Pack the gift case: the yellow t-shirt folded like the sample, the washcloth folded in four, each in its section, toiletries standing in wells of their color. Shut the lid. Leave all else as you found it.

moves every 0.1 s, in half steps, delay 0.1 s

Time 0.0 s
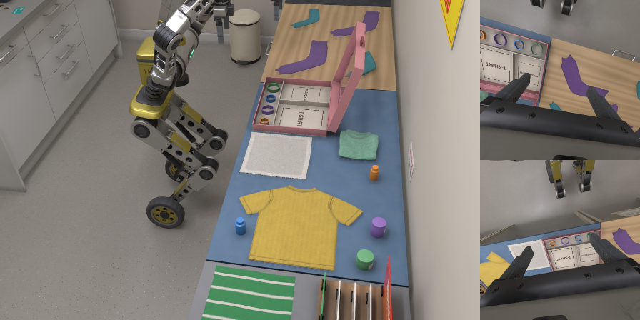C541 R470733704500600500517500599110e420713664 L527745769500600500517500599110e470719802

hold
B500500498
B500500493
B500500487
B500500480
B500500473
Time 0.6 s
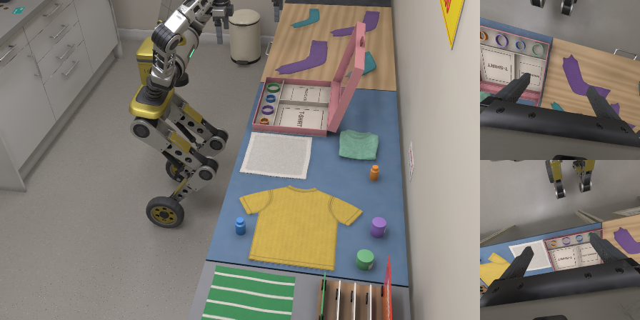C541 R468733702500600500520500598110e417713664 L527745766500600500519500598110e471719800

L500500498 B500500466
B500500460
R499500498 B500500454
B500500449
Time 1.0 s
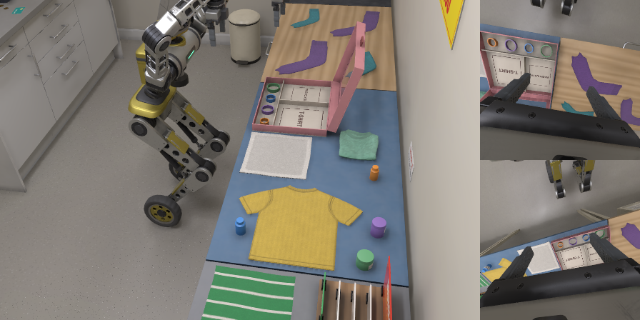C541 R462734695500600500530500595110e406713662 L528745752500600500530500595110e476720791

B500500444
B500500439
L499500498 B500500434
B500500430
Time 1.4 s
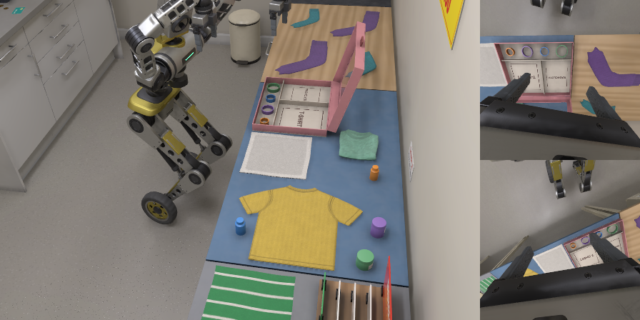C541 R450733685500600500547500588110e389713663 L525745729500600500547500589110e481720776

B500500426
B500500423
B500500421
B500500420
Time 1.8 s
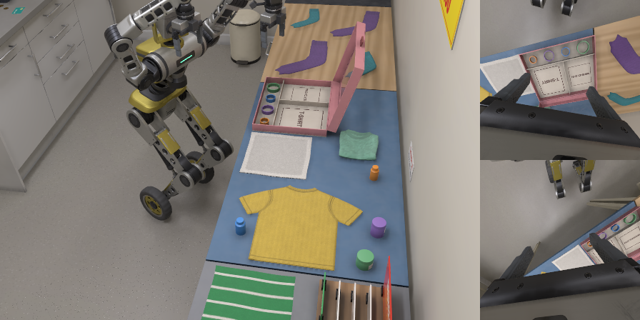C541 R433734676500600500566500575110e367713669 L515745702500600500566500576110e484720757

B500500418
B500500417
B500500416
B500500416
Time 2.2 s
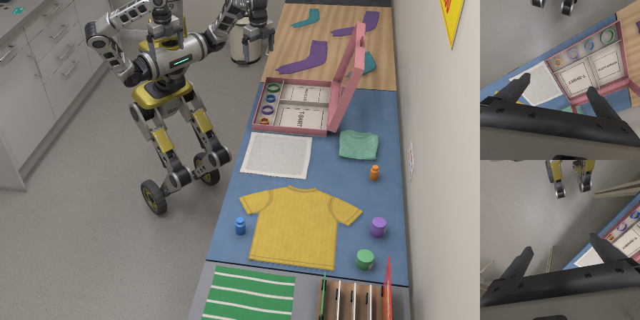C541 R412734671500600500582500557110e347713680 L498745675500600500582500557110e482720736

B500500417
B500500419
B500500421
B500500423
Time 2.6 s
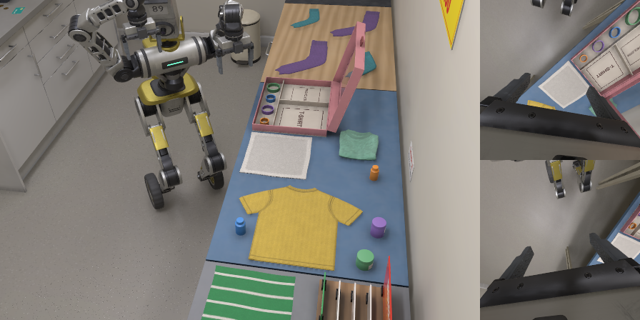C541 R390734671500600500594500534110e329713696 L475745653500600500594500534110e474720717

B500500426
B500500430
B500500434
B500500438
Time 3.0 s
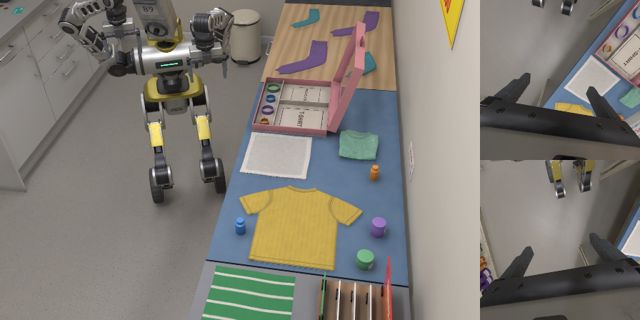C541 R372733675500600500599500512110e318713713 L450745639500600500599500513110e464720702

B500500443
B500500448
L502500500 B500500453
B500500459
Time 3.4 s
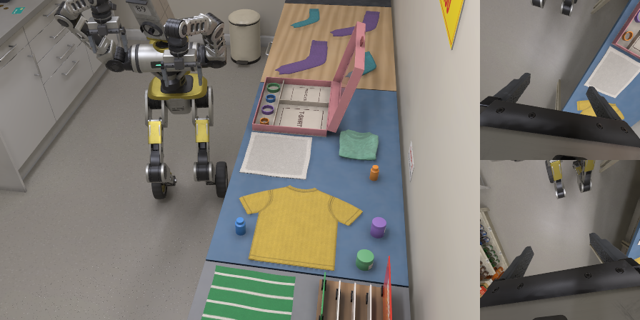C541 R359733682500600500600500495110e312713727 L430745633500600500600500496110e455720692

B500500465
B500500472
B500500479
R502500499 L502500500 B500500485
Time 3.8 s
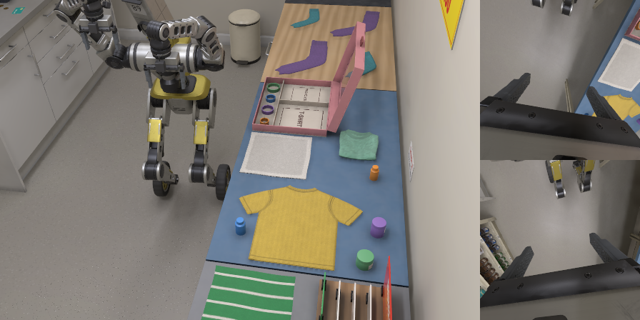C541 R351733686500600500599500485110e310713735 L418745631500600500599500486110e449719688

B500500492
L502500499 B502500497
B507500500
B516500501
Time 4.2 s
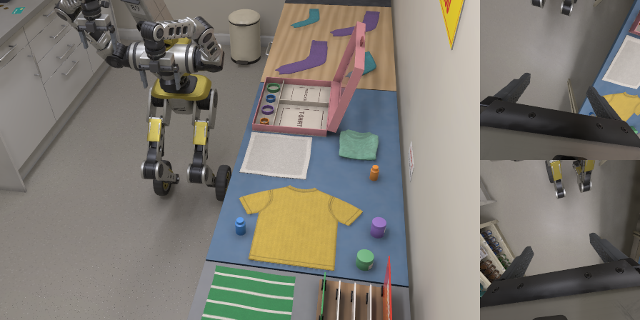C541 R350733687500600500599500483110e310713735 L415745630500600500599500483110e448719686

B526500500
B535500500
B542500500
B549500500
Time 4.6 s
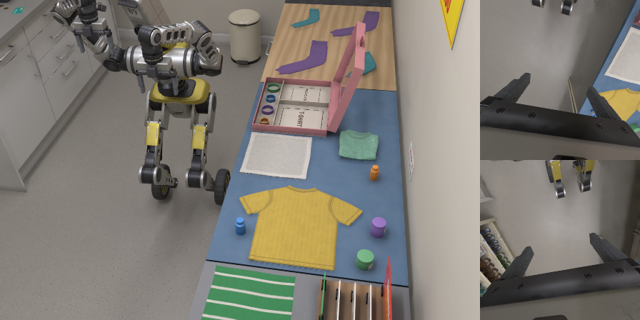C541 R348733675500600500599500483110e308713721 L413745618500600500599500484110e446719672

B555500500
B560500500
B564500500
B566500500
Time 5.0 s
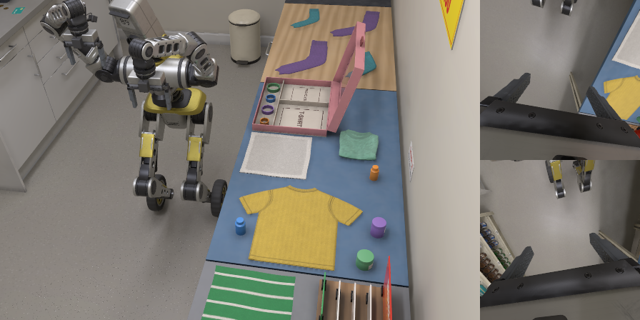C541 R344733650500600500599500483110e303713695 L409745593500600500599500484110e441719647

B568500500
B569500500
B568500500
B566500500
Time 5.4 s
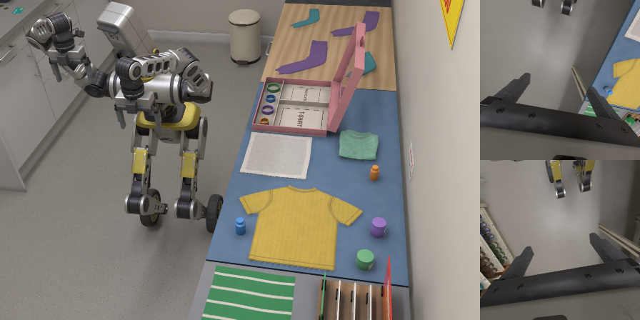C541 R339734620500600500599500483110e298713666 L404745563500600500599500484110e436719617

B563500500
B559500500
B553500500
B547500500
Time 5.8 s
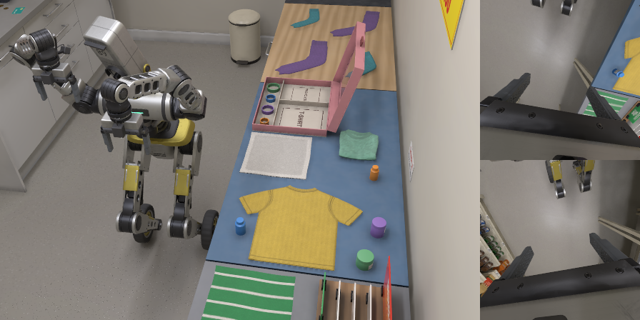C541 R334734593500600500599500483110e294713640 L400745536500600500599500484110e432719591

B539500500
B532500500
B523500500
L500498502 B514500500
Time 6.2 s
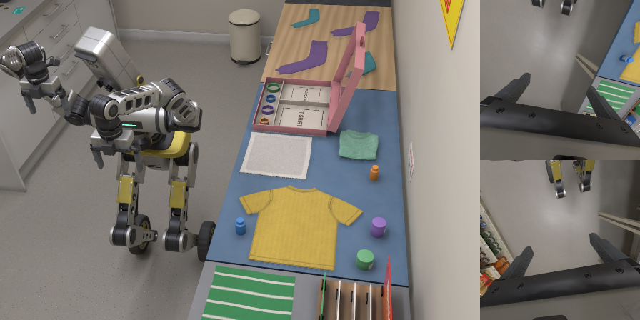C541 R332734577500600500599500483110e292713625 L397745520500600500599500484110e430720576

B506500500
hold
hold
hold
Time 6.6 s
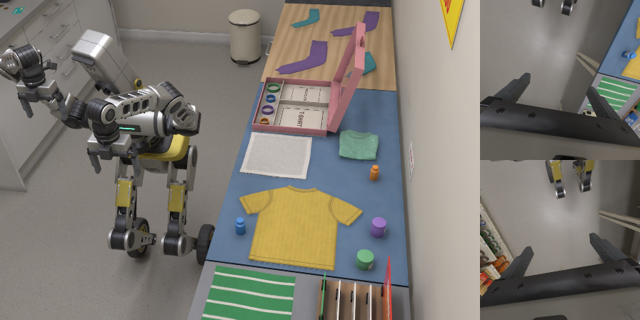C541 R331733575500600500599500483110e291713624 L396745518500600500599500484110e429720575

hold
hold
B502500506
B507500516
B512500528
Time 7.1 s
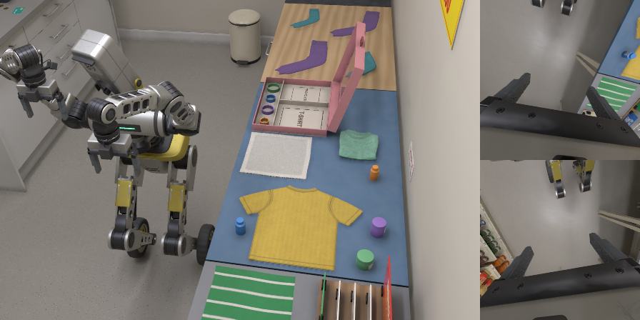C541 R332733574500600500599500485110e292713621 L398745518500600500599500485110e431719575

B516501539
R502500499 L502500499 B520501549
L504500501 B524501558
B526501565
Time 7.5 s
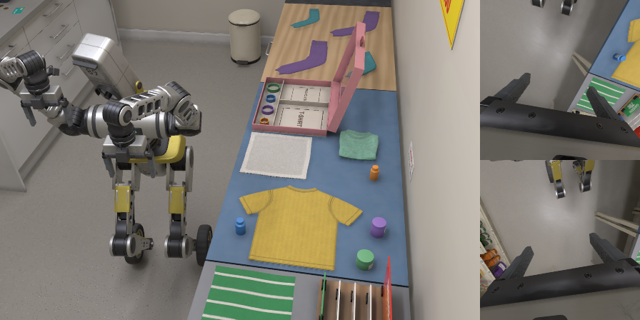C541 R341733560500600500600500497110e295713600 L413745513500600500600500498110e439719574

B528502570
B530502574
B532502577
B532502577
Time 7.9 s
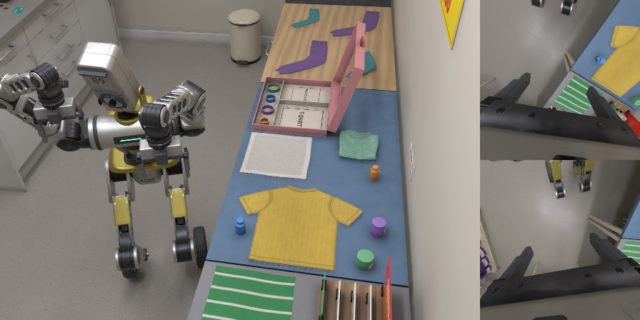C541 R359733540500600500598500519110e306713568 L440745510500600500598500519110e453719576

B531503576
B529503573
R502500500 B527502568
R500500500 B525501561
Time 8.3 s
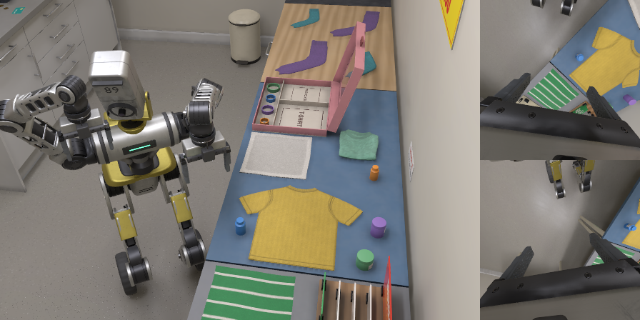C541 R383733524500600500591500541110e325713540 L469745514500600500591500541110e465719580

B522501554
B518501545
B514500534
R498500501 L498500500 B509500523
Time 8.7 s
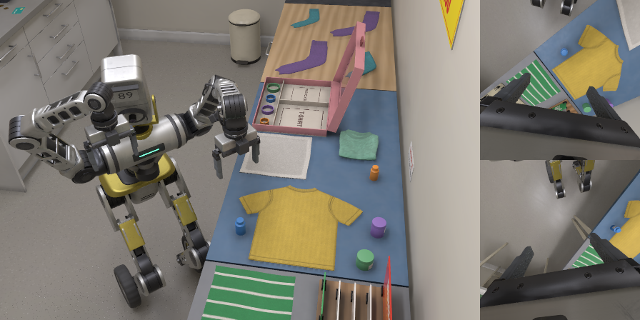C541 R401733517500600500584500555110e339713525 L487745519500600500584500555110e473719584

B504500512
R498500501 L498500500
L498498500
hold
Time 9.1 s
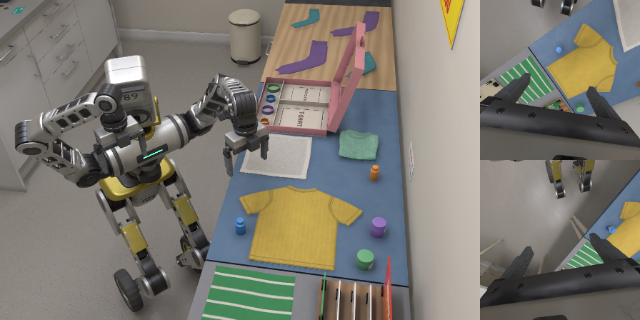C541 R404734516500600500582500557110e341713523 L490745521500600500582500557110e474720584

hold
hold
B501500503
B505500512
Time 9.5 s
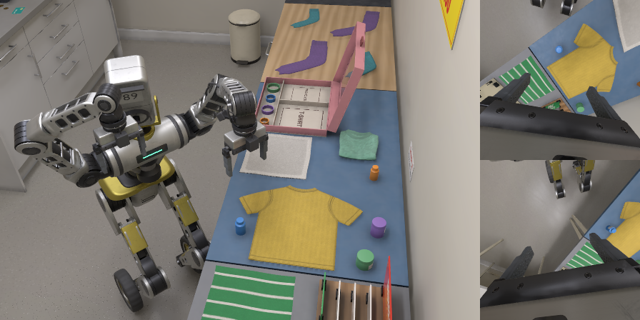C541 R404734516500600500582500558110e341713522 L490745521500600500582500558110e474720585

B510500523
B515500535
L502500500 B518501545
R502500500 L501500502 B522501555
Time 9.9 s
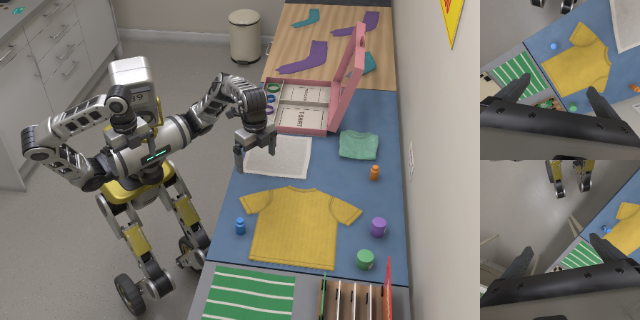C541 R416734513500600500576500565110e352713513 L501745526500600500576500565110e478720588

B526502562
B528502568
L502502500 B530502573
B531502576
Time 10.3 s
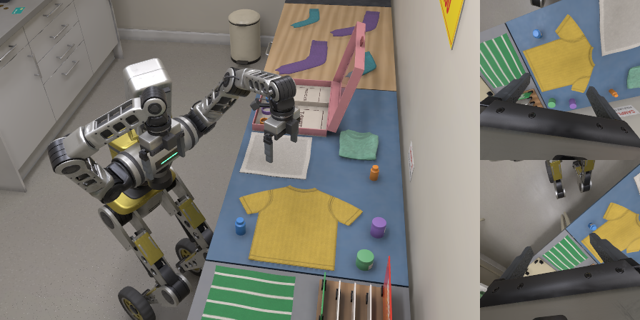C541 R441734510500600500561500579110e379713498 L522745541500600500561500579110e487719597

R502500500 B531502577
B531502577
B530502574
B528502569
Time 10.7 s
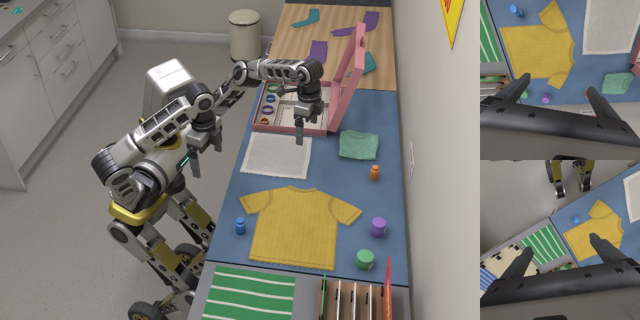C541 R470734514500600500541500591110e413713487 L541745563500600500541500591110e494719609

B526502563
B523501556
B519501547
B515501536
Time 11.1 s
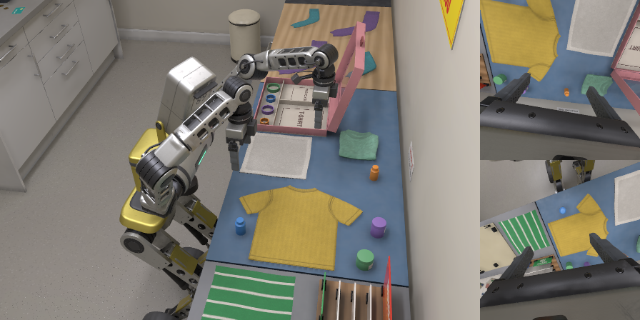C541 R491734521500600500524500597110e439713485 L552745582500600500524500597110e498719619

R498500500 L499498498 B510500525
B505500514
R497500497
hold
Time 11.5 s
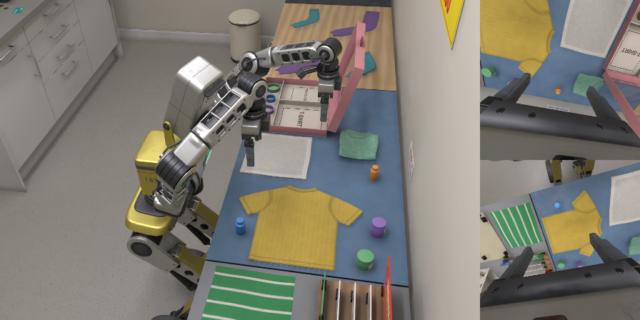C541 R496734524500600500519500598110e446713485 L555745587500600500519500598110e499720622

hold
L500500498
hold
hold
R519512488500500500496 L508512483500500498496
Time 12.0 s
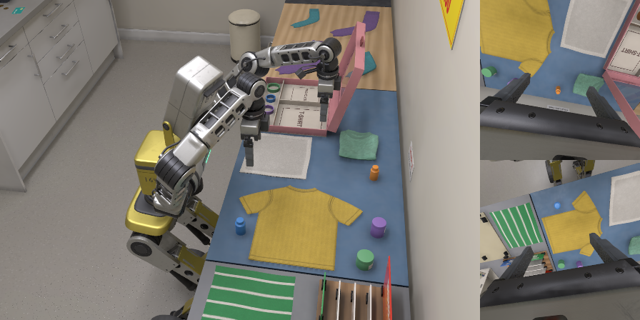C541 R496734524500600500519500598110e446713485 L555745587500600500519500598110e499720621

R540524477500500502491 L514522466499500496491e515516487
R553532469 L518530457499500496500e520520486
R552534473501500502495 L520532460499500496494e520522484
R550536471 L520534458499500494500e521524482
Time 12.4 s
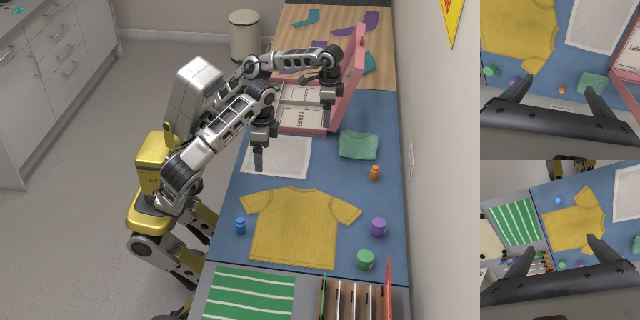C541 R504739519499600500519500598096e452716483 L558750580503600500519500598095e502723618

R553540469500500502494 L521536456499500494494e521526480
R554544470 L521538454497500493500
R554546470500500502494 L521540456497500493494
R553548469 L519544455499500494500
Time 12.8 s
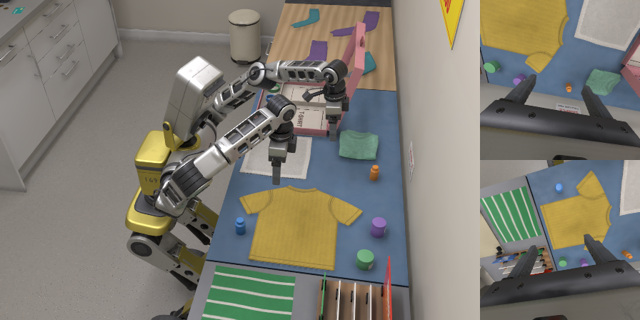C541 R516748513497600500519500598084e459720481 L562758570508600498519500598083e506729613

R553552469500500502493e530518497 L521546456499500494494
R552554471 L520548458497500493500
R550556473501500502494 L520550460497500493493e516528483
R548560472 L519552461497500493500
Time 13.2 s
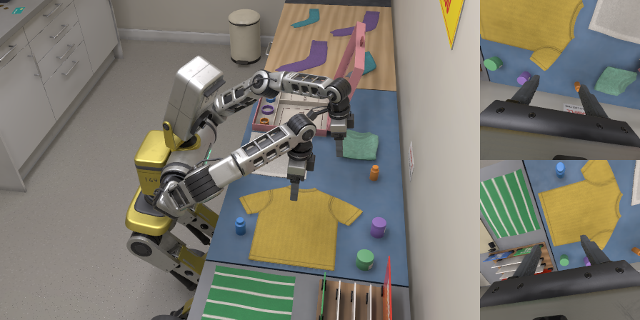C541 R528759506495600501519500598071e467725480 L567768561512599498519500598070e509734608

R547562474500500502493 L519552461497500493493
R543562475500500502500 L519552465498500491500
R540564477500500502494 L518556467500500492494
R536564480e527526500 L517556471499500494500
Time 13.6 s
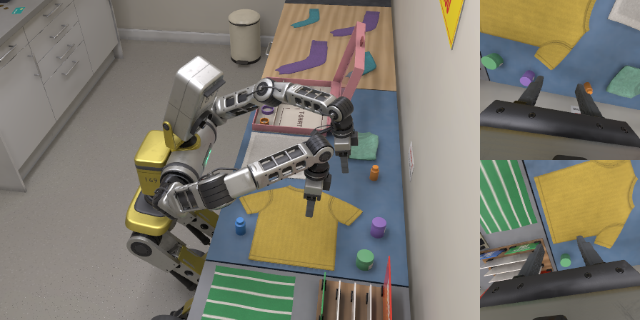C541 R538773501493600501519500598058e474732480 L571780553518598497519500598057e511740604

R535564482502500500494e527526500 L515554473497500493493
R530562485501500502500e529538492 L514554477497500493500
R528564484500500502496e529542492 L513554479499500494497
R526564486 L512554482499500496500e514530495
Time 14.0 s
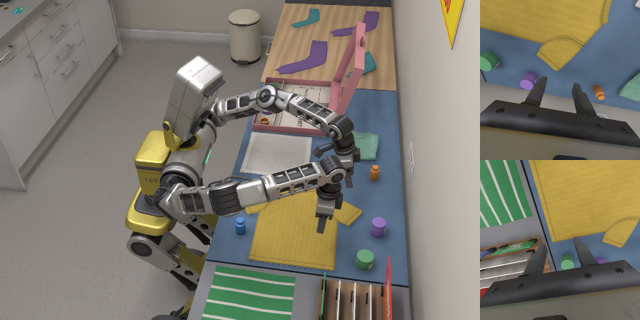C541 R545787497491600502519500598048e480740479 L574792547522597496519500598047e513745602

R524562487500500500497 L510554484
R519562490 L509552488
R517564490500500502497e518544492 L507552487500500500495
R514562493 L507552489
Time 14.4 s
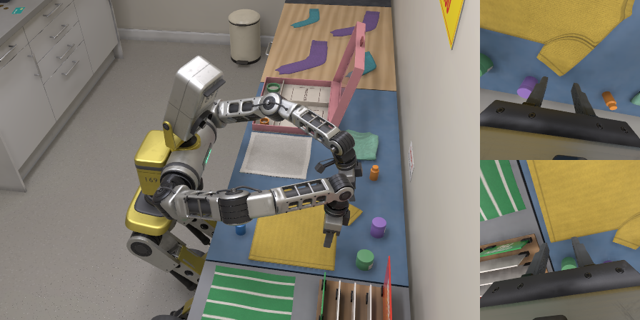C541 R550801494491600501519500598042e485748478 L577804544524597496519500598042e516752600

R514560493502500500500 L508552492
R512556495 L505548495
R507550496500500500500 L503542495e510530500
R505530497 L503524497e508524502
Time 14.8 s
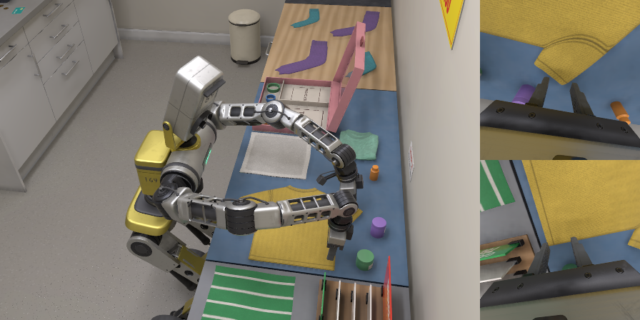C541 R552814493490599502519500598042e488754478 L578815542524597496519500598042e517758598

R502510500500500500497 L502508500500500500497
R500500500500500500497
hold
hold
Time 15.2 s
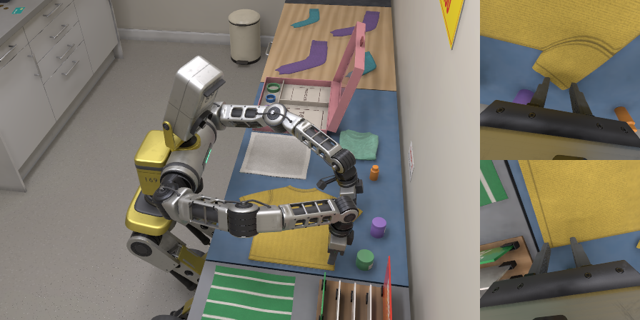C541 R553817492490599502519500598039e488755478 L578817542524597496519500598039e518759598

hold
R500506500 L502504500
R500512500 L502510500
R500514500 L502514500
R500516500 L501514502
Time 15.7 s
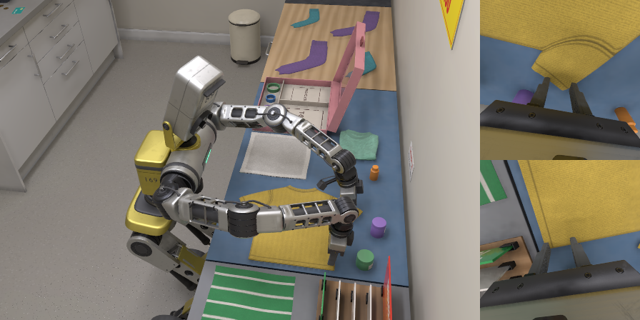C541 R553818492490599502519500598039e488756478 L578818542523597496519500598039e518760598

R500516500 L501514502
R500514500 L501514502
L500508502499500498500
L500502500
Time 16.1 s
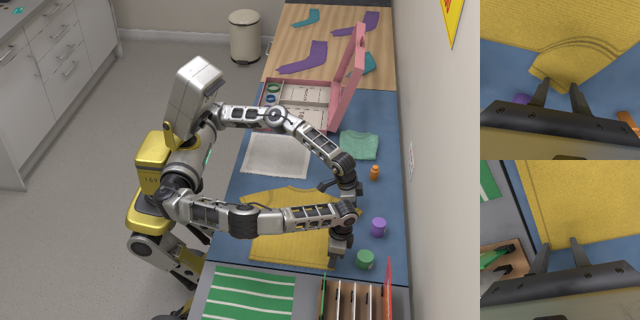C541 R553822492490599502519500598039e488757477 L579821542524597495519500598039e519761600

hold
R500500500
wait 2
R500502500 L500502500
L500504500
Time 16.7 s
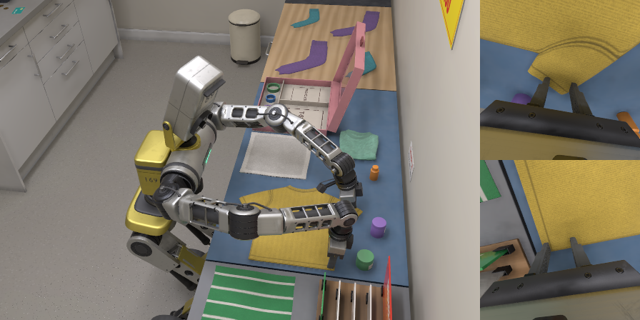C541 R553822493490599502519500598039e488757477 L579821542525597495519500598039e519761600

R500504500 L502506500
R500504500 L502508500
R500504500
R500506500
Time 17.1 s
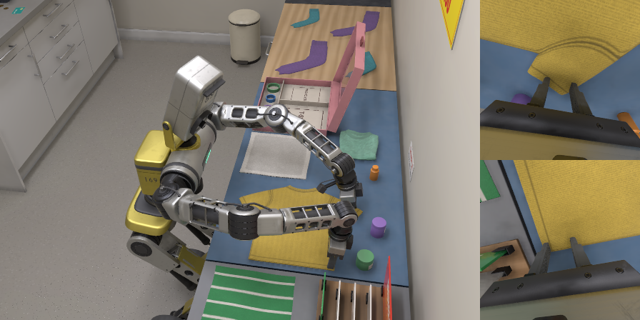C541 R553822493490599502519500598039e488757477 L579822542525597495519500598039e519761600

hold
R500506500
hold
hold
R500508500
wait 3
R500506500500500502495 L500508498501502502495
hold
L500508500500500500500
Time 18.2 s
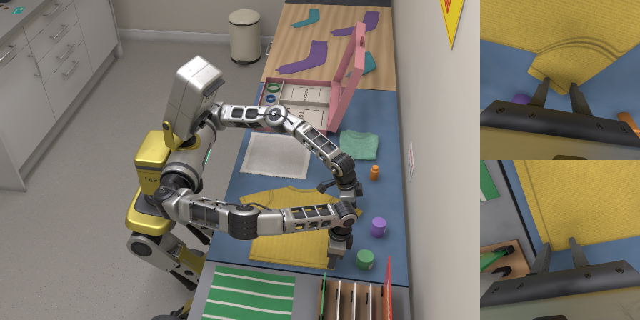C541 R553822493490599501519501598034e489757477 L579822542524597495520500598034e518762599

R500508500
R500508500502500500494 L500508500500500500494
hold
hold
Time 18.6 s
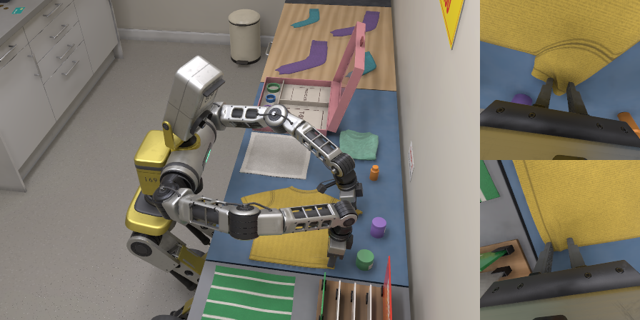C541 R553822493490599502519500598028e489758477 L579822542525597495520500598028e519761599

hold
R500506500500498502494 L502508500501500502494
hold
R500508500500500500500 L500508500
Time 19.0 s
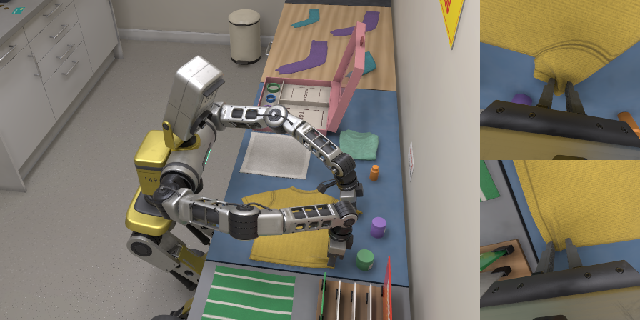C541 R553822493490599502519500598022e489758478 L579822542524597495520500598022e518762599

L500508500500500500500
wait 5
L500510500
hold
L500508500
hold
hold
hold
L500510500
hold
L500508500
hold
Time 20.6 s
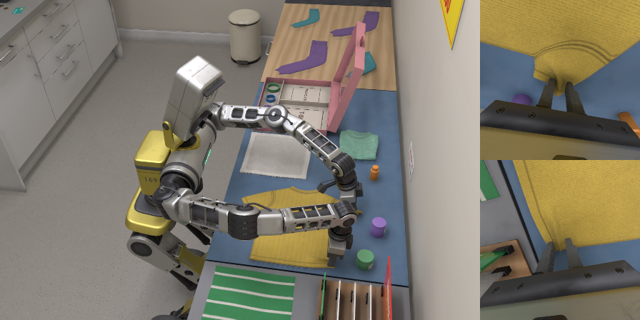C541 R553822493490600502519500598022e488757477 L579822542524597495520500598022e519762599

hold
L500510500
hold
hold
L500508500
hold
hold
L500510500
hold
hold
L500508500
hold
hold
L500510500
hold
hold
L500508500
hold
hold
L500510500
hold
hold
L500508500
hold
hold
L500510500
hold
hold
L500508500
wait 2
R498508500501500502494 L500510500500500500494
hold
R500508500500500500494
R500508500500500500497 L500508500
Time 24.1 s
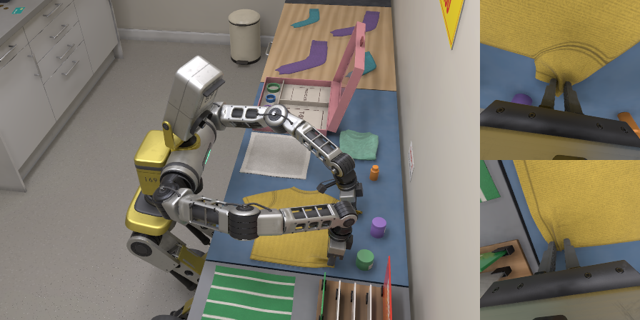C541 R553822493490599502519500598016e488757477 L579822542525597495519500598016e519761599

R500508500500500502492
R500506498
R500506498500500500509
hold
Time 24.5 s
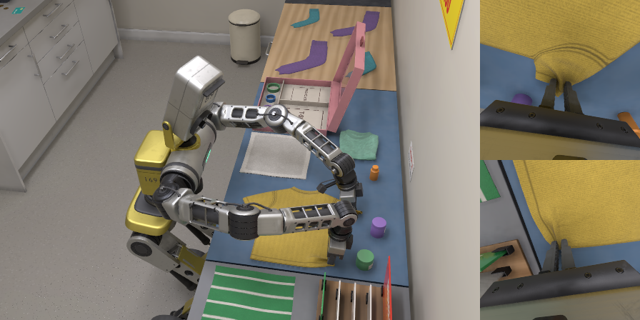C541 R553822493490599502519500598008e488757477 L579822542525597495519500598016e519761599

L500510500
hold
L500508500
hold
R500508500
hold
L500510500
R500506498
hold
L500508500
hold
R500508500
hold
hold
R500506498 L500510500
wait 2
R500508500 L500508500
hold
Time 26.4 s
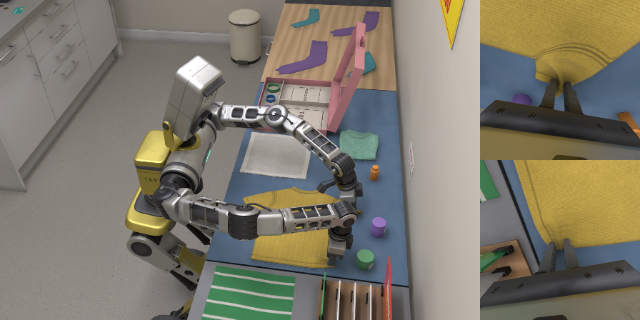C541 R553822493490600502519500598016e488757477 L579822542525597495519500598016e519761599

hold
hold
L500510500
hold
hold
L500508500
hold
hold
hold
R500506500 L500510500
hold
hold
R500508500 L500508500
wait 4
L500510500
hold
hold
L500508500
hold
hold
R500506498501500502494 L500510500501500502494
hold
R500508500 L500508500
L500508500500500500500
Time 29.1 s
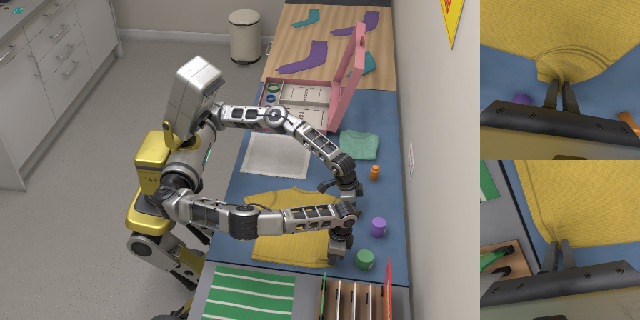C541 R553822493490599502519500598010e489758477 L579822542524597495519500598010e518762599

hold
hold
hold
hold
hold
hold
hold
hold
hold
hold
L500510500
hold
L500508500
hold
hold
hold
hold
hold
hold
hold
hold
hold
hold
hold
hold
hold
L500510500
hold
L500508500
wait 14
L500510500
hold
L500508500
R500510500500500500497 L500508500500500502497
L500508500500500500497
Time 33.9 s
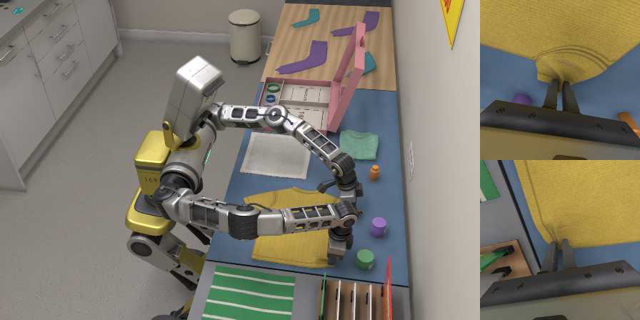C541 R553822493490599502519500598010e489758477 L579822542524597495519501598006e519762599

R500508500 L500508500502500500497
R500508500500500502497
L500508500500500500504
R498508500500500500504
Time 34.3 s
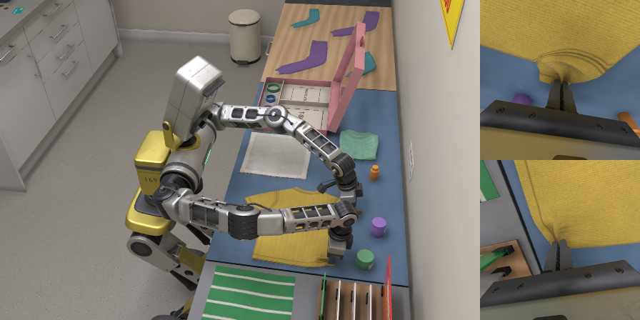C541 R553822493490599502519500598003e489758477 L579822542525597495519500598003e519761599

R499508498502500500495 L502508500501500502495
R500508498
R500508498500500502500
L500508500500500500500
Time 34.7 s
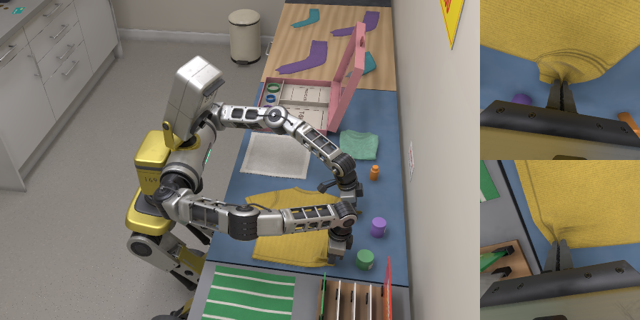C541 R553822493490599502519500598003e488758477 L579822542524597495519500598003e518762599

R500506500
hold
hold
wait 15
R496502499500498498500 L491498502500502498500
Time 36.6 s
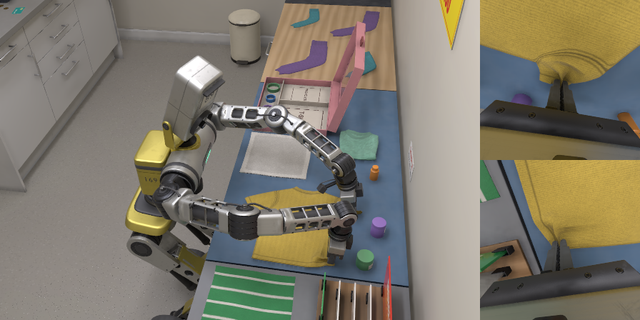C541 R553822493490599502519500598003e489758477 L579822542524597495519500598003e519762599

R493498503499498494500 L483486502501502496500
R491492504498500491500 L478474505499500496500
R489486504498500489500 L476468505499500496500
R489484504498500489500 L474468504499500494500
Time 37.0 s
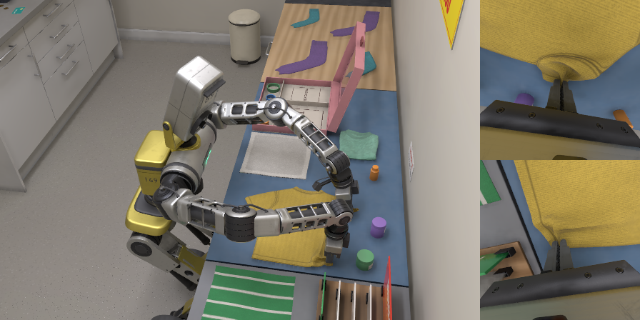C541 R551820493496600501519500598003e484755473 L575817543527596495520500598003e519754605

R487484503498500489500 L472466504499500494500
R489484504496500489500 L472466506497500493500
R487484503497500487500 L470464505497500493500
R486484505499500487500 L468464505499500494500
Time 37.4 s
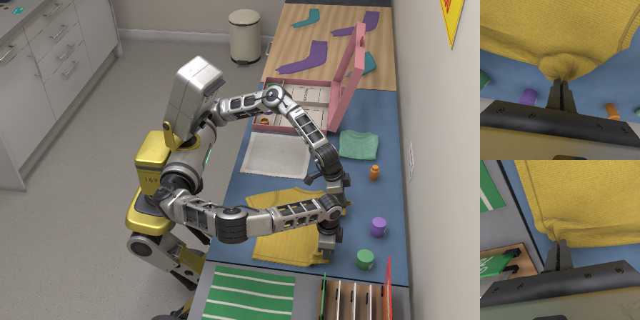C541 R548817494505600499519500598003e479752469 L568809544533594493520500598003e517745610

R485484503499500487500 L466464506499500494500
R485484503497500487500 L466466506497500493500
R485484505497500485500 L464466506498500491500
R485486505497500485500 L464468506498500491500
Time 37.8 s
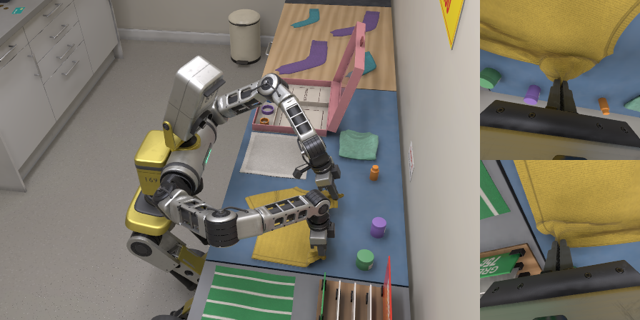C541 R545813495516599497519500598003e472749465 L561802545538592492520500598003e513737615

R485486505497500485500 L463470508498500491500e476462515
R485486503495500485500 L463474508500500492500e474462514
R483490502495500485500 L463478508500500492500e476468513
R483498502497500485500 L463496508497500493500e481474512
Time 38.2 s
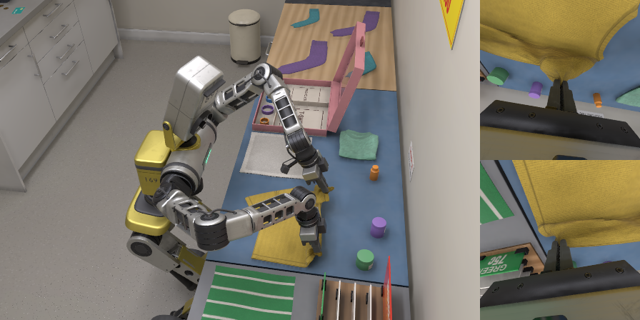C541 R541810496527596494519500598003e466748461 L552796547545589492520499598003e508729618

R485504503497500485500 L465512508497500493500
R491504504 L478512505
hold
hold
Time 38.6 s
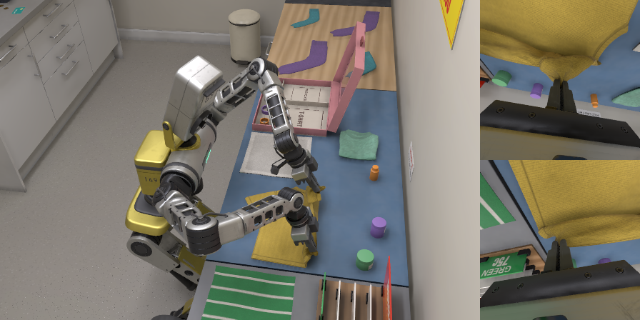C541 R539811496534594493519500598003e462748459 L547797548548587491520500598003e505726619

hold
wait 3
R494502501498500489500 L489504502498500491500
R487502501497500479500e472518479 L478508505497500485500
R484502500496500474500e467524476 L474508506496500483500
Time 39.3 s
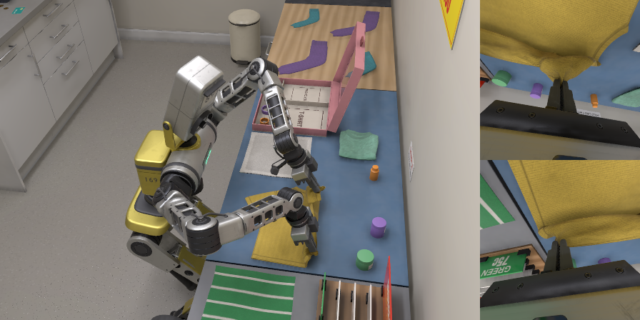C541 R538811496539592492519500598003e459749457 L546798548551585490520500598003e503724619

R485502503495500476500 L476508505496500483500
R485502503495500476500 L478508507498500483500
R483500502495502476500 L476508507498500483500
R483502502495502476500e475524484 L474508504495500485500
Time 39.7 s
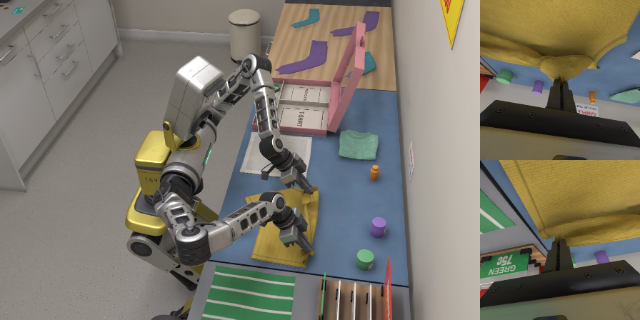C541 R535811497555583490519500598003e453753453 L541800549562578488520499598003e498720617

R483502502495500476500e476536482 L476508507495500485500
R483500502495500476500e477534484 L476508507496500483500
R484500500495500476500 L476508507496498483500
R485500503495500476500 L476508507496498483500
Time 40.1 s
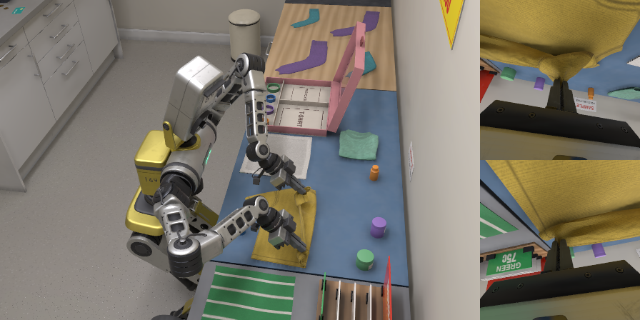C541 R531811497569571487519500598003e448760449 L535802550571569486520500598003e493717612

R485500503495500478500 L476508505497500485500
R489500502497500487500 L485504503498500489500
hold
hold
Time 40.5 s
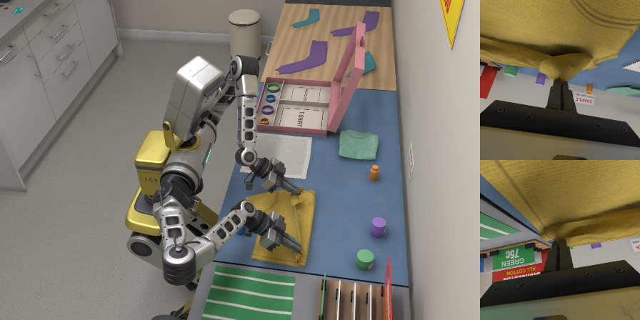C541 R528811498578561485519500598003e445763448 L531803551578561485519500598003e490716608

hold
hold
hold
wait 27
R511500496 L515496495
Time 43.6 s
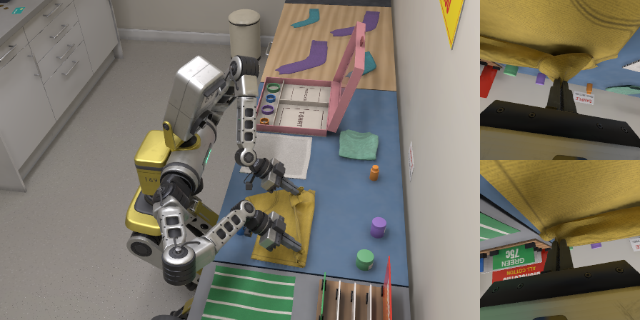C541 R528811498577561485519500598003e445763448 L531803551578561485519500598003e490716608

R522500493499502498500 L529490489500502498500
R524500493 L534490487
R520500492 L529492489499502498500e504504501
R518498494 L525494490e502504499
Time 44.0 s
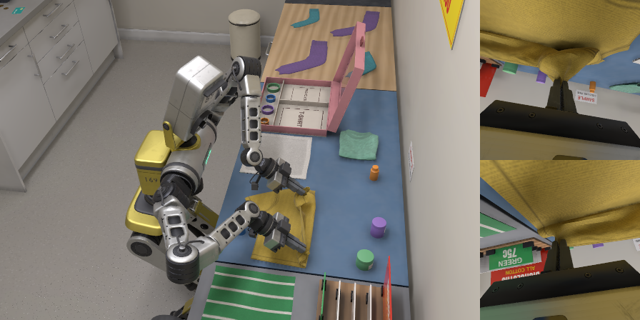C541 R533812496578561484520500598003e448763449 L538801549578560484520500598003e492717609

R518498494500502498500 L523496491500502498500e505504497
R515500495 L516498494500502498500
R513502497 L509500496499502498500
R509500496499502498500 L503502497
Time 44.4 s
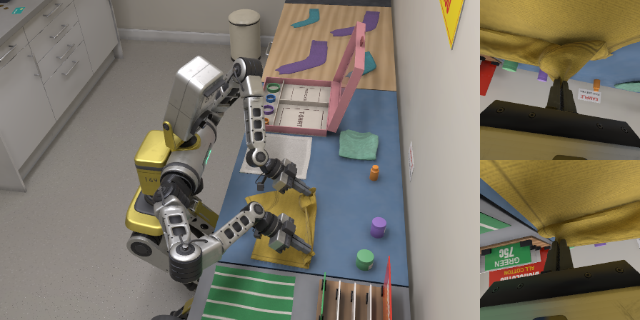C541 R537812495578560483521500598003e450762449 L542801547579559483522500598003e493718609

R507500497 L500504500500502500500
R504500499 L500508500
R504500499 L498512501
R502502499500502498500 L496514501
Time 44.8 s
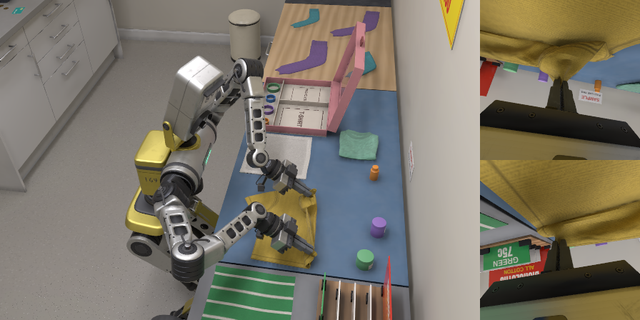C541 R538812495579559482522500598003e451762450 L541802547579559482522500597003e493719608

R498504500 L494518501
R496508501 L491524502500502500500e517514496
R496512501 L489526504e529522501
R495514503 L487528503e523520497
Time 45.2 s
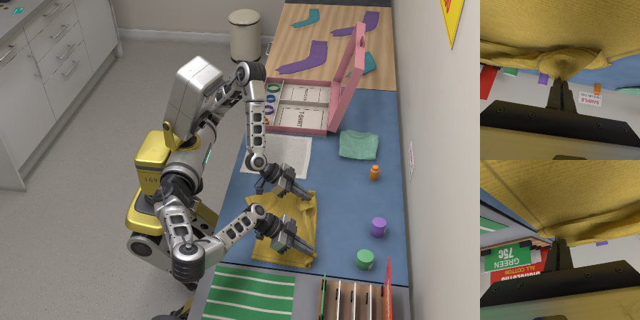C541 R537813495579558482523500597003e451763450 L540807548579559481523500597003e497722607

R493516504500502500500 L483532504
R490516506 L478534505
R490516506 L478532507e515520487
R493510503 L485520505e517516496
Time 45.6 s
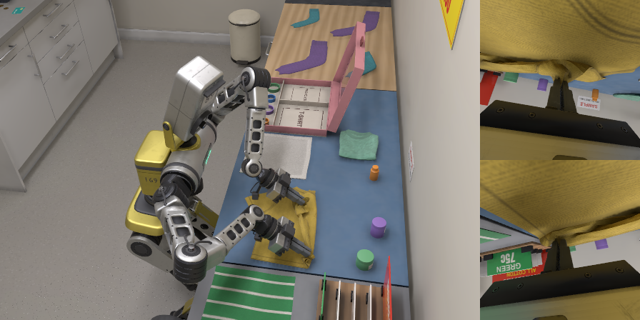C541 R535817496579558481523500597003e453764450 L535814549579559481523500597003e500726604

L494508501e508506500
hold
hold
R502494499 L509486498500502500500
R507486497499502498500 L518474494499502498500
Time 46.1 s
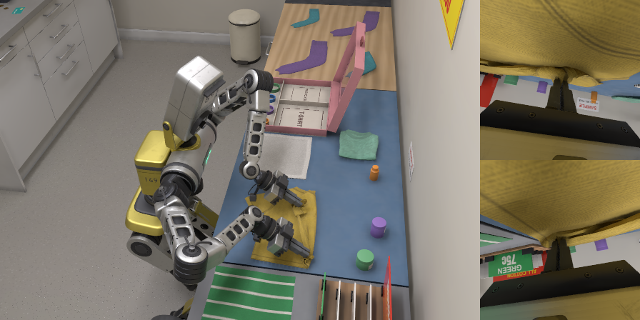C541 R535817496579559481523500597003e452764450 L535815549578559481524500597003e501726605

R509484496499502496500 L522470493499500496500
R511486496499500496500 L522472495
R511486496 L522472493499500496500
R511486498499500496500 L524474493
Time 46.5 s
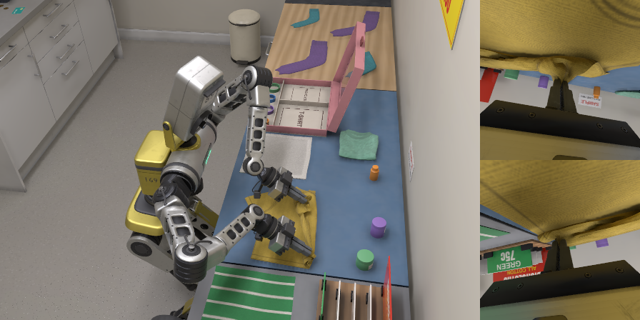C541 R537814495580556480524500597003e453763450 L539808547580557481524500597003e500724607

R509490498 L524476493499500496500
R509492496499500496500 L524478493499500496500
R511494496 L524480493499500496500
R513496497499500496500 L526482494
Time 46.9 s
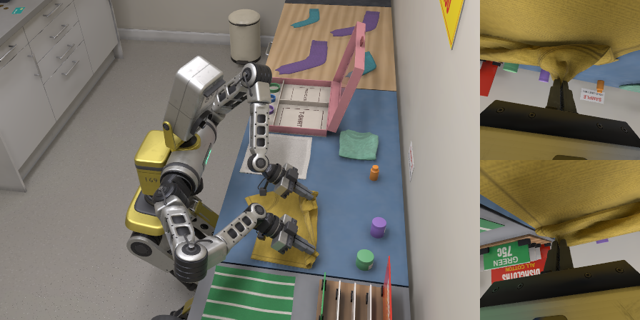C541 R539811495582554480524500597003e453763450 L545803546582554480524500597003e500723609

R513496497 L527484492499502496500
R511498496499502496500e506494501 L529484492497502495500
R513498497499502496500 L529484492499500496500
R515498495499500496500 L530486493499500496500
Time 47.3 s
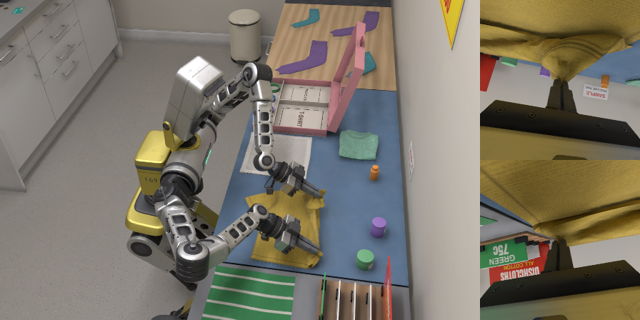C541 R542811494583551479524500597003e455763451 L551800544583552479524500597003e500724610

R515498495499500496500 L531488491499502496500e501502496
R515498495499500496500 L531488491499502496500
R515498497499502496500 L531488491499502496500
R513498497499502496500 L530492493497500495500
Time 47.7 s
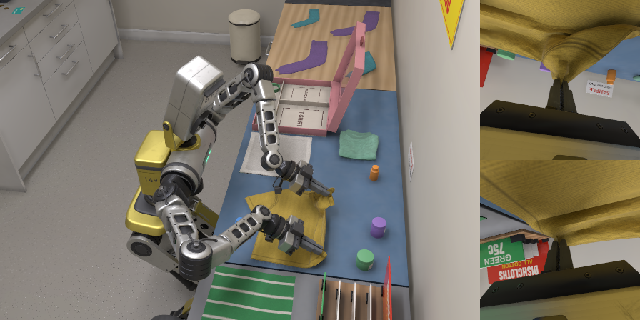C541 R546810493585549478525500597003e457763451 L558797543584549478525500597003e501725610

R509498498 L519496496
hold
hold
L500500500
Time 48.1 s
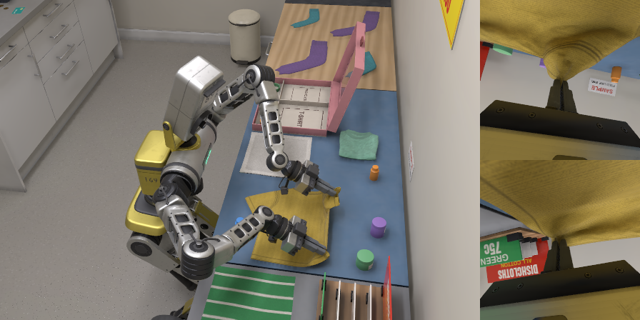C541 R547810493585547477525500597003e457763452 L561796542585547478525500597003e502725610

hold
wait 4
R498504500502500500500 L498504500
R498508500501500502500 L496510501
R498508501 L494512501
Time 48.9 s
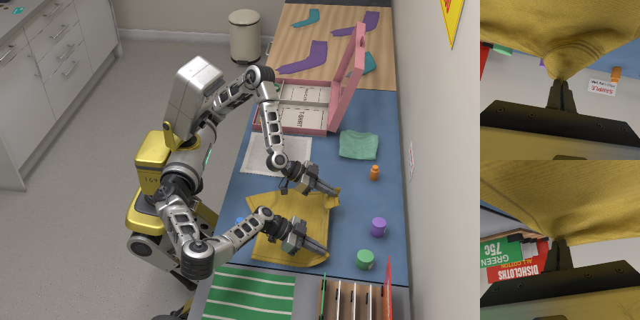C541 R547811493585548478525500597003e457763451 L561797542585547478525500597003e502726609

R498508501501500502500 L494512501502500499500e512510503
R496508501501500502500 L494512501e517514506
R496508501501498504500 L493512503e515514506
R493506503 L489510504
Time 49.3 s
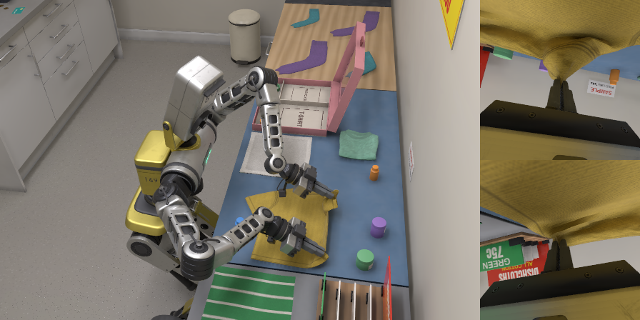C541 R546813493584550479525500597003e457763451 L559800542586547478525499597003e505728610

R491504502501500502500 L483512504500500502500
R489504502 L478512505
R489502504501500502500 L478510505
R487502503 L478510505501500502500
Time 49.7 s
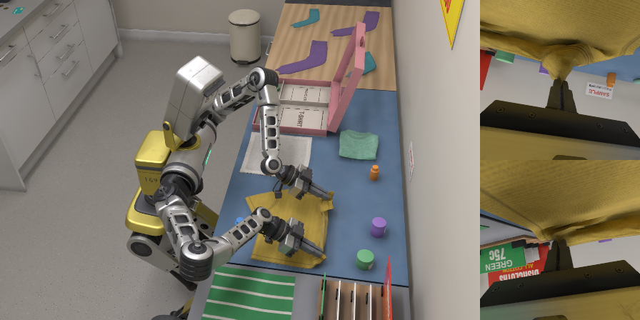C541 R544814494583552479525499597003e456764451 L555802543585548478525500597003e505729610

R487502501500500502500 L478510505
R489504502501500504500 L478512505
R489504504 L480512506500500502500
R489502504501500502500 L480512506
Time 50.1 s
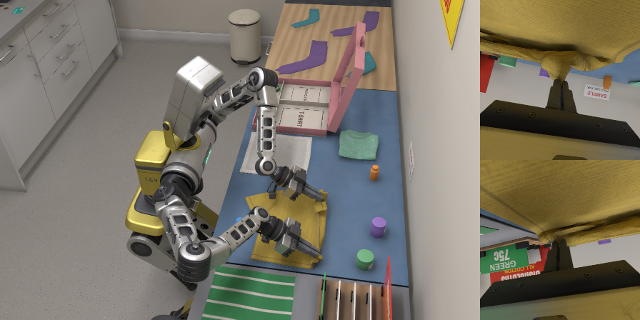C541 R541814494582554480524500597003e455764450 L550805544584549479525499597003e505728609

R489504504 L480510508501500502500
R489504504501500504500 L478512505501502504500
R489506504 L480514506
R491504502501500504500 L480516506501500504500
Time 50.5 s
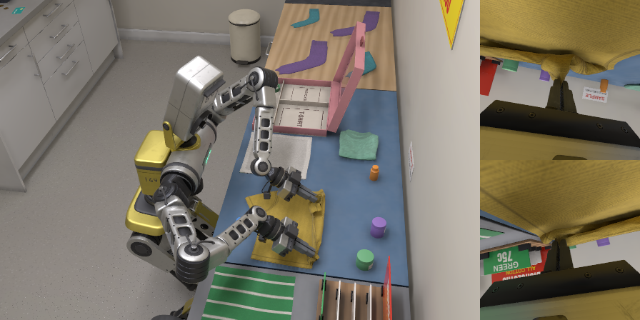C541 R539815495581556480524500597003e454764450 L546807546583551478526500597003e505728609

R491504502 L478516505
R491504502501500502500 L478514505501500504500
R489506502501502504500 L480516506501500504500
R489506502 L480516506
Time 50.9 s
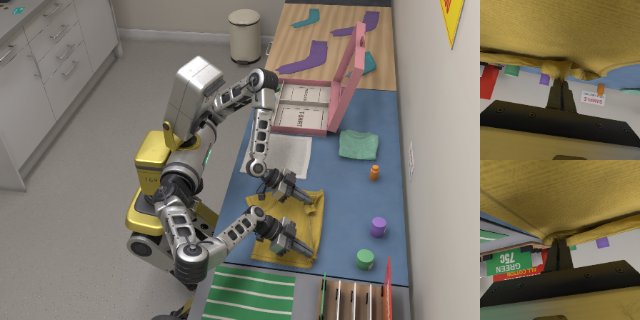C541 R537816495579558480525500597003e453764450 L541811547582554479525500597003e505729608

R491504504501500504500 L480516506501500502500
R491506502 L480514506501500504500
R491504502501500504500 L480514506501500504500
R489504502 L478516505501500504500
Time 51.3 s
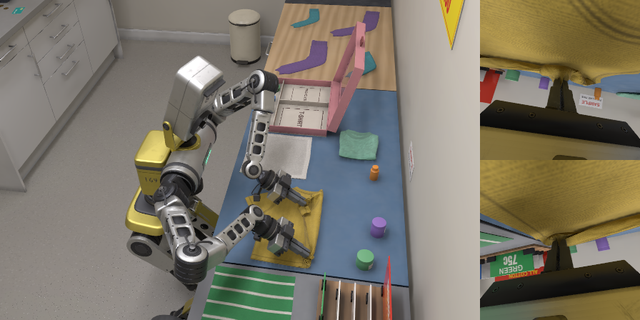C541 R535817496577561480525500597003e453764450 L537814548580556479525500597003e505730607

R491504502501500502500 L480516506501500504500
R493504503 L489508504
R498502501
hold
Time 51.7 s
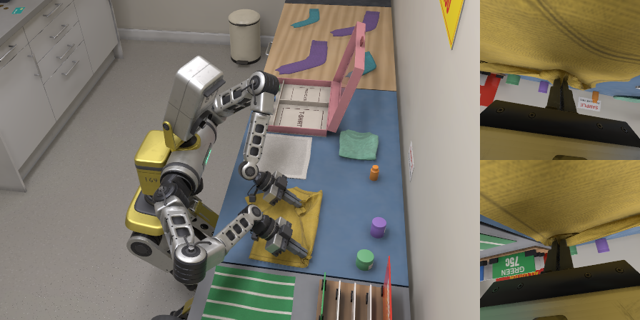C541 R533818496577561481525499597003e452764450 L534816549579557480525500597003e505731606

hold
R498502501500500502500 L496504501501500502500
R496502501499500504500 L491506502501500504500
R496502501501500504500 L489508504501500504500e495498497
R495502503e501494502 L489508504501500504500
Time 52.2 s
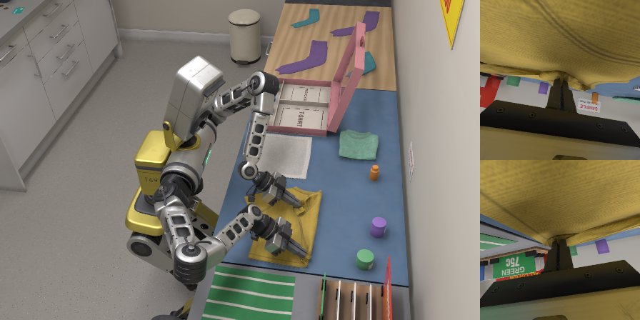C541 R533818497575563481525500597003e452764450 L532817549578559480525500597003e505730606

R494504501501500504500e500492502 L489506504501500504500
R494504501499500504510 L491506502501500504510
R496502501500500502508 L493504503501500502508
R498500501500500500509 L496502501500500500509
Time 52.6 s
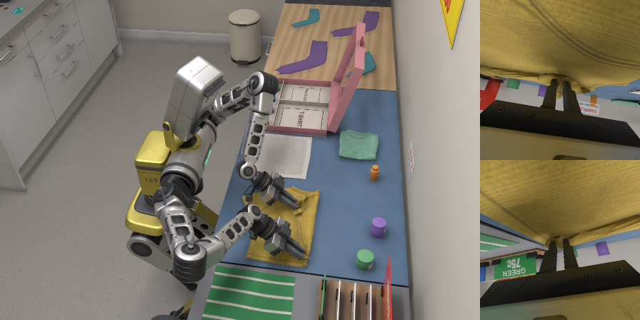C541 R531819497574565481525500597011e452763450 L530818550576562480525500597011e505730606

L498500500500500500500
R500500500500500500521 L500500500500500500518
L500500502
R498500501 L498500501
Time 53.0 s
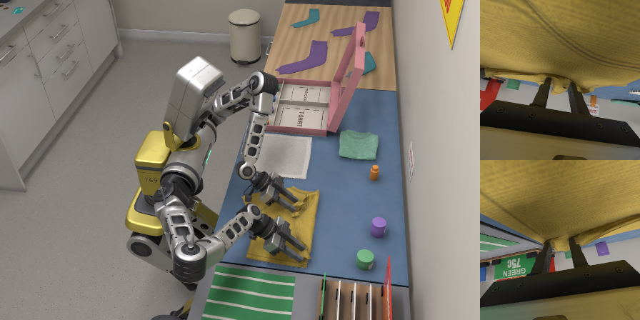C541 R531819497574564481525500597034e452763450 L530818550576561480525500597034e505730606

hold
L498500500
hold
R500500500500500500503 L498500500500500500503
hold
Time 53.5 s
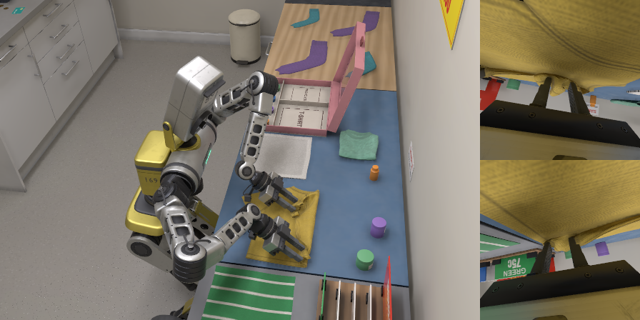C541 R531819497574564481525500597034e452763450 L530818550577561480525500597036e505730605

L500500500500500500497
hold
hold
R500500500500500500497
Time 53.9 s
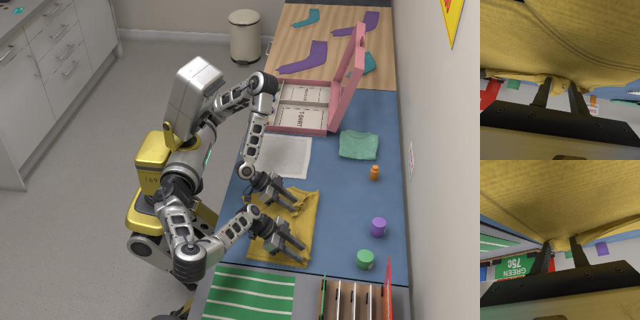C541 R531818497574564481525500597037e452763450 L530818550577561480525500597034e505730605

hold
hold
L500500500500500500503
hold
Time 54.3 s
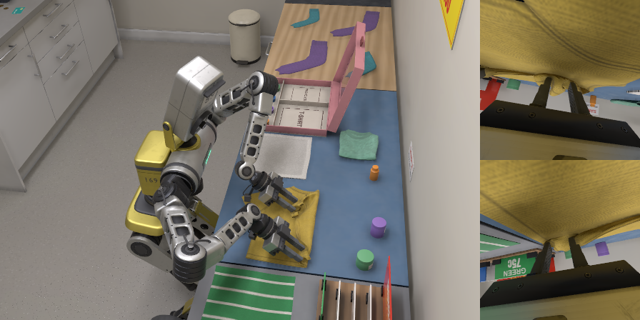C541 R531818497574564481525500597034e452763450 L530818550577561480525500597035e505730605

R496494501501500504500 L496494501501500504500
R491482502504500511503 L489482504504500511497
R487472503505500515500 L484472506505500515500
R485466505506500518500 L484468506506498520500
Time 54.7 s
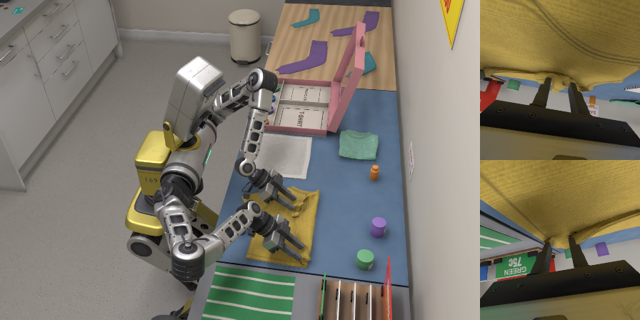C541 R529815498569570482525500597034e450761450 L528815550572567482525500597034e504728610

R485462505506500520500 L488466505506498520500
R485460505507500522500 L491462502505500522500
R483460504507500524500 L492460500507500524500
R480458506506500526500 L494458501507500524503
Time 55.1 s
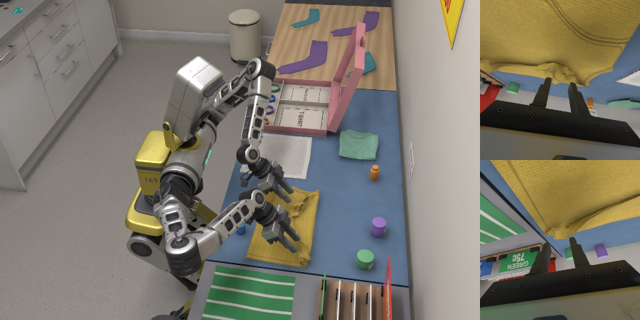C541 R525806498557581486525500597037e449756451 L525806551560579485524500597034e503724619

R480456506506500526500e502466511 L493456503507500524500
R480456508506500526500 L493456503507500524500
R478456507506500526500 L493456503507500524500
R478458505508500527500 L493458503507500524500
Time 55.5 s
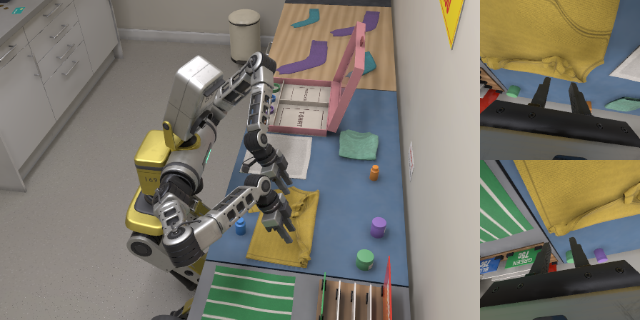C541 R521797500540591490525500597037e449749453 L524797552544589489524500597037e505724626

R480458506509500525500 L491458502507500524500
R480458506507502524500 L491458502507500524500
R480460506505500524500 L494460501507500524500
R482462506505500522500 L496462501507500522500e501502496
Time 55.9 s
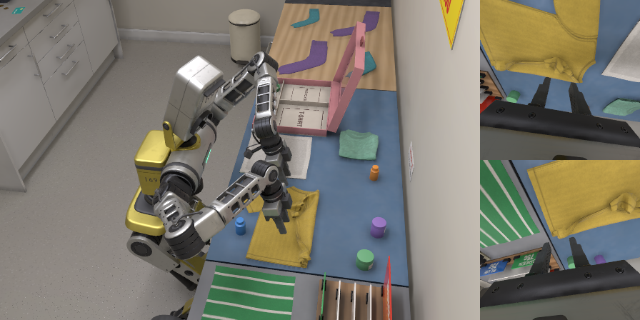C541 R516787501522597494525500597037e452745456 L522787552527596493525500597037e506726627

R485466505506500520500 L496464501506500520500
R485468503506500518500 L496468501504500517500
R489476502503500513500e505482512 L498476501503500513500
R496488501501500506500 L498488500
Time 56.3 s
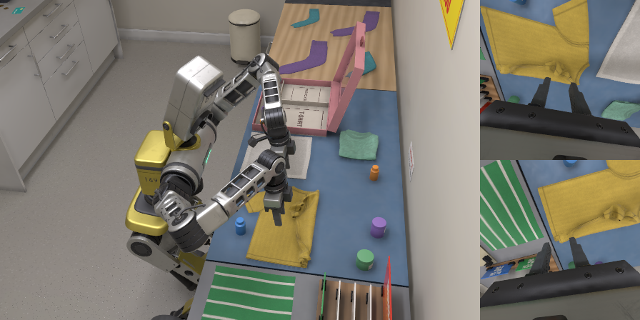C541 R513780502509600498525499597037e453741458 L521780552514599496525500597037e507727626

R498498501500500502500
R500500500
hold
R502502499500504502500 L502502500502496500500
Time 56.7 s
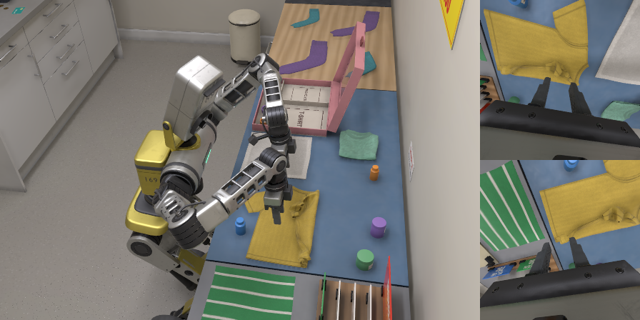C541 R513780502508600498525500597037e454741459 L521780552513599496525500597037e507726626

R505508497501512504500 L506508501503490503500
R509514496501516506500 L508512500503484507500
R511516496501520506500 L506514499503480507500
R512514495501522506500 L506514499503478507500
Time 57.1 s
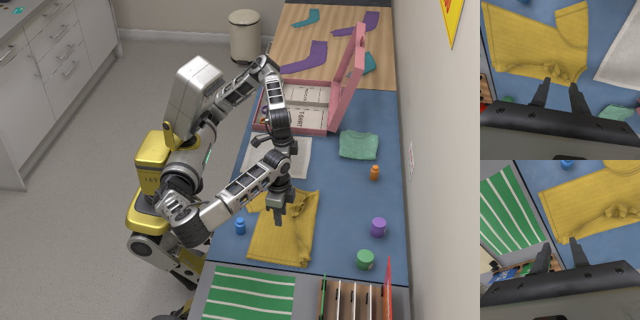C541 R515782501504600498536501593037e456741460 L522782552510600500514499599037e507728624

R510514494500522508500 L508514500504478507500
R510516494500522508500 L510514500504478507500
R511518496498522508500 L508516500504478507500
R511516496498524508500 L508516500502476509500
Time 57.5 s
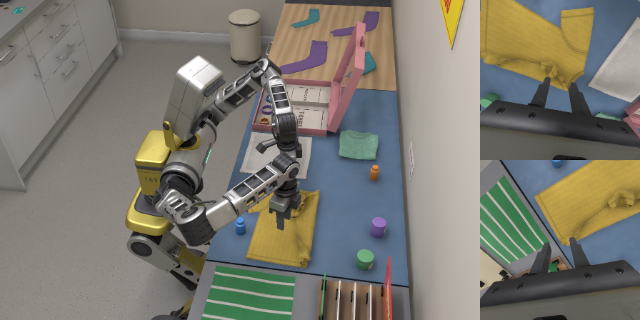C541 R517786500497600497551504586037e459741461 L524785552504600504497496600037e509729621

R512516495500526508500 L508516500502474509500
R514518495500526508500 L509518498504474509500e502506484
R514518495500526510500 L509518498504474509500
R514518495502526511500e516498512 L509516498504474509500
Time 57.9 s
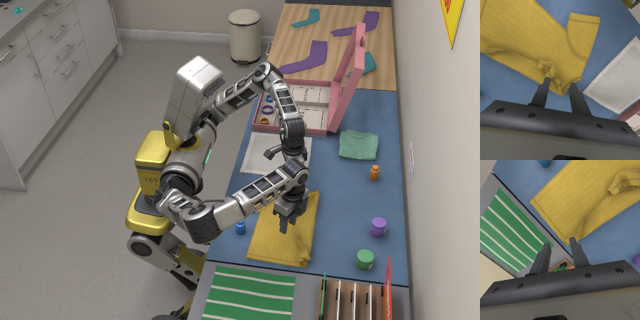C541 R520790499490599498566508574037e464741463 L526789552495600506478493597037e510731618

R514518495500526508500 L511518498504472509500
R514518495500528508500 L511518498504472509500
R514520495500528510500 L510518500506472510500
R514520495500528510500 L509518498506472510500
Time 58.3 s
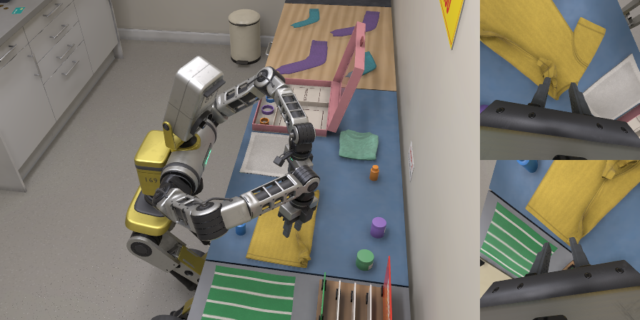C541 R523794498482598501580514559037e468742466 L528793552487599508458487590037e512735615

R514520495500528510500 L509520496504472509500
R514518495500528510500 L511518498504472509500
R515518497500528508500 L511518498504472509500
R515518497500528508500 L509518498504472509500
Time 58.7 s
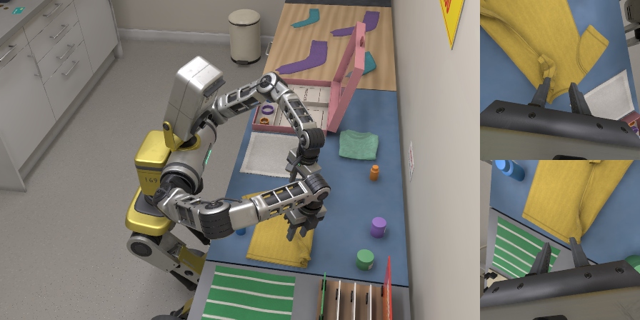C541 R526798497476597506589520541037e472744468 L530797551478597507441481579037e514739613

R514520495500528510500 L509518496504472509500
R514520495500528510500 L511518496504472509500
R515518497502528509500e518506510 L509518496504472509500e504512491
R515518497500526508500 L509516498504474507500
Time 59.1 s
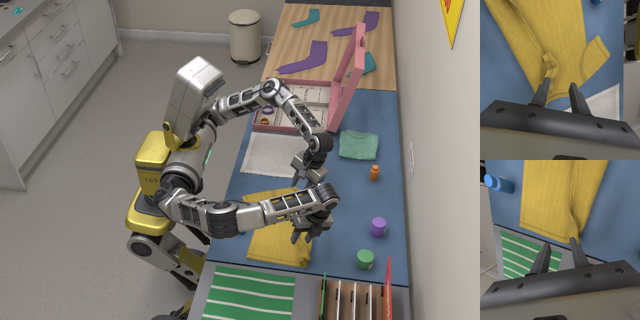C541 R529802496470595512594527521037e476746470 L532801551469595505427473563037e515742611

R513518497500526508500 L509516496504474507500
R513516497500526508500 L511518496504474509503
R514516495500524508500 L509516496504476509500
R513516497500522508500 L509514498504478507500
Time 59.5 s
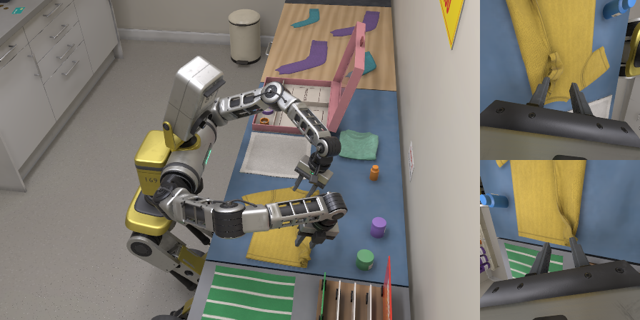C541 R532806495467593518594533502037e480749472 L534805550462593501419466548040e517746610

R513516497500522508500 L509514498503478507500
R513514497500522508500 L509514498503478507500
R511514498500522508500 L509512498503478507500
R511512498501520506500 L507512496503480507500
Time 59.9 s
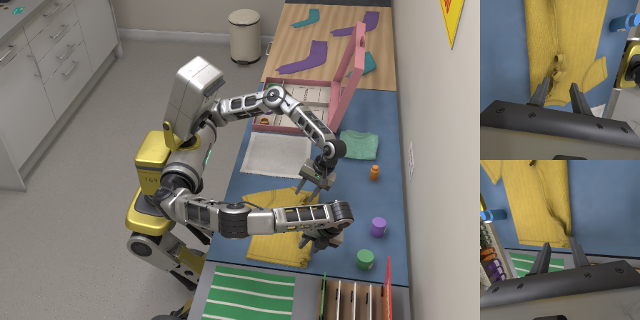C541 R535809495464590524591539487037e483752473 L536808549458591497414461532040e518749610

R511512498501518506500 L507512496503482507500
R509510498499514506500 L505510497503486505500
R504506499500508502500 L502504500501492502500
hold
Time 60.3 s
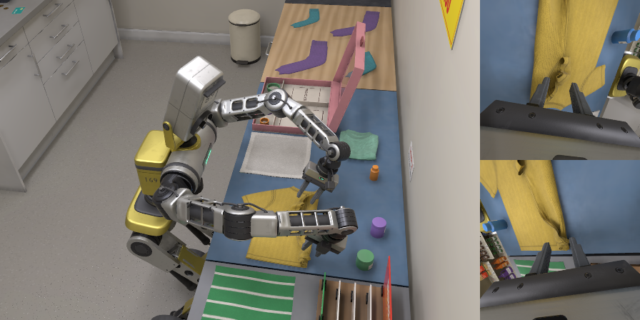C541 R537811495464589527588543477037e485754474 L537809549455589494412457523040e519752610

L500500500
hold
R498504501 L498504500
R495512503 L494514499
R491520504 L490522498
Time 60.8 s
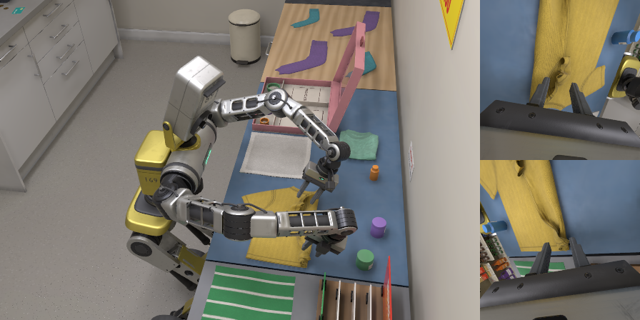C541 R536812495464589528588542477037e484754474 L537810549455589493412457523040e520752610

R489526504500498500500 L488526499
R489526504 L488524499
R491524504 L490524500500500498500
R493518504e499498498 L492518498
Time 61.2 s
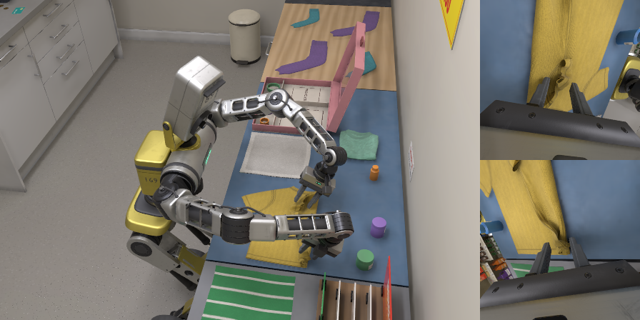C541 R534817496464589527588542478037e483756472 L535816548455589494412457523040e520753611

L496508499
hold
hold
R500500500500500500463 L500500500500500500490
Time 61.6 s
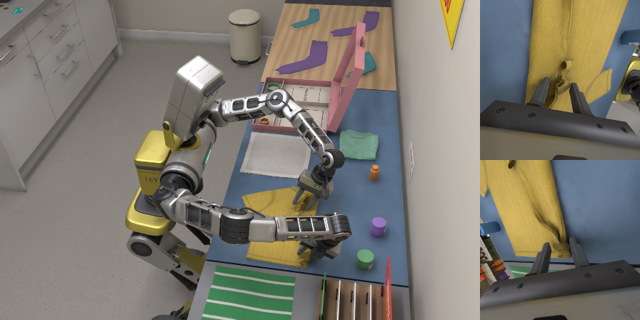C541 R533819496464589527588542478037e483755472 L534817548456589494412458522040e520753611

L500500500500500500490
L500500500500500500490
L500500500500500500490
L500500500500500500490
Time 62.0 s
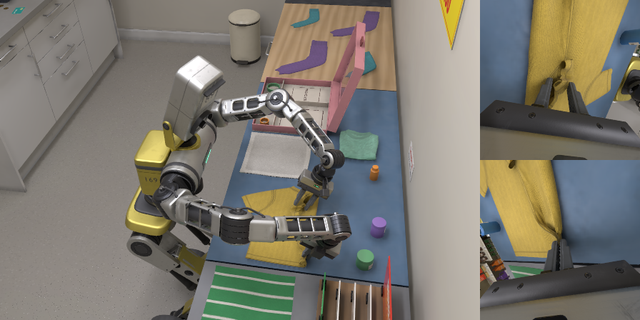C541 R533819496464589527588542478003e483755472 L534817548456589494412458522028e520753611

L500500500500500500490
L500500500500500500490
L500500500500500500491
L500500500500500500495
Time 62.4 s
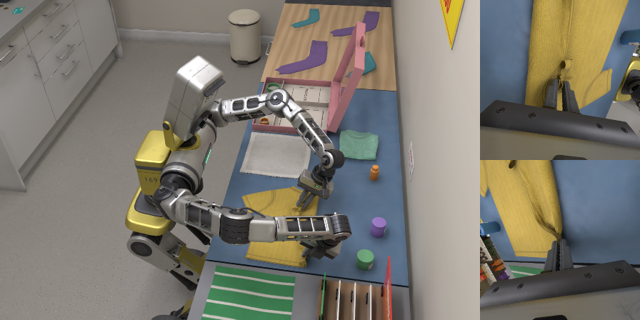C541 R533819496464589527588542478003e483755472 L534817548456589494412458522009e520753611

hold
hold
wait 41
R502494499499500496500 L506486499499500496500
R505488495496500491500e488494491 L513474499498500491500
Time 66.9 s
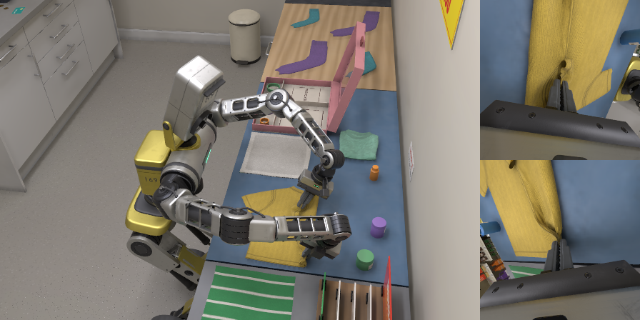C541 R534818496465590527588541478003e483755471 L534816548457590493412459523003e520752612

R507484496496500489500e487498487 L515468499496500489500e489472504
R507484496498500489500e485500486 L516470500496500489500
R507486496496500489500 L516468500496500489500
R507486496496502489500 L516468500496500489500
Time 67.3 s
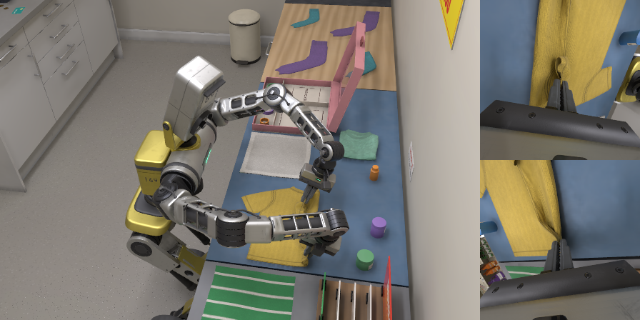C541 R535815495473593525592533477003e480754469 L538809548464593491408467523003e518747613

R507484497496500489500 L515470499496500489500
R507484496496500489500 L516470500496500491500
R507490496498500489500 L521474499498500491500
R511496496498500491500 L528478496498500491500
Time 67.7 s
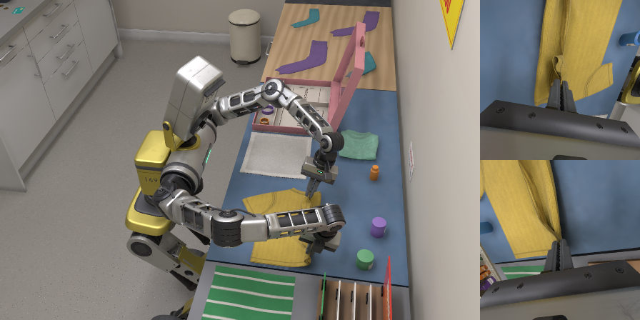C541 R537812494481595523594525476003e477752467 L542803548472595489406475524003e517744613

R511498496498500491500 L529482492498500491500
R511498496498500491500 L530484495498500491500
R512498495498500491500 L530482495498500491500
R512498495496500491500 L530482495498500491500
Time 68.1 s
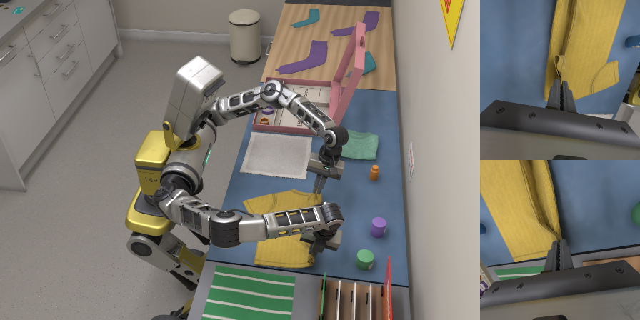C541 R539811493487597521595519476003e476752467 L548799547478597488405481524003e516744611

R511498496496500489500 L530482495498500489500
R511498496498500489500 L530482495498500489500
R511498496498500491500 L530480495496500491500
R511498496497500493500 L528484494498500491500
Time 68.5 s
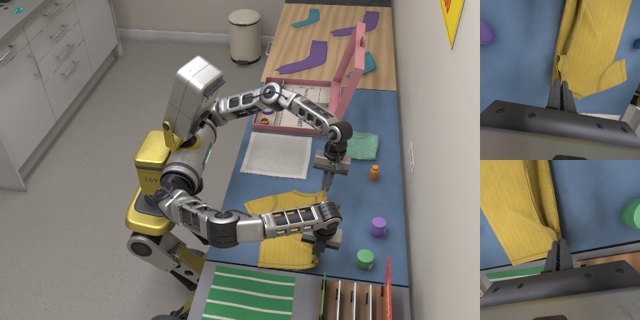C541 R542811492494598519596511475003e475751466 L555795546485598486404489525003e515744608

R507498497499500496500 L517490496
R502498499
L502500500498500500500
hold
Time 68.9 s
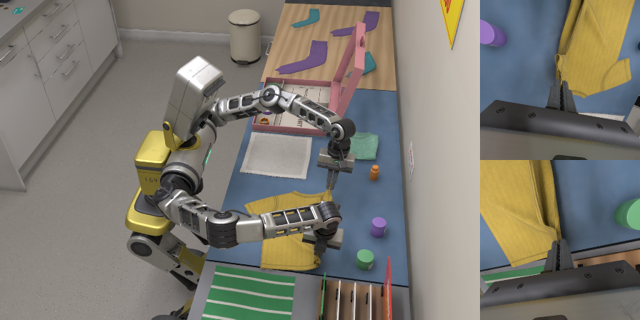C541 R542811492496598519597509475003e475751466 L557794545487598485404491525003e515745606

hold
hold
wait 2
R501502504 L501500506
R504504511499498498500 L503500513500496500500
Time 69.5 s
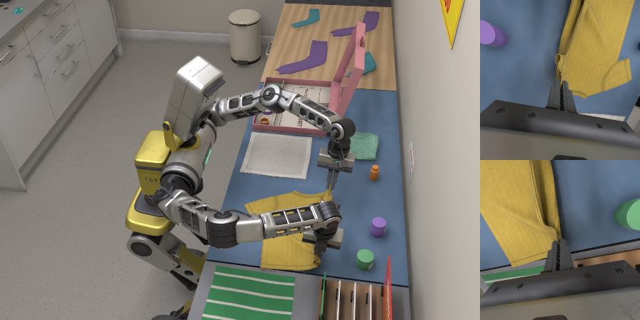C541 R542811492495598519596509475003e475751466 L557793545487598485404491525003e515745607

R505506514499496498500 L505500514
R503504513500494500500 L503502513500496500500
R504504511 L503502513500496500500
R504504511500496500500 L505500515500496500500
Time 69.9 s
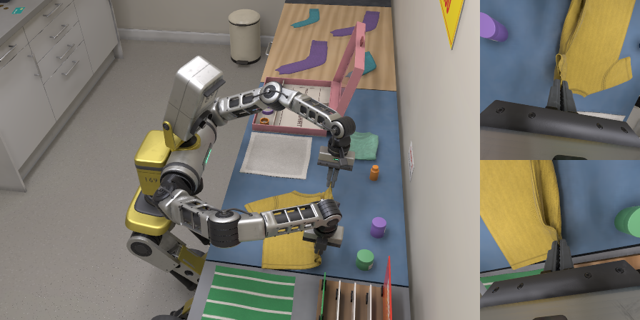C541 R543812495495598519597509478003e476751467 L558794548488598485403491522003e516744610

R504506511500496498500 L505500514502496500500
R503506513500496498500 L505500514502494500500
R503504513500496500500 L503502513
R505504512500496500500 L503502513500496500500
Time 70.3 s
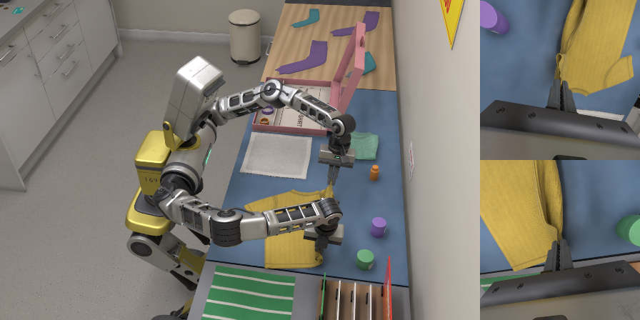C541 R544813498495598519598508481003e478752468 L559794551488598485402491518003e516743613

R505508505 L503504507
R504512501499498498500 L500504500
R504512499 L499506498
R504512499500500498500 L500506498
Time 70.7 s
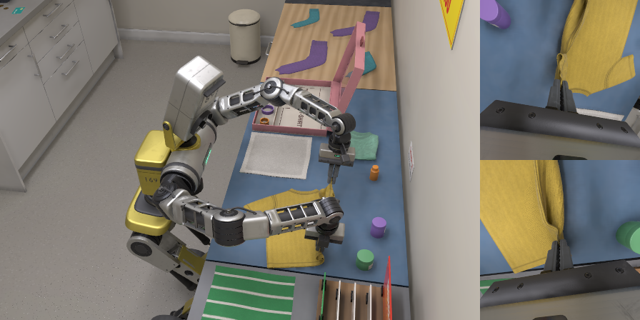C541 R545815499496598518598507483003e479752469 L559795553488598485402491517003e516743614

R504512499501500496500 L500506498
R504512499 L499506498
R504512499499500498500 L499506498e495494497
R504512499499500498510 Le495494497
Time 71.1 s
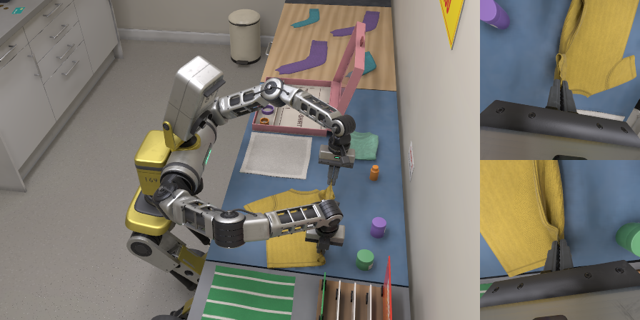C541 R546817499497598518598506483003e479754468 L559796552488598485402491517003e516743613

R502504499 L500502500
R500498500500500500517
R500494500
R500494500
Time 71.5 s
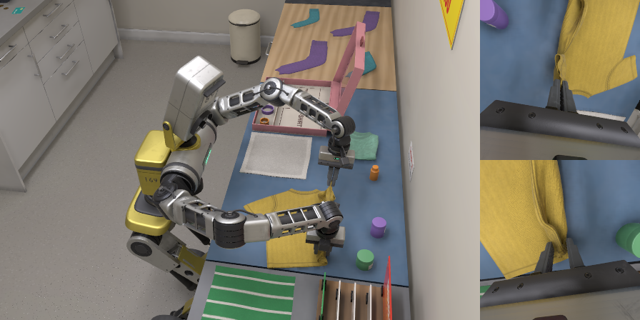C541 R546818499498598518598505483026e479754468 L559797552488598485402491517003e516743613

hold
R500498500
hold
hold
R500502500500496500490e501494504
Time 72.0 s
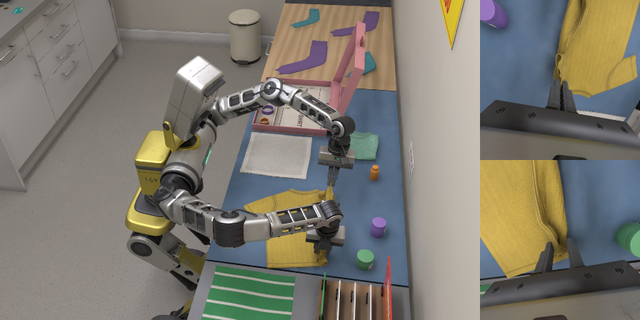C541 R546817499498598518598505483026e479753468 L559796552488598485402491517003e516743613

R500502500500492500490
R500500502500494500492
R498500501500498500492
R500502500500500500495
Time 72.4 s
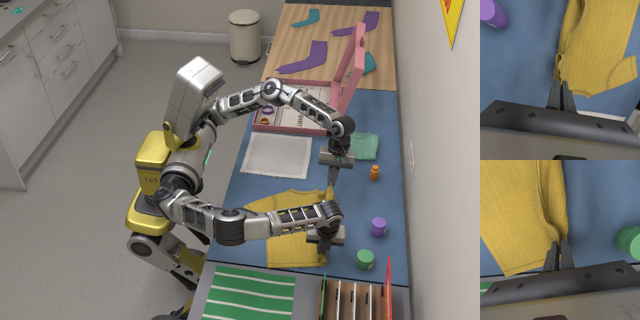C541 R546818499497598518599505487006e479753469 L559796552488598485402491517003e516743613

R500500500
R500500500
hold
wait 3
R506494499500498500500 L500498498499498498500
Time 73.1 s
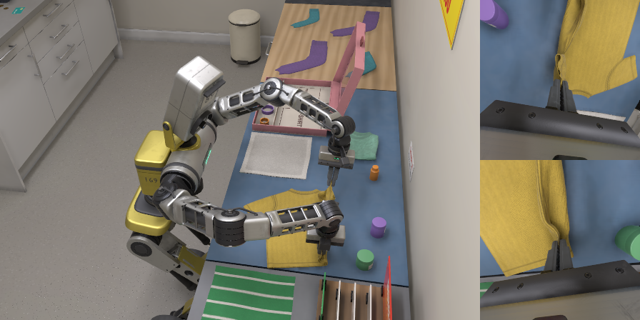C541 R546818499498598518599505487002e479753469 L559796552488598485402491517003e516743613

R511488498500496500500 L502498499499494498500
R513486497500496500500 L502498500500494498500
R513486497500496500500 L502498499500494498500
R515484497502494500500 L502498499499494496500
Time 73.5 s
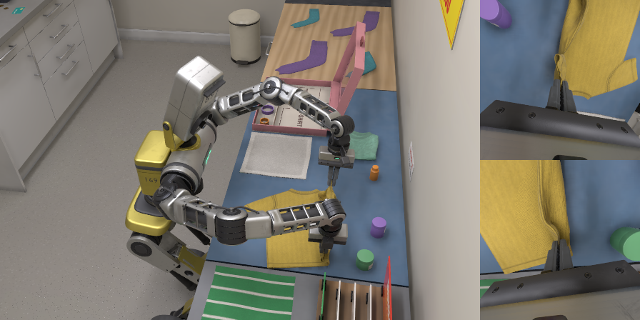C541 R548815498497598518599505489002e481753471 L559796552490598484401492514003e516742614

R515484497 L502498499499494496500
R513486497500496500500 L502498500500494498500
R513486497498496500500 L500498498500494498500
R517492498499496498500 L500498498499494498500
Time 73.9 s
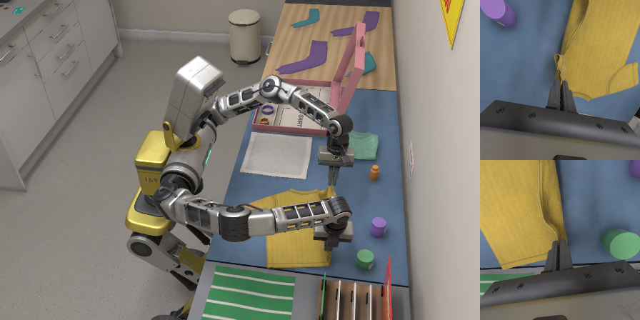C541 R551812497496598518600505493002e483753473 L560796552493598483401494509003e515741615

R517498498500496498500 L502498500499494496500
R517500498500496498500 L504498501
R519500498499496496500 L502498499501496496500
R519500496499496496500 L502500499499494496500
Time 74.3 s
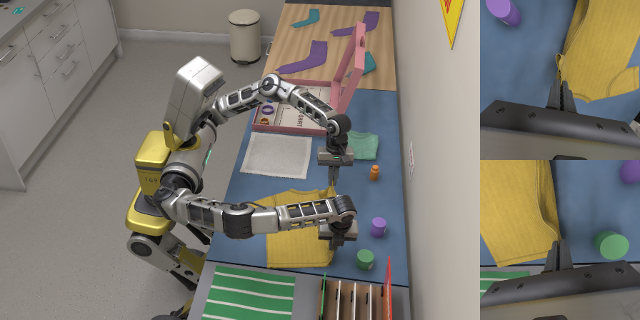C541 R555811497497598518600504496002e486754476 L560795552496598483400497505003e515739615

R517500498501496496500
R519500498501496496500 L502498500500496498500
R517500498499496496500 L502498500501496496500
R511500498
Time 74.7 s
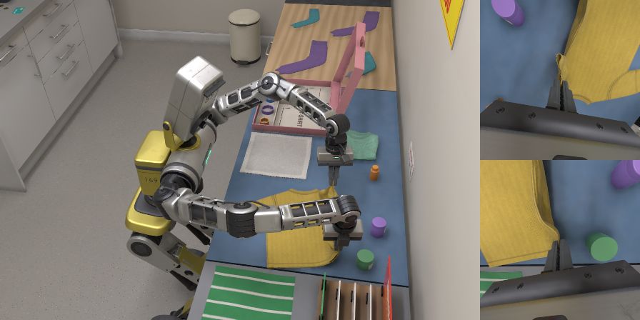C541 R559811497499598518600501499002e488755478 L561795551499599483400499502003e514738616

L502500500498498500500
hold
L500500500500500500500
hold
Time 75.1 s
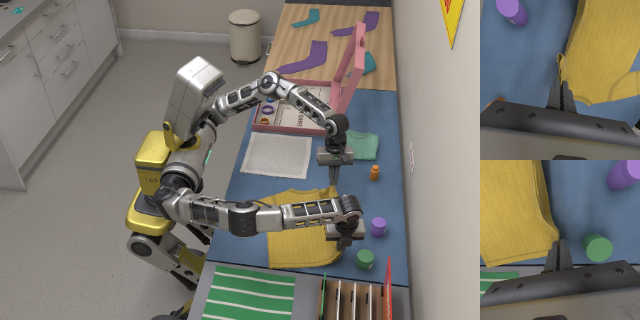C541 R560811497500598517600500499002e488755478 L561795552500598482400500501003e514738616

hold
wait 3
R496500499500500492500 L492502500500500492500
R492502500500500484500 L485504501500500484500
R487500501501500480500 L482502500501500480500
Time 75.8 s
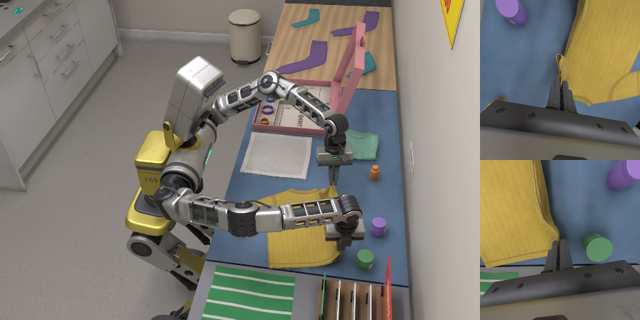C541 R560811496504598517600496499002e485754474 L560795551504598482400504501003e512735619

R487500501501500480500 L484504500501500480500
R488500499499500479500 L484504500499500479500
R488500499499500479500 L484502500499500479500e485478519
R490502500501500480500 L484502500501500480500e486482515
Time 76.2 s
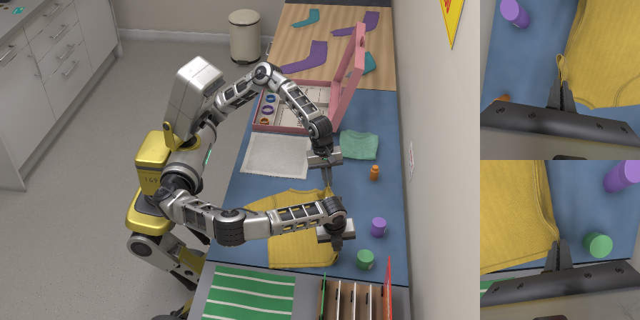C541 R557811496520597517598480499002e476752466 L556796551520596482402520501003e508729622

R490502500501502480500 L484504500501500480500e480476508
R488504499499502479500 L479508501500500482500e473472502
R490504500499500479500e466496480 L477514501500500482500
R490506500500500482500 L479518501500500482500e478480497
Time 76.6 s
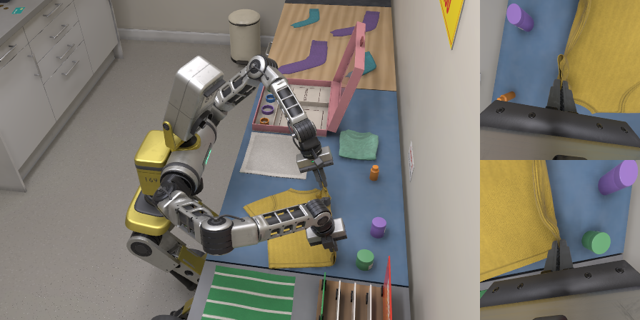C541 R554812496535592517594465498002e468752460 L552797552534592483406535501003e503723623

R490506500500500482500 L479518501500500484500e486486499
R488508499500500484500 L477518501498500483500e488488499
R488506499500500482500e470518479 L475518500500500482500e489490495
R490506500500500482500e471524477 L477516501500500482500e490492491
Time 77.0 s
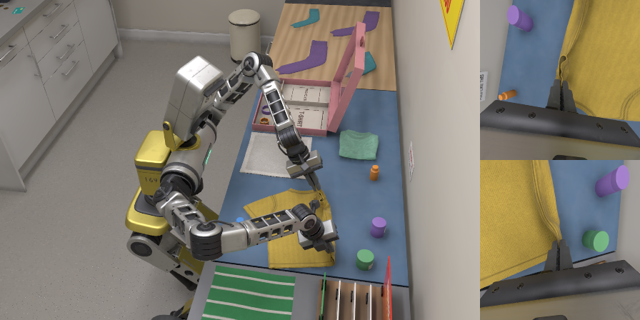C541 R552813496547587517588453498002e461754456 L547802552546587482412547501003e500721622

R489508502500500482500e472524479 L478516499500500482500e490494489
R489506502498500481500e472524481 L477518501500500482500e493498488
R487506501498500483500e471524483 L477518501500500484500e497500487
R487506501499498487500e477520486 L478518499499500487500e496498483
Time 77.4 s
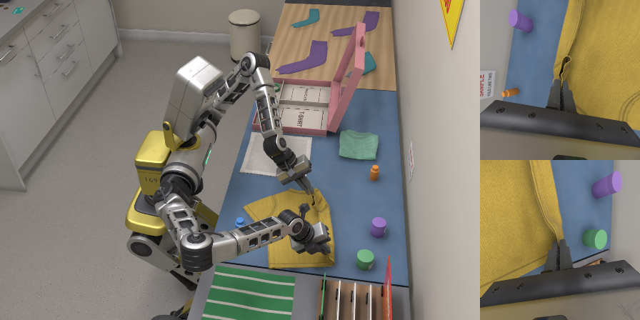C541 R550815496559579516581441499002e455759452 L542805552558580483419559502003e498720619

R492506500500498492500e484518490 L479520501500500492500
R492508500501500494500 L481520502499500494500
R492506500501500494500 L481520502499500494500
R490506500499500494500 L480520499499500494500
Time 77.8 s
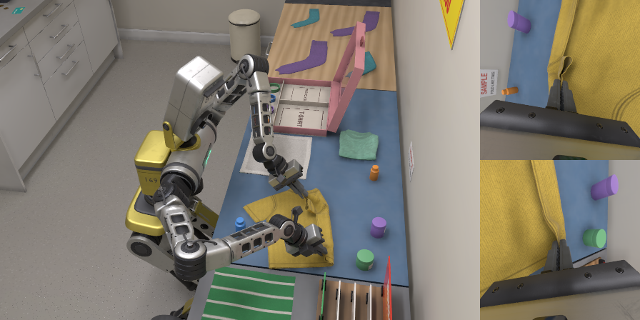C541 R547816497563575517577436499002e452762450 L537810552563575482423564501003e497720615

R490508500499500494500 L480520499499500494500
R492508500499500494500 L479520501499500494500
R492508500499500494500 L479520501501500494500
R492506500499500494500 L480520499501500494500
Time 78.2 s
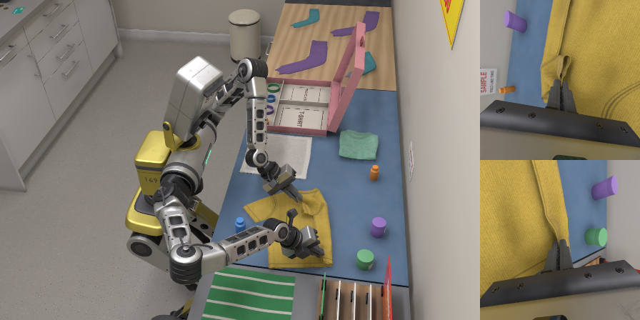C541 R545818497567572517574432499002e449764449 L533814552567572482427568501003e496721609

R490506500499500494500 L480520499499500494500
R490506500499500494500 L479520501499500494500
R492506500501500494500 L481518502499500494500e505512479
R496504501501500496500 L489510502e509510490
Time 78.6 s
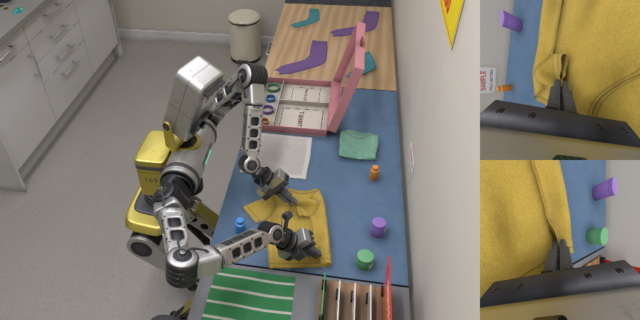C541 R543819497570569517570429499002e446767448 L528818552570569482430571501003e497723604

L496504501e505506497
R500500500
hold
hold
hold
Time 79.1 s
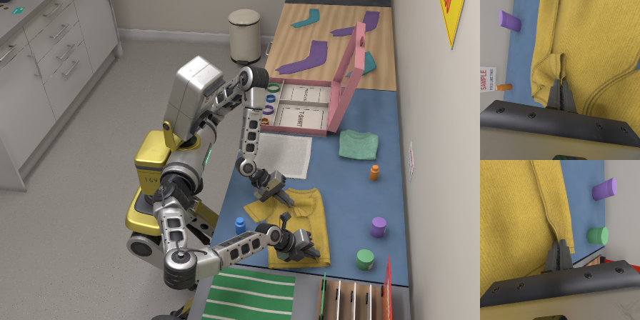C541 R543819497571568517570428499002e446767447 L527819552571568482431572501003e497723604

R498498500500502500510 L498500500500500500505
R498498500500502500511 L498498500500500500511
R498496500 L496496499
R496500499 L496498499
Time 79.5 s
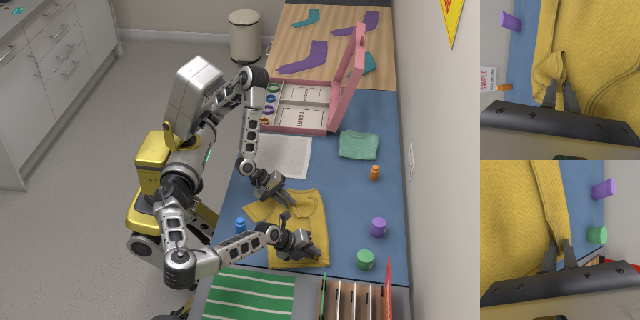C541 R543819497571568516569428498013e445767447 L527819552571568482431572501014e497723604

R492498500 L490496500500500502500
R485496501500500502500 L484494500
R482494500499500504500 L481494502501500502500
R482494500499500504503 L481494502501500504503
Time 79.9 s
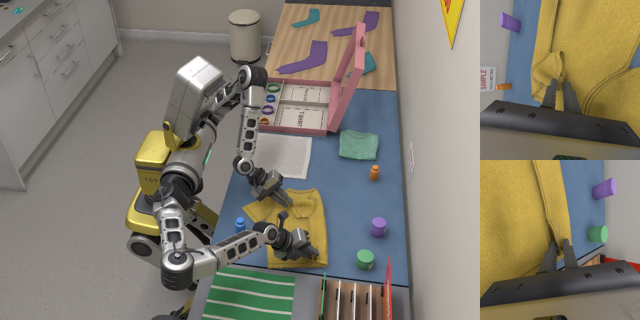C541 R540818497570569516571429499013e443767447 L524818552570569482430571501014e496722604

R484494500 L481494502
R483492502499500504500 L480492499499500504500
R485484501500500510500 L482484498500500510500
R486476499500500516500 L486474499500500516500
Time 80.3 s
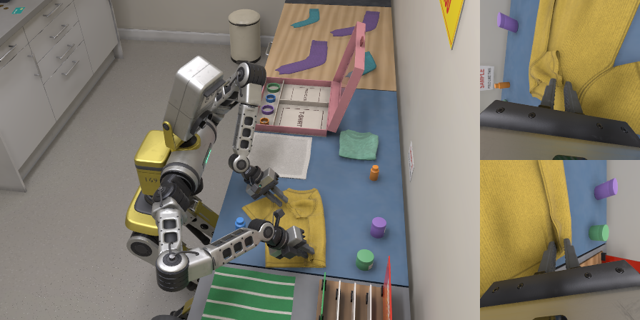C541 R536816497567572516573432499016e441767447 L519815552566573482426568501017e495720607

R486472499502500519500 L486468499502500519500
R484470498501500521504 L482464498501500521504
R480468499500500525500 L480464497501500523500
R478466499500500525500 L476466496500500525500
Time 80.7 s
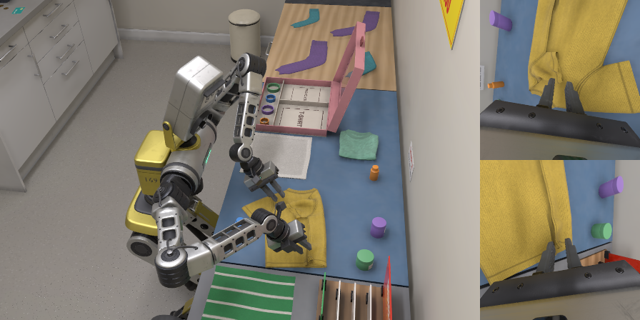C541 R532809496555582516583445498020e442763447 L516808551554582482417555501021e496718617

R474468498500500525500e508472508 L472468497500500527500e510502537
R469470499500500527504 L472468497500500527503
R467470498500500527500 L470472497502500527500
R467474498502500527500 L468478496502500527500
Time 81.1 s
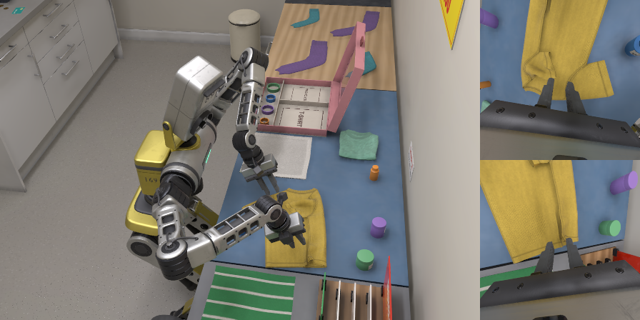C541 R526802496538591516593462499024e444757449 L509801551536591482407537501024e499720625

R466476498502500527500 L466480496500500525500
R463478499500500525500 L466482498500500525500
R461482499501500523500 L466486498501500523500
R462484497501500523500 L466486498501500523500
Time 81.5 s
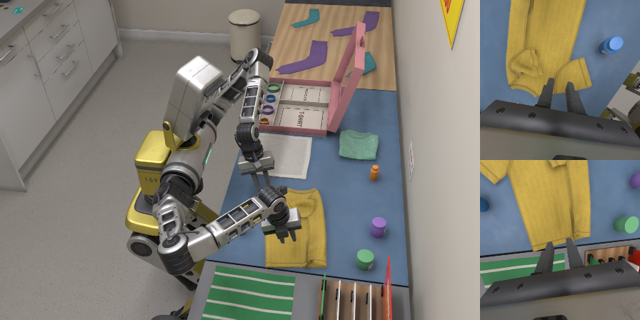C541 R518797496520597517598480498024e445755450 L502797550519597482402519502024e502722628

R464486497499500520500 L466490498501500521500
R466488498500500518500 L470494497500498516500
R480494499 L482496498500500510500
L494498499501500504500
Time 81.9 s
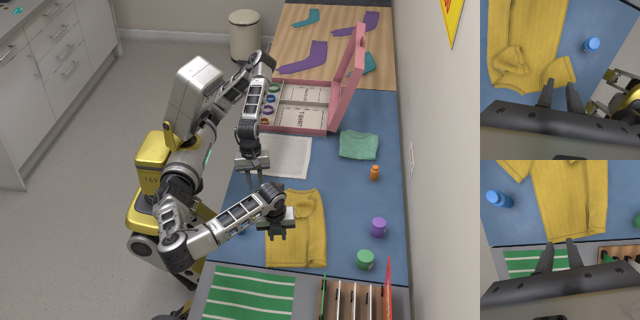C541 R511795495508598517600492498024e445754450 L495795549507598482400507501024e505724628

R500502500 L500500500
hold
hold
hold
R494512501498500501500 L494512501502500500500
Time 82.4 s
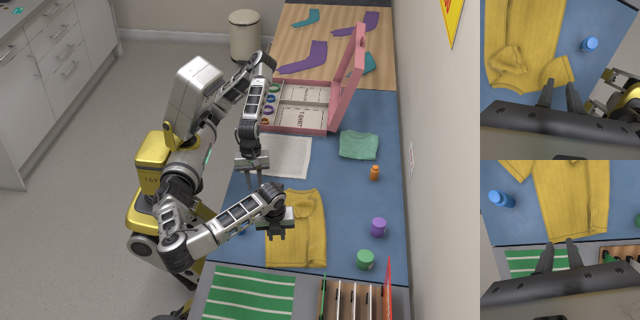C541 R511795495508598517600493498024e445754450 L495795549506598483400507501024e505725628

R489524502497500503500e498496501 L487524501503500503500
R487530501495500505500e498500500 L483530502505502503500
R489532502495500505500e500506498 L483532502505500503500
R487536501495500505500 L483536502505500503500
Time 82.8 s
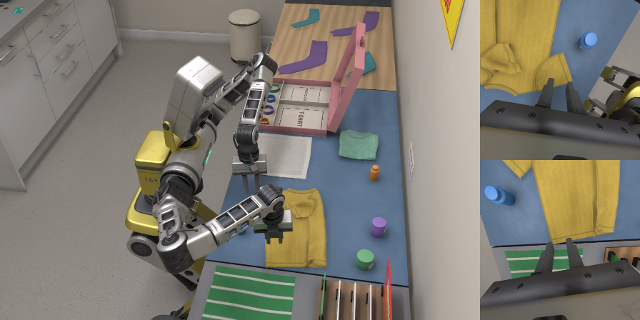C541 R509801495505599514600496499024e445754450 L492801550504599486400504502024e505726624

R487538501495500505500 L485538503505500503500e501504478
R489540502493502504500 L487540503505500503500e501504478
R494540501493502504500 L489540502505502503500
R494540501495500505500 L493540503505502503500
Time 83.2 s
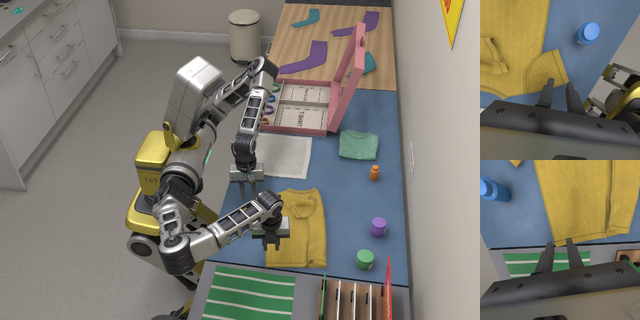C541 R506810496501600509600499498024e446756450 L489810550502600491400502502024e506727620

R496538499497500503500 L498540501505500503500
R498538500498500501500 L498538501
R500536500 L500536500
R500532500 L500532500
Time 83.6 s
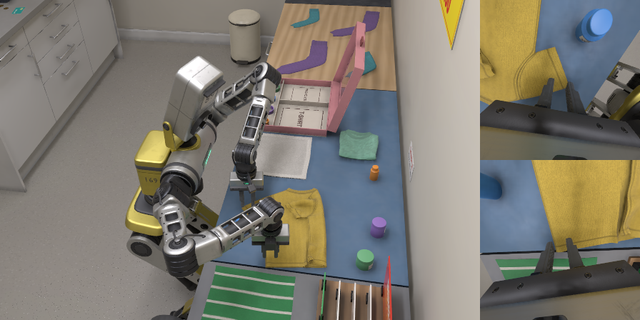C541 R506818495499600507600501498024e448758450 L489818550500600493400500502024e508730615

R500526500 L500528500
R500516500 L500516500
hold
hold
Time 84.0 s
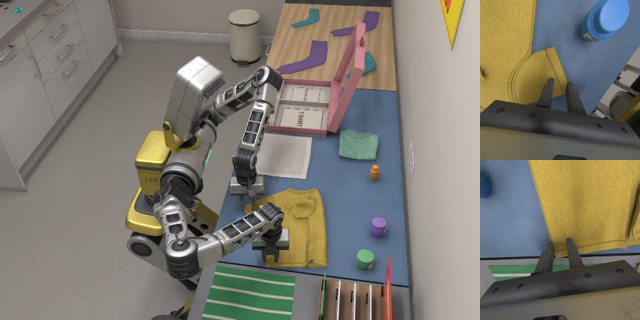C541 R506822495500600507600501498024e448759450 L489822550500600493400500502024e509731614

L500502500
R500502500
R500504500 L500504500
R500504500
R500504500 L500504500
R500506500 L500506500
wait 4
R500506500500500500490 L500506500500500500490
L500504500
hold
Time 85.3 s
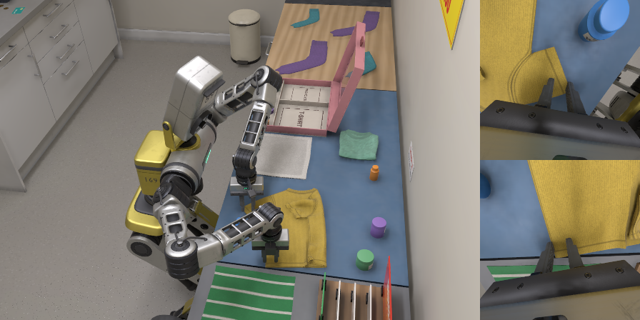C541 R506822495501600506600500498015e448759450 L489822550500600493400500502014e509731614

R498506500501500502497
L500506500
hold
hold
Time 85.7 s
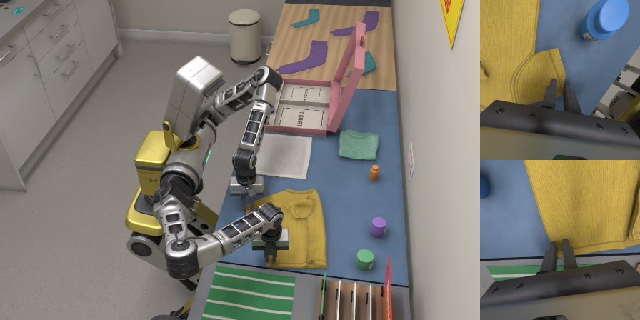C541 R506822495500600507600500498012e448759450 L489822550500600493400501502014e509731614

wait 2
R500506500500500502503 L500504500
hold
L500506500
hold
R498506500502500500503
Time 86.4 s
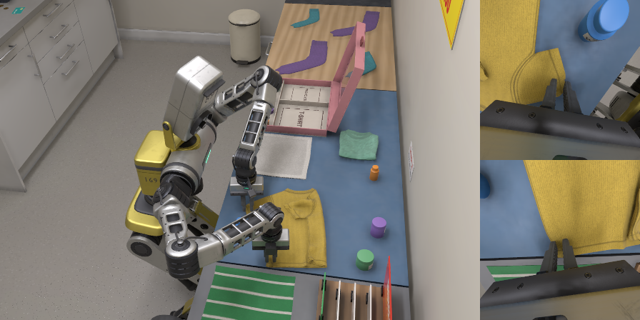C541 R506822495500600506600500498015e448759450 L489822550500600493400501502014e509731614

R498508500502500500497
hold
R500506500
hold
hold
hold
hold
L500504500
hold
L500506500
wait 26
R498508500500500502494 L500506500500500500493
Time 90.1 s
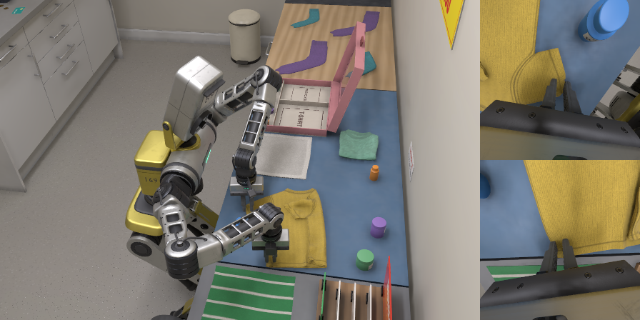C541 R506822495500600507600500498012e448759450 L489822550500600493400501502014e509731614

R498506500500500502494 L500506500500500500493
R498506500500500500495 L500506500500500500495
hold
hold
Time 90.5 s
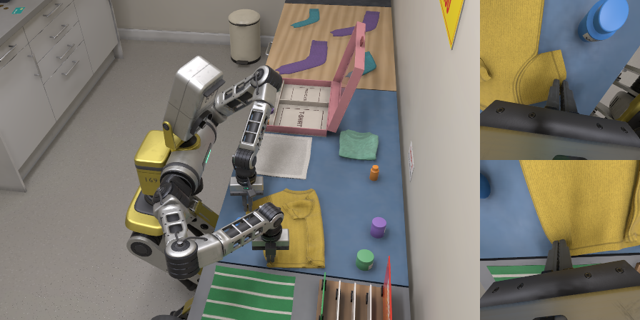C541 R506822495501600506600500498001e448759449 L489822550501600492400501502000e509731614

hold
hold
R500508500
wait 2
R498504500501500502500 L502502500501500502500
R498500500 L502498500
R500498500 L500496500
R500494500 L500494500502500500519
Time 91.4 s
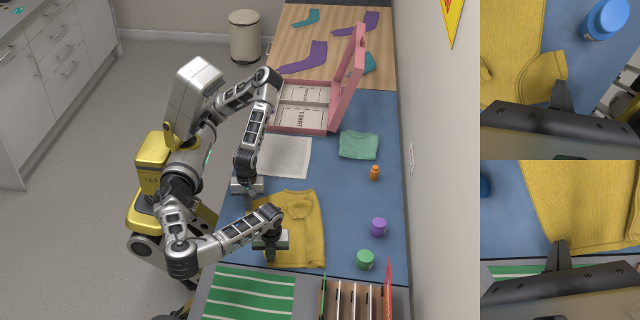C541 R506822495500600507600500498001e448759449 L489822550500600493400500502000e509732614

R502492500 L500492500
R504490501 L502492500500500500538
R504490499 L502492499
R502490499 L502492499
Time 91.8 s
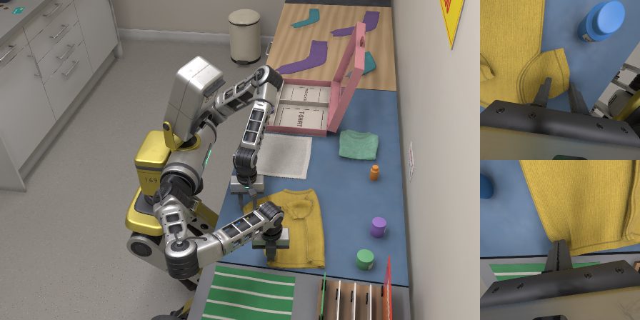C541 R506820496500600507600500498001e448759450 L489820550499600494400500502038e509731615

hold
R502498500
hold
hold
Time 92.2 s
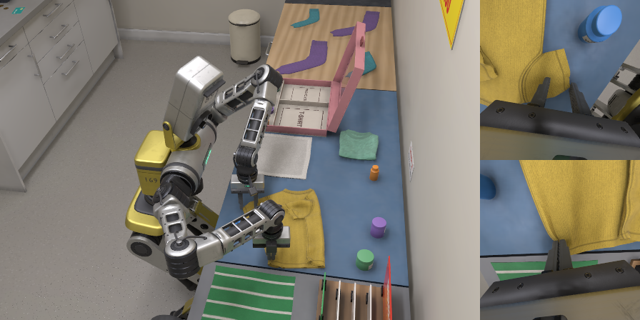C541 R507819495500600507600500498001e448758450 L489819550499600493400500502038e509731615

hold
L502506500
L502510500
L502512500
L504512499
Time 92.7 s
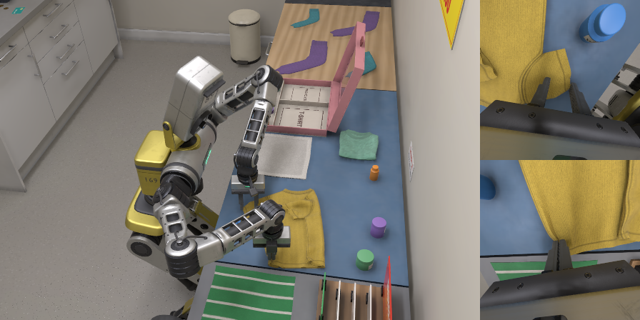C541 R507819495500600507600500498001e448758450 L490821550499600494400499502038e509732614

hold
hold
hold
L500502500
L500504500
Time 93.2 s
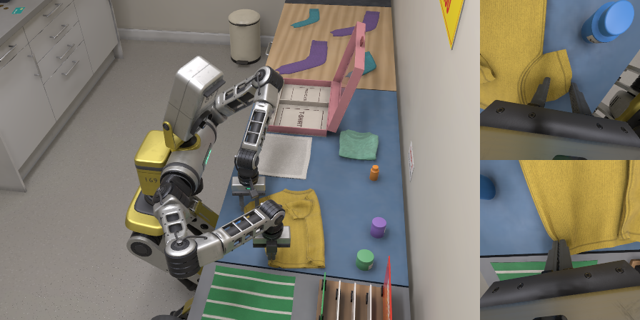C541 R507819495500600507600500498001e448758450 L490822550499600493400500502038e509732614

L500506500
L500506500
hold
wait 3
L500506500500500500490
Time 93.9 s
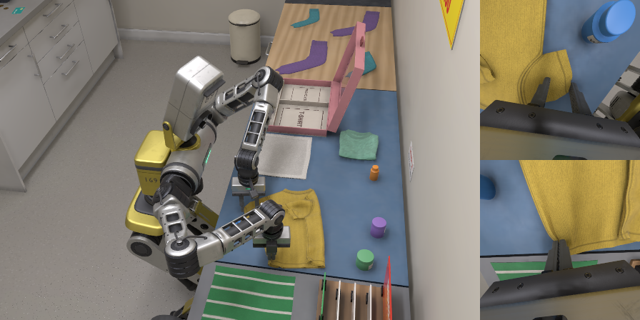C541 R507819495500600507600500498001e448758450 L490822550500600493400500502038e509732614

L500506500500500500490
L500504500500500500490
L500504502500500502496
hold
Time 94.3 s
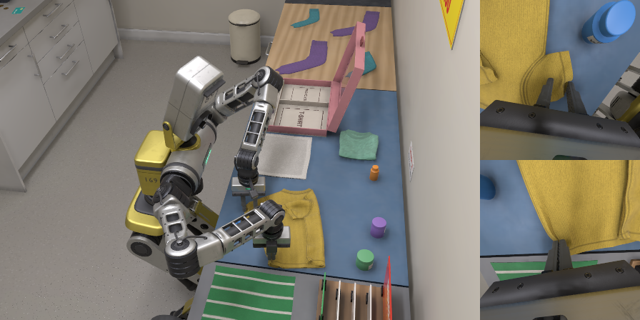C541 R507819495500600507600500498001e448758450 L490822550500600493400500502024e509732614

hold
hold
L500506502
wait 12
L500506502500500500490
L500506502500500500490
L498506501502500500494
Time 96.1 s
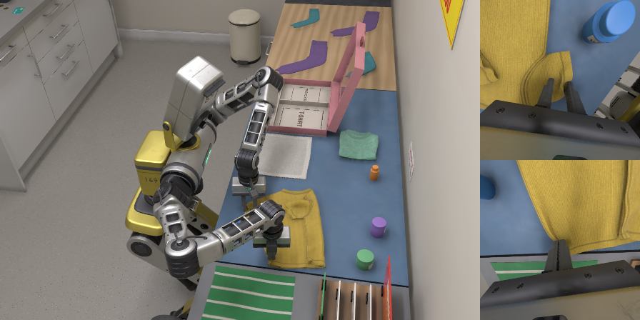C541 R507819495500600507600500498001e448758450 L490822550500600493400500502014e509732614

hold
hold
hold
L500506500500500502495
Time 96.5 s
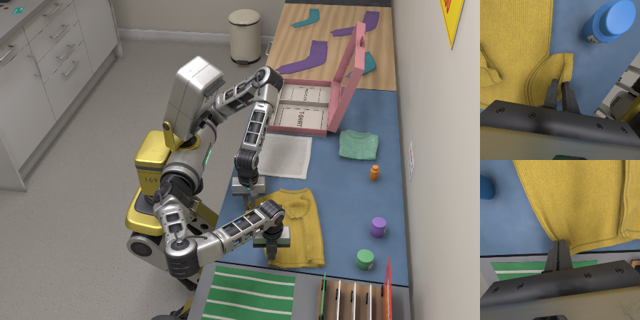C541 R507819495500600507600500498001e448758450 L490822550500600493400500502010e509732614

L500506500500500502495
hold
hold
hold
hold
hold
L500504502
hold
L500506500
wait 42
R492502500502502500500 L498502501498502500500
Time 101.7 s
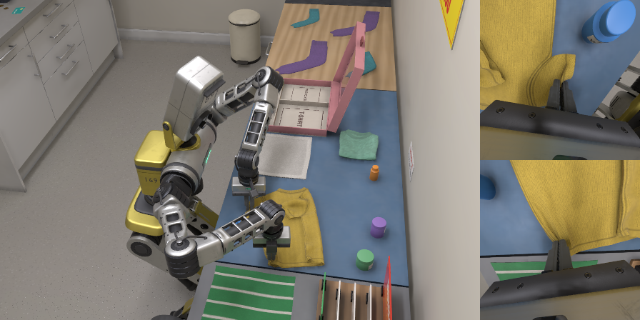C541 R507819495500600507600500498001e448758450 L490822550499600493400500502004e510732614

R486502499504504501500 L497500503498504500500
R484502498504504501500 L497498503498504500500
R484502500504504501500 L500496502496504501500
R482502500 L500494502496504501500
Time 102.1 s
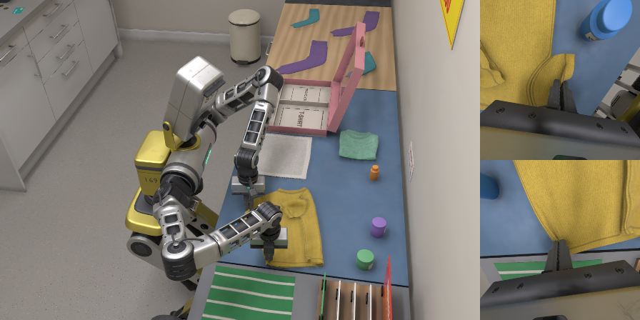C541 R504819495500600510600501495001e445760448 L490822551500600492400500505004e510732616

R482502498502504499500 L500494502496504499500
R484502498504504499500 L498494501496504499500
R486500499504504501500 L500492502498504501500
R492498500503502507500 L506486501497502505500
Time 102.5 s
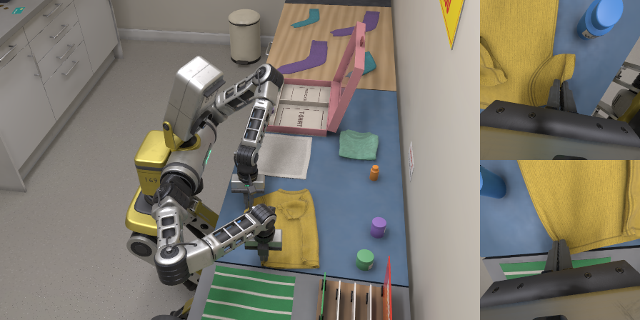C541 R500820495500599512600501492001e440763447 L489820551499599488400500508004e510732618

R500496500504500511500 L513478499496500507500
R504494501505500514500 L515474497498500510500
R504492499505500514500 L515472497498500510500
R504492499505500514500 L515472497498500510500
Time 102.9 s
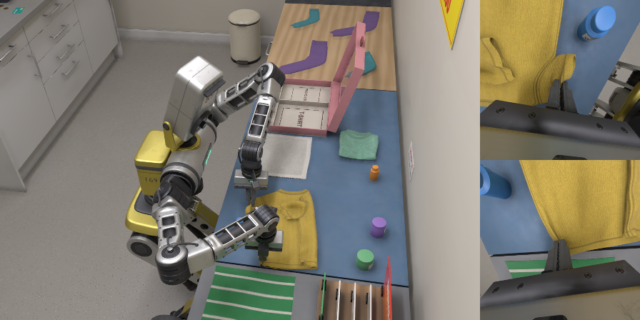C541 R500819495492599515599509492001e444761448 L492815551493599486401494508004e513734624

R504492499505502514500 L515474499498500510500
R504492499505502514500 L515474499498500510500
R504492501505500514500e520484509 L515474497498500510500
R508494500503500515500 L521478497500500508500
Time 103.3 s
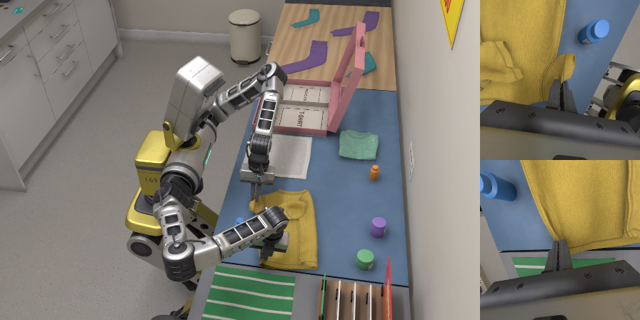C541 R501817495482597519598519492001e448759450 L495809551486598484401488509004e514737628

R513496499502500519500 L525484498500500508500
R513498499501500521500 L528486496500500508500
R513496499501500521500 L528488496502500511500
R513496499501500521500 L527488498502500511500
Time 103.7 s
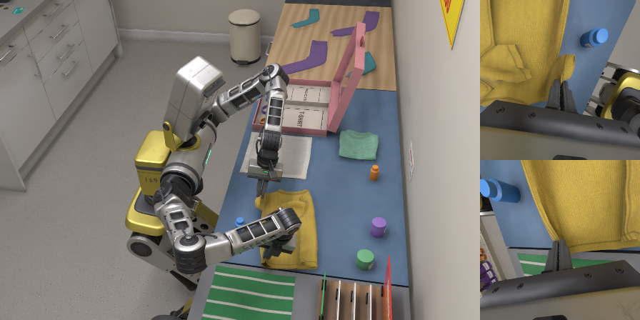C541 R503816495469593520594533492001e457756453 L501806550480597484402481509004e516740630

R513496499504500519500 L527488498500500508500
R513496499504500519500 L527486498500500508500
R513496499502500519500 L526486496502500509500
R508498500499500512500 L515492497
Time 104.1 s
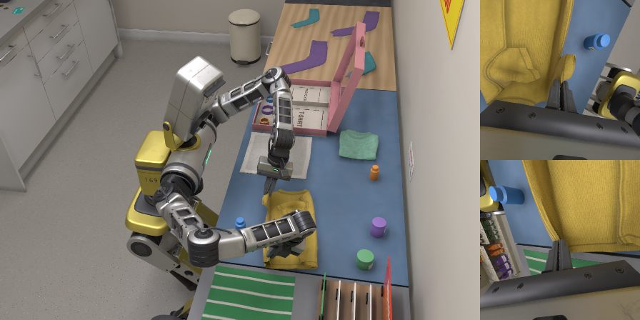C541 R506815494455587522588547493001e465756457 L507802550473595485404474508004e518743629

R502500500499500504500 L504498499
hold
hold
hold
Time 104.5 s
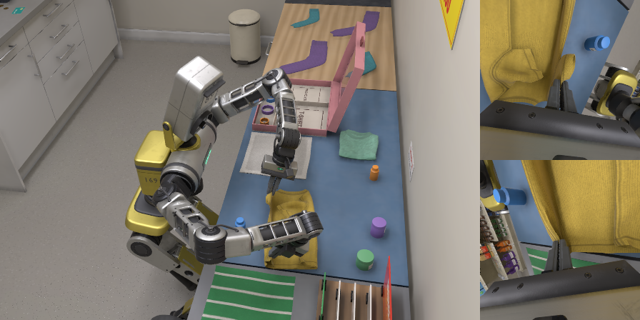C541 R507815494452585522586550493001e466756458 L508802549471595485404472508004e518744629

hold
R502502499499498504500 L508506500501500506500
R507502497500498510500 L517510498501500515500
R508504500499498512500 L519512498502500517500
R508504500497498512500 L519512498500498516500
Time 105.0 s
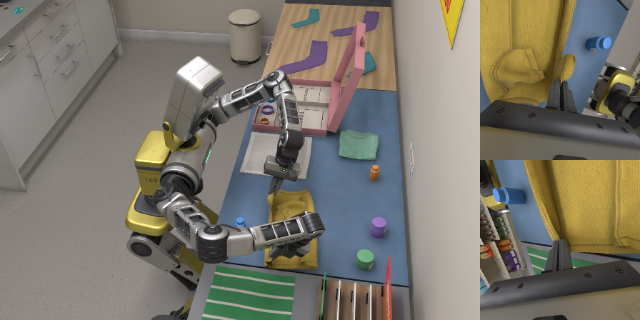C541 R508815494448583521584554493001e470757460 L511803549465593486406466508004e520748628

R506502499497498512500 L519512498500498516500
R506502499497498512500 L519512498502500517500e507518487
R506504499498496510500 L519512496503500515500e508522483
R508504500498496510500 L519512498503500515500e508526485
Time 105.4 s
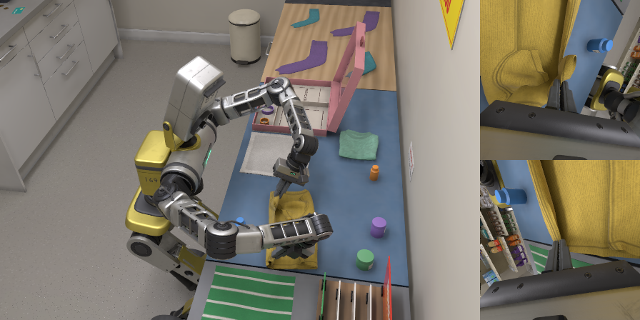C541 R509816494441579518579561493001e475757463 L515806549454588486411455507004e522753626

R509504498499498512500 L519512498500500516500
R507502497499498512500 L519510498500500516500
R506504499498498508500 L519512498501500513500
R506504499 L517514498500500508500
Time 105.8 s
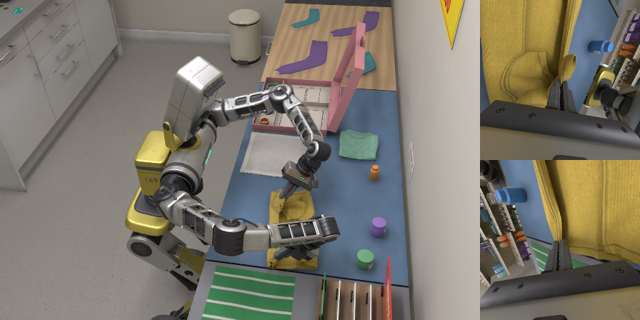C541 R511816494434574516574567494001e480759467 L519808549444582487417444507004e524759622

R504504499500500502500 L517516498501500506500
R506504499500500502500 L517516498502500509500
R506506499498498501500 L519516498502500509500
R506506499497498503500 L519516498501500506500
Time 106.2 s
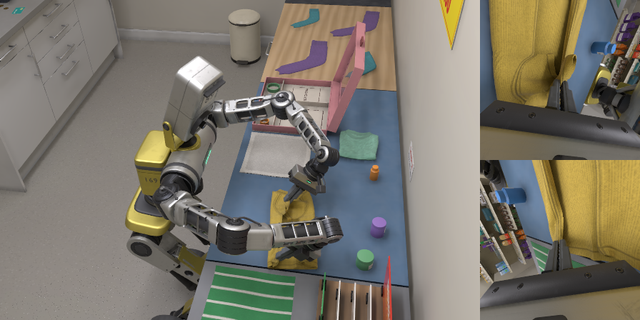C541 R512817494433573515573568494001e481760468 L523812548439578488421439506004e524763619

R506504499 L519516498501500506500
R506504499 L519516498500500508500
R506504499500498502500 L517516498500500508500
R506504499499498504500 L517516498501500506500
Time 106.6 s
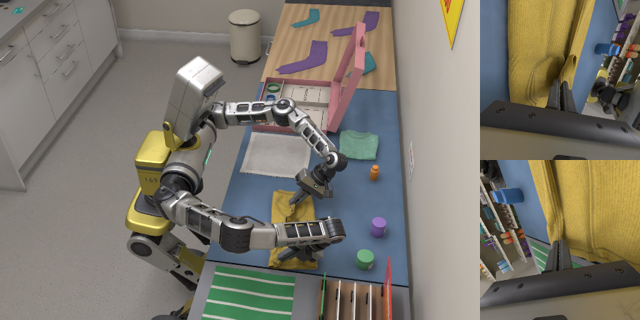C541 R514818494432572514572569494001e483761470 L527815548434574488425435506004e525768615

R504506499 L519516498501500506500
R504506499500500502500 L516514500501500506500
L510508500501500504500
R502500500
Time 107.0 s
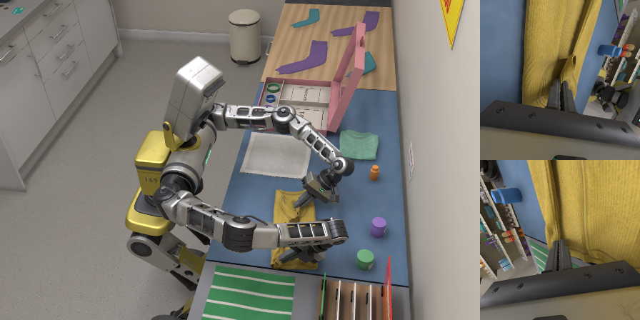C541 R515819493430570513570571494001e485762471 L531818548431571488428431506004e524772610

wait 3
L500500500
hold
hold
R502498500500500500510 L502498499500500500505
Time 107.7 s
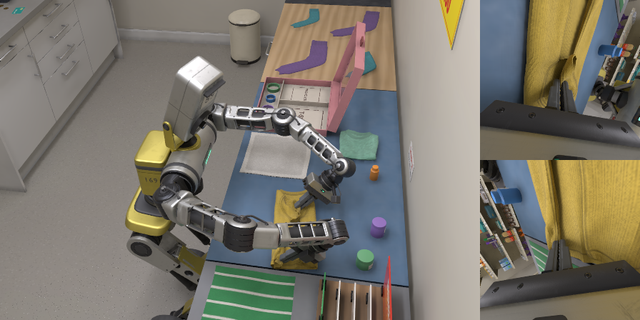C541 R515819494430571513570571494001e485762471 L531818548431571488428431506004e524772610

R502496500500500500513 L504496499500500500512
R504496501 L505494497
R504496501 L505494497
R508492500499500498500 L509490498500500498500
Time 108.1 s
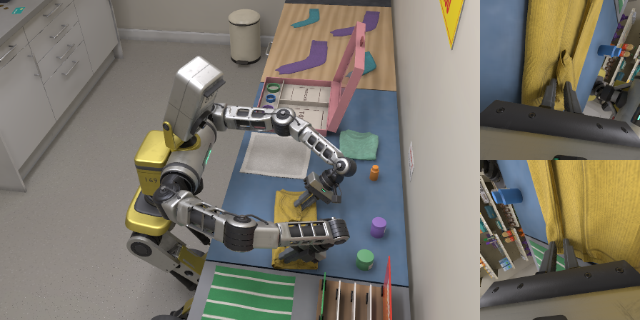C541 R515819494430571513571571494014e485762472 L532817547431571488428431506016e524772609

R515486499499500496504 L515486499499500494500
R517484498499500494500 L517482498498500489500
R515484497500498492500 L515482499498500489503
R510478500501496488500e490478498 L508478502498502489500
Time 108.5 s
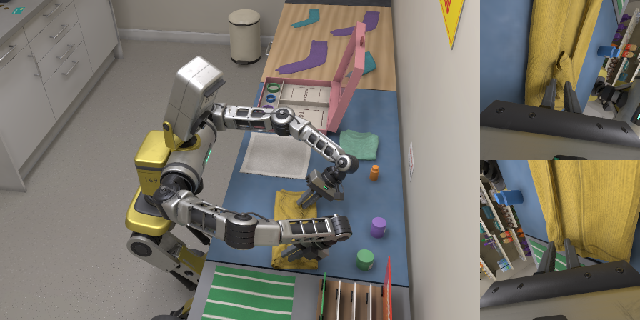C541 R518816493433573513573568494018e486760473 L535814547435575488424435506018e523769608

R505472503502494484500e483470492 L503474505495506486500
R499468504502494482500e477470486 L498470508494508484500
R501466504503494480504 L496468509494508482503
R503464507503492480500 L497466512494508482500
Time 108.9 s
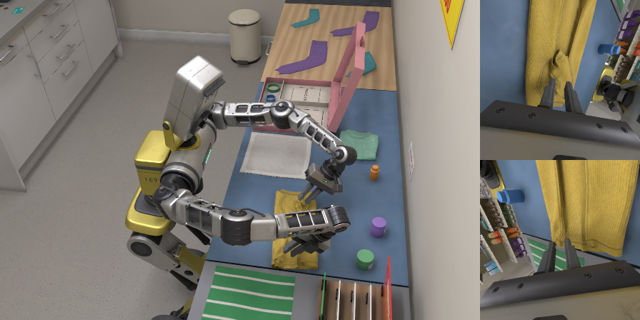C541 R519809494442581511581559498018e481754470 L535808548442581488418444512022e523762614

R502464509503490478504 L497466514494508482500
R502464511503492478500 L496468518492508480500
R504464511503492478500 L495468519492510480504
R503468513504490476500 L497470522492512480500e491460537
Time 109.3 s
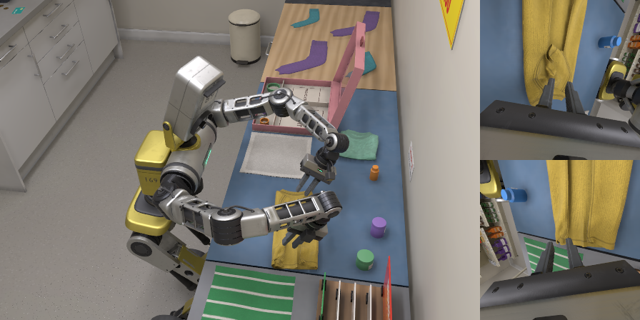C541 R520801496455589510590544505024e475749467 L534801552455588487412457520026e522754622

R503472513503486478503 L496474524494514480500
R503472515502482482500 L494474527498516483500
R502472517501478486500 L495474532499520485504
R502474519501476486500 L494474535499522485500
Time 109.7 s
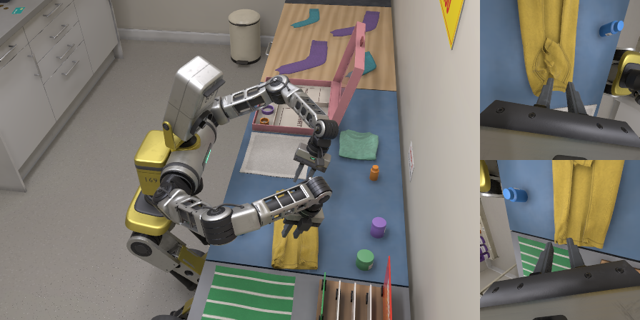C541 R520795499469595507594530517027e472746466 L533795557466593489410471531030e520747629

R503474521501474486503 L493476539501522486500
R503474523501474488500e496482509 L494478544501522486500
R504476528501474488500e498482510 L495478548501522486504
R503476530501476488500e502484511 L496480550501522486500
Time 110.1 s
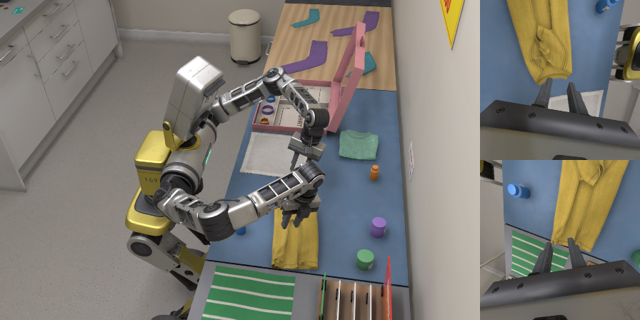C541 R521789504478597503591520535030e471742468 L532790566475597494413481546034e518743637

R503478530501476488503 L496480550501522486500
R505482530501476488500 L496482552501522486500
R505484532501478488500 L495484554501520486503
R504486534503478488500 L495488554501520488500
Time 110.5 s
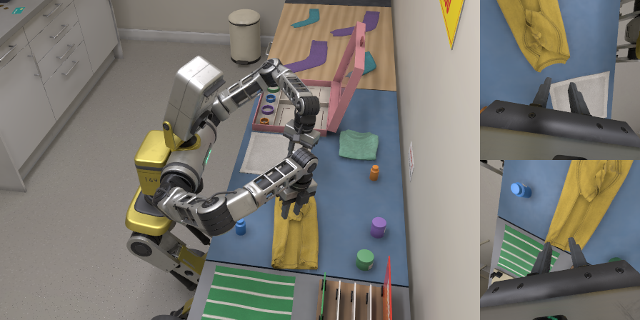C541 R522785511487599500585511552033e471740470 L530786578486599498421490560037e514741648

R507488532503480488500 L496490552501518488500
R507490532500480490500 L496490550500518490500
R505490532500482490503 L496492550500518490503e478500548
R505492530500482490500 L498494551500516490500e477500546
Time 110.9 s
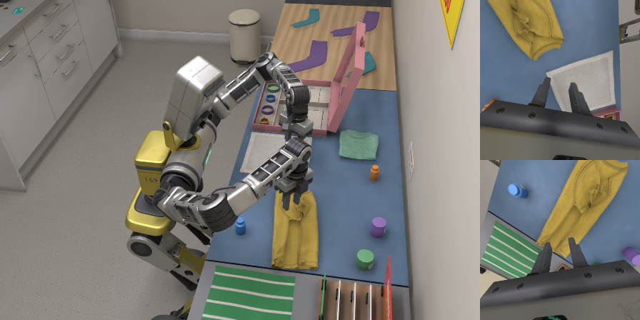C541 R523782518495600499576504565033e472738472 L529783589494600499429496571040e510741659

R504496526500484492500 L498496545500512490500
R502498517501490496500 L498498526501508494500
hold
L500500500
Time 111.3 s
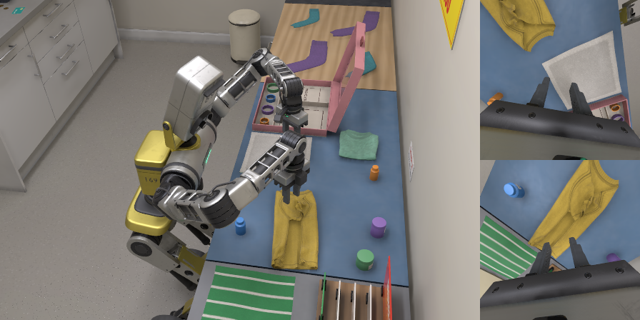C541 R524781523500600500570500572036e473738473 L529783597500600500435500576040e507742664

hold
hold
hold
R505502524500492500500 L498500508500508500500
R509504549500484500500e523488532 L496500518500516500500
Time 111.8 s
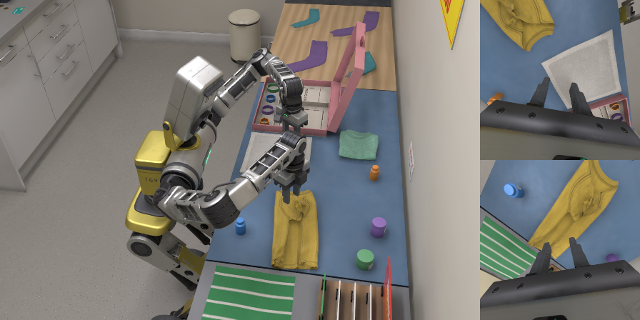C541 R524781523500600500570500572036e474738474 L529783597500600500436500577040e507742665

R511508564500480500500 L494500525500518502500
R511510564498478500497 L492500525500520502500
R512518562498476500500 L492500525500522500500
R511522564500476500500 L493500529500524500500
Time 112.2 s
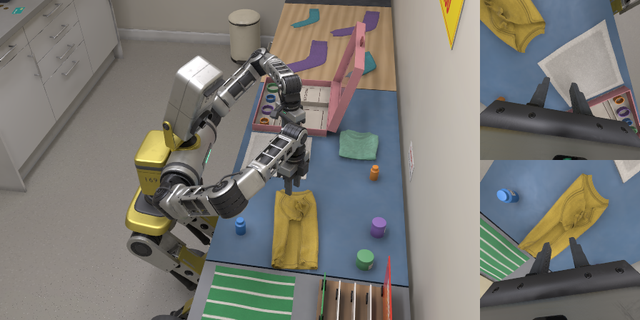C541 R526783537500600499557501582033e481737483 L527783602500600500448500585040e505745670

R510528562500474500500 L491500531500526500500
R510534560500472500500 L491500531500526500500
R511540556500472500500e529512542 L491500531500526500500
R510542552500472500497 L493500531500526500500
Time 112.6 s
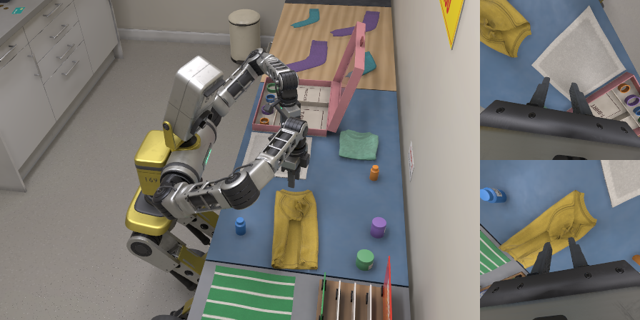C541 R528790550500600498539502592033e488739493 L525783609500600500465500594040e502748675

R508544545500472500497 L491500531500526500500
R507546541500472500500 L491500531500526500500
R506546536500474500500 L493500531502524500500e482508523
R505546530500476500500 L493500529502524500500
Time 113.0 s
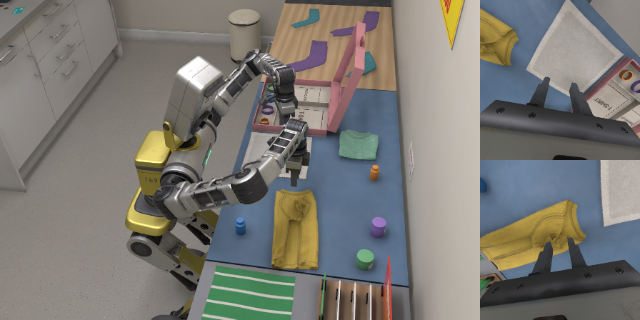C541 R530800560500600498519502598030e494744500 L523783616500600500485500599040e499751680

R505550524500484500500 L492500527500522500500
R506554520 L492502525500522502500
R503556515 L492500523500520502500
R502554511500500500500 L493500519500516500500
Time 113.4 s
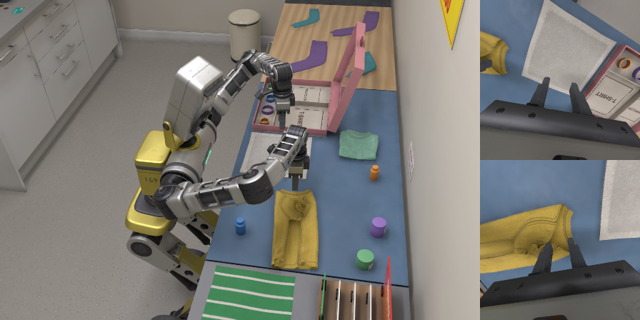C541 R531811565500600498510502600030e498750503 L522783621499600500502500600040e496754684

R501532504 L497500512500510500500
R500510500
R500500500
L500500500
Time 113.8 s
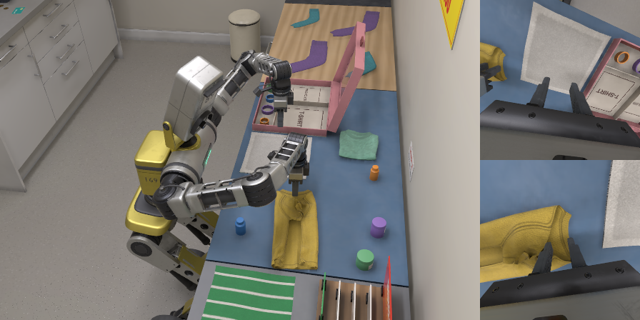C541 R531817566500600498510502600030e499752504 L521783624499600500508500600040e495755685

R500500500
R500506500
R502512499
R502514499
R502514500
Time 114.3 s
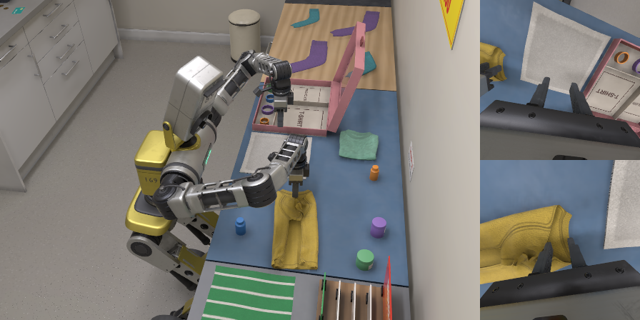C541 R531819566500600498510502600030e499753504 L521783624499600500508500600040e495755685

R502516500
R502514499
R500508498
hold
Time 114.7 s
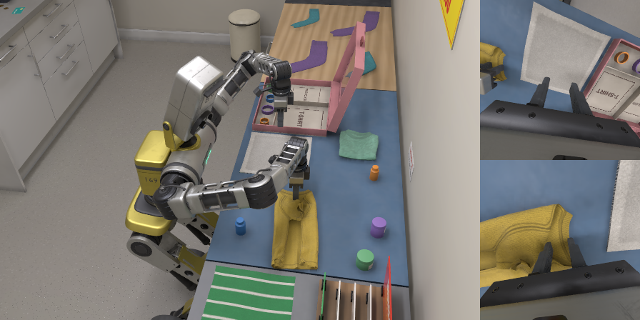C541 R532822566500600498509502600030e500754504 L521783624499600500508500600040e495755685

R500500500498500500497
hold
hold
R500500500500500500509
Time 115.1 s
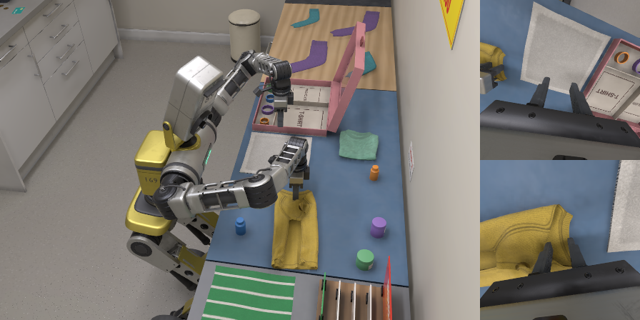C541 R531822566500600497509503599030e500754504 L521783624499600500508500600040e495755685

hold
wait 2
R500502500
R500504500
R500506500
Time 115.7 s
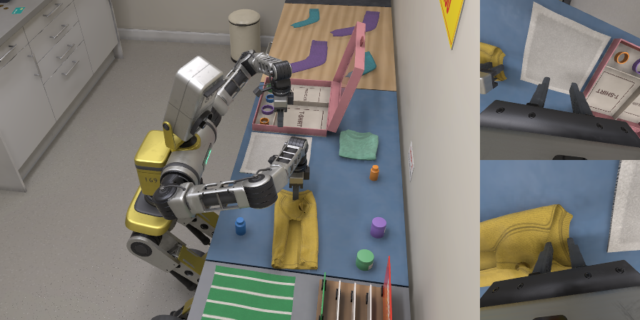C541 R531822566500600497509503600029e500754504 L521783624499600500508500600040e495755685

hold
R500506500
L500500500
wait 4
R500506500502500500490
R500506500502500500490
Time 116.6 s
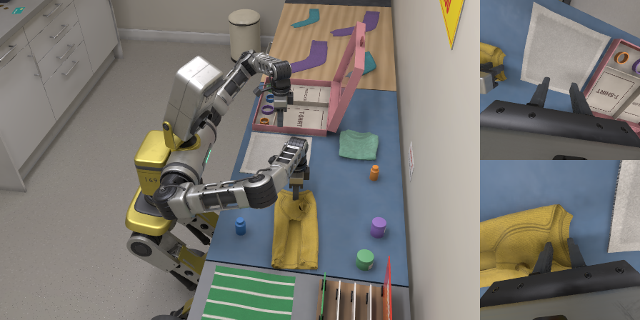C541 R532822566500600497510503600019e500754504 L521783624499600500508500600040e495755685

R500508500500500500496
hold
R500506500
hold
R500506500500500500492
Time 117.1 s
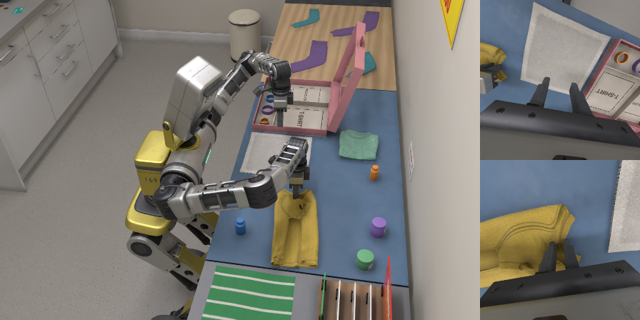C541 R532822566500600497510503599015e500754504 L521783624499600500508500600040e495755685

R500506500500500500492
R500506500502500500495
hold
hold
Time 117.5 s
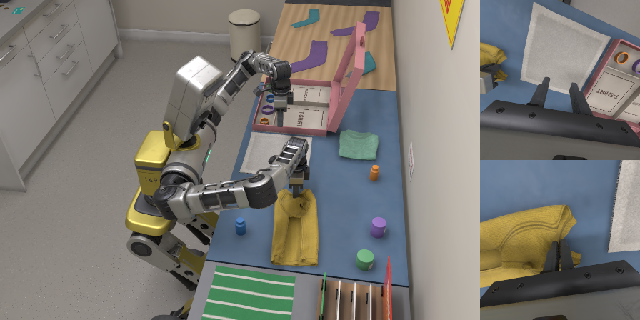C541 R532822566500600497510503599002e500754504 L521783624499600500508500600040e495755685

hold
hold
R500508502
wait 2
R500504510
R502502519502498500500
R503500523
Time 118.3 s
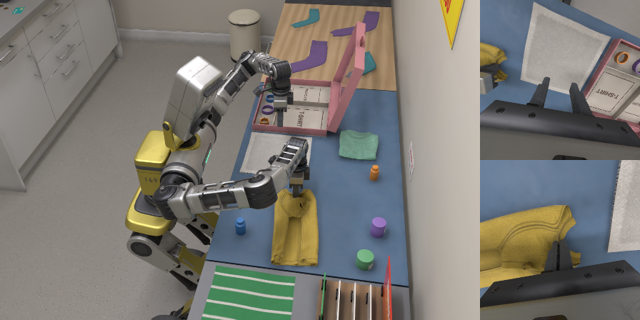C541 R532822567500600497509503600002e500755505 L521783623499600500508500600040e495755685

R503498523504500501500
R502496525
R501492521504500499500
R501480506509500498500
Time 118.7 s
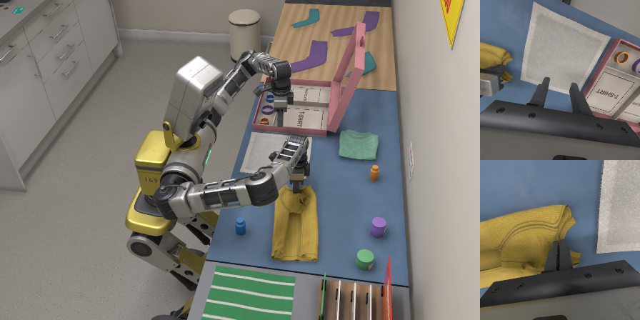C541 R532821572500600499509501600002e501755509 L521783624499600500508500600040e495755685

R500466492513500499500
R498460483515500499500
R498460483515500499500
R498460483515500499500
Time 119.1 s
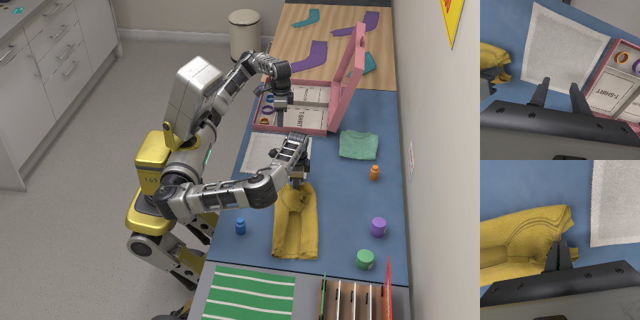C541 R532814570501600509509491599002e498753500 L521783624499600500508500600040e495755685

R498460483515500497500
R497462477519500498500
R497464468521500499500
R498466465521500499500
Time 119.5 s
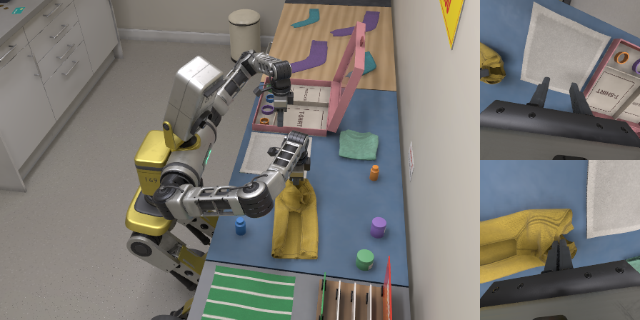C541 R531805566502598522509478597002e494753489 L521783624499600500508500600040e495755685

R496464466521500499500e470504444
R496464466521500499500e468506445
R498464465521500497500e467510447
R496476464521500499500
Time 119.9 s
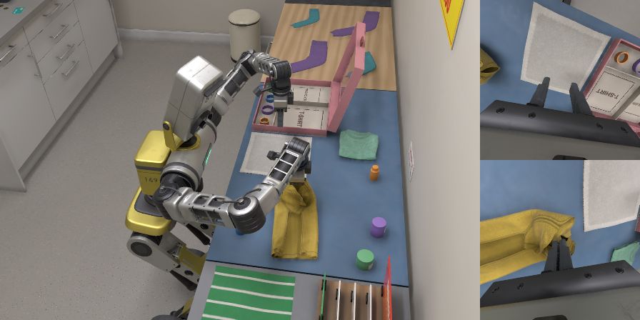C541 R531797558503593537508463592002e487755477 L521783624499600500508500600040e495755685

R496484464519500498500
R497488462519500498500
R497488462519500498500
R495488462517500498500
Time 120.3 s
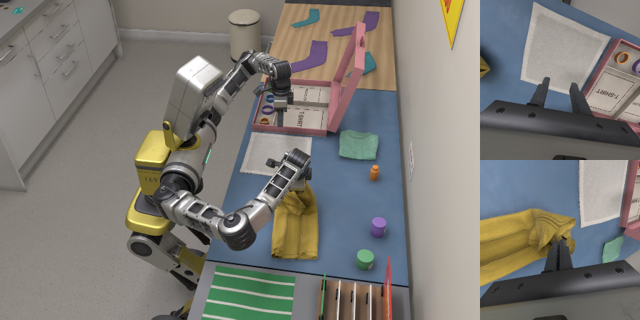C541 R530794550505586550508449586002e481760467 L521783624499600500508500600040e495755685

R497488462517500498500
R497488462518500500500
R496488466516500500500
R497492479511500498500
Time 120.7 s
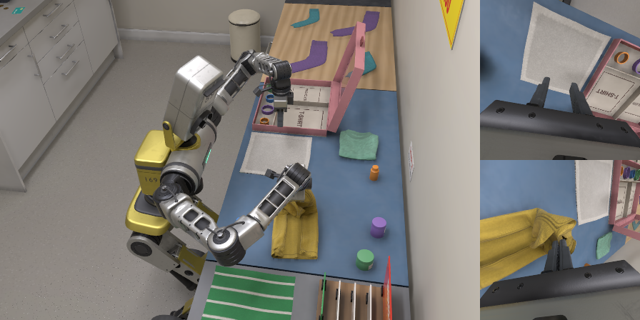C541 R529791541505579561507438578002e474765460 L521783624499600500508500600040e495755685

hold
hold
hold
hold
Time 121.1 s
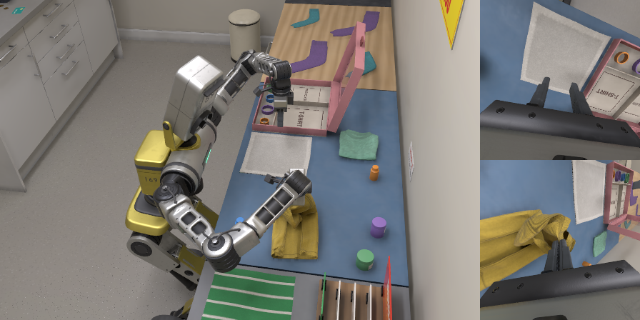C541 R529790540506577564507436576002e473766459 L521783624499600500508500600040e495755685

hold
hold
hold
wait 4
R499508487506500499500
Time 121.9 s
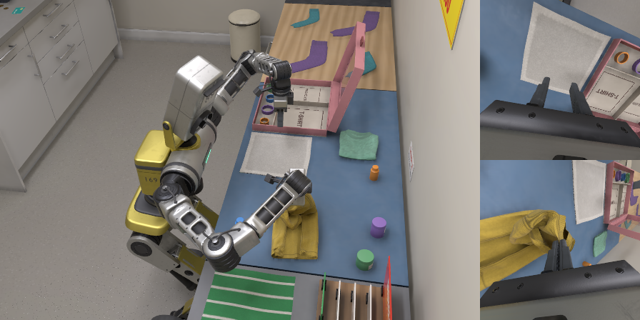C541 R529790540506577564507436577002e473766459 L521783624499600500508500600040e495755685

R498514473511500498500
R498518467513500499500
R495516468510500500500
R497516468510500500500
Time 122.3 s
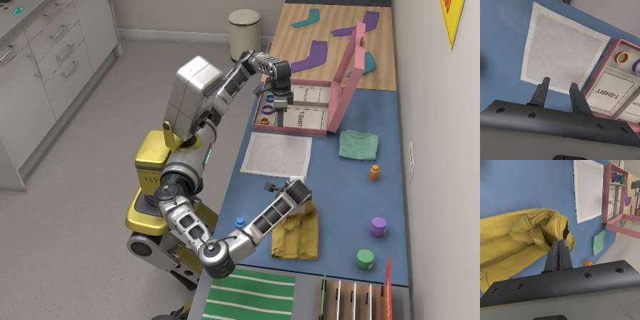C541 R529793534506572569506431572002e467771455 L521783623499600500508500600040e495755685

R497518468511500498500
R497518468511500498500e471514485
R497516468511500498500e474510488
R497516468513500499500
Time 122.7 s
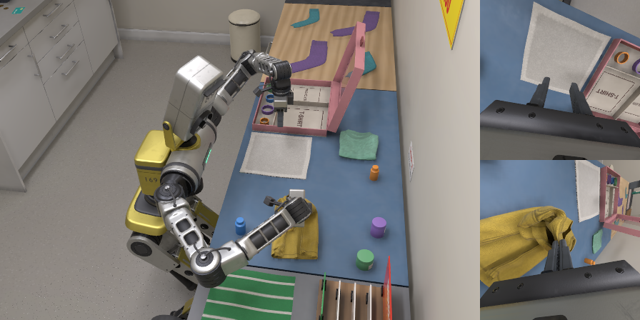C541 R528797527507566575506425566002e461774452 L521783624499600500508500600040e495755685

R497518468510500500500
R497520470
R496522474
R498524475
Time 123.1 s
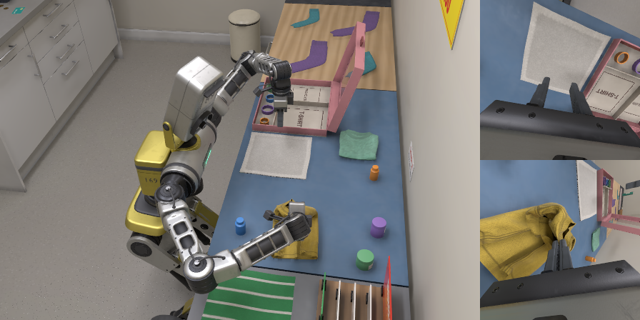C541 R527801521507562578506422562002e457777450 L521783624499600500508500600040e495755685

R498526475498500500500
R498526473
R498526475498500501500
R498524475496500501500
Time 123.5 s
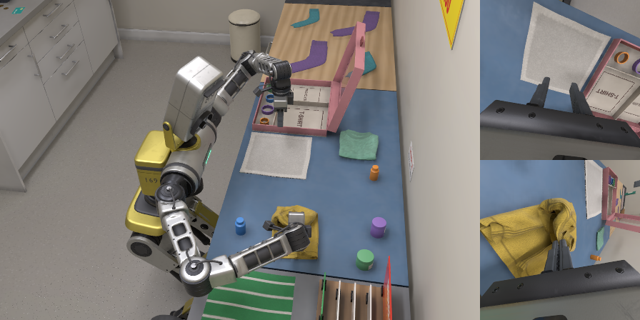C541 R527807515507563577506422563002e455779449 L521783624499600500508500600040e495755685

R498524475
R497522479496500499500
R497518485496500501500
R499516487494500501500
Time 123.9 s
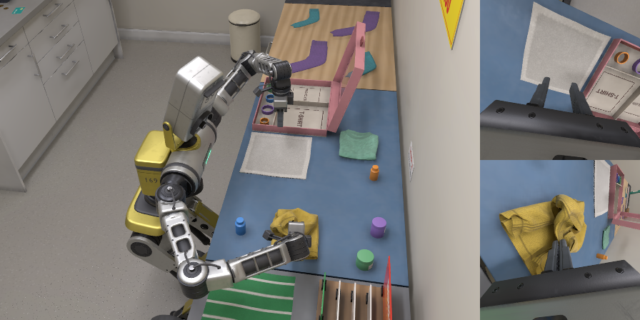C541 R526812510507565575506424565002e453780449 L521783623499600500508500600040e495755685

R499516487494500501500
R499516487494500501500
R499516487494500501500
R498510491
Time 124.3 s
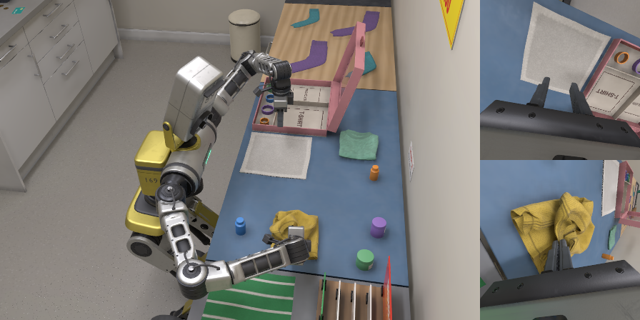C541 R526815507507569572506427569002e453780449 L521783624499600500508500600040e495755685

hold
R500500500
hold
hold
R500498490502500500500
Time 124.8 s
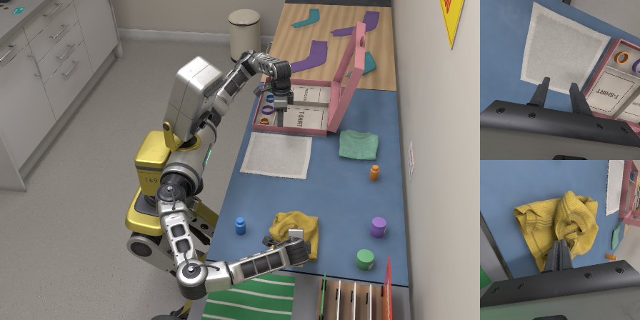C541 R526816506506570572506428569002e453780449 L521783624499600500508500600040e495755685

R498494481506500499500
R497492477506500499500
R498494475506500499500
R498494475506500499500
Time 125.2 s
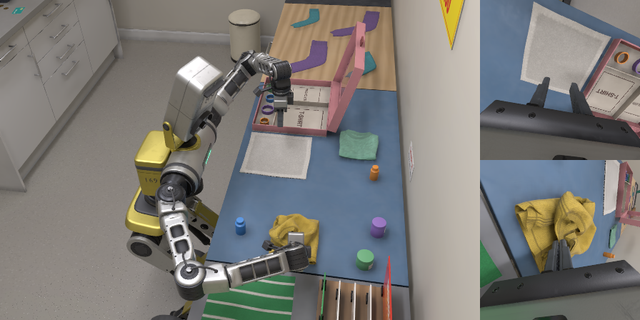C541 R526815502507566574506425566002e451781448 L521783624499600500508500600040e495755685

R497494477506500499500
R497498477
R497504479498500500500
R499506479e494494499
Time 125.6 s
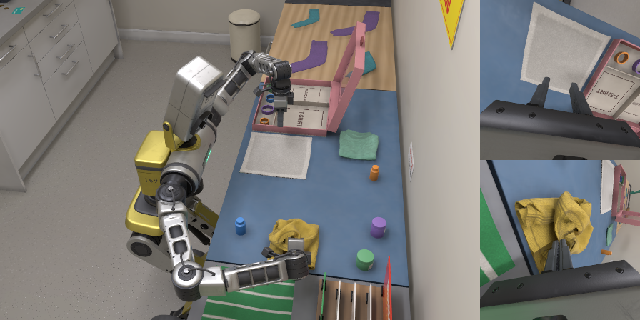C541 R525815497507565576506424565002e450781448 L521783624499600500508500600040e495755685

R499506479496500501500e496492499
R497506479
R499504479498500501500
R499502487
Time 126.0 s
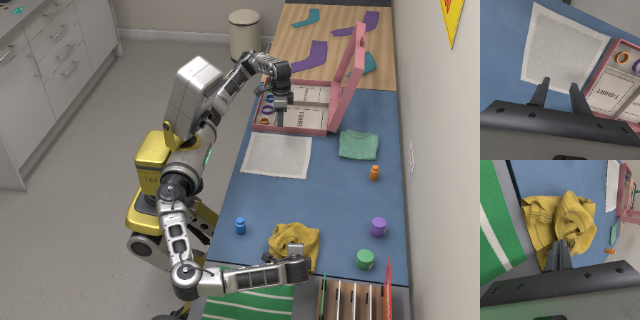C541 R525816492507567574507425566002e449780448 L521783624499600500508500600040e495755685

hold
hold
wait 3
L503502478498502500500
L504504456496504501500
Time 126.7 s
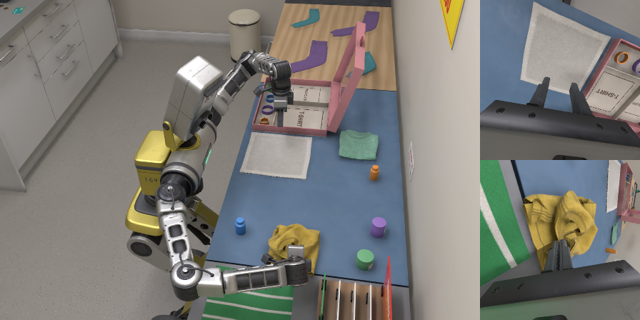C541 R525816492506567574506426567002e449780448 L521783623499600499508501600040e496754684

L505506444496506501500
L506506440494506501500
L507506436491506502500e524482467
L506508433491506502500
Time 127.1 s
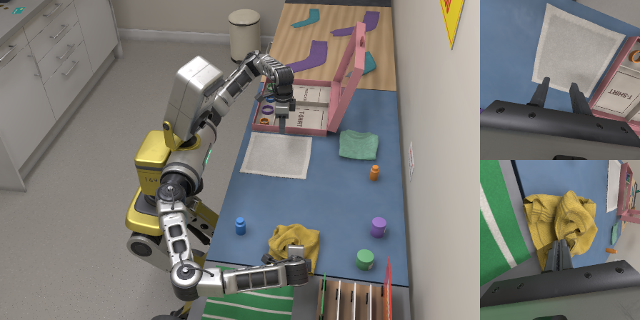C541 R525816492506567574506426567002e449780448 L522784611499600495512505599040e502751677

L506506430492506500500
L507506426491506502500
L508508424491506502500
L508508424491508502500
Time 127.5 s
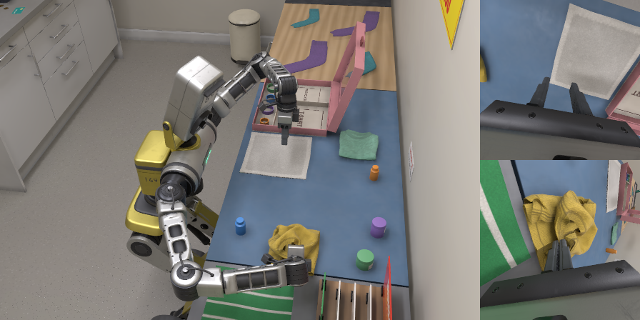C541 R525816492506567574506426567002e449780448 L524786595496599490517511598040e509749667

L508508422491508502500e527492447
L508508422491508502500e524492444
L506508421492508500500e524496444
L506508421489508502500e522500442
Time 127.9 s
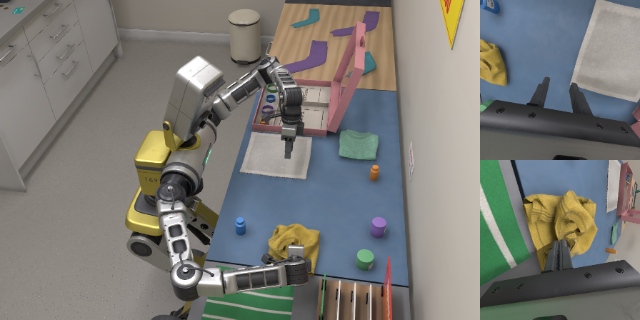C541 R525816492506567574506426567002e449780448 L526787578494599484523517596040e515748654

L508506422489506502500
L508508422491506502500
L508508424492508500500
L507506426492508500500
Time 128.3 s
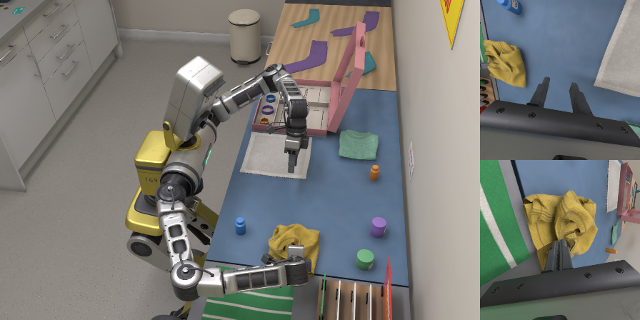C541 R525816492506567574506426567002e449780448 L528789560492597478527524593040e520749641

L506506430491506502500
L506506432491506502500
L507506438492506500500
L506506440492506500500
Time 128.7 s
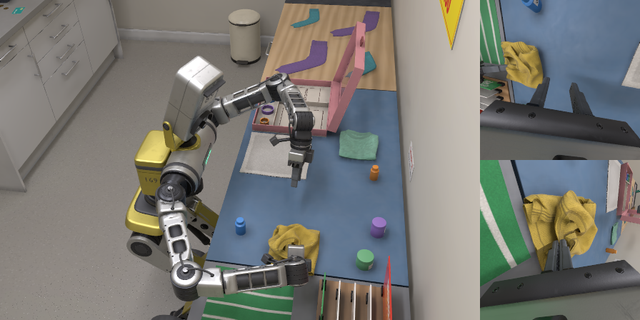C541 R525816492506567574506426567002e449780448 L530790545489596473532529590040e522751628

L505506444494504501500
L506504450494504501500e498502458
L503502470
hold
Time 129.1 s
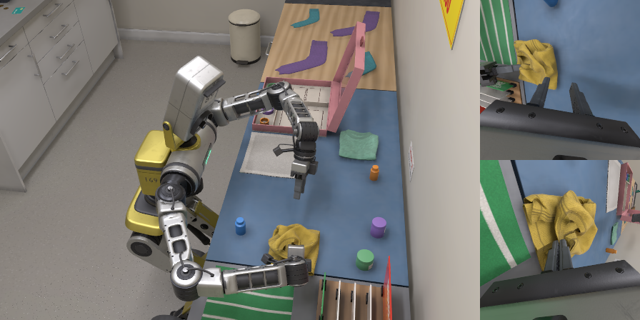C541 R525816492506567574506426566002e449780448 L531791534488594469535534587040e522752620

hold
hold
hold
hold
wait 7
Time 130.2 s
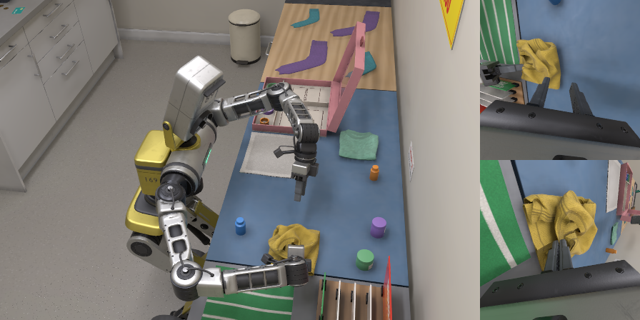C541 R525816492506567574506426566002e449780448 L531792533488594468535534587040e522752620

hold
R500498502 L499500504
R502484511494500499500 L499498522502502500500
R504466519490500500500 L498496545502504500500
R502458525487500501500 L498494559502504499500
R502460525487500501500 L499496564502504499500
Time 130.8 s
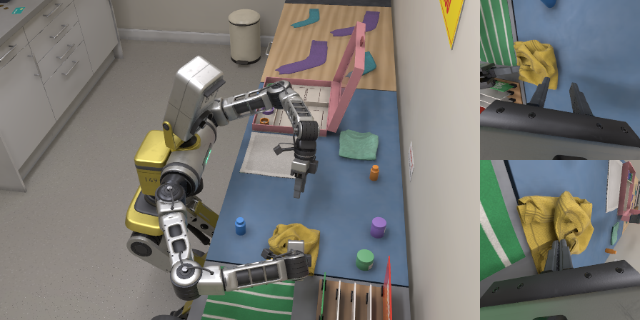C541 R525811495507570571506429570002e450778448 L530791540488594469536533587040e522752628

R502460525487500501500 L496496567504504499500
R504460528487500501500 L496496569504504499500
R505462532481500502500 L497494573502506499500
R503464538477500503500 L496494577504506499500e489500565
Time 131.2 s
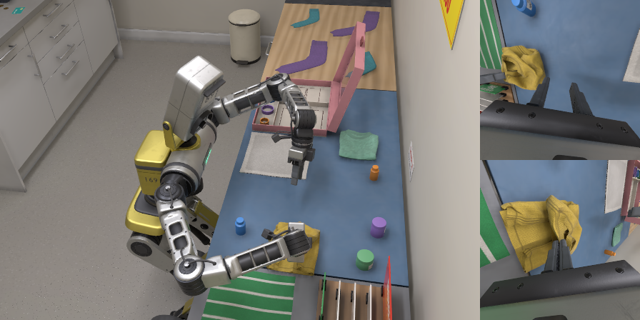C541 R526802500506578563507437577002e455774449 L530790555488595472540530587040e521753641

R504464542473500502500 L496496579504506499500e483494564
R505464540473500502500e542458522 L496496579504506499500e480498565
R505464540472500504500 L497494582504506499500e480508565
R504464542472500504500 L497494583504506499500e479512563
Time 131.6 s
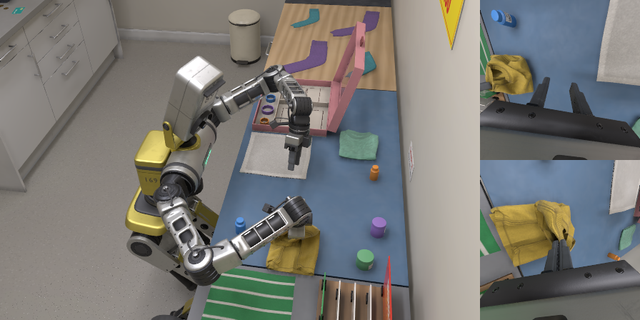C541 R527794509505589546508454588002e464765454 L529789572488596475544528586040e517753656

R505476547470500503500 L497494583505506497500e475512564
R506486551470500503500 L497494583505506497500e471510561
R508492553470500503500 L497494583504506499500e468510558
R508492551470500503500 L495496581504506499500e467510554
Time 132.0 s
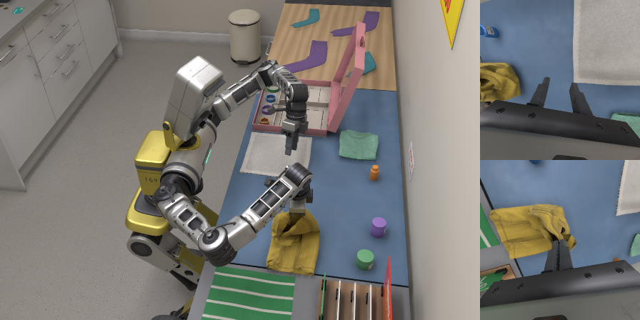C541 R528789520502597525509475596002e475756464 L528788591489597478548524584040e510755670

R506490551468500503500 L496496579504504499500
R506492553471500501500 L496494577504504499500
R506506553475500502500 L496494575504506499500
R506520553477500503500 L497496571504506499500
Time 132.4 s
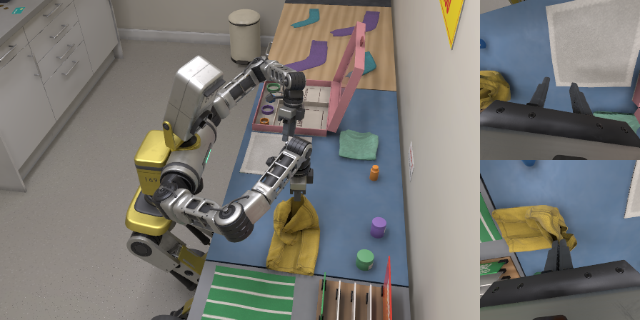C541 R529788531501600503509497600002e485749477 L526786608489598481551522583040e502759680

R506526553479500501500 L499496566504504499500
R506528553479500501500 L497496563504504499500
R506528553479500501500 L498496559504504499500
R506528553481500504500e525484576 L498496553502504499500
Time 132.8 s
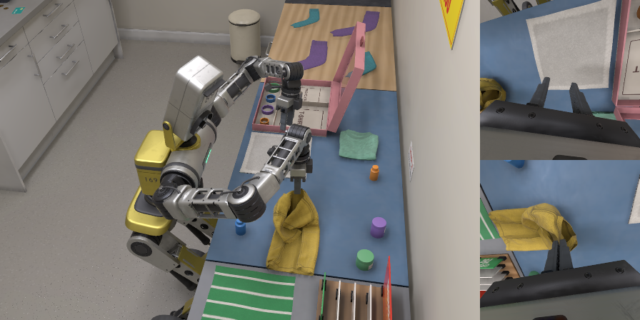C541 R530794543500599486509514599002e493747492 L526785623489598484555519582040e496762687

R505530547485500503500e515480567 L499498531502502499500
R505534540492498500500e513494550
R504538536494498499500
R506538536494500501500 L500500500
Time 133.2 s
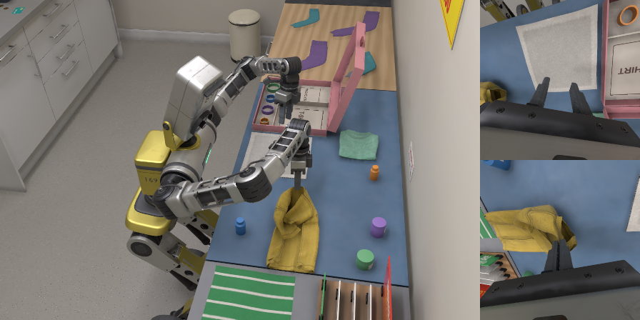C541 R531801553498597477509523597002e496746505 L525785628490598486556517581040e494763689

R505536538494500501500
R504536536496500501500 L500500500
R503532532
R504526528
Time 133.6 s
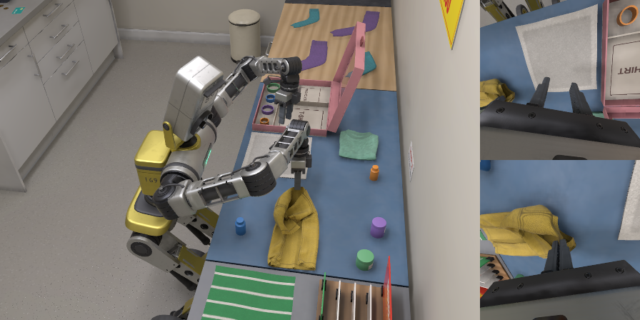C541 R532809561498596473509527596002e499750514 L525785628490599486556517581040e494763689

R504522526
R502522525
R502522525502500499500
R503520523
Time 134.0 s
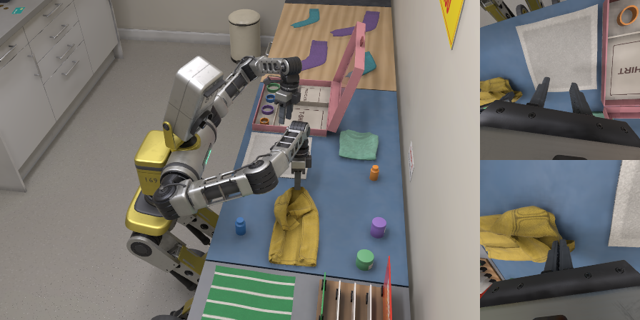C541 R533814567498596473509527596002e501753518 L525785628490599486556517581040e494763689

R502522525
R503520523
R501512515
R501504504
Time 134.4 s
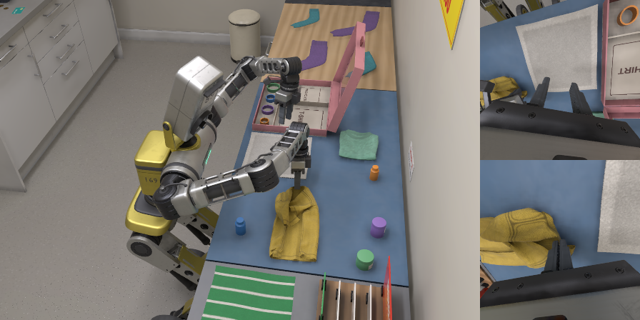C541 R533818572498596474509526596002e502756523 L525785628490599486556517581040e494763689

hold
hold
hold
R500504500508500500500
R500506500515500499500
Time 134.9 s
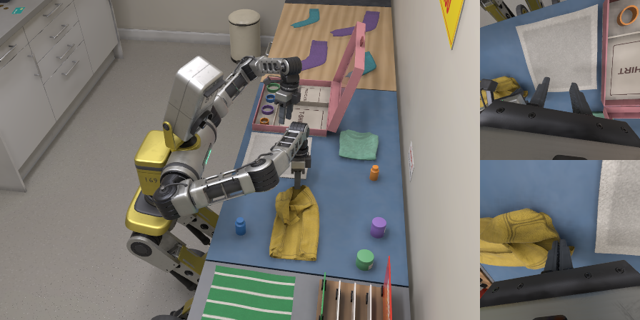C541 R533819572498597475509525596002e502756521 L525785628490598486556517581040e494763689

R500508498516500500500
R500506500515500499512
R500504502508500500500
R500502502504500501514
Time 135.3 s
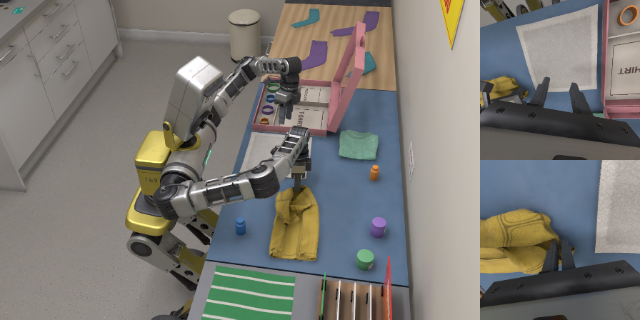C541 R533820572499599486509514599014e502757516 L525785628490598486556517581040e494763689

hold
R501498502
R501484502
R500470502502500499500
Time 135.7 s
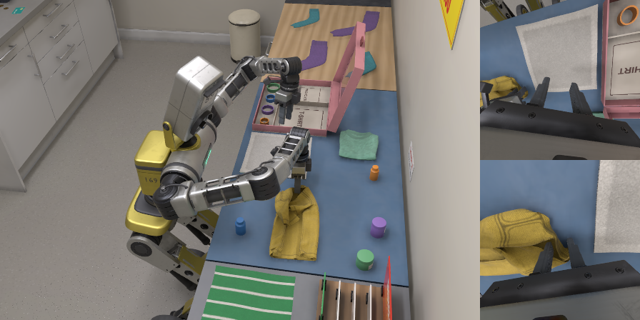C541 R533820572498599487509513599028e502757516 L525785628490598486556517581040e494763689

R500464502504500499500
R500462500506500499503
R500456490
R501450478504500499500
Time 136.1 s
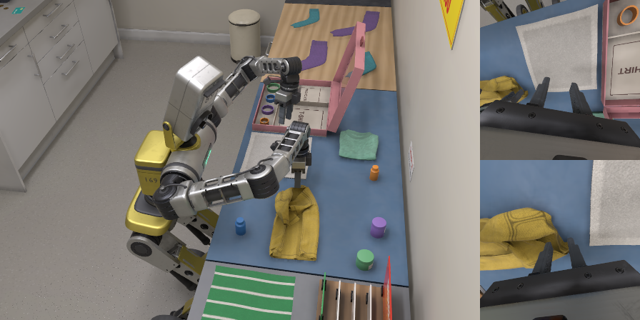C541 R533812572499599490509510599031e501753513 L525785628490598486556517581040e494763689

R501446471506500499500
R498444467508500500500e482472463 L501500496e500492502
R499444461506500499500 L505500481500498500500
R498446456506500499500 L509502461500494498500
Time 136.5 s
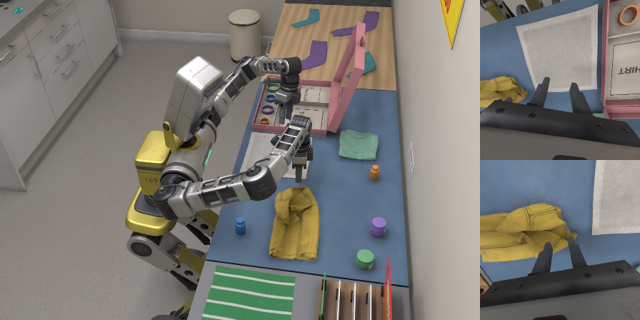C541 R533800566500600495509505599031e497747505 L526785627490598486556517581040e494762688

R499454452508500500500 L513504447502492499500
R498462448506502499500 L512502441502492499500
R499472442504502501500 L514502440502492499500
R498478438502502500500 L515504436502492499500
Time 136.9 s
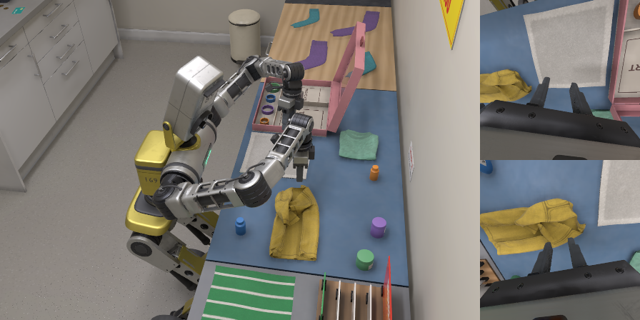C541 R533790555500600500509500600031e493745494 L528786616492599487551515585040e502759680

R497480434500504500500 L516504432502490499500e534476453
R498482432 L515504429502490499500
R498484430500504500500 L514502431502490499500
R497486427500504500500e471498456 L516504432502490499500
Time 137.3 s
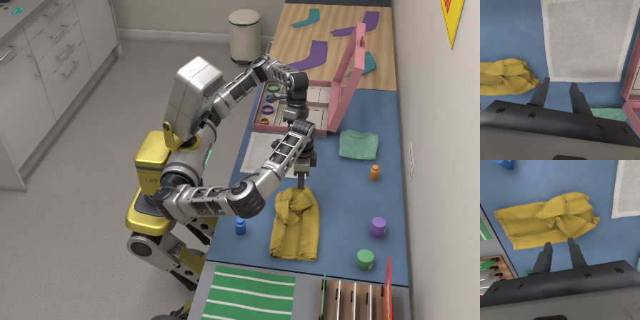C541 R533786540500600500512500599031e488746484 L532786601493599489545513588040e510754669

R497488425498504501500e469498458 L516504432501490496500
R497490425498504501500e470502460 L514504433501492496500
R497494427500504500500 L515502438502492499500
R496496431 L514502442502492499500
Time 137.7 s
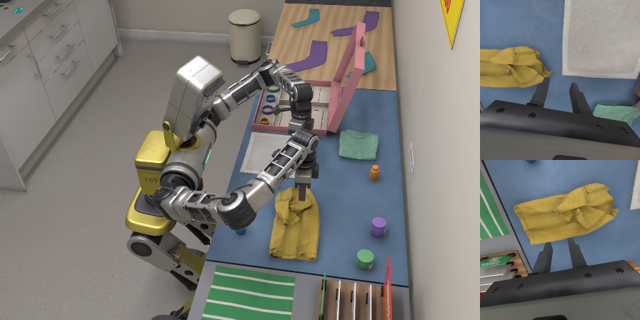C541 R532783524500600500515500599031e481746474 L535787586496599490539511591040e516751656

R497496436500502500500 L511502447502492499500
R497498442 L509502455500494498500
R498500465 L506502473
R500500490 L502502492500498500500
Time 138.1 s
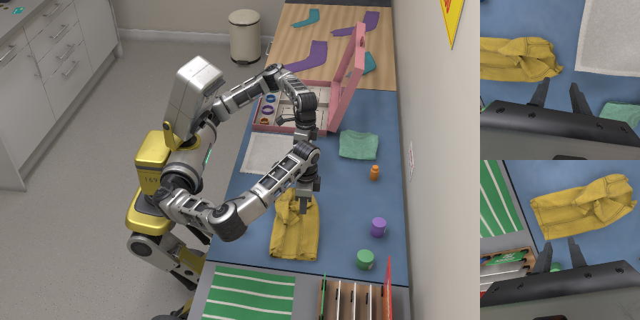C541 R532783510500600501516499599031e476748469 L538788575497600492534509594040e519749647

hold
R500500502500502500500
R500500500
hold
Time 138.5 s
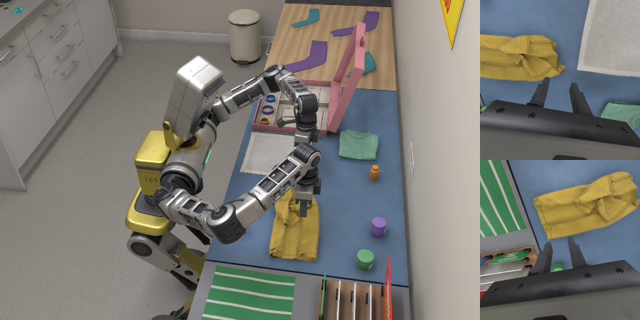C541 R532783510500600500517500599031e477748469 L538788575497600492533509594040e519749647

hold
R497506503501506502500 L502504499498500500500
R494510507505514505500 L502508499498498501496
R492514508509518506500 L502512499496498501500
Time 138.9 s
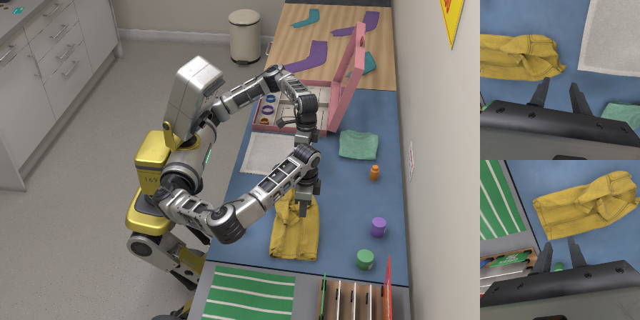C541 R531784511498600502522498598031e477749469 L538789575497600491533510594036e519750647

R492514508509520506500 L501512496496498501500
R492514508508520508500 L501512496496498501500
R492516508510520509503 L500512498496498501495
R491516510511522507500 L500514498496498501500
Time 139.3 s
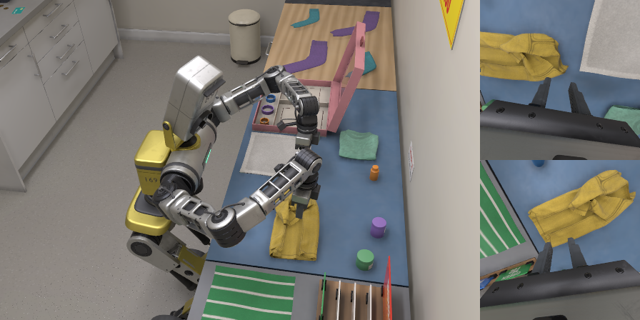C541 R529787513493599510537493593032e476751467 L538791575496599487531513594031e519752649

R491516510511522507500e492504492 L501514496496498501500
R491516510510522509500 L502514499496496501500
R491516510510524509500 L502514499496496501495
R491518512512526509500 L503516497496498501500
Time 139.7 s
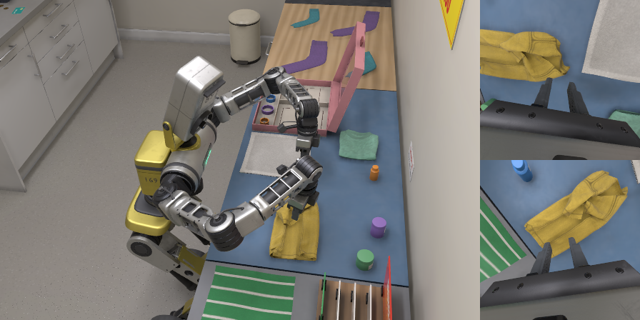C541 R528791515490598519553489584034e475753465 L539794574496599484529517594026e519754650

R491518512512526509500 L503516497496498501497e501506506
R491518510512524509503 L503516497493496503500e498502510
R489518512512526509500 L502514499493496503497e500508510
R491518512512526509500 L503516497496496501500
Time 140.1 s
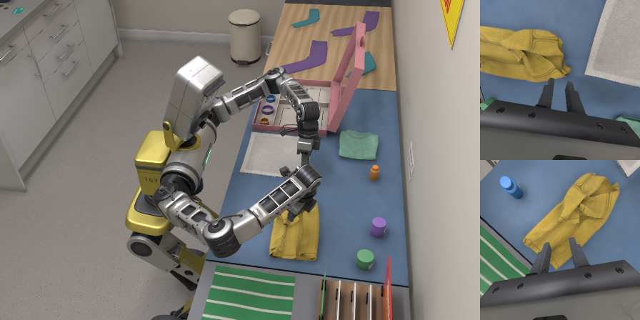C541 R525795518488595530569486571037e473756462 L539798573495598480526521594020e519756652

R491518512512526509500 L501516496494496501497
R491520510512526509500 L501518496
R491518512512526509500 L502516499496498501497
R493518513512526509500 L503516497493496503500
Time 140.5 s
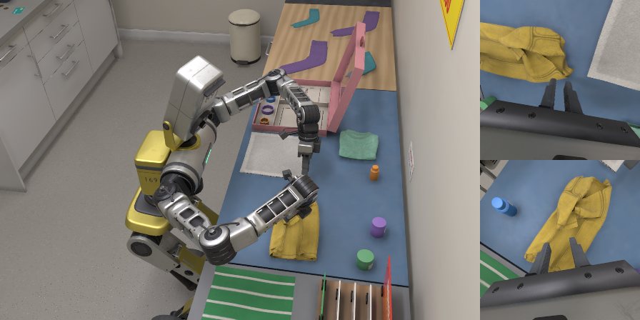C541 R523799520489590541583486554037e470759459 L540802572495597476524525594014e520759653

R493518513512526511503 L503516497493496503500
R493516511512526509500 L501516496496498501500
R493516511510526509500 L500514498496498501496
R493516511510524509500 L502514499494496501500
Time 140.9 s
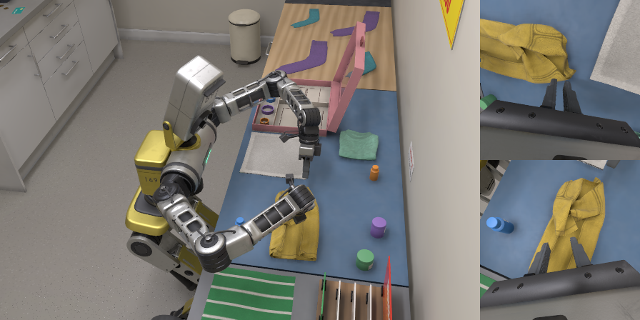C541 R522803523491586551593489535040e467763456 L540805572494596472522529593009e520761655

R493516511510524509500 L505514497494496501500
R494516509510524509500 L503514497496498501500
R494516509511522507503 L501514496496498501497
R494514509511522507500 L500514498496496501500
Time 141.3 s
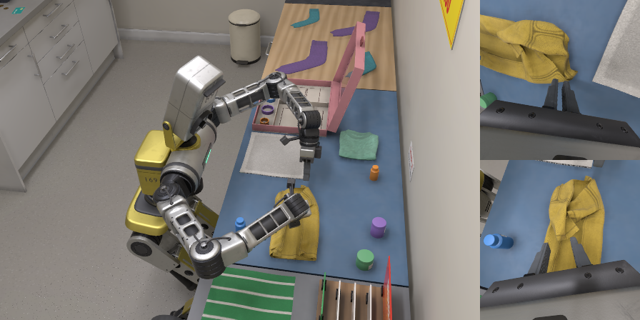C541 R520806525496581558598492518043e463766453 L541808571494594468519533592003e520764657

R496514509511522507500 L502514499496496501495
R496514509509520506500 L502512499496498501500
R496514507508518508500e487500495 L500512498496498501500
R497512505509518506500e485502494 L500510498498498501500
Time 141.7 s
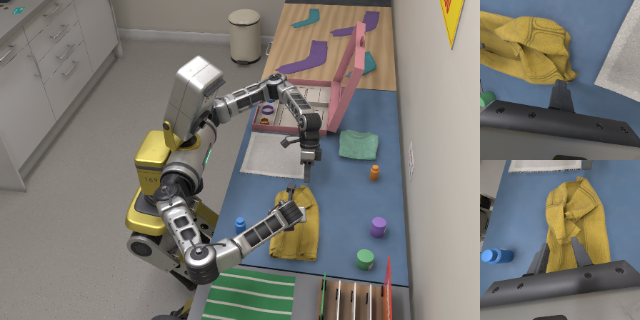C541 R519809527501577564600498502043e459768451 L541811571494593464517536592000e519766658

R497508505507516504500 L502510499498498501500
R497506503505510503500
L500502498
hold
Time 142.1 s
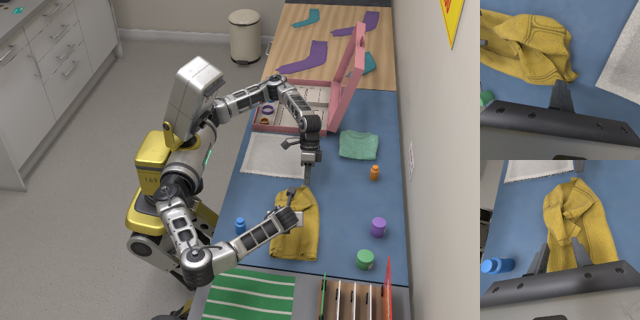C541 R519811528504574567600500494043e457769450 L541812571494593463516537591000e520767658

L500500500
R500502502 L500502500
R501508506 L498510500
R502516511 L499518498
R503522515 L499524496500500502500
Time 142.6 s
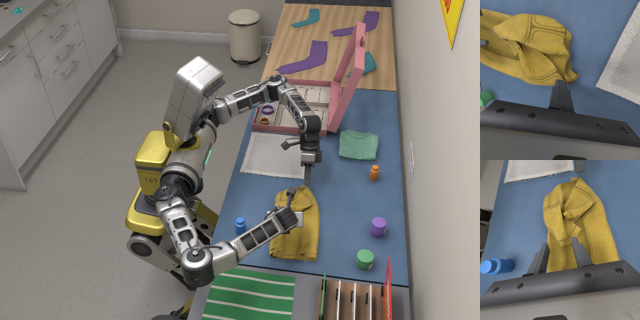C541 R519812529504574567600500494043e458769451 L541814570494593463516537591000e520768658

R502524517498500500500 L499528496
R501522515 L499526496
R501518513 L497522495e500500502
R501510506 L499512498e500498500
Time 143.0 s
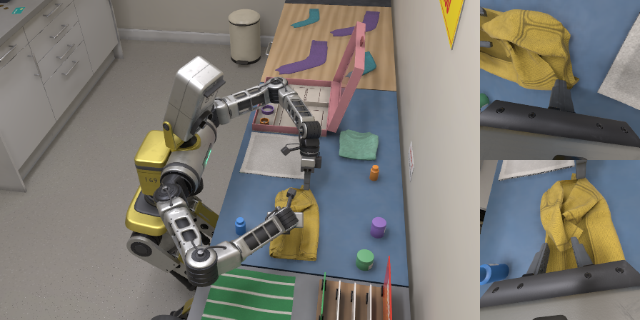C541 R519817532504575566600500494043e460770452 L541819569493593463516538591000e520770657

R500504502
hold
R500500500500500500472
L500502500
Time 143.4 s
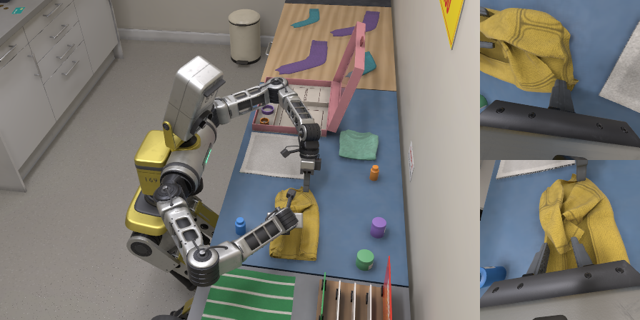C541 R519818532504575566600500494043e460770452 L541820569493593463516538591000e520770657

hold
hold
hold
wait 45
R500500500500500500492
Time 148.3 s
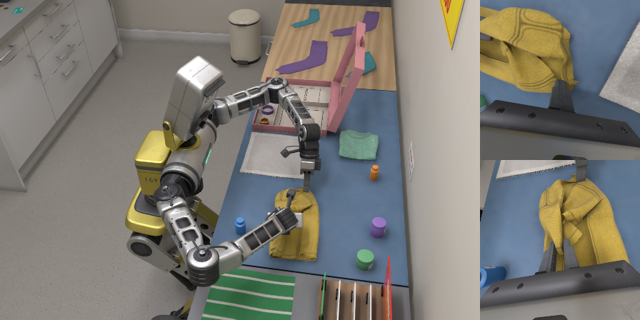C541 R519817532504575566600500494015e460770452 L541820569493593463516538591000e520770657

R500500500500500500492
R500500500500500500493
hold
R500500500500500500495
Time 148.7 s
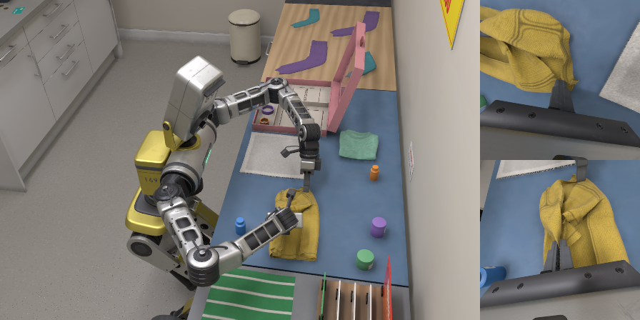C541 R519817532504575566600500494003e460770452 L541820569493593463516538591000e520770657

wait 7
L500502500
hold
L500504498
hold
L500502500
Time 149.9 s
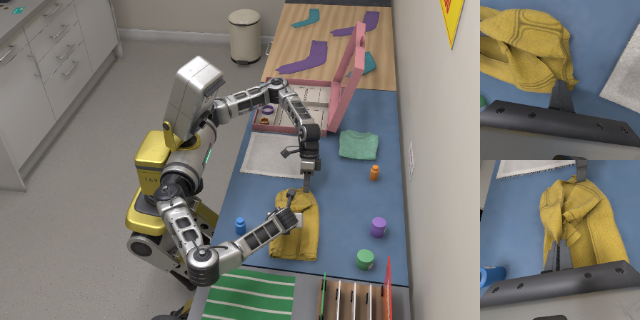C541 R519817532504575566600500494002e460770452 L541821569493593463516538591000e520770657

hold
L500502500
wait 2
R497486505492502500500
R493472513484504500500
R490466516480504499500 L500504500
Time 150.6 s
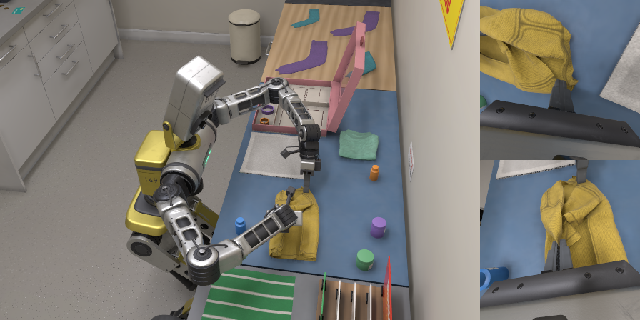C541 R518814534505578562600499492002e461767453 L541821569493593463516538591000e520770657

R488466516480502497500
R488466516480502497500
R490466516482504500500
R490464514482504500500
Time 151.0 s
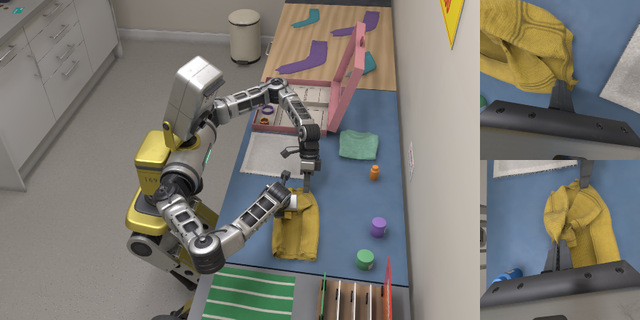C541 R516807537508587549599497490002e464759456 L541821569493593463516538591000e520770657

R488466516480502499500e515452524
R482472523476502498500
R475478527474504498500
R471480528472504497500
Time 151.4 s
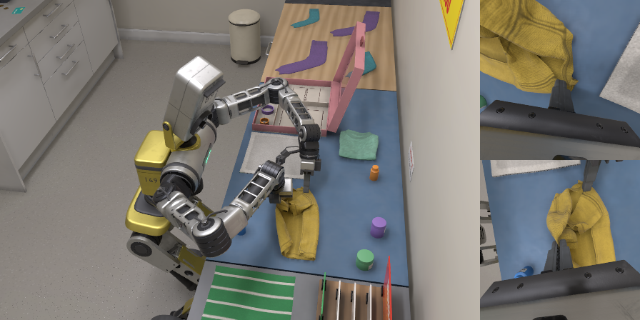C541 R512800542510594533599493489002e468748462 L541821569493593463516538591000e520770657

R469480528472504497500
R468480529472504497500
R470480530472504497500
R471480528471504499500
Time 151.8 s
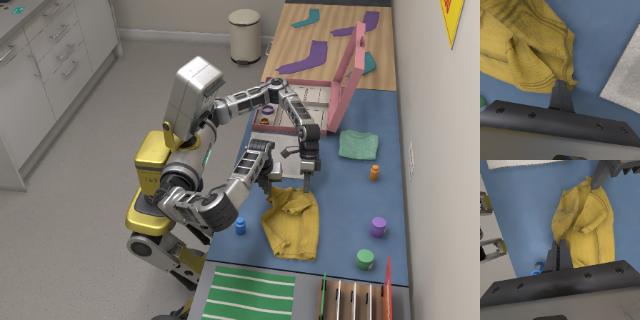C541 R505796548513598511599488488002e473736474 L541821569493593463516538591000e520770657

R471482528471504499500
R471494528474504496500e508450572
R471508526477504494500e504456569
R470516524479504495500
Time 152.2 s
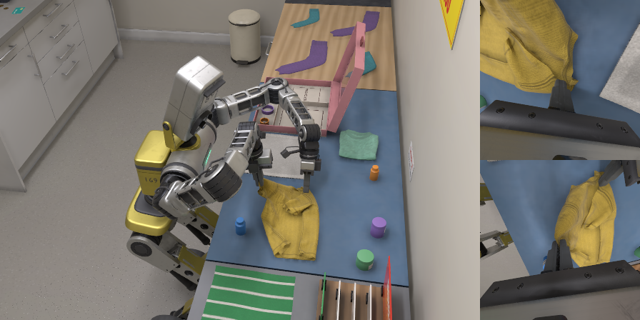C541 R498795554516598491598483488002e475725490 L541821569493593463516538591000e520770657

R469516526479504493500
R469514526479504493500
R472514522481502495500
R484510515488502497500
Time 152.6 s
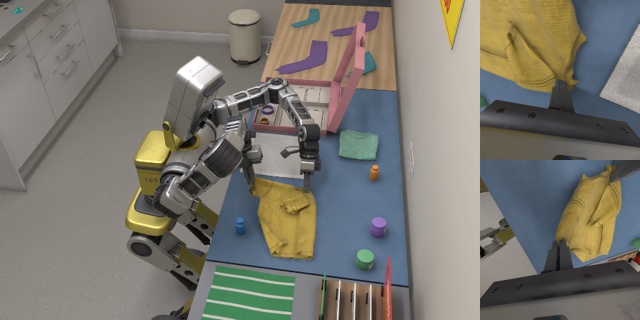C541 R492798559520595475597477488002e476720506 L541821569493593463516538591000e520770657

hold
hold
hold
hold
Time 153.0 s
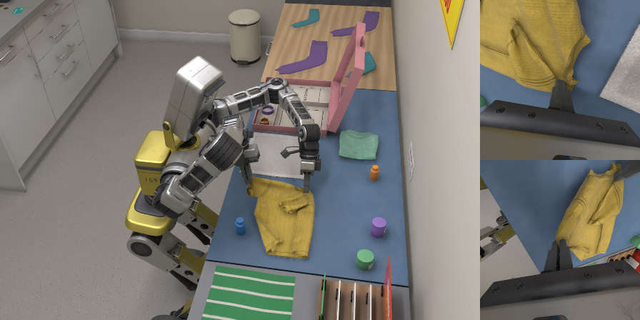C541 R491798560520594473596476488002e476719508 L541821569493593463516538591000e520770657

R515496499503500505500
R529490499507502512500
R536490496511504515500
R533490498509502514500
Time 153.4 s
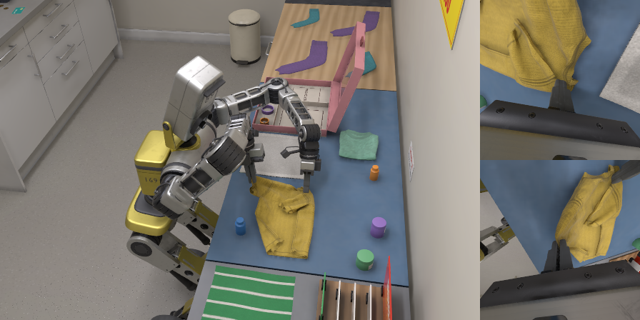C541 R496797559513597478598484486002e478723504 L541821569493593463516538591000e520770657

R533490498509502514500
R533490498509504514500
R533490498509504514500 L500506498
R533490500509502513500
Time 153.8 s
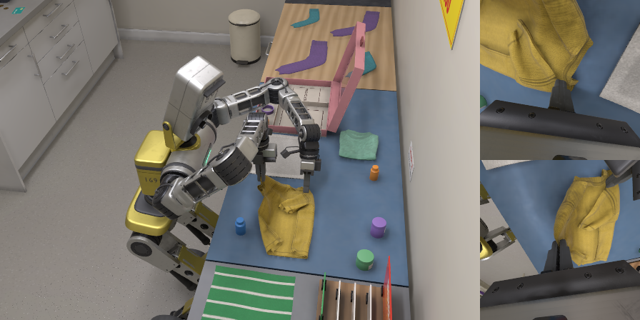C541 R503794559501599484598496483002e482728500 L541821569493593463516538591000e520770657

R521494499 L500504500
R506498499501500502500
R500500500
hold
hold
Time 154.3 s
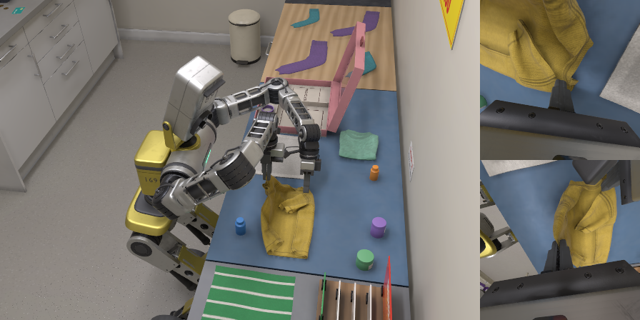C541 R506794559498599486598499483002e484729499 L541821569493593463516538591000e520770657

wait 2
R504502499503502507500 L501486504500498500500
R511504498505502512500 L502470509500498500510
R513506497505500512500 L503462513498502500506
R511504498506500510500 L502462517498504501500
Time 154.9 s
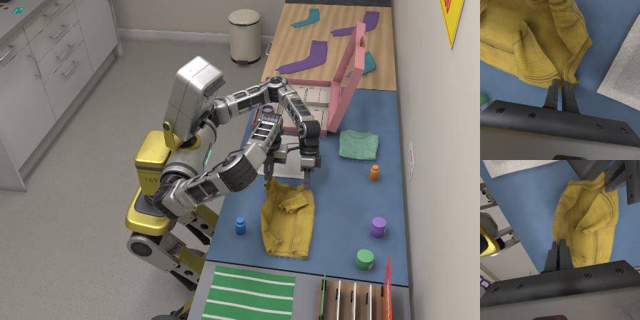C541 R508795559492599489598506482002e486732498 L541816571494593463516538591010e519768659

R511504498506500510500 L500464525498506501500
R511504498505500512500e509510498 L499464529496508501500
R511504498505500512500 L500466535496510501510
R513504499505502512500 L499466539496510501516
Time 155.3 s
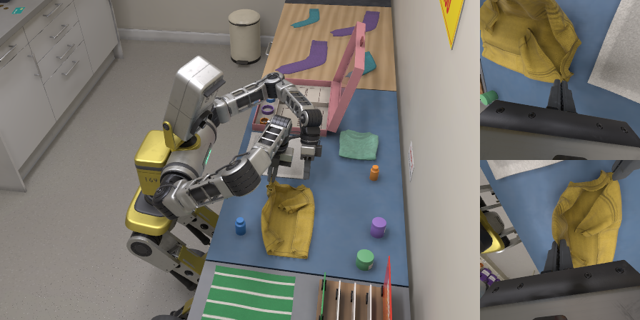C541 R510795558484598493597515483002e488734497 L541808577491591461521541589004e517767664

R517508496507502514500 L498468545496510501500
R522510495506500516500 L497470549496510501504
R524510495506500516500 L498476553496508501500
R523508497508502516500 L497480557497508503505
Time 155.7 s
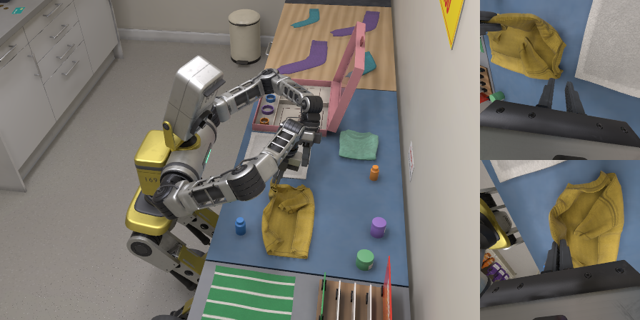C541 R514797557472596498595527483002e491740498 L541801588488590458526544586023e512767672

R524508495508502516500 L494484558497508503500
R524510495508502518500 L497488557496508501503
R524514495506500518500 L495492554496508501500e472500532
R524518495505500515500 L496496550498506501500
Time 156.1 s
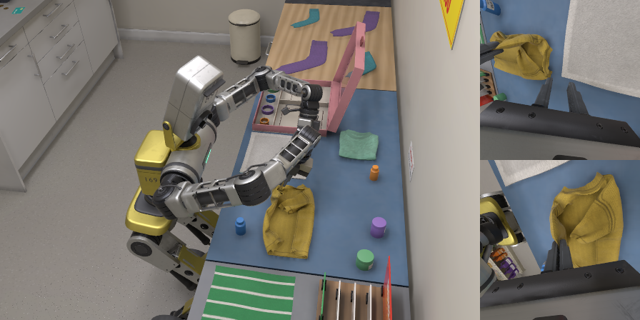C541 R520799557460592504590540484002e495747499 L539798600484588456531547583030e506768679

R524520495505502514500 L497498530
R526520496505502514500 L500500510
R526520494505500515500
R524520495505500515500
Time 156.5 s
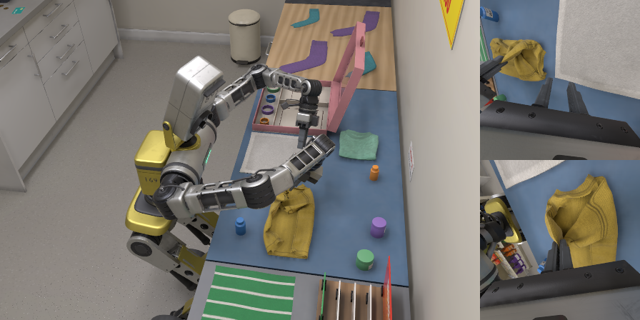C541 R525804556450586508585551485002e499754503 L539798604483588456532547582030e504768682

R524520495505502515500
R524520495505502514500
R524520495502500509500
R521522497
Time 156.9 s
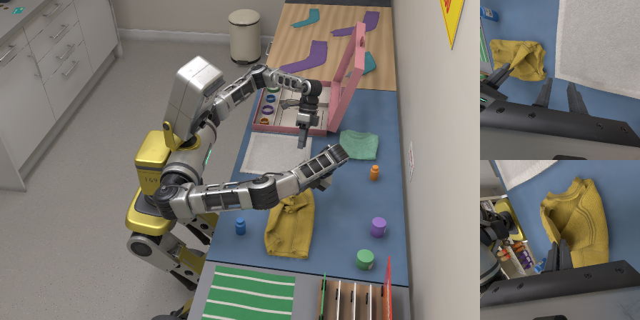C541 R531808554442581511579559486002e502761509 L539798604483588456532547582030e504768682

R521522497500500500500
R522522495
R522524495
R521524497
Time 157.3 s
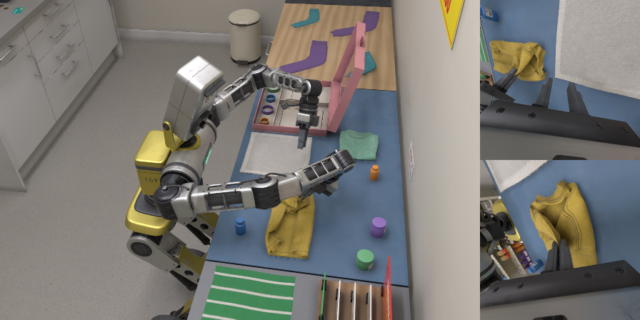C541 R535813554442581511579559486002e504765514 L539798604483588456532547582030e504768682

R521522497
R519520496
R513514497
hold
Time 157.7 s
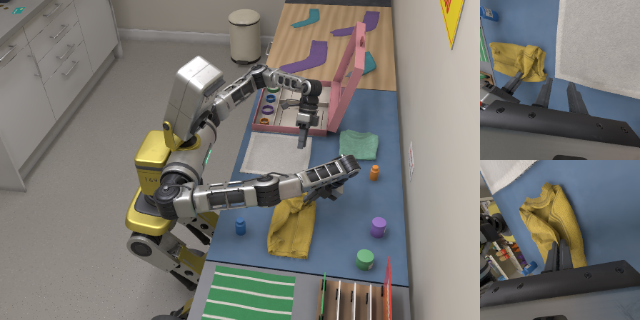C541 R539817553442581511579559486002e505770520 L539798604483588456532547582030e504768682

hold
hold
hold
R500498500500500500510
R502498499500500500515
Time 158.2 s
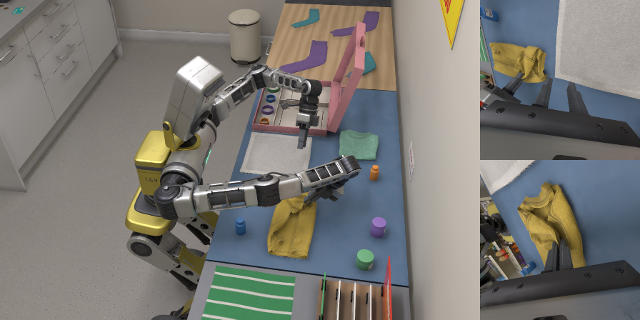C541 R539817553442581510579559486012e505769520 L539798604483588456532547582030e504768682

R505498497
R505498497
R507490496501500496500
R510482494502502490504
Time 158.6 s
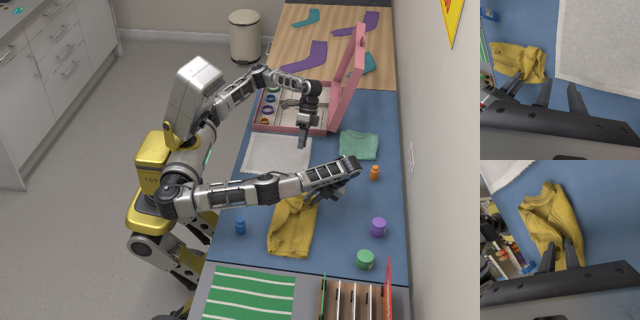C541 R541816552443581511580558486017e505769521 L539798604483588456532547582030e504768682

R512478493502504490500e496474483
R513478491502502490500e496472489
R506478491503494488500e495472478
R496478489503488488500
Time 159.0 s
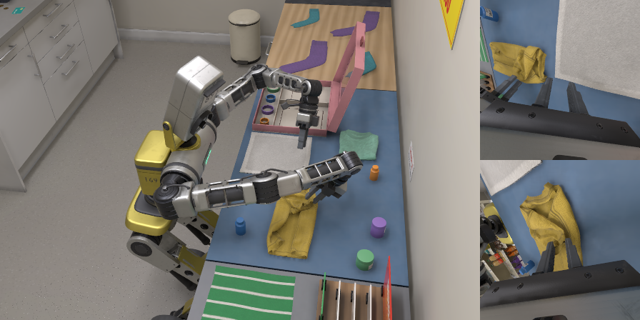C541 R543811550449585512585552487021e504763517 L539798604483588456532547582030e504768682

R493476488503486488500
R493476486503484488503
R493476486503482488500
R493476486503482486500
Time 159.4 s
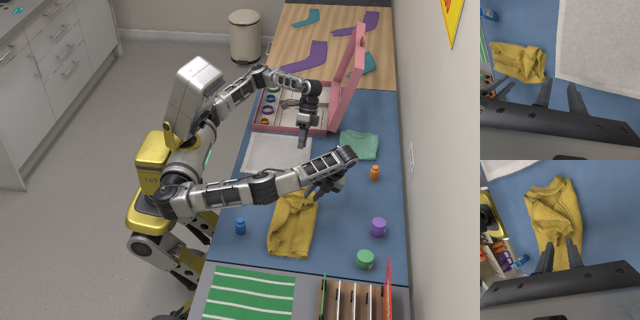C541 R541806548456589508590544499024e501757509 L539798604483588456532547582030e504768682

R492474484503482486500 L499500496502500499500
R492474484503482486500 L498498491
R492476482503480486500 L497496487504500499500
R492476482504480484503 L497494487504500499500
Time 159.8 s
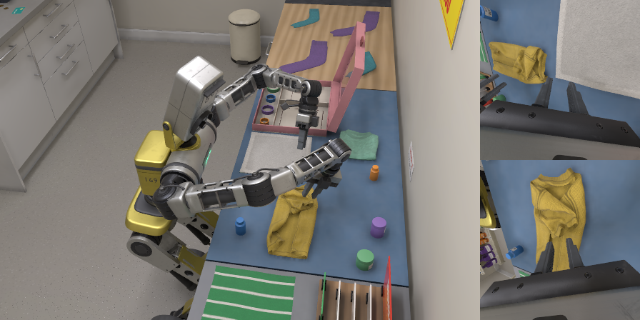C541 R539801544465594505593534513024e498751502 L539798602483589458532545583030e505768680

R490476481506480485500 L497494487505500497500
R490478481506478485500 L499496485505500497500
R491484479504476484500 L497496485504500499500
R491486477504476484500 L497496485504500499500
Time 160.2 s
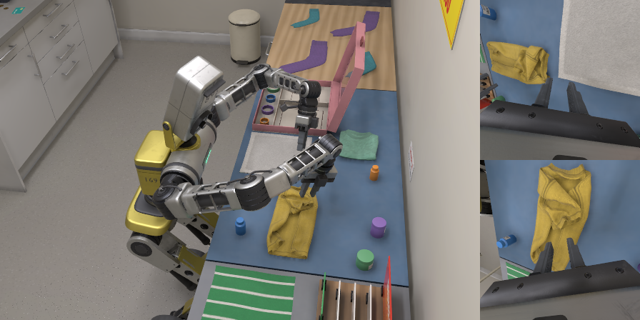C541 R537796540476597504593522530027e493747494 L538797599485591461533542585030e507766678

R489486477503476488500 L498494483505500497500
R489486477502474492500e481486477 L498494483507498497500
R489488477501472494500 L497494485
R487488476501472496500 L496494483505500497500
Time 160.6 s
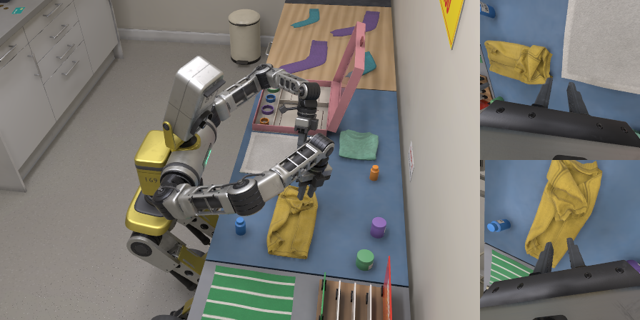C541 R535793535483599502586514548027e489744488 L538795596486592464533538587030e509764675

R485488476501472494500 L496494483507500497500
R487490476503472495503 L496494483507500497500
R488492474503472495500 L498494483505500497500
R488492474501472494500 L498494483504498499500
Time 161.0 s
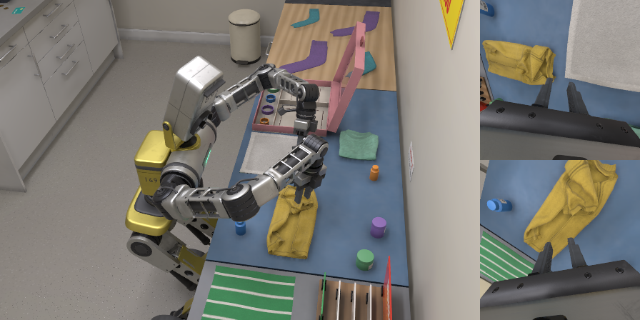C541 R532791529487599500574510566030e485744482 L537794592488594469534533588030e512762671

R487490476501474494500 L496494483506498499500
R489492477501474496500 L496494483507500497500
R490494475501474496500 L498496483505500497500
R490492475501474494500 L498494483505500497500
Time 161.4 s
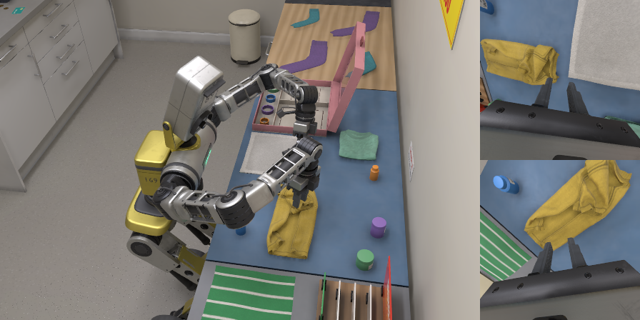C541 R530789524491600499560506580030e482745476 L536793588490596473533529590030e514760666

R487494476501476494500 L496494483505500497500
R487496476501476494500 L497494485504500499500
R489496477501476496500e478500478 L497496485504500499500
R491496477501478496500 L497496485504498499500
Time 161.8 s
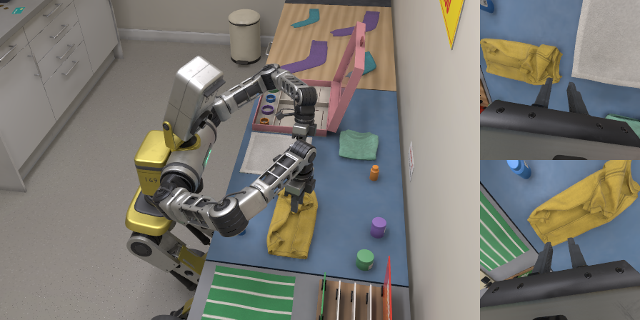C541 R527788518496600499544503590030e477745471 L536792584491597476534525591030e515758662

R491498479501480496500 L497494487505498497500
R491500479501480496500 L499494487505500497500
R490500481501480496500 L499496487504500499500
R492500482503484497500 L498496489
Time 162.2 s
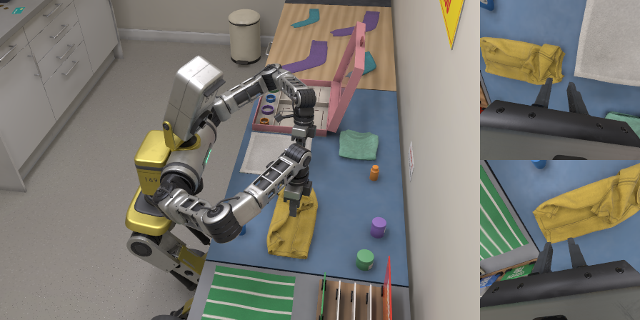C541 R525788514499600499530501596030e473747467 L535791582493598480533521592030e517756659

R496500489500490498500 L497498493502500499500
Le499492498
L500500502500500500500
hold
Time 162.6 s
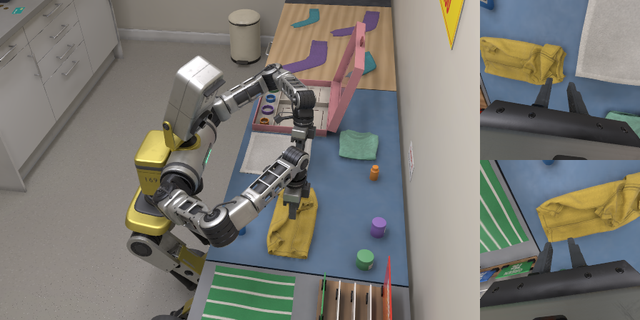C541 R525787512500600500525500597030e472747465 L535790581493598481533520592030e517754658

R498502500500500500503 L501500502
R495512495 L501500515498502501500
R491524487 L501500531495502503500
R489530485502498500500 L501500539493502503500
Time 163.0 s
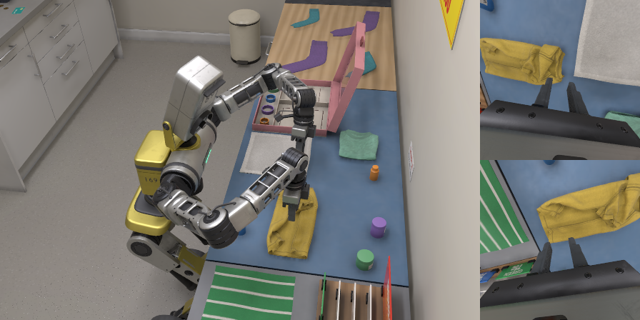C541 R524790511500600499525500597033e471749464 L535790584492597479534523591030e516756661

R490534483502496500500 L502500544493502503500
R488538483 L501500546493502503500
R487540485500498500503 L501502549493504504500
R489542485500498500500 L500500551493504504500
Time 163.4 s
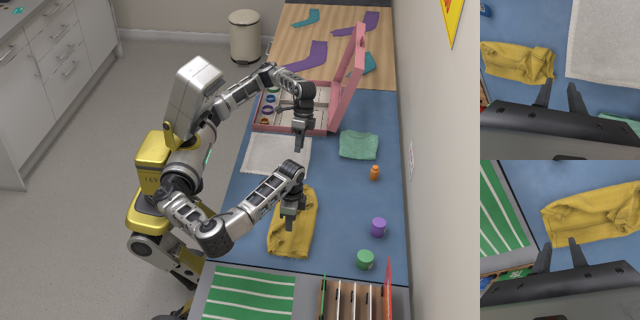C541 R521798508500600500523500597036e468754460 L535790594489596474535528589030e511760671

R493544488500496500500e488514489 L502500552493504503500
R494544490500496500500 L502500552493504503500e470510540
R494544492 L502500554493502504500
R495544495500498500500 L502500552493502504500
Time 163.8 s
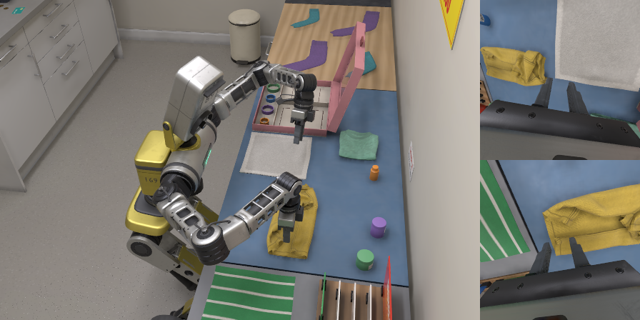C541 R519808505500600500521500598036e466757457 L536790606486594468536534587030e505763679

R499544498 L501502549493504504500
R500542500500498500500 L501500548493504503500
R500538500 L501498546493502503500
R500536500 L502500542493502503500
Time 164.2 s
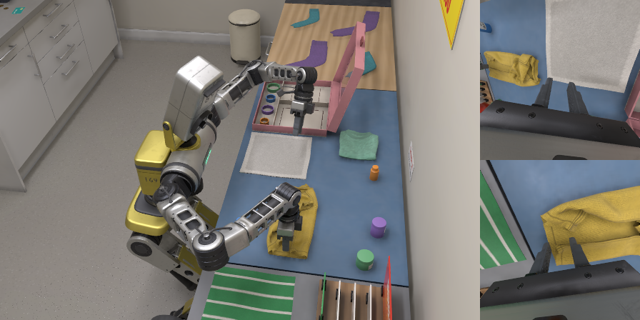C541 R519817505500600500519500598036e466761456 L536790616483592463537540584030e499766686

R500530500 L502500535495502503500
R500518500 L501500521
hold
hold
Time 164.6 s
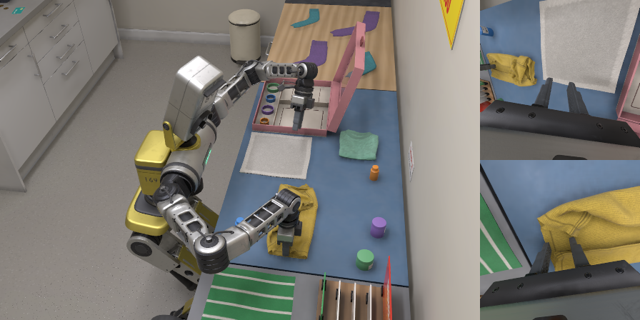C541 R519822505500600500519500598036e466763456 L536790621482590461538543582030e496768688

R500500500
hold
R500504500
R500506500
R500508500
R500508500
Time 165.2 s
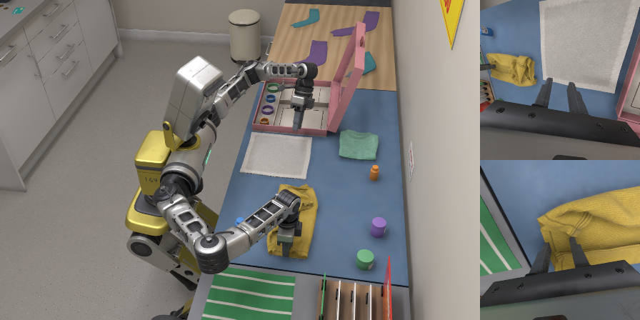C541 R519822505500600500519500598036e466763456 L536790621482591462538542582030e496767688

R500508500
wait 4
R500510500500500500490
R500508500500500500490
R498508500501500502497
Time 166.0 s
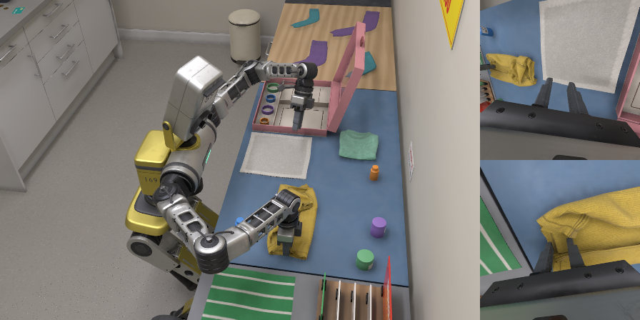C541 R519822505501600500519500598026e467763456 L536790621482591462538542582030e496767688

hold
hold
R500508500500500500500
R500508500500500500490
R500508500500500500490
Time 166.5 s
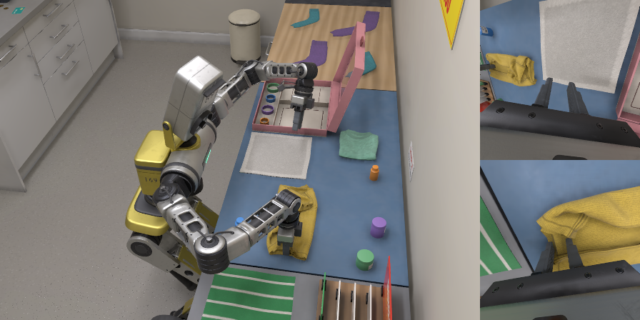C541 R519822505500600500519500598014e467763456 L536790621482591462538542582030e496767688

R498508500500500500496
hold
hold
hold
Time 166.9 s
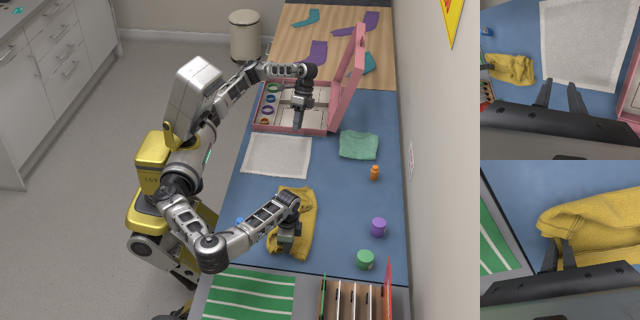C541 R519822505501600500519500598010e466763456 L536790621482591462538542582030e496767688

R500508500501500502495
R500508500501500502495
hold
R500508500500500500500
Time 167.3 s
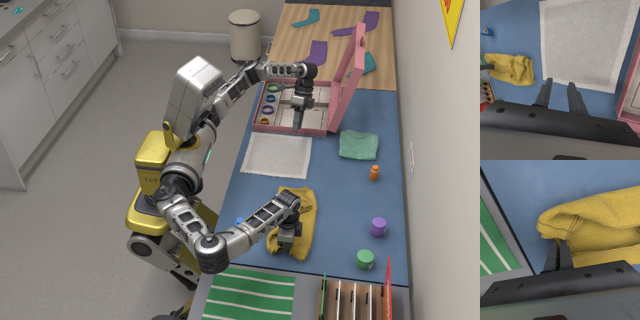C541 R519822505500600500520500598004e467763456 L536790621482591462538542582030e496767688

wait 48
R496506489
R495504478
R494502472
R494500472
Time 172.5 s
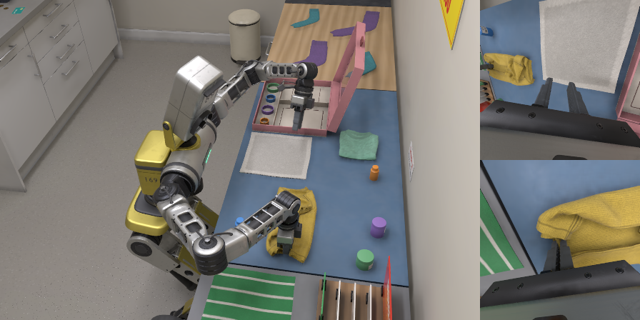C541 R519822502500600501519499598004e464764454 L536790621482591462538542582030e496768688

R494498472
R494494474498502500500
R498482489491502502500
R503470507485500505500
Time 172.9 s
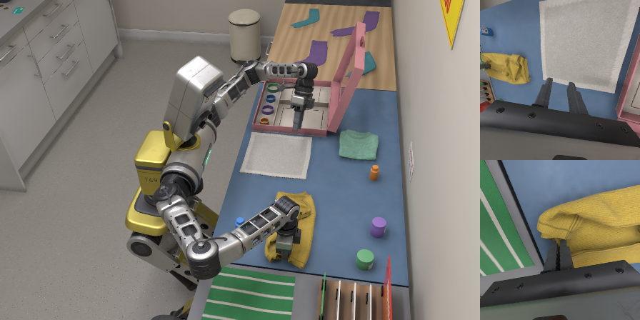C541 R517821497500600499520501598004e461764453 L536790621482591462538542582030e496767688

R505464514481500504500
R503464513481500504500
R503466515483500504500
R504466517483500504500
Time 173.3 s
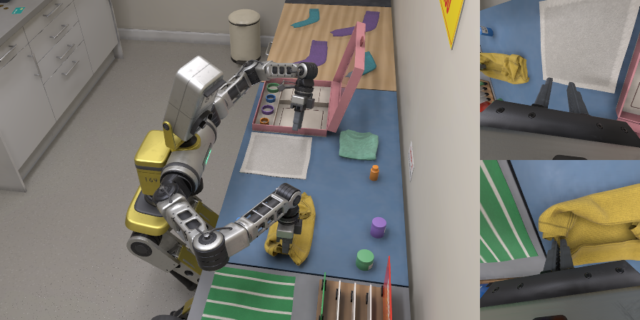C541 R518813499497599486520515597004e469758459 L536790621482591462538542582030e496767688

R504466519478500505500
R504468526476500505500e539460544
R505470530476500505500e537452552
R507468530476500505500e535448560
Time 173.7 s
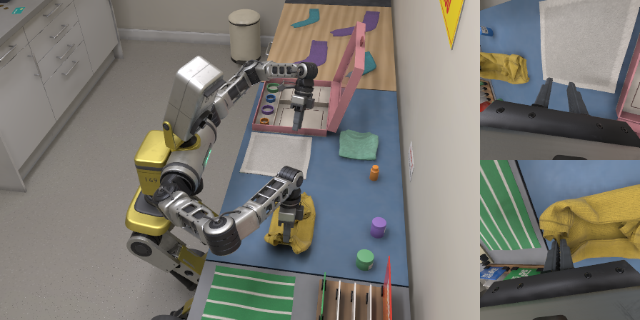C541 R519806505494595470519531593003e477750468 L536790621482591462538542582030e496767688

R507468530478500505500e528446562
R507468530478500505500e525448568
R507476530478500505500e525454570
R507484532478500505500e522462571
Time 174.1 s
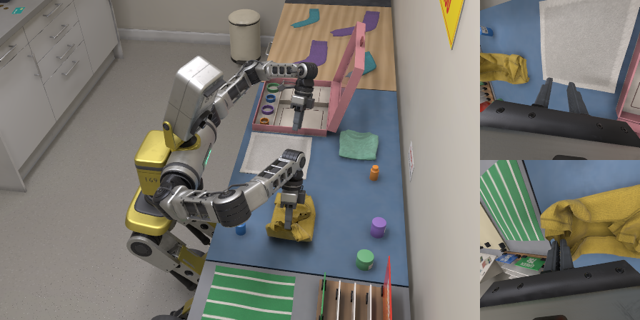C541 R521799511491588454518547586003e482739483 L536790621482591462538542582030e496767688

R507488532478500505500e520466573
R507488532481498504500e517470576
R507488532481498504500e512472577
R507488532481500504500e512480577
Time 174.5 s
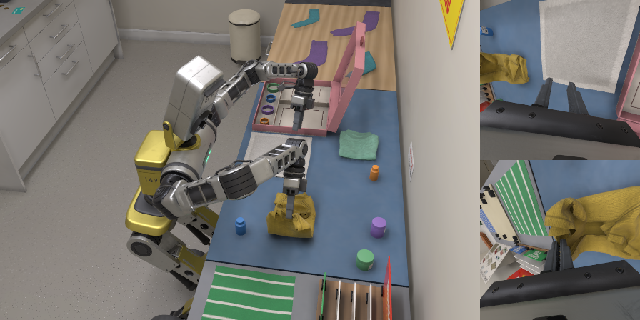C541 R522796518488579440516561578003e486732499 L536790621482591462538542582030e496767688

R508488535481500504500e514492571
R507488532483500504500e514502561
R504492519489500504500
R501498506496500501500
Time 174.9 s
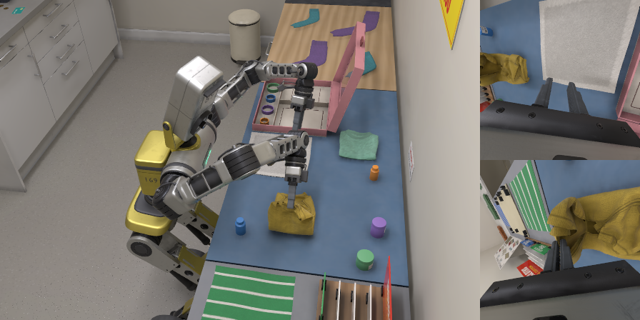C541 R523794526486570430514571569003e488731512 L536790621482591462538542582030e496768688

hold
hold
hold
hold
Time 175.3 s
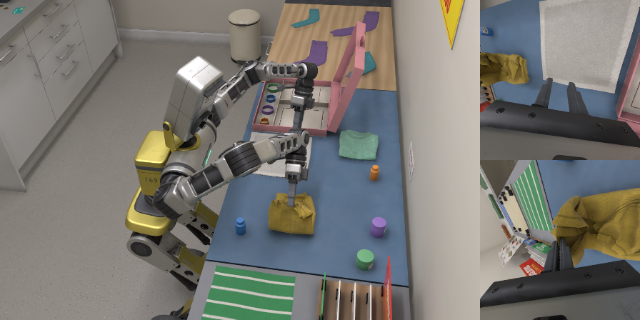C541 R523794526486569429514572568003e488731512 L536790621482591462538542582030e496768688

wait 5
R505504514e501496521 L500498508
R508508527498500500500e502496542 L501498515
R508508535e506502545 L499498520
R507510532498500501500e510510537 L499498522
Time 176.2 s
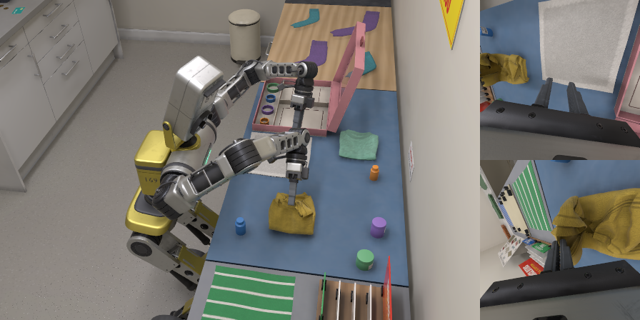C541 R524795529486569429514573567003e489731519 L536790623482591462538542582030e495768689

R507510532498500501500 L501496521
R509510533 L501496521
R508512535498500500500 L499496520
R507512532 L500498518
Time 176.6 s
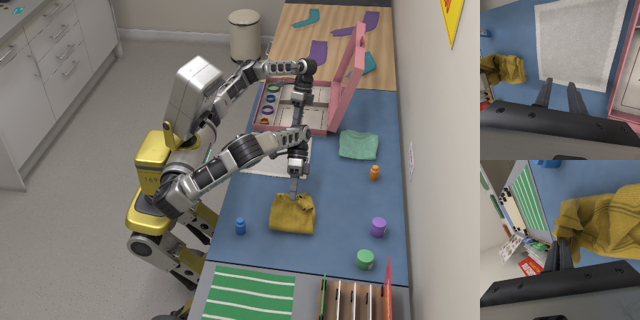C541 R526797537485568428514573566004e491734526 L536789628482591462538542582030e493768690

R507514530
R506518528 L501500502
R506520528502498500500
R506520528
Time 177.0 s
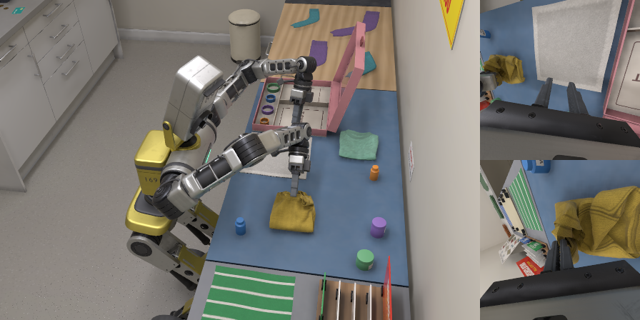C541 R527800543485567428514574566004e493739531 L536789630482591462538542582030e493768690

R506520528502500499500
R506522526
R506520526502500499500
R506520526
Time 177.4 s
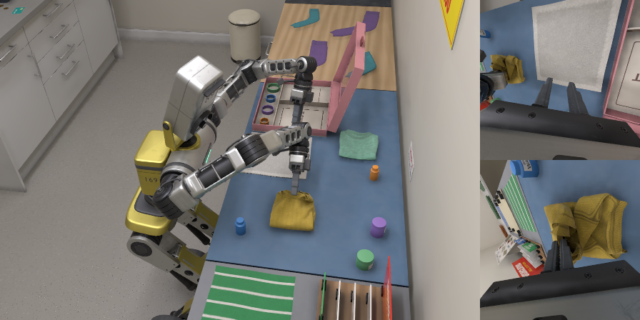C541 R529805550486569429514573567004e495743536 L536789630482591462538542582030e493768690

R507518524504500499500
R505518522
R504518519504500499500e507520506
R504516517e509524504
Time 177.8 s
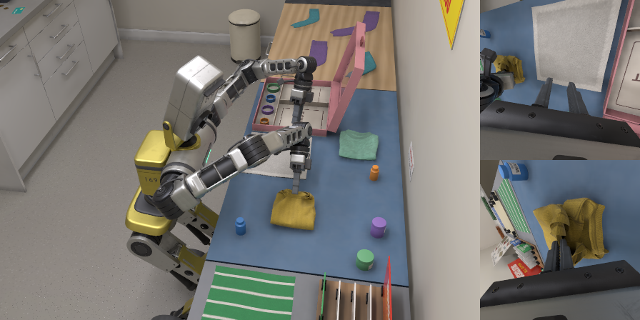C541 R530809555486570430514571569004e496747539 L536789630482591462538542582030e493768690

R504516517502500500500e507524506
R504516517502500499500e506522508
R502510511
hold
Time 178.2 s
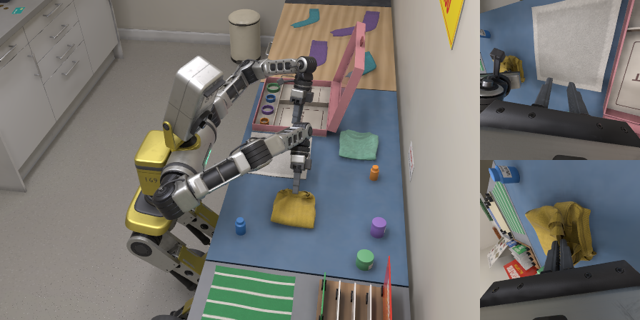C541 R531812558486572432515570570004e497752540 L536789630482591462538542582030e493769690

hold
hold
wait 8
R501502504504500501500
R502504509506500499500
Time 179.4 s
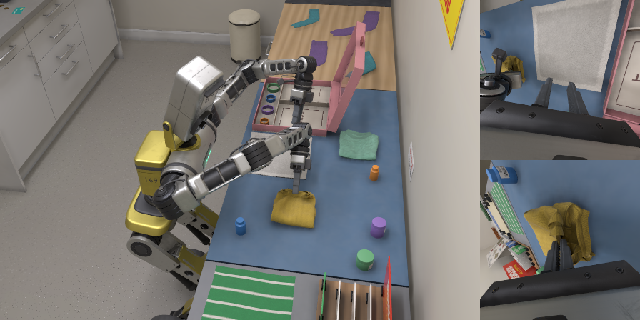C541 R530812559487572432515569571004e497752540 L536789630482591462538542582030e493769690

R502504509508500500500
R502504509508500500500
R502506509508500500500
R502504509507500497507
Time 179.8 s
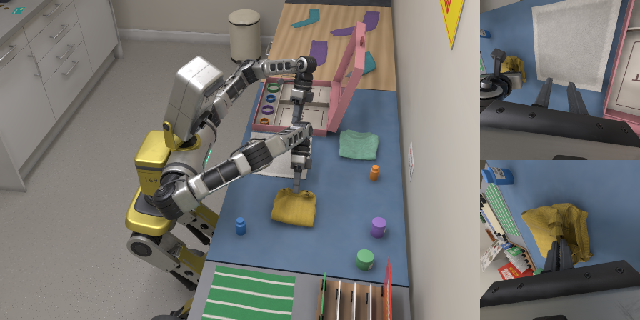C541 R531813561487576436515565575004e498752539 L536789630482591462538542582030e493769690

R501502506504500499500
R501498504504500499511
R501498504
R501496504502500499500
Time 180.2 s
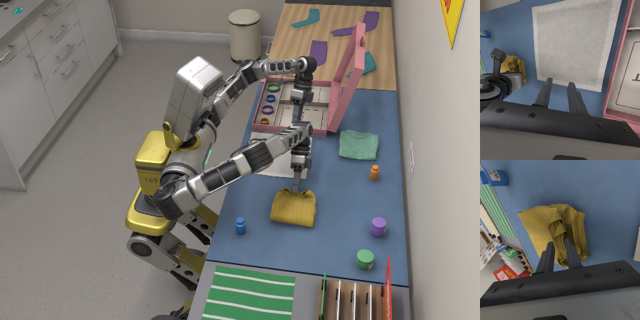C541 R531814562487579439515562577022e498751539 L536789630482591462538542582030e493769690

R500488508509498498500
R502478511515500497504
R502472511517500496500
R502472511517500496500
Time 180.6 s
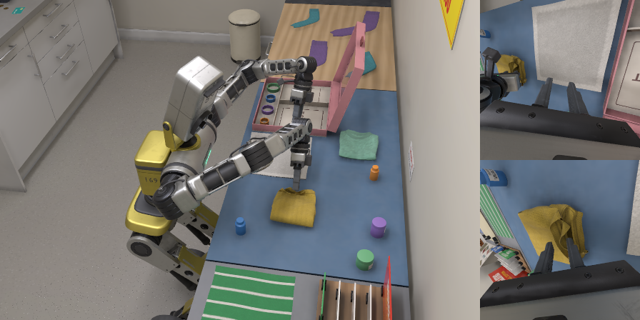C541 R531810564489583446516555582026e497748535 L536789630482591462538542582030e493769690

R501468504517500496500
R499466496517500496504
R497462487519500496500
R496462483521500497500
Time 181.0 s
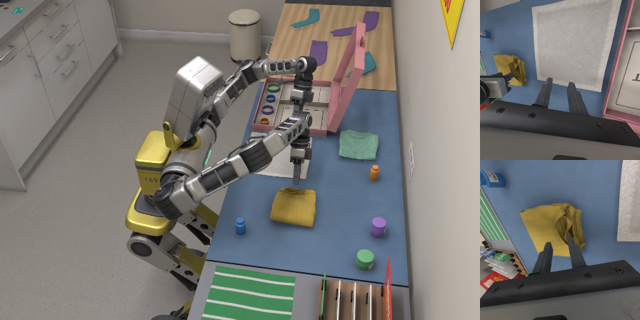C541 R531803564492590457517543588030e496742527 L536789630482591462538542582030e493769690

R497464479521500497500
R496466474522500495504 L499500496
R493474470524500495500 L499502479500500498500
R492480465524500495503e479484423 L500502459503498497500
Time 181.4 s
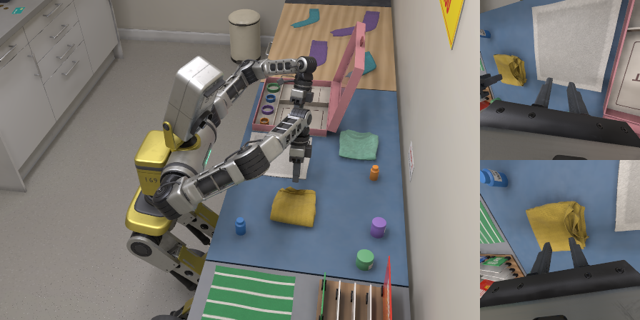C541 R530795559495596473518527594034e493737512 L536789629482591461538542582030e493768690

R493488459524500495500e476490420 L500504447505498497500
R490492455524500495500 L497504442505498497500
R488494448524500495500 L499504436505498497500e529482472
R489494444524500495504 L500504432505498497500
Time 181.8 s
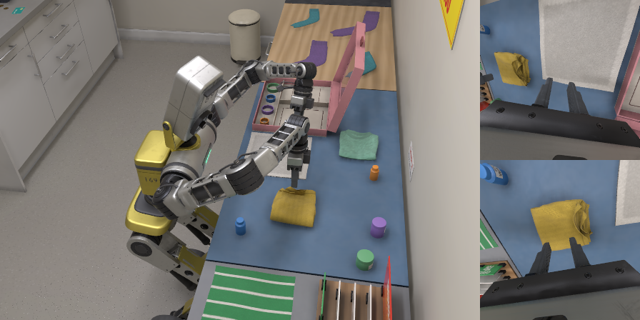C541 R528793550498600491519509598037e487737493 L536790617485592464537539584030e499766685

R488494439521500497500 L498504432507496497500
R486496437521500497500 L497504434
R487498435519500496500 L499504436505498497500
R487498435517502496503e449522430 L500504438505498497500
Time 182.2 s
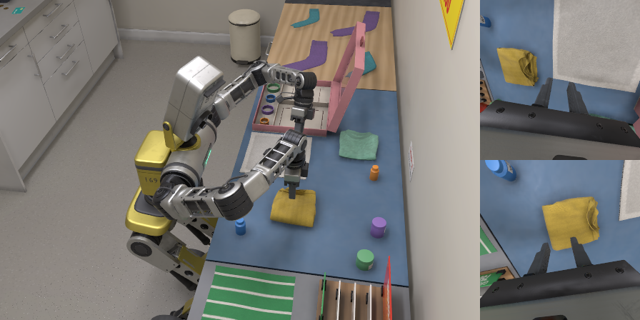C541 R526792536502600508519491598041e478742474 L536791602487594468536535587030e507763676

R488498439517500496500e449524438 L499502444504498499500
R488498446515500497500e454524450 L499502452502498499500
R492500465508500500500 L501502471
L500500492
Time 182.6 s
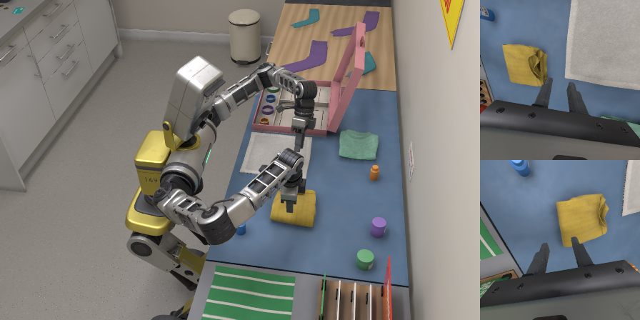C541 R523791523504598520519479596044e468747463 L535792591488595471536531588030e512760669

hold
hold
R489494485500498500500 L497500479507498497503
R476488470500496500500 L494502457511496496504
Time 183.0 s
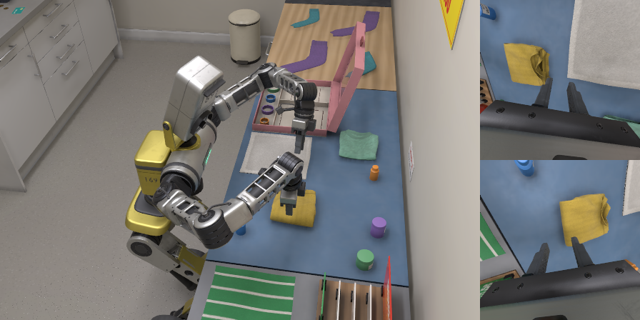C541 R523791523504598520518479596044e467747462 L535791590489595471535531588030e513759668

R470484460500494500500 L491502444514494495500e522470443
R469484460500494500500 L491502442515494495500
R467484459500494500500 L490502440516494494500
R466486455500492500500 L490504438516494494505
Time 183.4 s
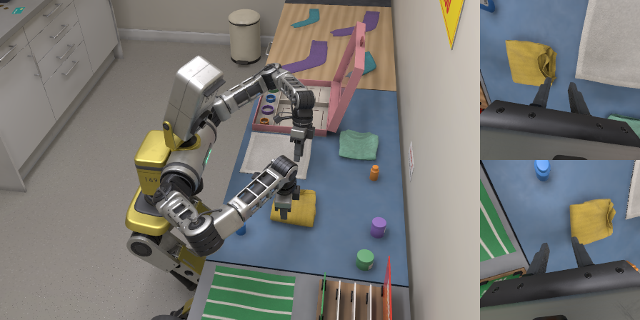C541 R516788514503598521514479597044e459749457 L534792578493598482533519593034e518753654

R466486455500492500500 L488502438516494494500
R464486452500492502500 L489504436518494494500
R464488452500492502500 L489506436518492494500
R464490452500492500500e457514484 L491506436518492494505
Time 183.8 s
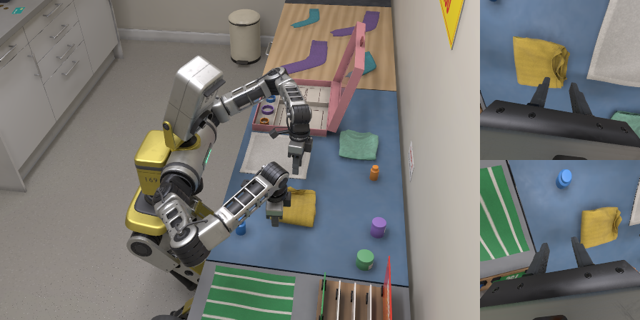C541 R509785504502598521508479597044e451753452 L531793564498600495529505596039e520749635

R464490452500492500500e456514485 L490504440518494494500
R464492452500492500500 L490506440518494494500
R466496453500490502500 L491514442518496494500e481488407
R468498453498490501500 L490522446518498494500
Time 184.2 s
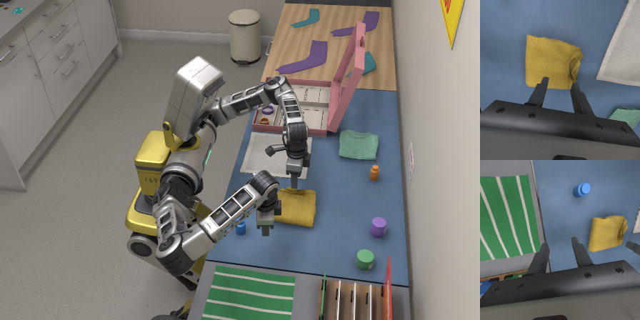C541 R501783493501598521502479598044e442757449 L529794551502600509523491597044e518746614

R469498456498486500500 L489530450517500496500
R471500458500482500500 L491538453515500495503
R474502461500482500500 L494542457515500495500
R475500465500482500500 L493546461515500495503
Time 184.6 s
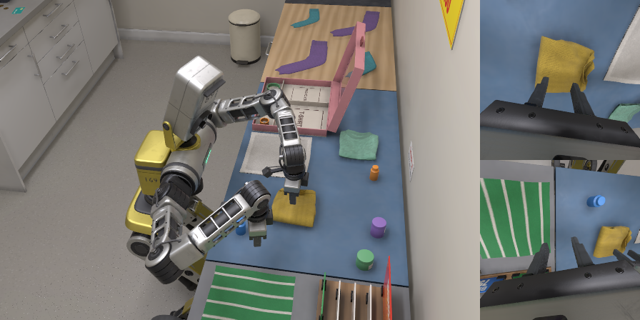C541 R494783484498598521491479597044e435762447 L527801540505597522523477595047e513749597

R477500468500484502500 L492546465513502497500
R480500471500486502500 L494540472511502496500
R490500483500492500500 L499534487
R497500495 L502530500
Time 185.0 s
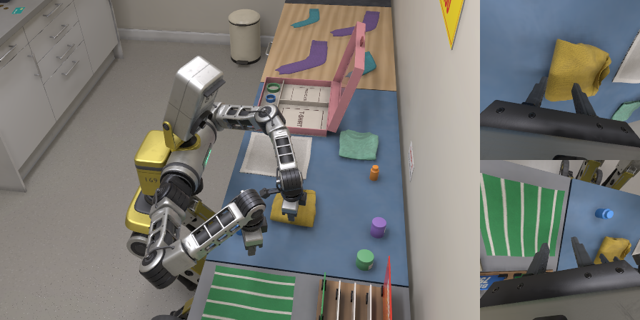C541 R490783477496598521480479596044e432764446 L526811533508594532523467592048e509756587

L504528509
R500500500 L502528511
L502528509
L502524509
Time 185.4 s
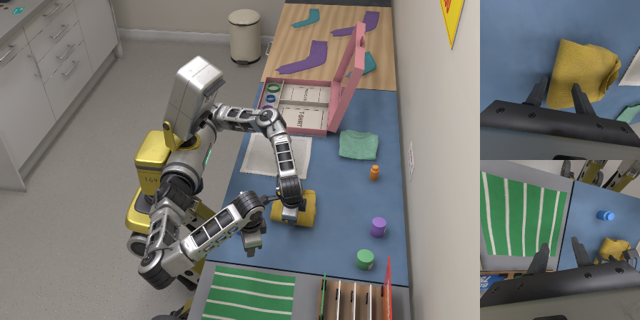C541 R490783477496598521480479596044e432764446 L526817535508595532523467592048e512758589

L501514504
hold
hold
hold
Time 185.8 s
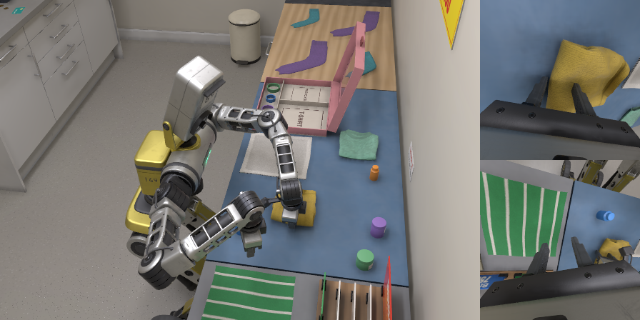C541 R490783477496598521480479596044e432764446 L527820536508595531523468592048e512759589

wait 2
L501502502496500501500
L501504502489500504497
L501506502485498505500
L500506500485500505497
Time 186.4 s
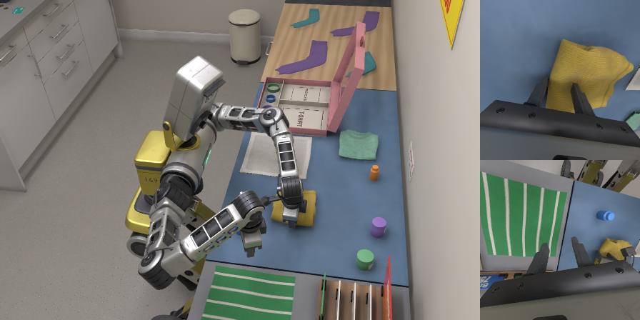C541 R490783477496598521480479596044e432764446 L527820536506597525523474594045e515759593

L500504500485500505500
L500504500487500503496
L499504498491500502500
L497502495498500501493
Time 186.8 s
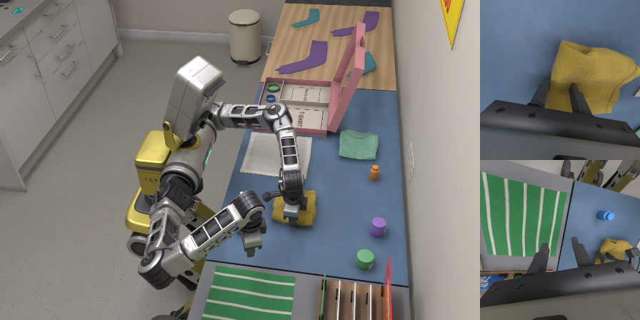C541 R490783477496598521480479596044e432764446 L527821536504599516523484596038e517759598

L497502493
L497504493500500500494
L499504494
L497504493500500500494
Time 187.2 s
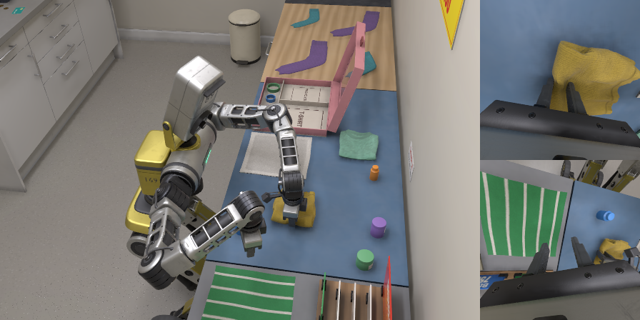C541 R490783477496598521480479596044e432764446 L527821535504599516523484596026e517759597

L498504491
L498504491500500500494
L497504493
L497504493500500502495
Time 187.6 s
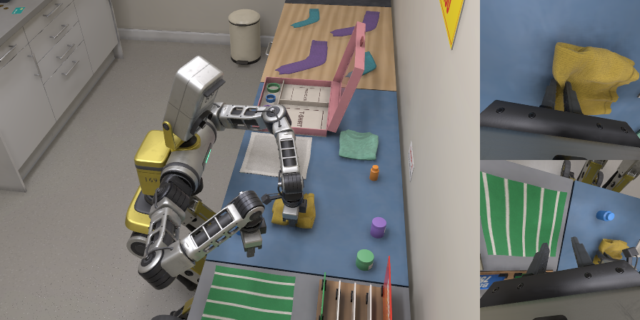C541 R490783477496598521480479596044e432764446 L526821533504599516523483596015e516759595

L497506493
L497506493
hold
hold
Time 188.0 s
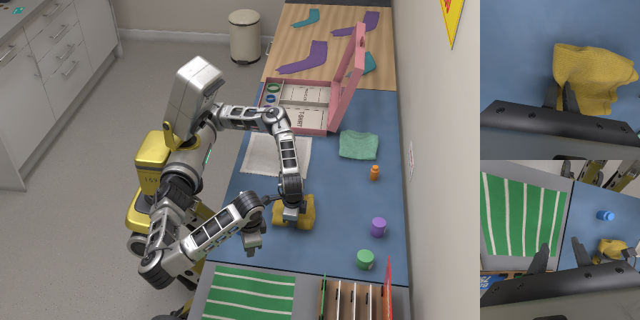C541 R490783477496598521480479596044e432764446 L526821532504599516523483596011e516760594

L499506498498500500494
L499506498498500500494
L500506500
hold
hold
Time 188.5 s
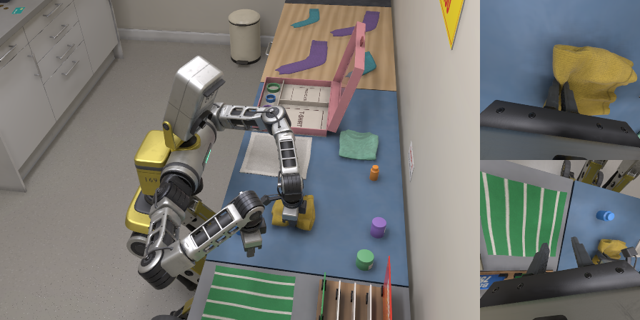C541 R490783477496598521480479596044e432764446 L526821532504599515523484596006e516759595

hold
L500492500
L500476500498502501500
L501466502496502501500
L501462504496500501500
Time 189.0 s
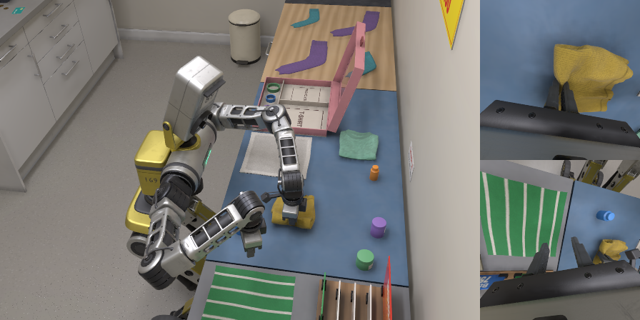C541 R490783477496598521480479596044e432764446 L526817532504599514524486596006e516757596

L503460507495500503500
L502458509
L502458511496500501500
L503458513494500501500
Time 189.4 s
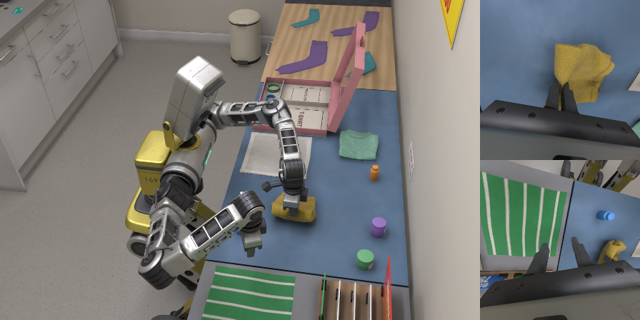C541 R490783477496598521480479596044e432764446 L526808534502599510524489597006e516753600

L504456517493500503500
L505456522493500503500
L507456524493500503500e502474535
L506458528493500503500
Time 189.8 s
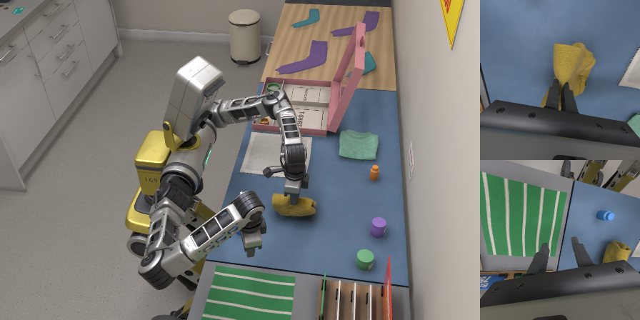C541 R490783477496598521480479596044e432764446 L527798538501600505524495597006e517748607

L507460530493500503500
L507462532491500502500
L507464532491500502500
L508468535491500502500
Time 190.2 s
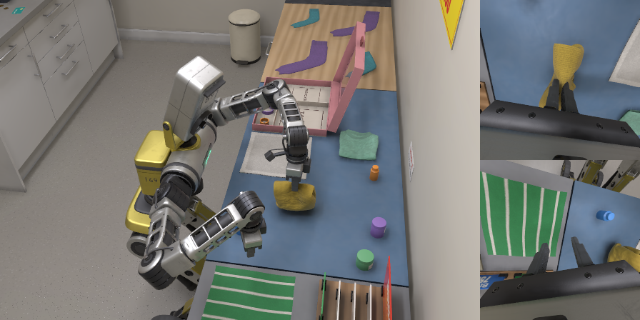C541 R490783477496598521480479596044e432764446 L529789545500600498524502597006e518745617

L510472537491500504500
L509474539491500504500
L507474539489500502500
L508474537489500502500
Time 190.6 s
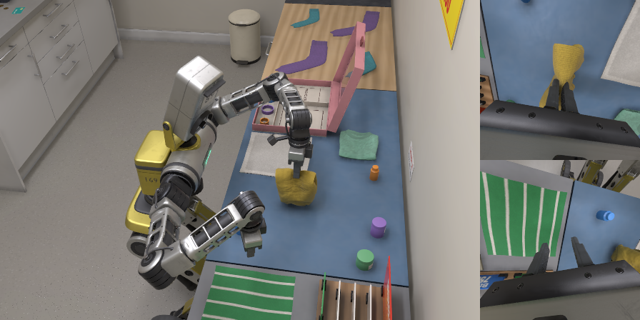C541 R490783477496598521480479596044e432764446 L531783554498600491524509597006e519745628

L508474535491498502500
L507474532493496503500
L505474530493496503500
L504476528493494503500
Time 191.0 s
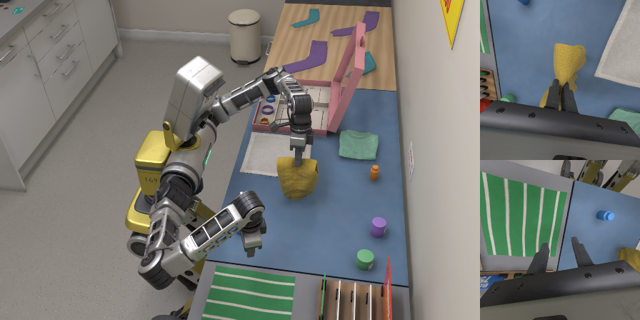C541 R490783477496598521480479596044e432764446 L532778561496599484522516596006e518745637

L504478526493492503500
L505480524493492503500
L503488515
L501496504
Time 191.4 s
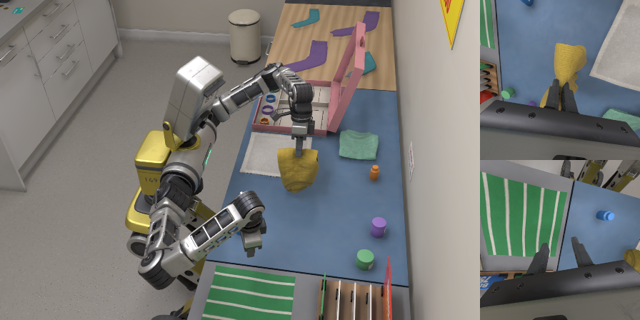C541 R490783477496598521480479596044e432764446 L533774566496598480517520596006e517745642

hold
hold
hold
hold
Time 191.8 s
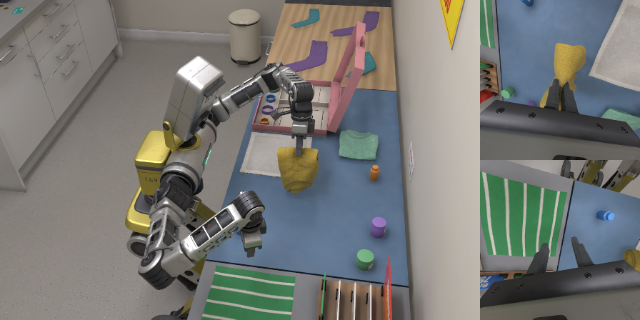C541 R490783477496598521480479596044e432764446 L533774566496598480517520596006e517744642

hold
hold
hold
L500500500498500500500
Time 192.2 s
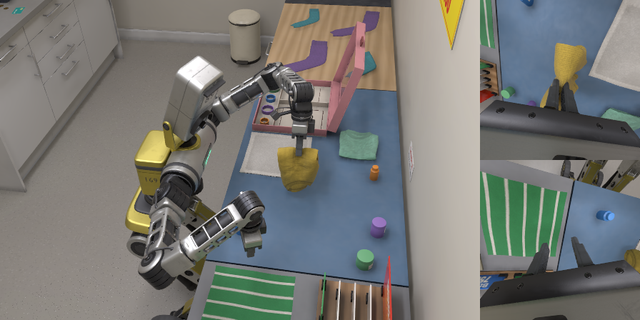C541 R490783477496598521480479596044e432764446 L533774566496598480517520596006e517744642

hold
hold
hold
hold
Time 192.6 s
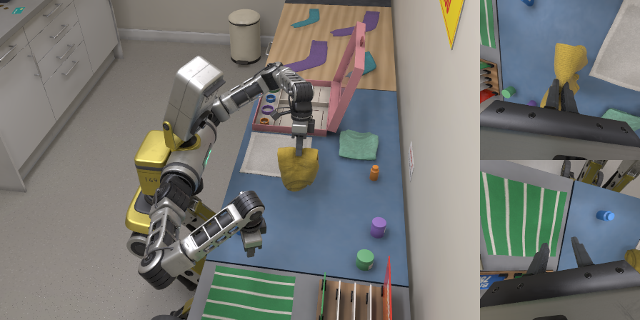C541 R490783477496598521480479596044e432764446 L533774566496598479517521596006e517745643

hold
hold
hold
hold
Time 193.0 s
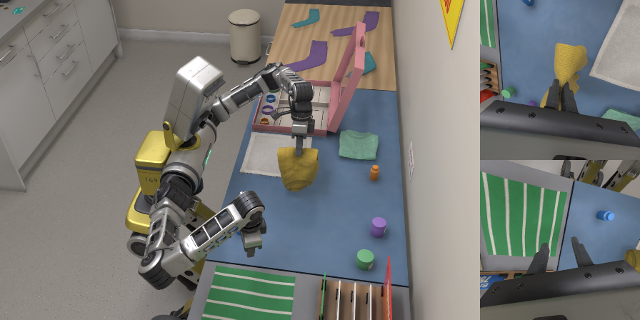C541 R490783477496598521480479596044e432764446 L533774566496598479517521596006e517745643

hold
hold
hold
hold
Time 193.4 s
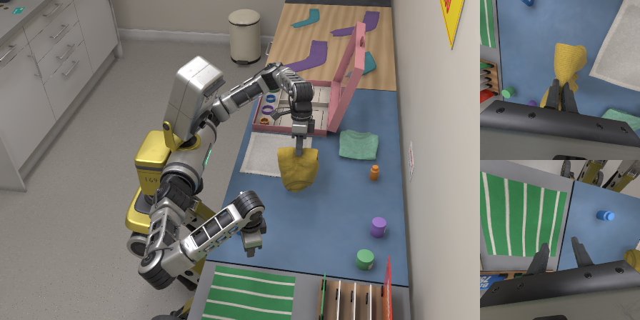C541 R490783477496598521480479596044e432764446 L533774566496598479517521596006e517745643

hold
hold
hold
hold
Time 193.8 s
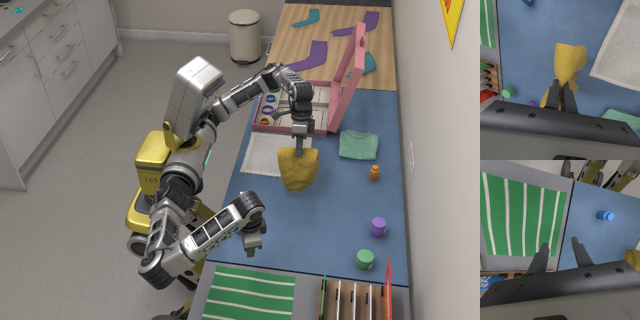C541 R490783477496598521480479596044e432764446 L533774566496598479517521596006e517745643

hold
hold
L503498515500494500500
L505496530498486500500
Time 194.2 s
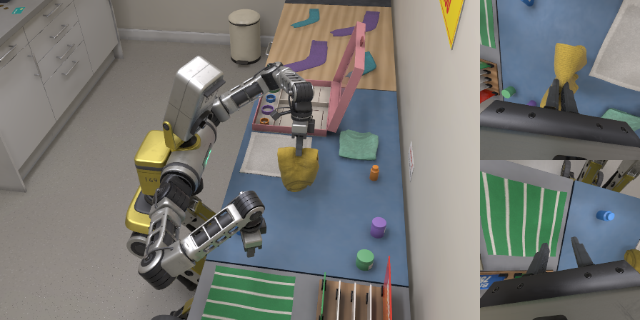C541 R490783477496598521480479596044e432764446 L533774567497598480515521597006e517745644

L508494537496484499500e489496538
L508494537496482499500
L507494539498482500500
L509496541498482500500
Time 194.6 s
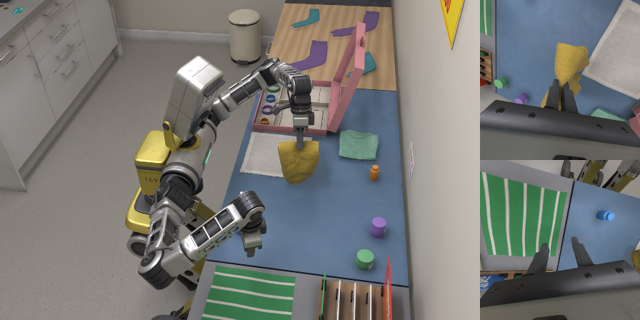C541 R490783477496598521480479596044e432764446 L534772575500597477503523597006e515745652

L509496541496480499500
L508494543496480499500
L508494545498480500500
L510494545498478501500
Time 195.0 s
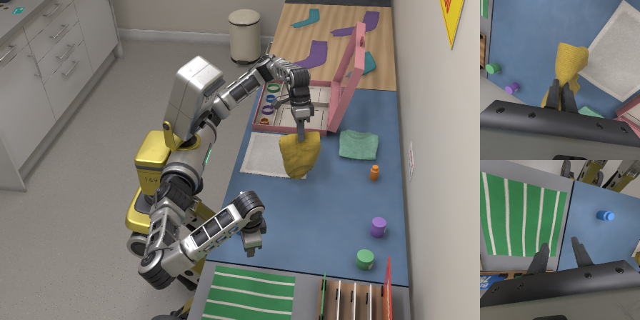C541 R490783477496598521480479596044e432764446 L536771585504597475488525596006e511746661

L509496547496478501500
L509496549496478499500
L511496550498478500500e474504539
L511496550498476500500
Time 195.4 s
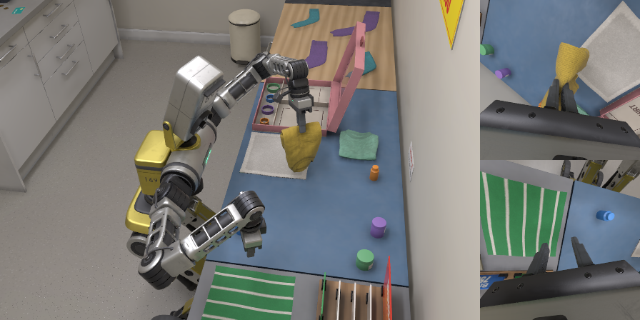C541 R490783477496598521480479596044e432764446 L538770595509596474472528592006e507748670

L510496552496476499500
L510498554496476499500
L510498554496476499500
L510498554497476497500
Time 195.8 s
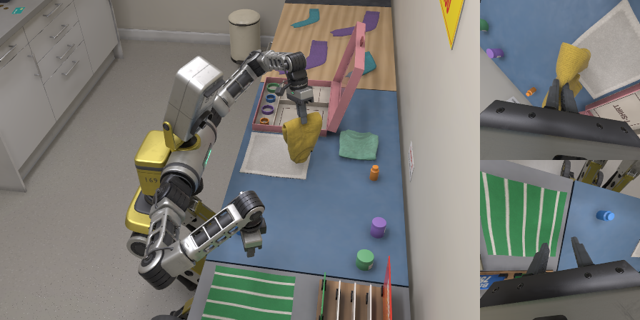C541 R490783477496598521480479596044e432764446 L540770607514595473456531585006e501751678

L512498554497474497500
L512498554495474495500
L510500554495476495500
L509500556495476495500
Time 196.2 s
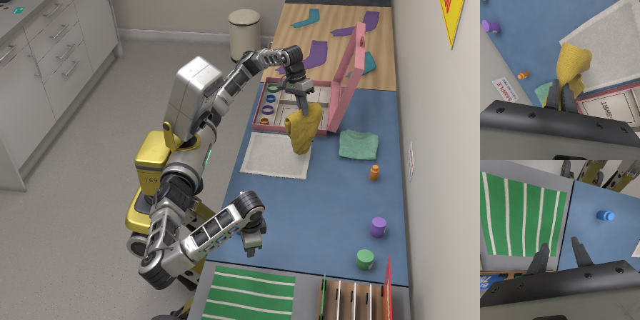C541 R490783477496598521480479596044e432764446 L542770619523594473443535574006e495755685

L511500556497476495500
L510500554497476495500
L510498554495476495500e467514527
L510498554496476493500
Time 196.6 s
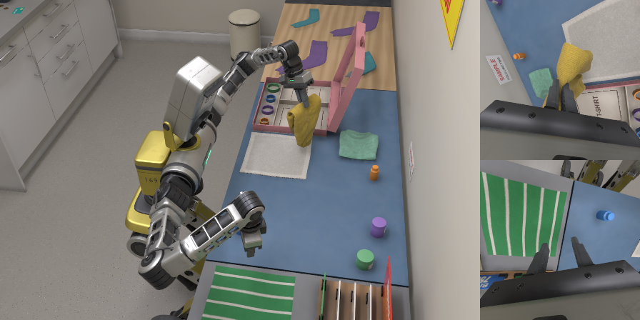C541 R490783477496598521480479596044e432764446 L545770631531592475432540561006e489759691

L509500556496476493500
L510502554495476495500
L510500554495476495500
L510500554497476495500
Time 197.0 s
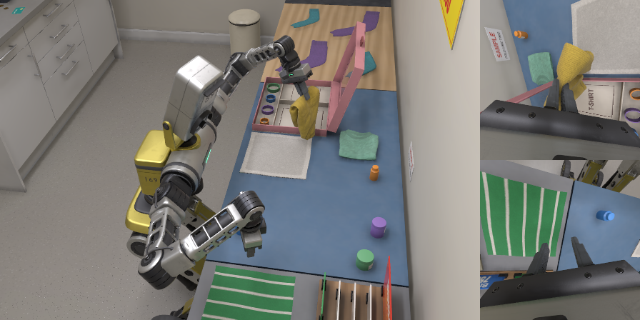C541 R490783477496598521480479596044e432764446 L547770643540589478424545546006e483763695

L508500553497478495500
L508500553495478495500
L510500554495480495500
L510502552496482493500
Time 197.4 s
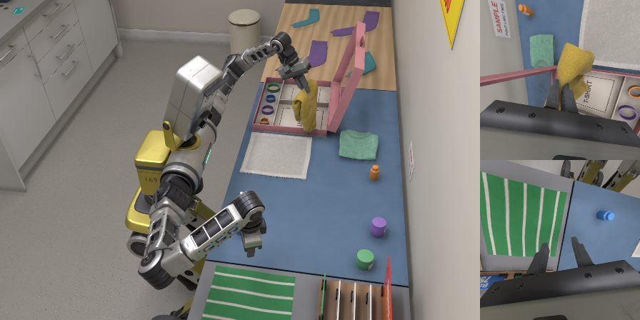C541 R490783477496598521480479596044e432764446 L548770655546587482419550532006e478767698

L511504550497486493500
L511508550498488491500
L511512548498490491500
L509516547498490491500
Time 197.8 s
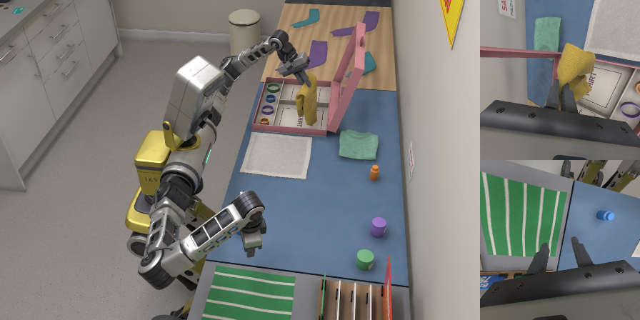C541 R490783477496598521480479596044e432764446 L551771666553583485420555524006e472772700

L509516547498490491500
L510518545498490491500
L508518543497492493500
L507516539497492493500
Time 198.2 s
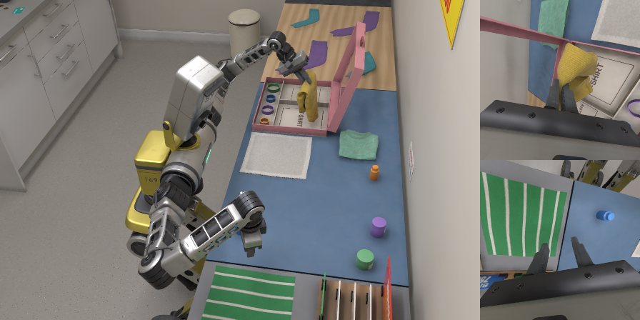C541 R490783477496598521480479596044e432764446 L553775676559580488422560517006e467776702

L505508524
hold
hold
hold
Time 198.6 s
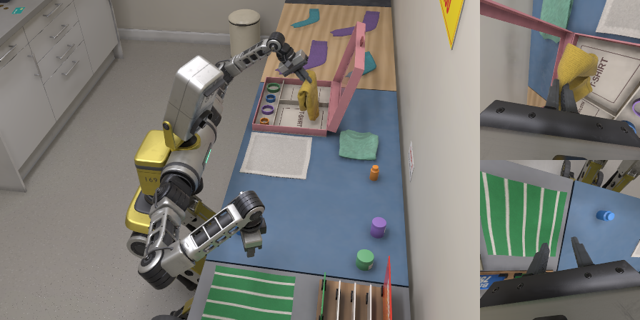C541 R490783477496598521480479596044e432764446 L553776679561579489423562515006e465777702

L500500500
hold
hold
hold
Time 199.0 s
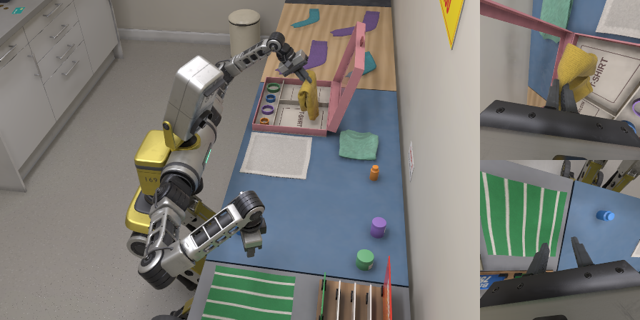C541 R490783477496598521480479596044e432764446 L553776679561579489423562515006e465777702

hold
hold
hold
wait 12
L511500496
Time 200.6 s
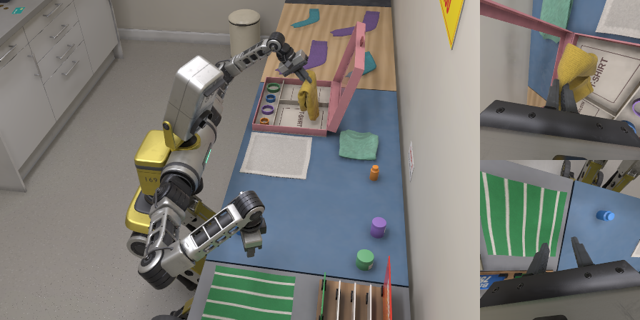C541 R490783477496598521480479596044e432764446 L553776679561579489423562515006e465777702

L524502495
L530502495500500502500
L530502495
L528502494
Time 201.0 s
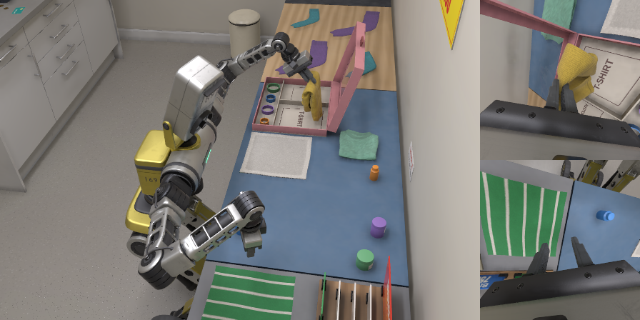C541 R490783477496598521480479596044e432764446 L559777678560579488422561515006e469775701

L526504494
L524508495500500502500
L519512496
L515518497
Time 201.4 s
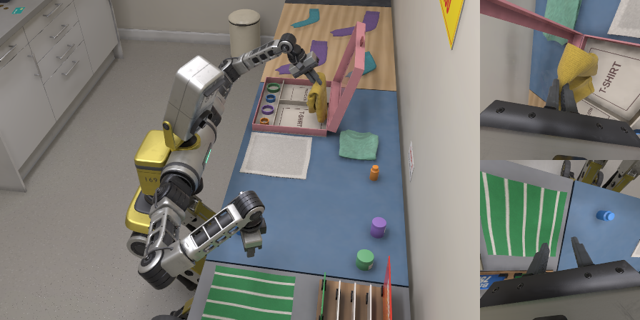C541 R490783477496598521480479596044e432764446 L564779677559580488421560515006e473773700

L513524499
L511526498500498502500
L507524497
L504516499
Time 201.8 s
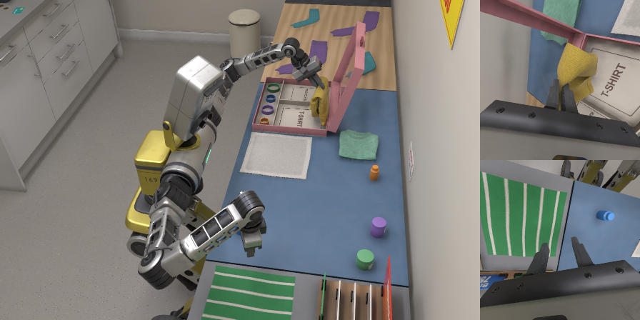C541 R490783477496598521480479596044e432764446 L566784677558581488421559515006e473773700

L500506500500500500500
hold
hold
hold
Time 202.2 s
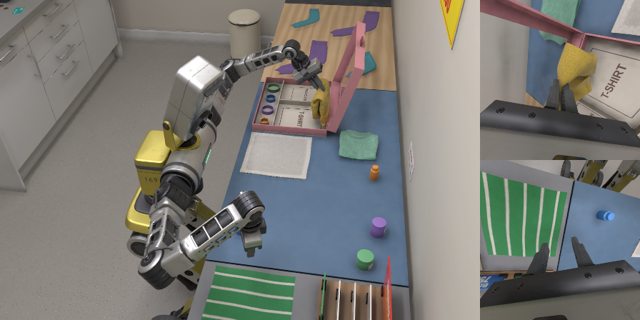C541 R490783477496598521480479596044e432764446 L566785677558581488421559515006e473774700

hold
hold
hold
hold
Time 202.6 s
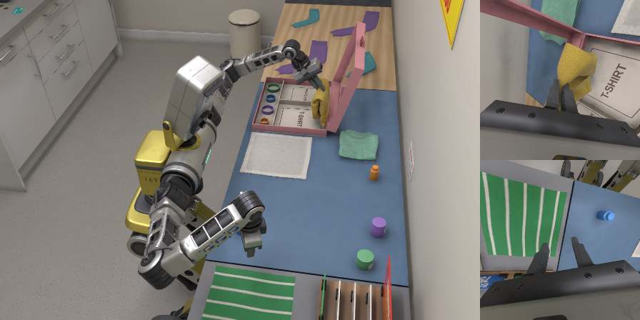C541 R490783477496598521480479596044e432764446 L566785677558581488421559515006e473774700

hold
hold
hold
hold
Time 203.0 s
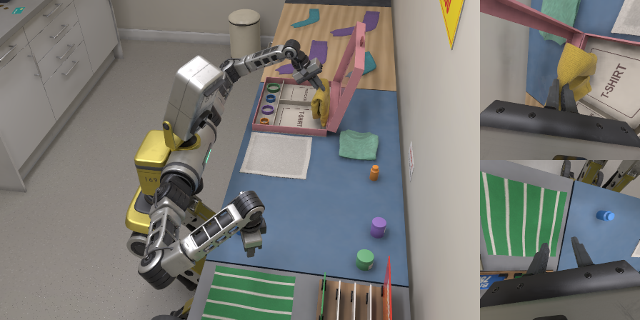C541 R490783477496598521480479596044e432764446 L566785677558581488421559515006e473774700

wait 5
L493506503500500498500
L485514505499500494500
L478520505498500491500
L476520505498500491500e459526509
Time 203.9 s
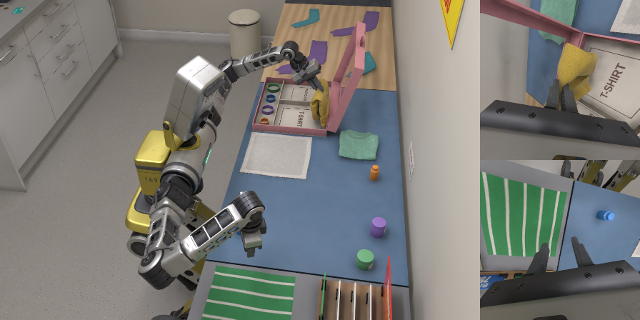C541 R490783477496598521480479596044e432764446 L564787677560579488423561515006e468776702

Re502504499 L476520505498500491500e461530507
L474520506498500491500
L470520505498500491500
L468522505497500493500
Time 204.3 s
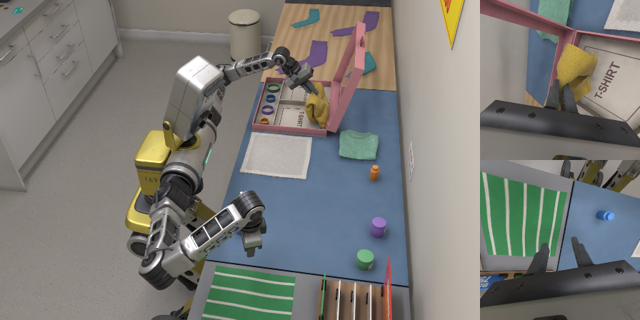C541 R490783477496598521480479596044e433765446 L559791678565574487427567515006e459783703

L468520507497500493500
L466520506499500496500
L464522506499500496500
L466522506499500496500
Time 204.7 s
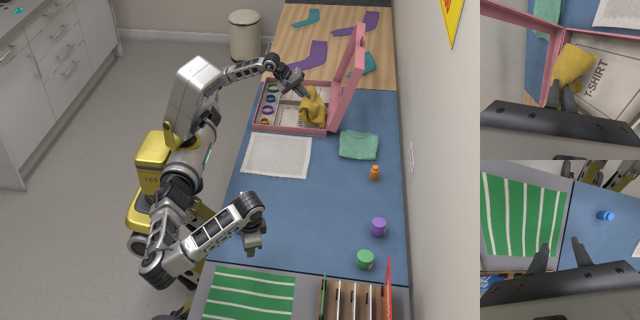C541 R490783477496598521480479596044e433765446 L551796679569571487430570514006e449788702

L466526506
L466528506500500502500
L468530507501500506500
L470530507501500506500e471518493
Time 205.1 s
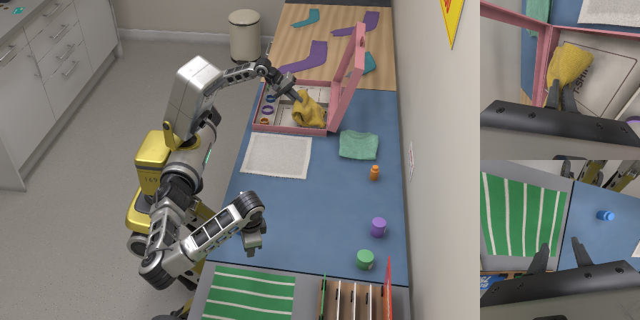C541 R490783477496598521480479596044e433765446 L543802681569571487430570514006e440792701

Re496494501 L470532505501500506500e473518492
L472530506501500506500
L474530504502500509500
L474530504502500511500
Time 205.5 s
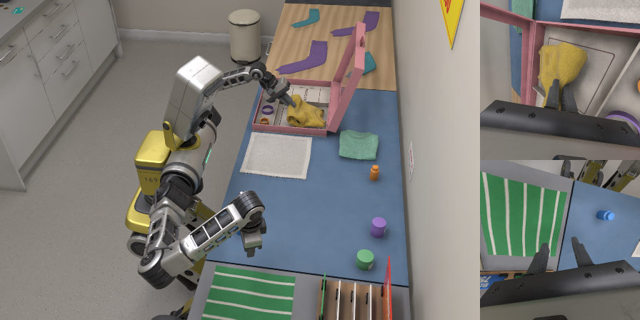C541 R490783477496598521480479596044e432764446 L537809682565574487427567514006e435795699

L476528505502500511500
L479526503502500511500
L481526504504500511500
L485522505502500511500
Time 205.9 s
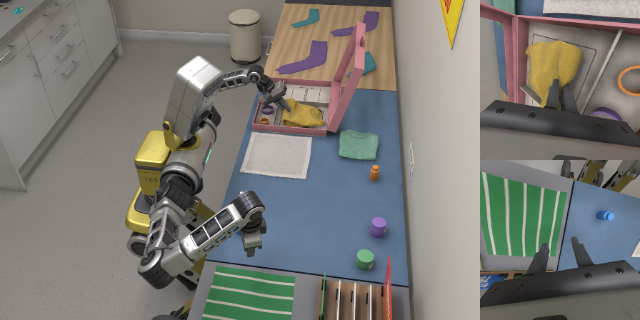C541 R490783477496598521480479596044e432764446 L532815683559580488422560516006e432794698

L491512502501500506500
hold
L498502500
Le502508499
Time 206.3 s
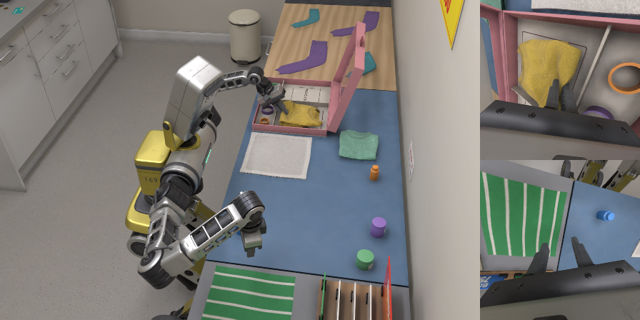C541 R490783477496598521480479596044e432764446 L531817683556582489420557516006e431794698

hold
hold
hold
hold
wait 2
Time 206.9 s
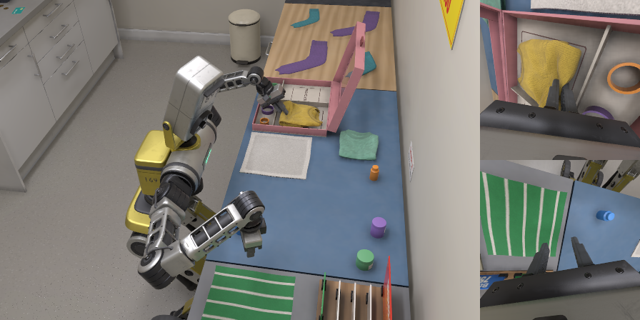C541 R490783477496598521480479596044e432764446 L530817683556582489420557516006e432795698

L500500500500500500510
L500500500500498500516
hold
L500498500
L487486503
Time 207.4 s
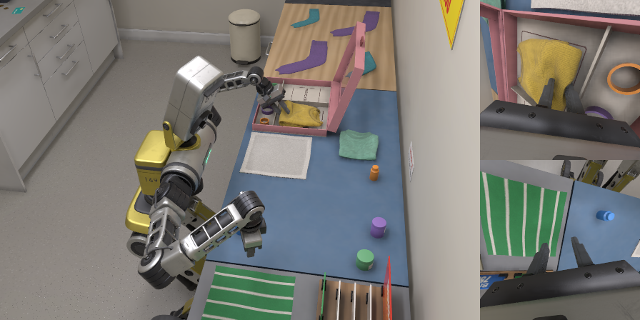C541 R490783477496598521480479596044e432764446 L530817683556582489420557515022e432795698

L476472505
L474464504
L478462505501500502503
L487462503502500509500
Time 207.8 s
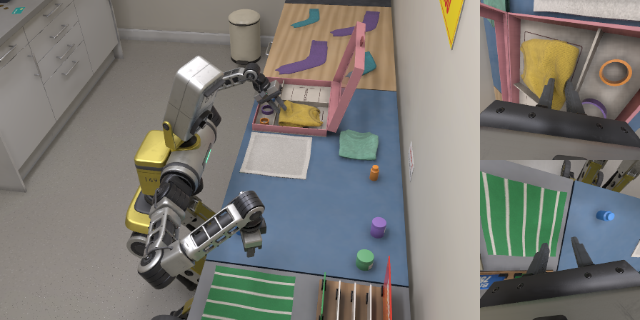C541 R490783477496598521480479596044e432764446 L526811684556582489419557515023e429795698

L496462501503500515500
L500462500504500519500e551474518
L502462500504500519500e558474516
L506464499504500519500
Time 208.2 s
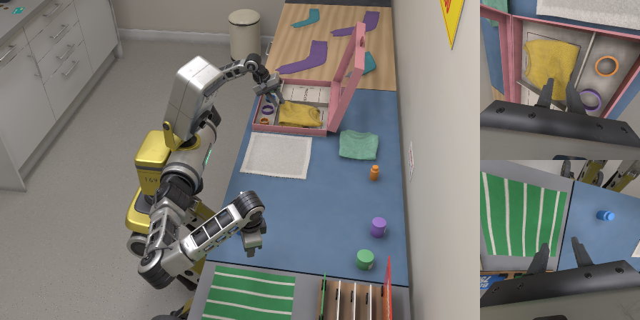C541 R490783477496598521480479596044e432764446 L525802684546588491413547517025e439789701

L509466498506500520500
L515470495504500519500
L520472494504500517500
L524476495505500515500
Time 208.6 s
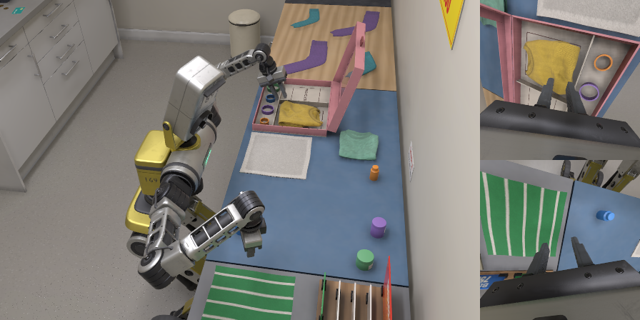C541 R490783477496598521480479596044e432764446 L527795683533594493408534518025e452782703

L524480495503500513500
L515488497502500509500
hold
hold
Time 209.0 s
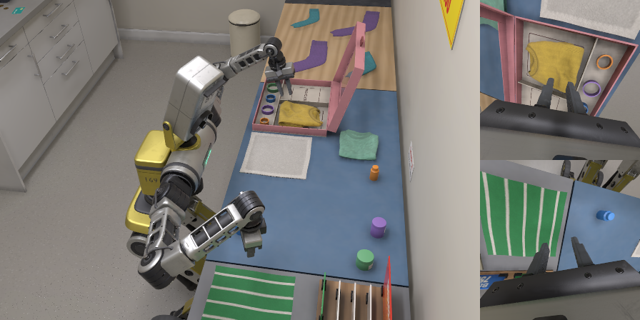C541 R490783477496598521480479596044e432764446 L531791683525597495405525519025e460779703

hold
L502500500
R500494500 L502494500
R500484500e500482500 L500484500e500486500
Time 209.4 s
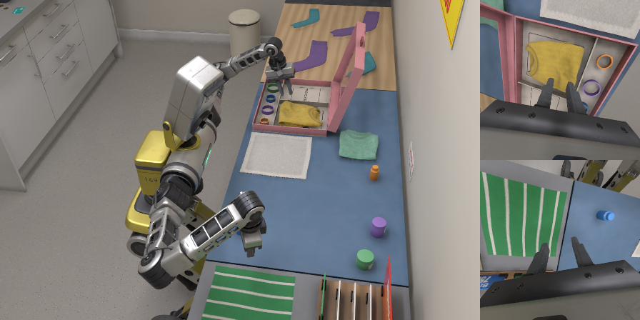C541 R490782477496598521480479596044e432764446 L531791683525597496405525519025e460778703

R500472500e498468500 L498472500e498472501
R500462500e498460500 L500462500e496460501
R500456500e502456500 L500456500e500456500
R500446500e504452501 L500446500e504454499
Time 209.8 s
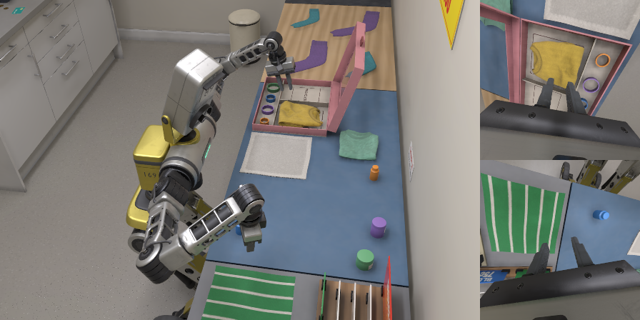C541 R490774477496598521480479596044e432756446 L531783683525597496405525519025e460770703

R500448500e504452501 L500448500e504454499
R500452500e502454500 L500452500e502456500
R500456500e500456500 L500456500e500456500
R500458500e500456500 L500458500e498456500
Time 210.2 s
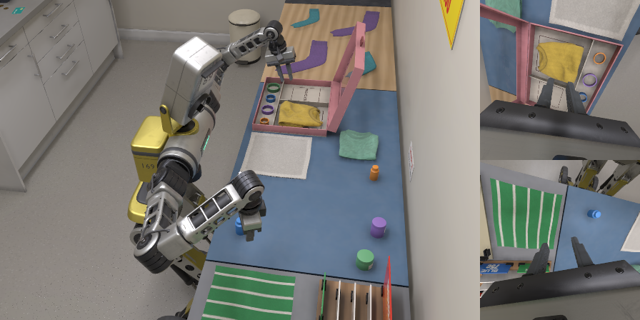C541 R490763477496598521480479596044e433745446 L531772683525597496405525519025e461760703

R500456500e500454500 L500454500e500456500
R500456500e500454500 L500454500e500456500
R500456500e500456500 L500458500e498456500
R500456500e500456500 L500458500e498456500
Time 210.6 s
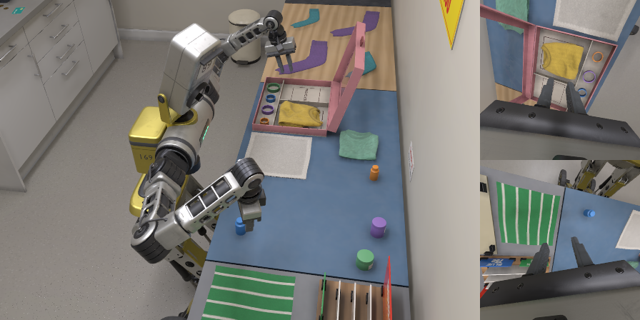C541 R490753477496598521480479596044e433735446 L531762683525597496405525519025e461751703

R500454500e500454500 L500454500e500454500
R500456500e500454500 L500456500e498454500
R500458500e500456500 L500458500e498456500
R500458500e500456500 L500456500e500456500
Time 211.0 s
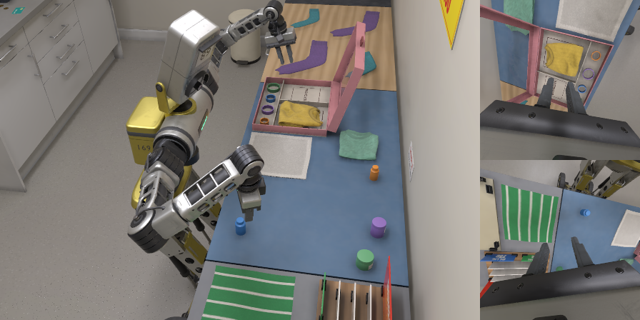C541 R490743477496598521480479596044e433725446 L531752683525597496405525519025e461741703

R500458500e500456500 L500458500e498456500
R500464500e498460500 L500464500e494458501
R500476500e498468500 L500476500e494468501
R500488500 L500488500e496484501
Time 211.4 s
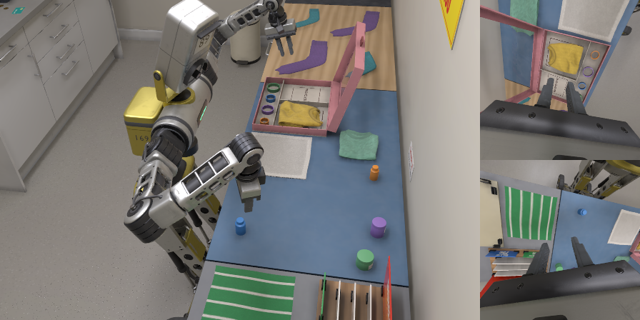C541 R490736477496598521480479596044e432717446 L531745683525597496405525519025e460732703

hold
hold
R509502523500508502500 L505508489
R518506545500518502500 L509516480498500501500
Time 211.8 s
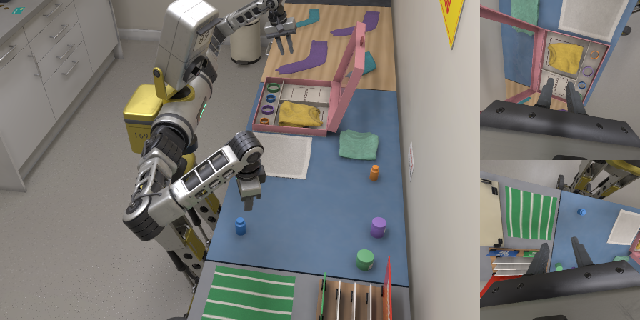C541 R490736479496598521482479596044e433716446 L531745682525597496405526519025e460731703

R524510555498522501500 L512524476497500503500
R526512555498524501500 L510524476499500504500
R525514557500526502500 L510526476499502504500
R525518559501528502500 L510528474499502504500
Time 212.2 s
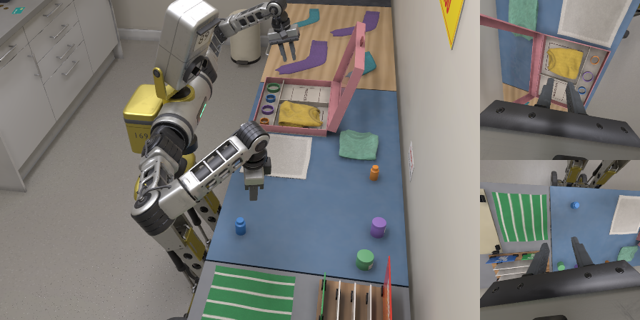C541 R496738491498598520500480598044e439712448 L534750677522597494405523519025e462731703

R527520560500528502500e531480509 L511530472499500504500
R528522562500528502497e534474512 L511530472499500504503
R530524565500530502500e538474515 L512530474497500505500
R527528566500530502500e543476518 L512534474497500505500
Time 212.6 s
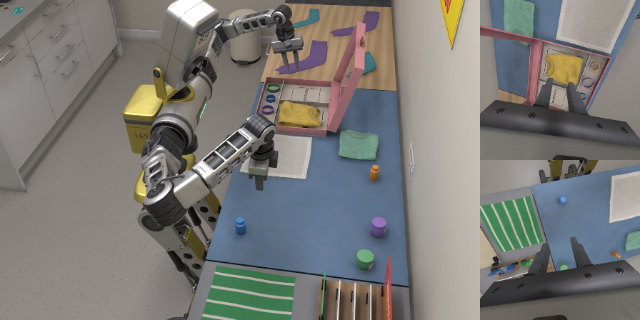C541 R501744505500598519522481596041e447707451 L536757671519598493404520519028e465730702

R529530567500530502500e545478519 L512536474499502504500
R529532567500532502500 L510534474499502504500
R529534567500534502500 L511536472499500504500
R531538567500534502500 L511538472497500505503
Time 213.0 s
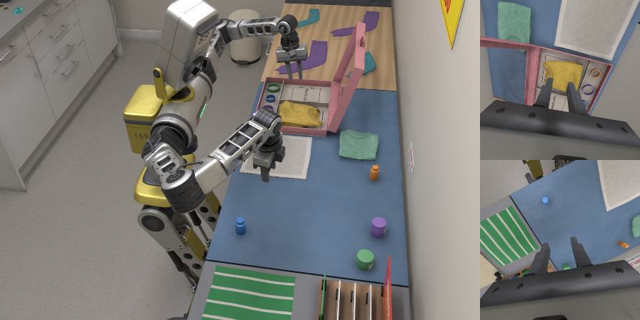C541 R508751520503598518545483588041e458702456 L539765665515598492403517519028e468729701

R531540567500534502500 L510540474497502505500
R531542569500534502497e559478545 L510540476
R529544569500534502500 L510540476499500504500
R529544567500534502500 L510540476499500506500
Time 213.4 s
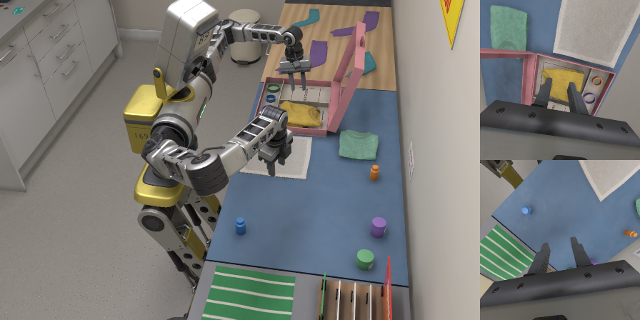C541 R514760535505599516566485574041e472698466 L541774659512599491403514520031e473729700

R530548565500536502500 L511542478499500506500
R529550567500536502500 L509542478497500505503
R527550566500534502500e554496566 L507542479497502505500
R528550564500534502500 L509542481499502504500
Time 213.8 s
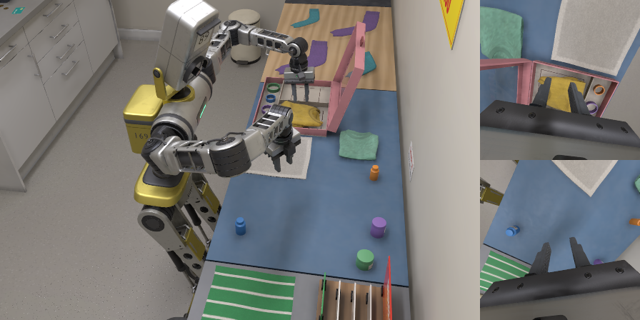C541 R520771550507599513583487554038e485697480 L543783654507599489402509520034e478729699

R526550562500534502500 L509542481499500504500
R527550560500534502500 L509542481499500504500
R525550559500534502500 L508540483499500504500
R525550557500532502497 L506540485
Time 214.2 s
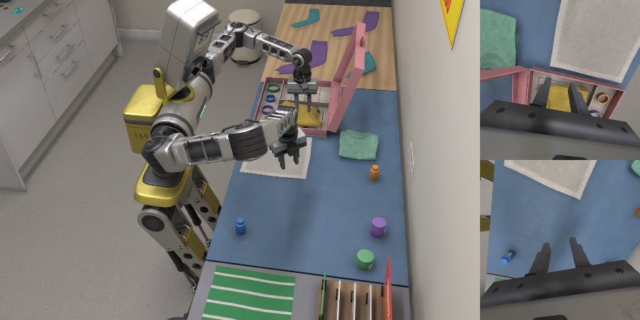C541 R526782563508599510595489531038e495701496 L545793650504599488402506520034e483730696

R524550555500530502497 L505542487500500502500
R522550555500530502500 L505542487501500504500
R522552553501526504500 L507540489
R521554550503524505500 L507538489501500502500
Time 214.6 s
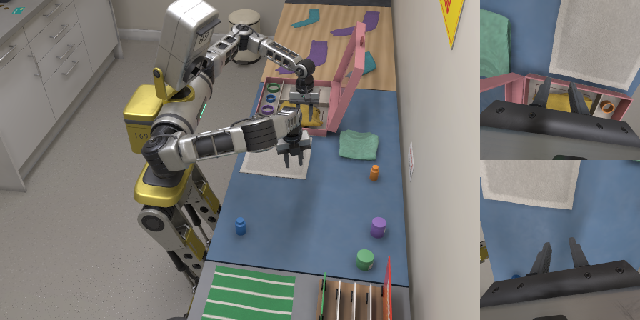C541 R531794575507599508599492509035e501708511 L547802647502599489402504520034e488732694

R518556545503524505500 L504538491
R516556545503522505500 L505536489500500502500e519504488
R516558543503520505500 L504536491500500502500e519500488
R515556539503520505500 L504534493500500502500e517506488
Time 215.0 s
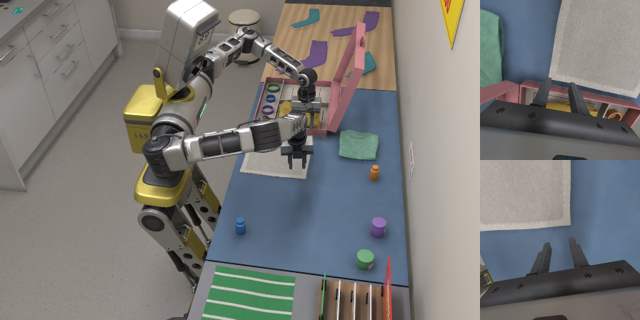C541 R535806585504599509600497492035e504719522 L548810645500599489402502520034e492733691

R514554536503520505500e505562540 L501532494501500502500
R513548534503516505500e501566529 L501530494501500502500e508508494
R508530520501510502500e500544518 L501518496e510508492
Le502500499
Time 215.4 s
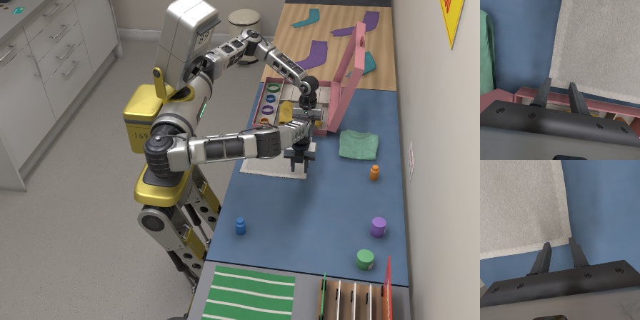C541 R537816592501599510598501480035e504731529 L548816644498599490402500520034e495735689

R500500500
hold
L500502500
R500506500 L500506500
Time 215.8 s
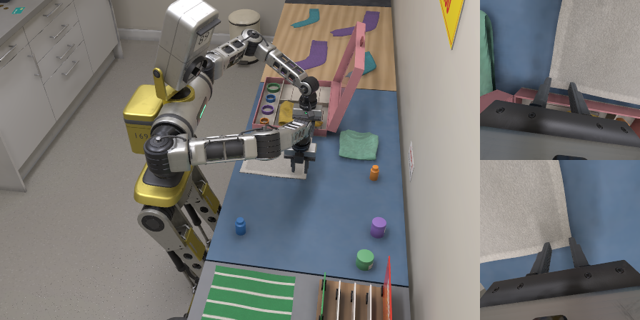C541 R537816592502599510598500480035e504732529 L548816644498599490402500520034e495735689

R502510500 L500512500
R502514500 L500516500
R502516499 L502516500
R500516498 L502514500
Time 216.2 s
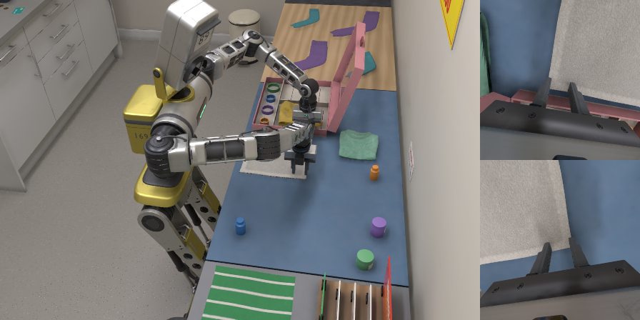C541 R538819592502599510598500480035e504734530 L548819644498599490402500520034e496736689

R500514500e499516498 L500514500
R500508500e499514496
hold
R500500500500500498497
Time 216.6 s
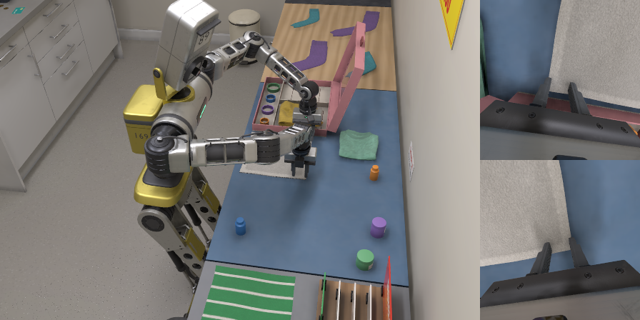C541 R538821592502599510598500480035e504736529 L548821644498599490402500520034e496736688

R500500500500500500496
R500500500500500500500
R500500502500500500503
hold
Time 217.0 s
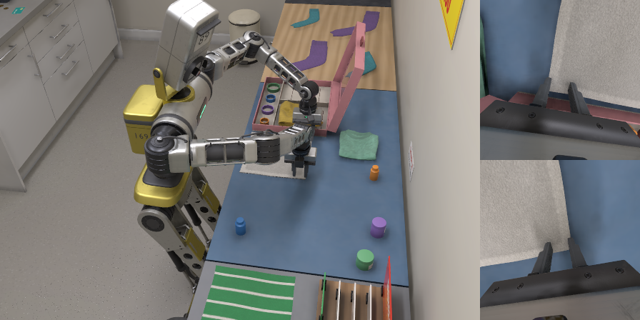C541 R538821592502599510598500480031e504736529 L548821644498599490402500520034e496736688

hold
hold
L500502500
R500504500 L500506500
R500506500 L498508500
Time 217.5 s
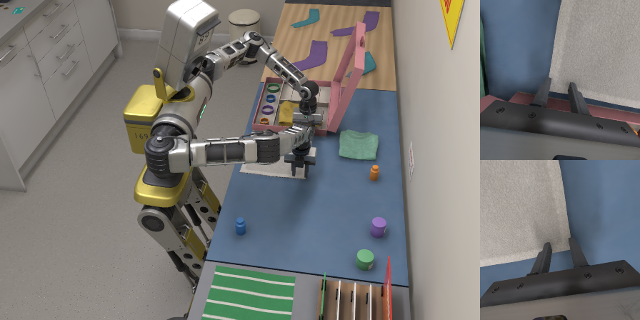C541 R538821592502599510598500480034e504736529 L548821644498599490402500520034e496737688

R500506500 L498508500
R500506500 L500510500
L500510500500502502500
hold
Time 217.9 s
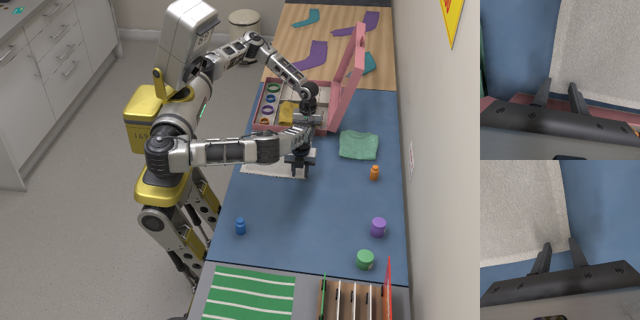C541 R538822592503599510598500480034e504736529 L548822644498599490402500520034e496737688

R500506500 L498508500
hold
R500506500
hold
hold
R500506500500500500490 L500508500500500500490
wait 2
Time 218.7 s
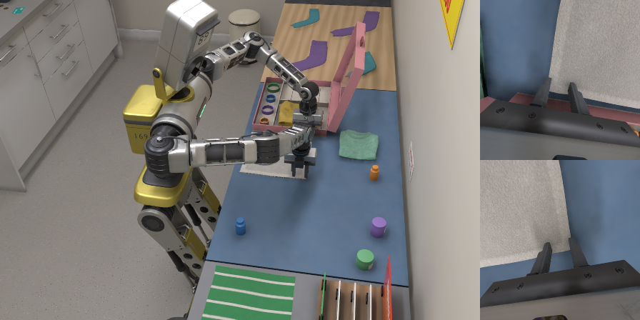C541 R538822592503599510598500480024e504736529 L548822644498599490402500521024e496737688

hold
R500508500500500500490 L498508500500500500490
R500506500500500500490 L498508500500500500490
R500506500500500500497 L500508500500500502497
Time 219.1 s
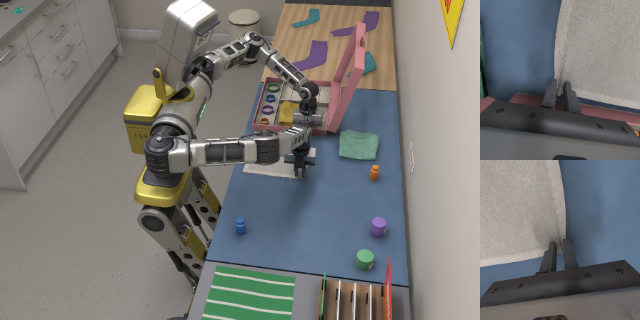C541 R538822592503599510598500480014e504736529 L548822644498599490402500520014e496737688

hold
hold
hold
R502506500500500500494 L498508500498500500494
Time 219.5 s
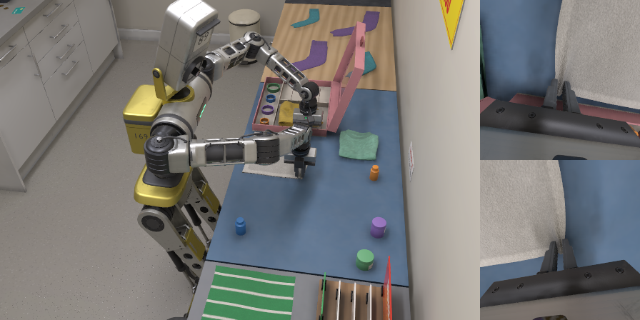C541 R537822592503599511598499480011e504736529 L548822644498599490402500520011e497737688

R502508500500500500494 L498508500498500500494
hold
R500506498
hold
R500506498500500500490 L500510500500500500490
hold
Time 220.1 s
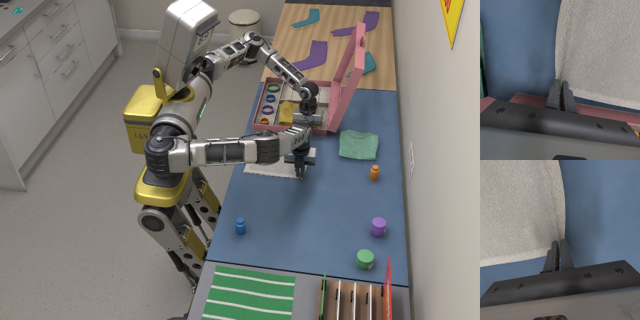C541 R538822592503599511598499480004e504736529 L548822644498599489402500520004e496737688

L498508501
R500508500
hold
hold
R504506482500500502500 L503506486501500502500
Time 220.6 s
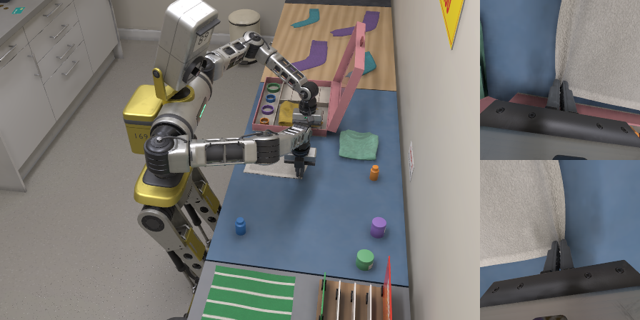C541 R538822592503599511598499480004e504736529 L548822644499599489402501520004e496737688

R508504467499500504500 L506506473
R514502460 L513502464
R516500461 L515500462500500502500
R521498464 L521500464
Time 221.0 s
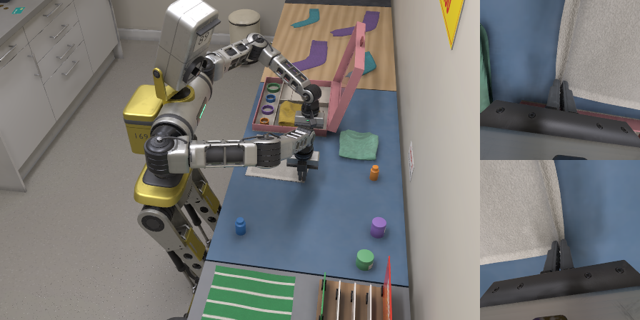C541 R540821585502599511598501480004e505736524 L551822637497599490402499520004e501738684

R527498465 L526498467
R529498472 L531498474
R532498477 L534498479
R535500482 L535498484
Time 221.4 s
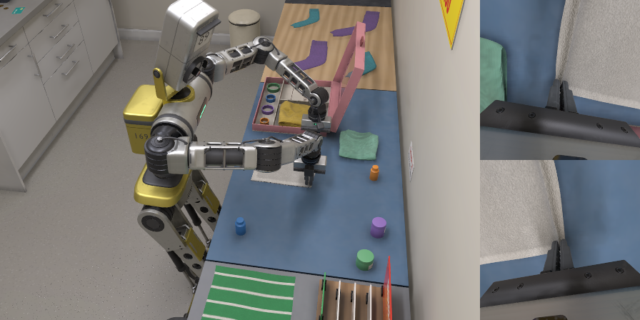C541 R546821579501599510598501480004e505737521 L557821631497599490402499520004e507739679

R537500484 L537498484
R536500488 L536498488
R531498491 L531498491500500498500
R511488496497500495500 L511490496499500494500
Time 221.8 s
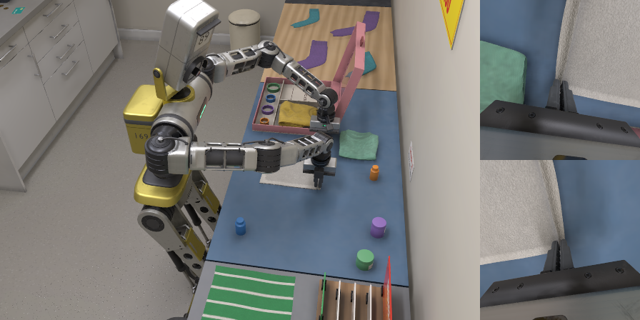C541 R554821576501599510598501480004e504740524 L565821629497599490402499520004e511740673

R491478502496500489500 L491480502498500489500
R481472504497500487500 L480470506497500487500
R476470505497502487500 L476468505497500487500
R476468507497502485500 L476468507497500485500
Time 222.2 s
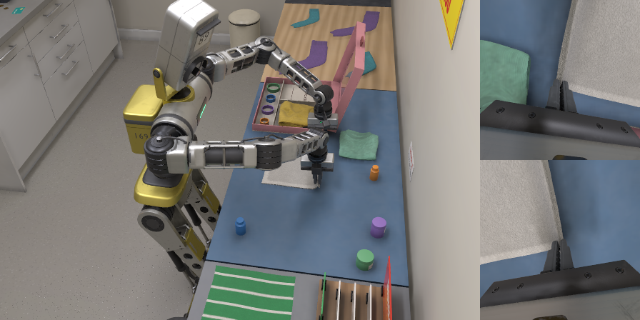C541 R551815577510599508598491480003e505732520 L561815629506599488402508520004e506737680

R474466506496500483500 L474466506496500483500
R470464505496500483500 L471466508496500483500
R470466505496500483500 L470466507496500483500
R470466507496500483500e492442506 L470466507494500480500
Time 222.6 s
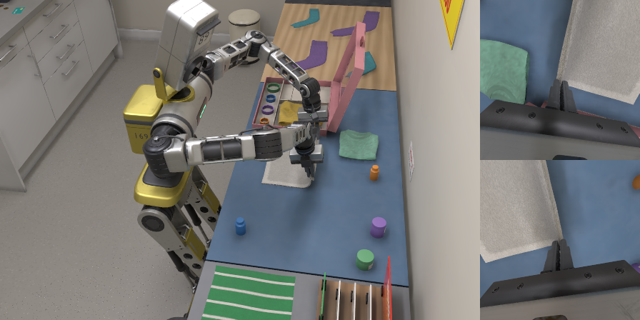C541 R545807578523597506595478480003e504720517 L555807631519597486404521520004e496734688

R468468507494500480500 L470468507494500480500
R466472506495500478500 L467472509494500480500
R466476506494500480500 L465476508497500479500
R466486506494500480500e495482513 L465486508497500479500
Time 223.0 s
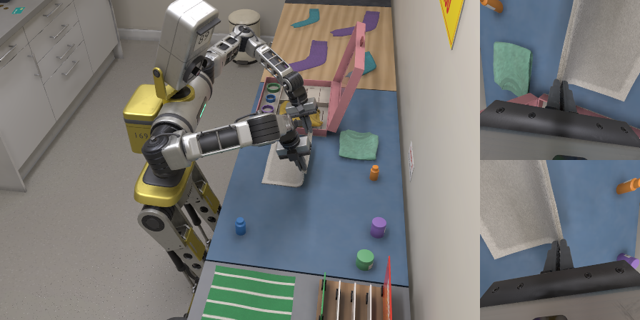C541 R537801580538593503591463481003e502709521 L548801632534592482409537519004e484732696

R470494507496500481500e500500508 L470494507496500481500
R482498506499500487500e501504506 L481500504496500489500
R494500501e501504506 L494500501499500496500
Re500502500 L500502500
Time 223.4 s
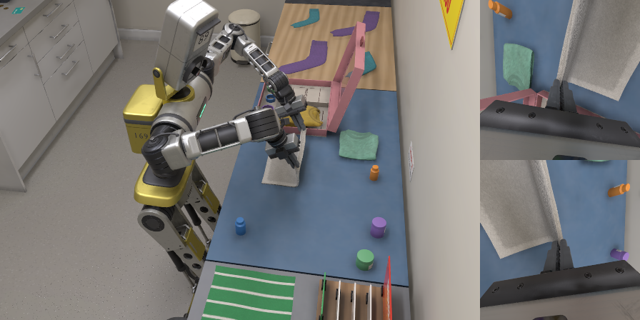C541 R533800581546589501587455482003e502709522 L543800633542589481413545518004e477732699

hold
hold
hold
R502500500499500498500
hold
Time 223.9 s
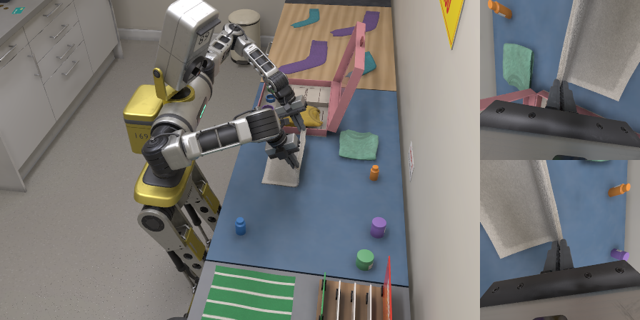C541 R533800581547589501587454482003e502709522 L543800633542589481413545518004e478732699

R500500500
hold
hold
Le493508503
Re500498500 Le493514503
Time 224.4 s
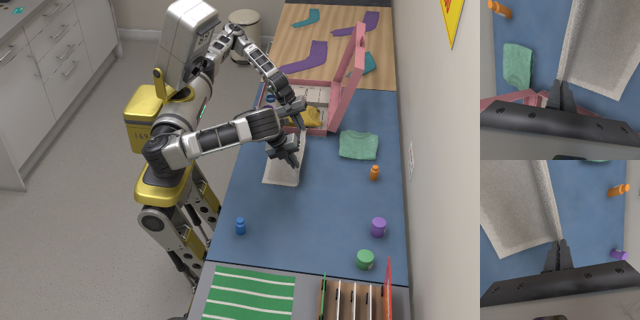C541 R533800581547588501587454482003e502709522 L543800633542589481413545518004e477733699

hold
hold
Le494508499
hold
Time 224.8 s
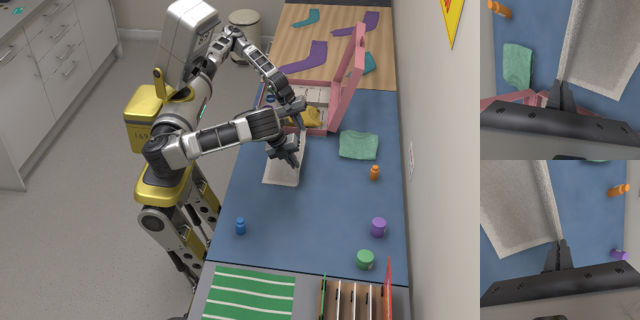C541 R533800581547588501587454482003e502709522 L543800633542589481413545518004e477735699

Le494510499
hold
Le494514499
hold
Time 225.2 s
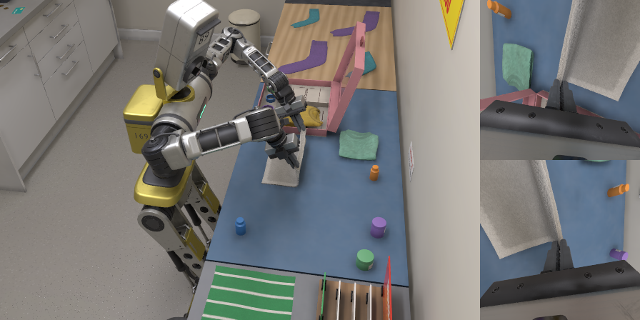C541 R533800581547588501587454482003e502709522 L543800633542589481413545518004e476737699

Le494514501
Le494520499
hold
Le494518499
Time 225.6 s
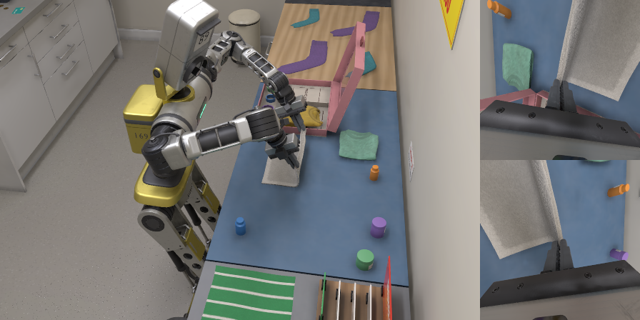C541 R533800581547588501587454482003e502709522 L543801633542589481413545518004e475740699

Le490526500
Le490530498
Le491532496
Le489538493
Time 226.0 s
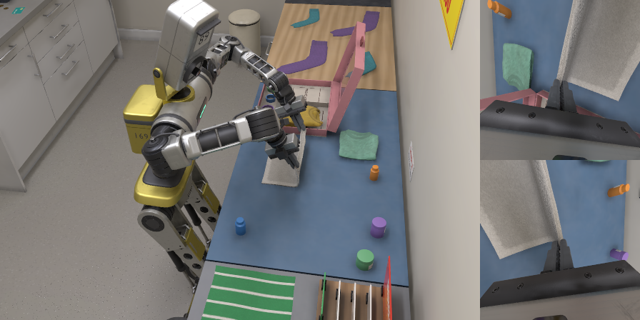C541 R533800581547588501587454482003e502709522 L543800633542589481413545518004e473747698

L502500500500500498500e486550489
Le483562484
L500500500e483568477
Le482570473
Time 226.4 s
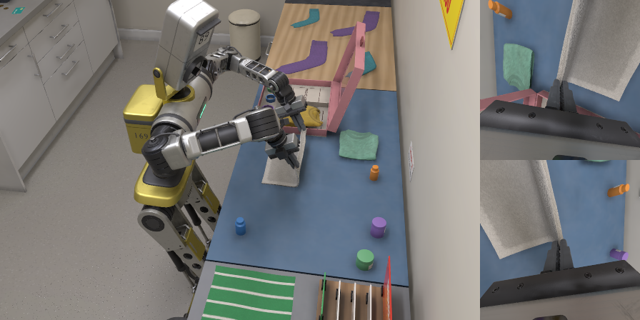C541 R533800581547588501587454482003e502709522 L543800633542589481413545518004e470759695

Le486572466
Le487572460
Le488570454
Le490566448
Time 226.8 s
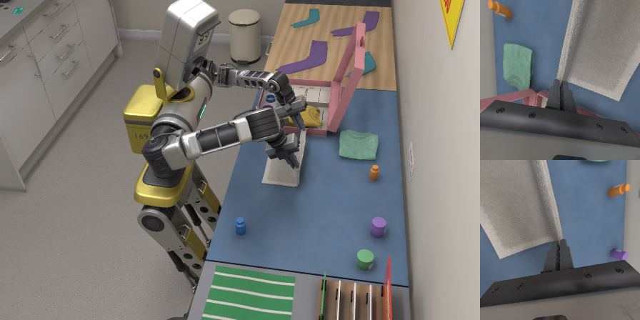C541 R533800581547588501587454482003e502709522 L543800633542589481413545518004e467775686

R498500500 L500500500500500498500e487558450
R492504500499502496500e503508503 L493502503499500494500e476536470
R485506503496502489500e504516507 L487504503498500489500
R482508506495500486500e505520514 L483508504497500487500
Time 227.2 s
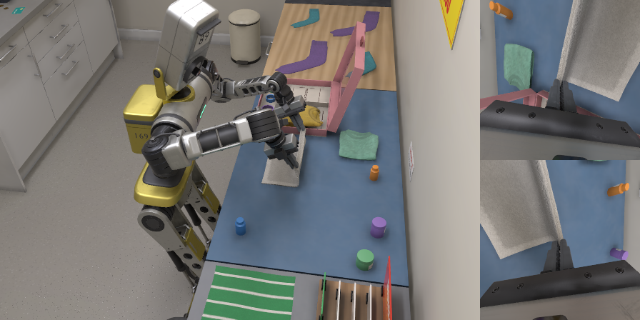C541 R531801581550587500585451482003e502710523 L542801633545587480415549518004e461783680

R480510506497500487500e505522515 L480512506497500487500
R478514507497500485500e506526510 L478514507497500485500
R476516507498500483500e507540512 L476514505496500483500
R474518506495500485500e507546512 L474518506496500483500
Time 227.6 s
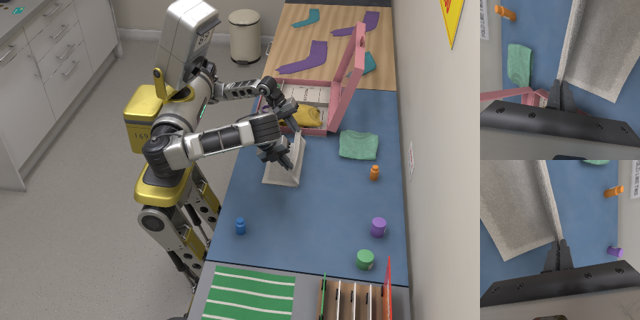C541 R526804582559581498579442483003e504717525 L537804635555581478420558517004e447785679

R472520506495500485500e505550515 L472522506497500485500
R470526507495500485500e504558517 L472526506497500485500e424496484
R470530507497500485500e502562519 L471528508497500485500e421488479
R471530508497500485500e498560518 L470530507497500487500e423484478
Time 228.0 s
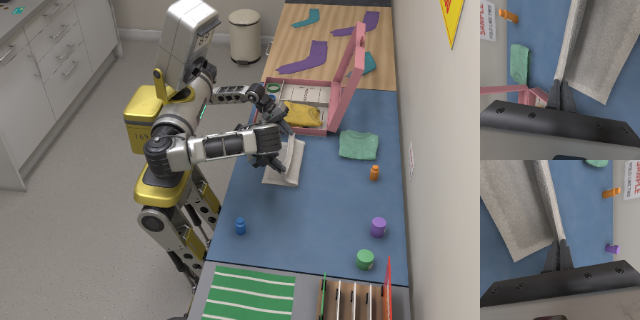C541 R520809584567574496573433485003e504729529 L531809636563574476428567515004e430784675

R472532506497500487500e494562515 L470532507496500489500e431486477
R474530506498500491500e493558513 L473528508498500489500
R474528506499500494500e492554506 L476526507
R476524505499500496500e492542508 L476526505499500496500
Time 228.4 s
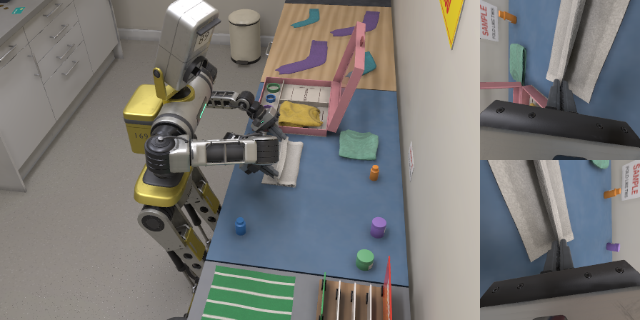C541 R514816585573569496568428486003e503742532 L524816638568569475432572515003e418781671

R481522504499500496500 L481522504499500496500
L489512502
R498504501
L500500500
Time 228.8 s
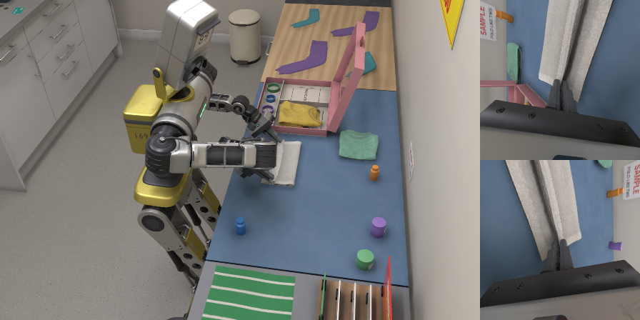C541 R511819585574567495566426486003e502746534 L522819638569568475433573514003e414779670

hold
R500500500500500500510 L500500500500500500510
R502496499500500500508 L504496499500500500508
R505494497500500500510 L507494497498500500508
R507492497 L507492497
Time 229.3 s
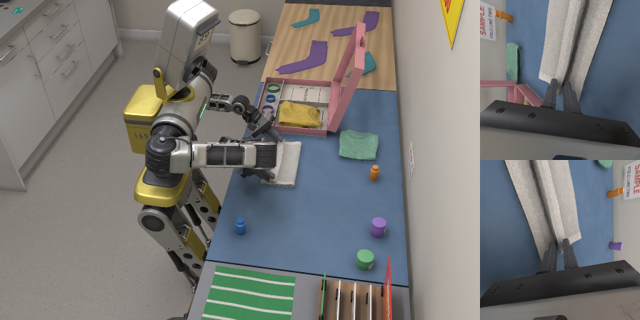C541 R512818585574567495566427486016e502745533 L522818638569568475433573514011e415779670

R508492500500500500510 L506492499500500500516
R508492500 L508492500
R507494497 L509494498
R504496499 L504496499
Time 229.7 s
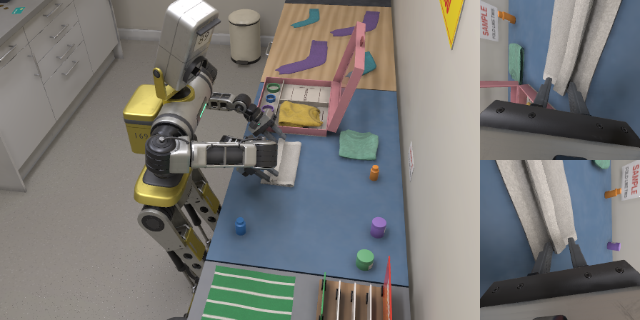C541 R513816585574567495566427486031e503744532 L524816638569568475433573514032e417780671

hold
hold
L500500500
hold
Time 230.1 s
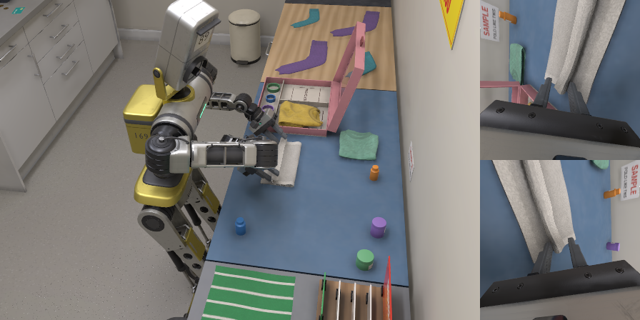C541 R514816585574567495566426486031e503743532 L524816638569568475433573514032e417780671

hold
R500500498502500509505 L502500499502500509504
R502498499502500517510 L502498499504500517509
R504498499503500521500 L505498497505500522500
R504500499505500524506 L505500497505500522506
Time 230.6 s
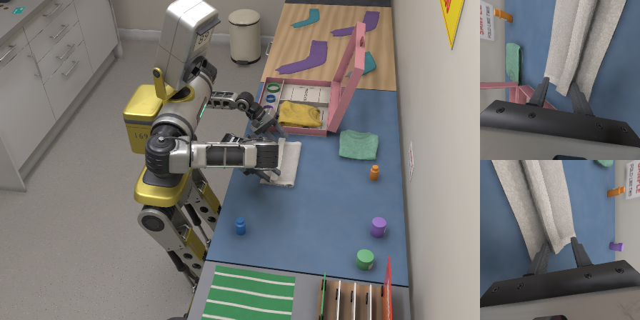C541 R514816585568573496572432485041e504742528 L525816637563574476428567515041e423782673

R504500499507500524500 L503500497505500524500
R502500499506500526506 L500500498506500526506
R500502500506500528500 L500502500506500528500
R500502500506500528504 L500502500506500528504
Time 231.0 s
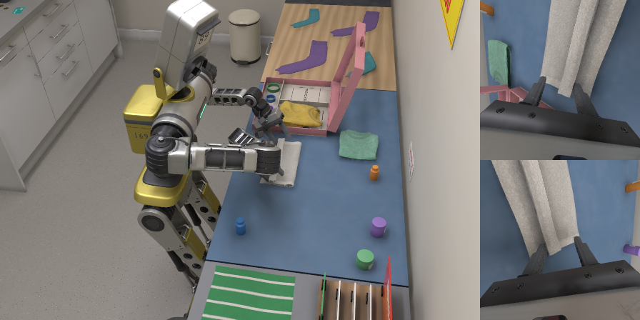C541 R515816585552585499584448483053e504740521 L525816637548585479416552518053e436783678

R498504500506500528500 L498502500506500528500
R498504500508500529503 L498504500507500530504
R496504501508500529500 L498504501507500530500
R496504501508500529504 L496504501506500528503e556502499
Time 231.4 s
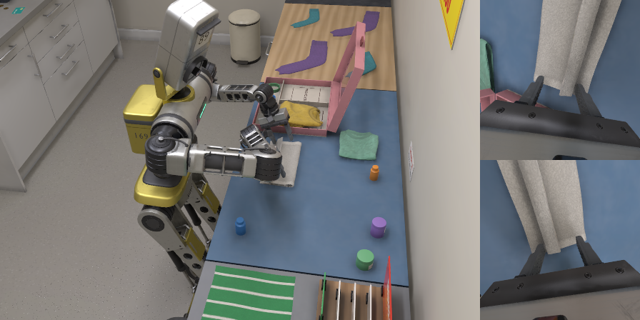C541 R514816585533594504593469481060e504741514 L525817637528595484407531520061e451783681

R496504501506498528500 L494506501506500526500
R496506501506498526500 L496506501506500526500e552490504
R496506501507500524500 L496504501504500526500e552478514
R496506501505500524503 L496504501505500524504e548474515
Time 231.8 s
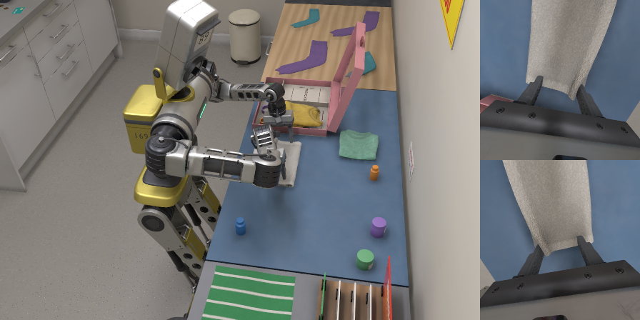C541 R513818585512599508597489480064e503743511 L524818637508599488403511520064e462781682

R496508501503500521500 L496508501505500522500e542476512
R496510501504500519500 L496510501504500517500e535478508
L498506501502500511500e519488505
hold
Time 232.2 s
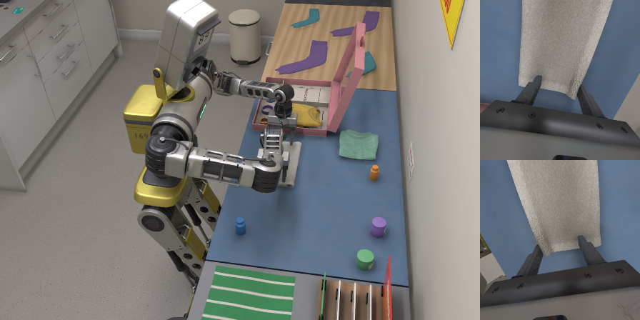C541 R512819585497599511598505480067e503746510 L523819637493599491402495520068e469777684

R500500500500500500500 L500500500
hold
R498500500 L498500500
R489502502 L489500502e491490510
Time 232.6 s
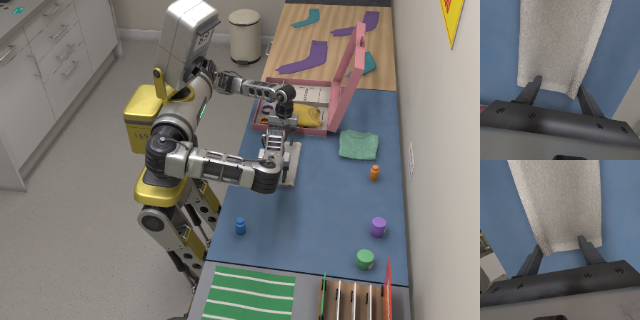C541 R512819585497599511598505480067e503746510 L523819637493599491402495520068e469777684

R478502505500502500500 L478502505e485478521
R470502507 L470502505e481470528
R465500508 L468500507e479472526
R468500507 L468500507
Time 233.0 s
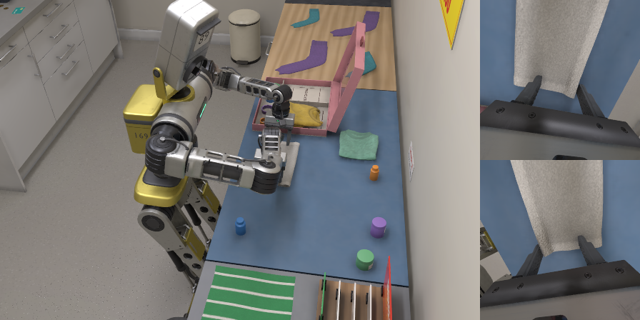C541 R507820586497599511598505479068e503746511 L518820638493599491402495520068e465771689

R470500507 L470500507
R481500504 L481500504
hold
R500502500
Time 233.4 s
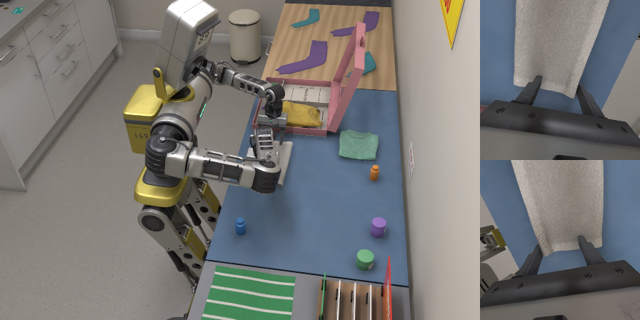C541 R502819587497599511598505479067e503747511 L512819639493599491402495520068e462769691

hold
R500500500
hold
R497486497500500500509 L496488501500500500509
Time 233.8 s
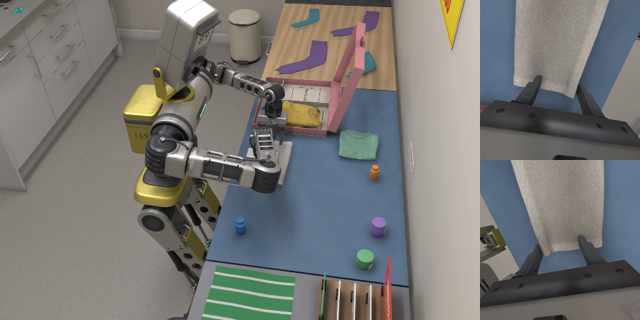C541 R502820587497599511598505479067e503747511 L513819639493599491402495520068e462769691

R489462493 L491466502
R489448487500496498497 L491456502500504498503
R492444480500488498500 L496462501500512498500
R499446469500484498500 L498472500502518499497
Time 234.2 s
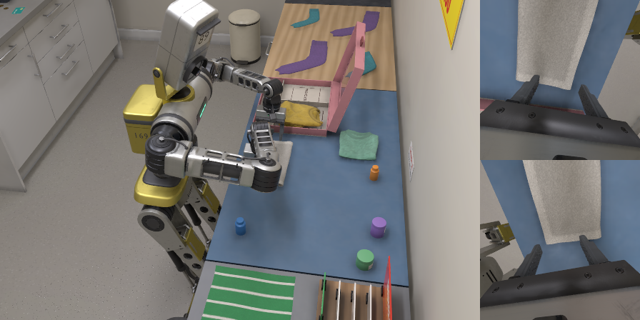C541 R500810584498599511599504483074e503741507 L511812640494599491403496524077e462765694

R499446461500482498500 L501474496502522499500
R500446449499482498494 L501474494501524496500e519480507
R500446440499482498500 L502474492501524496500e523472508
R499446434499480498495 L502476492503524497495e523474506
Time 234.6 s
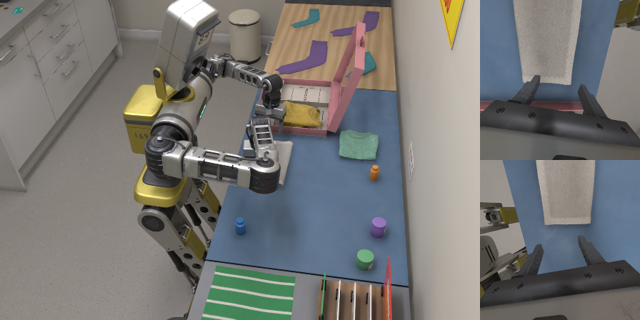C541 R500798574498599511600502497068e501733496 L511806638495600494409497541074e467760695

R498448430499478498500 L503478488503526497500
R495448427499478498497 L503480486501526496500
R491448426499478498500 L503480486501526496500e523486499
R491448426497476497500 L504482484503528497495e527486498
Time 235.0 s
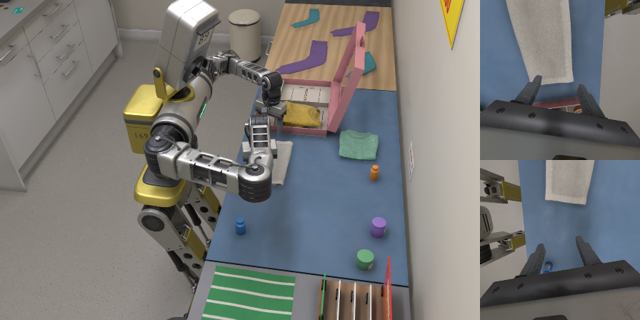C541 R499786558499599510599500514060e494725480 L512801636497600496419499558069e471758695

R489450425493472494500 L504484484503530497500e526494494
R487450425490470491496 L504488482501528496497e522498493
R487448425490470491500 L502490482501528496500e522496493
R488448423489472493500 L502492482503530497500e525498491
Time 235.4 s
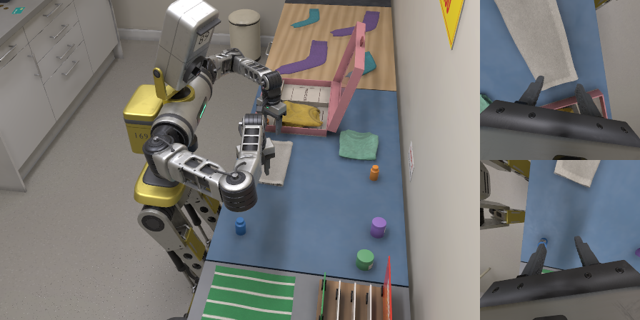C541 R497774541503600505594495535056e483719468 L513798632499600499433500574061e477757694

R486450421489472493500 L502494484502530499500e521502491
R486450421490470491496 L502496484500528498495e517506490
R484450420490470491500 L500498482500528498500e519504488
R484452420489470493500 L500498482500530500500e519504488
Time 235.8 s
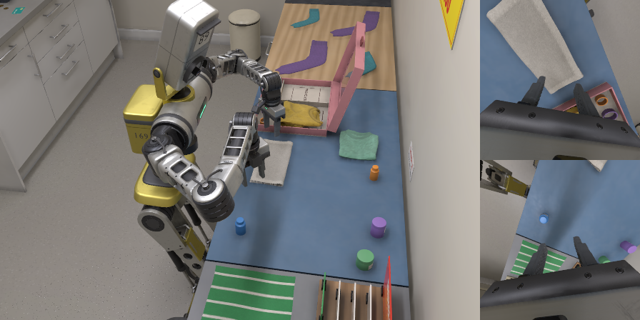C541 R494763524510600499583493555052e466715456 L513798628500600500451500587056e481757691

R484454420489470493500 L500498482500530500500e519504488
R484456422489470493496 L498498481500528500496e519500490
R481458424489472493500 L499498479500528500500e523492491
R481458424490472491500 L501498480500528500500
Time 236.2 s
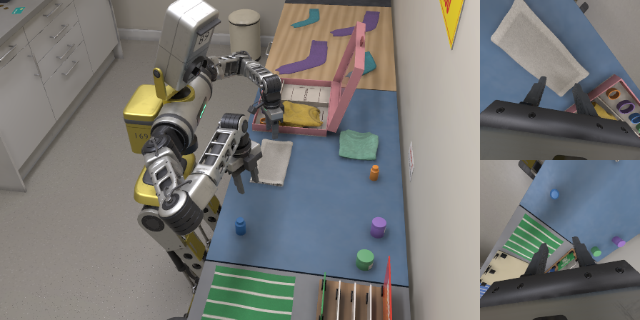C541 R490753506516599494568493573048e448717448 L513797624500600500472500596052e486757689

R481460424491472494500 L501498480500526500500
R481462426491472494496 L498498481500526500496e517502488
R480466427491474494500 L498500481500526500500e519496490
R480468429491476494500 L498500481500524500500e519498488
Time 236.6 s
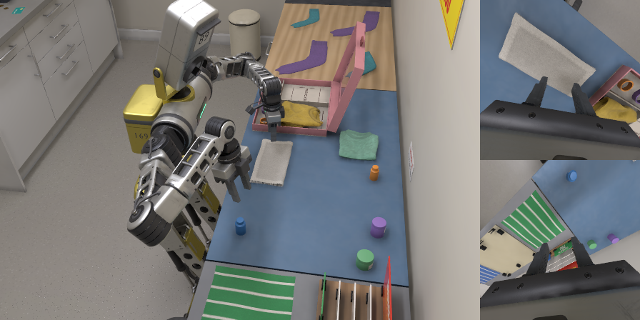C541 R486745490523597492552494585044e430722445 L513797620500600500492500600048e490758686

R481470432491476494500 L498498481500524502500e519500488
R481470434491476494500 L500498482500524502497e517500488
R480474436491478494500 L500500482500522500500e517498488
R479476440491478494496 L498500483500520500500e515500489
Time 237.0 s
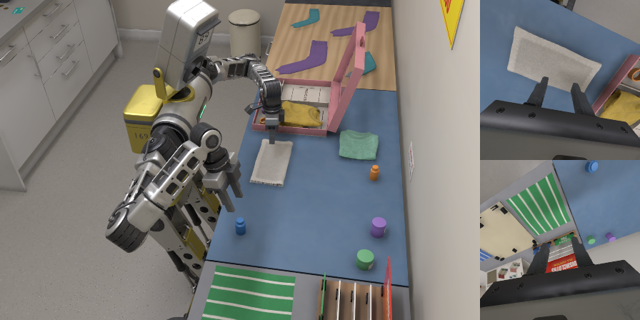C541 R482739475529595491536497593044e417727446 L513797616500600500510500599045e494757684

R481478442493480494500 L500500484500518500500e515502487
R486484456495486497500 L501500488500514500500
R492494480 L499500494
R499498498498498500500
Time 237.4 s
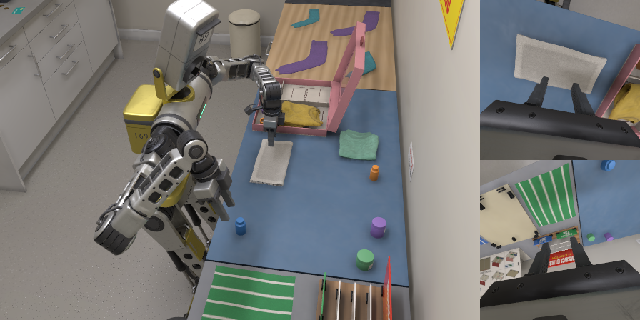C541 R479735466533594491526500597040e411731448 L513797613499600500520500598045e496758681

hold
hold
hold
hold
L500516498
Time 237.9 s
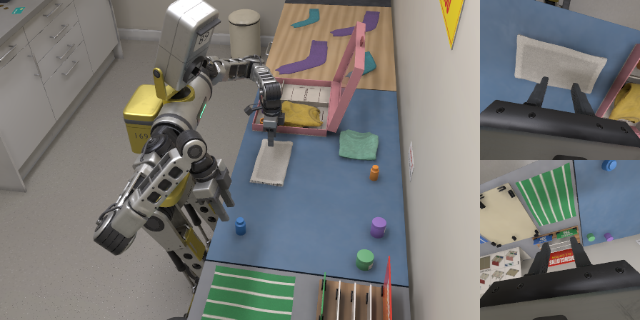C541 R479735466533594491525500597040e411730448 L513797613500600500520500598045e496758681

L501532496
L501542494500502500500
L501546494
L501548494
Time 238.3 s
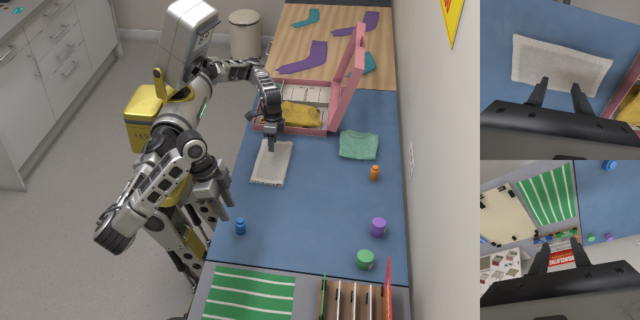C541 R479735466533594491525500597040e411730448 L513805612500600500521500598045e495761681

L501548494500502498503
L501548496
L500546498
L500542500
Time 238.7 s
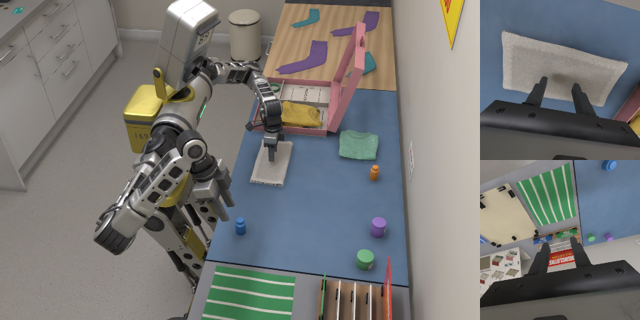C541 R479735466533594491525500597040e411730448 L513816611500600500522500598048e493764680

L500536500
L500522500
hold
hold
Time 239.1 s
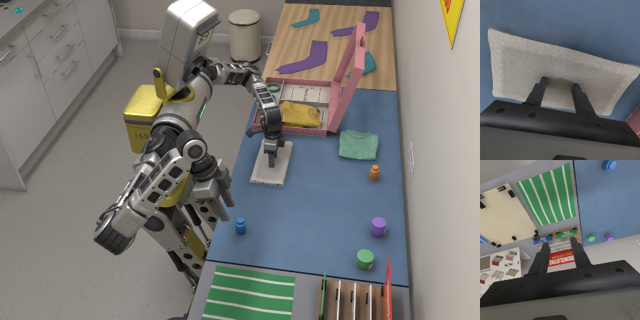C541 R479735466533594491525500597040e411730448 L513821611500600500522500598048e492766680

hold
L500502500
L500504500
L500506500
L500508500
hold
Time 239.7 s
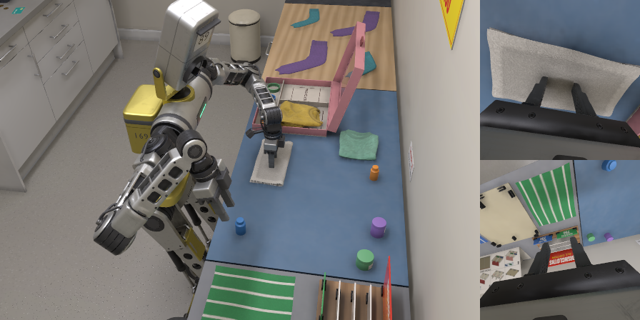C541 R479735466533594491525500597040e411730448 L513821611501600500522500598048e492766680

hold
L500506500
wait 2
L500508500500500500490
L500508500500500500490
L500506502500500502490
L500508502
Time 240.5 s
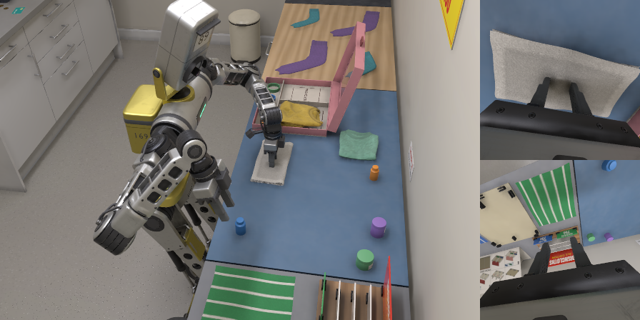C541 R479735466533594491525500597040e411730448 L513821611501600500522500598038e492766680

L500508502500500500497
hold
L498508501500500500490
hold
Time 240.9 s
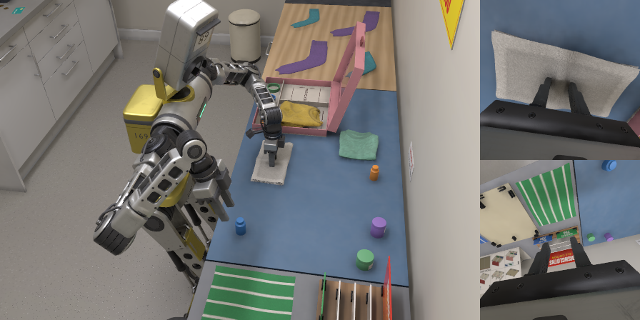C541 R479735466533594491525500597040e411730448 L513821611501600500522500598024e492766680

L498508501501500502497
hold
L500508502500500500490
L500508502500500500500
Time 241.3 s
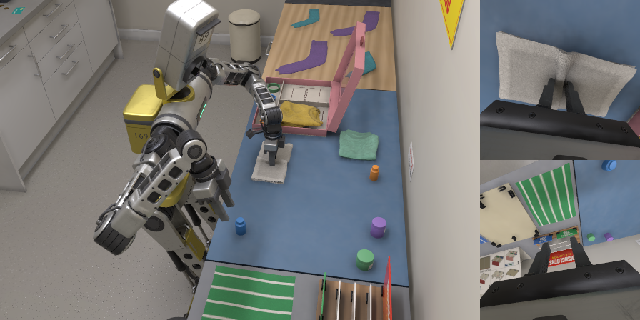C541 R479735466533594491525500597040e411730448 L513821611500600500522500598014e492766680

hold
hold
L500508502502500500493
L500508502502500500493
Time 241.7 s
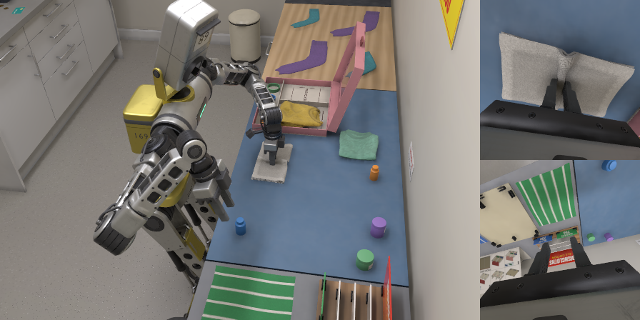C541 R479735466533594491525500597040e411730448 L513821611501600500522500598010e492766680

L499508504500500502495
L499508504500500502495
L499508504502500500495
hold
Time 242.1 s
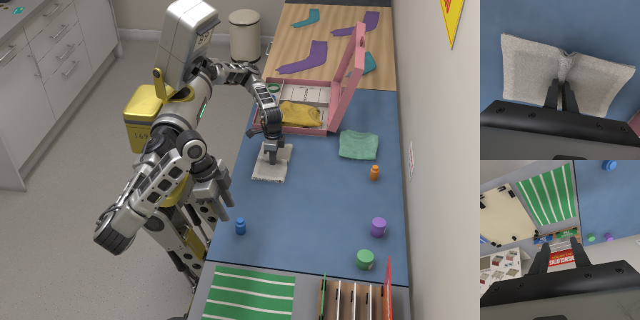C541 R479735466533594491525500597040e411730448 L513821611501600499522500598009e492766680

hold
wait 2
L500490502
L499478504
L500470502
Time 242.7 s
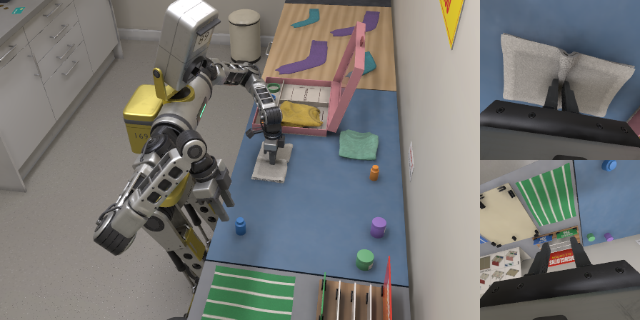C541 R479735466533594491525500597040e411731448 L513820611500600500522500598008e492765680

L500462500
L500456500
L502454500
L502454500500500502500
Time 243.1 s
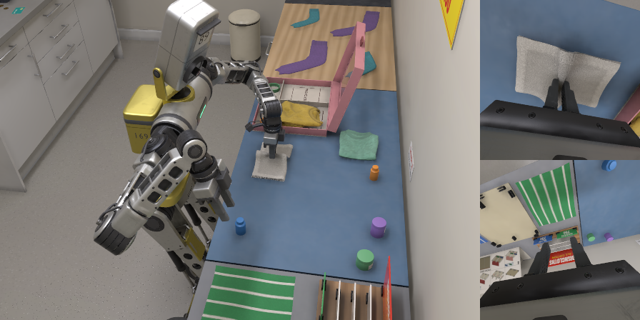C541 R479735466533594491525500597040e411730448 L513811611500600500522500598008e494762681

L502454500
L504454501500498500500
L506454499501500496500
L510454500499500496500e515476499
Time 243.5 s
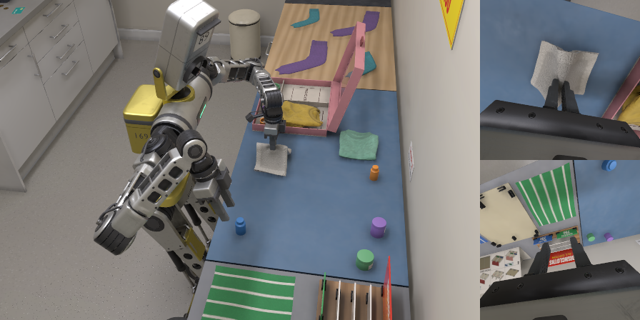C541 R479735466533594491525500597040e411730448 L514801611500600500521500598008e497759680

L514456501499500498500e516468504
L514460501499500498500e514470501
L515462499499500496500e514470501
L516466500e512470501
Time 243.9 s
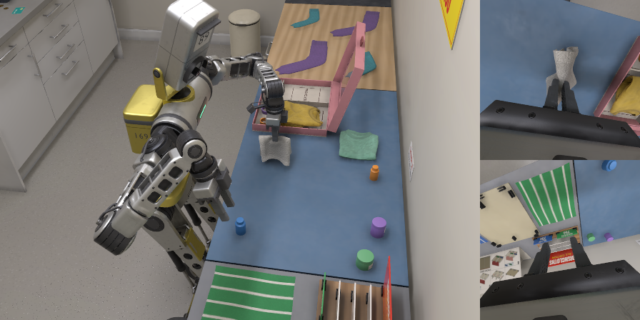C541 R479735466533594491525500597040e411731448 L517791612503600499521500598008e500752680

L514470501e510476500
L508482502e504490499
hold
L500500498500500498500
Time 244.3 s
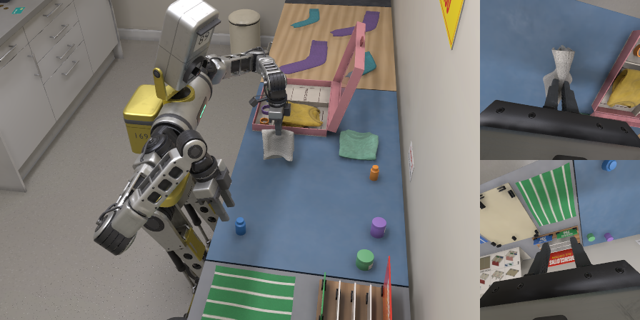C541 R479735466533594491525500597040e411730448 L519786612504600499521500598008e502749680

hold
L500500500
hold
hold
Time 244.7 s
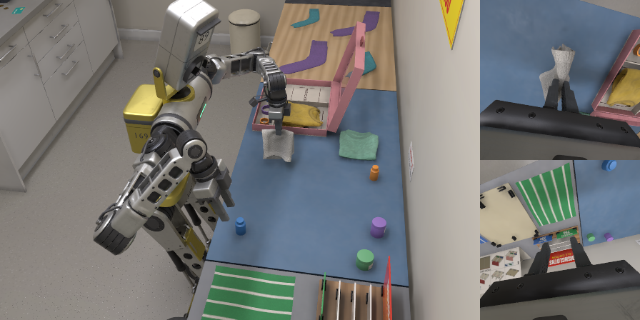C541 R479735466533594491525500597040e411730448 L519786612505600500521499598008e502750680

hold
hold
hold
hold
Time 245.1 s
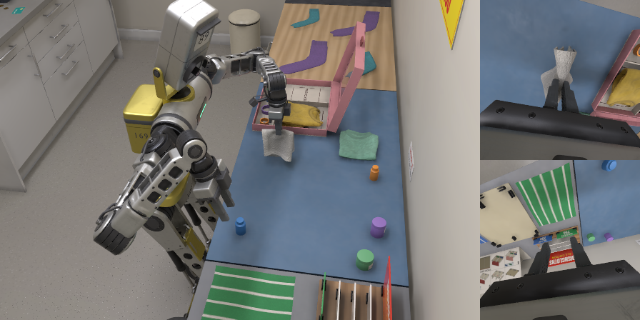C541 R479735466533594491525500597040e411730448 L519786612505600499521499598008e502750680

hold
hold
hold
hold
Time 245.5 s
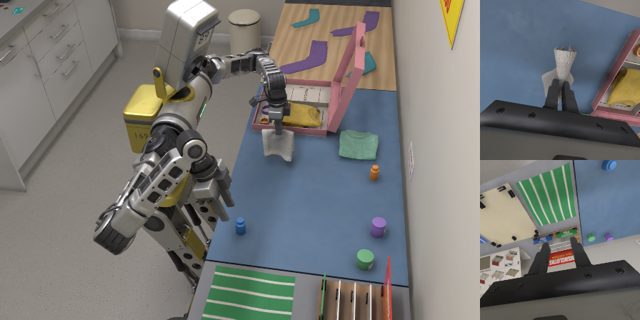C541 R479735466533594491525500597040e411730448 L519786612505600499521499598008e502750680

hold
hold
hold
hold
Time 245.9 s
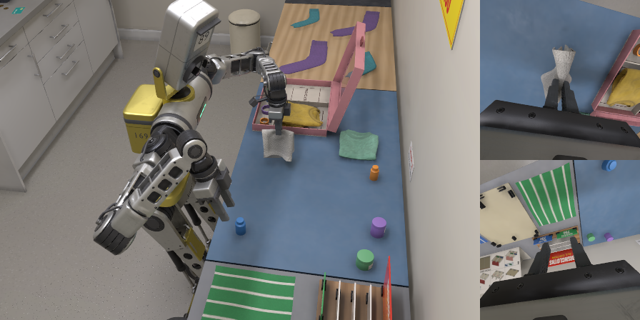C541 R479735466533594491525500597040e411730448 L519786612505600499521499598008e502750680

hold
hold
hold
hold
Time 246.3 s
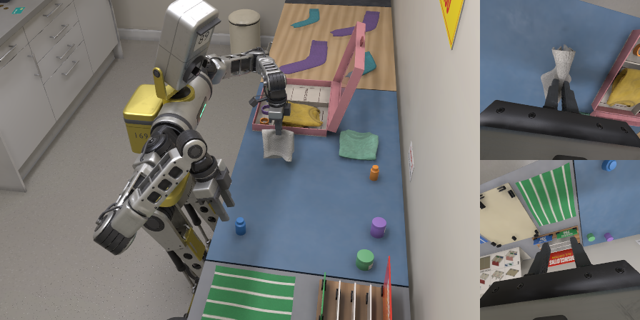C541 R479735466533594491525500597040e411730448 L519786612505600499521499598008e502750680

hold
hold
hold
hold
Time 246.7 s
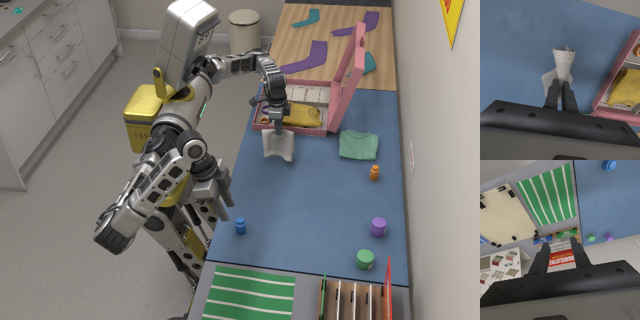C541 R479735466533594491525500597040e411730448 L519786612505600499521499598008e502750680

hold
hold
hold
hold
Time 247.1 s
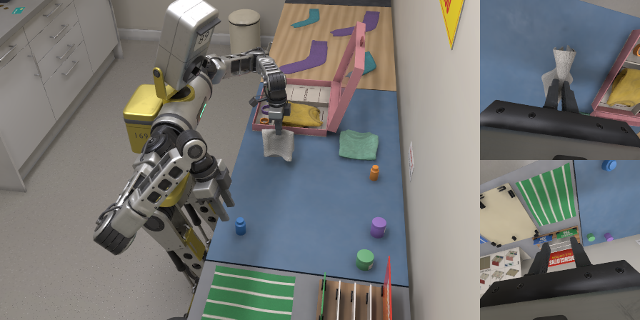C541 R479735466533594491525500597040e411730448 L519786612505600499521499598008e502750680

hold
hold
hold
hold
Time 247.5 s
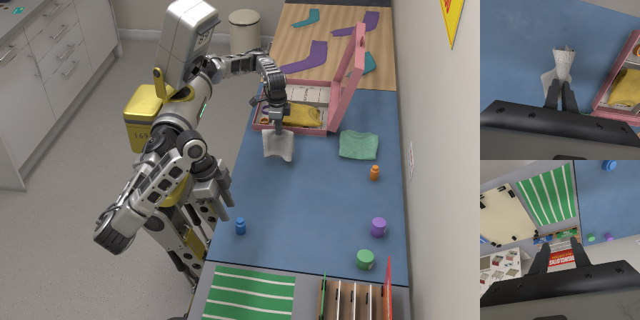C541 R479735466533594491525500597040e411730448 L519786612505600499521499598008e502750680

hold
L507494514498492500500
L513486530497484497500
L515482539495482495500
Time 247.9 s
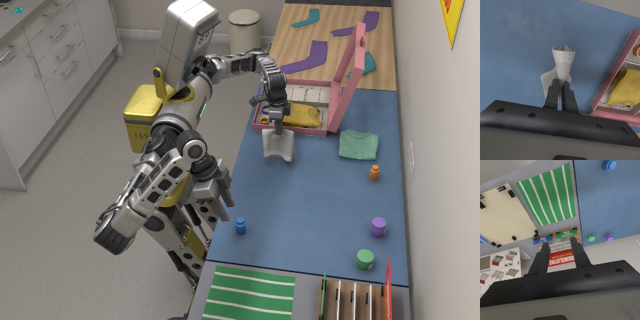C541 R479735466533594491525500597040e411730448 L520785614505600499517500599008e499748683

L515482539497480495500
L517482539497478497500
L519482542497478497500
L518482545497476495500
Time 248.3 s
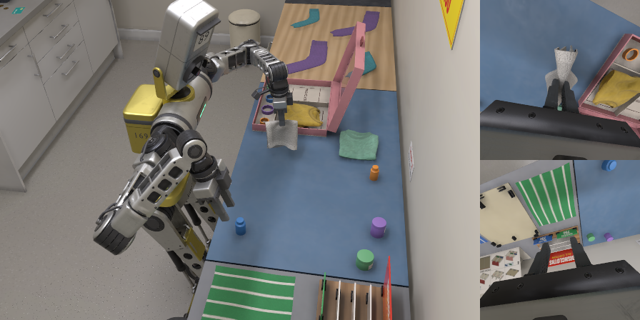C541 R479735466533594491525500597040e411730448 L524781622509600497502503600008e492743690

L519484548495476495500
L521486548495476495500
L523488551497474495500
L522490553497474495500
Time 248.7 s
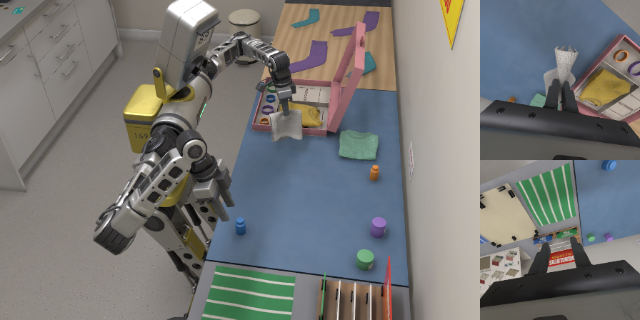C541 R479735466533594491525500597040e411730448 L528778633513599496484506599008e483737696

L524492555496472493500
L523496557494472492500
L525498557491474494500
L527500558491474494500
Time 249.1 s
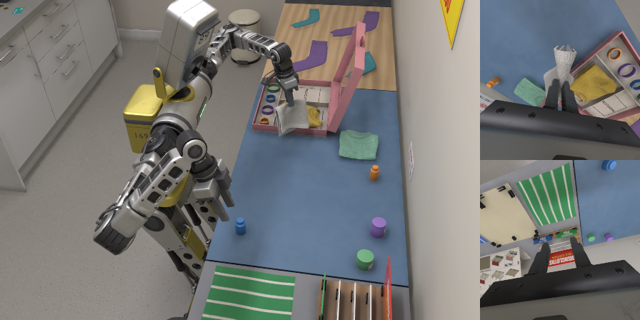C541 R479735466533594491525500597040e411730448 L533777645519598495464511593008e472730700

L527500558489472493500
L527500560489472493500
L526500562489472493500
L528500562489472493500
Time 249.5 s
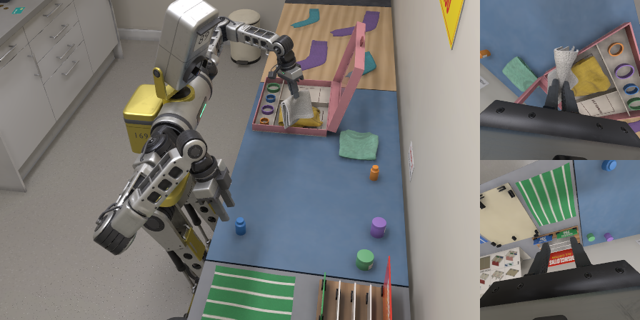C541 R479735466533594491525500597040e411730448 L539777658524597492447520582008e464723702

L528498562491472494500
L530500563491472494500e483494502
L530500563489472493500e487498501
L530498565490474491500
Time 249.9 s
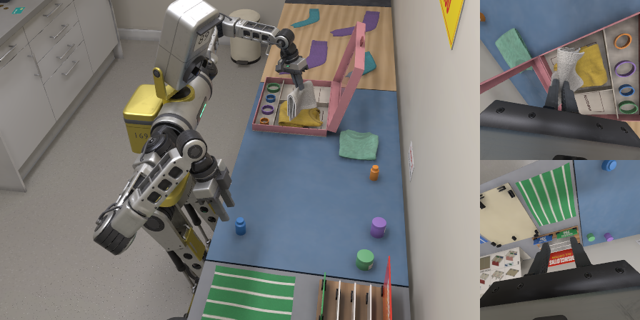C541 R479735466533594491525500597040e411731448 L545777672531595491432529567008e460721702

L529500567492474492500
L531500567491472494500
L532500565491472494500
L532502563491474494500
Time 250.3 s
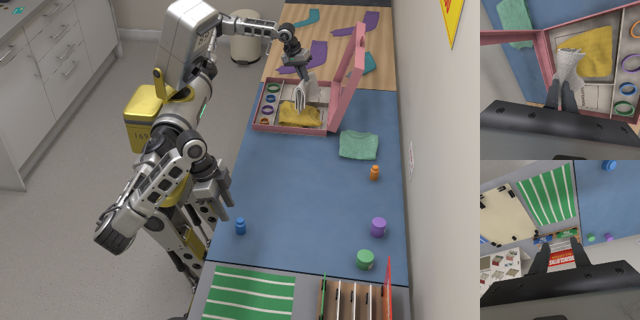C541 R479735466533594491525500597040e411731448 L552776687538592491422537550007e460721702

L532502565491476494500
L535504570491480494500
L537506577491484494500
L539510577491486494500
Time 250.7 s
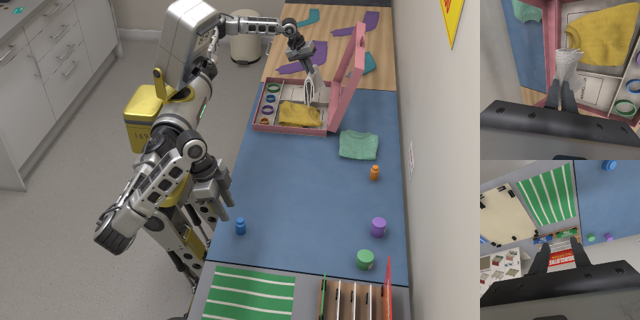C541 R479735466533594491525500597040e411731448 L559777702543590491417543534007e464725702

L540514575493486494500
L537518568493488496500
L533522559493488496500
L525526543495488495500
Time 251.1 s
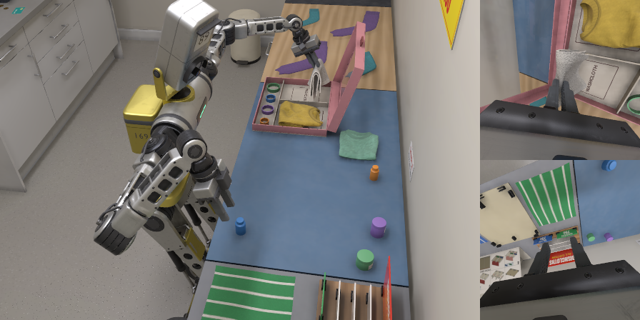C541 R479735466533594491525500597040e411731448 L567781718547588489415548523007e474732700

L518528529496490493500
L512540517497494493500
L510550509497496493500
L505534503499498496500
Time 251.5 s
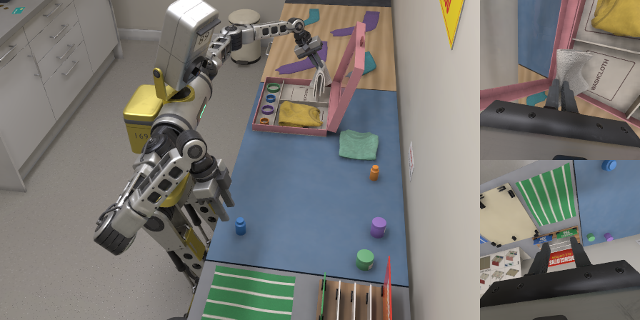C541 R479735466533594491525500597040e411731448 L571789724551585490416552517007e478736698

hold
hold
hold
hold
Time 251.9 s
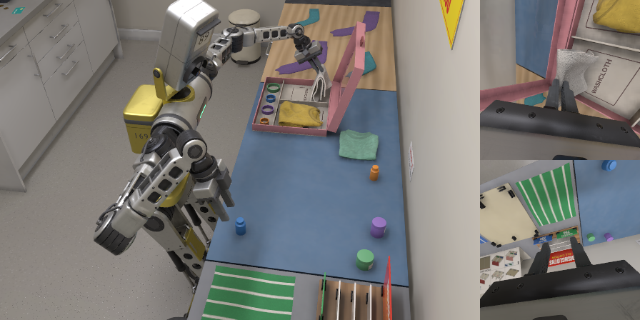C541 R479735466533594491525500597040e411731448 L571792724552585490417553517007e478736698

hold
hold
hold
hold
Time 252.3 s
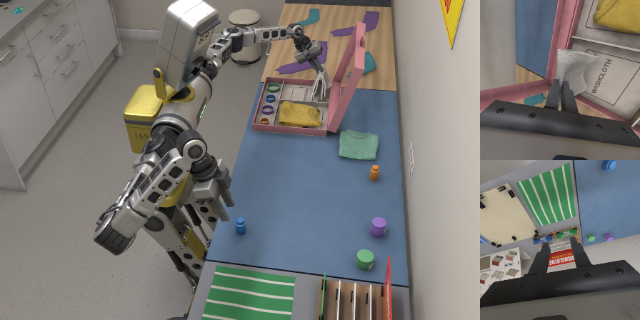C541 R479735466533594491525500597040e411731448 L571792724552585490417553517007e478736698

hold
hold
hold
hold
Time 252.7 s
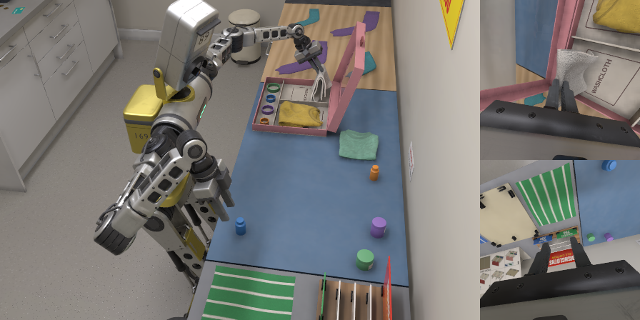C541 R479735466533594491525500597040e411731448 L571792724552585490417553517007e478736698

hold
hold
hold
hold
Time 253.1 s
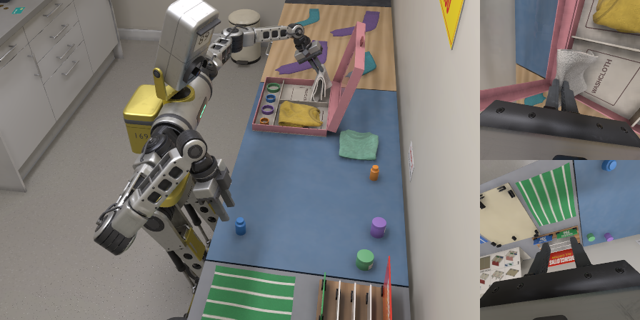C541 R479735466533594491525500597040e411731448 L571791724552585490417553517007e478736698

hold
hold
L508494500497500495500
L515486497496500491500
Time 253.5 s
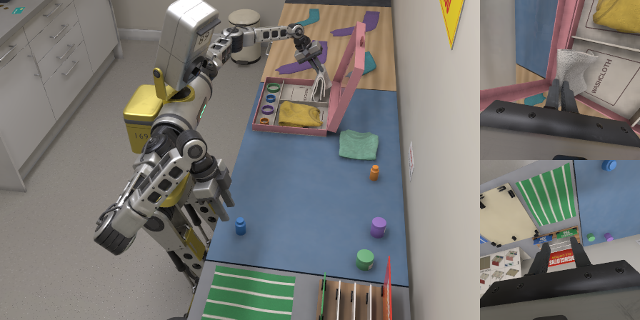C541 R479735466533594491525500597040e411731448 L571791724552585490417553517007e478736698

L519484496496500489500
L521484499499498487500
L521490497497498487500
L521494497497500485500
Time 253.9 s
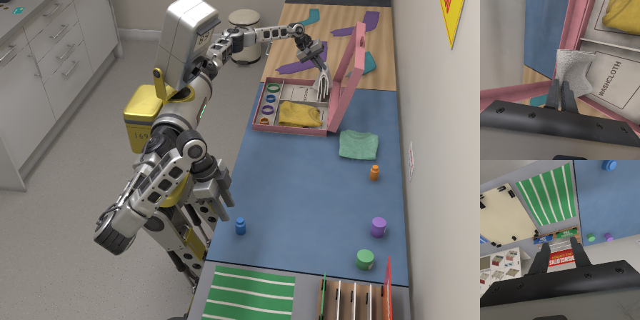C541 R479735466533594491525500597040e411731448 L575788723559580488422560515007e478737698

L525498498497500485500
L525500498497500485500
L521506497495500485500
L513510499495500485500
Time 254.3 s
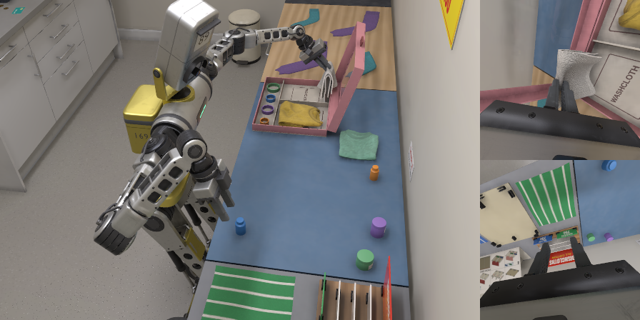C541 R479735466533594491525500597040e411731448 L580788723567573486429569514007e480739697

L498520501497500487500
L483530504498500491500
L472528506
L466520506500500498500
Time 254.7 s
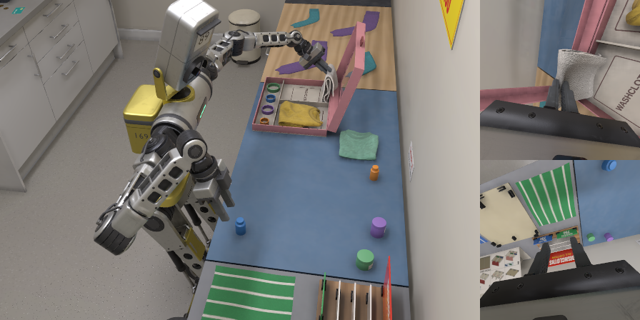C541 R479735466533594491525500597040e411731448 L579793723573567485434574513007e476739699

L461516507
L459516507
L461516507
L466516506
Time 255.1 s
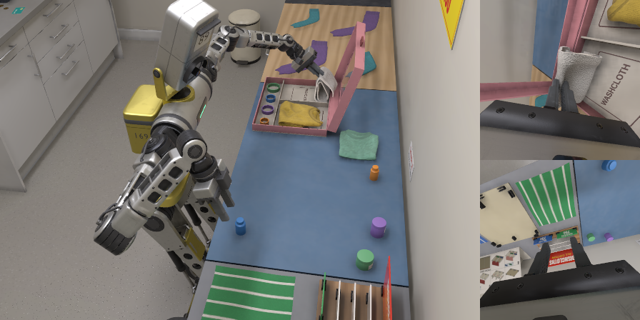C541 R479735466533594491525500597040e411731448 L570797725573567486434574513007e471733701

L470516505500500500500
L470518503500500502500
L472516506
L476514505
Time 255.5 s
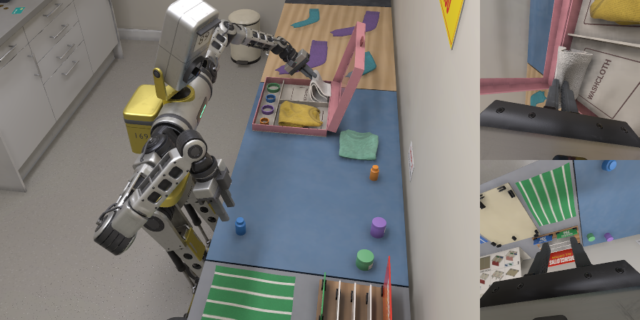C541 R479735466533594491525500597040e411731448 L563801726572568486433574513007e469729701

L487508503500500500500
hold
hold
hold
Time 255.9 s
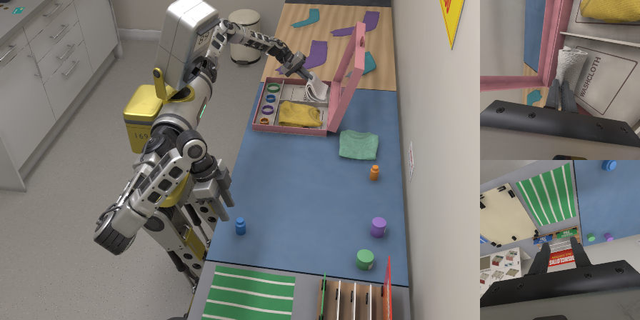C541 R479735466533594491525500597040e411731448 L561802726572568486433573513007e468728701

hold
L492506500500500502500
L481514504e491500504
L474516504500500502500
L472520504501502502500
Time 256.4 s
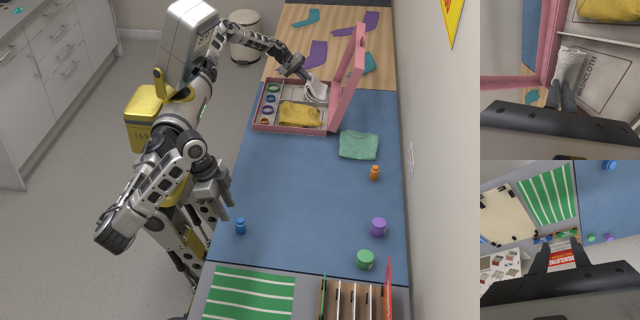C541 R479735466533594491525500597040e411730448 L558804727571569486432572513007e466729702

L470524505501502504500
L470526507501500504500
L470528507501500504500
L472530504501500506500
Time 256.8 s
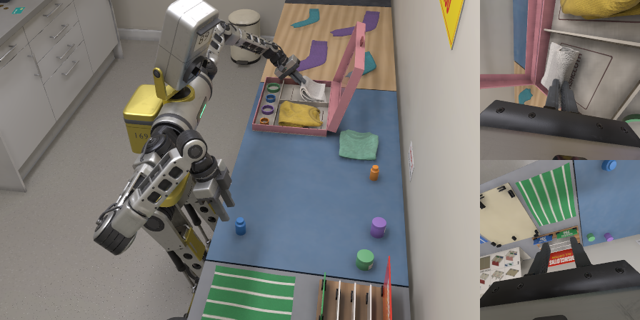C541 R479735466533594491525500597040e411730448 L552809728568572486429569514007e463731702

L474530504501500506500
L474530504503500507500
L478526505503502507500
L481526504501502506500
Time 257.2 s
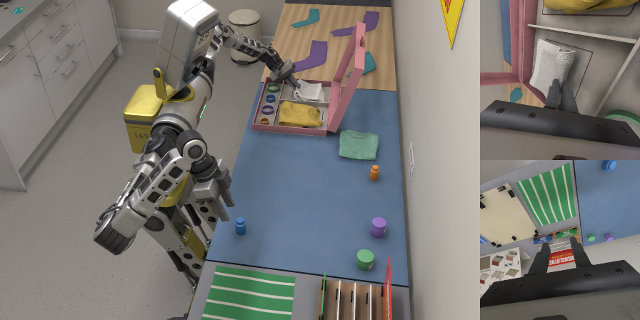C541 R479735466533594491525500597040e411730448 L546816728565575487426566515007e462733703

L489516502
L493506503
hold
hold
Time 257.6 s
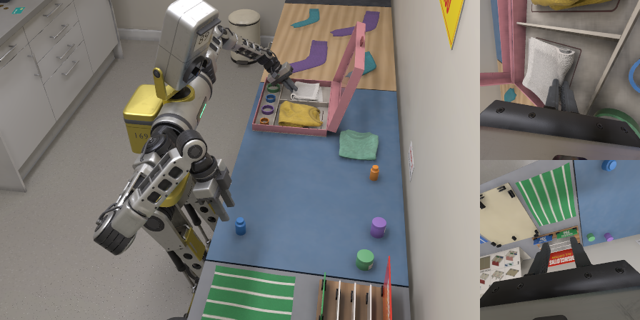C541 R479735466533594491525500597040e411730448 L544818729563576486425565515007e461734703

L504500499501500502509
L506496499501500502517
L509494498
L504492499
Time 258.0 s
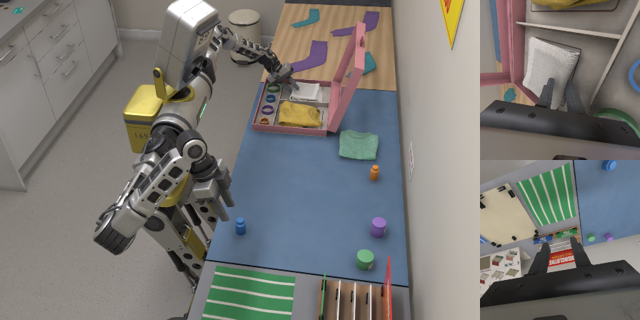C541 R479735466533594491525500597040e411730448 L545818729563577487425564516024e462734703

L485482503
L466472506500500500504
L470466505503502503500
L484464500506508508500
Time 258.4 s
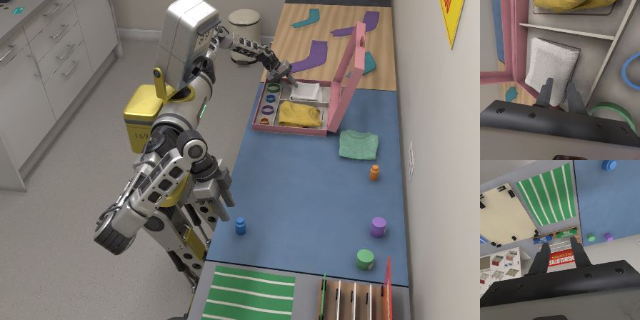C541 R479735466533594491525500597040e411730448 L540813730562577487425564516028e454733703

L495464497509512513500
L495464495511514515505
L496462493511514515500
L496462489513516515503
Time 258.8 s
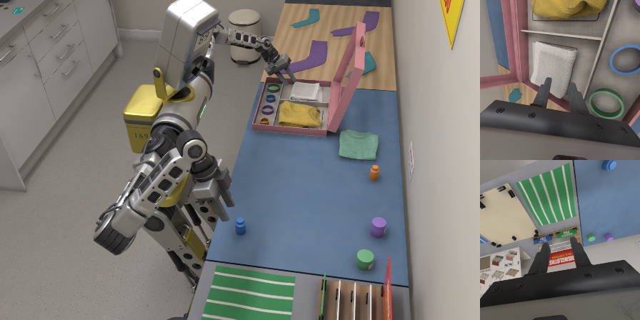C541 R479735466533594491525500597040e411730448 L539805729554584488421555527033e452729703

L497464487513516515500
L495466485513514515500
L495470485513514515500
L497472485511514513504
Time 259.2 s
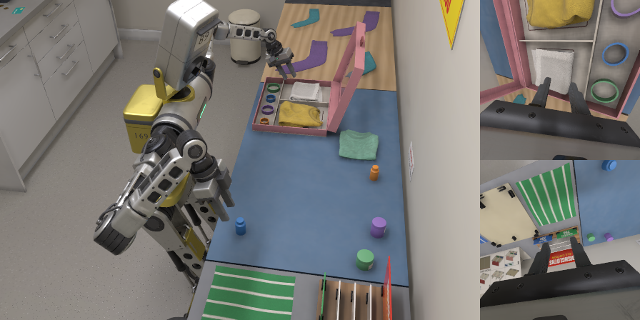C541 R479735466533594491525500597040e411730448 L538797726542590491419542541036e452726703

L500474484509512513500
L499478485508510510500
L500488492504506507500
L499498496501502502500
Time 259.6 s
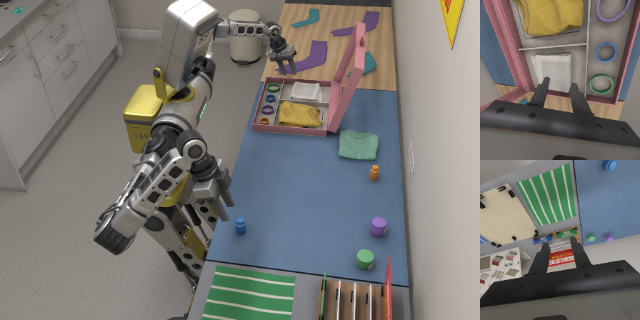C541 R479735466533594491525500597040e411730448 L538792723534594494420532550040e453725703

hold
L500500500
hold
R500502500
R500506500e500506500 Le498512500
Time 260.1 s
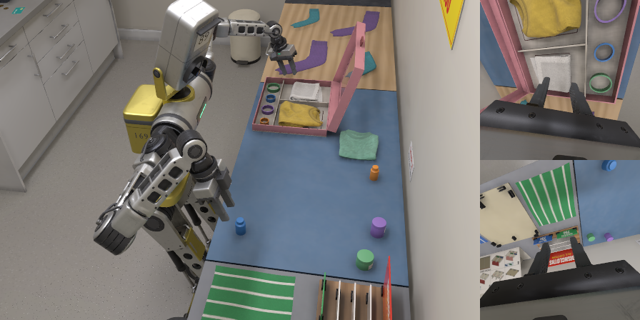C541 R479735466533594491525500597040e411730448 L538792722533594494420531551040e452725703

R500512500e500510502
R500514500e502516500 L500498500e496516499
R500518500e502520500 Le498518501
R500522500e502524500 Le496524499
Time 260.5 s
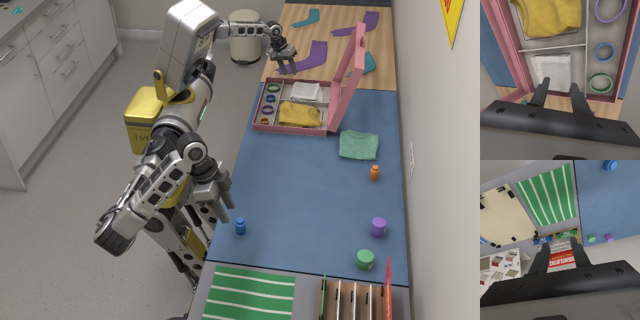C541 R479738466533594491525500597040e411734448 L538792722533594494420531551040e452729703

R500526500e500526500 Le496526499
R500530500e500530500 Le498528500
R500532500e502534500 Le498530501
R500534500e502536500 Le498536500
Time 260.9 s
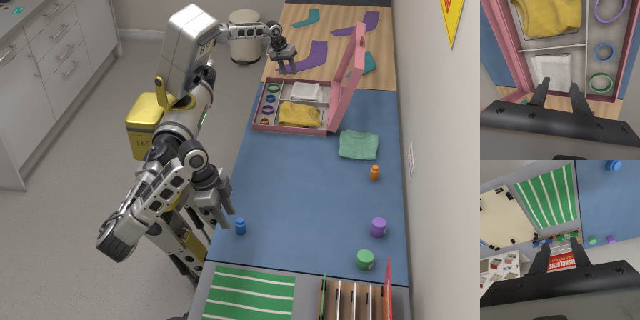C541 R479744466533594491525500597040e411740448 L538792722533594494420531551040e451735703

R500538500e500538500 Le500538500
R500540500e500540500 Le500540500
R500542500e500542500 Le502540500
R500542500e498542500 Le504540501
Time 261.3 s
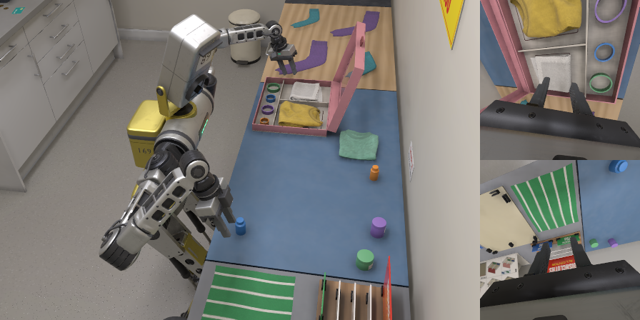C541 R479753466533594491525500597040e411749448 L538792722533594494420531551040e451744703

R500544500e496540501 Le504538499
R500544500e496540501 Le506538499
R500544500e498544500 Le508542500
R500544500e500544500 Le510546500
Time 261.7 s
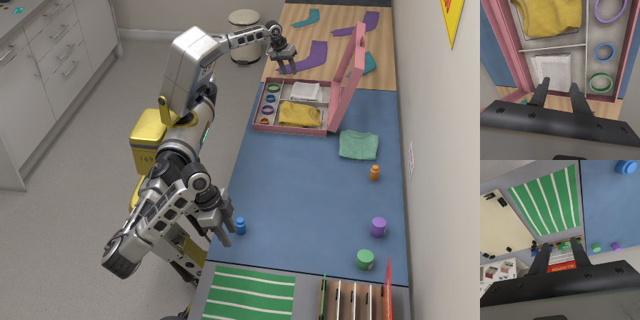C541 R479763466533594491525500597040e410758448 L538792722533594494420531551040e452753703

R500544500e500544500 Le510546500
R500542500e500542500 Le513542499
R500538500e502542499 Le515542499
R500538500e504542499 Le516546500
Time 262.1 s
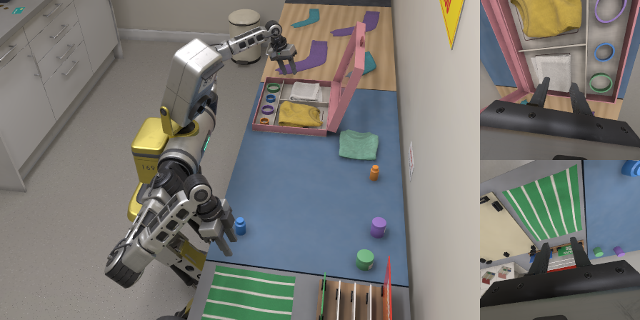C541 R479772466533594491525500597040e410768448 L538792722533594494420531551040e455762703

R500534500e504540499 Le519544498
R500532500e504534499 Le517538498
R500530500e502530500 L500502500e517532498
R500526500e500526500 Le515528499
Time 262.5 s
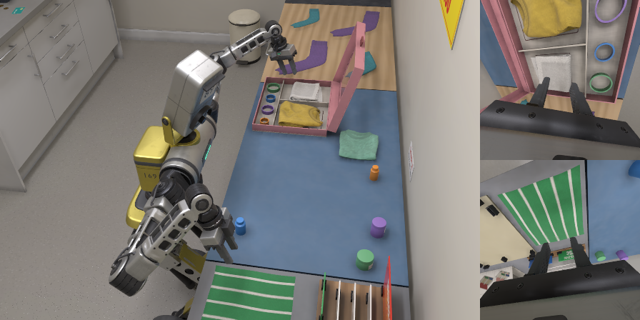C541 R479780466533594491525500597040e411776448 L538792722533594494420531551040e458771703

R500522500e500522500 Le513522499
R500518500e500518500 Le511518498
R500516500e500514500
R500510500e500510500 L500502500
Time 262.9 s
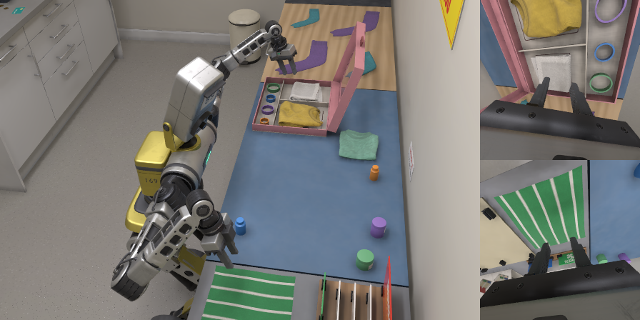C541 R479784466533594491525500597040e411780448 L538792722533594494420531551040e461775703

R500506500
hold
hold
hold
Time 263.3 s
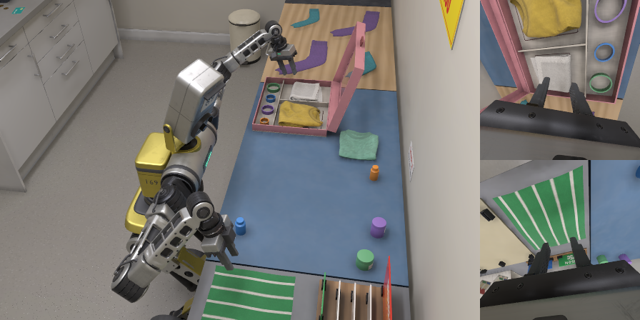C541 R479785466533594491525500597040e411780448 L538792722533594494420531551040e461776703

L507498481492488498500
L514496460487478495503
L516496450485474494500
L514496448485472494500
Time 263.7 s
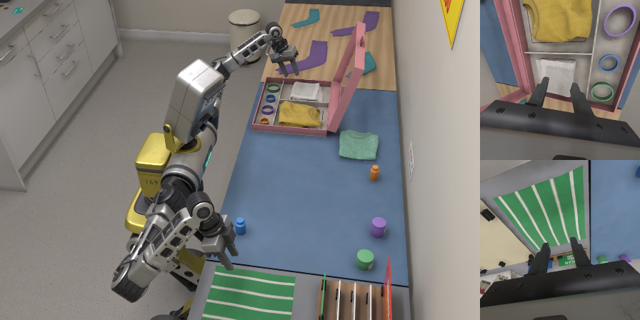C541 R479785466533594491525500597040e411780448 L540791715537593492415537537043e459776703

L515496446483472494500
L515496444483472494500
L516496442483472494500
L516498440485472494503
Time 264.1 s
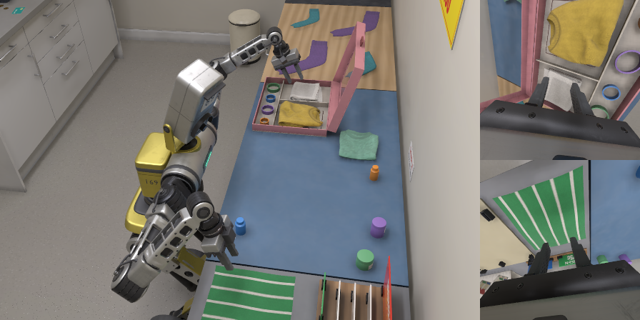C541 R479785466533594491525500597040e411780448 L544790703543590489411544513043e457775703

L515498438485474494500
L515498436483474494500
L514498433483472494500
L514498433483472494503
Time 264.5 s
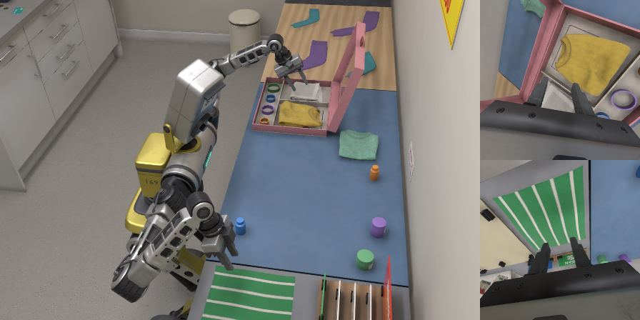C541 R479785466533594491525500597040e411780448 L547790689549586489413548489046e456775703

L514498431483472492500
L515498429483474492500
L515498429483474494500
L515498428482474496503
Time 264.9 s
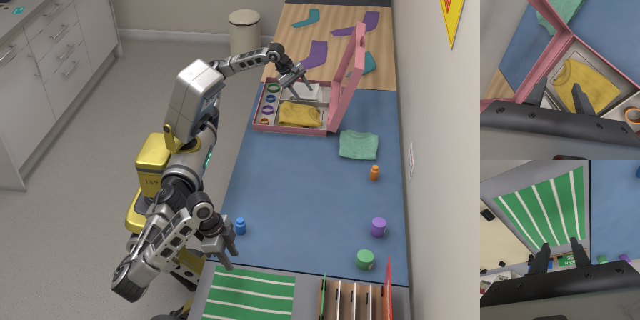C541 R479785466533594491525500597040e411780448 L550789674556582489420550466049e459775703

L514500423478476497500
L514500417474480496500
L515502413472482495500
L514504409472484497504
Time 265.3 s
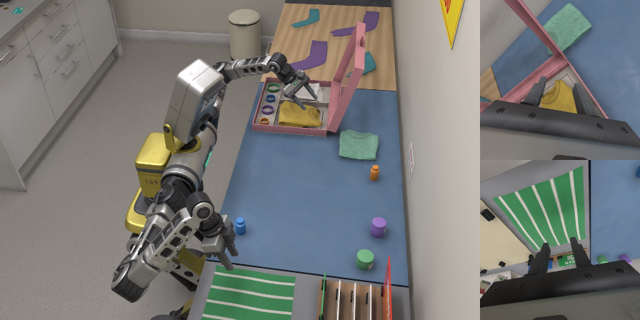C541 R479785466533594491525500597040e411780448 L554789656561578484429544445052e466777702

L513504404472484497500
L513504402474482498500
Re500500498 L513504400474482498500e563508478
L513504400472482495503e566508475
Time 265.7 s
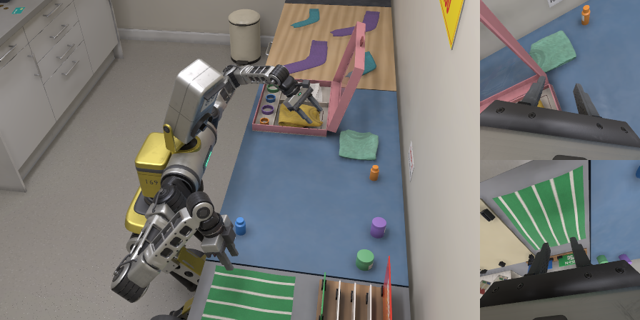C541 R479785466533594491525500597040e411780448 L557790634565573477438533429056e479779698

L512504400472482495500e567510469
L512508400472482497500e571510459
L511506402476486498500
L511506404480492497500
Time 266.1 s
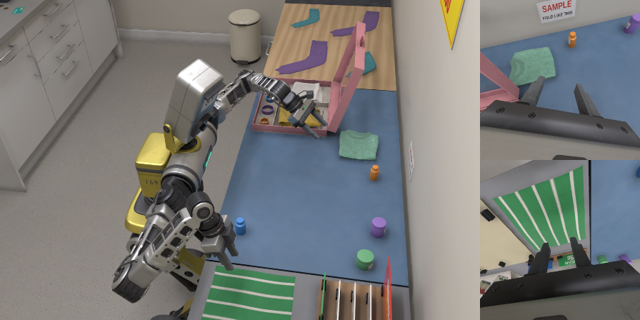C541 R479785466533594491525500597040e411781448 L560791613570566472448519417059e495781690

L510508406486498499500
L510510408492504500503
L508508405494508501500
L508510405494510501500
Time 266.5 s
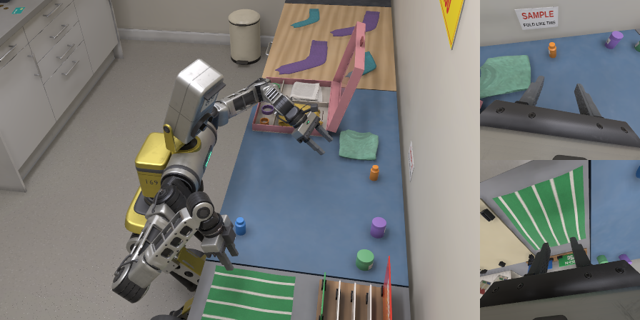C541 R479785466533594491525500597040e411781448 L562793592570563466447513416062e509784676

L508512407494510499500
L506510407494508499500
L506510405496508499500e538506427
L506512405494508499500e532504427
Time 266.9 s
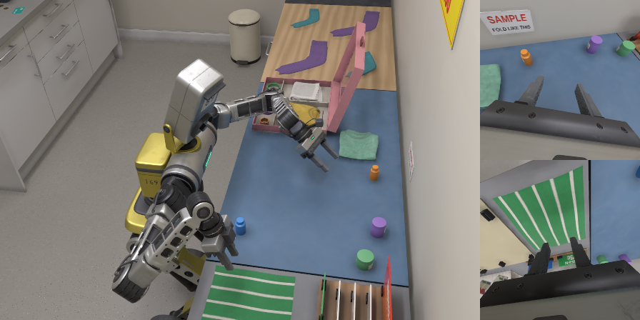C541 R479785466533594491525500597040e411781448 L564796571567562459442510419062e519787661

L506512407494508499500e526504432
L506514407494508501503
L506512405494510501500
L506514407494510499500
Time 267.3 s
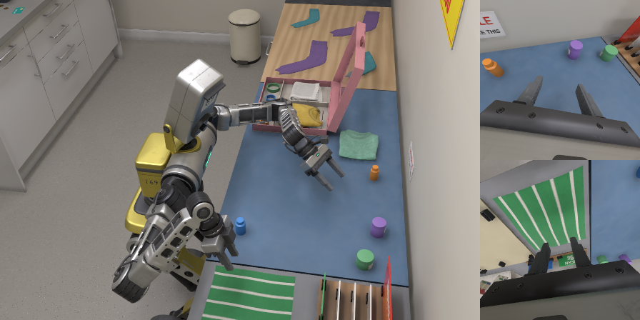C541 R479785466533594491525500597040e411781448 L566799550564560452437506423065e524788645

L506514407494508499500
L506516407494508501500
L506516407494508501500
L506516407494508499500
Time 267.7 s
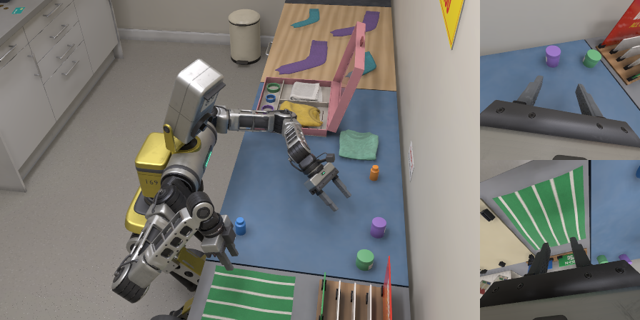C541 R479785466533594491525500597040e411781448 L567802529561558446432503427065e526790628

L504516406494510499500
L504516406496510499500
L505516409494508499500
L504514415494508499500
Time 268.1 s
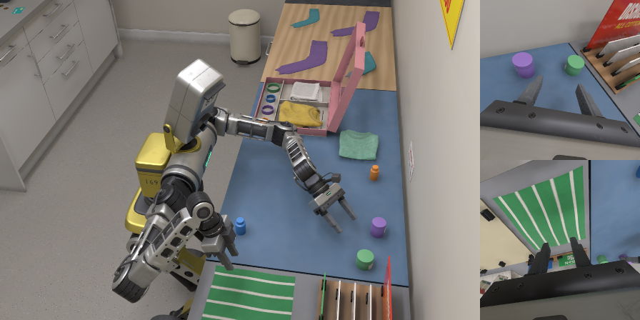C541 R479785466533594491525500597040e411781448 L568806508558555440427501431065e523791611

L502510447
hold
hold
L501500502
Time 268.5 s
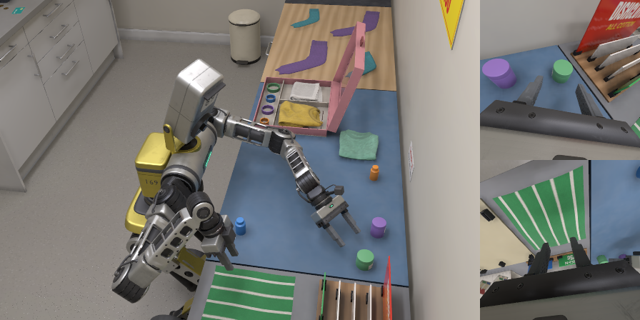C541 R479785466533594491525500597040e411781448 L569807502557554438426501433065e522791605

hold
hold
L507504489
L514508477498500500500
L518510469
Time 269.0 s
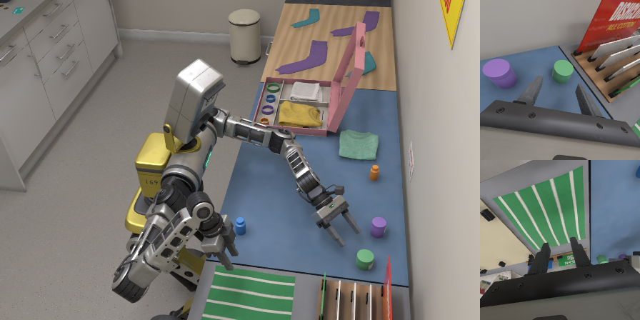C541 R479785466533594491525500597040e411781448 L570808500557554438426500433065e521791602

L520512470
L520514470498500500500
L521516470
L521520472
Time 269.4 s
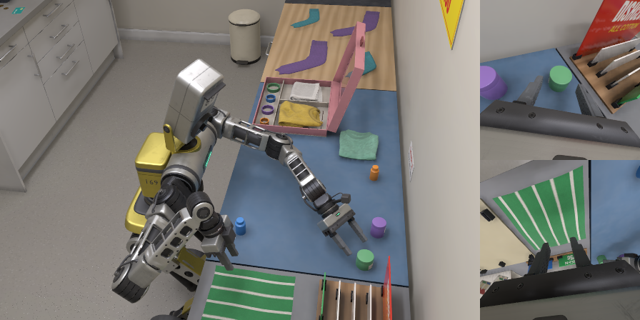C541 R479785466533594491525500597040e411781448 L574811493557553437426500433065e517790594

L520520476
L517520479
L516518483
L509510490
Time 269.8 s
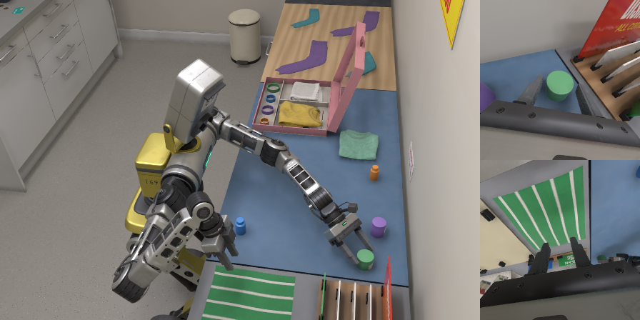C541 R479785466533594491525500597040e411781448 L578815488557553437426500433065e511789585

hold
L500500500
hold
L502500500500500500497
L500500500
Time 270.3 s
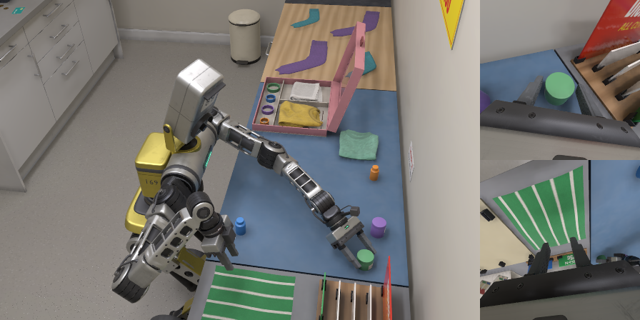C541 R479785466533594491525500597040e411781448 L579816488557553437426500433065e511789584

L500500500500500500497
hold
L500500500500500500497
hold
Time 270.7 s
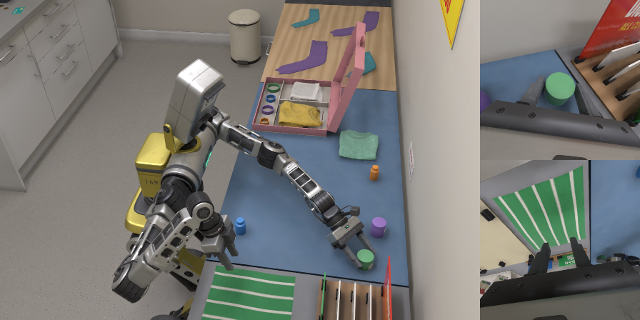C541 R479785466533594491525500597040e411781448 L579816488557553437426500433056e511789584

L500500500500500500497
hold
L500500500500500500497
hold
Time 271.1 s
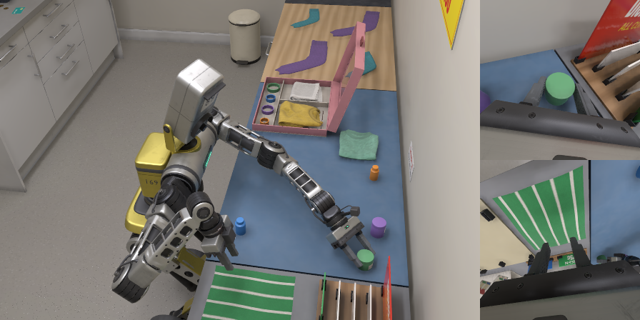C541 R479785466533594491525500597040e411781448 L579816488557553437426500433050e511789584

L500500500500500500497
hold
L500500500500500500497
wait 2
L491474512500500500497
L484448525
L483448535500498498500
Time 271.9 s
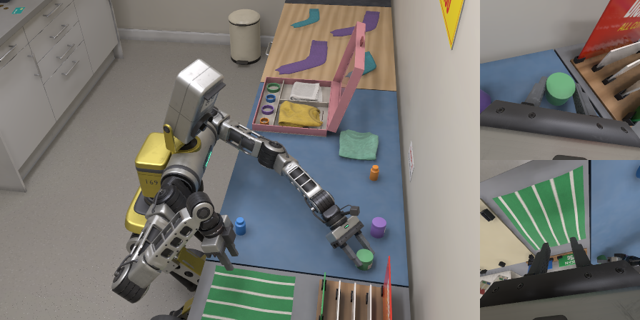C541 R479785466533594491525500597040e411781448 L578812489557553437426500433050e515788589

L482462539500496500500
L482470549500494500500
L482474557500494500500
L484478566500494500500
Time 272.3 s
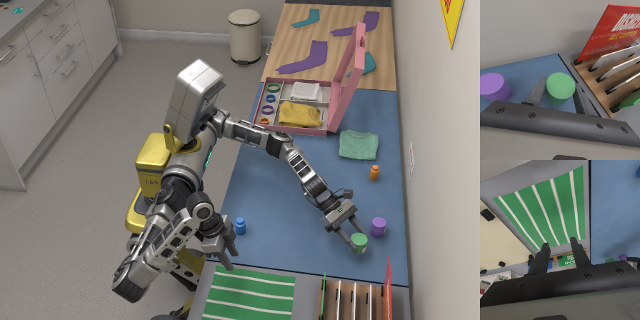C541 R479785466533594491525500597040e411781448 L574804499559553439428500430050e521788602

L486480569500494500500
L491488545
hold
hold
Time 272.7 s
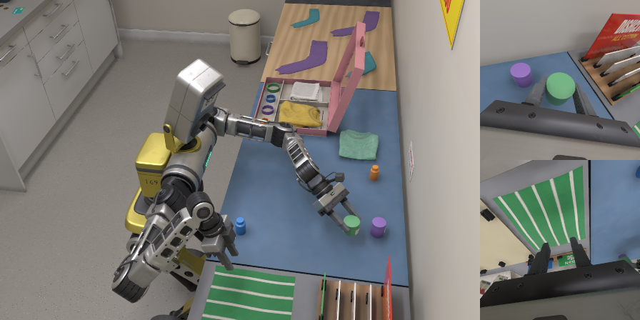C541 R479785466533594491525500597040e411781448 L571800510561553441431500428050e524789611

hold
L493492537500496500500
L486486577500494500500
L486484595500494502500e512500587
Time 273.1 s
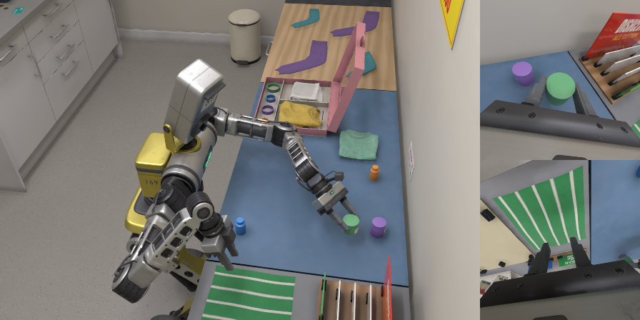C541 R479785466533594491525500597040e411781448 L570800515562553442432500427050e525790618

L485488597500492502500e507496590
L487488600500492500500e501500591
L488492600500492500500
L491494599500490500500
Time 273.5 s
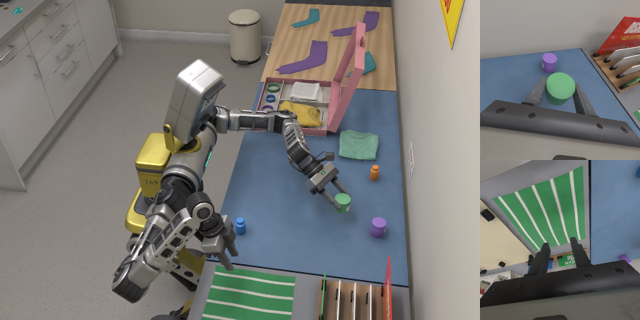C541 R479785466533594491525500597040e411781448 L567797537565553445436500423050e525790638

L491496597500490500500
L493496599500488500500
L494498601502486500500
L496498604500484500500
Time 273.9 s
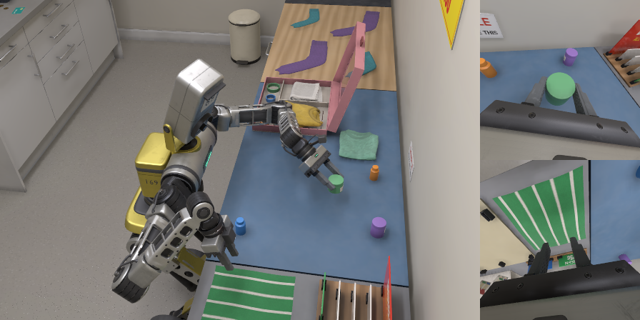C541 R479785466533594491525500597040e411781448 L565796558570553451443500418050e521791655

L498498604500484502500
L500498605500486502500e455492584
L499496607500486500500e447486586
L499498609500484500500e442486579
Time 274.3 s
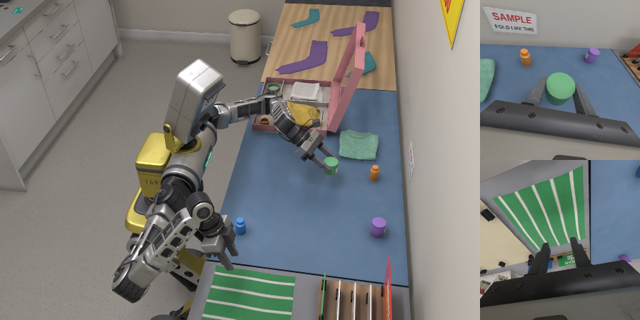C541 R479785466533594491525500597040e411781448 L564796581574553459452499412050e511789673

L499500609502484500500e434488579
L497498606502486500500
L495498608500484500500
L495500608500484500500
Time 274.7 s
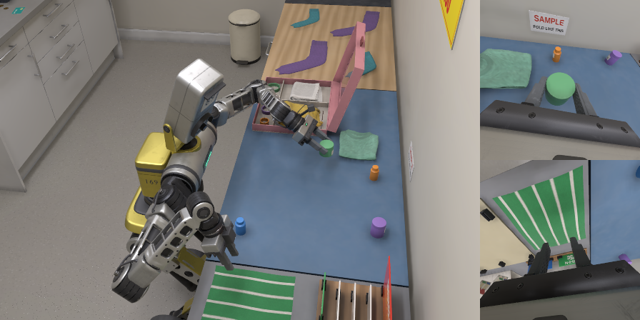C541 R479785466533594491525500597040e411781448 L563795605578553468462500407050e494786689

L495500608500486500500
L493500607500488500500
L491500609500488500500
L489498608500488500500
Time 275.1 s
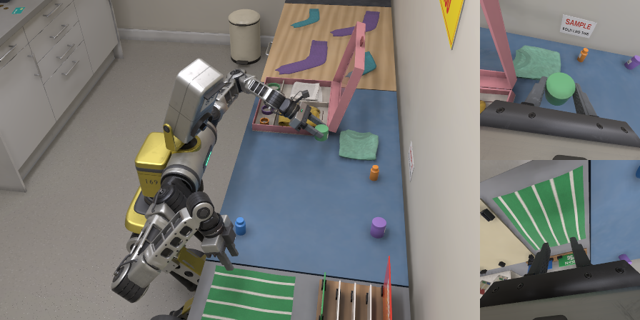C541 R479785466533594491525500597040e411781448 L561795629581553476472499404050e472779700

L489498608502488500500e403466520
L487500606502486500500
L486500603500486500500
L482502603500488500500
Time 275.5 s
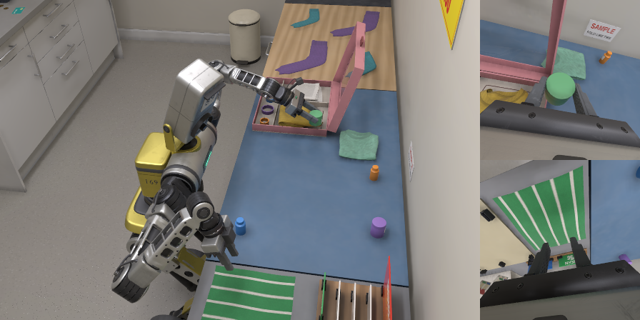C541 R479785466533594491525500597040e411781448 L558795652583553484482500402050e452772703

L482500603500488500500
L479500598500490500500
L475500595500492500500
L471502594500492500500e444492487
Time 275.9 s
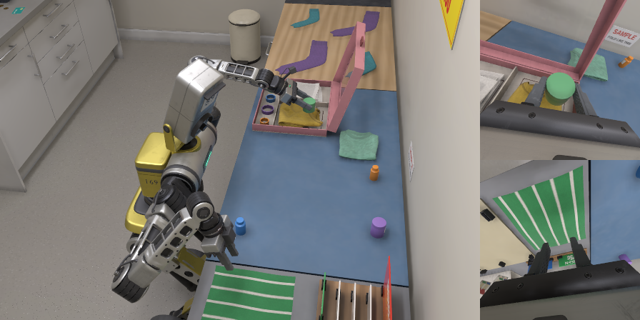C541 R479785466533594491525500597040e411781448 L553795674584553491490500401050e437766700

L468504591500492500500e447502487
L465504588502494500500e451510488
L463504588502494500500
L463504586500494500500
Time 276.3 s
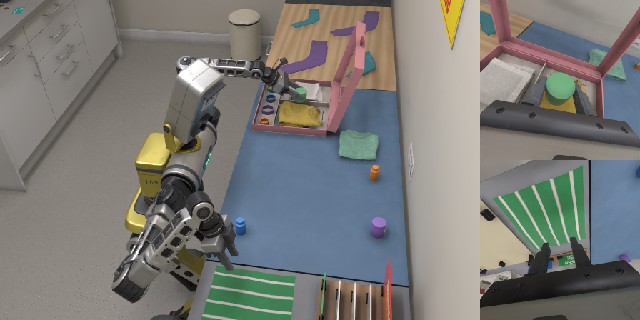C541 R479785466533594491525500597040e411781448 L546796694585553496495500400050e426768698

L464504582500494500500
L463506579500494500500
L461508577502494500500
L462508575502496500500
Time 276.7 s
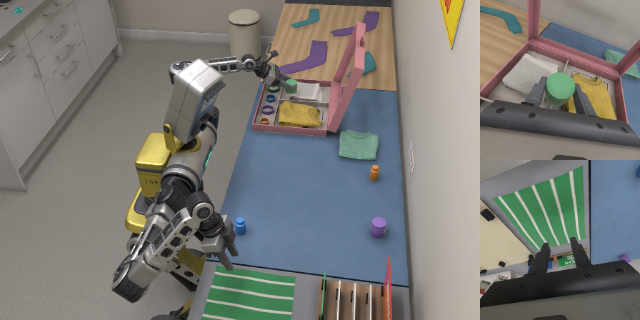C541 R479785466533594491525500597040e411781448 L537797712585553499499499400050e420773696

L462508575500496500500
L462510575500496500500
L461512571500496502500
L464516563500496502500e499530498
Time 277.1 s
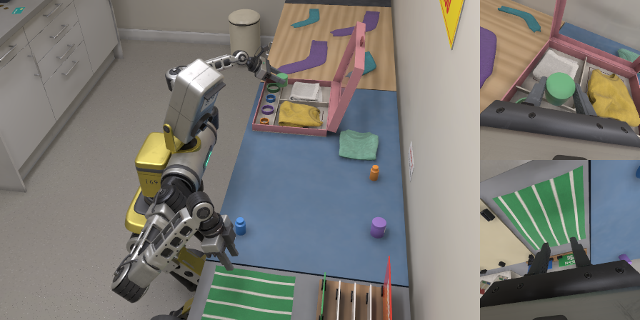C541 R479785466533594491525500597040e411781448 L529799728585553502502500400050e418778695

L469522554e500526500
L476534540502498500500e497524497
L481542526e497520497
L490528514
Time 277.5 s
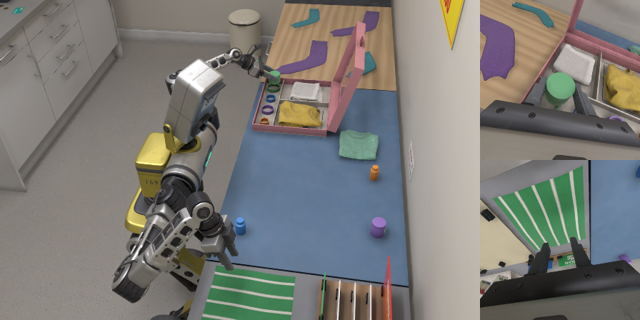C541 R479785466533594491525500597040e411781448 L522806738585553503504500400050e417784695

hold
hold
hold
hold
L500502498
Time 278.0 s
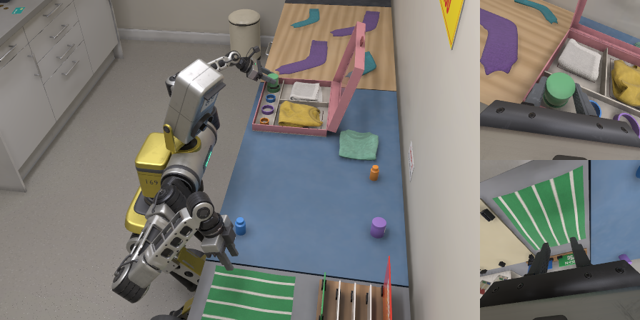C541 R479785466533594491525500597040e411781448 L521808740584553504504500400050e417785695

L500506500
L498510500499500498500
L498512500
L500512500
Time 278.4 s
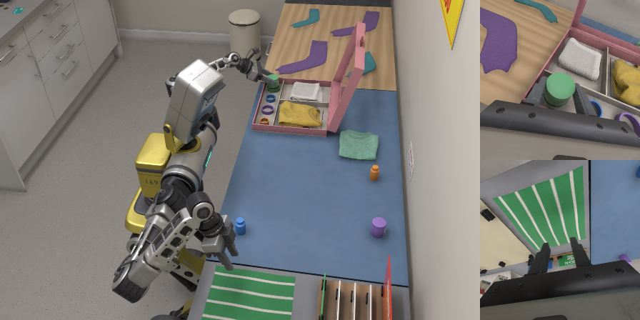C541 R479785466533594491525500597040e411781448 L521810739585553503504499400050e417786694

L502510500
L500510500
L500514500
L500500500500500500500
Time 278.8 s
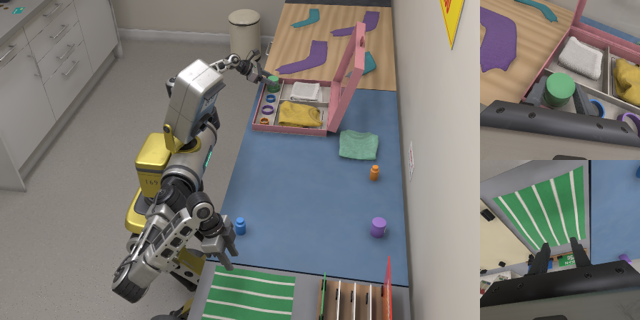C541 R479785466533594491525500597040e411781448 L522811740586552503504500400050e417787694

L496498499500500502500
hold
L500500500
hold
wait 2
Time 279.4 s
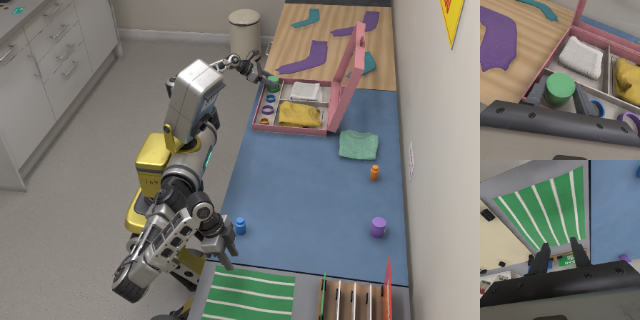C541 R479785466533594491525500597040e411781448 L521811740585552503504500400050e417786694

L500498500500500498500
L502498500502500492500
L504498499501500488500
L504496499501500488500
L502500500500500492500
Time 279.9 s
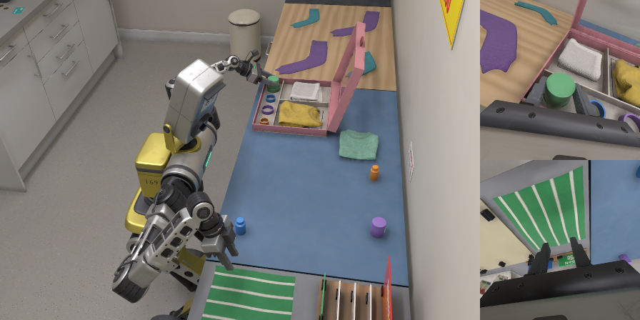C541 R479785466533594491525500597040e411781448 L522811739588547504504500400050e416790693

L500508500
L500512500
L500512500
L500512500
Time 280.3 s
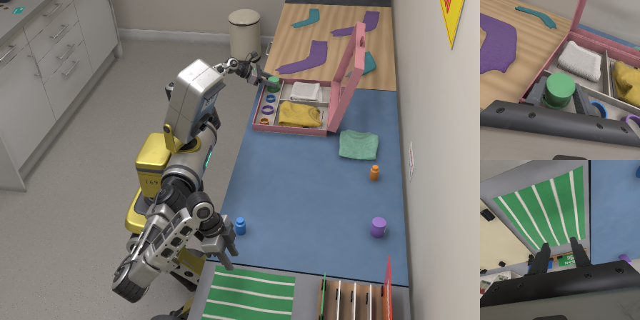C541 R479785466533594491525500597040e411781448 L522812739589545504504500400050e416792693

L500510500
L500508500
L500508500
L500506500
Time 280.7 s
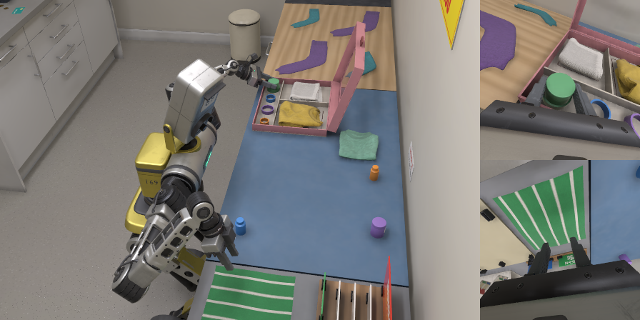C541 R479785466533594491525500597040e411781448 L522814740589545504504500400050e416793693

L500508500
L500508500
L500500500
hold
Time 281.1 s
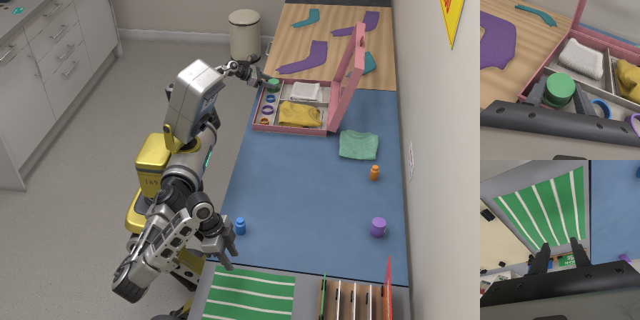C541 R479785466533594491525500597040e411781448 L522815740590544504504500400050e416793693

hold
hold
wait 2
L500502500500500500510
hold
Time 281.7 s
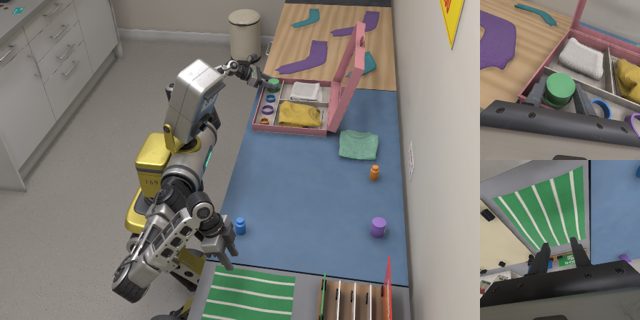C541 R479785466533594491525500597040e411781448 L522815740589545504504500400060e416792693

hold
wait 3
R500498500 L500496500
R500488500e500488500 L500488500e500486500
R500472500e500472500 L500472498e502472500
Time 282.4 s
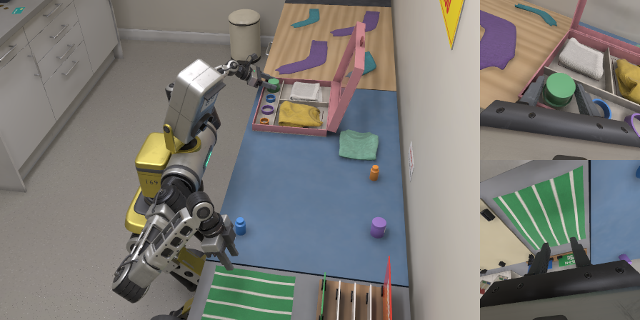C541 R479784466533594491525500597040e411780448 L522813740589545504504500400060e416791693

R500458500e498458500 L500460500e502458500
R500450500e502452500 L500450500e500450500
R500444500e507448497 L500442500e500448502
R500450500e504454499 L500450500e500454502
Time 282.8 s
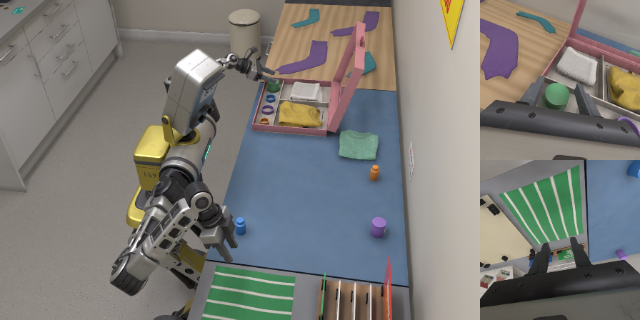C541 R479773466533594491525500597040e412770447 L522802739589545504504500400060e416781693

R500464500e500464500 L500464500e502464500
R500464500e500464500 L500464500e502464500
R500460500e498460500 L500460500e500460500
R500462500e498460501 L500462500e500460500
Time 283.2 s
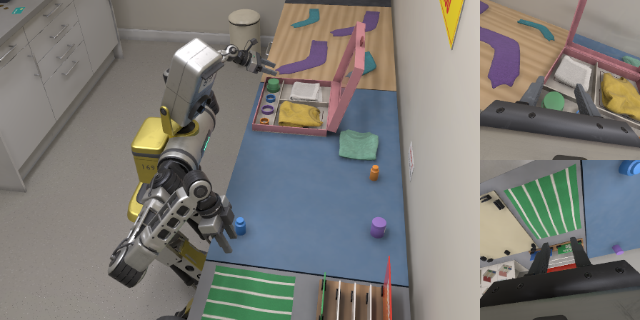C541 R479764466533594491525500597040e412761447 L522794739589545504504500400060e416772693

R500470500e493464503 L500470500e500464500
R500484500e491478502 L500484500e502476500
Le499494498
hold
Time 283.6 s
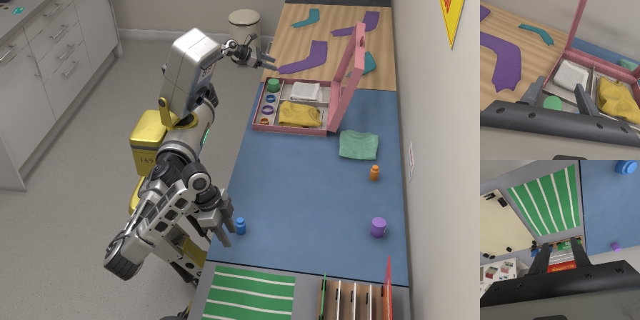C541 R479760466533594491525500597040e411756448 L522790740589545504504500400060e416767693

hold
hold
L508498473501502506500
L517496446502504511500
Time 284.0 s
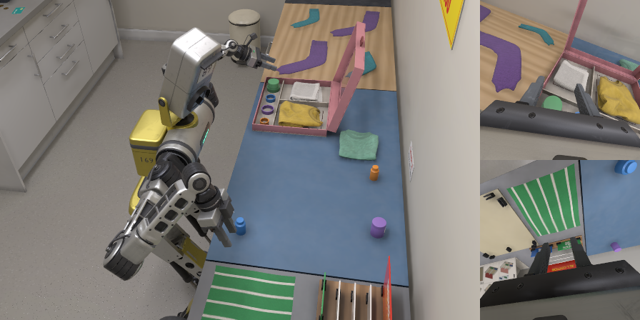C541 R479760466533594491525500597040e411756448 L523790737589546503504500400060e416766693

L522496433501504513500
L521498431499504514500
L521498429499504514500
L522496427501504515500
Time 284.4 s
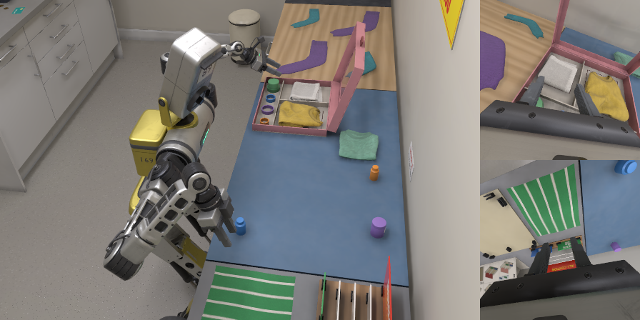C541 R479760466533594491525500597040e411756448 L528789722583555501501500400060e416754694

L522498423501504515500e517450506
L521498421499504514500e521450505
L519498418499506514500e528446505
L520500416500506516497e532452505
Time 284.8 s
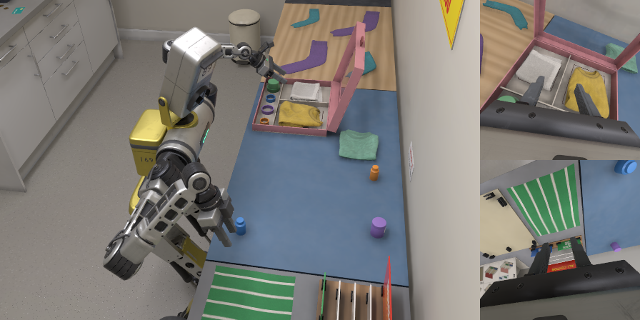C541 R479760466533594491525500597040e411756448 L533789705577564498497500400060e420742695

L523500413501510513500
L524500409502514511500
L525498405502516511500
L527498404502518511500
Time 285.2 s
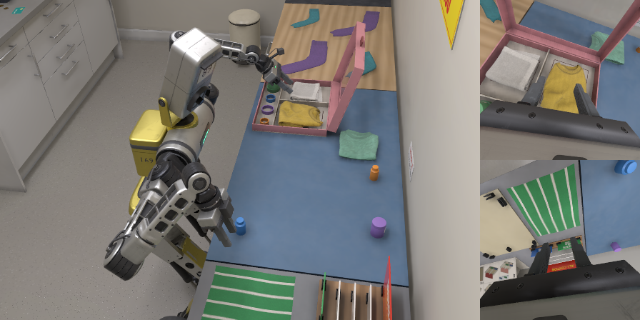C541 R479760466533594491525500597040e411756448 L538789685570571492488501401057e429736697

L528500402502518509500
L526500399502518509500e570520519
L524500399502518511500e580530517
L522498398502518511500e585536514
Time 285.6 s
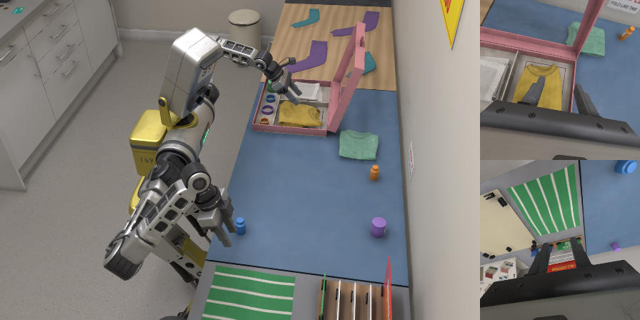C541 R479760466533594491525500597040e411756448 L544789663563576484474501403057e444739701

L514500397504518511500
L508500397504518511500
L500502397502518511500
L490502397502520509500
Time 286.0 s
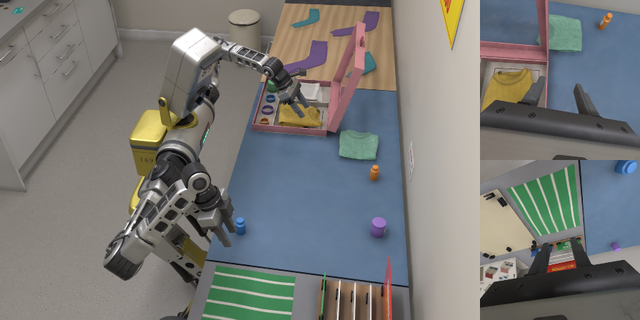C541 R479760466533594491525500597040e411756448 L546789641553582478462500408057e465750702

L481502399503526507500
L475502397503530505497
L469504396503530503500
L467504396503530503500e585540454
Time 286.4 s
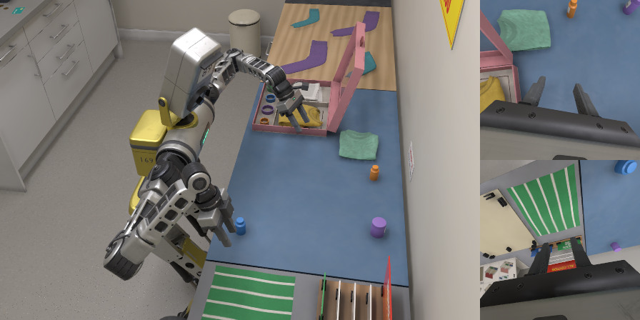C541 R479760466533594491525500597040e411756448 L541789618544584470443501418054e484762696

L463506397503530505500
L459508398505530505500
L456510401505530505500
L455508403503530503500
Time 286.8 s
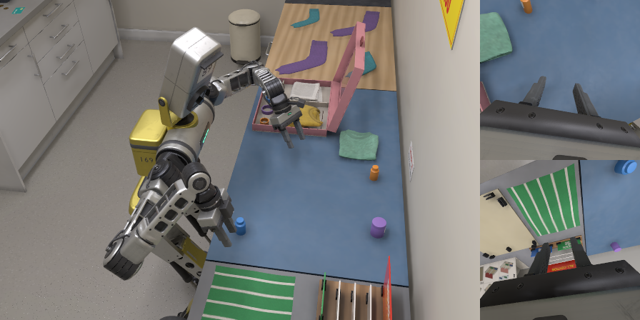C541 R479760466533594491525500597040e411756448 L533791595534587464426501433054e502769682

L455508405501528502500
L454508409503528505500
L453510413503528505500
L454510417503528503500
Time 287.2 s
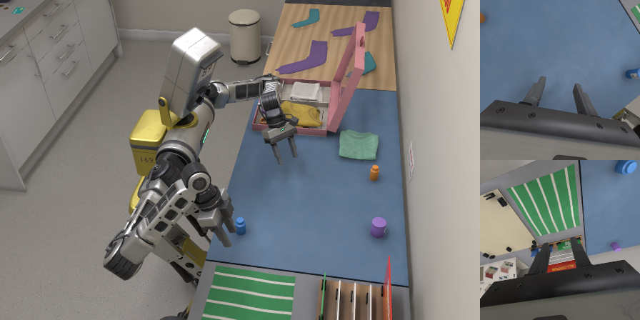C541 R479760466533594491525500597040e411756448 L523793575523589460413500450054e515773663

L453510423501524502500
L454510425501520502500
L449512430502518500500
L446514434500518500500
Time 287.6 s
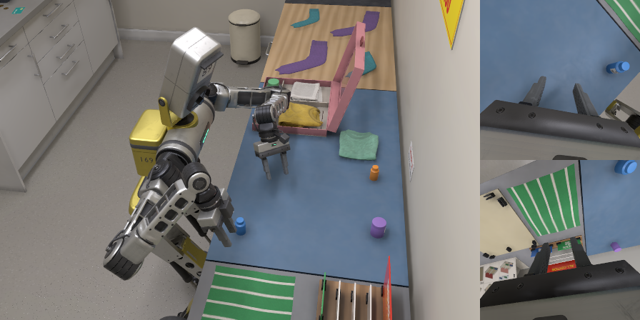C541 R479760466533594491525500597040e411756448 L512795559515590459406500465054e522774645

L443514439500518500500
L442514441500516500500
L441514445502514500500
L440516449502516500500
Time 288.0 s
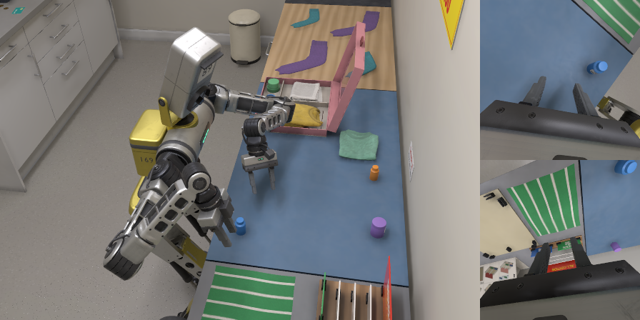C541 R479760466533594491525500597040e411756448 L500799545510590458403500477054e523776629

L441516453500516500500
L441516455500514502500
L442516457501512502500
L448514461502512500500
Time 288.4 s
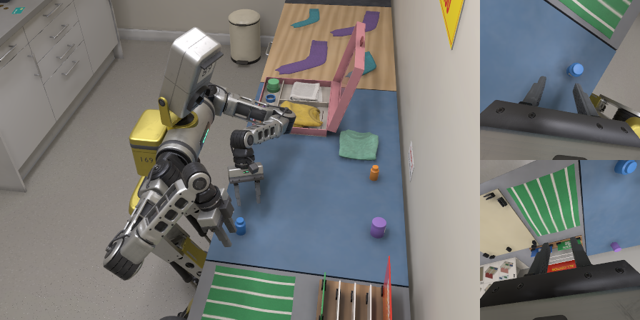C541 R479760466533594491525500597040e411756448 L487802535505591458401500488054e522777615

L469508476500508500500
L489502493
hold
hold
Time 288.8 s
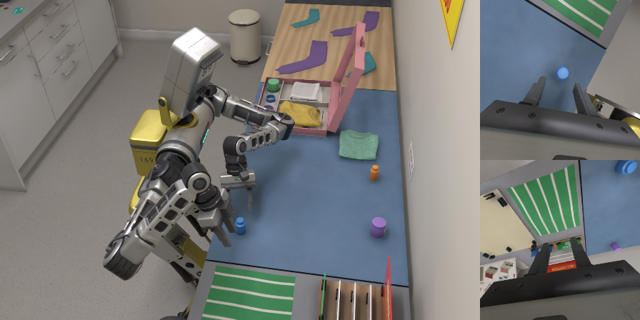C541 R479760466533594491525500597040e411756448 L483803532504591458400500491054e520777610

L499512494500500500497
L497524485
L496530481
L496532483
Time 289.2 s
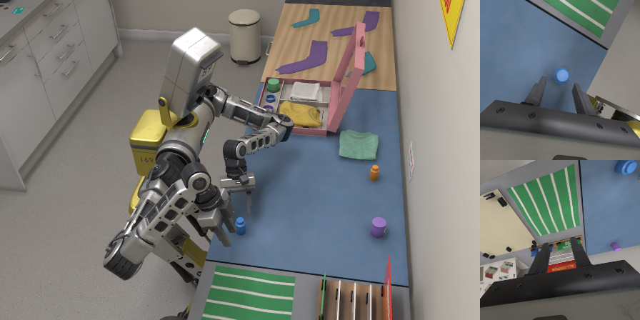C541 R479760466533594491525500597040e411756448 L482808529504591458400500491051e519779609

L498534483
L498536483498500500497
L500534484
L501528486
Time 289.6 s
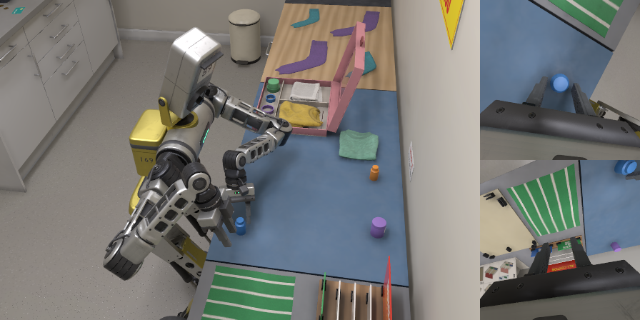C541 R479760466533594491525500597040e411756448 L482815526504591458400500491048e518783608

L502516492
L500504498
hold
hold
L500500500500500500497
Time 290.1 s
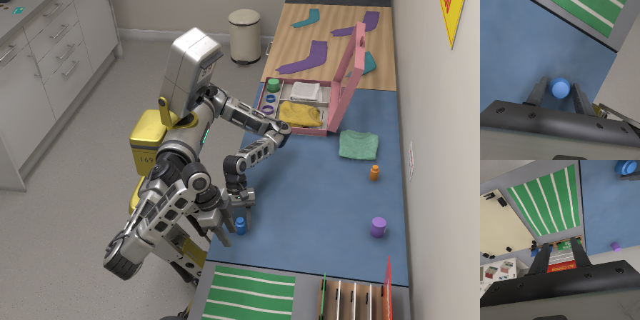C541 R479760466533594491525500597040e411756448 L482817525504590458400500491048e517784608

L500500500500500500497
L500500500500500500497
hold
L500500500500500500497
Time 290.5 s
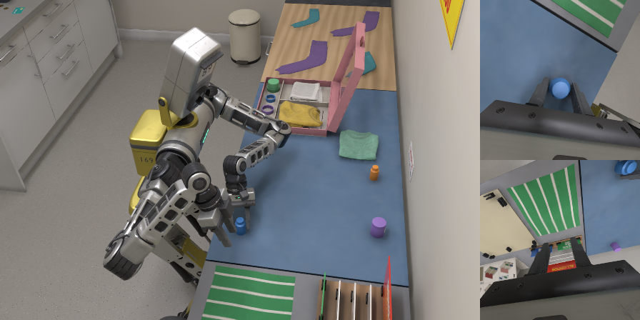C541 R479760466533594491525500597040e411756448 L482817525504590458400500491042e517784608

hold
L500500500500500500497
hold
L500500500500500500497
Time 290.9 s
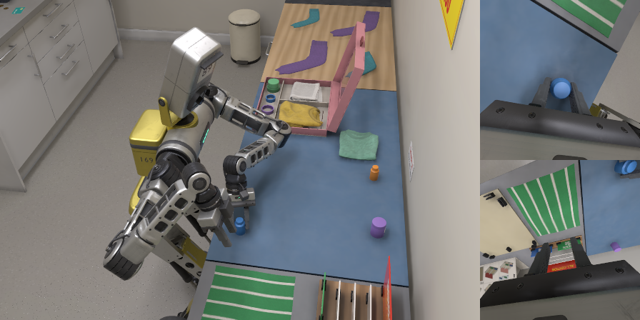C541 R479760466533594491525500597040e411756448 L482817525504590458400500491034e517784608

hold
L500500500500500500497
hold
L500500500500500500497
L500500500500500500497
L500500500500500500497
L500500500500500500497
L500500500500500500497
L500494502500500500497
L503470505500498500497
L506446508500498500497
L509446513502498500497
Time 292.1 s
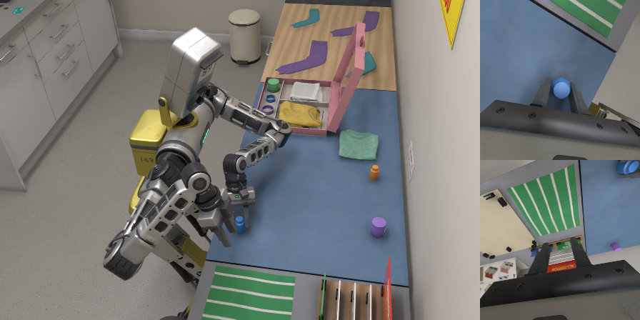C541 R479760466533594491525500597040e411756448 L483813525504590458400500490033e518781607

L514458518502494500497
L525468526500490500497
L533474535500488500497
L543476543500486500497
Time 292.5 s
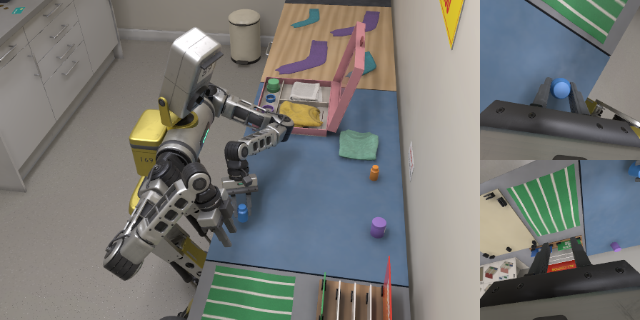C541 R479760466533594491525500597040e411756448 L487804530506591458401500485033e521777612

L552478551500484500497
L558482559500484500497
L562484566500484500497
L567486573500484500497
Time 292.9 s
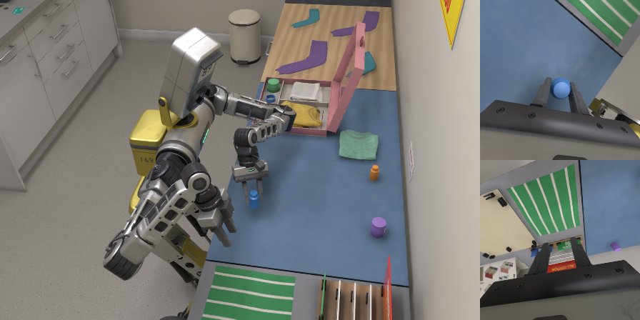C541 R479760466533594491525500597040e411756448 L498800542511591459404500474033e523775627

L566488577500484500497
L563490579502484500497
L557490579502482500497
L550492582500480500500
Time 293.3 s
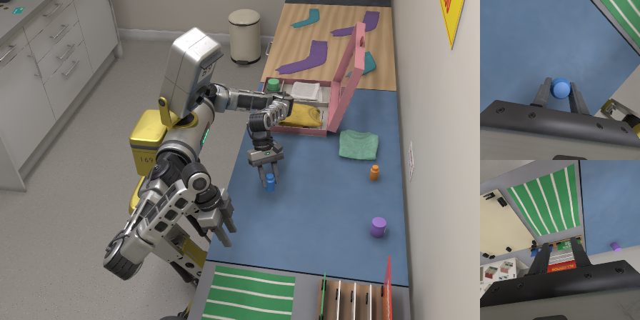C541 R479760466533594491525500597040e411756448 L512797560516591461408499462033e521774648

L544496582500478498497
L540498583500476498497
L539496585500474500497
L538496589500472500497
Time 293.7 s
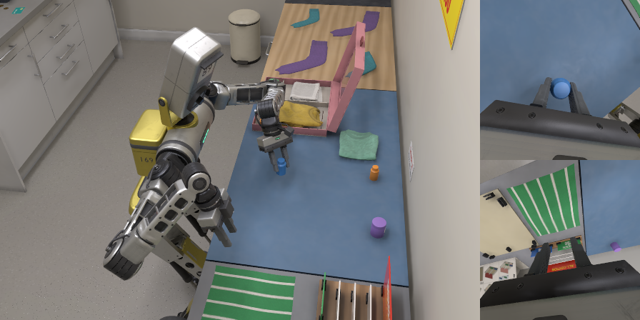C541 R479760466533594491525500597040e411756448 L521796578523590464416500446033e513773667

L537496593502472500500
L537496595502472500500
L537498595500474500500
L536498597500474500500
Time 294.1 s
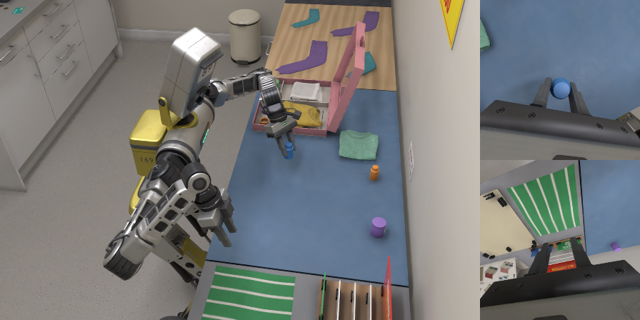C541 R479760466533594491525500597040e411756448 L530795599529591470429500430033e499769684

L532498598500472500500
L530498598500472500500
L526498597500472500500
L522498596502474500500
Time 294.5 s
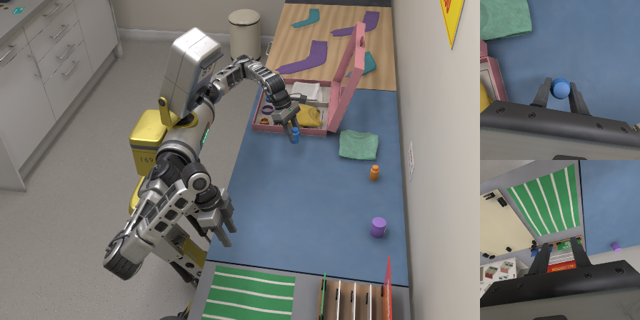C541 R479760466533594491525500597040e411756448 L536795620535591476445499417033e482761697

L518500597502476500500
L512502597500478500500
L502502597500480498497
L493502597500480498500e417454511
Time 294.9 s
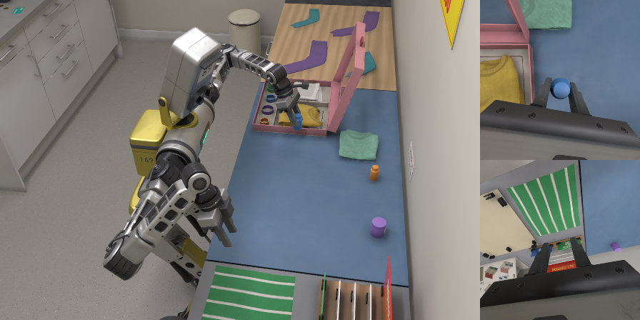C541 R479760466533594491525500597040e411756448 L539795642538591483461499408033e464749702

L489502596500480500497e423460504
L486504595500480500497
L480506594502482500497
L478504593502482500497
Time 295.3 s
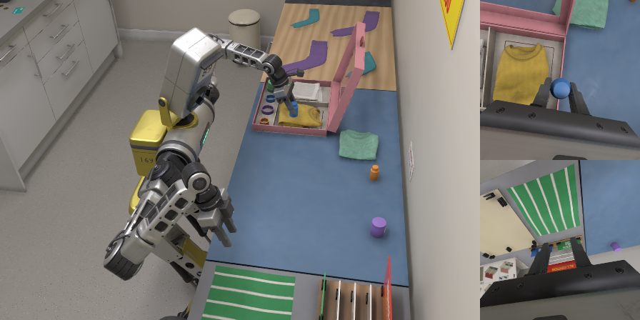C541 R479760466533594491525500597040e411756448 L536796663541591489475500403033e448740702

L476506591500482500497
L477506589500482500497
L476506585500482500497
L476506583500484500497e465496492
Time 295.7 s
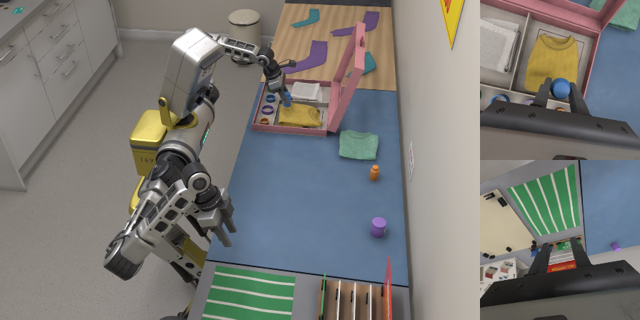C541 R479760466533594491525500597040e411756448 L531797683542591495488500401033e437735699

L476508583500488500497
L472508584501490502497
L470510583502490500497
L469512577500492500497
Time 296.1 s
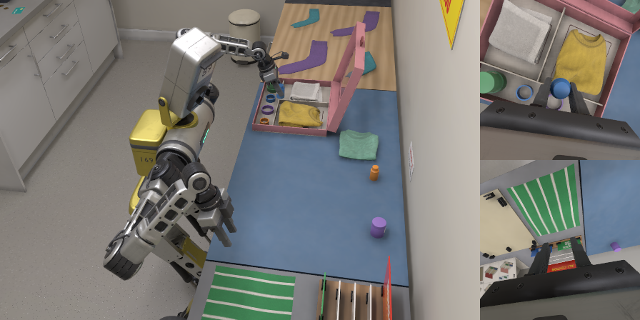C541 R479760466533594491525500597040e411756448 L525799701542591499497500400033e430735697

L471514569500492500497
L476518556500492500497
L480522542502494500497
L487538528502496500497
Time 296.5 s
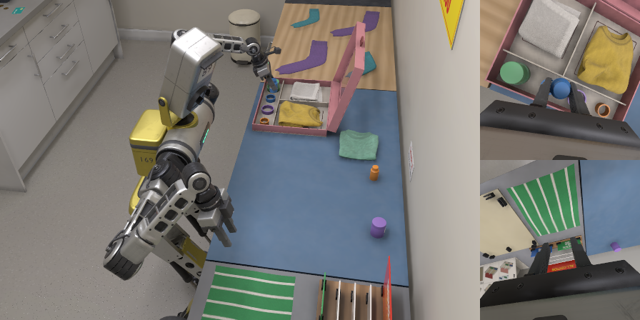C541 R479760466533594491525500597040e411756448 L519802715542591501503500400033e428736697

L492550517500498500497e505516505
R500500500 L497534505500500500497e503516505
L500510502500500500497e501506502
L500500500500500500497
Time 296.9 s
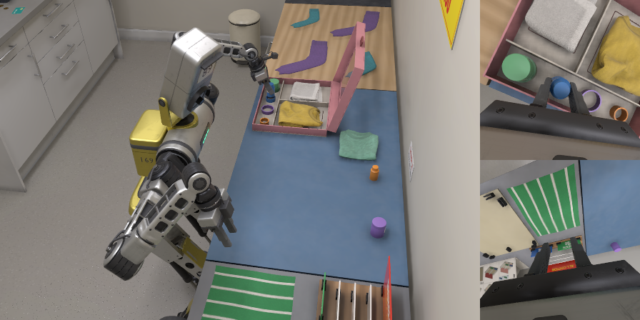C541 R479760466533594491525500597040e411756448 L517810718542591502504500400033e428738698

L500500500500500500497
L500500498500500500497
L500504498500500500497
L500508500500500500497
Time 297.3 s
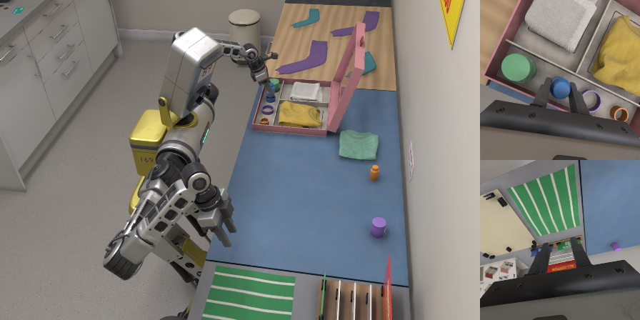C541 R479760466533594491525500597040e411756448 L517810718542591502504500400033e428738698

L500512500500500500497
L500512500500500500497
L500510500500500500497
L500510500500500500497
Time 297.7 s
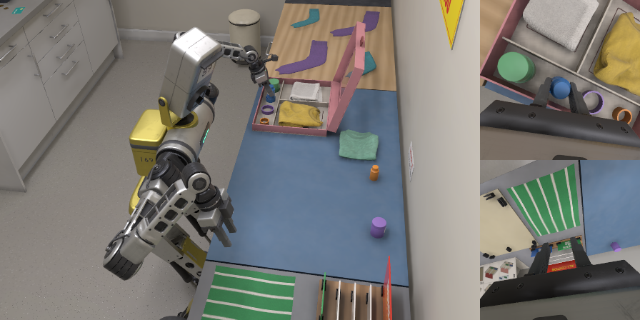C541 R479760466533594491525500597040e411756448 L517813718542591502504500400033e429739698

L498512500
L500512500
L500510500
L500510500500500500497
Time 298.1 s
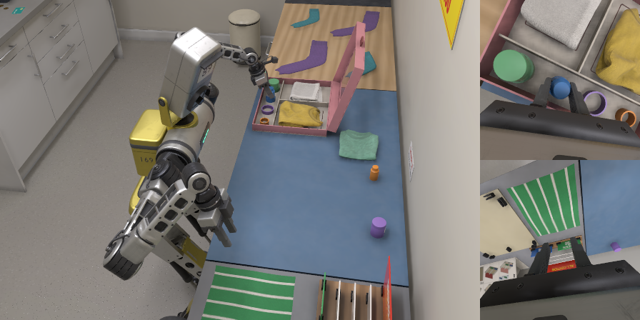C541 R479760466533594491525500597040e411756448 L517815718542591502504500400033e430739698

L500508500500500500497
L500506500500500500497
hold
hold
L500500500500500500500
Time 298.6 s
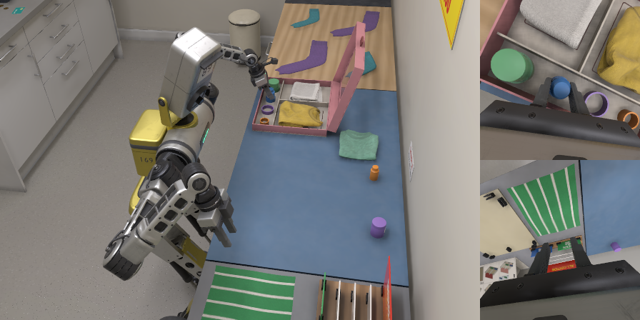C541 R479760466533594491525500597040e411756448 L517816718542591502504500400033e430739698

hold
hold
hold
L500500500500500500513
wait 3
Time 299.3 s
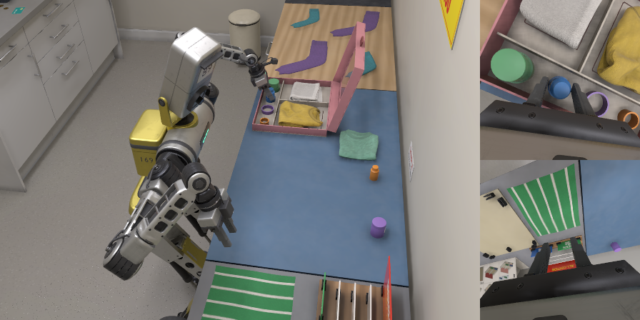C541 R479760466533594491525500597040e411756448 L517816718542591502504500400046e430739698

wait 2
L500472500
L498444500500500498503
L496440499500502498500
L501450496499504496500
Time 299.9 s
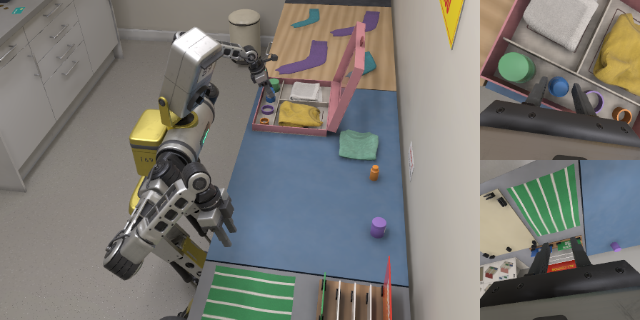C541 R479760466533594491525500597040e411756448 L517809718543590502504500400049e427737697

L512458482499506494500
L521464464499506494503
L532470444499508494500
L539472429500508492500e507502504
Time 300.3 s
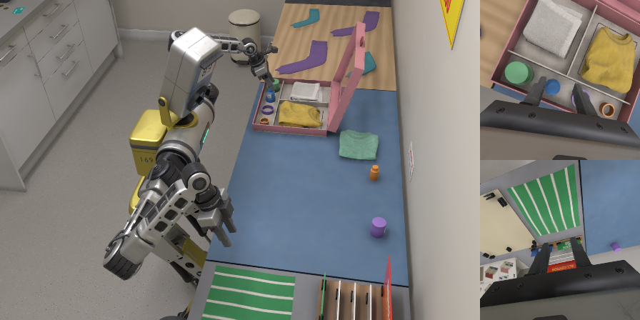C541 R479760466533594491525500597040e411756448 L520800712547588500500500400052e426736696

L545476416498508489500
L546482410498510489503
L544488412500510492500
L540492417499510494500
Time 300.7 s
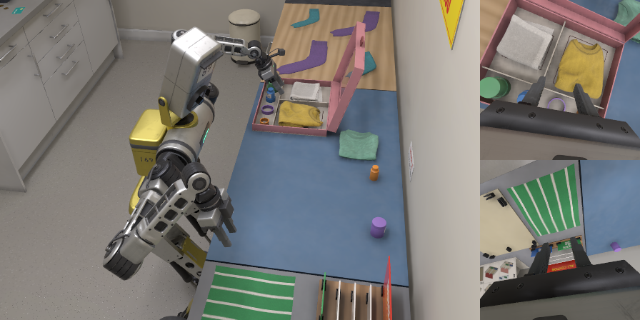C541 R479760466533594491525500597040e411756448 L530795694553585496493500400055e431736698

L536494418497510493500
L536496416497510493500
L535496414497510493500
L535496412497510493503
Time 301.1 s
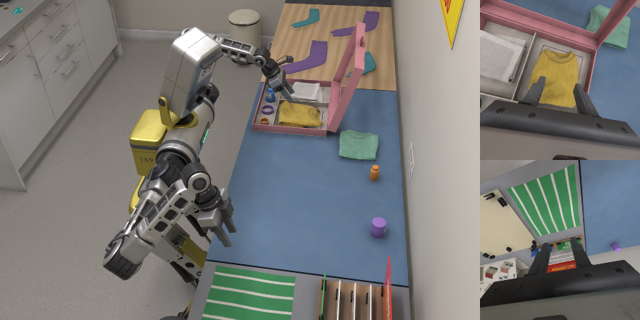C541 R479760466533594491525500597040e411756448 L539794676557582491486500401055e440737700

L535496412497510493500e556532513
L534496409497512493500
L535496406498512491500
L535498406500510492500
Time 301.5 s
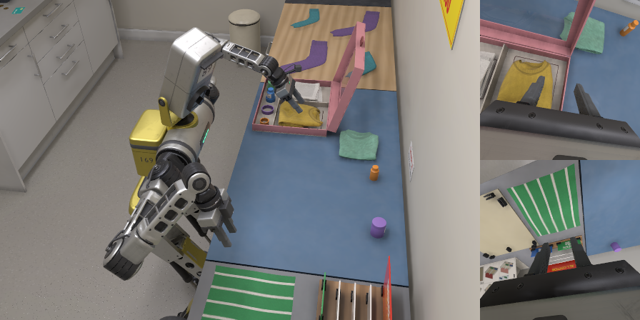C541 R479760466533594491525500597040e411756448 L546793656560579485477499403058e455745703

L533498405499510494500
L533498405497512493500
L533498405497512493500
L533498403497510493500
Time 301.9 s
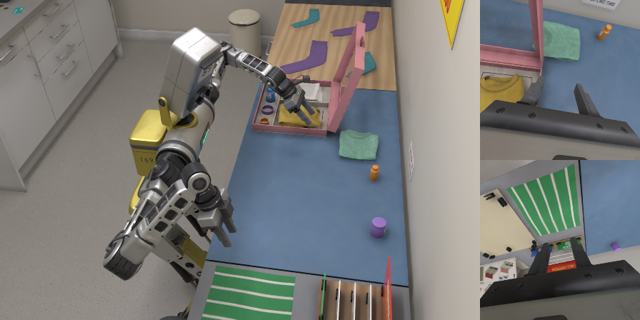C541 R479760466533594491525500597040e411756448 L554792635562575479469500405058e475757700

L531498403497510493500
L531498405497510493500e583540452
L530500407499510494500
L529500406499510496500
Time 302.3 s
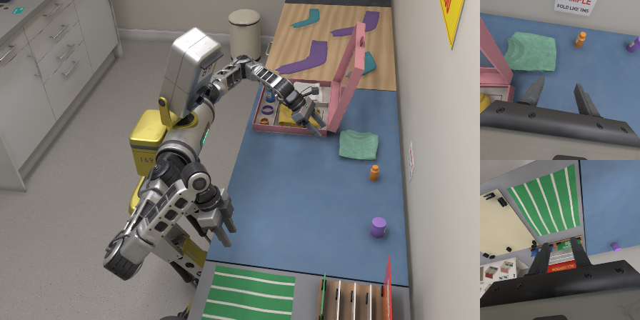C541 R479760466533594491525500597040e411756448 L561792614564572474462500407058e494767689

L527504406497508497500
L528506408497508497503
L528508410499508498500
L526508409499508498500
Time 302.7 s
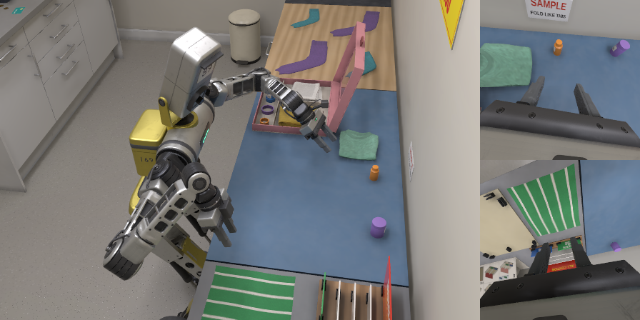C541 R479760466533594491525500597040e411756448 L568793594564570469456499410061e508773674

L525510411499508496500
L525512413499508496500
L522512415499508498500
L522512417497508497500
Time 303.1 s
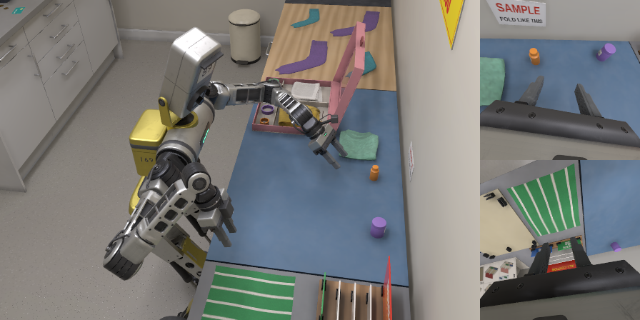C541 R479760466533594491525500597040e411756448 L574795574563569465451500413061e517777658

L521514419497508497500
L521514421499508498500e519500437
L520514423499508498500
L520514427499506498500
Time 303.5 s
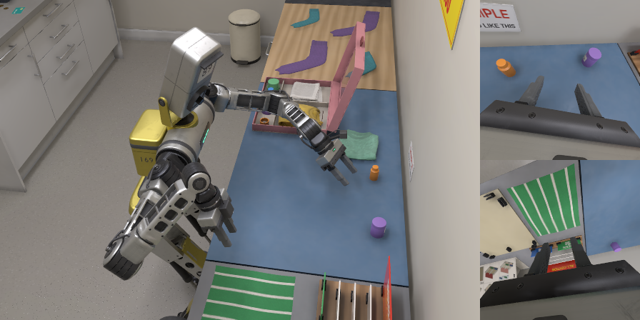C541 R479760466533594491525500597040e411756448 L579798556562567460446500416061e521778643

L517516428499506498500
L517514430499506498500
L516514432499506498500
L516514434499506498500
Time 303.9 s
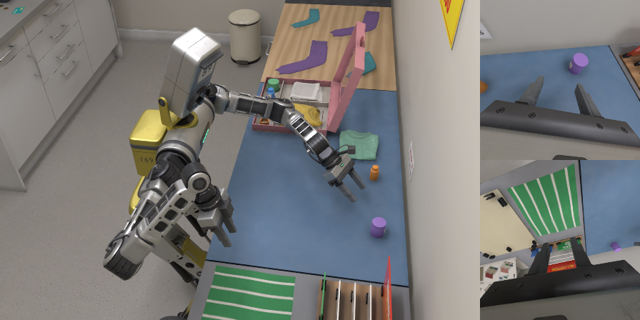C541 R479760466533594491525500597040e411756448 L583802540561566456442500418061e523778629

L515514438499506498500
L513512446499506498500
L508508467
hold
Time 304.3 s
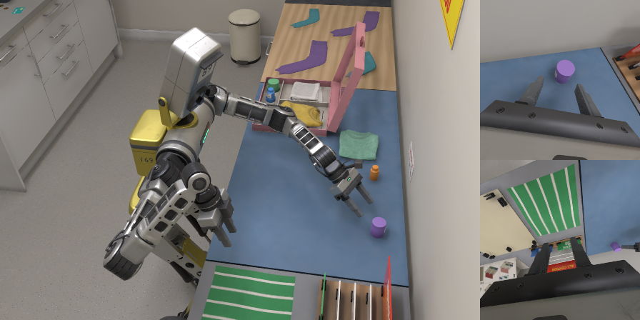C541 R479760466533594491525500597040e411756448 L586805528560565453439500421061e522777618

L500500500
hold
L500502498
L506506493
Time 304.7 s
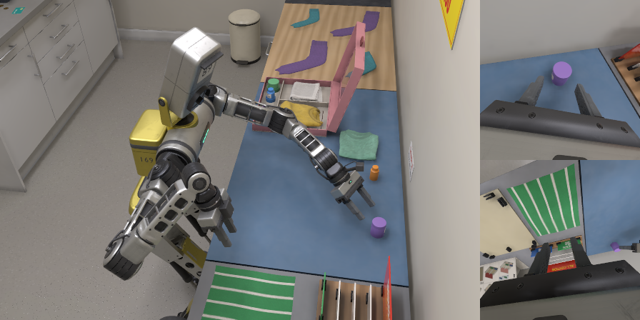C541 R479760466533594491525500597040e411756448 L586805527560565453439500421061e522777617

L511512488498500500500
L516516483
L519518482
L519520480
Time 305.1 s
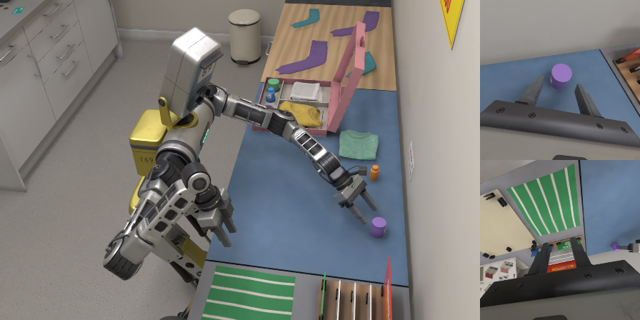C541 R479760466533594491525500597040e411756448 L590808524560564453439499421061e521778613

L521520482
L520522484500498498500
L518520484
L518520486
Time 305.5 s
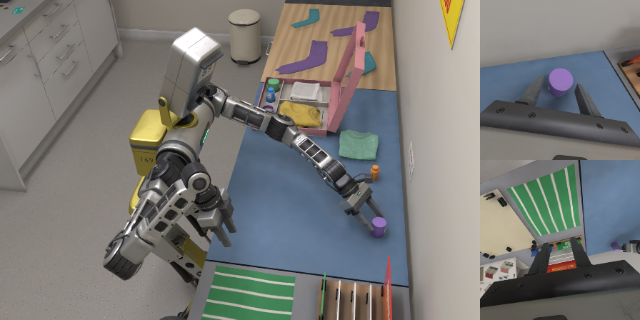C541 R479760466533594491525500597040e411756448 L594813520561564453439500421061e519777605

L515516489
L508510494
hold
hold
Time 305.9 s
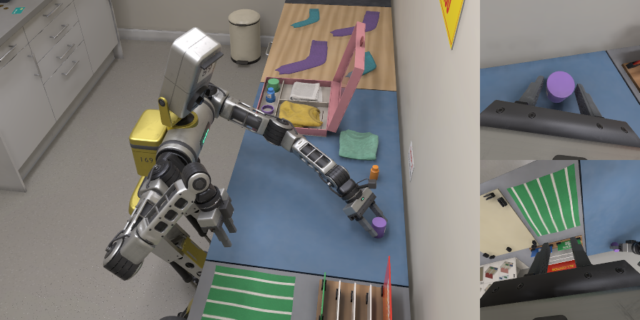C541 R479760466533594491525500597040e411756448 L596816518561564453439500421061e517776601

L502500500500500500497
L502500500500500500497
L500500500500500500497
hold
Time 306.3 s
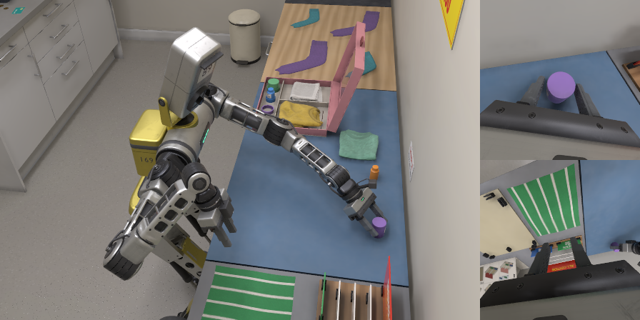C541 R479760466533594491525500597040e411756448 L596815518561564453439500421055e517776600

L500500500500500500497
hold
L500500500500500500497
hold
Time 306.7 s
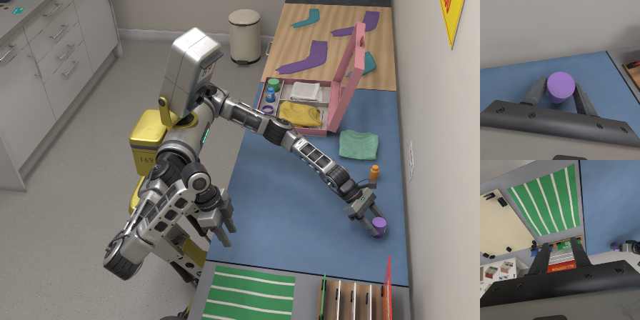C541 R479760466533594491525500597040e411756448 L596816519561564453439500421049e517776600

L500500500500500500497
hold
L500500500500500500497
hold
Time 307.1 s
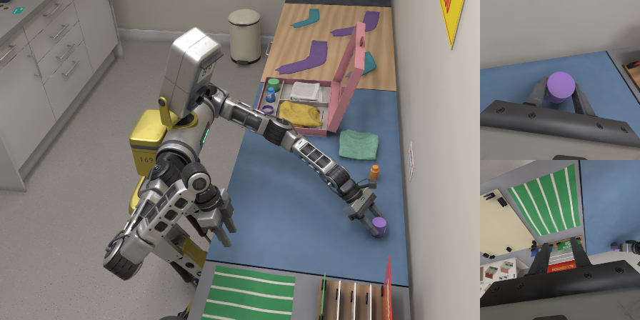C541 R479760466533594491525500597040e411756448 L596816519561564453439500421044e517776600

L500500500500500500497
hold
L500500500500500500497
L500500500500500500497
L500500500500500500497
L500500500500500500497
L500500500500500500497
L498496501500500500497
L495470505500500500497
L493446511500500502497
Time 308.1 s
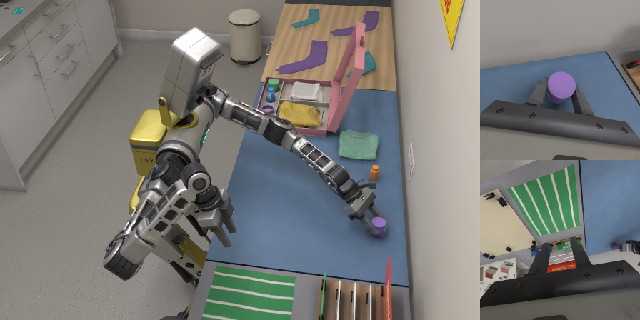C541 R479760466533594491525500597040e411756448 L596813519561564453439500421044e518776602

L490444518500500502497
L486462525500498500497
L483470537500498500497
L481474547500496500500
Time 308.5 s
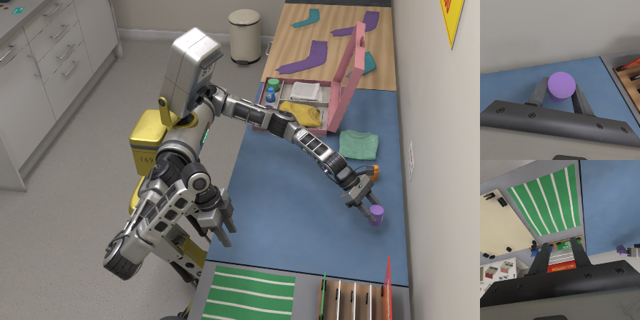C541 R479760466533594491525500597040e411756448 L592803525561564454440500420044e522774612

L479476561500496500497
L475480572500496500500
L472482582500496500497
L470484590500496502497
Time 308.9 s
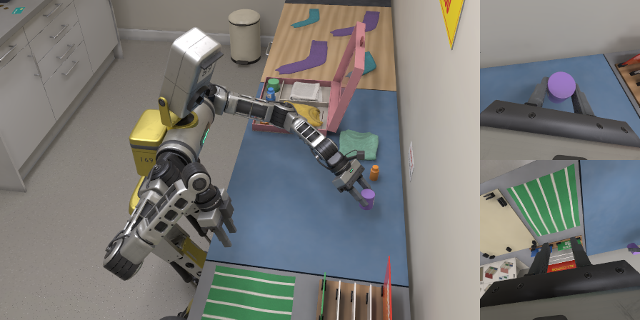C541 R479760466533594491525500597040e411756448 L587798540563564456443500418044e523776629

L469486595500494502500
L468488599502494500497
L470490600502494500500
L471494598500494500500
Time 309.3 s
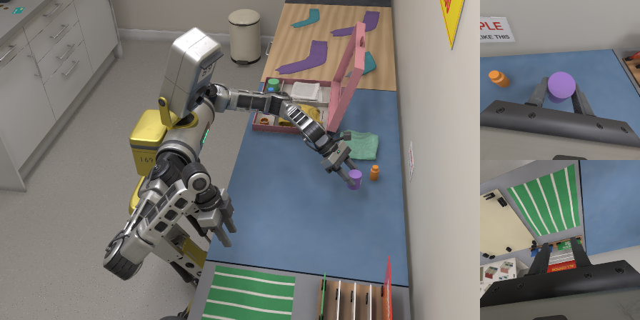C541 R479760466533594491525500597040e411756448 L580795561565564459446500416044e520777649

L471496596500492500500e469492587
L471498594500490502500
L471498596500490502500
L473498596500490500500
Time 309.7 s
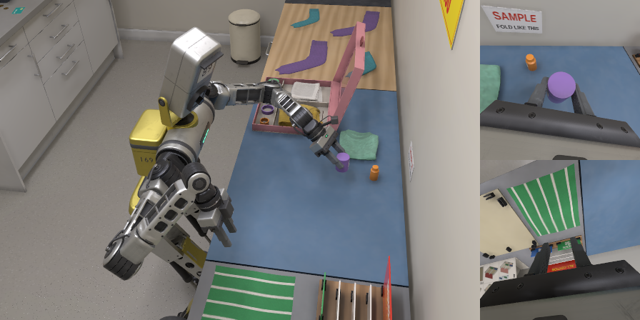C541 R479760466533594491525500597040e411756448 L573794582567564463452499412044e511776668

L472500598500488500500
L472500598500488502500
L472498598502488500500
L472498598502488500500
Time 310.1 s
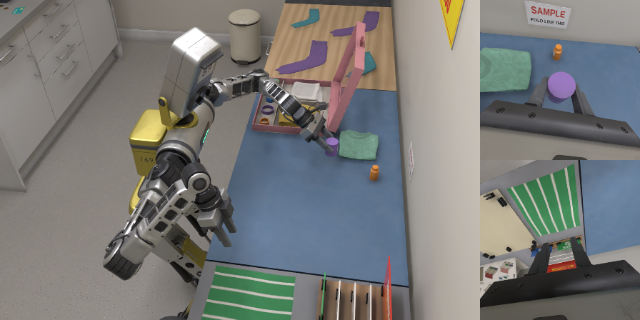C541 R479760466533594491525500597040e411756448 L566794603570564469460500408044e498772685

L471500598500488500500
L469500597500488500500
L467498597500488500500
L465500596500488500500
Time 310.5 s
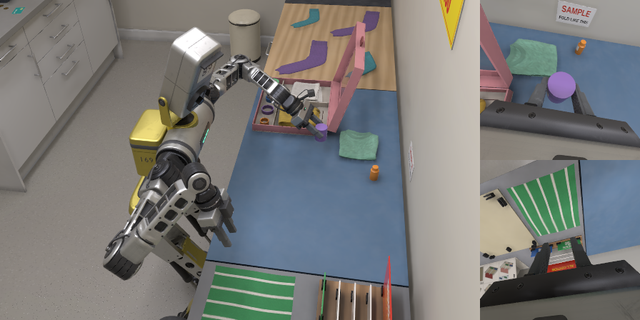C541 R479760466533594491525500597040e411756448 L559794625573564476469500405044e479761698

L465500596500488500500
L465502596500488502500
L463502594500486502500e405432508
L461502594500486500500e408444499
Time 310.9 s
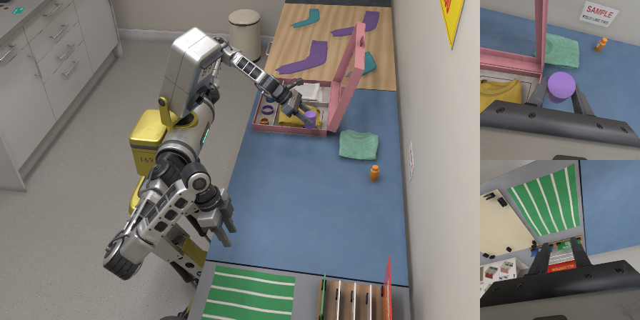C541 R479760466533594491525500597040e411755448 L551794646575564483478499402044e457744702

L462504592500488500500e414444490
L461506587502488500500
L458504582502488500500
L456504580500488500500
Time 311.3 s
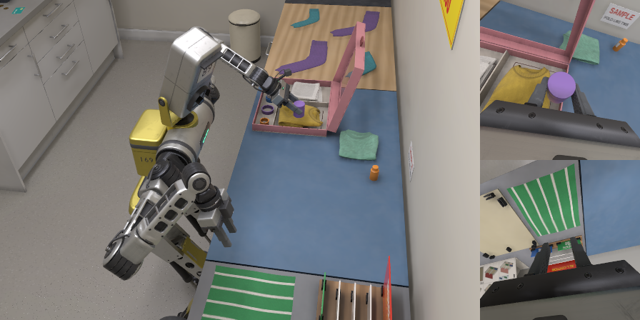C541 R479760466533594491525500597040e411756448 L542795665576564490487500401044e439733699

L453506575500488500500
L450508572500488500500
L444508569500490500500
L441510568500490502500
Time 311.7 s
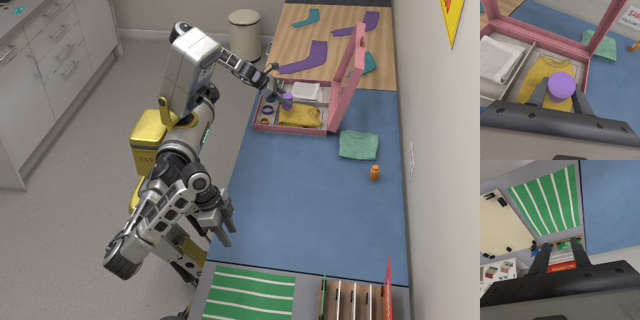C541 R479760466533594491525500597040e411756448 L530797681577564496495499400044e427724692

L442512562501490502500
L446516555502492500500
L454520545500492500500
L463524536500492500500
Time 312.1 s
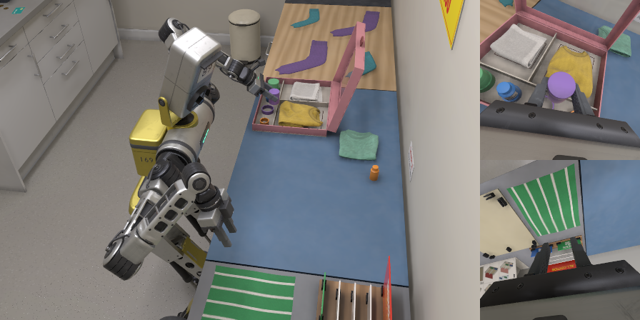C541 R479760466533594491525500597040e411756448 L518800693577564501502500400044e420719686

L472538524
L478550515
L488536507
L498514501
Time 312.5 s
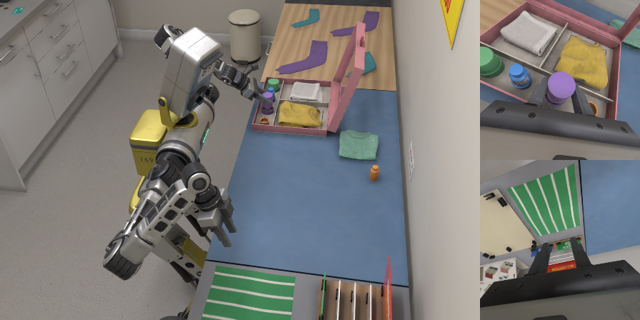C541 R479760466533594491525500597040e411756448 L514808697577564503504500400044e416727688

hold
hold
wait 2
L500502500
L500506500
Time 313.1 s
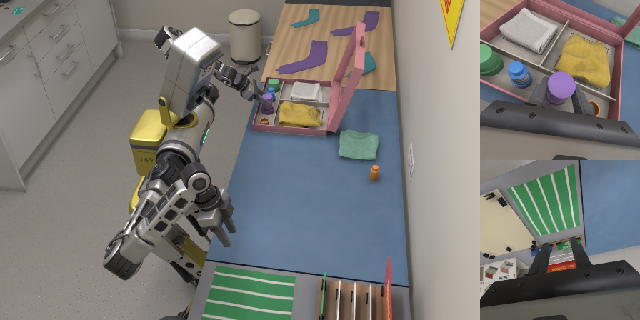C541 R479760466533594491525500597040e411756448 L514809697576564503504500400044e416728688

L502510500
L502510500
L500512500
L498512500
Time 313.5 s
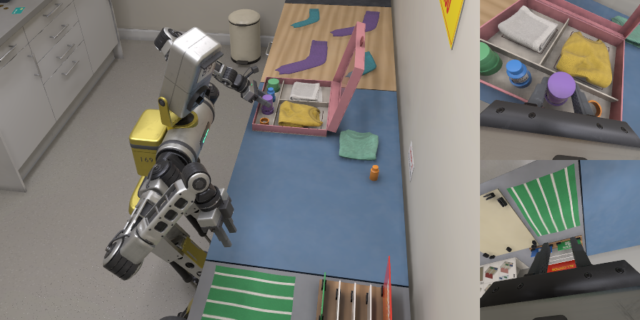C541 R479760466533594491525500597040e411756448 L514811697577564503504500400044e415731689

L500510500
L500510498
L500510498
L500510500
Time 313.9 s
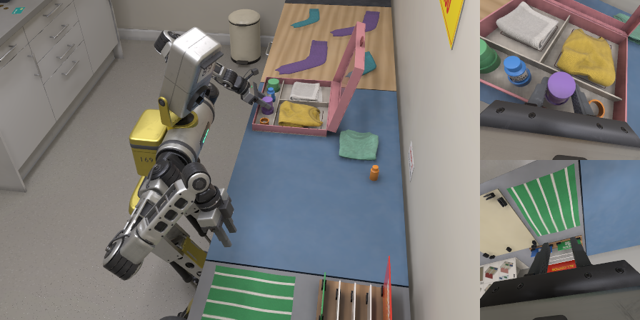C541 R479760466533594491525500597040e411756448 L514813696577564503504500400044e415734690

L500508502
L500504500
hold
L498502500500500500497
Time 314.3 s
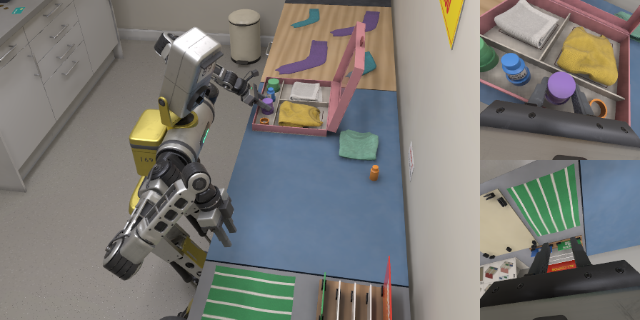C541 R479760466533594491525500597040e411756448 L514814697577564503504500400044e414736690

L498502500500500500497
hold
L500502500
L500502500498500501497
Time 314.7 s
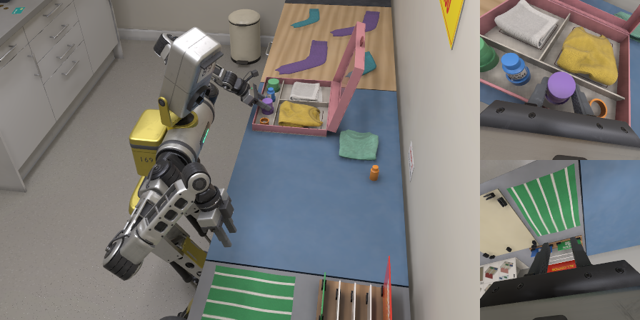C541 R479760466533594491525500597040e411756448 L514814696577564503504500400043e414736690

L500502500498500501497
L500502500500500500497
L500502500500500500497
hold
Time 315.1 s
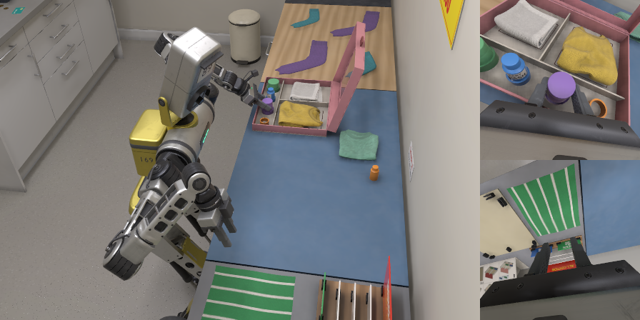C541 R479760466533594491525500597040e411756448 L514814696577564503504500400043e414736690

L500502500500500502512
hold
hold
hold
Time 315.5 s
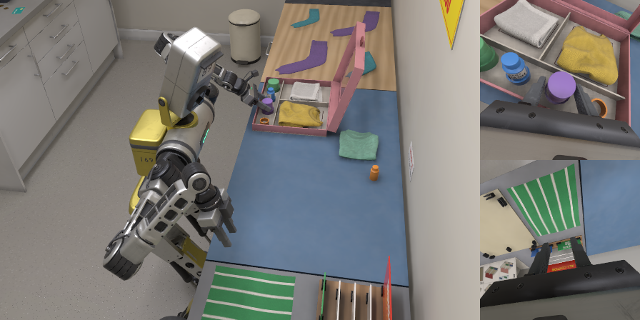C541 R479760466533594491525500597040e411756448 L514815696576565503504500400055e415735690

hold
hold
L500468500500498498500
L500440500
L502440499500502500500
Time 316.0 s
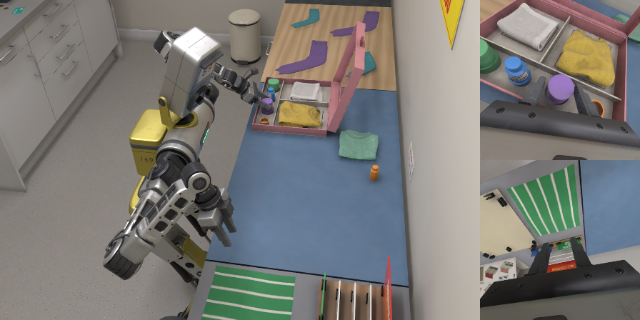C541 R479760466533594491525500597040e411756448 L514808697577564504505500400055e415728688

L508456494
L521470482498506500500
L535478467500508498497
L553484451500508500500
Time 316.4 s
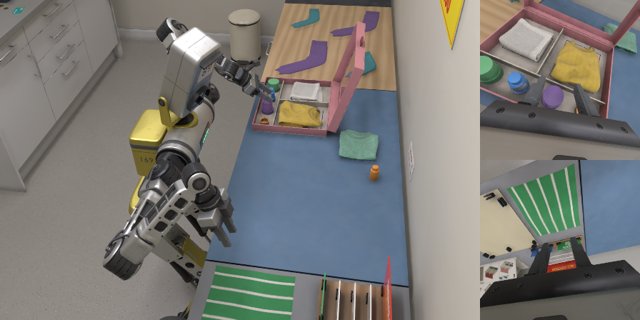C541 R479760466533594491525500597040e411756448 L518801693577564500500500400053e421719687

L564484437500508500500e528534531
L571488426500508500500
L572490423500508498500
L564494423500510500500
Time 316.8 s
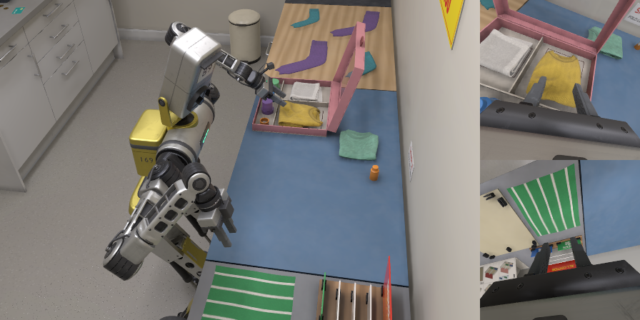C541 R479760466533594491525500597040e411756448 L533798677577564496494500400052e429730695

L553498424500510502497
L546500420500510502500
L543498416501510502500
L539498413501510502500
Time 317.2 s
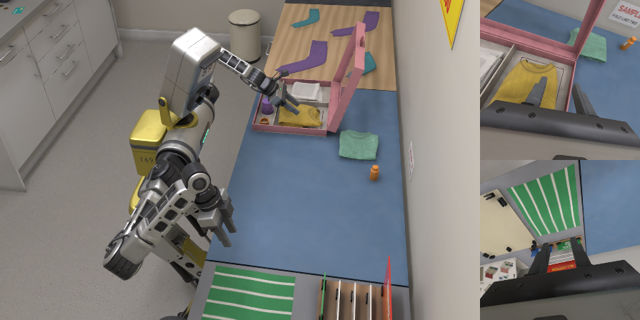C541 R479760466533594491525500597040e411756448 L544798660575565490487500401049e444740701

L536500410500510502500
L534500407500510502500
L536500408500510502500
L540500411500510502500
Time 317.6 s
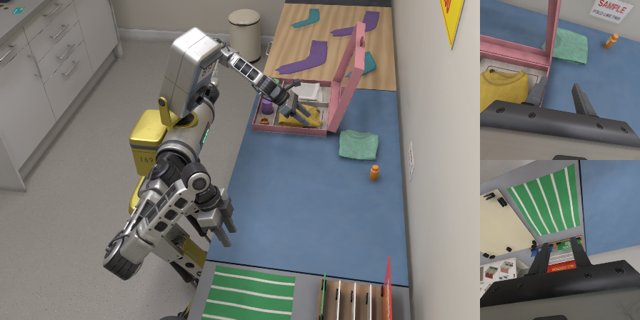C541 R479760466533594491525500597040e411756448 L552798640573567484479500402049e465752702

L541500415501510502500
L544502420503508505500
L549502425502506509500
L550504430503502513500
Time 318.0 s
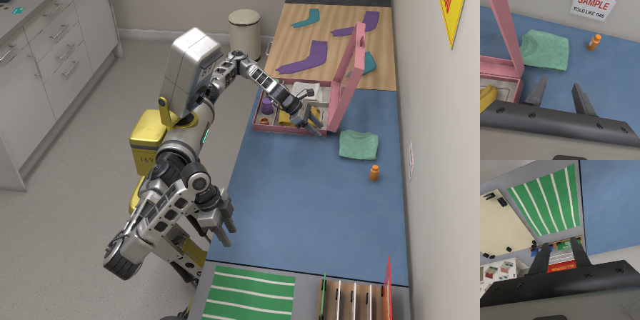C541 R479760466533594491525500597040e411756448 L562798622569570481474500404049e487763694

L551506432505500515497
L554508437504500517500
L554508439504500517500
L553508441505500515500e568502424
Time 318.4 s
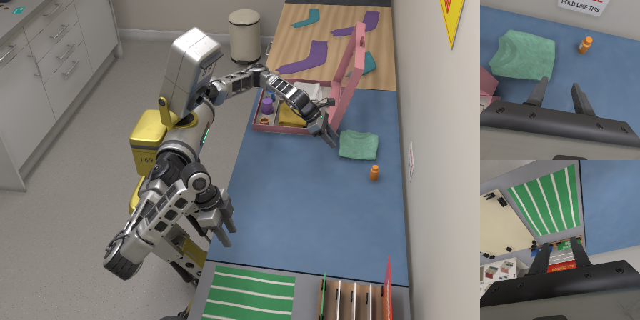C541 R479760466533594491525500597040e411756448 L574800608559579483474499404046e505769678

L554508445506500516500
L555508449505500515500
L555508451503500513500
L554508455503500513500
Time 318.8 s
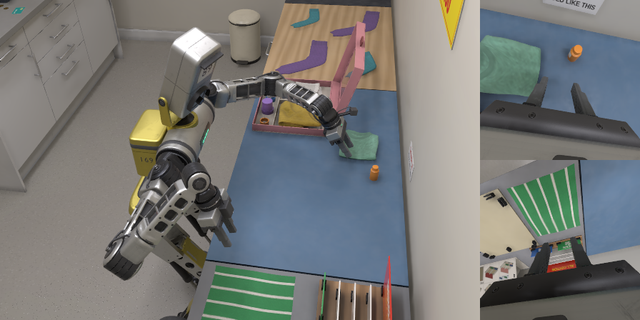C541 R479760466533594491525500597040e411756448 L587801597549586486474500404046e517768661

L553508459505500514500
L550508463504500511500
L547508468504500509500
L529504482
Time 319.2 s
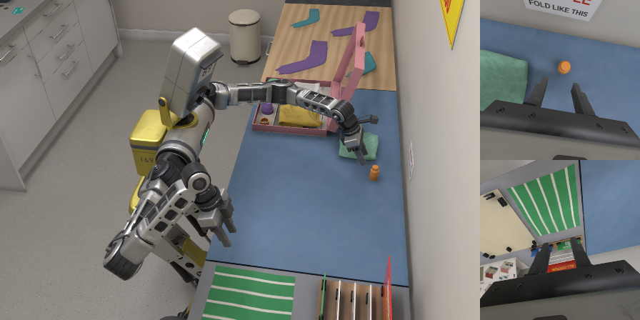C541 R479760466533594491525500597040e411756448 L597803589540591489473500404046e524765644

L510500494500500502500
L501500502
hold
L502502500
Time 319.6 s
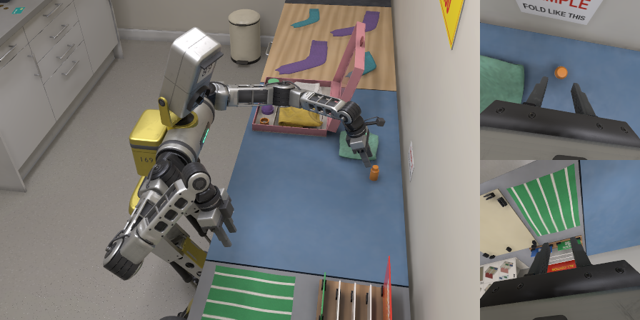C541 R479760466533594491525500597040e411756448 L599803588539591489473500404046e524765642

L507512497
L514522495
L516530494
L518534492500500498497
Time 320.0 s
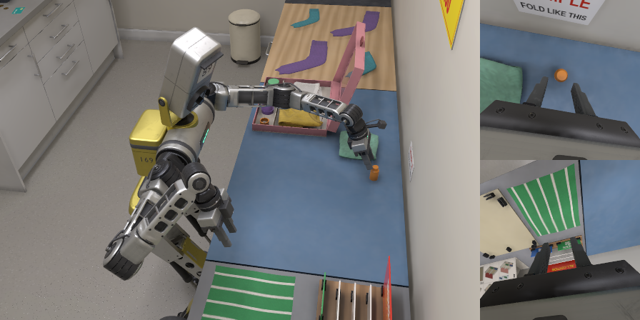C541 R479760466533594491525500597040e411756448 L601807587539591489473500404046e525766639

L518536494
L518534494
L515532495
L511528496
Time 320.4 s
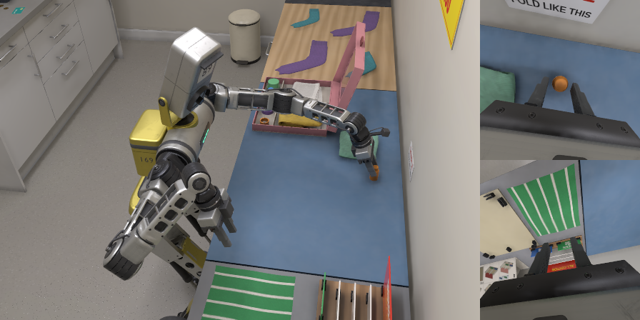C541 R479760466533594491525500597040e411756448 L605815585540591489473500404043e525769634

L506516499
hold
L500500500
hold
L500500500500500500497
L500500500500500500497
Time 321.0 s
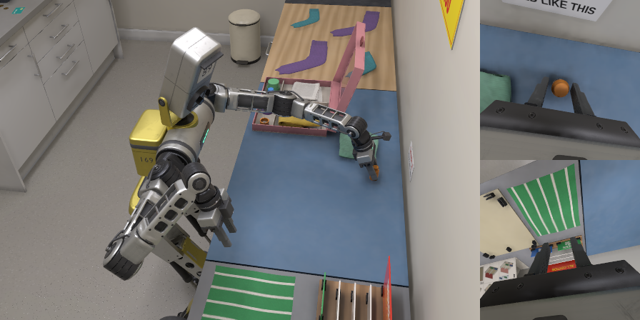C541 R479760466533594491525500597040e411756448 L606817585540591489473500404043e525769633

L500500500500500500497
hold
L500498500500500500497
hold
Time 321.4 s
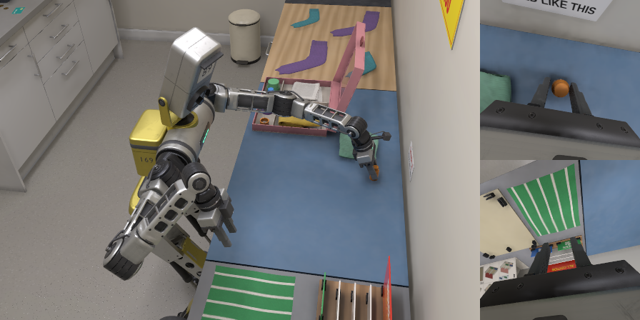C541 R479760466533594491525500597040e411756448 L606817585540591489473500404034e525769633

L500500500500500500497
hold
L500500500500500500497
hold
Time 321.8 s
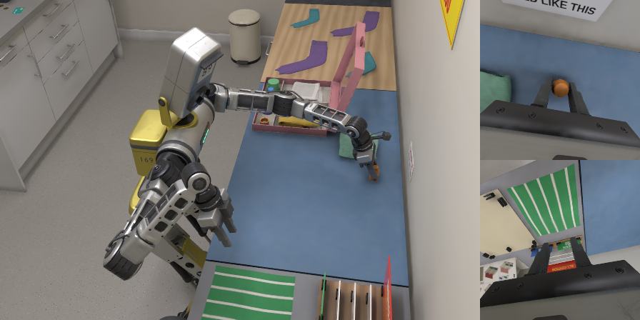C541 R479760466533594491525500597040e411756448 L606817585540591489473500404029e525769633

L500500500500500500497
hold
L500500500500500500497
L500500500500500500497
L500500500500500500497
L500500500500500500497
L500500500500500500497
L498494500500500500497
L496470501500500500497
L493444503500500502497
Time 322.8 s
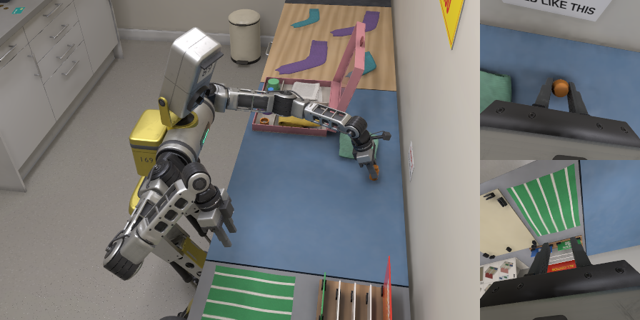C541 R479760466533594491525500597040e411756448 L605815585540591489473500404029e525768634

L486446507500500502497
L477460511500500500497
L466472521500500500497
L456474531500500500497
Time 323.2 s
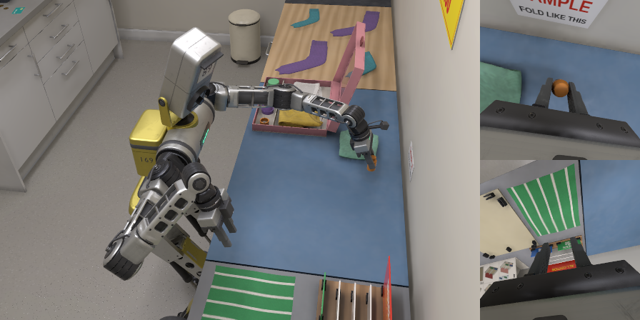C541 R479760466533594491525500597040e411756448 L600805588540591489473500404029e525765641

L443480540500500502497
L433484550500500502497
L424486558
L417486563502500500497
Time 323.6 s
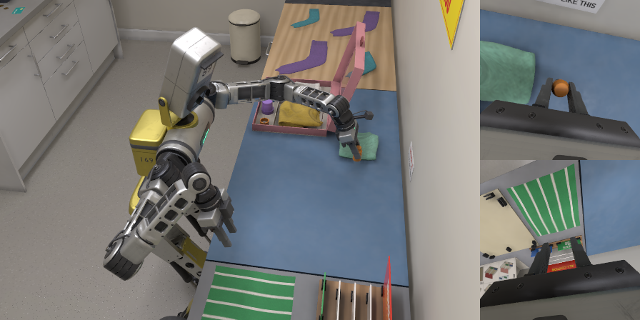C541 R479760466533594491525500597040e411756448 L586801598540591489473500404029e519766659

L416490566502500500497
L420494569500500502497
L424496568
L430496568
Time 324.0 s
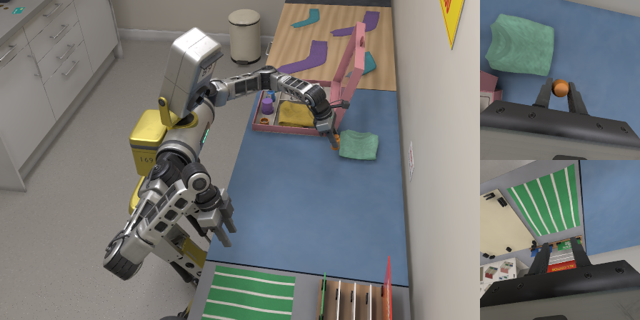C541 R479760466533594491525500597040e411756448 L568799613540591489473500404029e507766677

L434498569
L437498573
L439498576
L439498576
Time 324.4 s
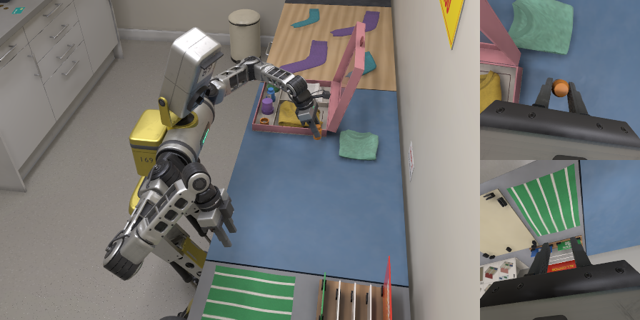C541 R479760466533594491525500597040e411756448 L554798629540591489473500404029e491762692

L439498576
L441498576
L441498574
L438500570
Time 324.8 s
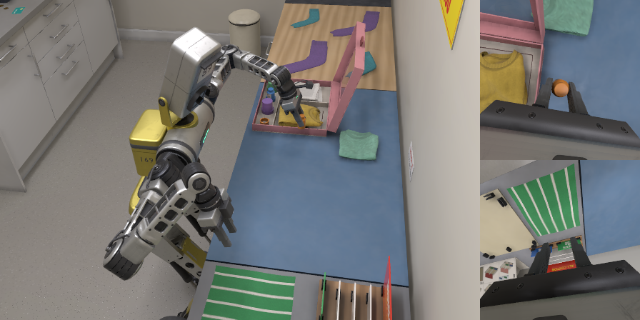C541 R479760466533594491525500597040e411756448 L541798645540591489473500404029e468753702

L435502567
L433502566500500500497e385460499
L433506564500500500497
L434510562500500500497
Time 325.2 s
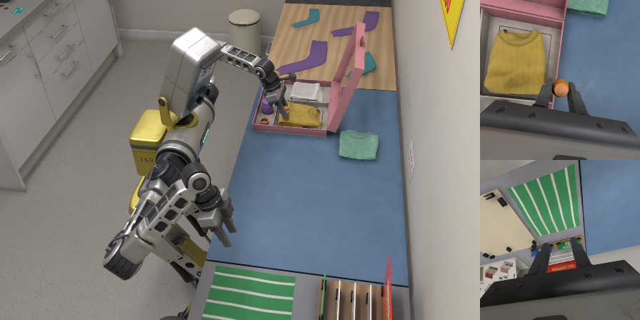C541 R479760466533594491525500597040e411756448 L526798659540591489473500404029e442743702

L437512557500500502497
L443514550500500502497
L453518542502500500497
L463524534502500500497
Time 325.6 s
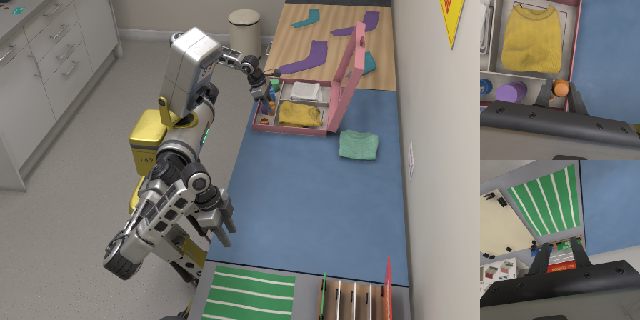C541 R479760466533594491525500597040e411756448 L513802670539591489473500404029e423738696

L473538526500500500497
L481550520500500500497e487506495
L489534510500500500497
L497510503500500500497
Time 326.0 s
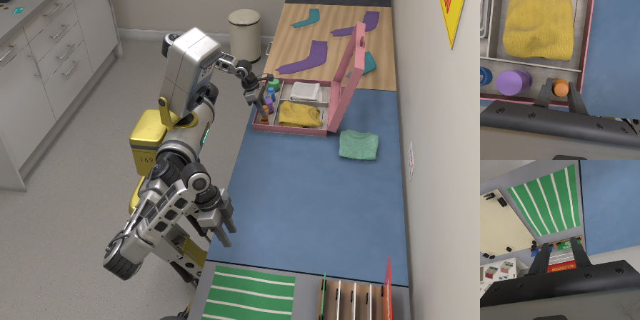C541 R479760466533594491525500597040e411756448 L509810674540591489473500404029e419738694

hold
L500500500
L500502498
L500506500
L500508500
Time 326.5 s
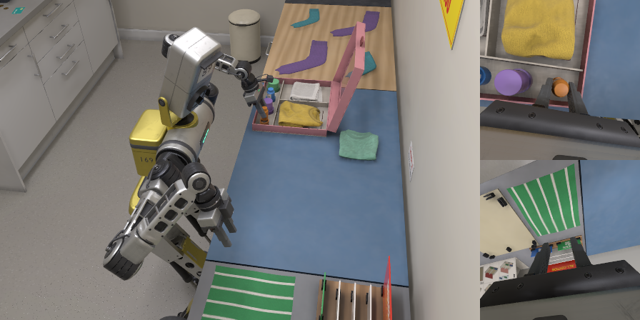C541 R479760466533594491525500597040e411756448 L509811674539591489473500404029e420738694

L500510500500500500497
L500510500500500500497
L500512500500500500497
L500512500500500500497
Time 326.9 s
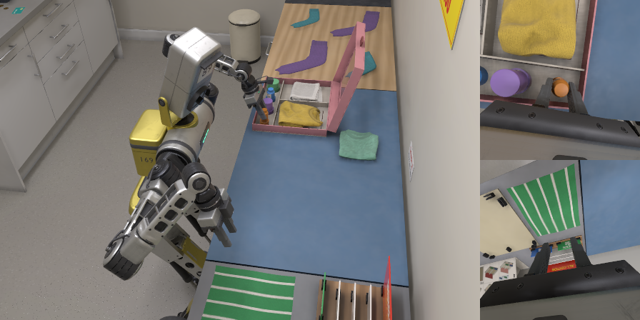C541 R479760466533594491525500597040e411756448 L509813674539591489473500404029e421738694

L500510500500500500497
L500510500500500500497
L500510500500500500497
L500510500500500500497
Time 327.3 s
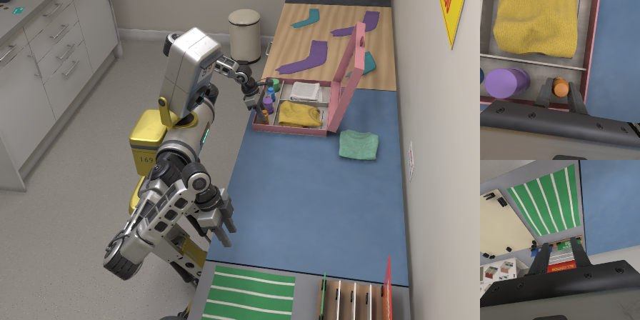C541 R479760466533594491525500597040e411756448 L509815674539591489473500404029e422739695

L500508500500500500497
L500506500500500500497
hold
L500500500
L500500500500500502497
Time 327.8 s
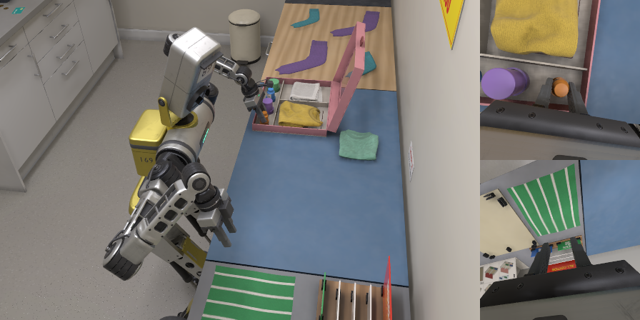C541 R479760466533594491525500597040e411756448 L509816674540591489473500404029e422739695

L500500500500500500497
hold
L500500500500500500497
L500500500500500500497
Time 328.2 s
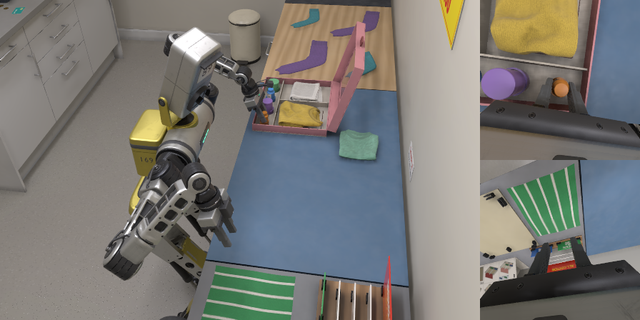C541 R479760466533594491525500597040e411756448 L509816674540591489473500404029e422739695

L500500500500500500512
hold
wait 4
R500498500
R500490500e500490500 L500490502e502490500
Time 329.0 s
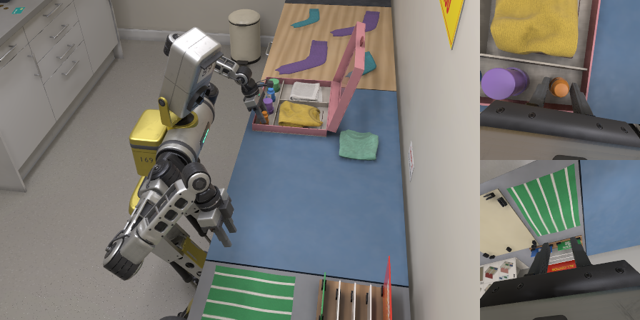C541 R479760466533594491525500597040e411756448 L509816674540591489473500404041e422739695

R500476500e500476500 L500476502e502474500
R500462500e498460501 L500462500e502460500
R500452500e500452500 L500452500e500454500
R500442500e507448497 L500442500e499452498
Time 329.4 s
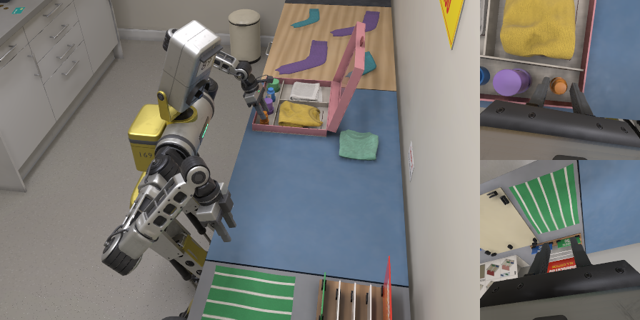C541 R479752466533594491525500597040e411748448 L509808674540591489473500404041e422731695

R500444500e507450497 L500444500e499452498
R500454500e502454500 L500452500e500454500
R500458500e498456501 L500458500e502456500
R500458500e498456500 L500458500e502456500
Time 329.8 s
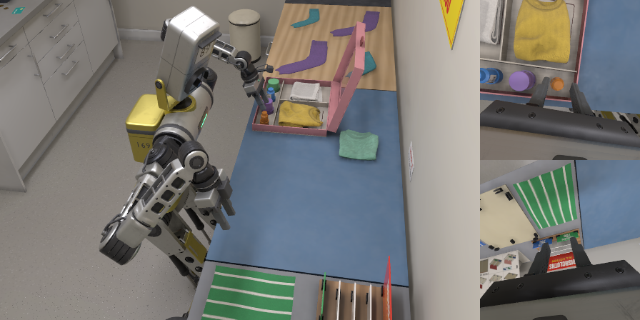C541 R479741466533594491525500597040e412737447 L509797674540591489473500404041e421721695

R500462500e496458501 L500462500e504458501
R500474500e491468502 L500474500e505464503
hold
hold
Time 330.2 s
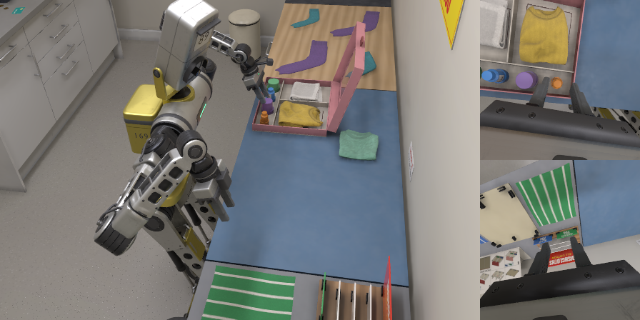C541 R479735466533594491525500597040e411730448 L509791674540591489473500404041e422713695

hold
hold
hold
L517504508500498502508
L535510517501498504518
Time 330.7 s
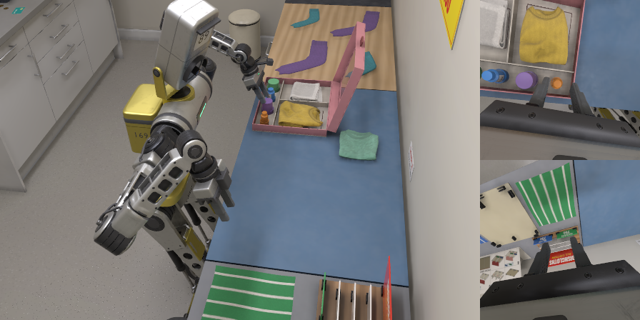C541 R479735466533594491525500597040e411731448 L509791675539591489473500404043e423714696

L543516518501498504500
L543520518501498504512
L542524520503496505500
L542528520503496505510
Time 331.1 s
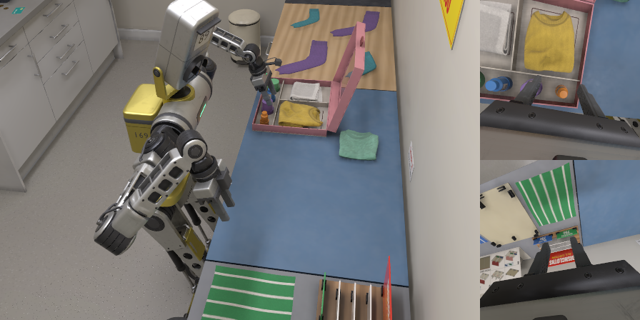C541 R479735466533594491525500597040e411731448 L518795679536593490475500403071e435717700

L541532518501498504500
L536536515501498504500
L534542514
L530548511502500500503
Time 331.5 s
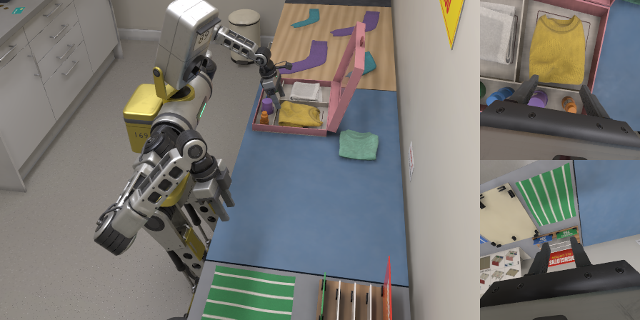C541 R479735466533594491525500597040e411731448 L527803683533594492477500403081e446721703

L519548507500500500500
L507546504
L501544502
L500540500
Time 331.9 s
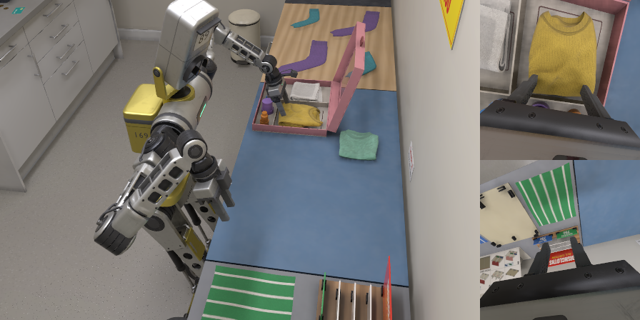C541 R479735466533594491525500597040e411731448 L530813684533594492477499403084e454723703

L500524500
hold
hold
hold
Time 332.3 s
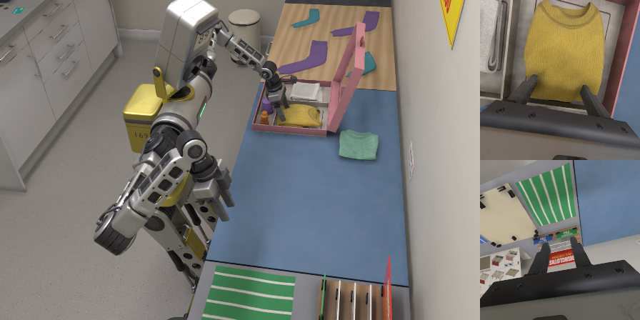C541 R479735466533594491525500597040e411731448 L530818684533594492477500403084e455724703

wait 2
L502474500500500498500e479500501
L502446500499500496500
L502434499499500494500
L504434499499500494500
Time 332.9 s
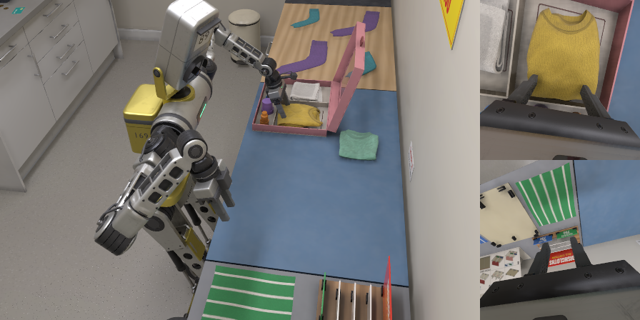C541 R479735466533594491525500597040e411731448 L531810684535593492477500403084e449723703

L512434501498500491500
L518436500498500491500
L515460499
L506486499499500498500
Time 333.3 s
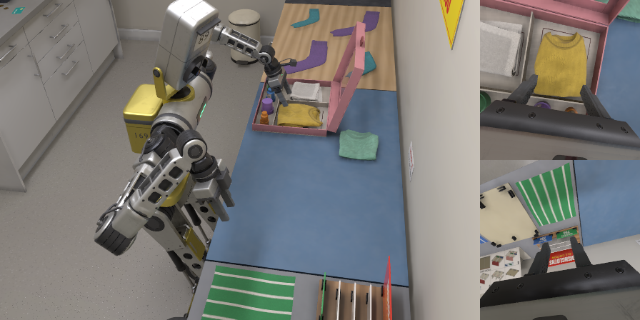C541 R479735466533594491525500597040e411731448 L533796684541591491477501403084e445721702

hold
hold
L519472498499500496497
L542442498498500491497
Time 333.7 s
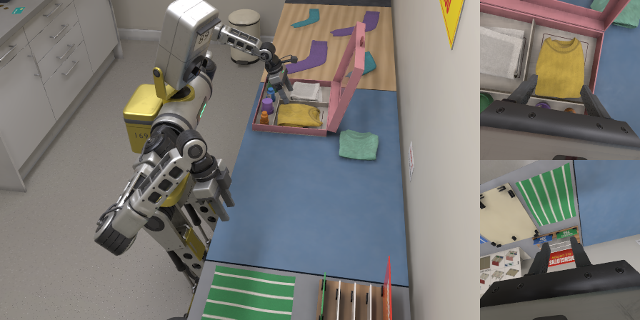C541 R479735466533594491525500597040e411731448 L534795684541591490477500403084e445721702

L556430499496500489496
L564428501496498489496
L569426502497498487500
L571426503497500487500
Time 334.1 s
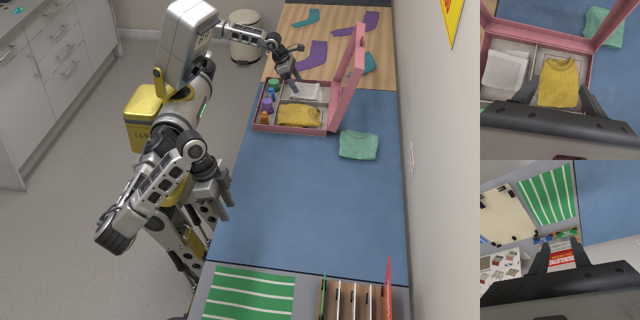C541 R479735466533594491525500597040e411731448 L547779684549586489477500403077e450723703

L569426502497500487500
L567424504497498487496
L560420506498498491500
L553418511499498496500
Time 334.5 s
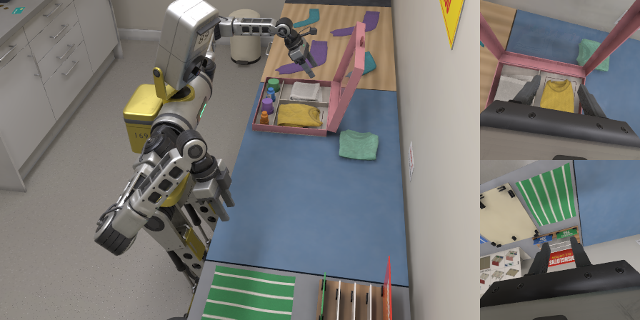C541 R479735466533594491525500597040e411731448 L562763685557581487478500402073e461726703

L550416514501498496500
L550414516501498496497
L548420515
L548428514500498498500
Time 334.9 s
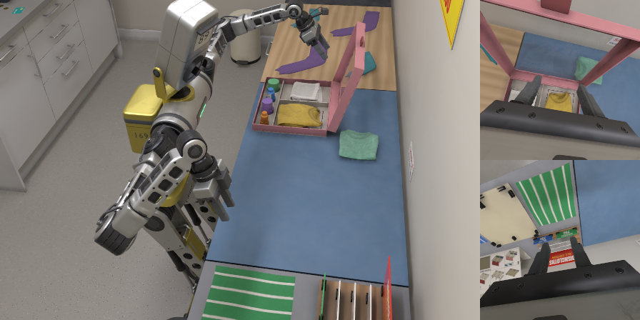C541 R479735466533594491525500597040e411731448 L573744688559580487479500402070e476728699

Re500500498 L551442512e567490471
L553454509500498498500
L556468505
L559480502501498502500
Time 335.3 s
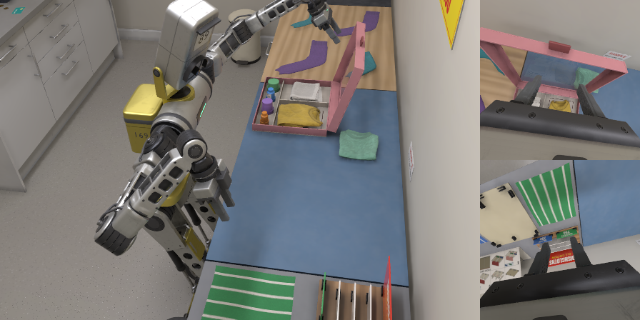C541 R479735466533594491525500597040e411731448 L584732691559579488480500402070e491725692

L562488500
L558494497501500502500
L535496498501500502500
L513498499
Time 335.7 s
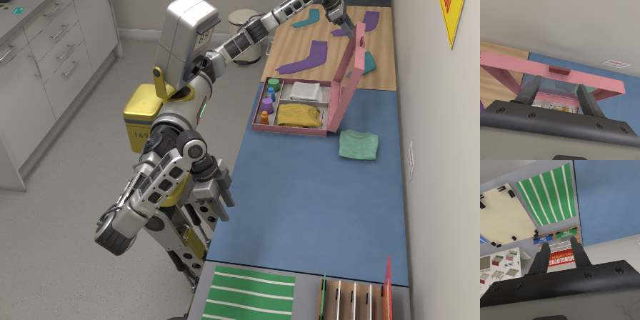C541 R479735466533594491525500597040e411731448 L596730690557581488480500402070e504720681

hold
hold
L506510501500498500497
L513518499
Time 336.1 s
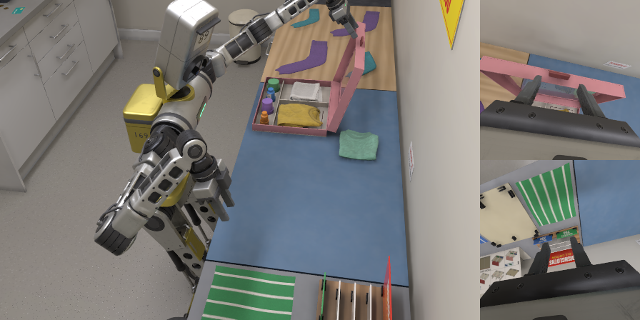C541 R479735466533594491525500597040e411731448 L597730690557581489480500402070e504720681

L517522498
L517524498500500498500
L517524498
L517524498
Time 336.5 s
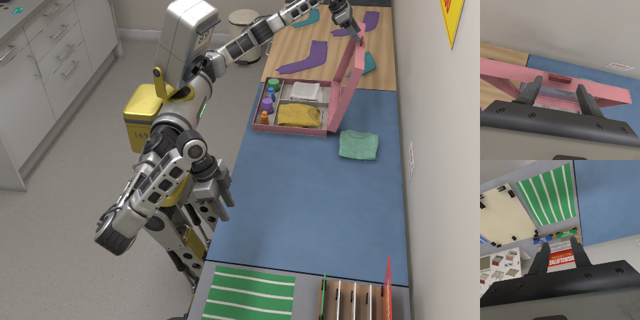C541 R479735466533594491525500597040e411731448 L600735690558581489481500402067e506721680

L517522496
L515520499
L508512500
hold
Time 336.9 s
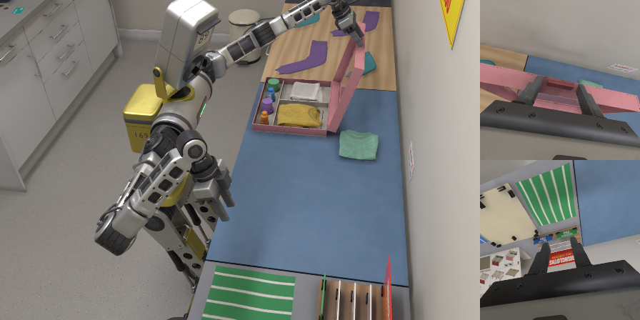C541 R479735466533594491525500597040e411731448 L604739690558581489481500402067e508722678

hold
L500500500500500500496
hold
L500500500500500500496
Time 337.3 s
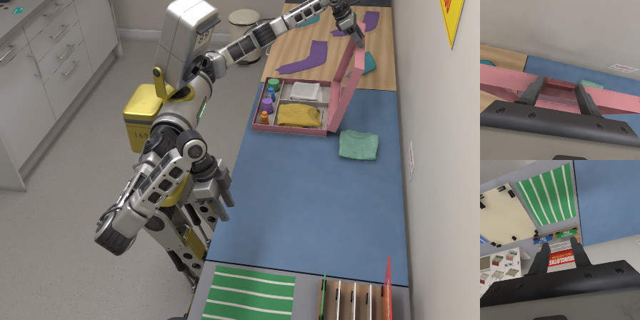C541 R479735466533594491525500597040e411731448 L604739690558581489481500402063e508722678

hold
L500500500500500500496
hold
L500500500500500500496
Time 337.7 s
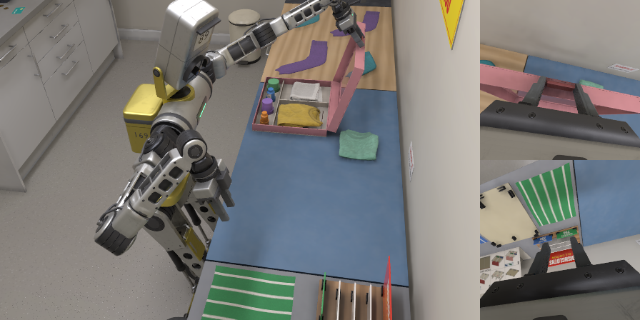C541 R479735466533594491525500597040e411731448 L604740690558581489481500402055e508722678

hold
L500500502500500500496
hold
L500500502500500500496
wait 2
L491496502
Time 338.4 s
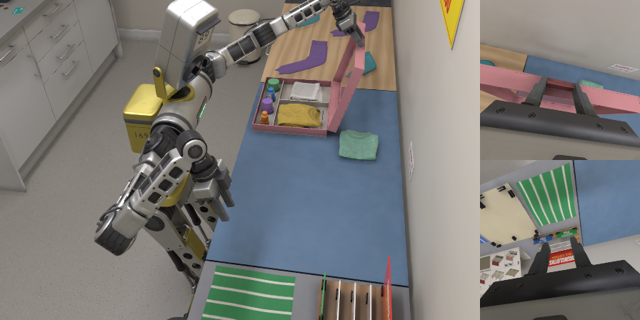C541 R479735466533594491525500597040e411731448 L604739690558581489481500402050e508722678

L483492502
L476490505500500500500
L470488505
L466488506500502498500
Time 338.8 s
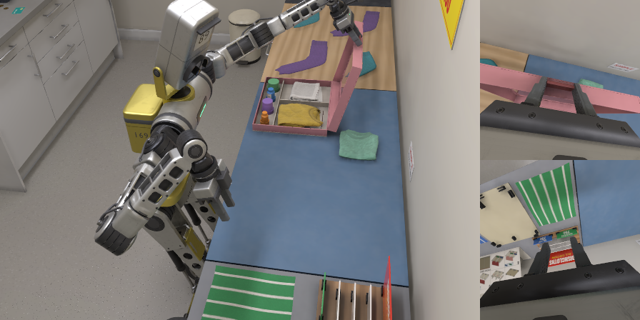C541 R479735466533594491525500597040e411731448 L600738691558580489482500402050e503724683

L462486505
L459488507500502500500
L457490506500502500500
L455492508500502498500
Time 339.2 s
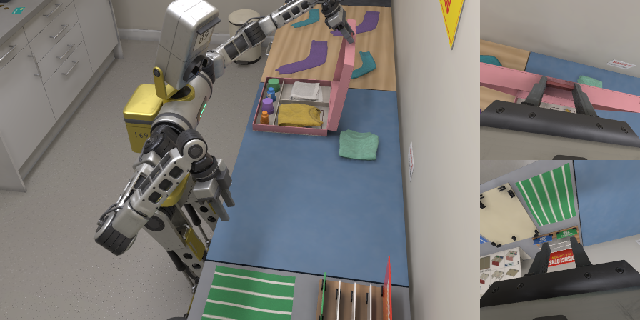C541 R479735466533594491525500597040e411731448 L592736692560579489481500402050e495726690

L455492510
L452494511500500500500
L450496511500500498500
L448498510
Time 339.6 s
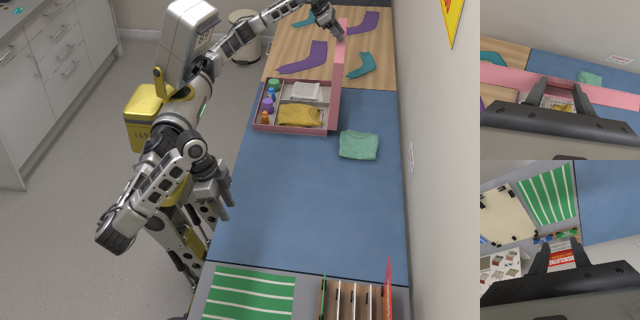C541 R479735466533594491525500597040e411731448 L582735694561578488481500402050e484727696

L448498510
L450500511500500498500
L450504511
L448506510500500498500
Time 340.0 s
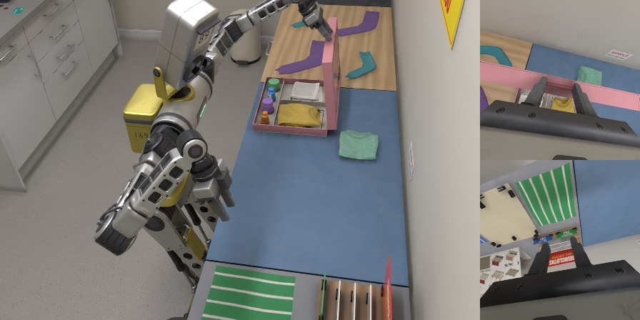C541 R479735466533594491525500597040e411731448 L571735696563577488481500402050e471727701

L448506510e443500515
L452506511e449502508
Re496496501 L456506510500500500500e452500505
L459508509500500498500e453496505
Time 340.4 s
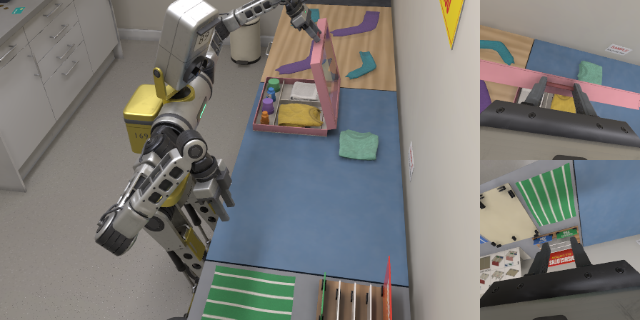C541 R479735466533594491525500597040e411731448 L561737698564576488481500402050e459726703

L461508507
L466510506
L470510505500502500500
L481506504
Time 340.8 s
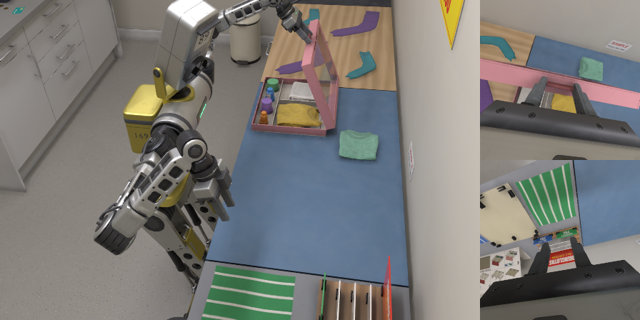C541 R479735466533594491525500597040e411730448 L553739700565575487481500402050e450726703

hold
hold
L489504502
L478508505
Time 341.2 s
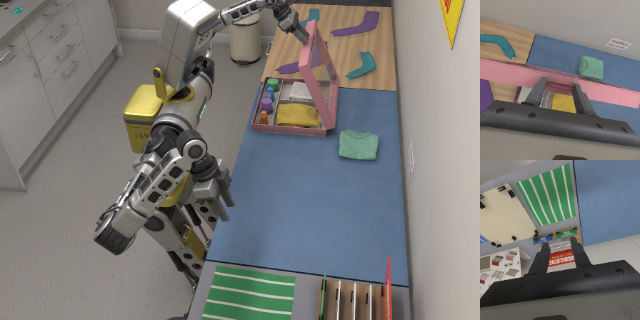C541 R479735466533594491525500597040e411731448 L551740700565575487481500402050e448726703

L470512505
L466514506
L463518508500500500500
L461520509
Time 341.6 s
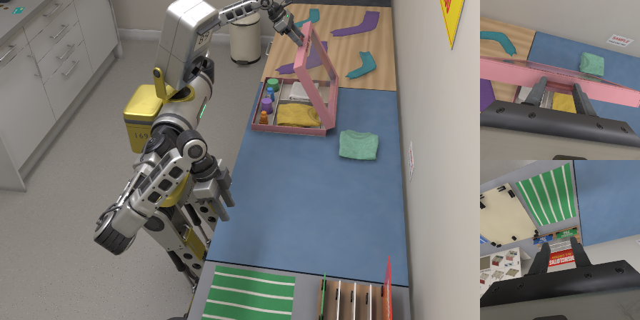C541 R479735466533594491525500597040e411731448 L545743701565575487481500402050e439726702

L459522509500500500500e457508492
L457524508499500498500e453516491
L455528510e454512487
L455530510
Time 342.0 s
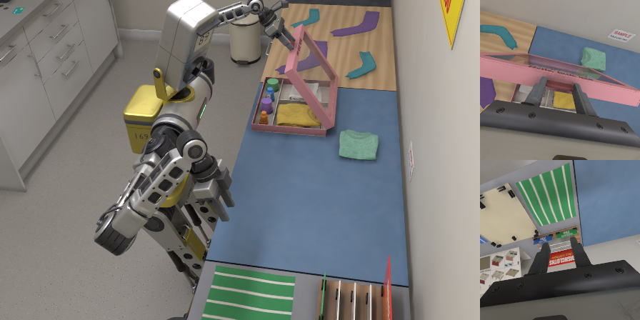C541 R479735466533594491525500597040e411730448 L536748703567573487481500402050e429728700

L455534510500500500500
L459534509
L459538509500502498500
L461538509
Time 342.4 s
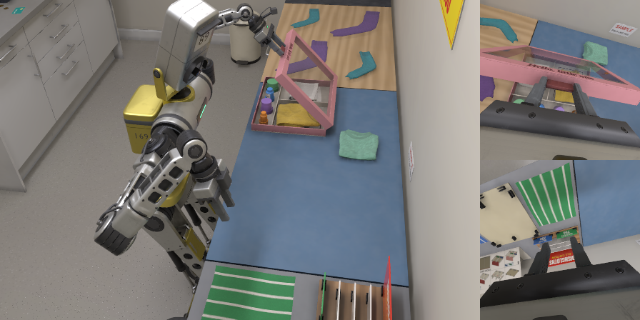C541 R479735466533594491525500597040e411731448 L526755705568572487481500402050e419731695

L461542509500500500500
L463544508498500500500
L465542508499500498500e468526478
L468544507e470528479
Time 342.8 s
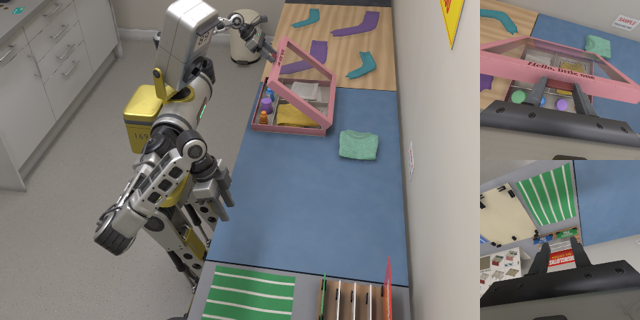C541 R479735466533594491525500597040e411730448 L518764706570571486481500402050e411735691

L470546507500500500500
L470548507500502500500
L472548506500502498500
L474548506
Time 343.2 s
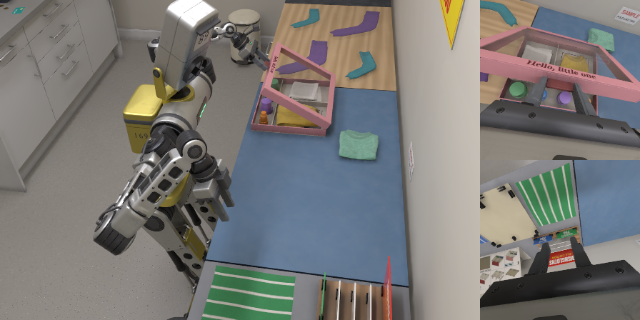C541 R479735466533594491525500597040e411730448 L511774708571569486481500402050e405741686

L476548505498500500500e482492488
L476550505498500500500e490462498
L478552505498500500500e492456500
L480550506e498474501
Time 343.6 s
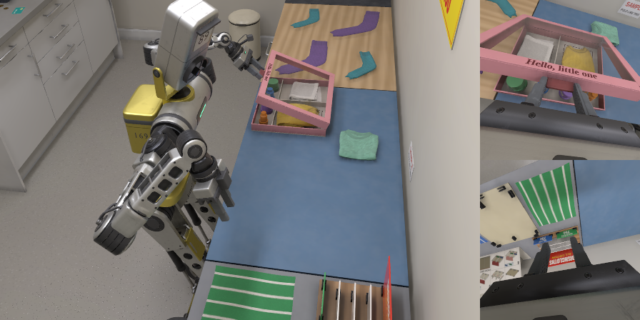C541 R479735466533594491525500597040e411731448 L506785709572567486481500402050e402736684

L483548504500500500500e501488502
L485544503
L487538503500500500500e502506500
L489534502e502508500
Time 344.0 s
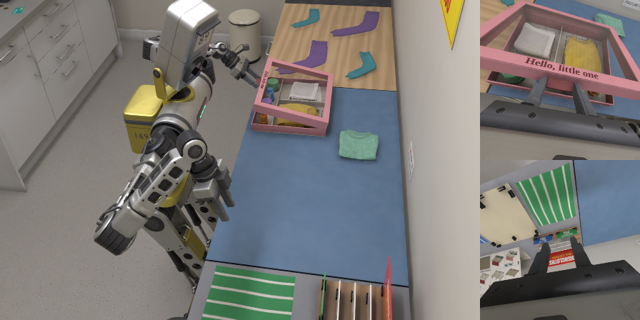C541 R479735466533594491525500597040e411731448 L502795710573566486481500402050e402737684

L491532502500500500500e502508500
L494528501e502508500
L496524501500500500500e505506503
L496520501e503502503
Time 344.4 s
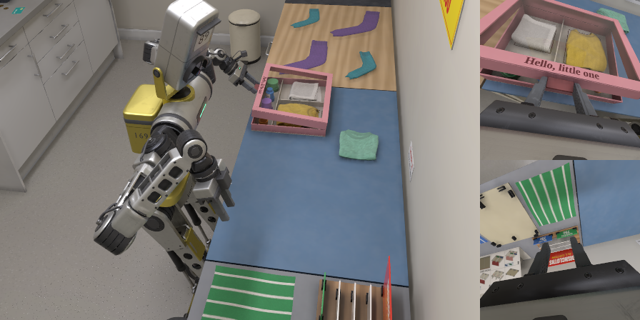C541 R479735466533594491525500597040e411730448 L501802710574565486481500402050e402739684

Le503500503
hold
hold
hold
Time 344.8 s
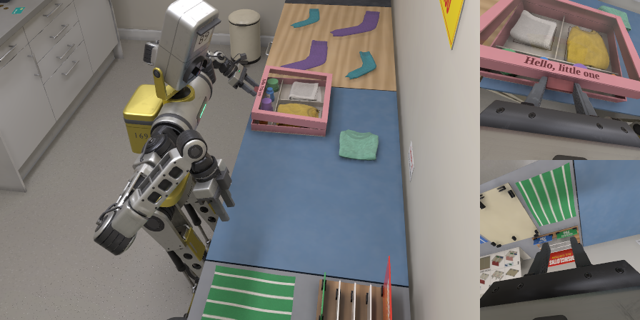C541 R479735466533594491525500597040e411731448 L501804710574565486481500402050e403740684

hold
L498500501
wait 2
L498502501
L498506501e505492505
L496510501500502500500e505492505
L496512501e505494505
L498512500e505496505
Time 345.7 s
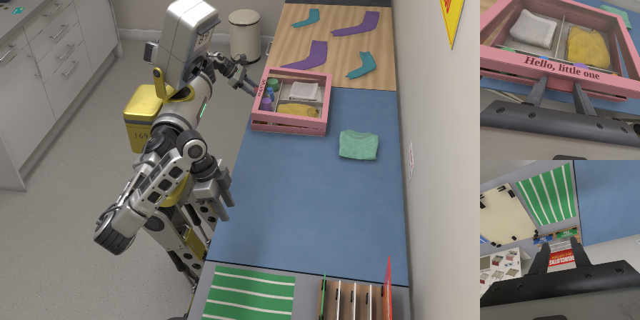C541 R479735466533594491525500597040e411730448 L500805710575565485480500402050e403739684

L498512500e505496505
L498510500e507498506
L498510500e507496506
L498510500e505492505
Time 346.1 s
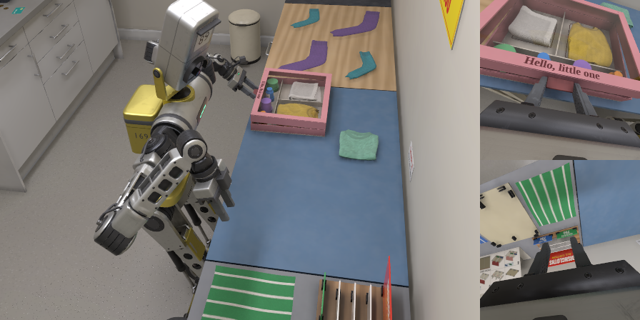C541 R479735466533594491525500597040e411730448 L500808710575565485480500402050e404739685

L498510500e505494505
L498510500e505494505
L498508500498500500500e505492505
L498508500e505490505
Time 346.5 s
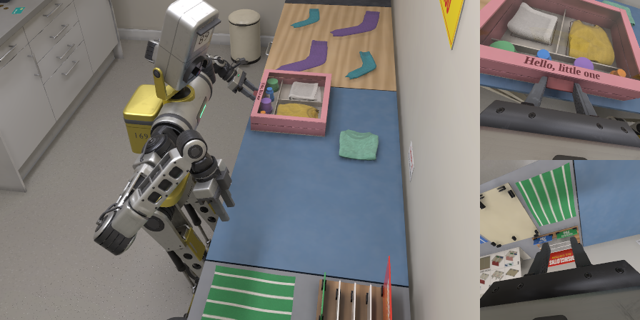C541 R479735466533594491525500597040e411731448 L500810710575565485480500402050e405739686

L498506500
L498508500
L498512500e505492505
L500502500500500500500e500500500
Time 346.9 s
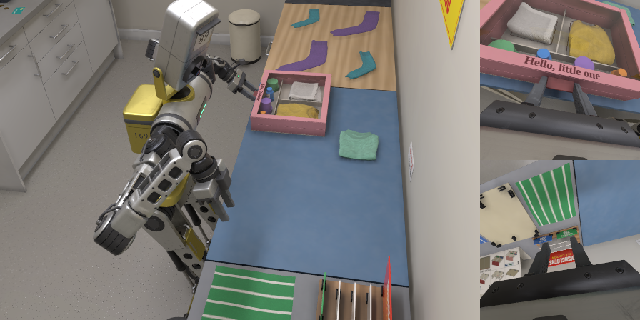C541 R479735466533594491525500597040e411730448 L500810710576564485480500402050e406737687

L500502500500500502500
hold
hold
hold
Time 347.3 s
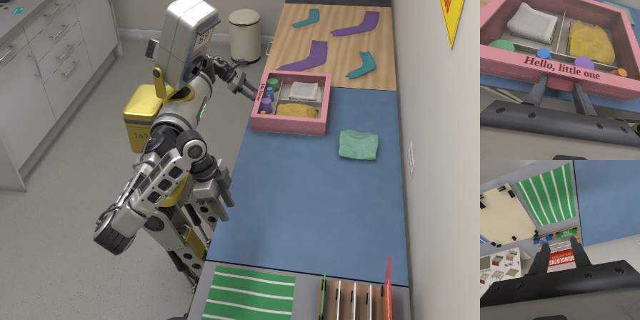C541 R479735466533594491525500597040e411730448 L500810710576564485480500402050e405738686

hold
L500502500500500502518
L498502500
L498500500500500502505
L494488501501500504500
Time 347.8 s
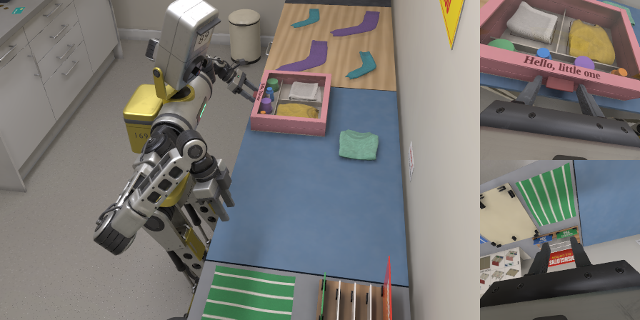C541 R479735466533594491525500597040e411730448 L499811710575564485480500402069e405738686

L487474503501500504500e499454504
L485462503501500506500
L487456503502500509500
L492452500502500511500
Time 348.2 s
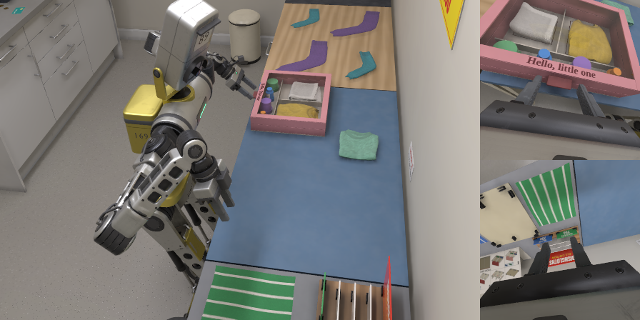C541 R479735466533594491525500597040e411731448 L497804711572568485480500402069e405726687

L494448499501500513500
L497448497503500515500
L497446495503500515500
L497446493503500513500
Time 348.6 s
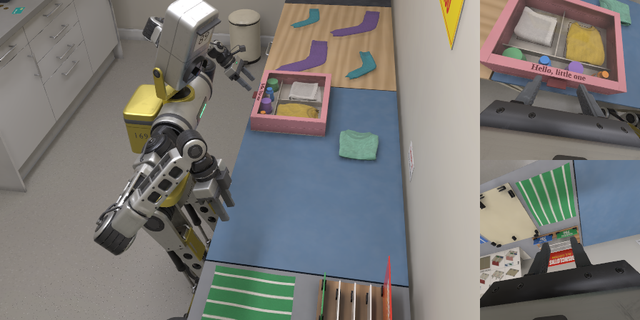C541 R479735466533594491525500597040e411731448 L496793710565575487481499402069e408711686

L498448491503500513500
L498452491503500513500
L500456492502500511500e522440485
L499470494501500506500e524450487
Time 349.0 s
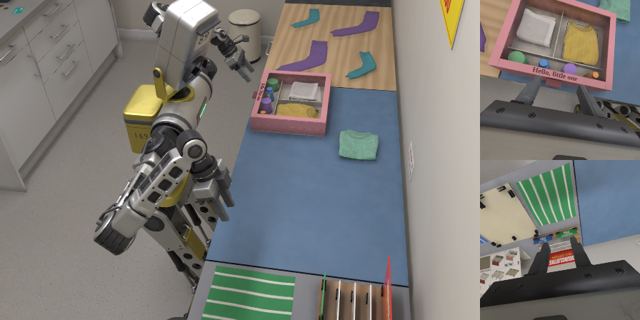C541 R479735466533594491525500597040e411730448 L495782708557581489481500402069e412697683

Le514476495
hold
hold
hold
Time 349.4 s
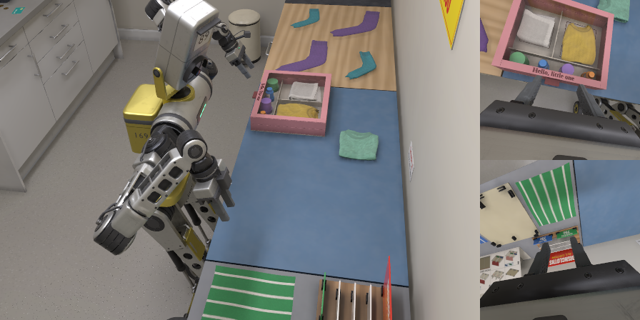C541 R479735466533594491525500597040e411730448 L495779708555583489481499402069e414693682

hold
hold
L500500498
hold
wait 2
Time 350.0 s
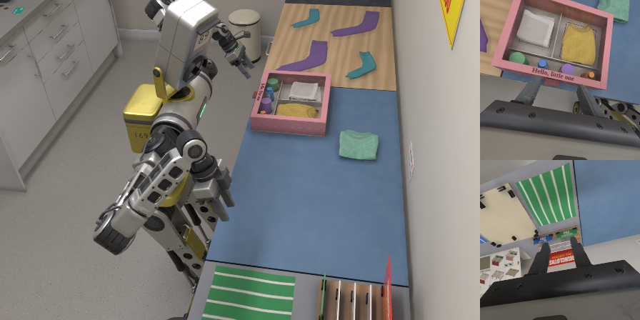C541 R479735466533594491525500597040e411730448 L495779708555582489481499402069e414693682

hold
hold
hold
hold
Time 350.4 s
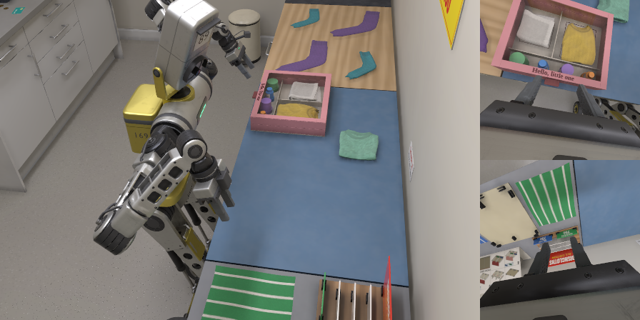C541 R479735466533594491525500597040e411730448 L495779708555582489481499402069e414693682

hold
hold
hold
hold
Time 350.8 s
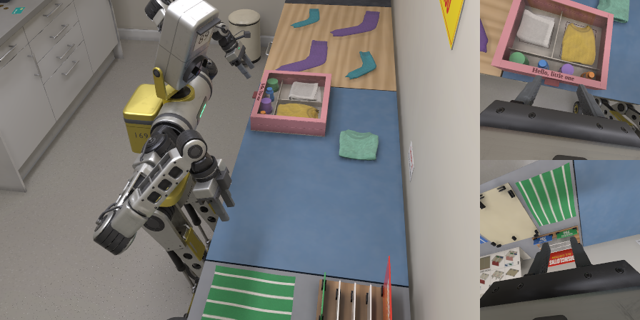C541 R479735466533594491525500597040e411730448 L495779708555582489481499402069e414693682

done
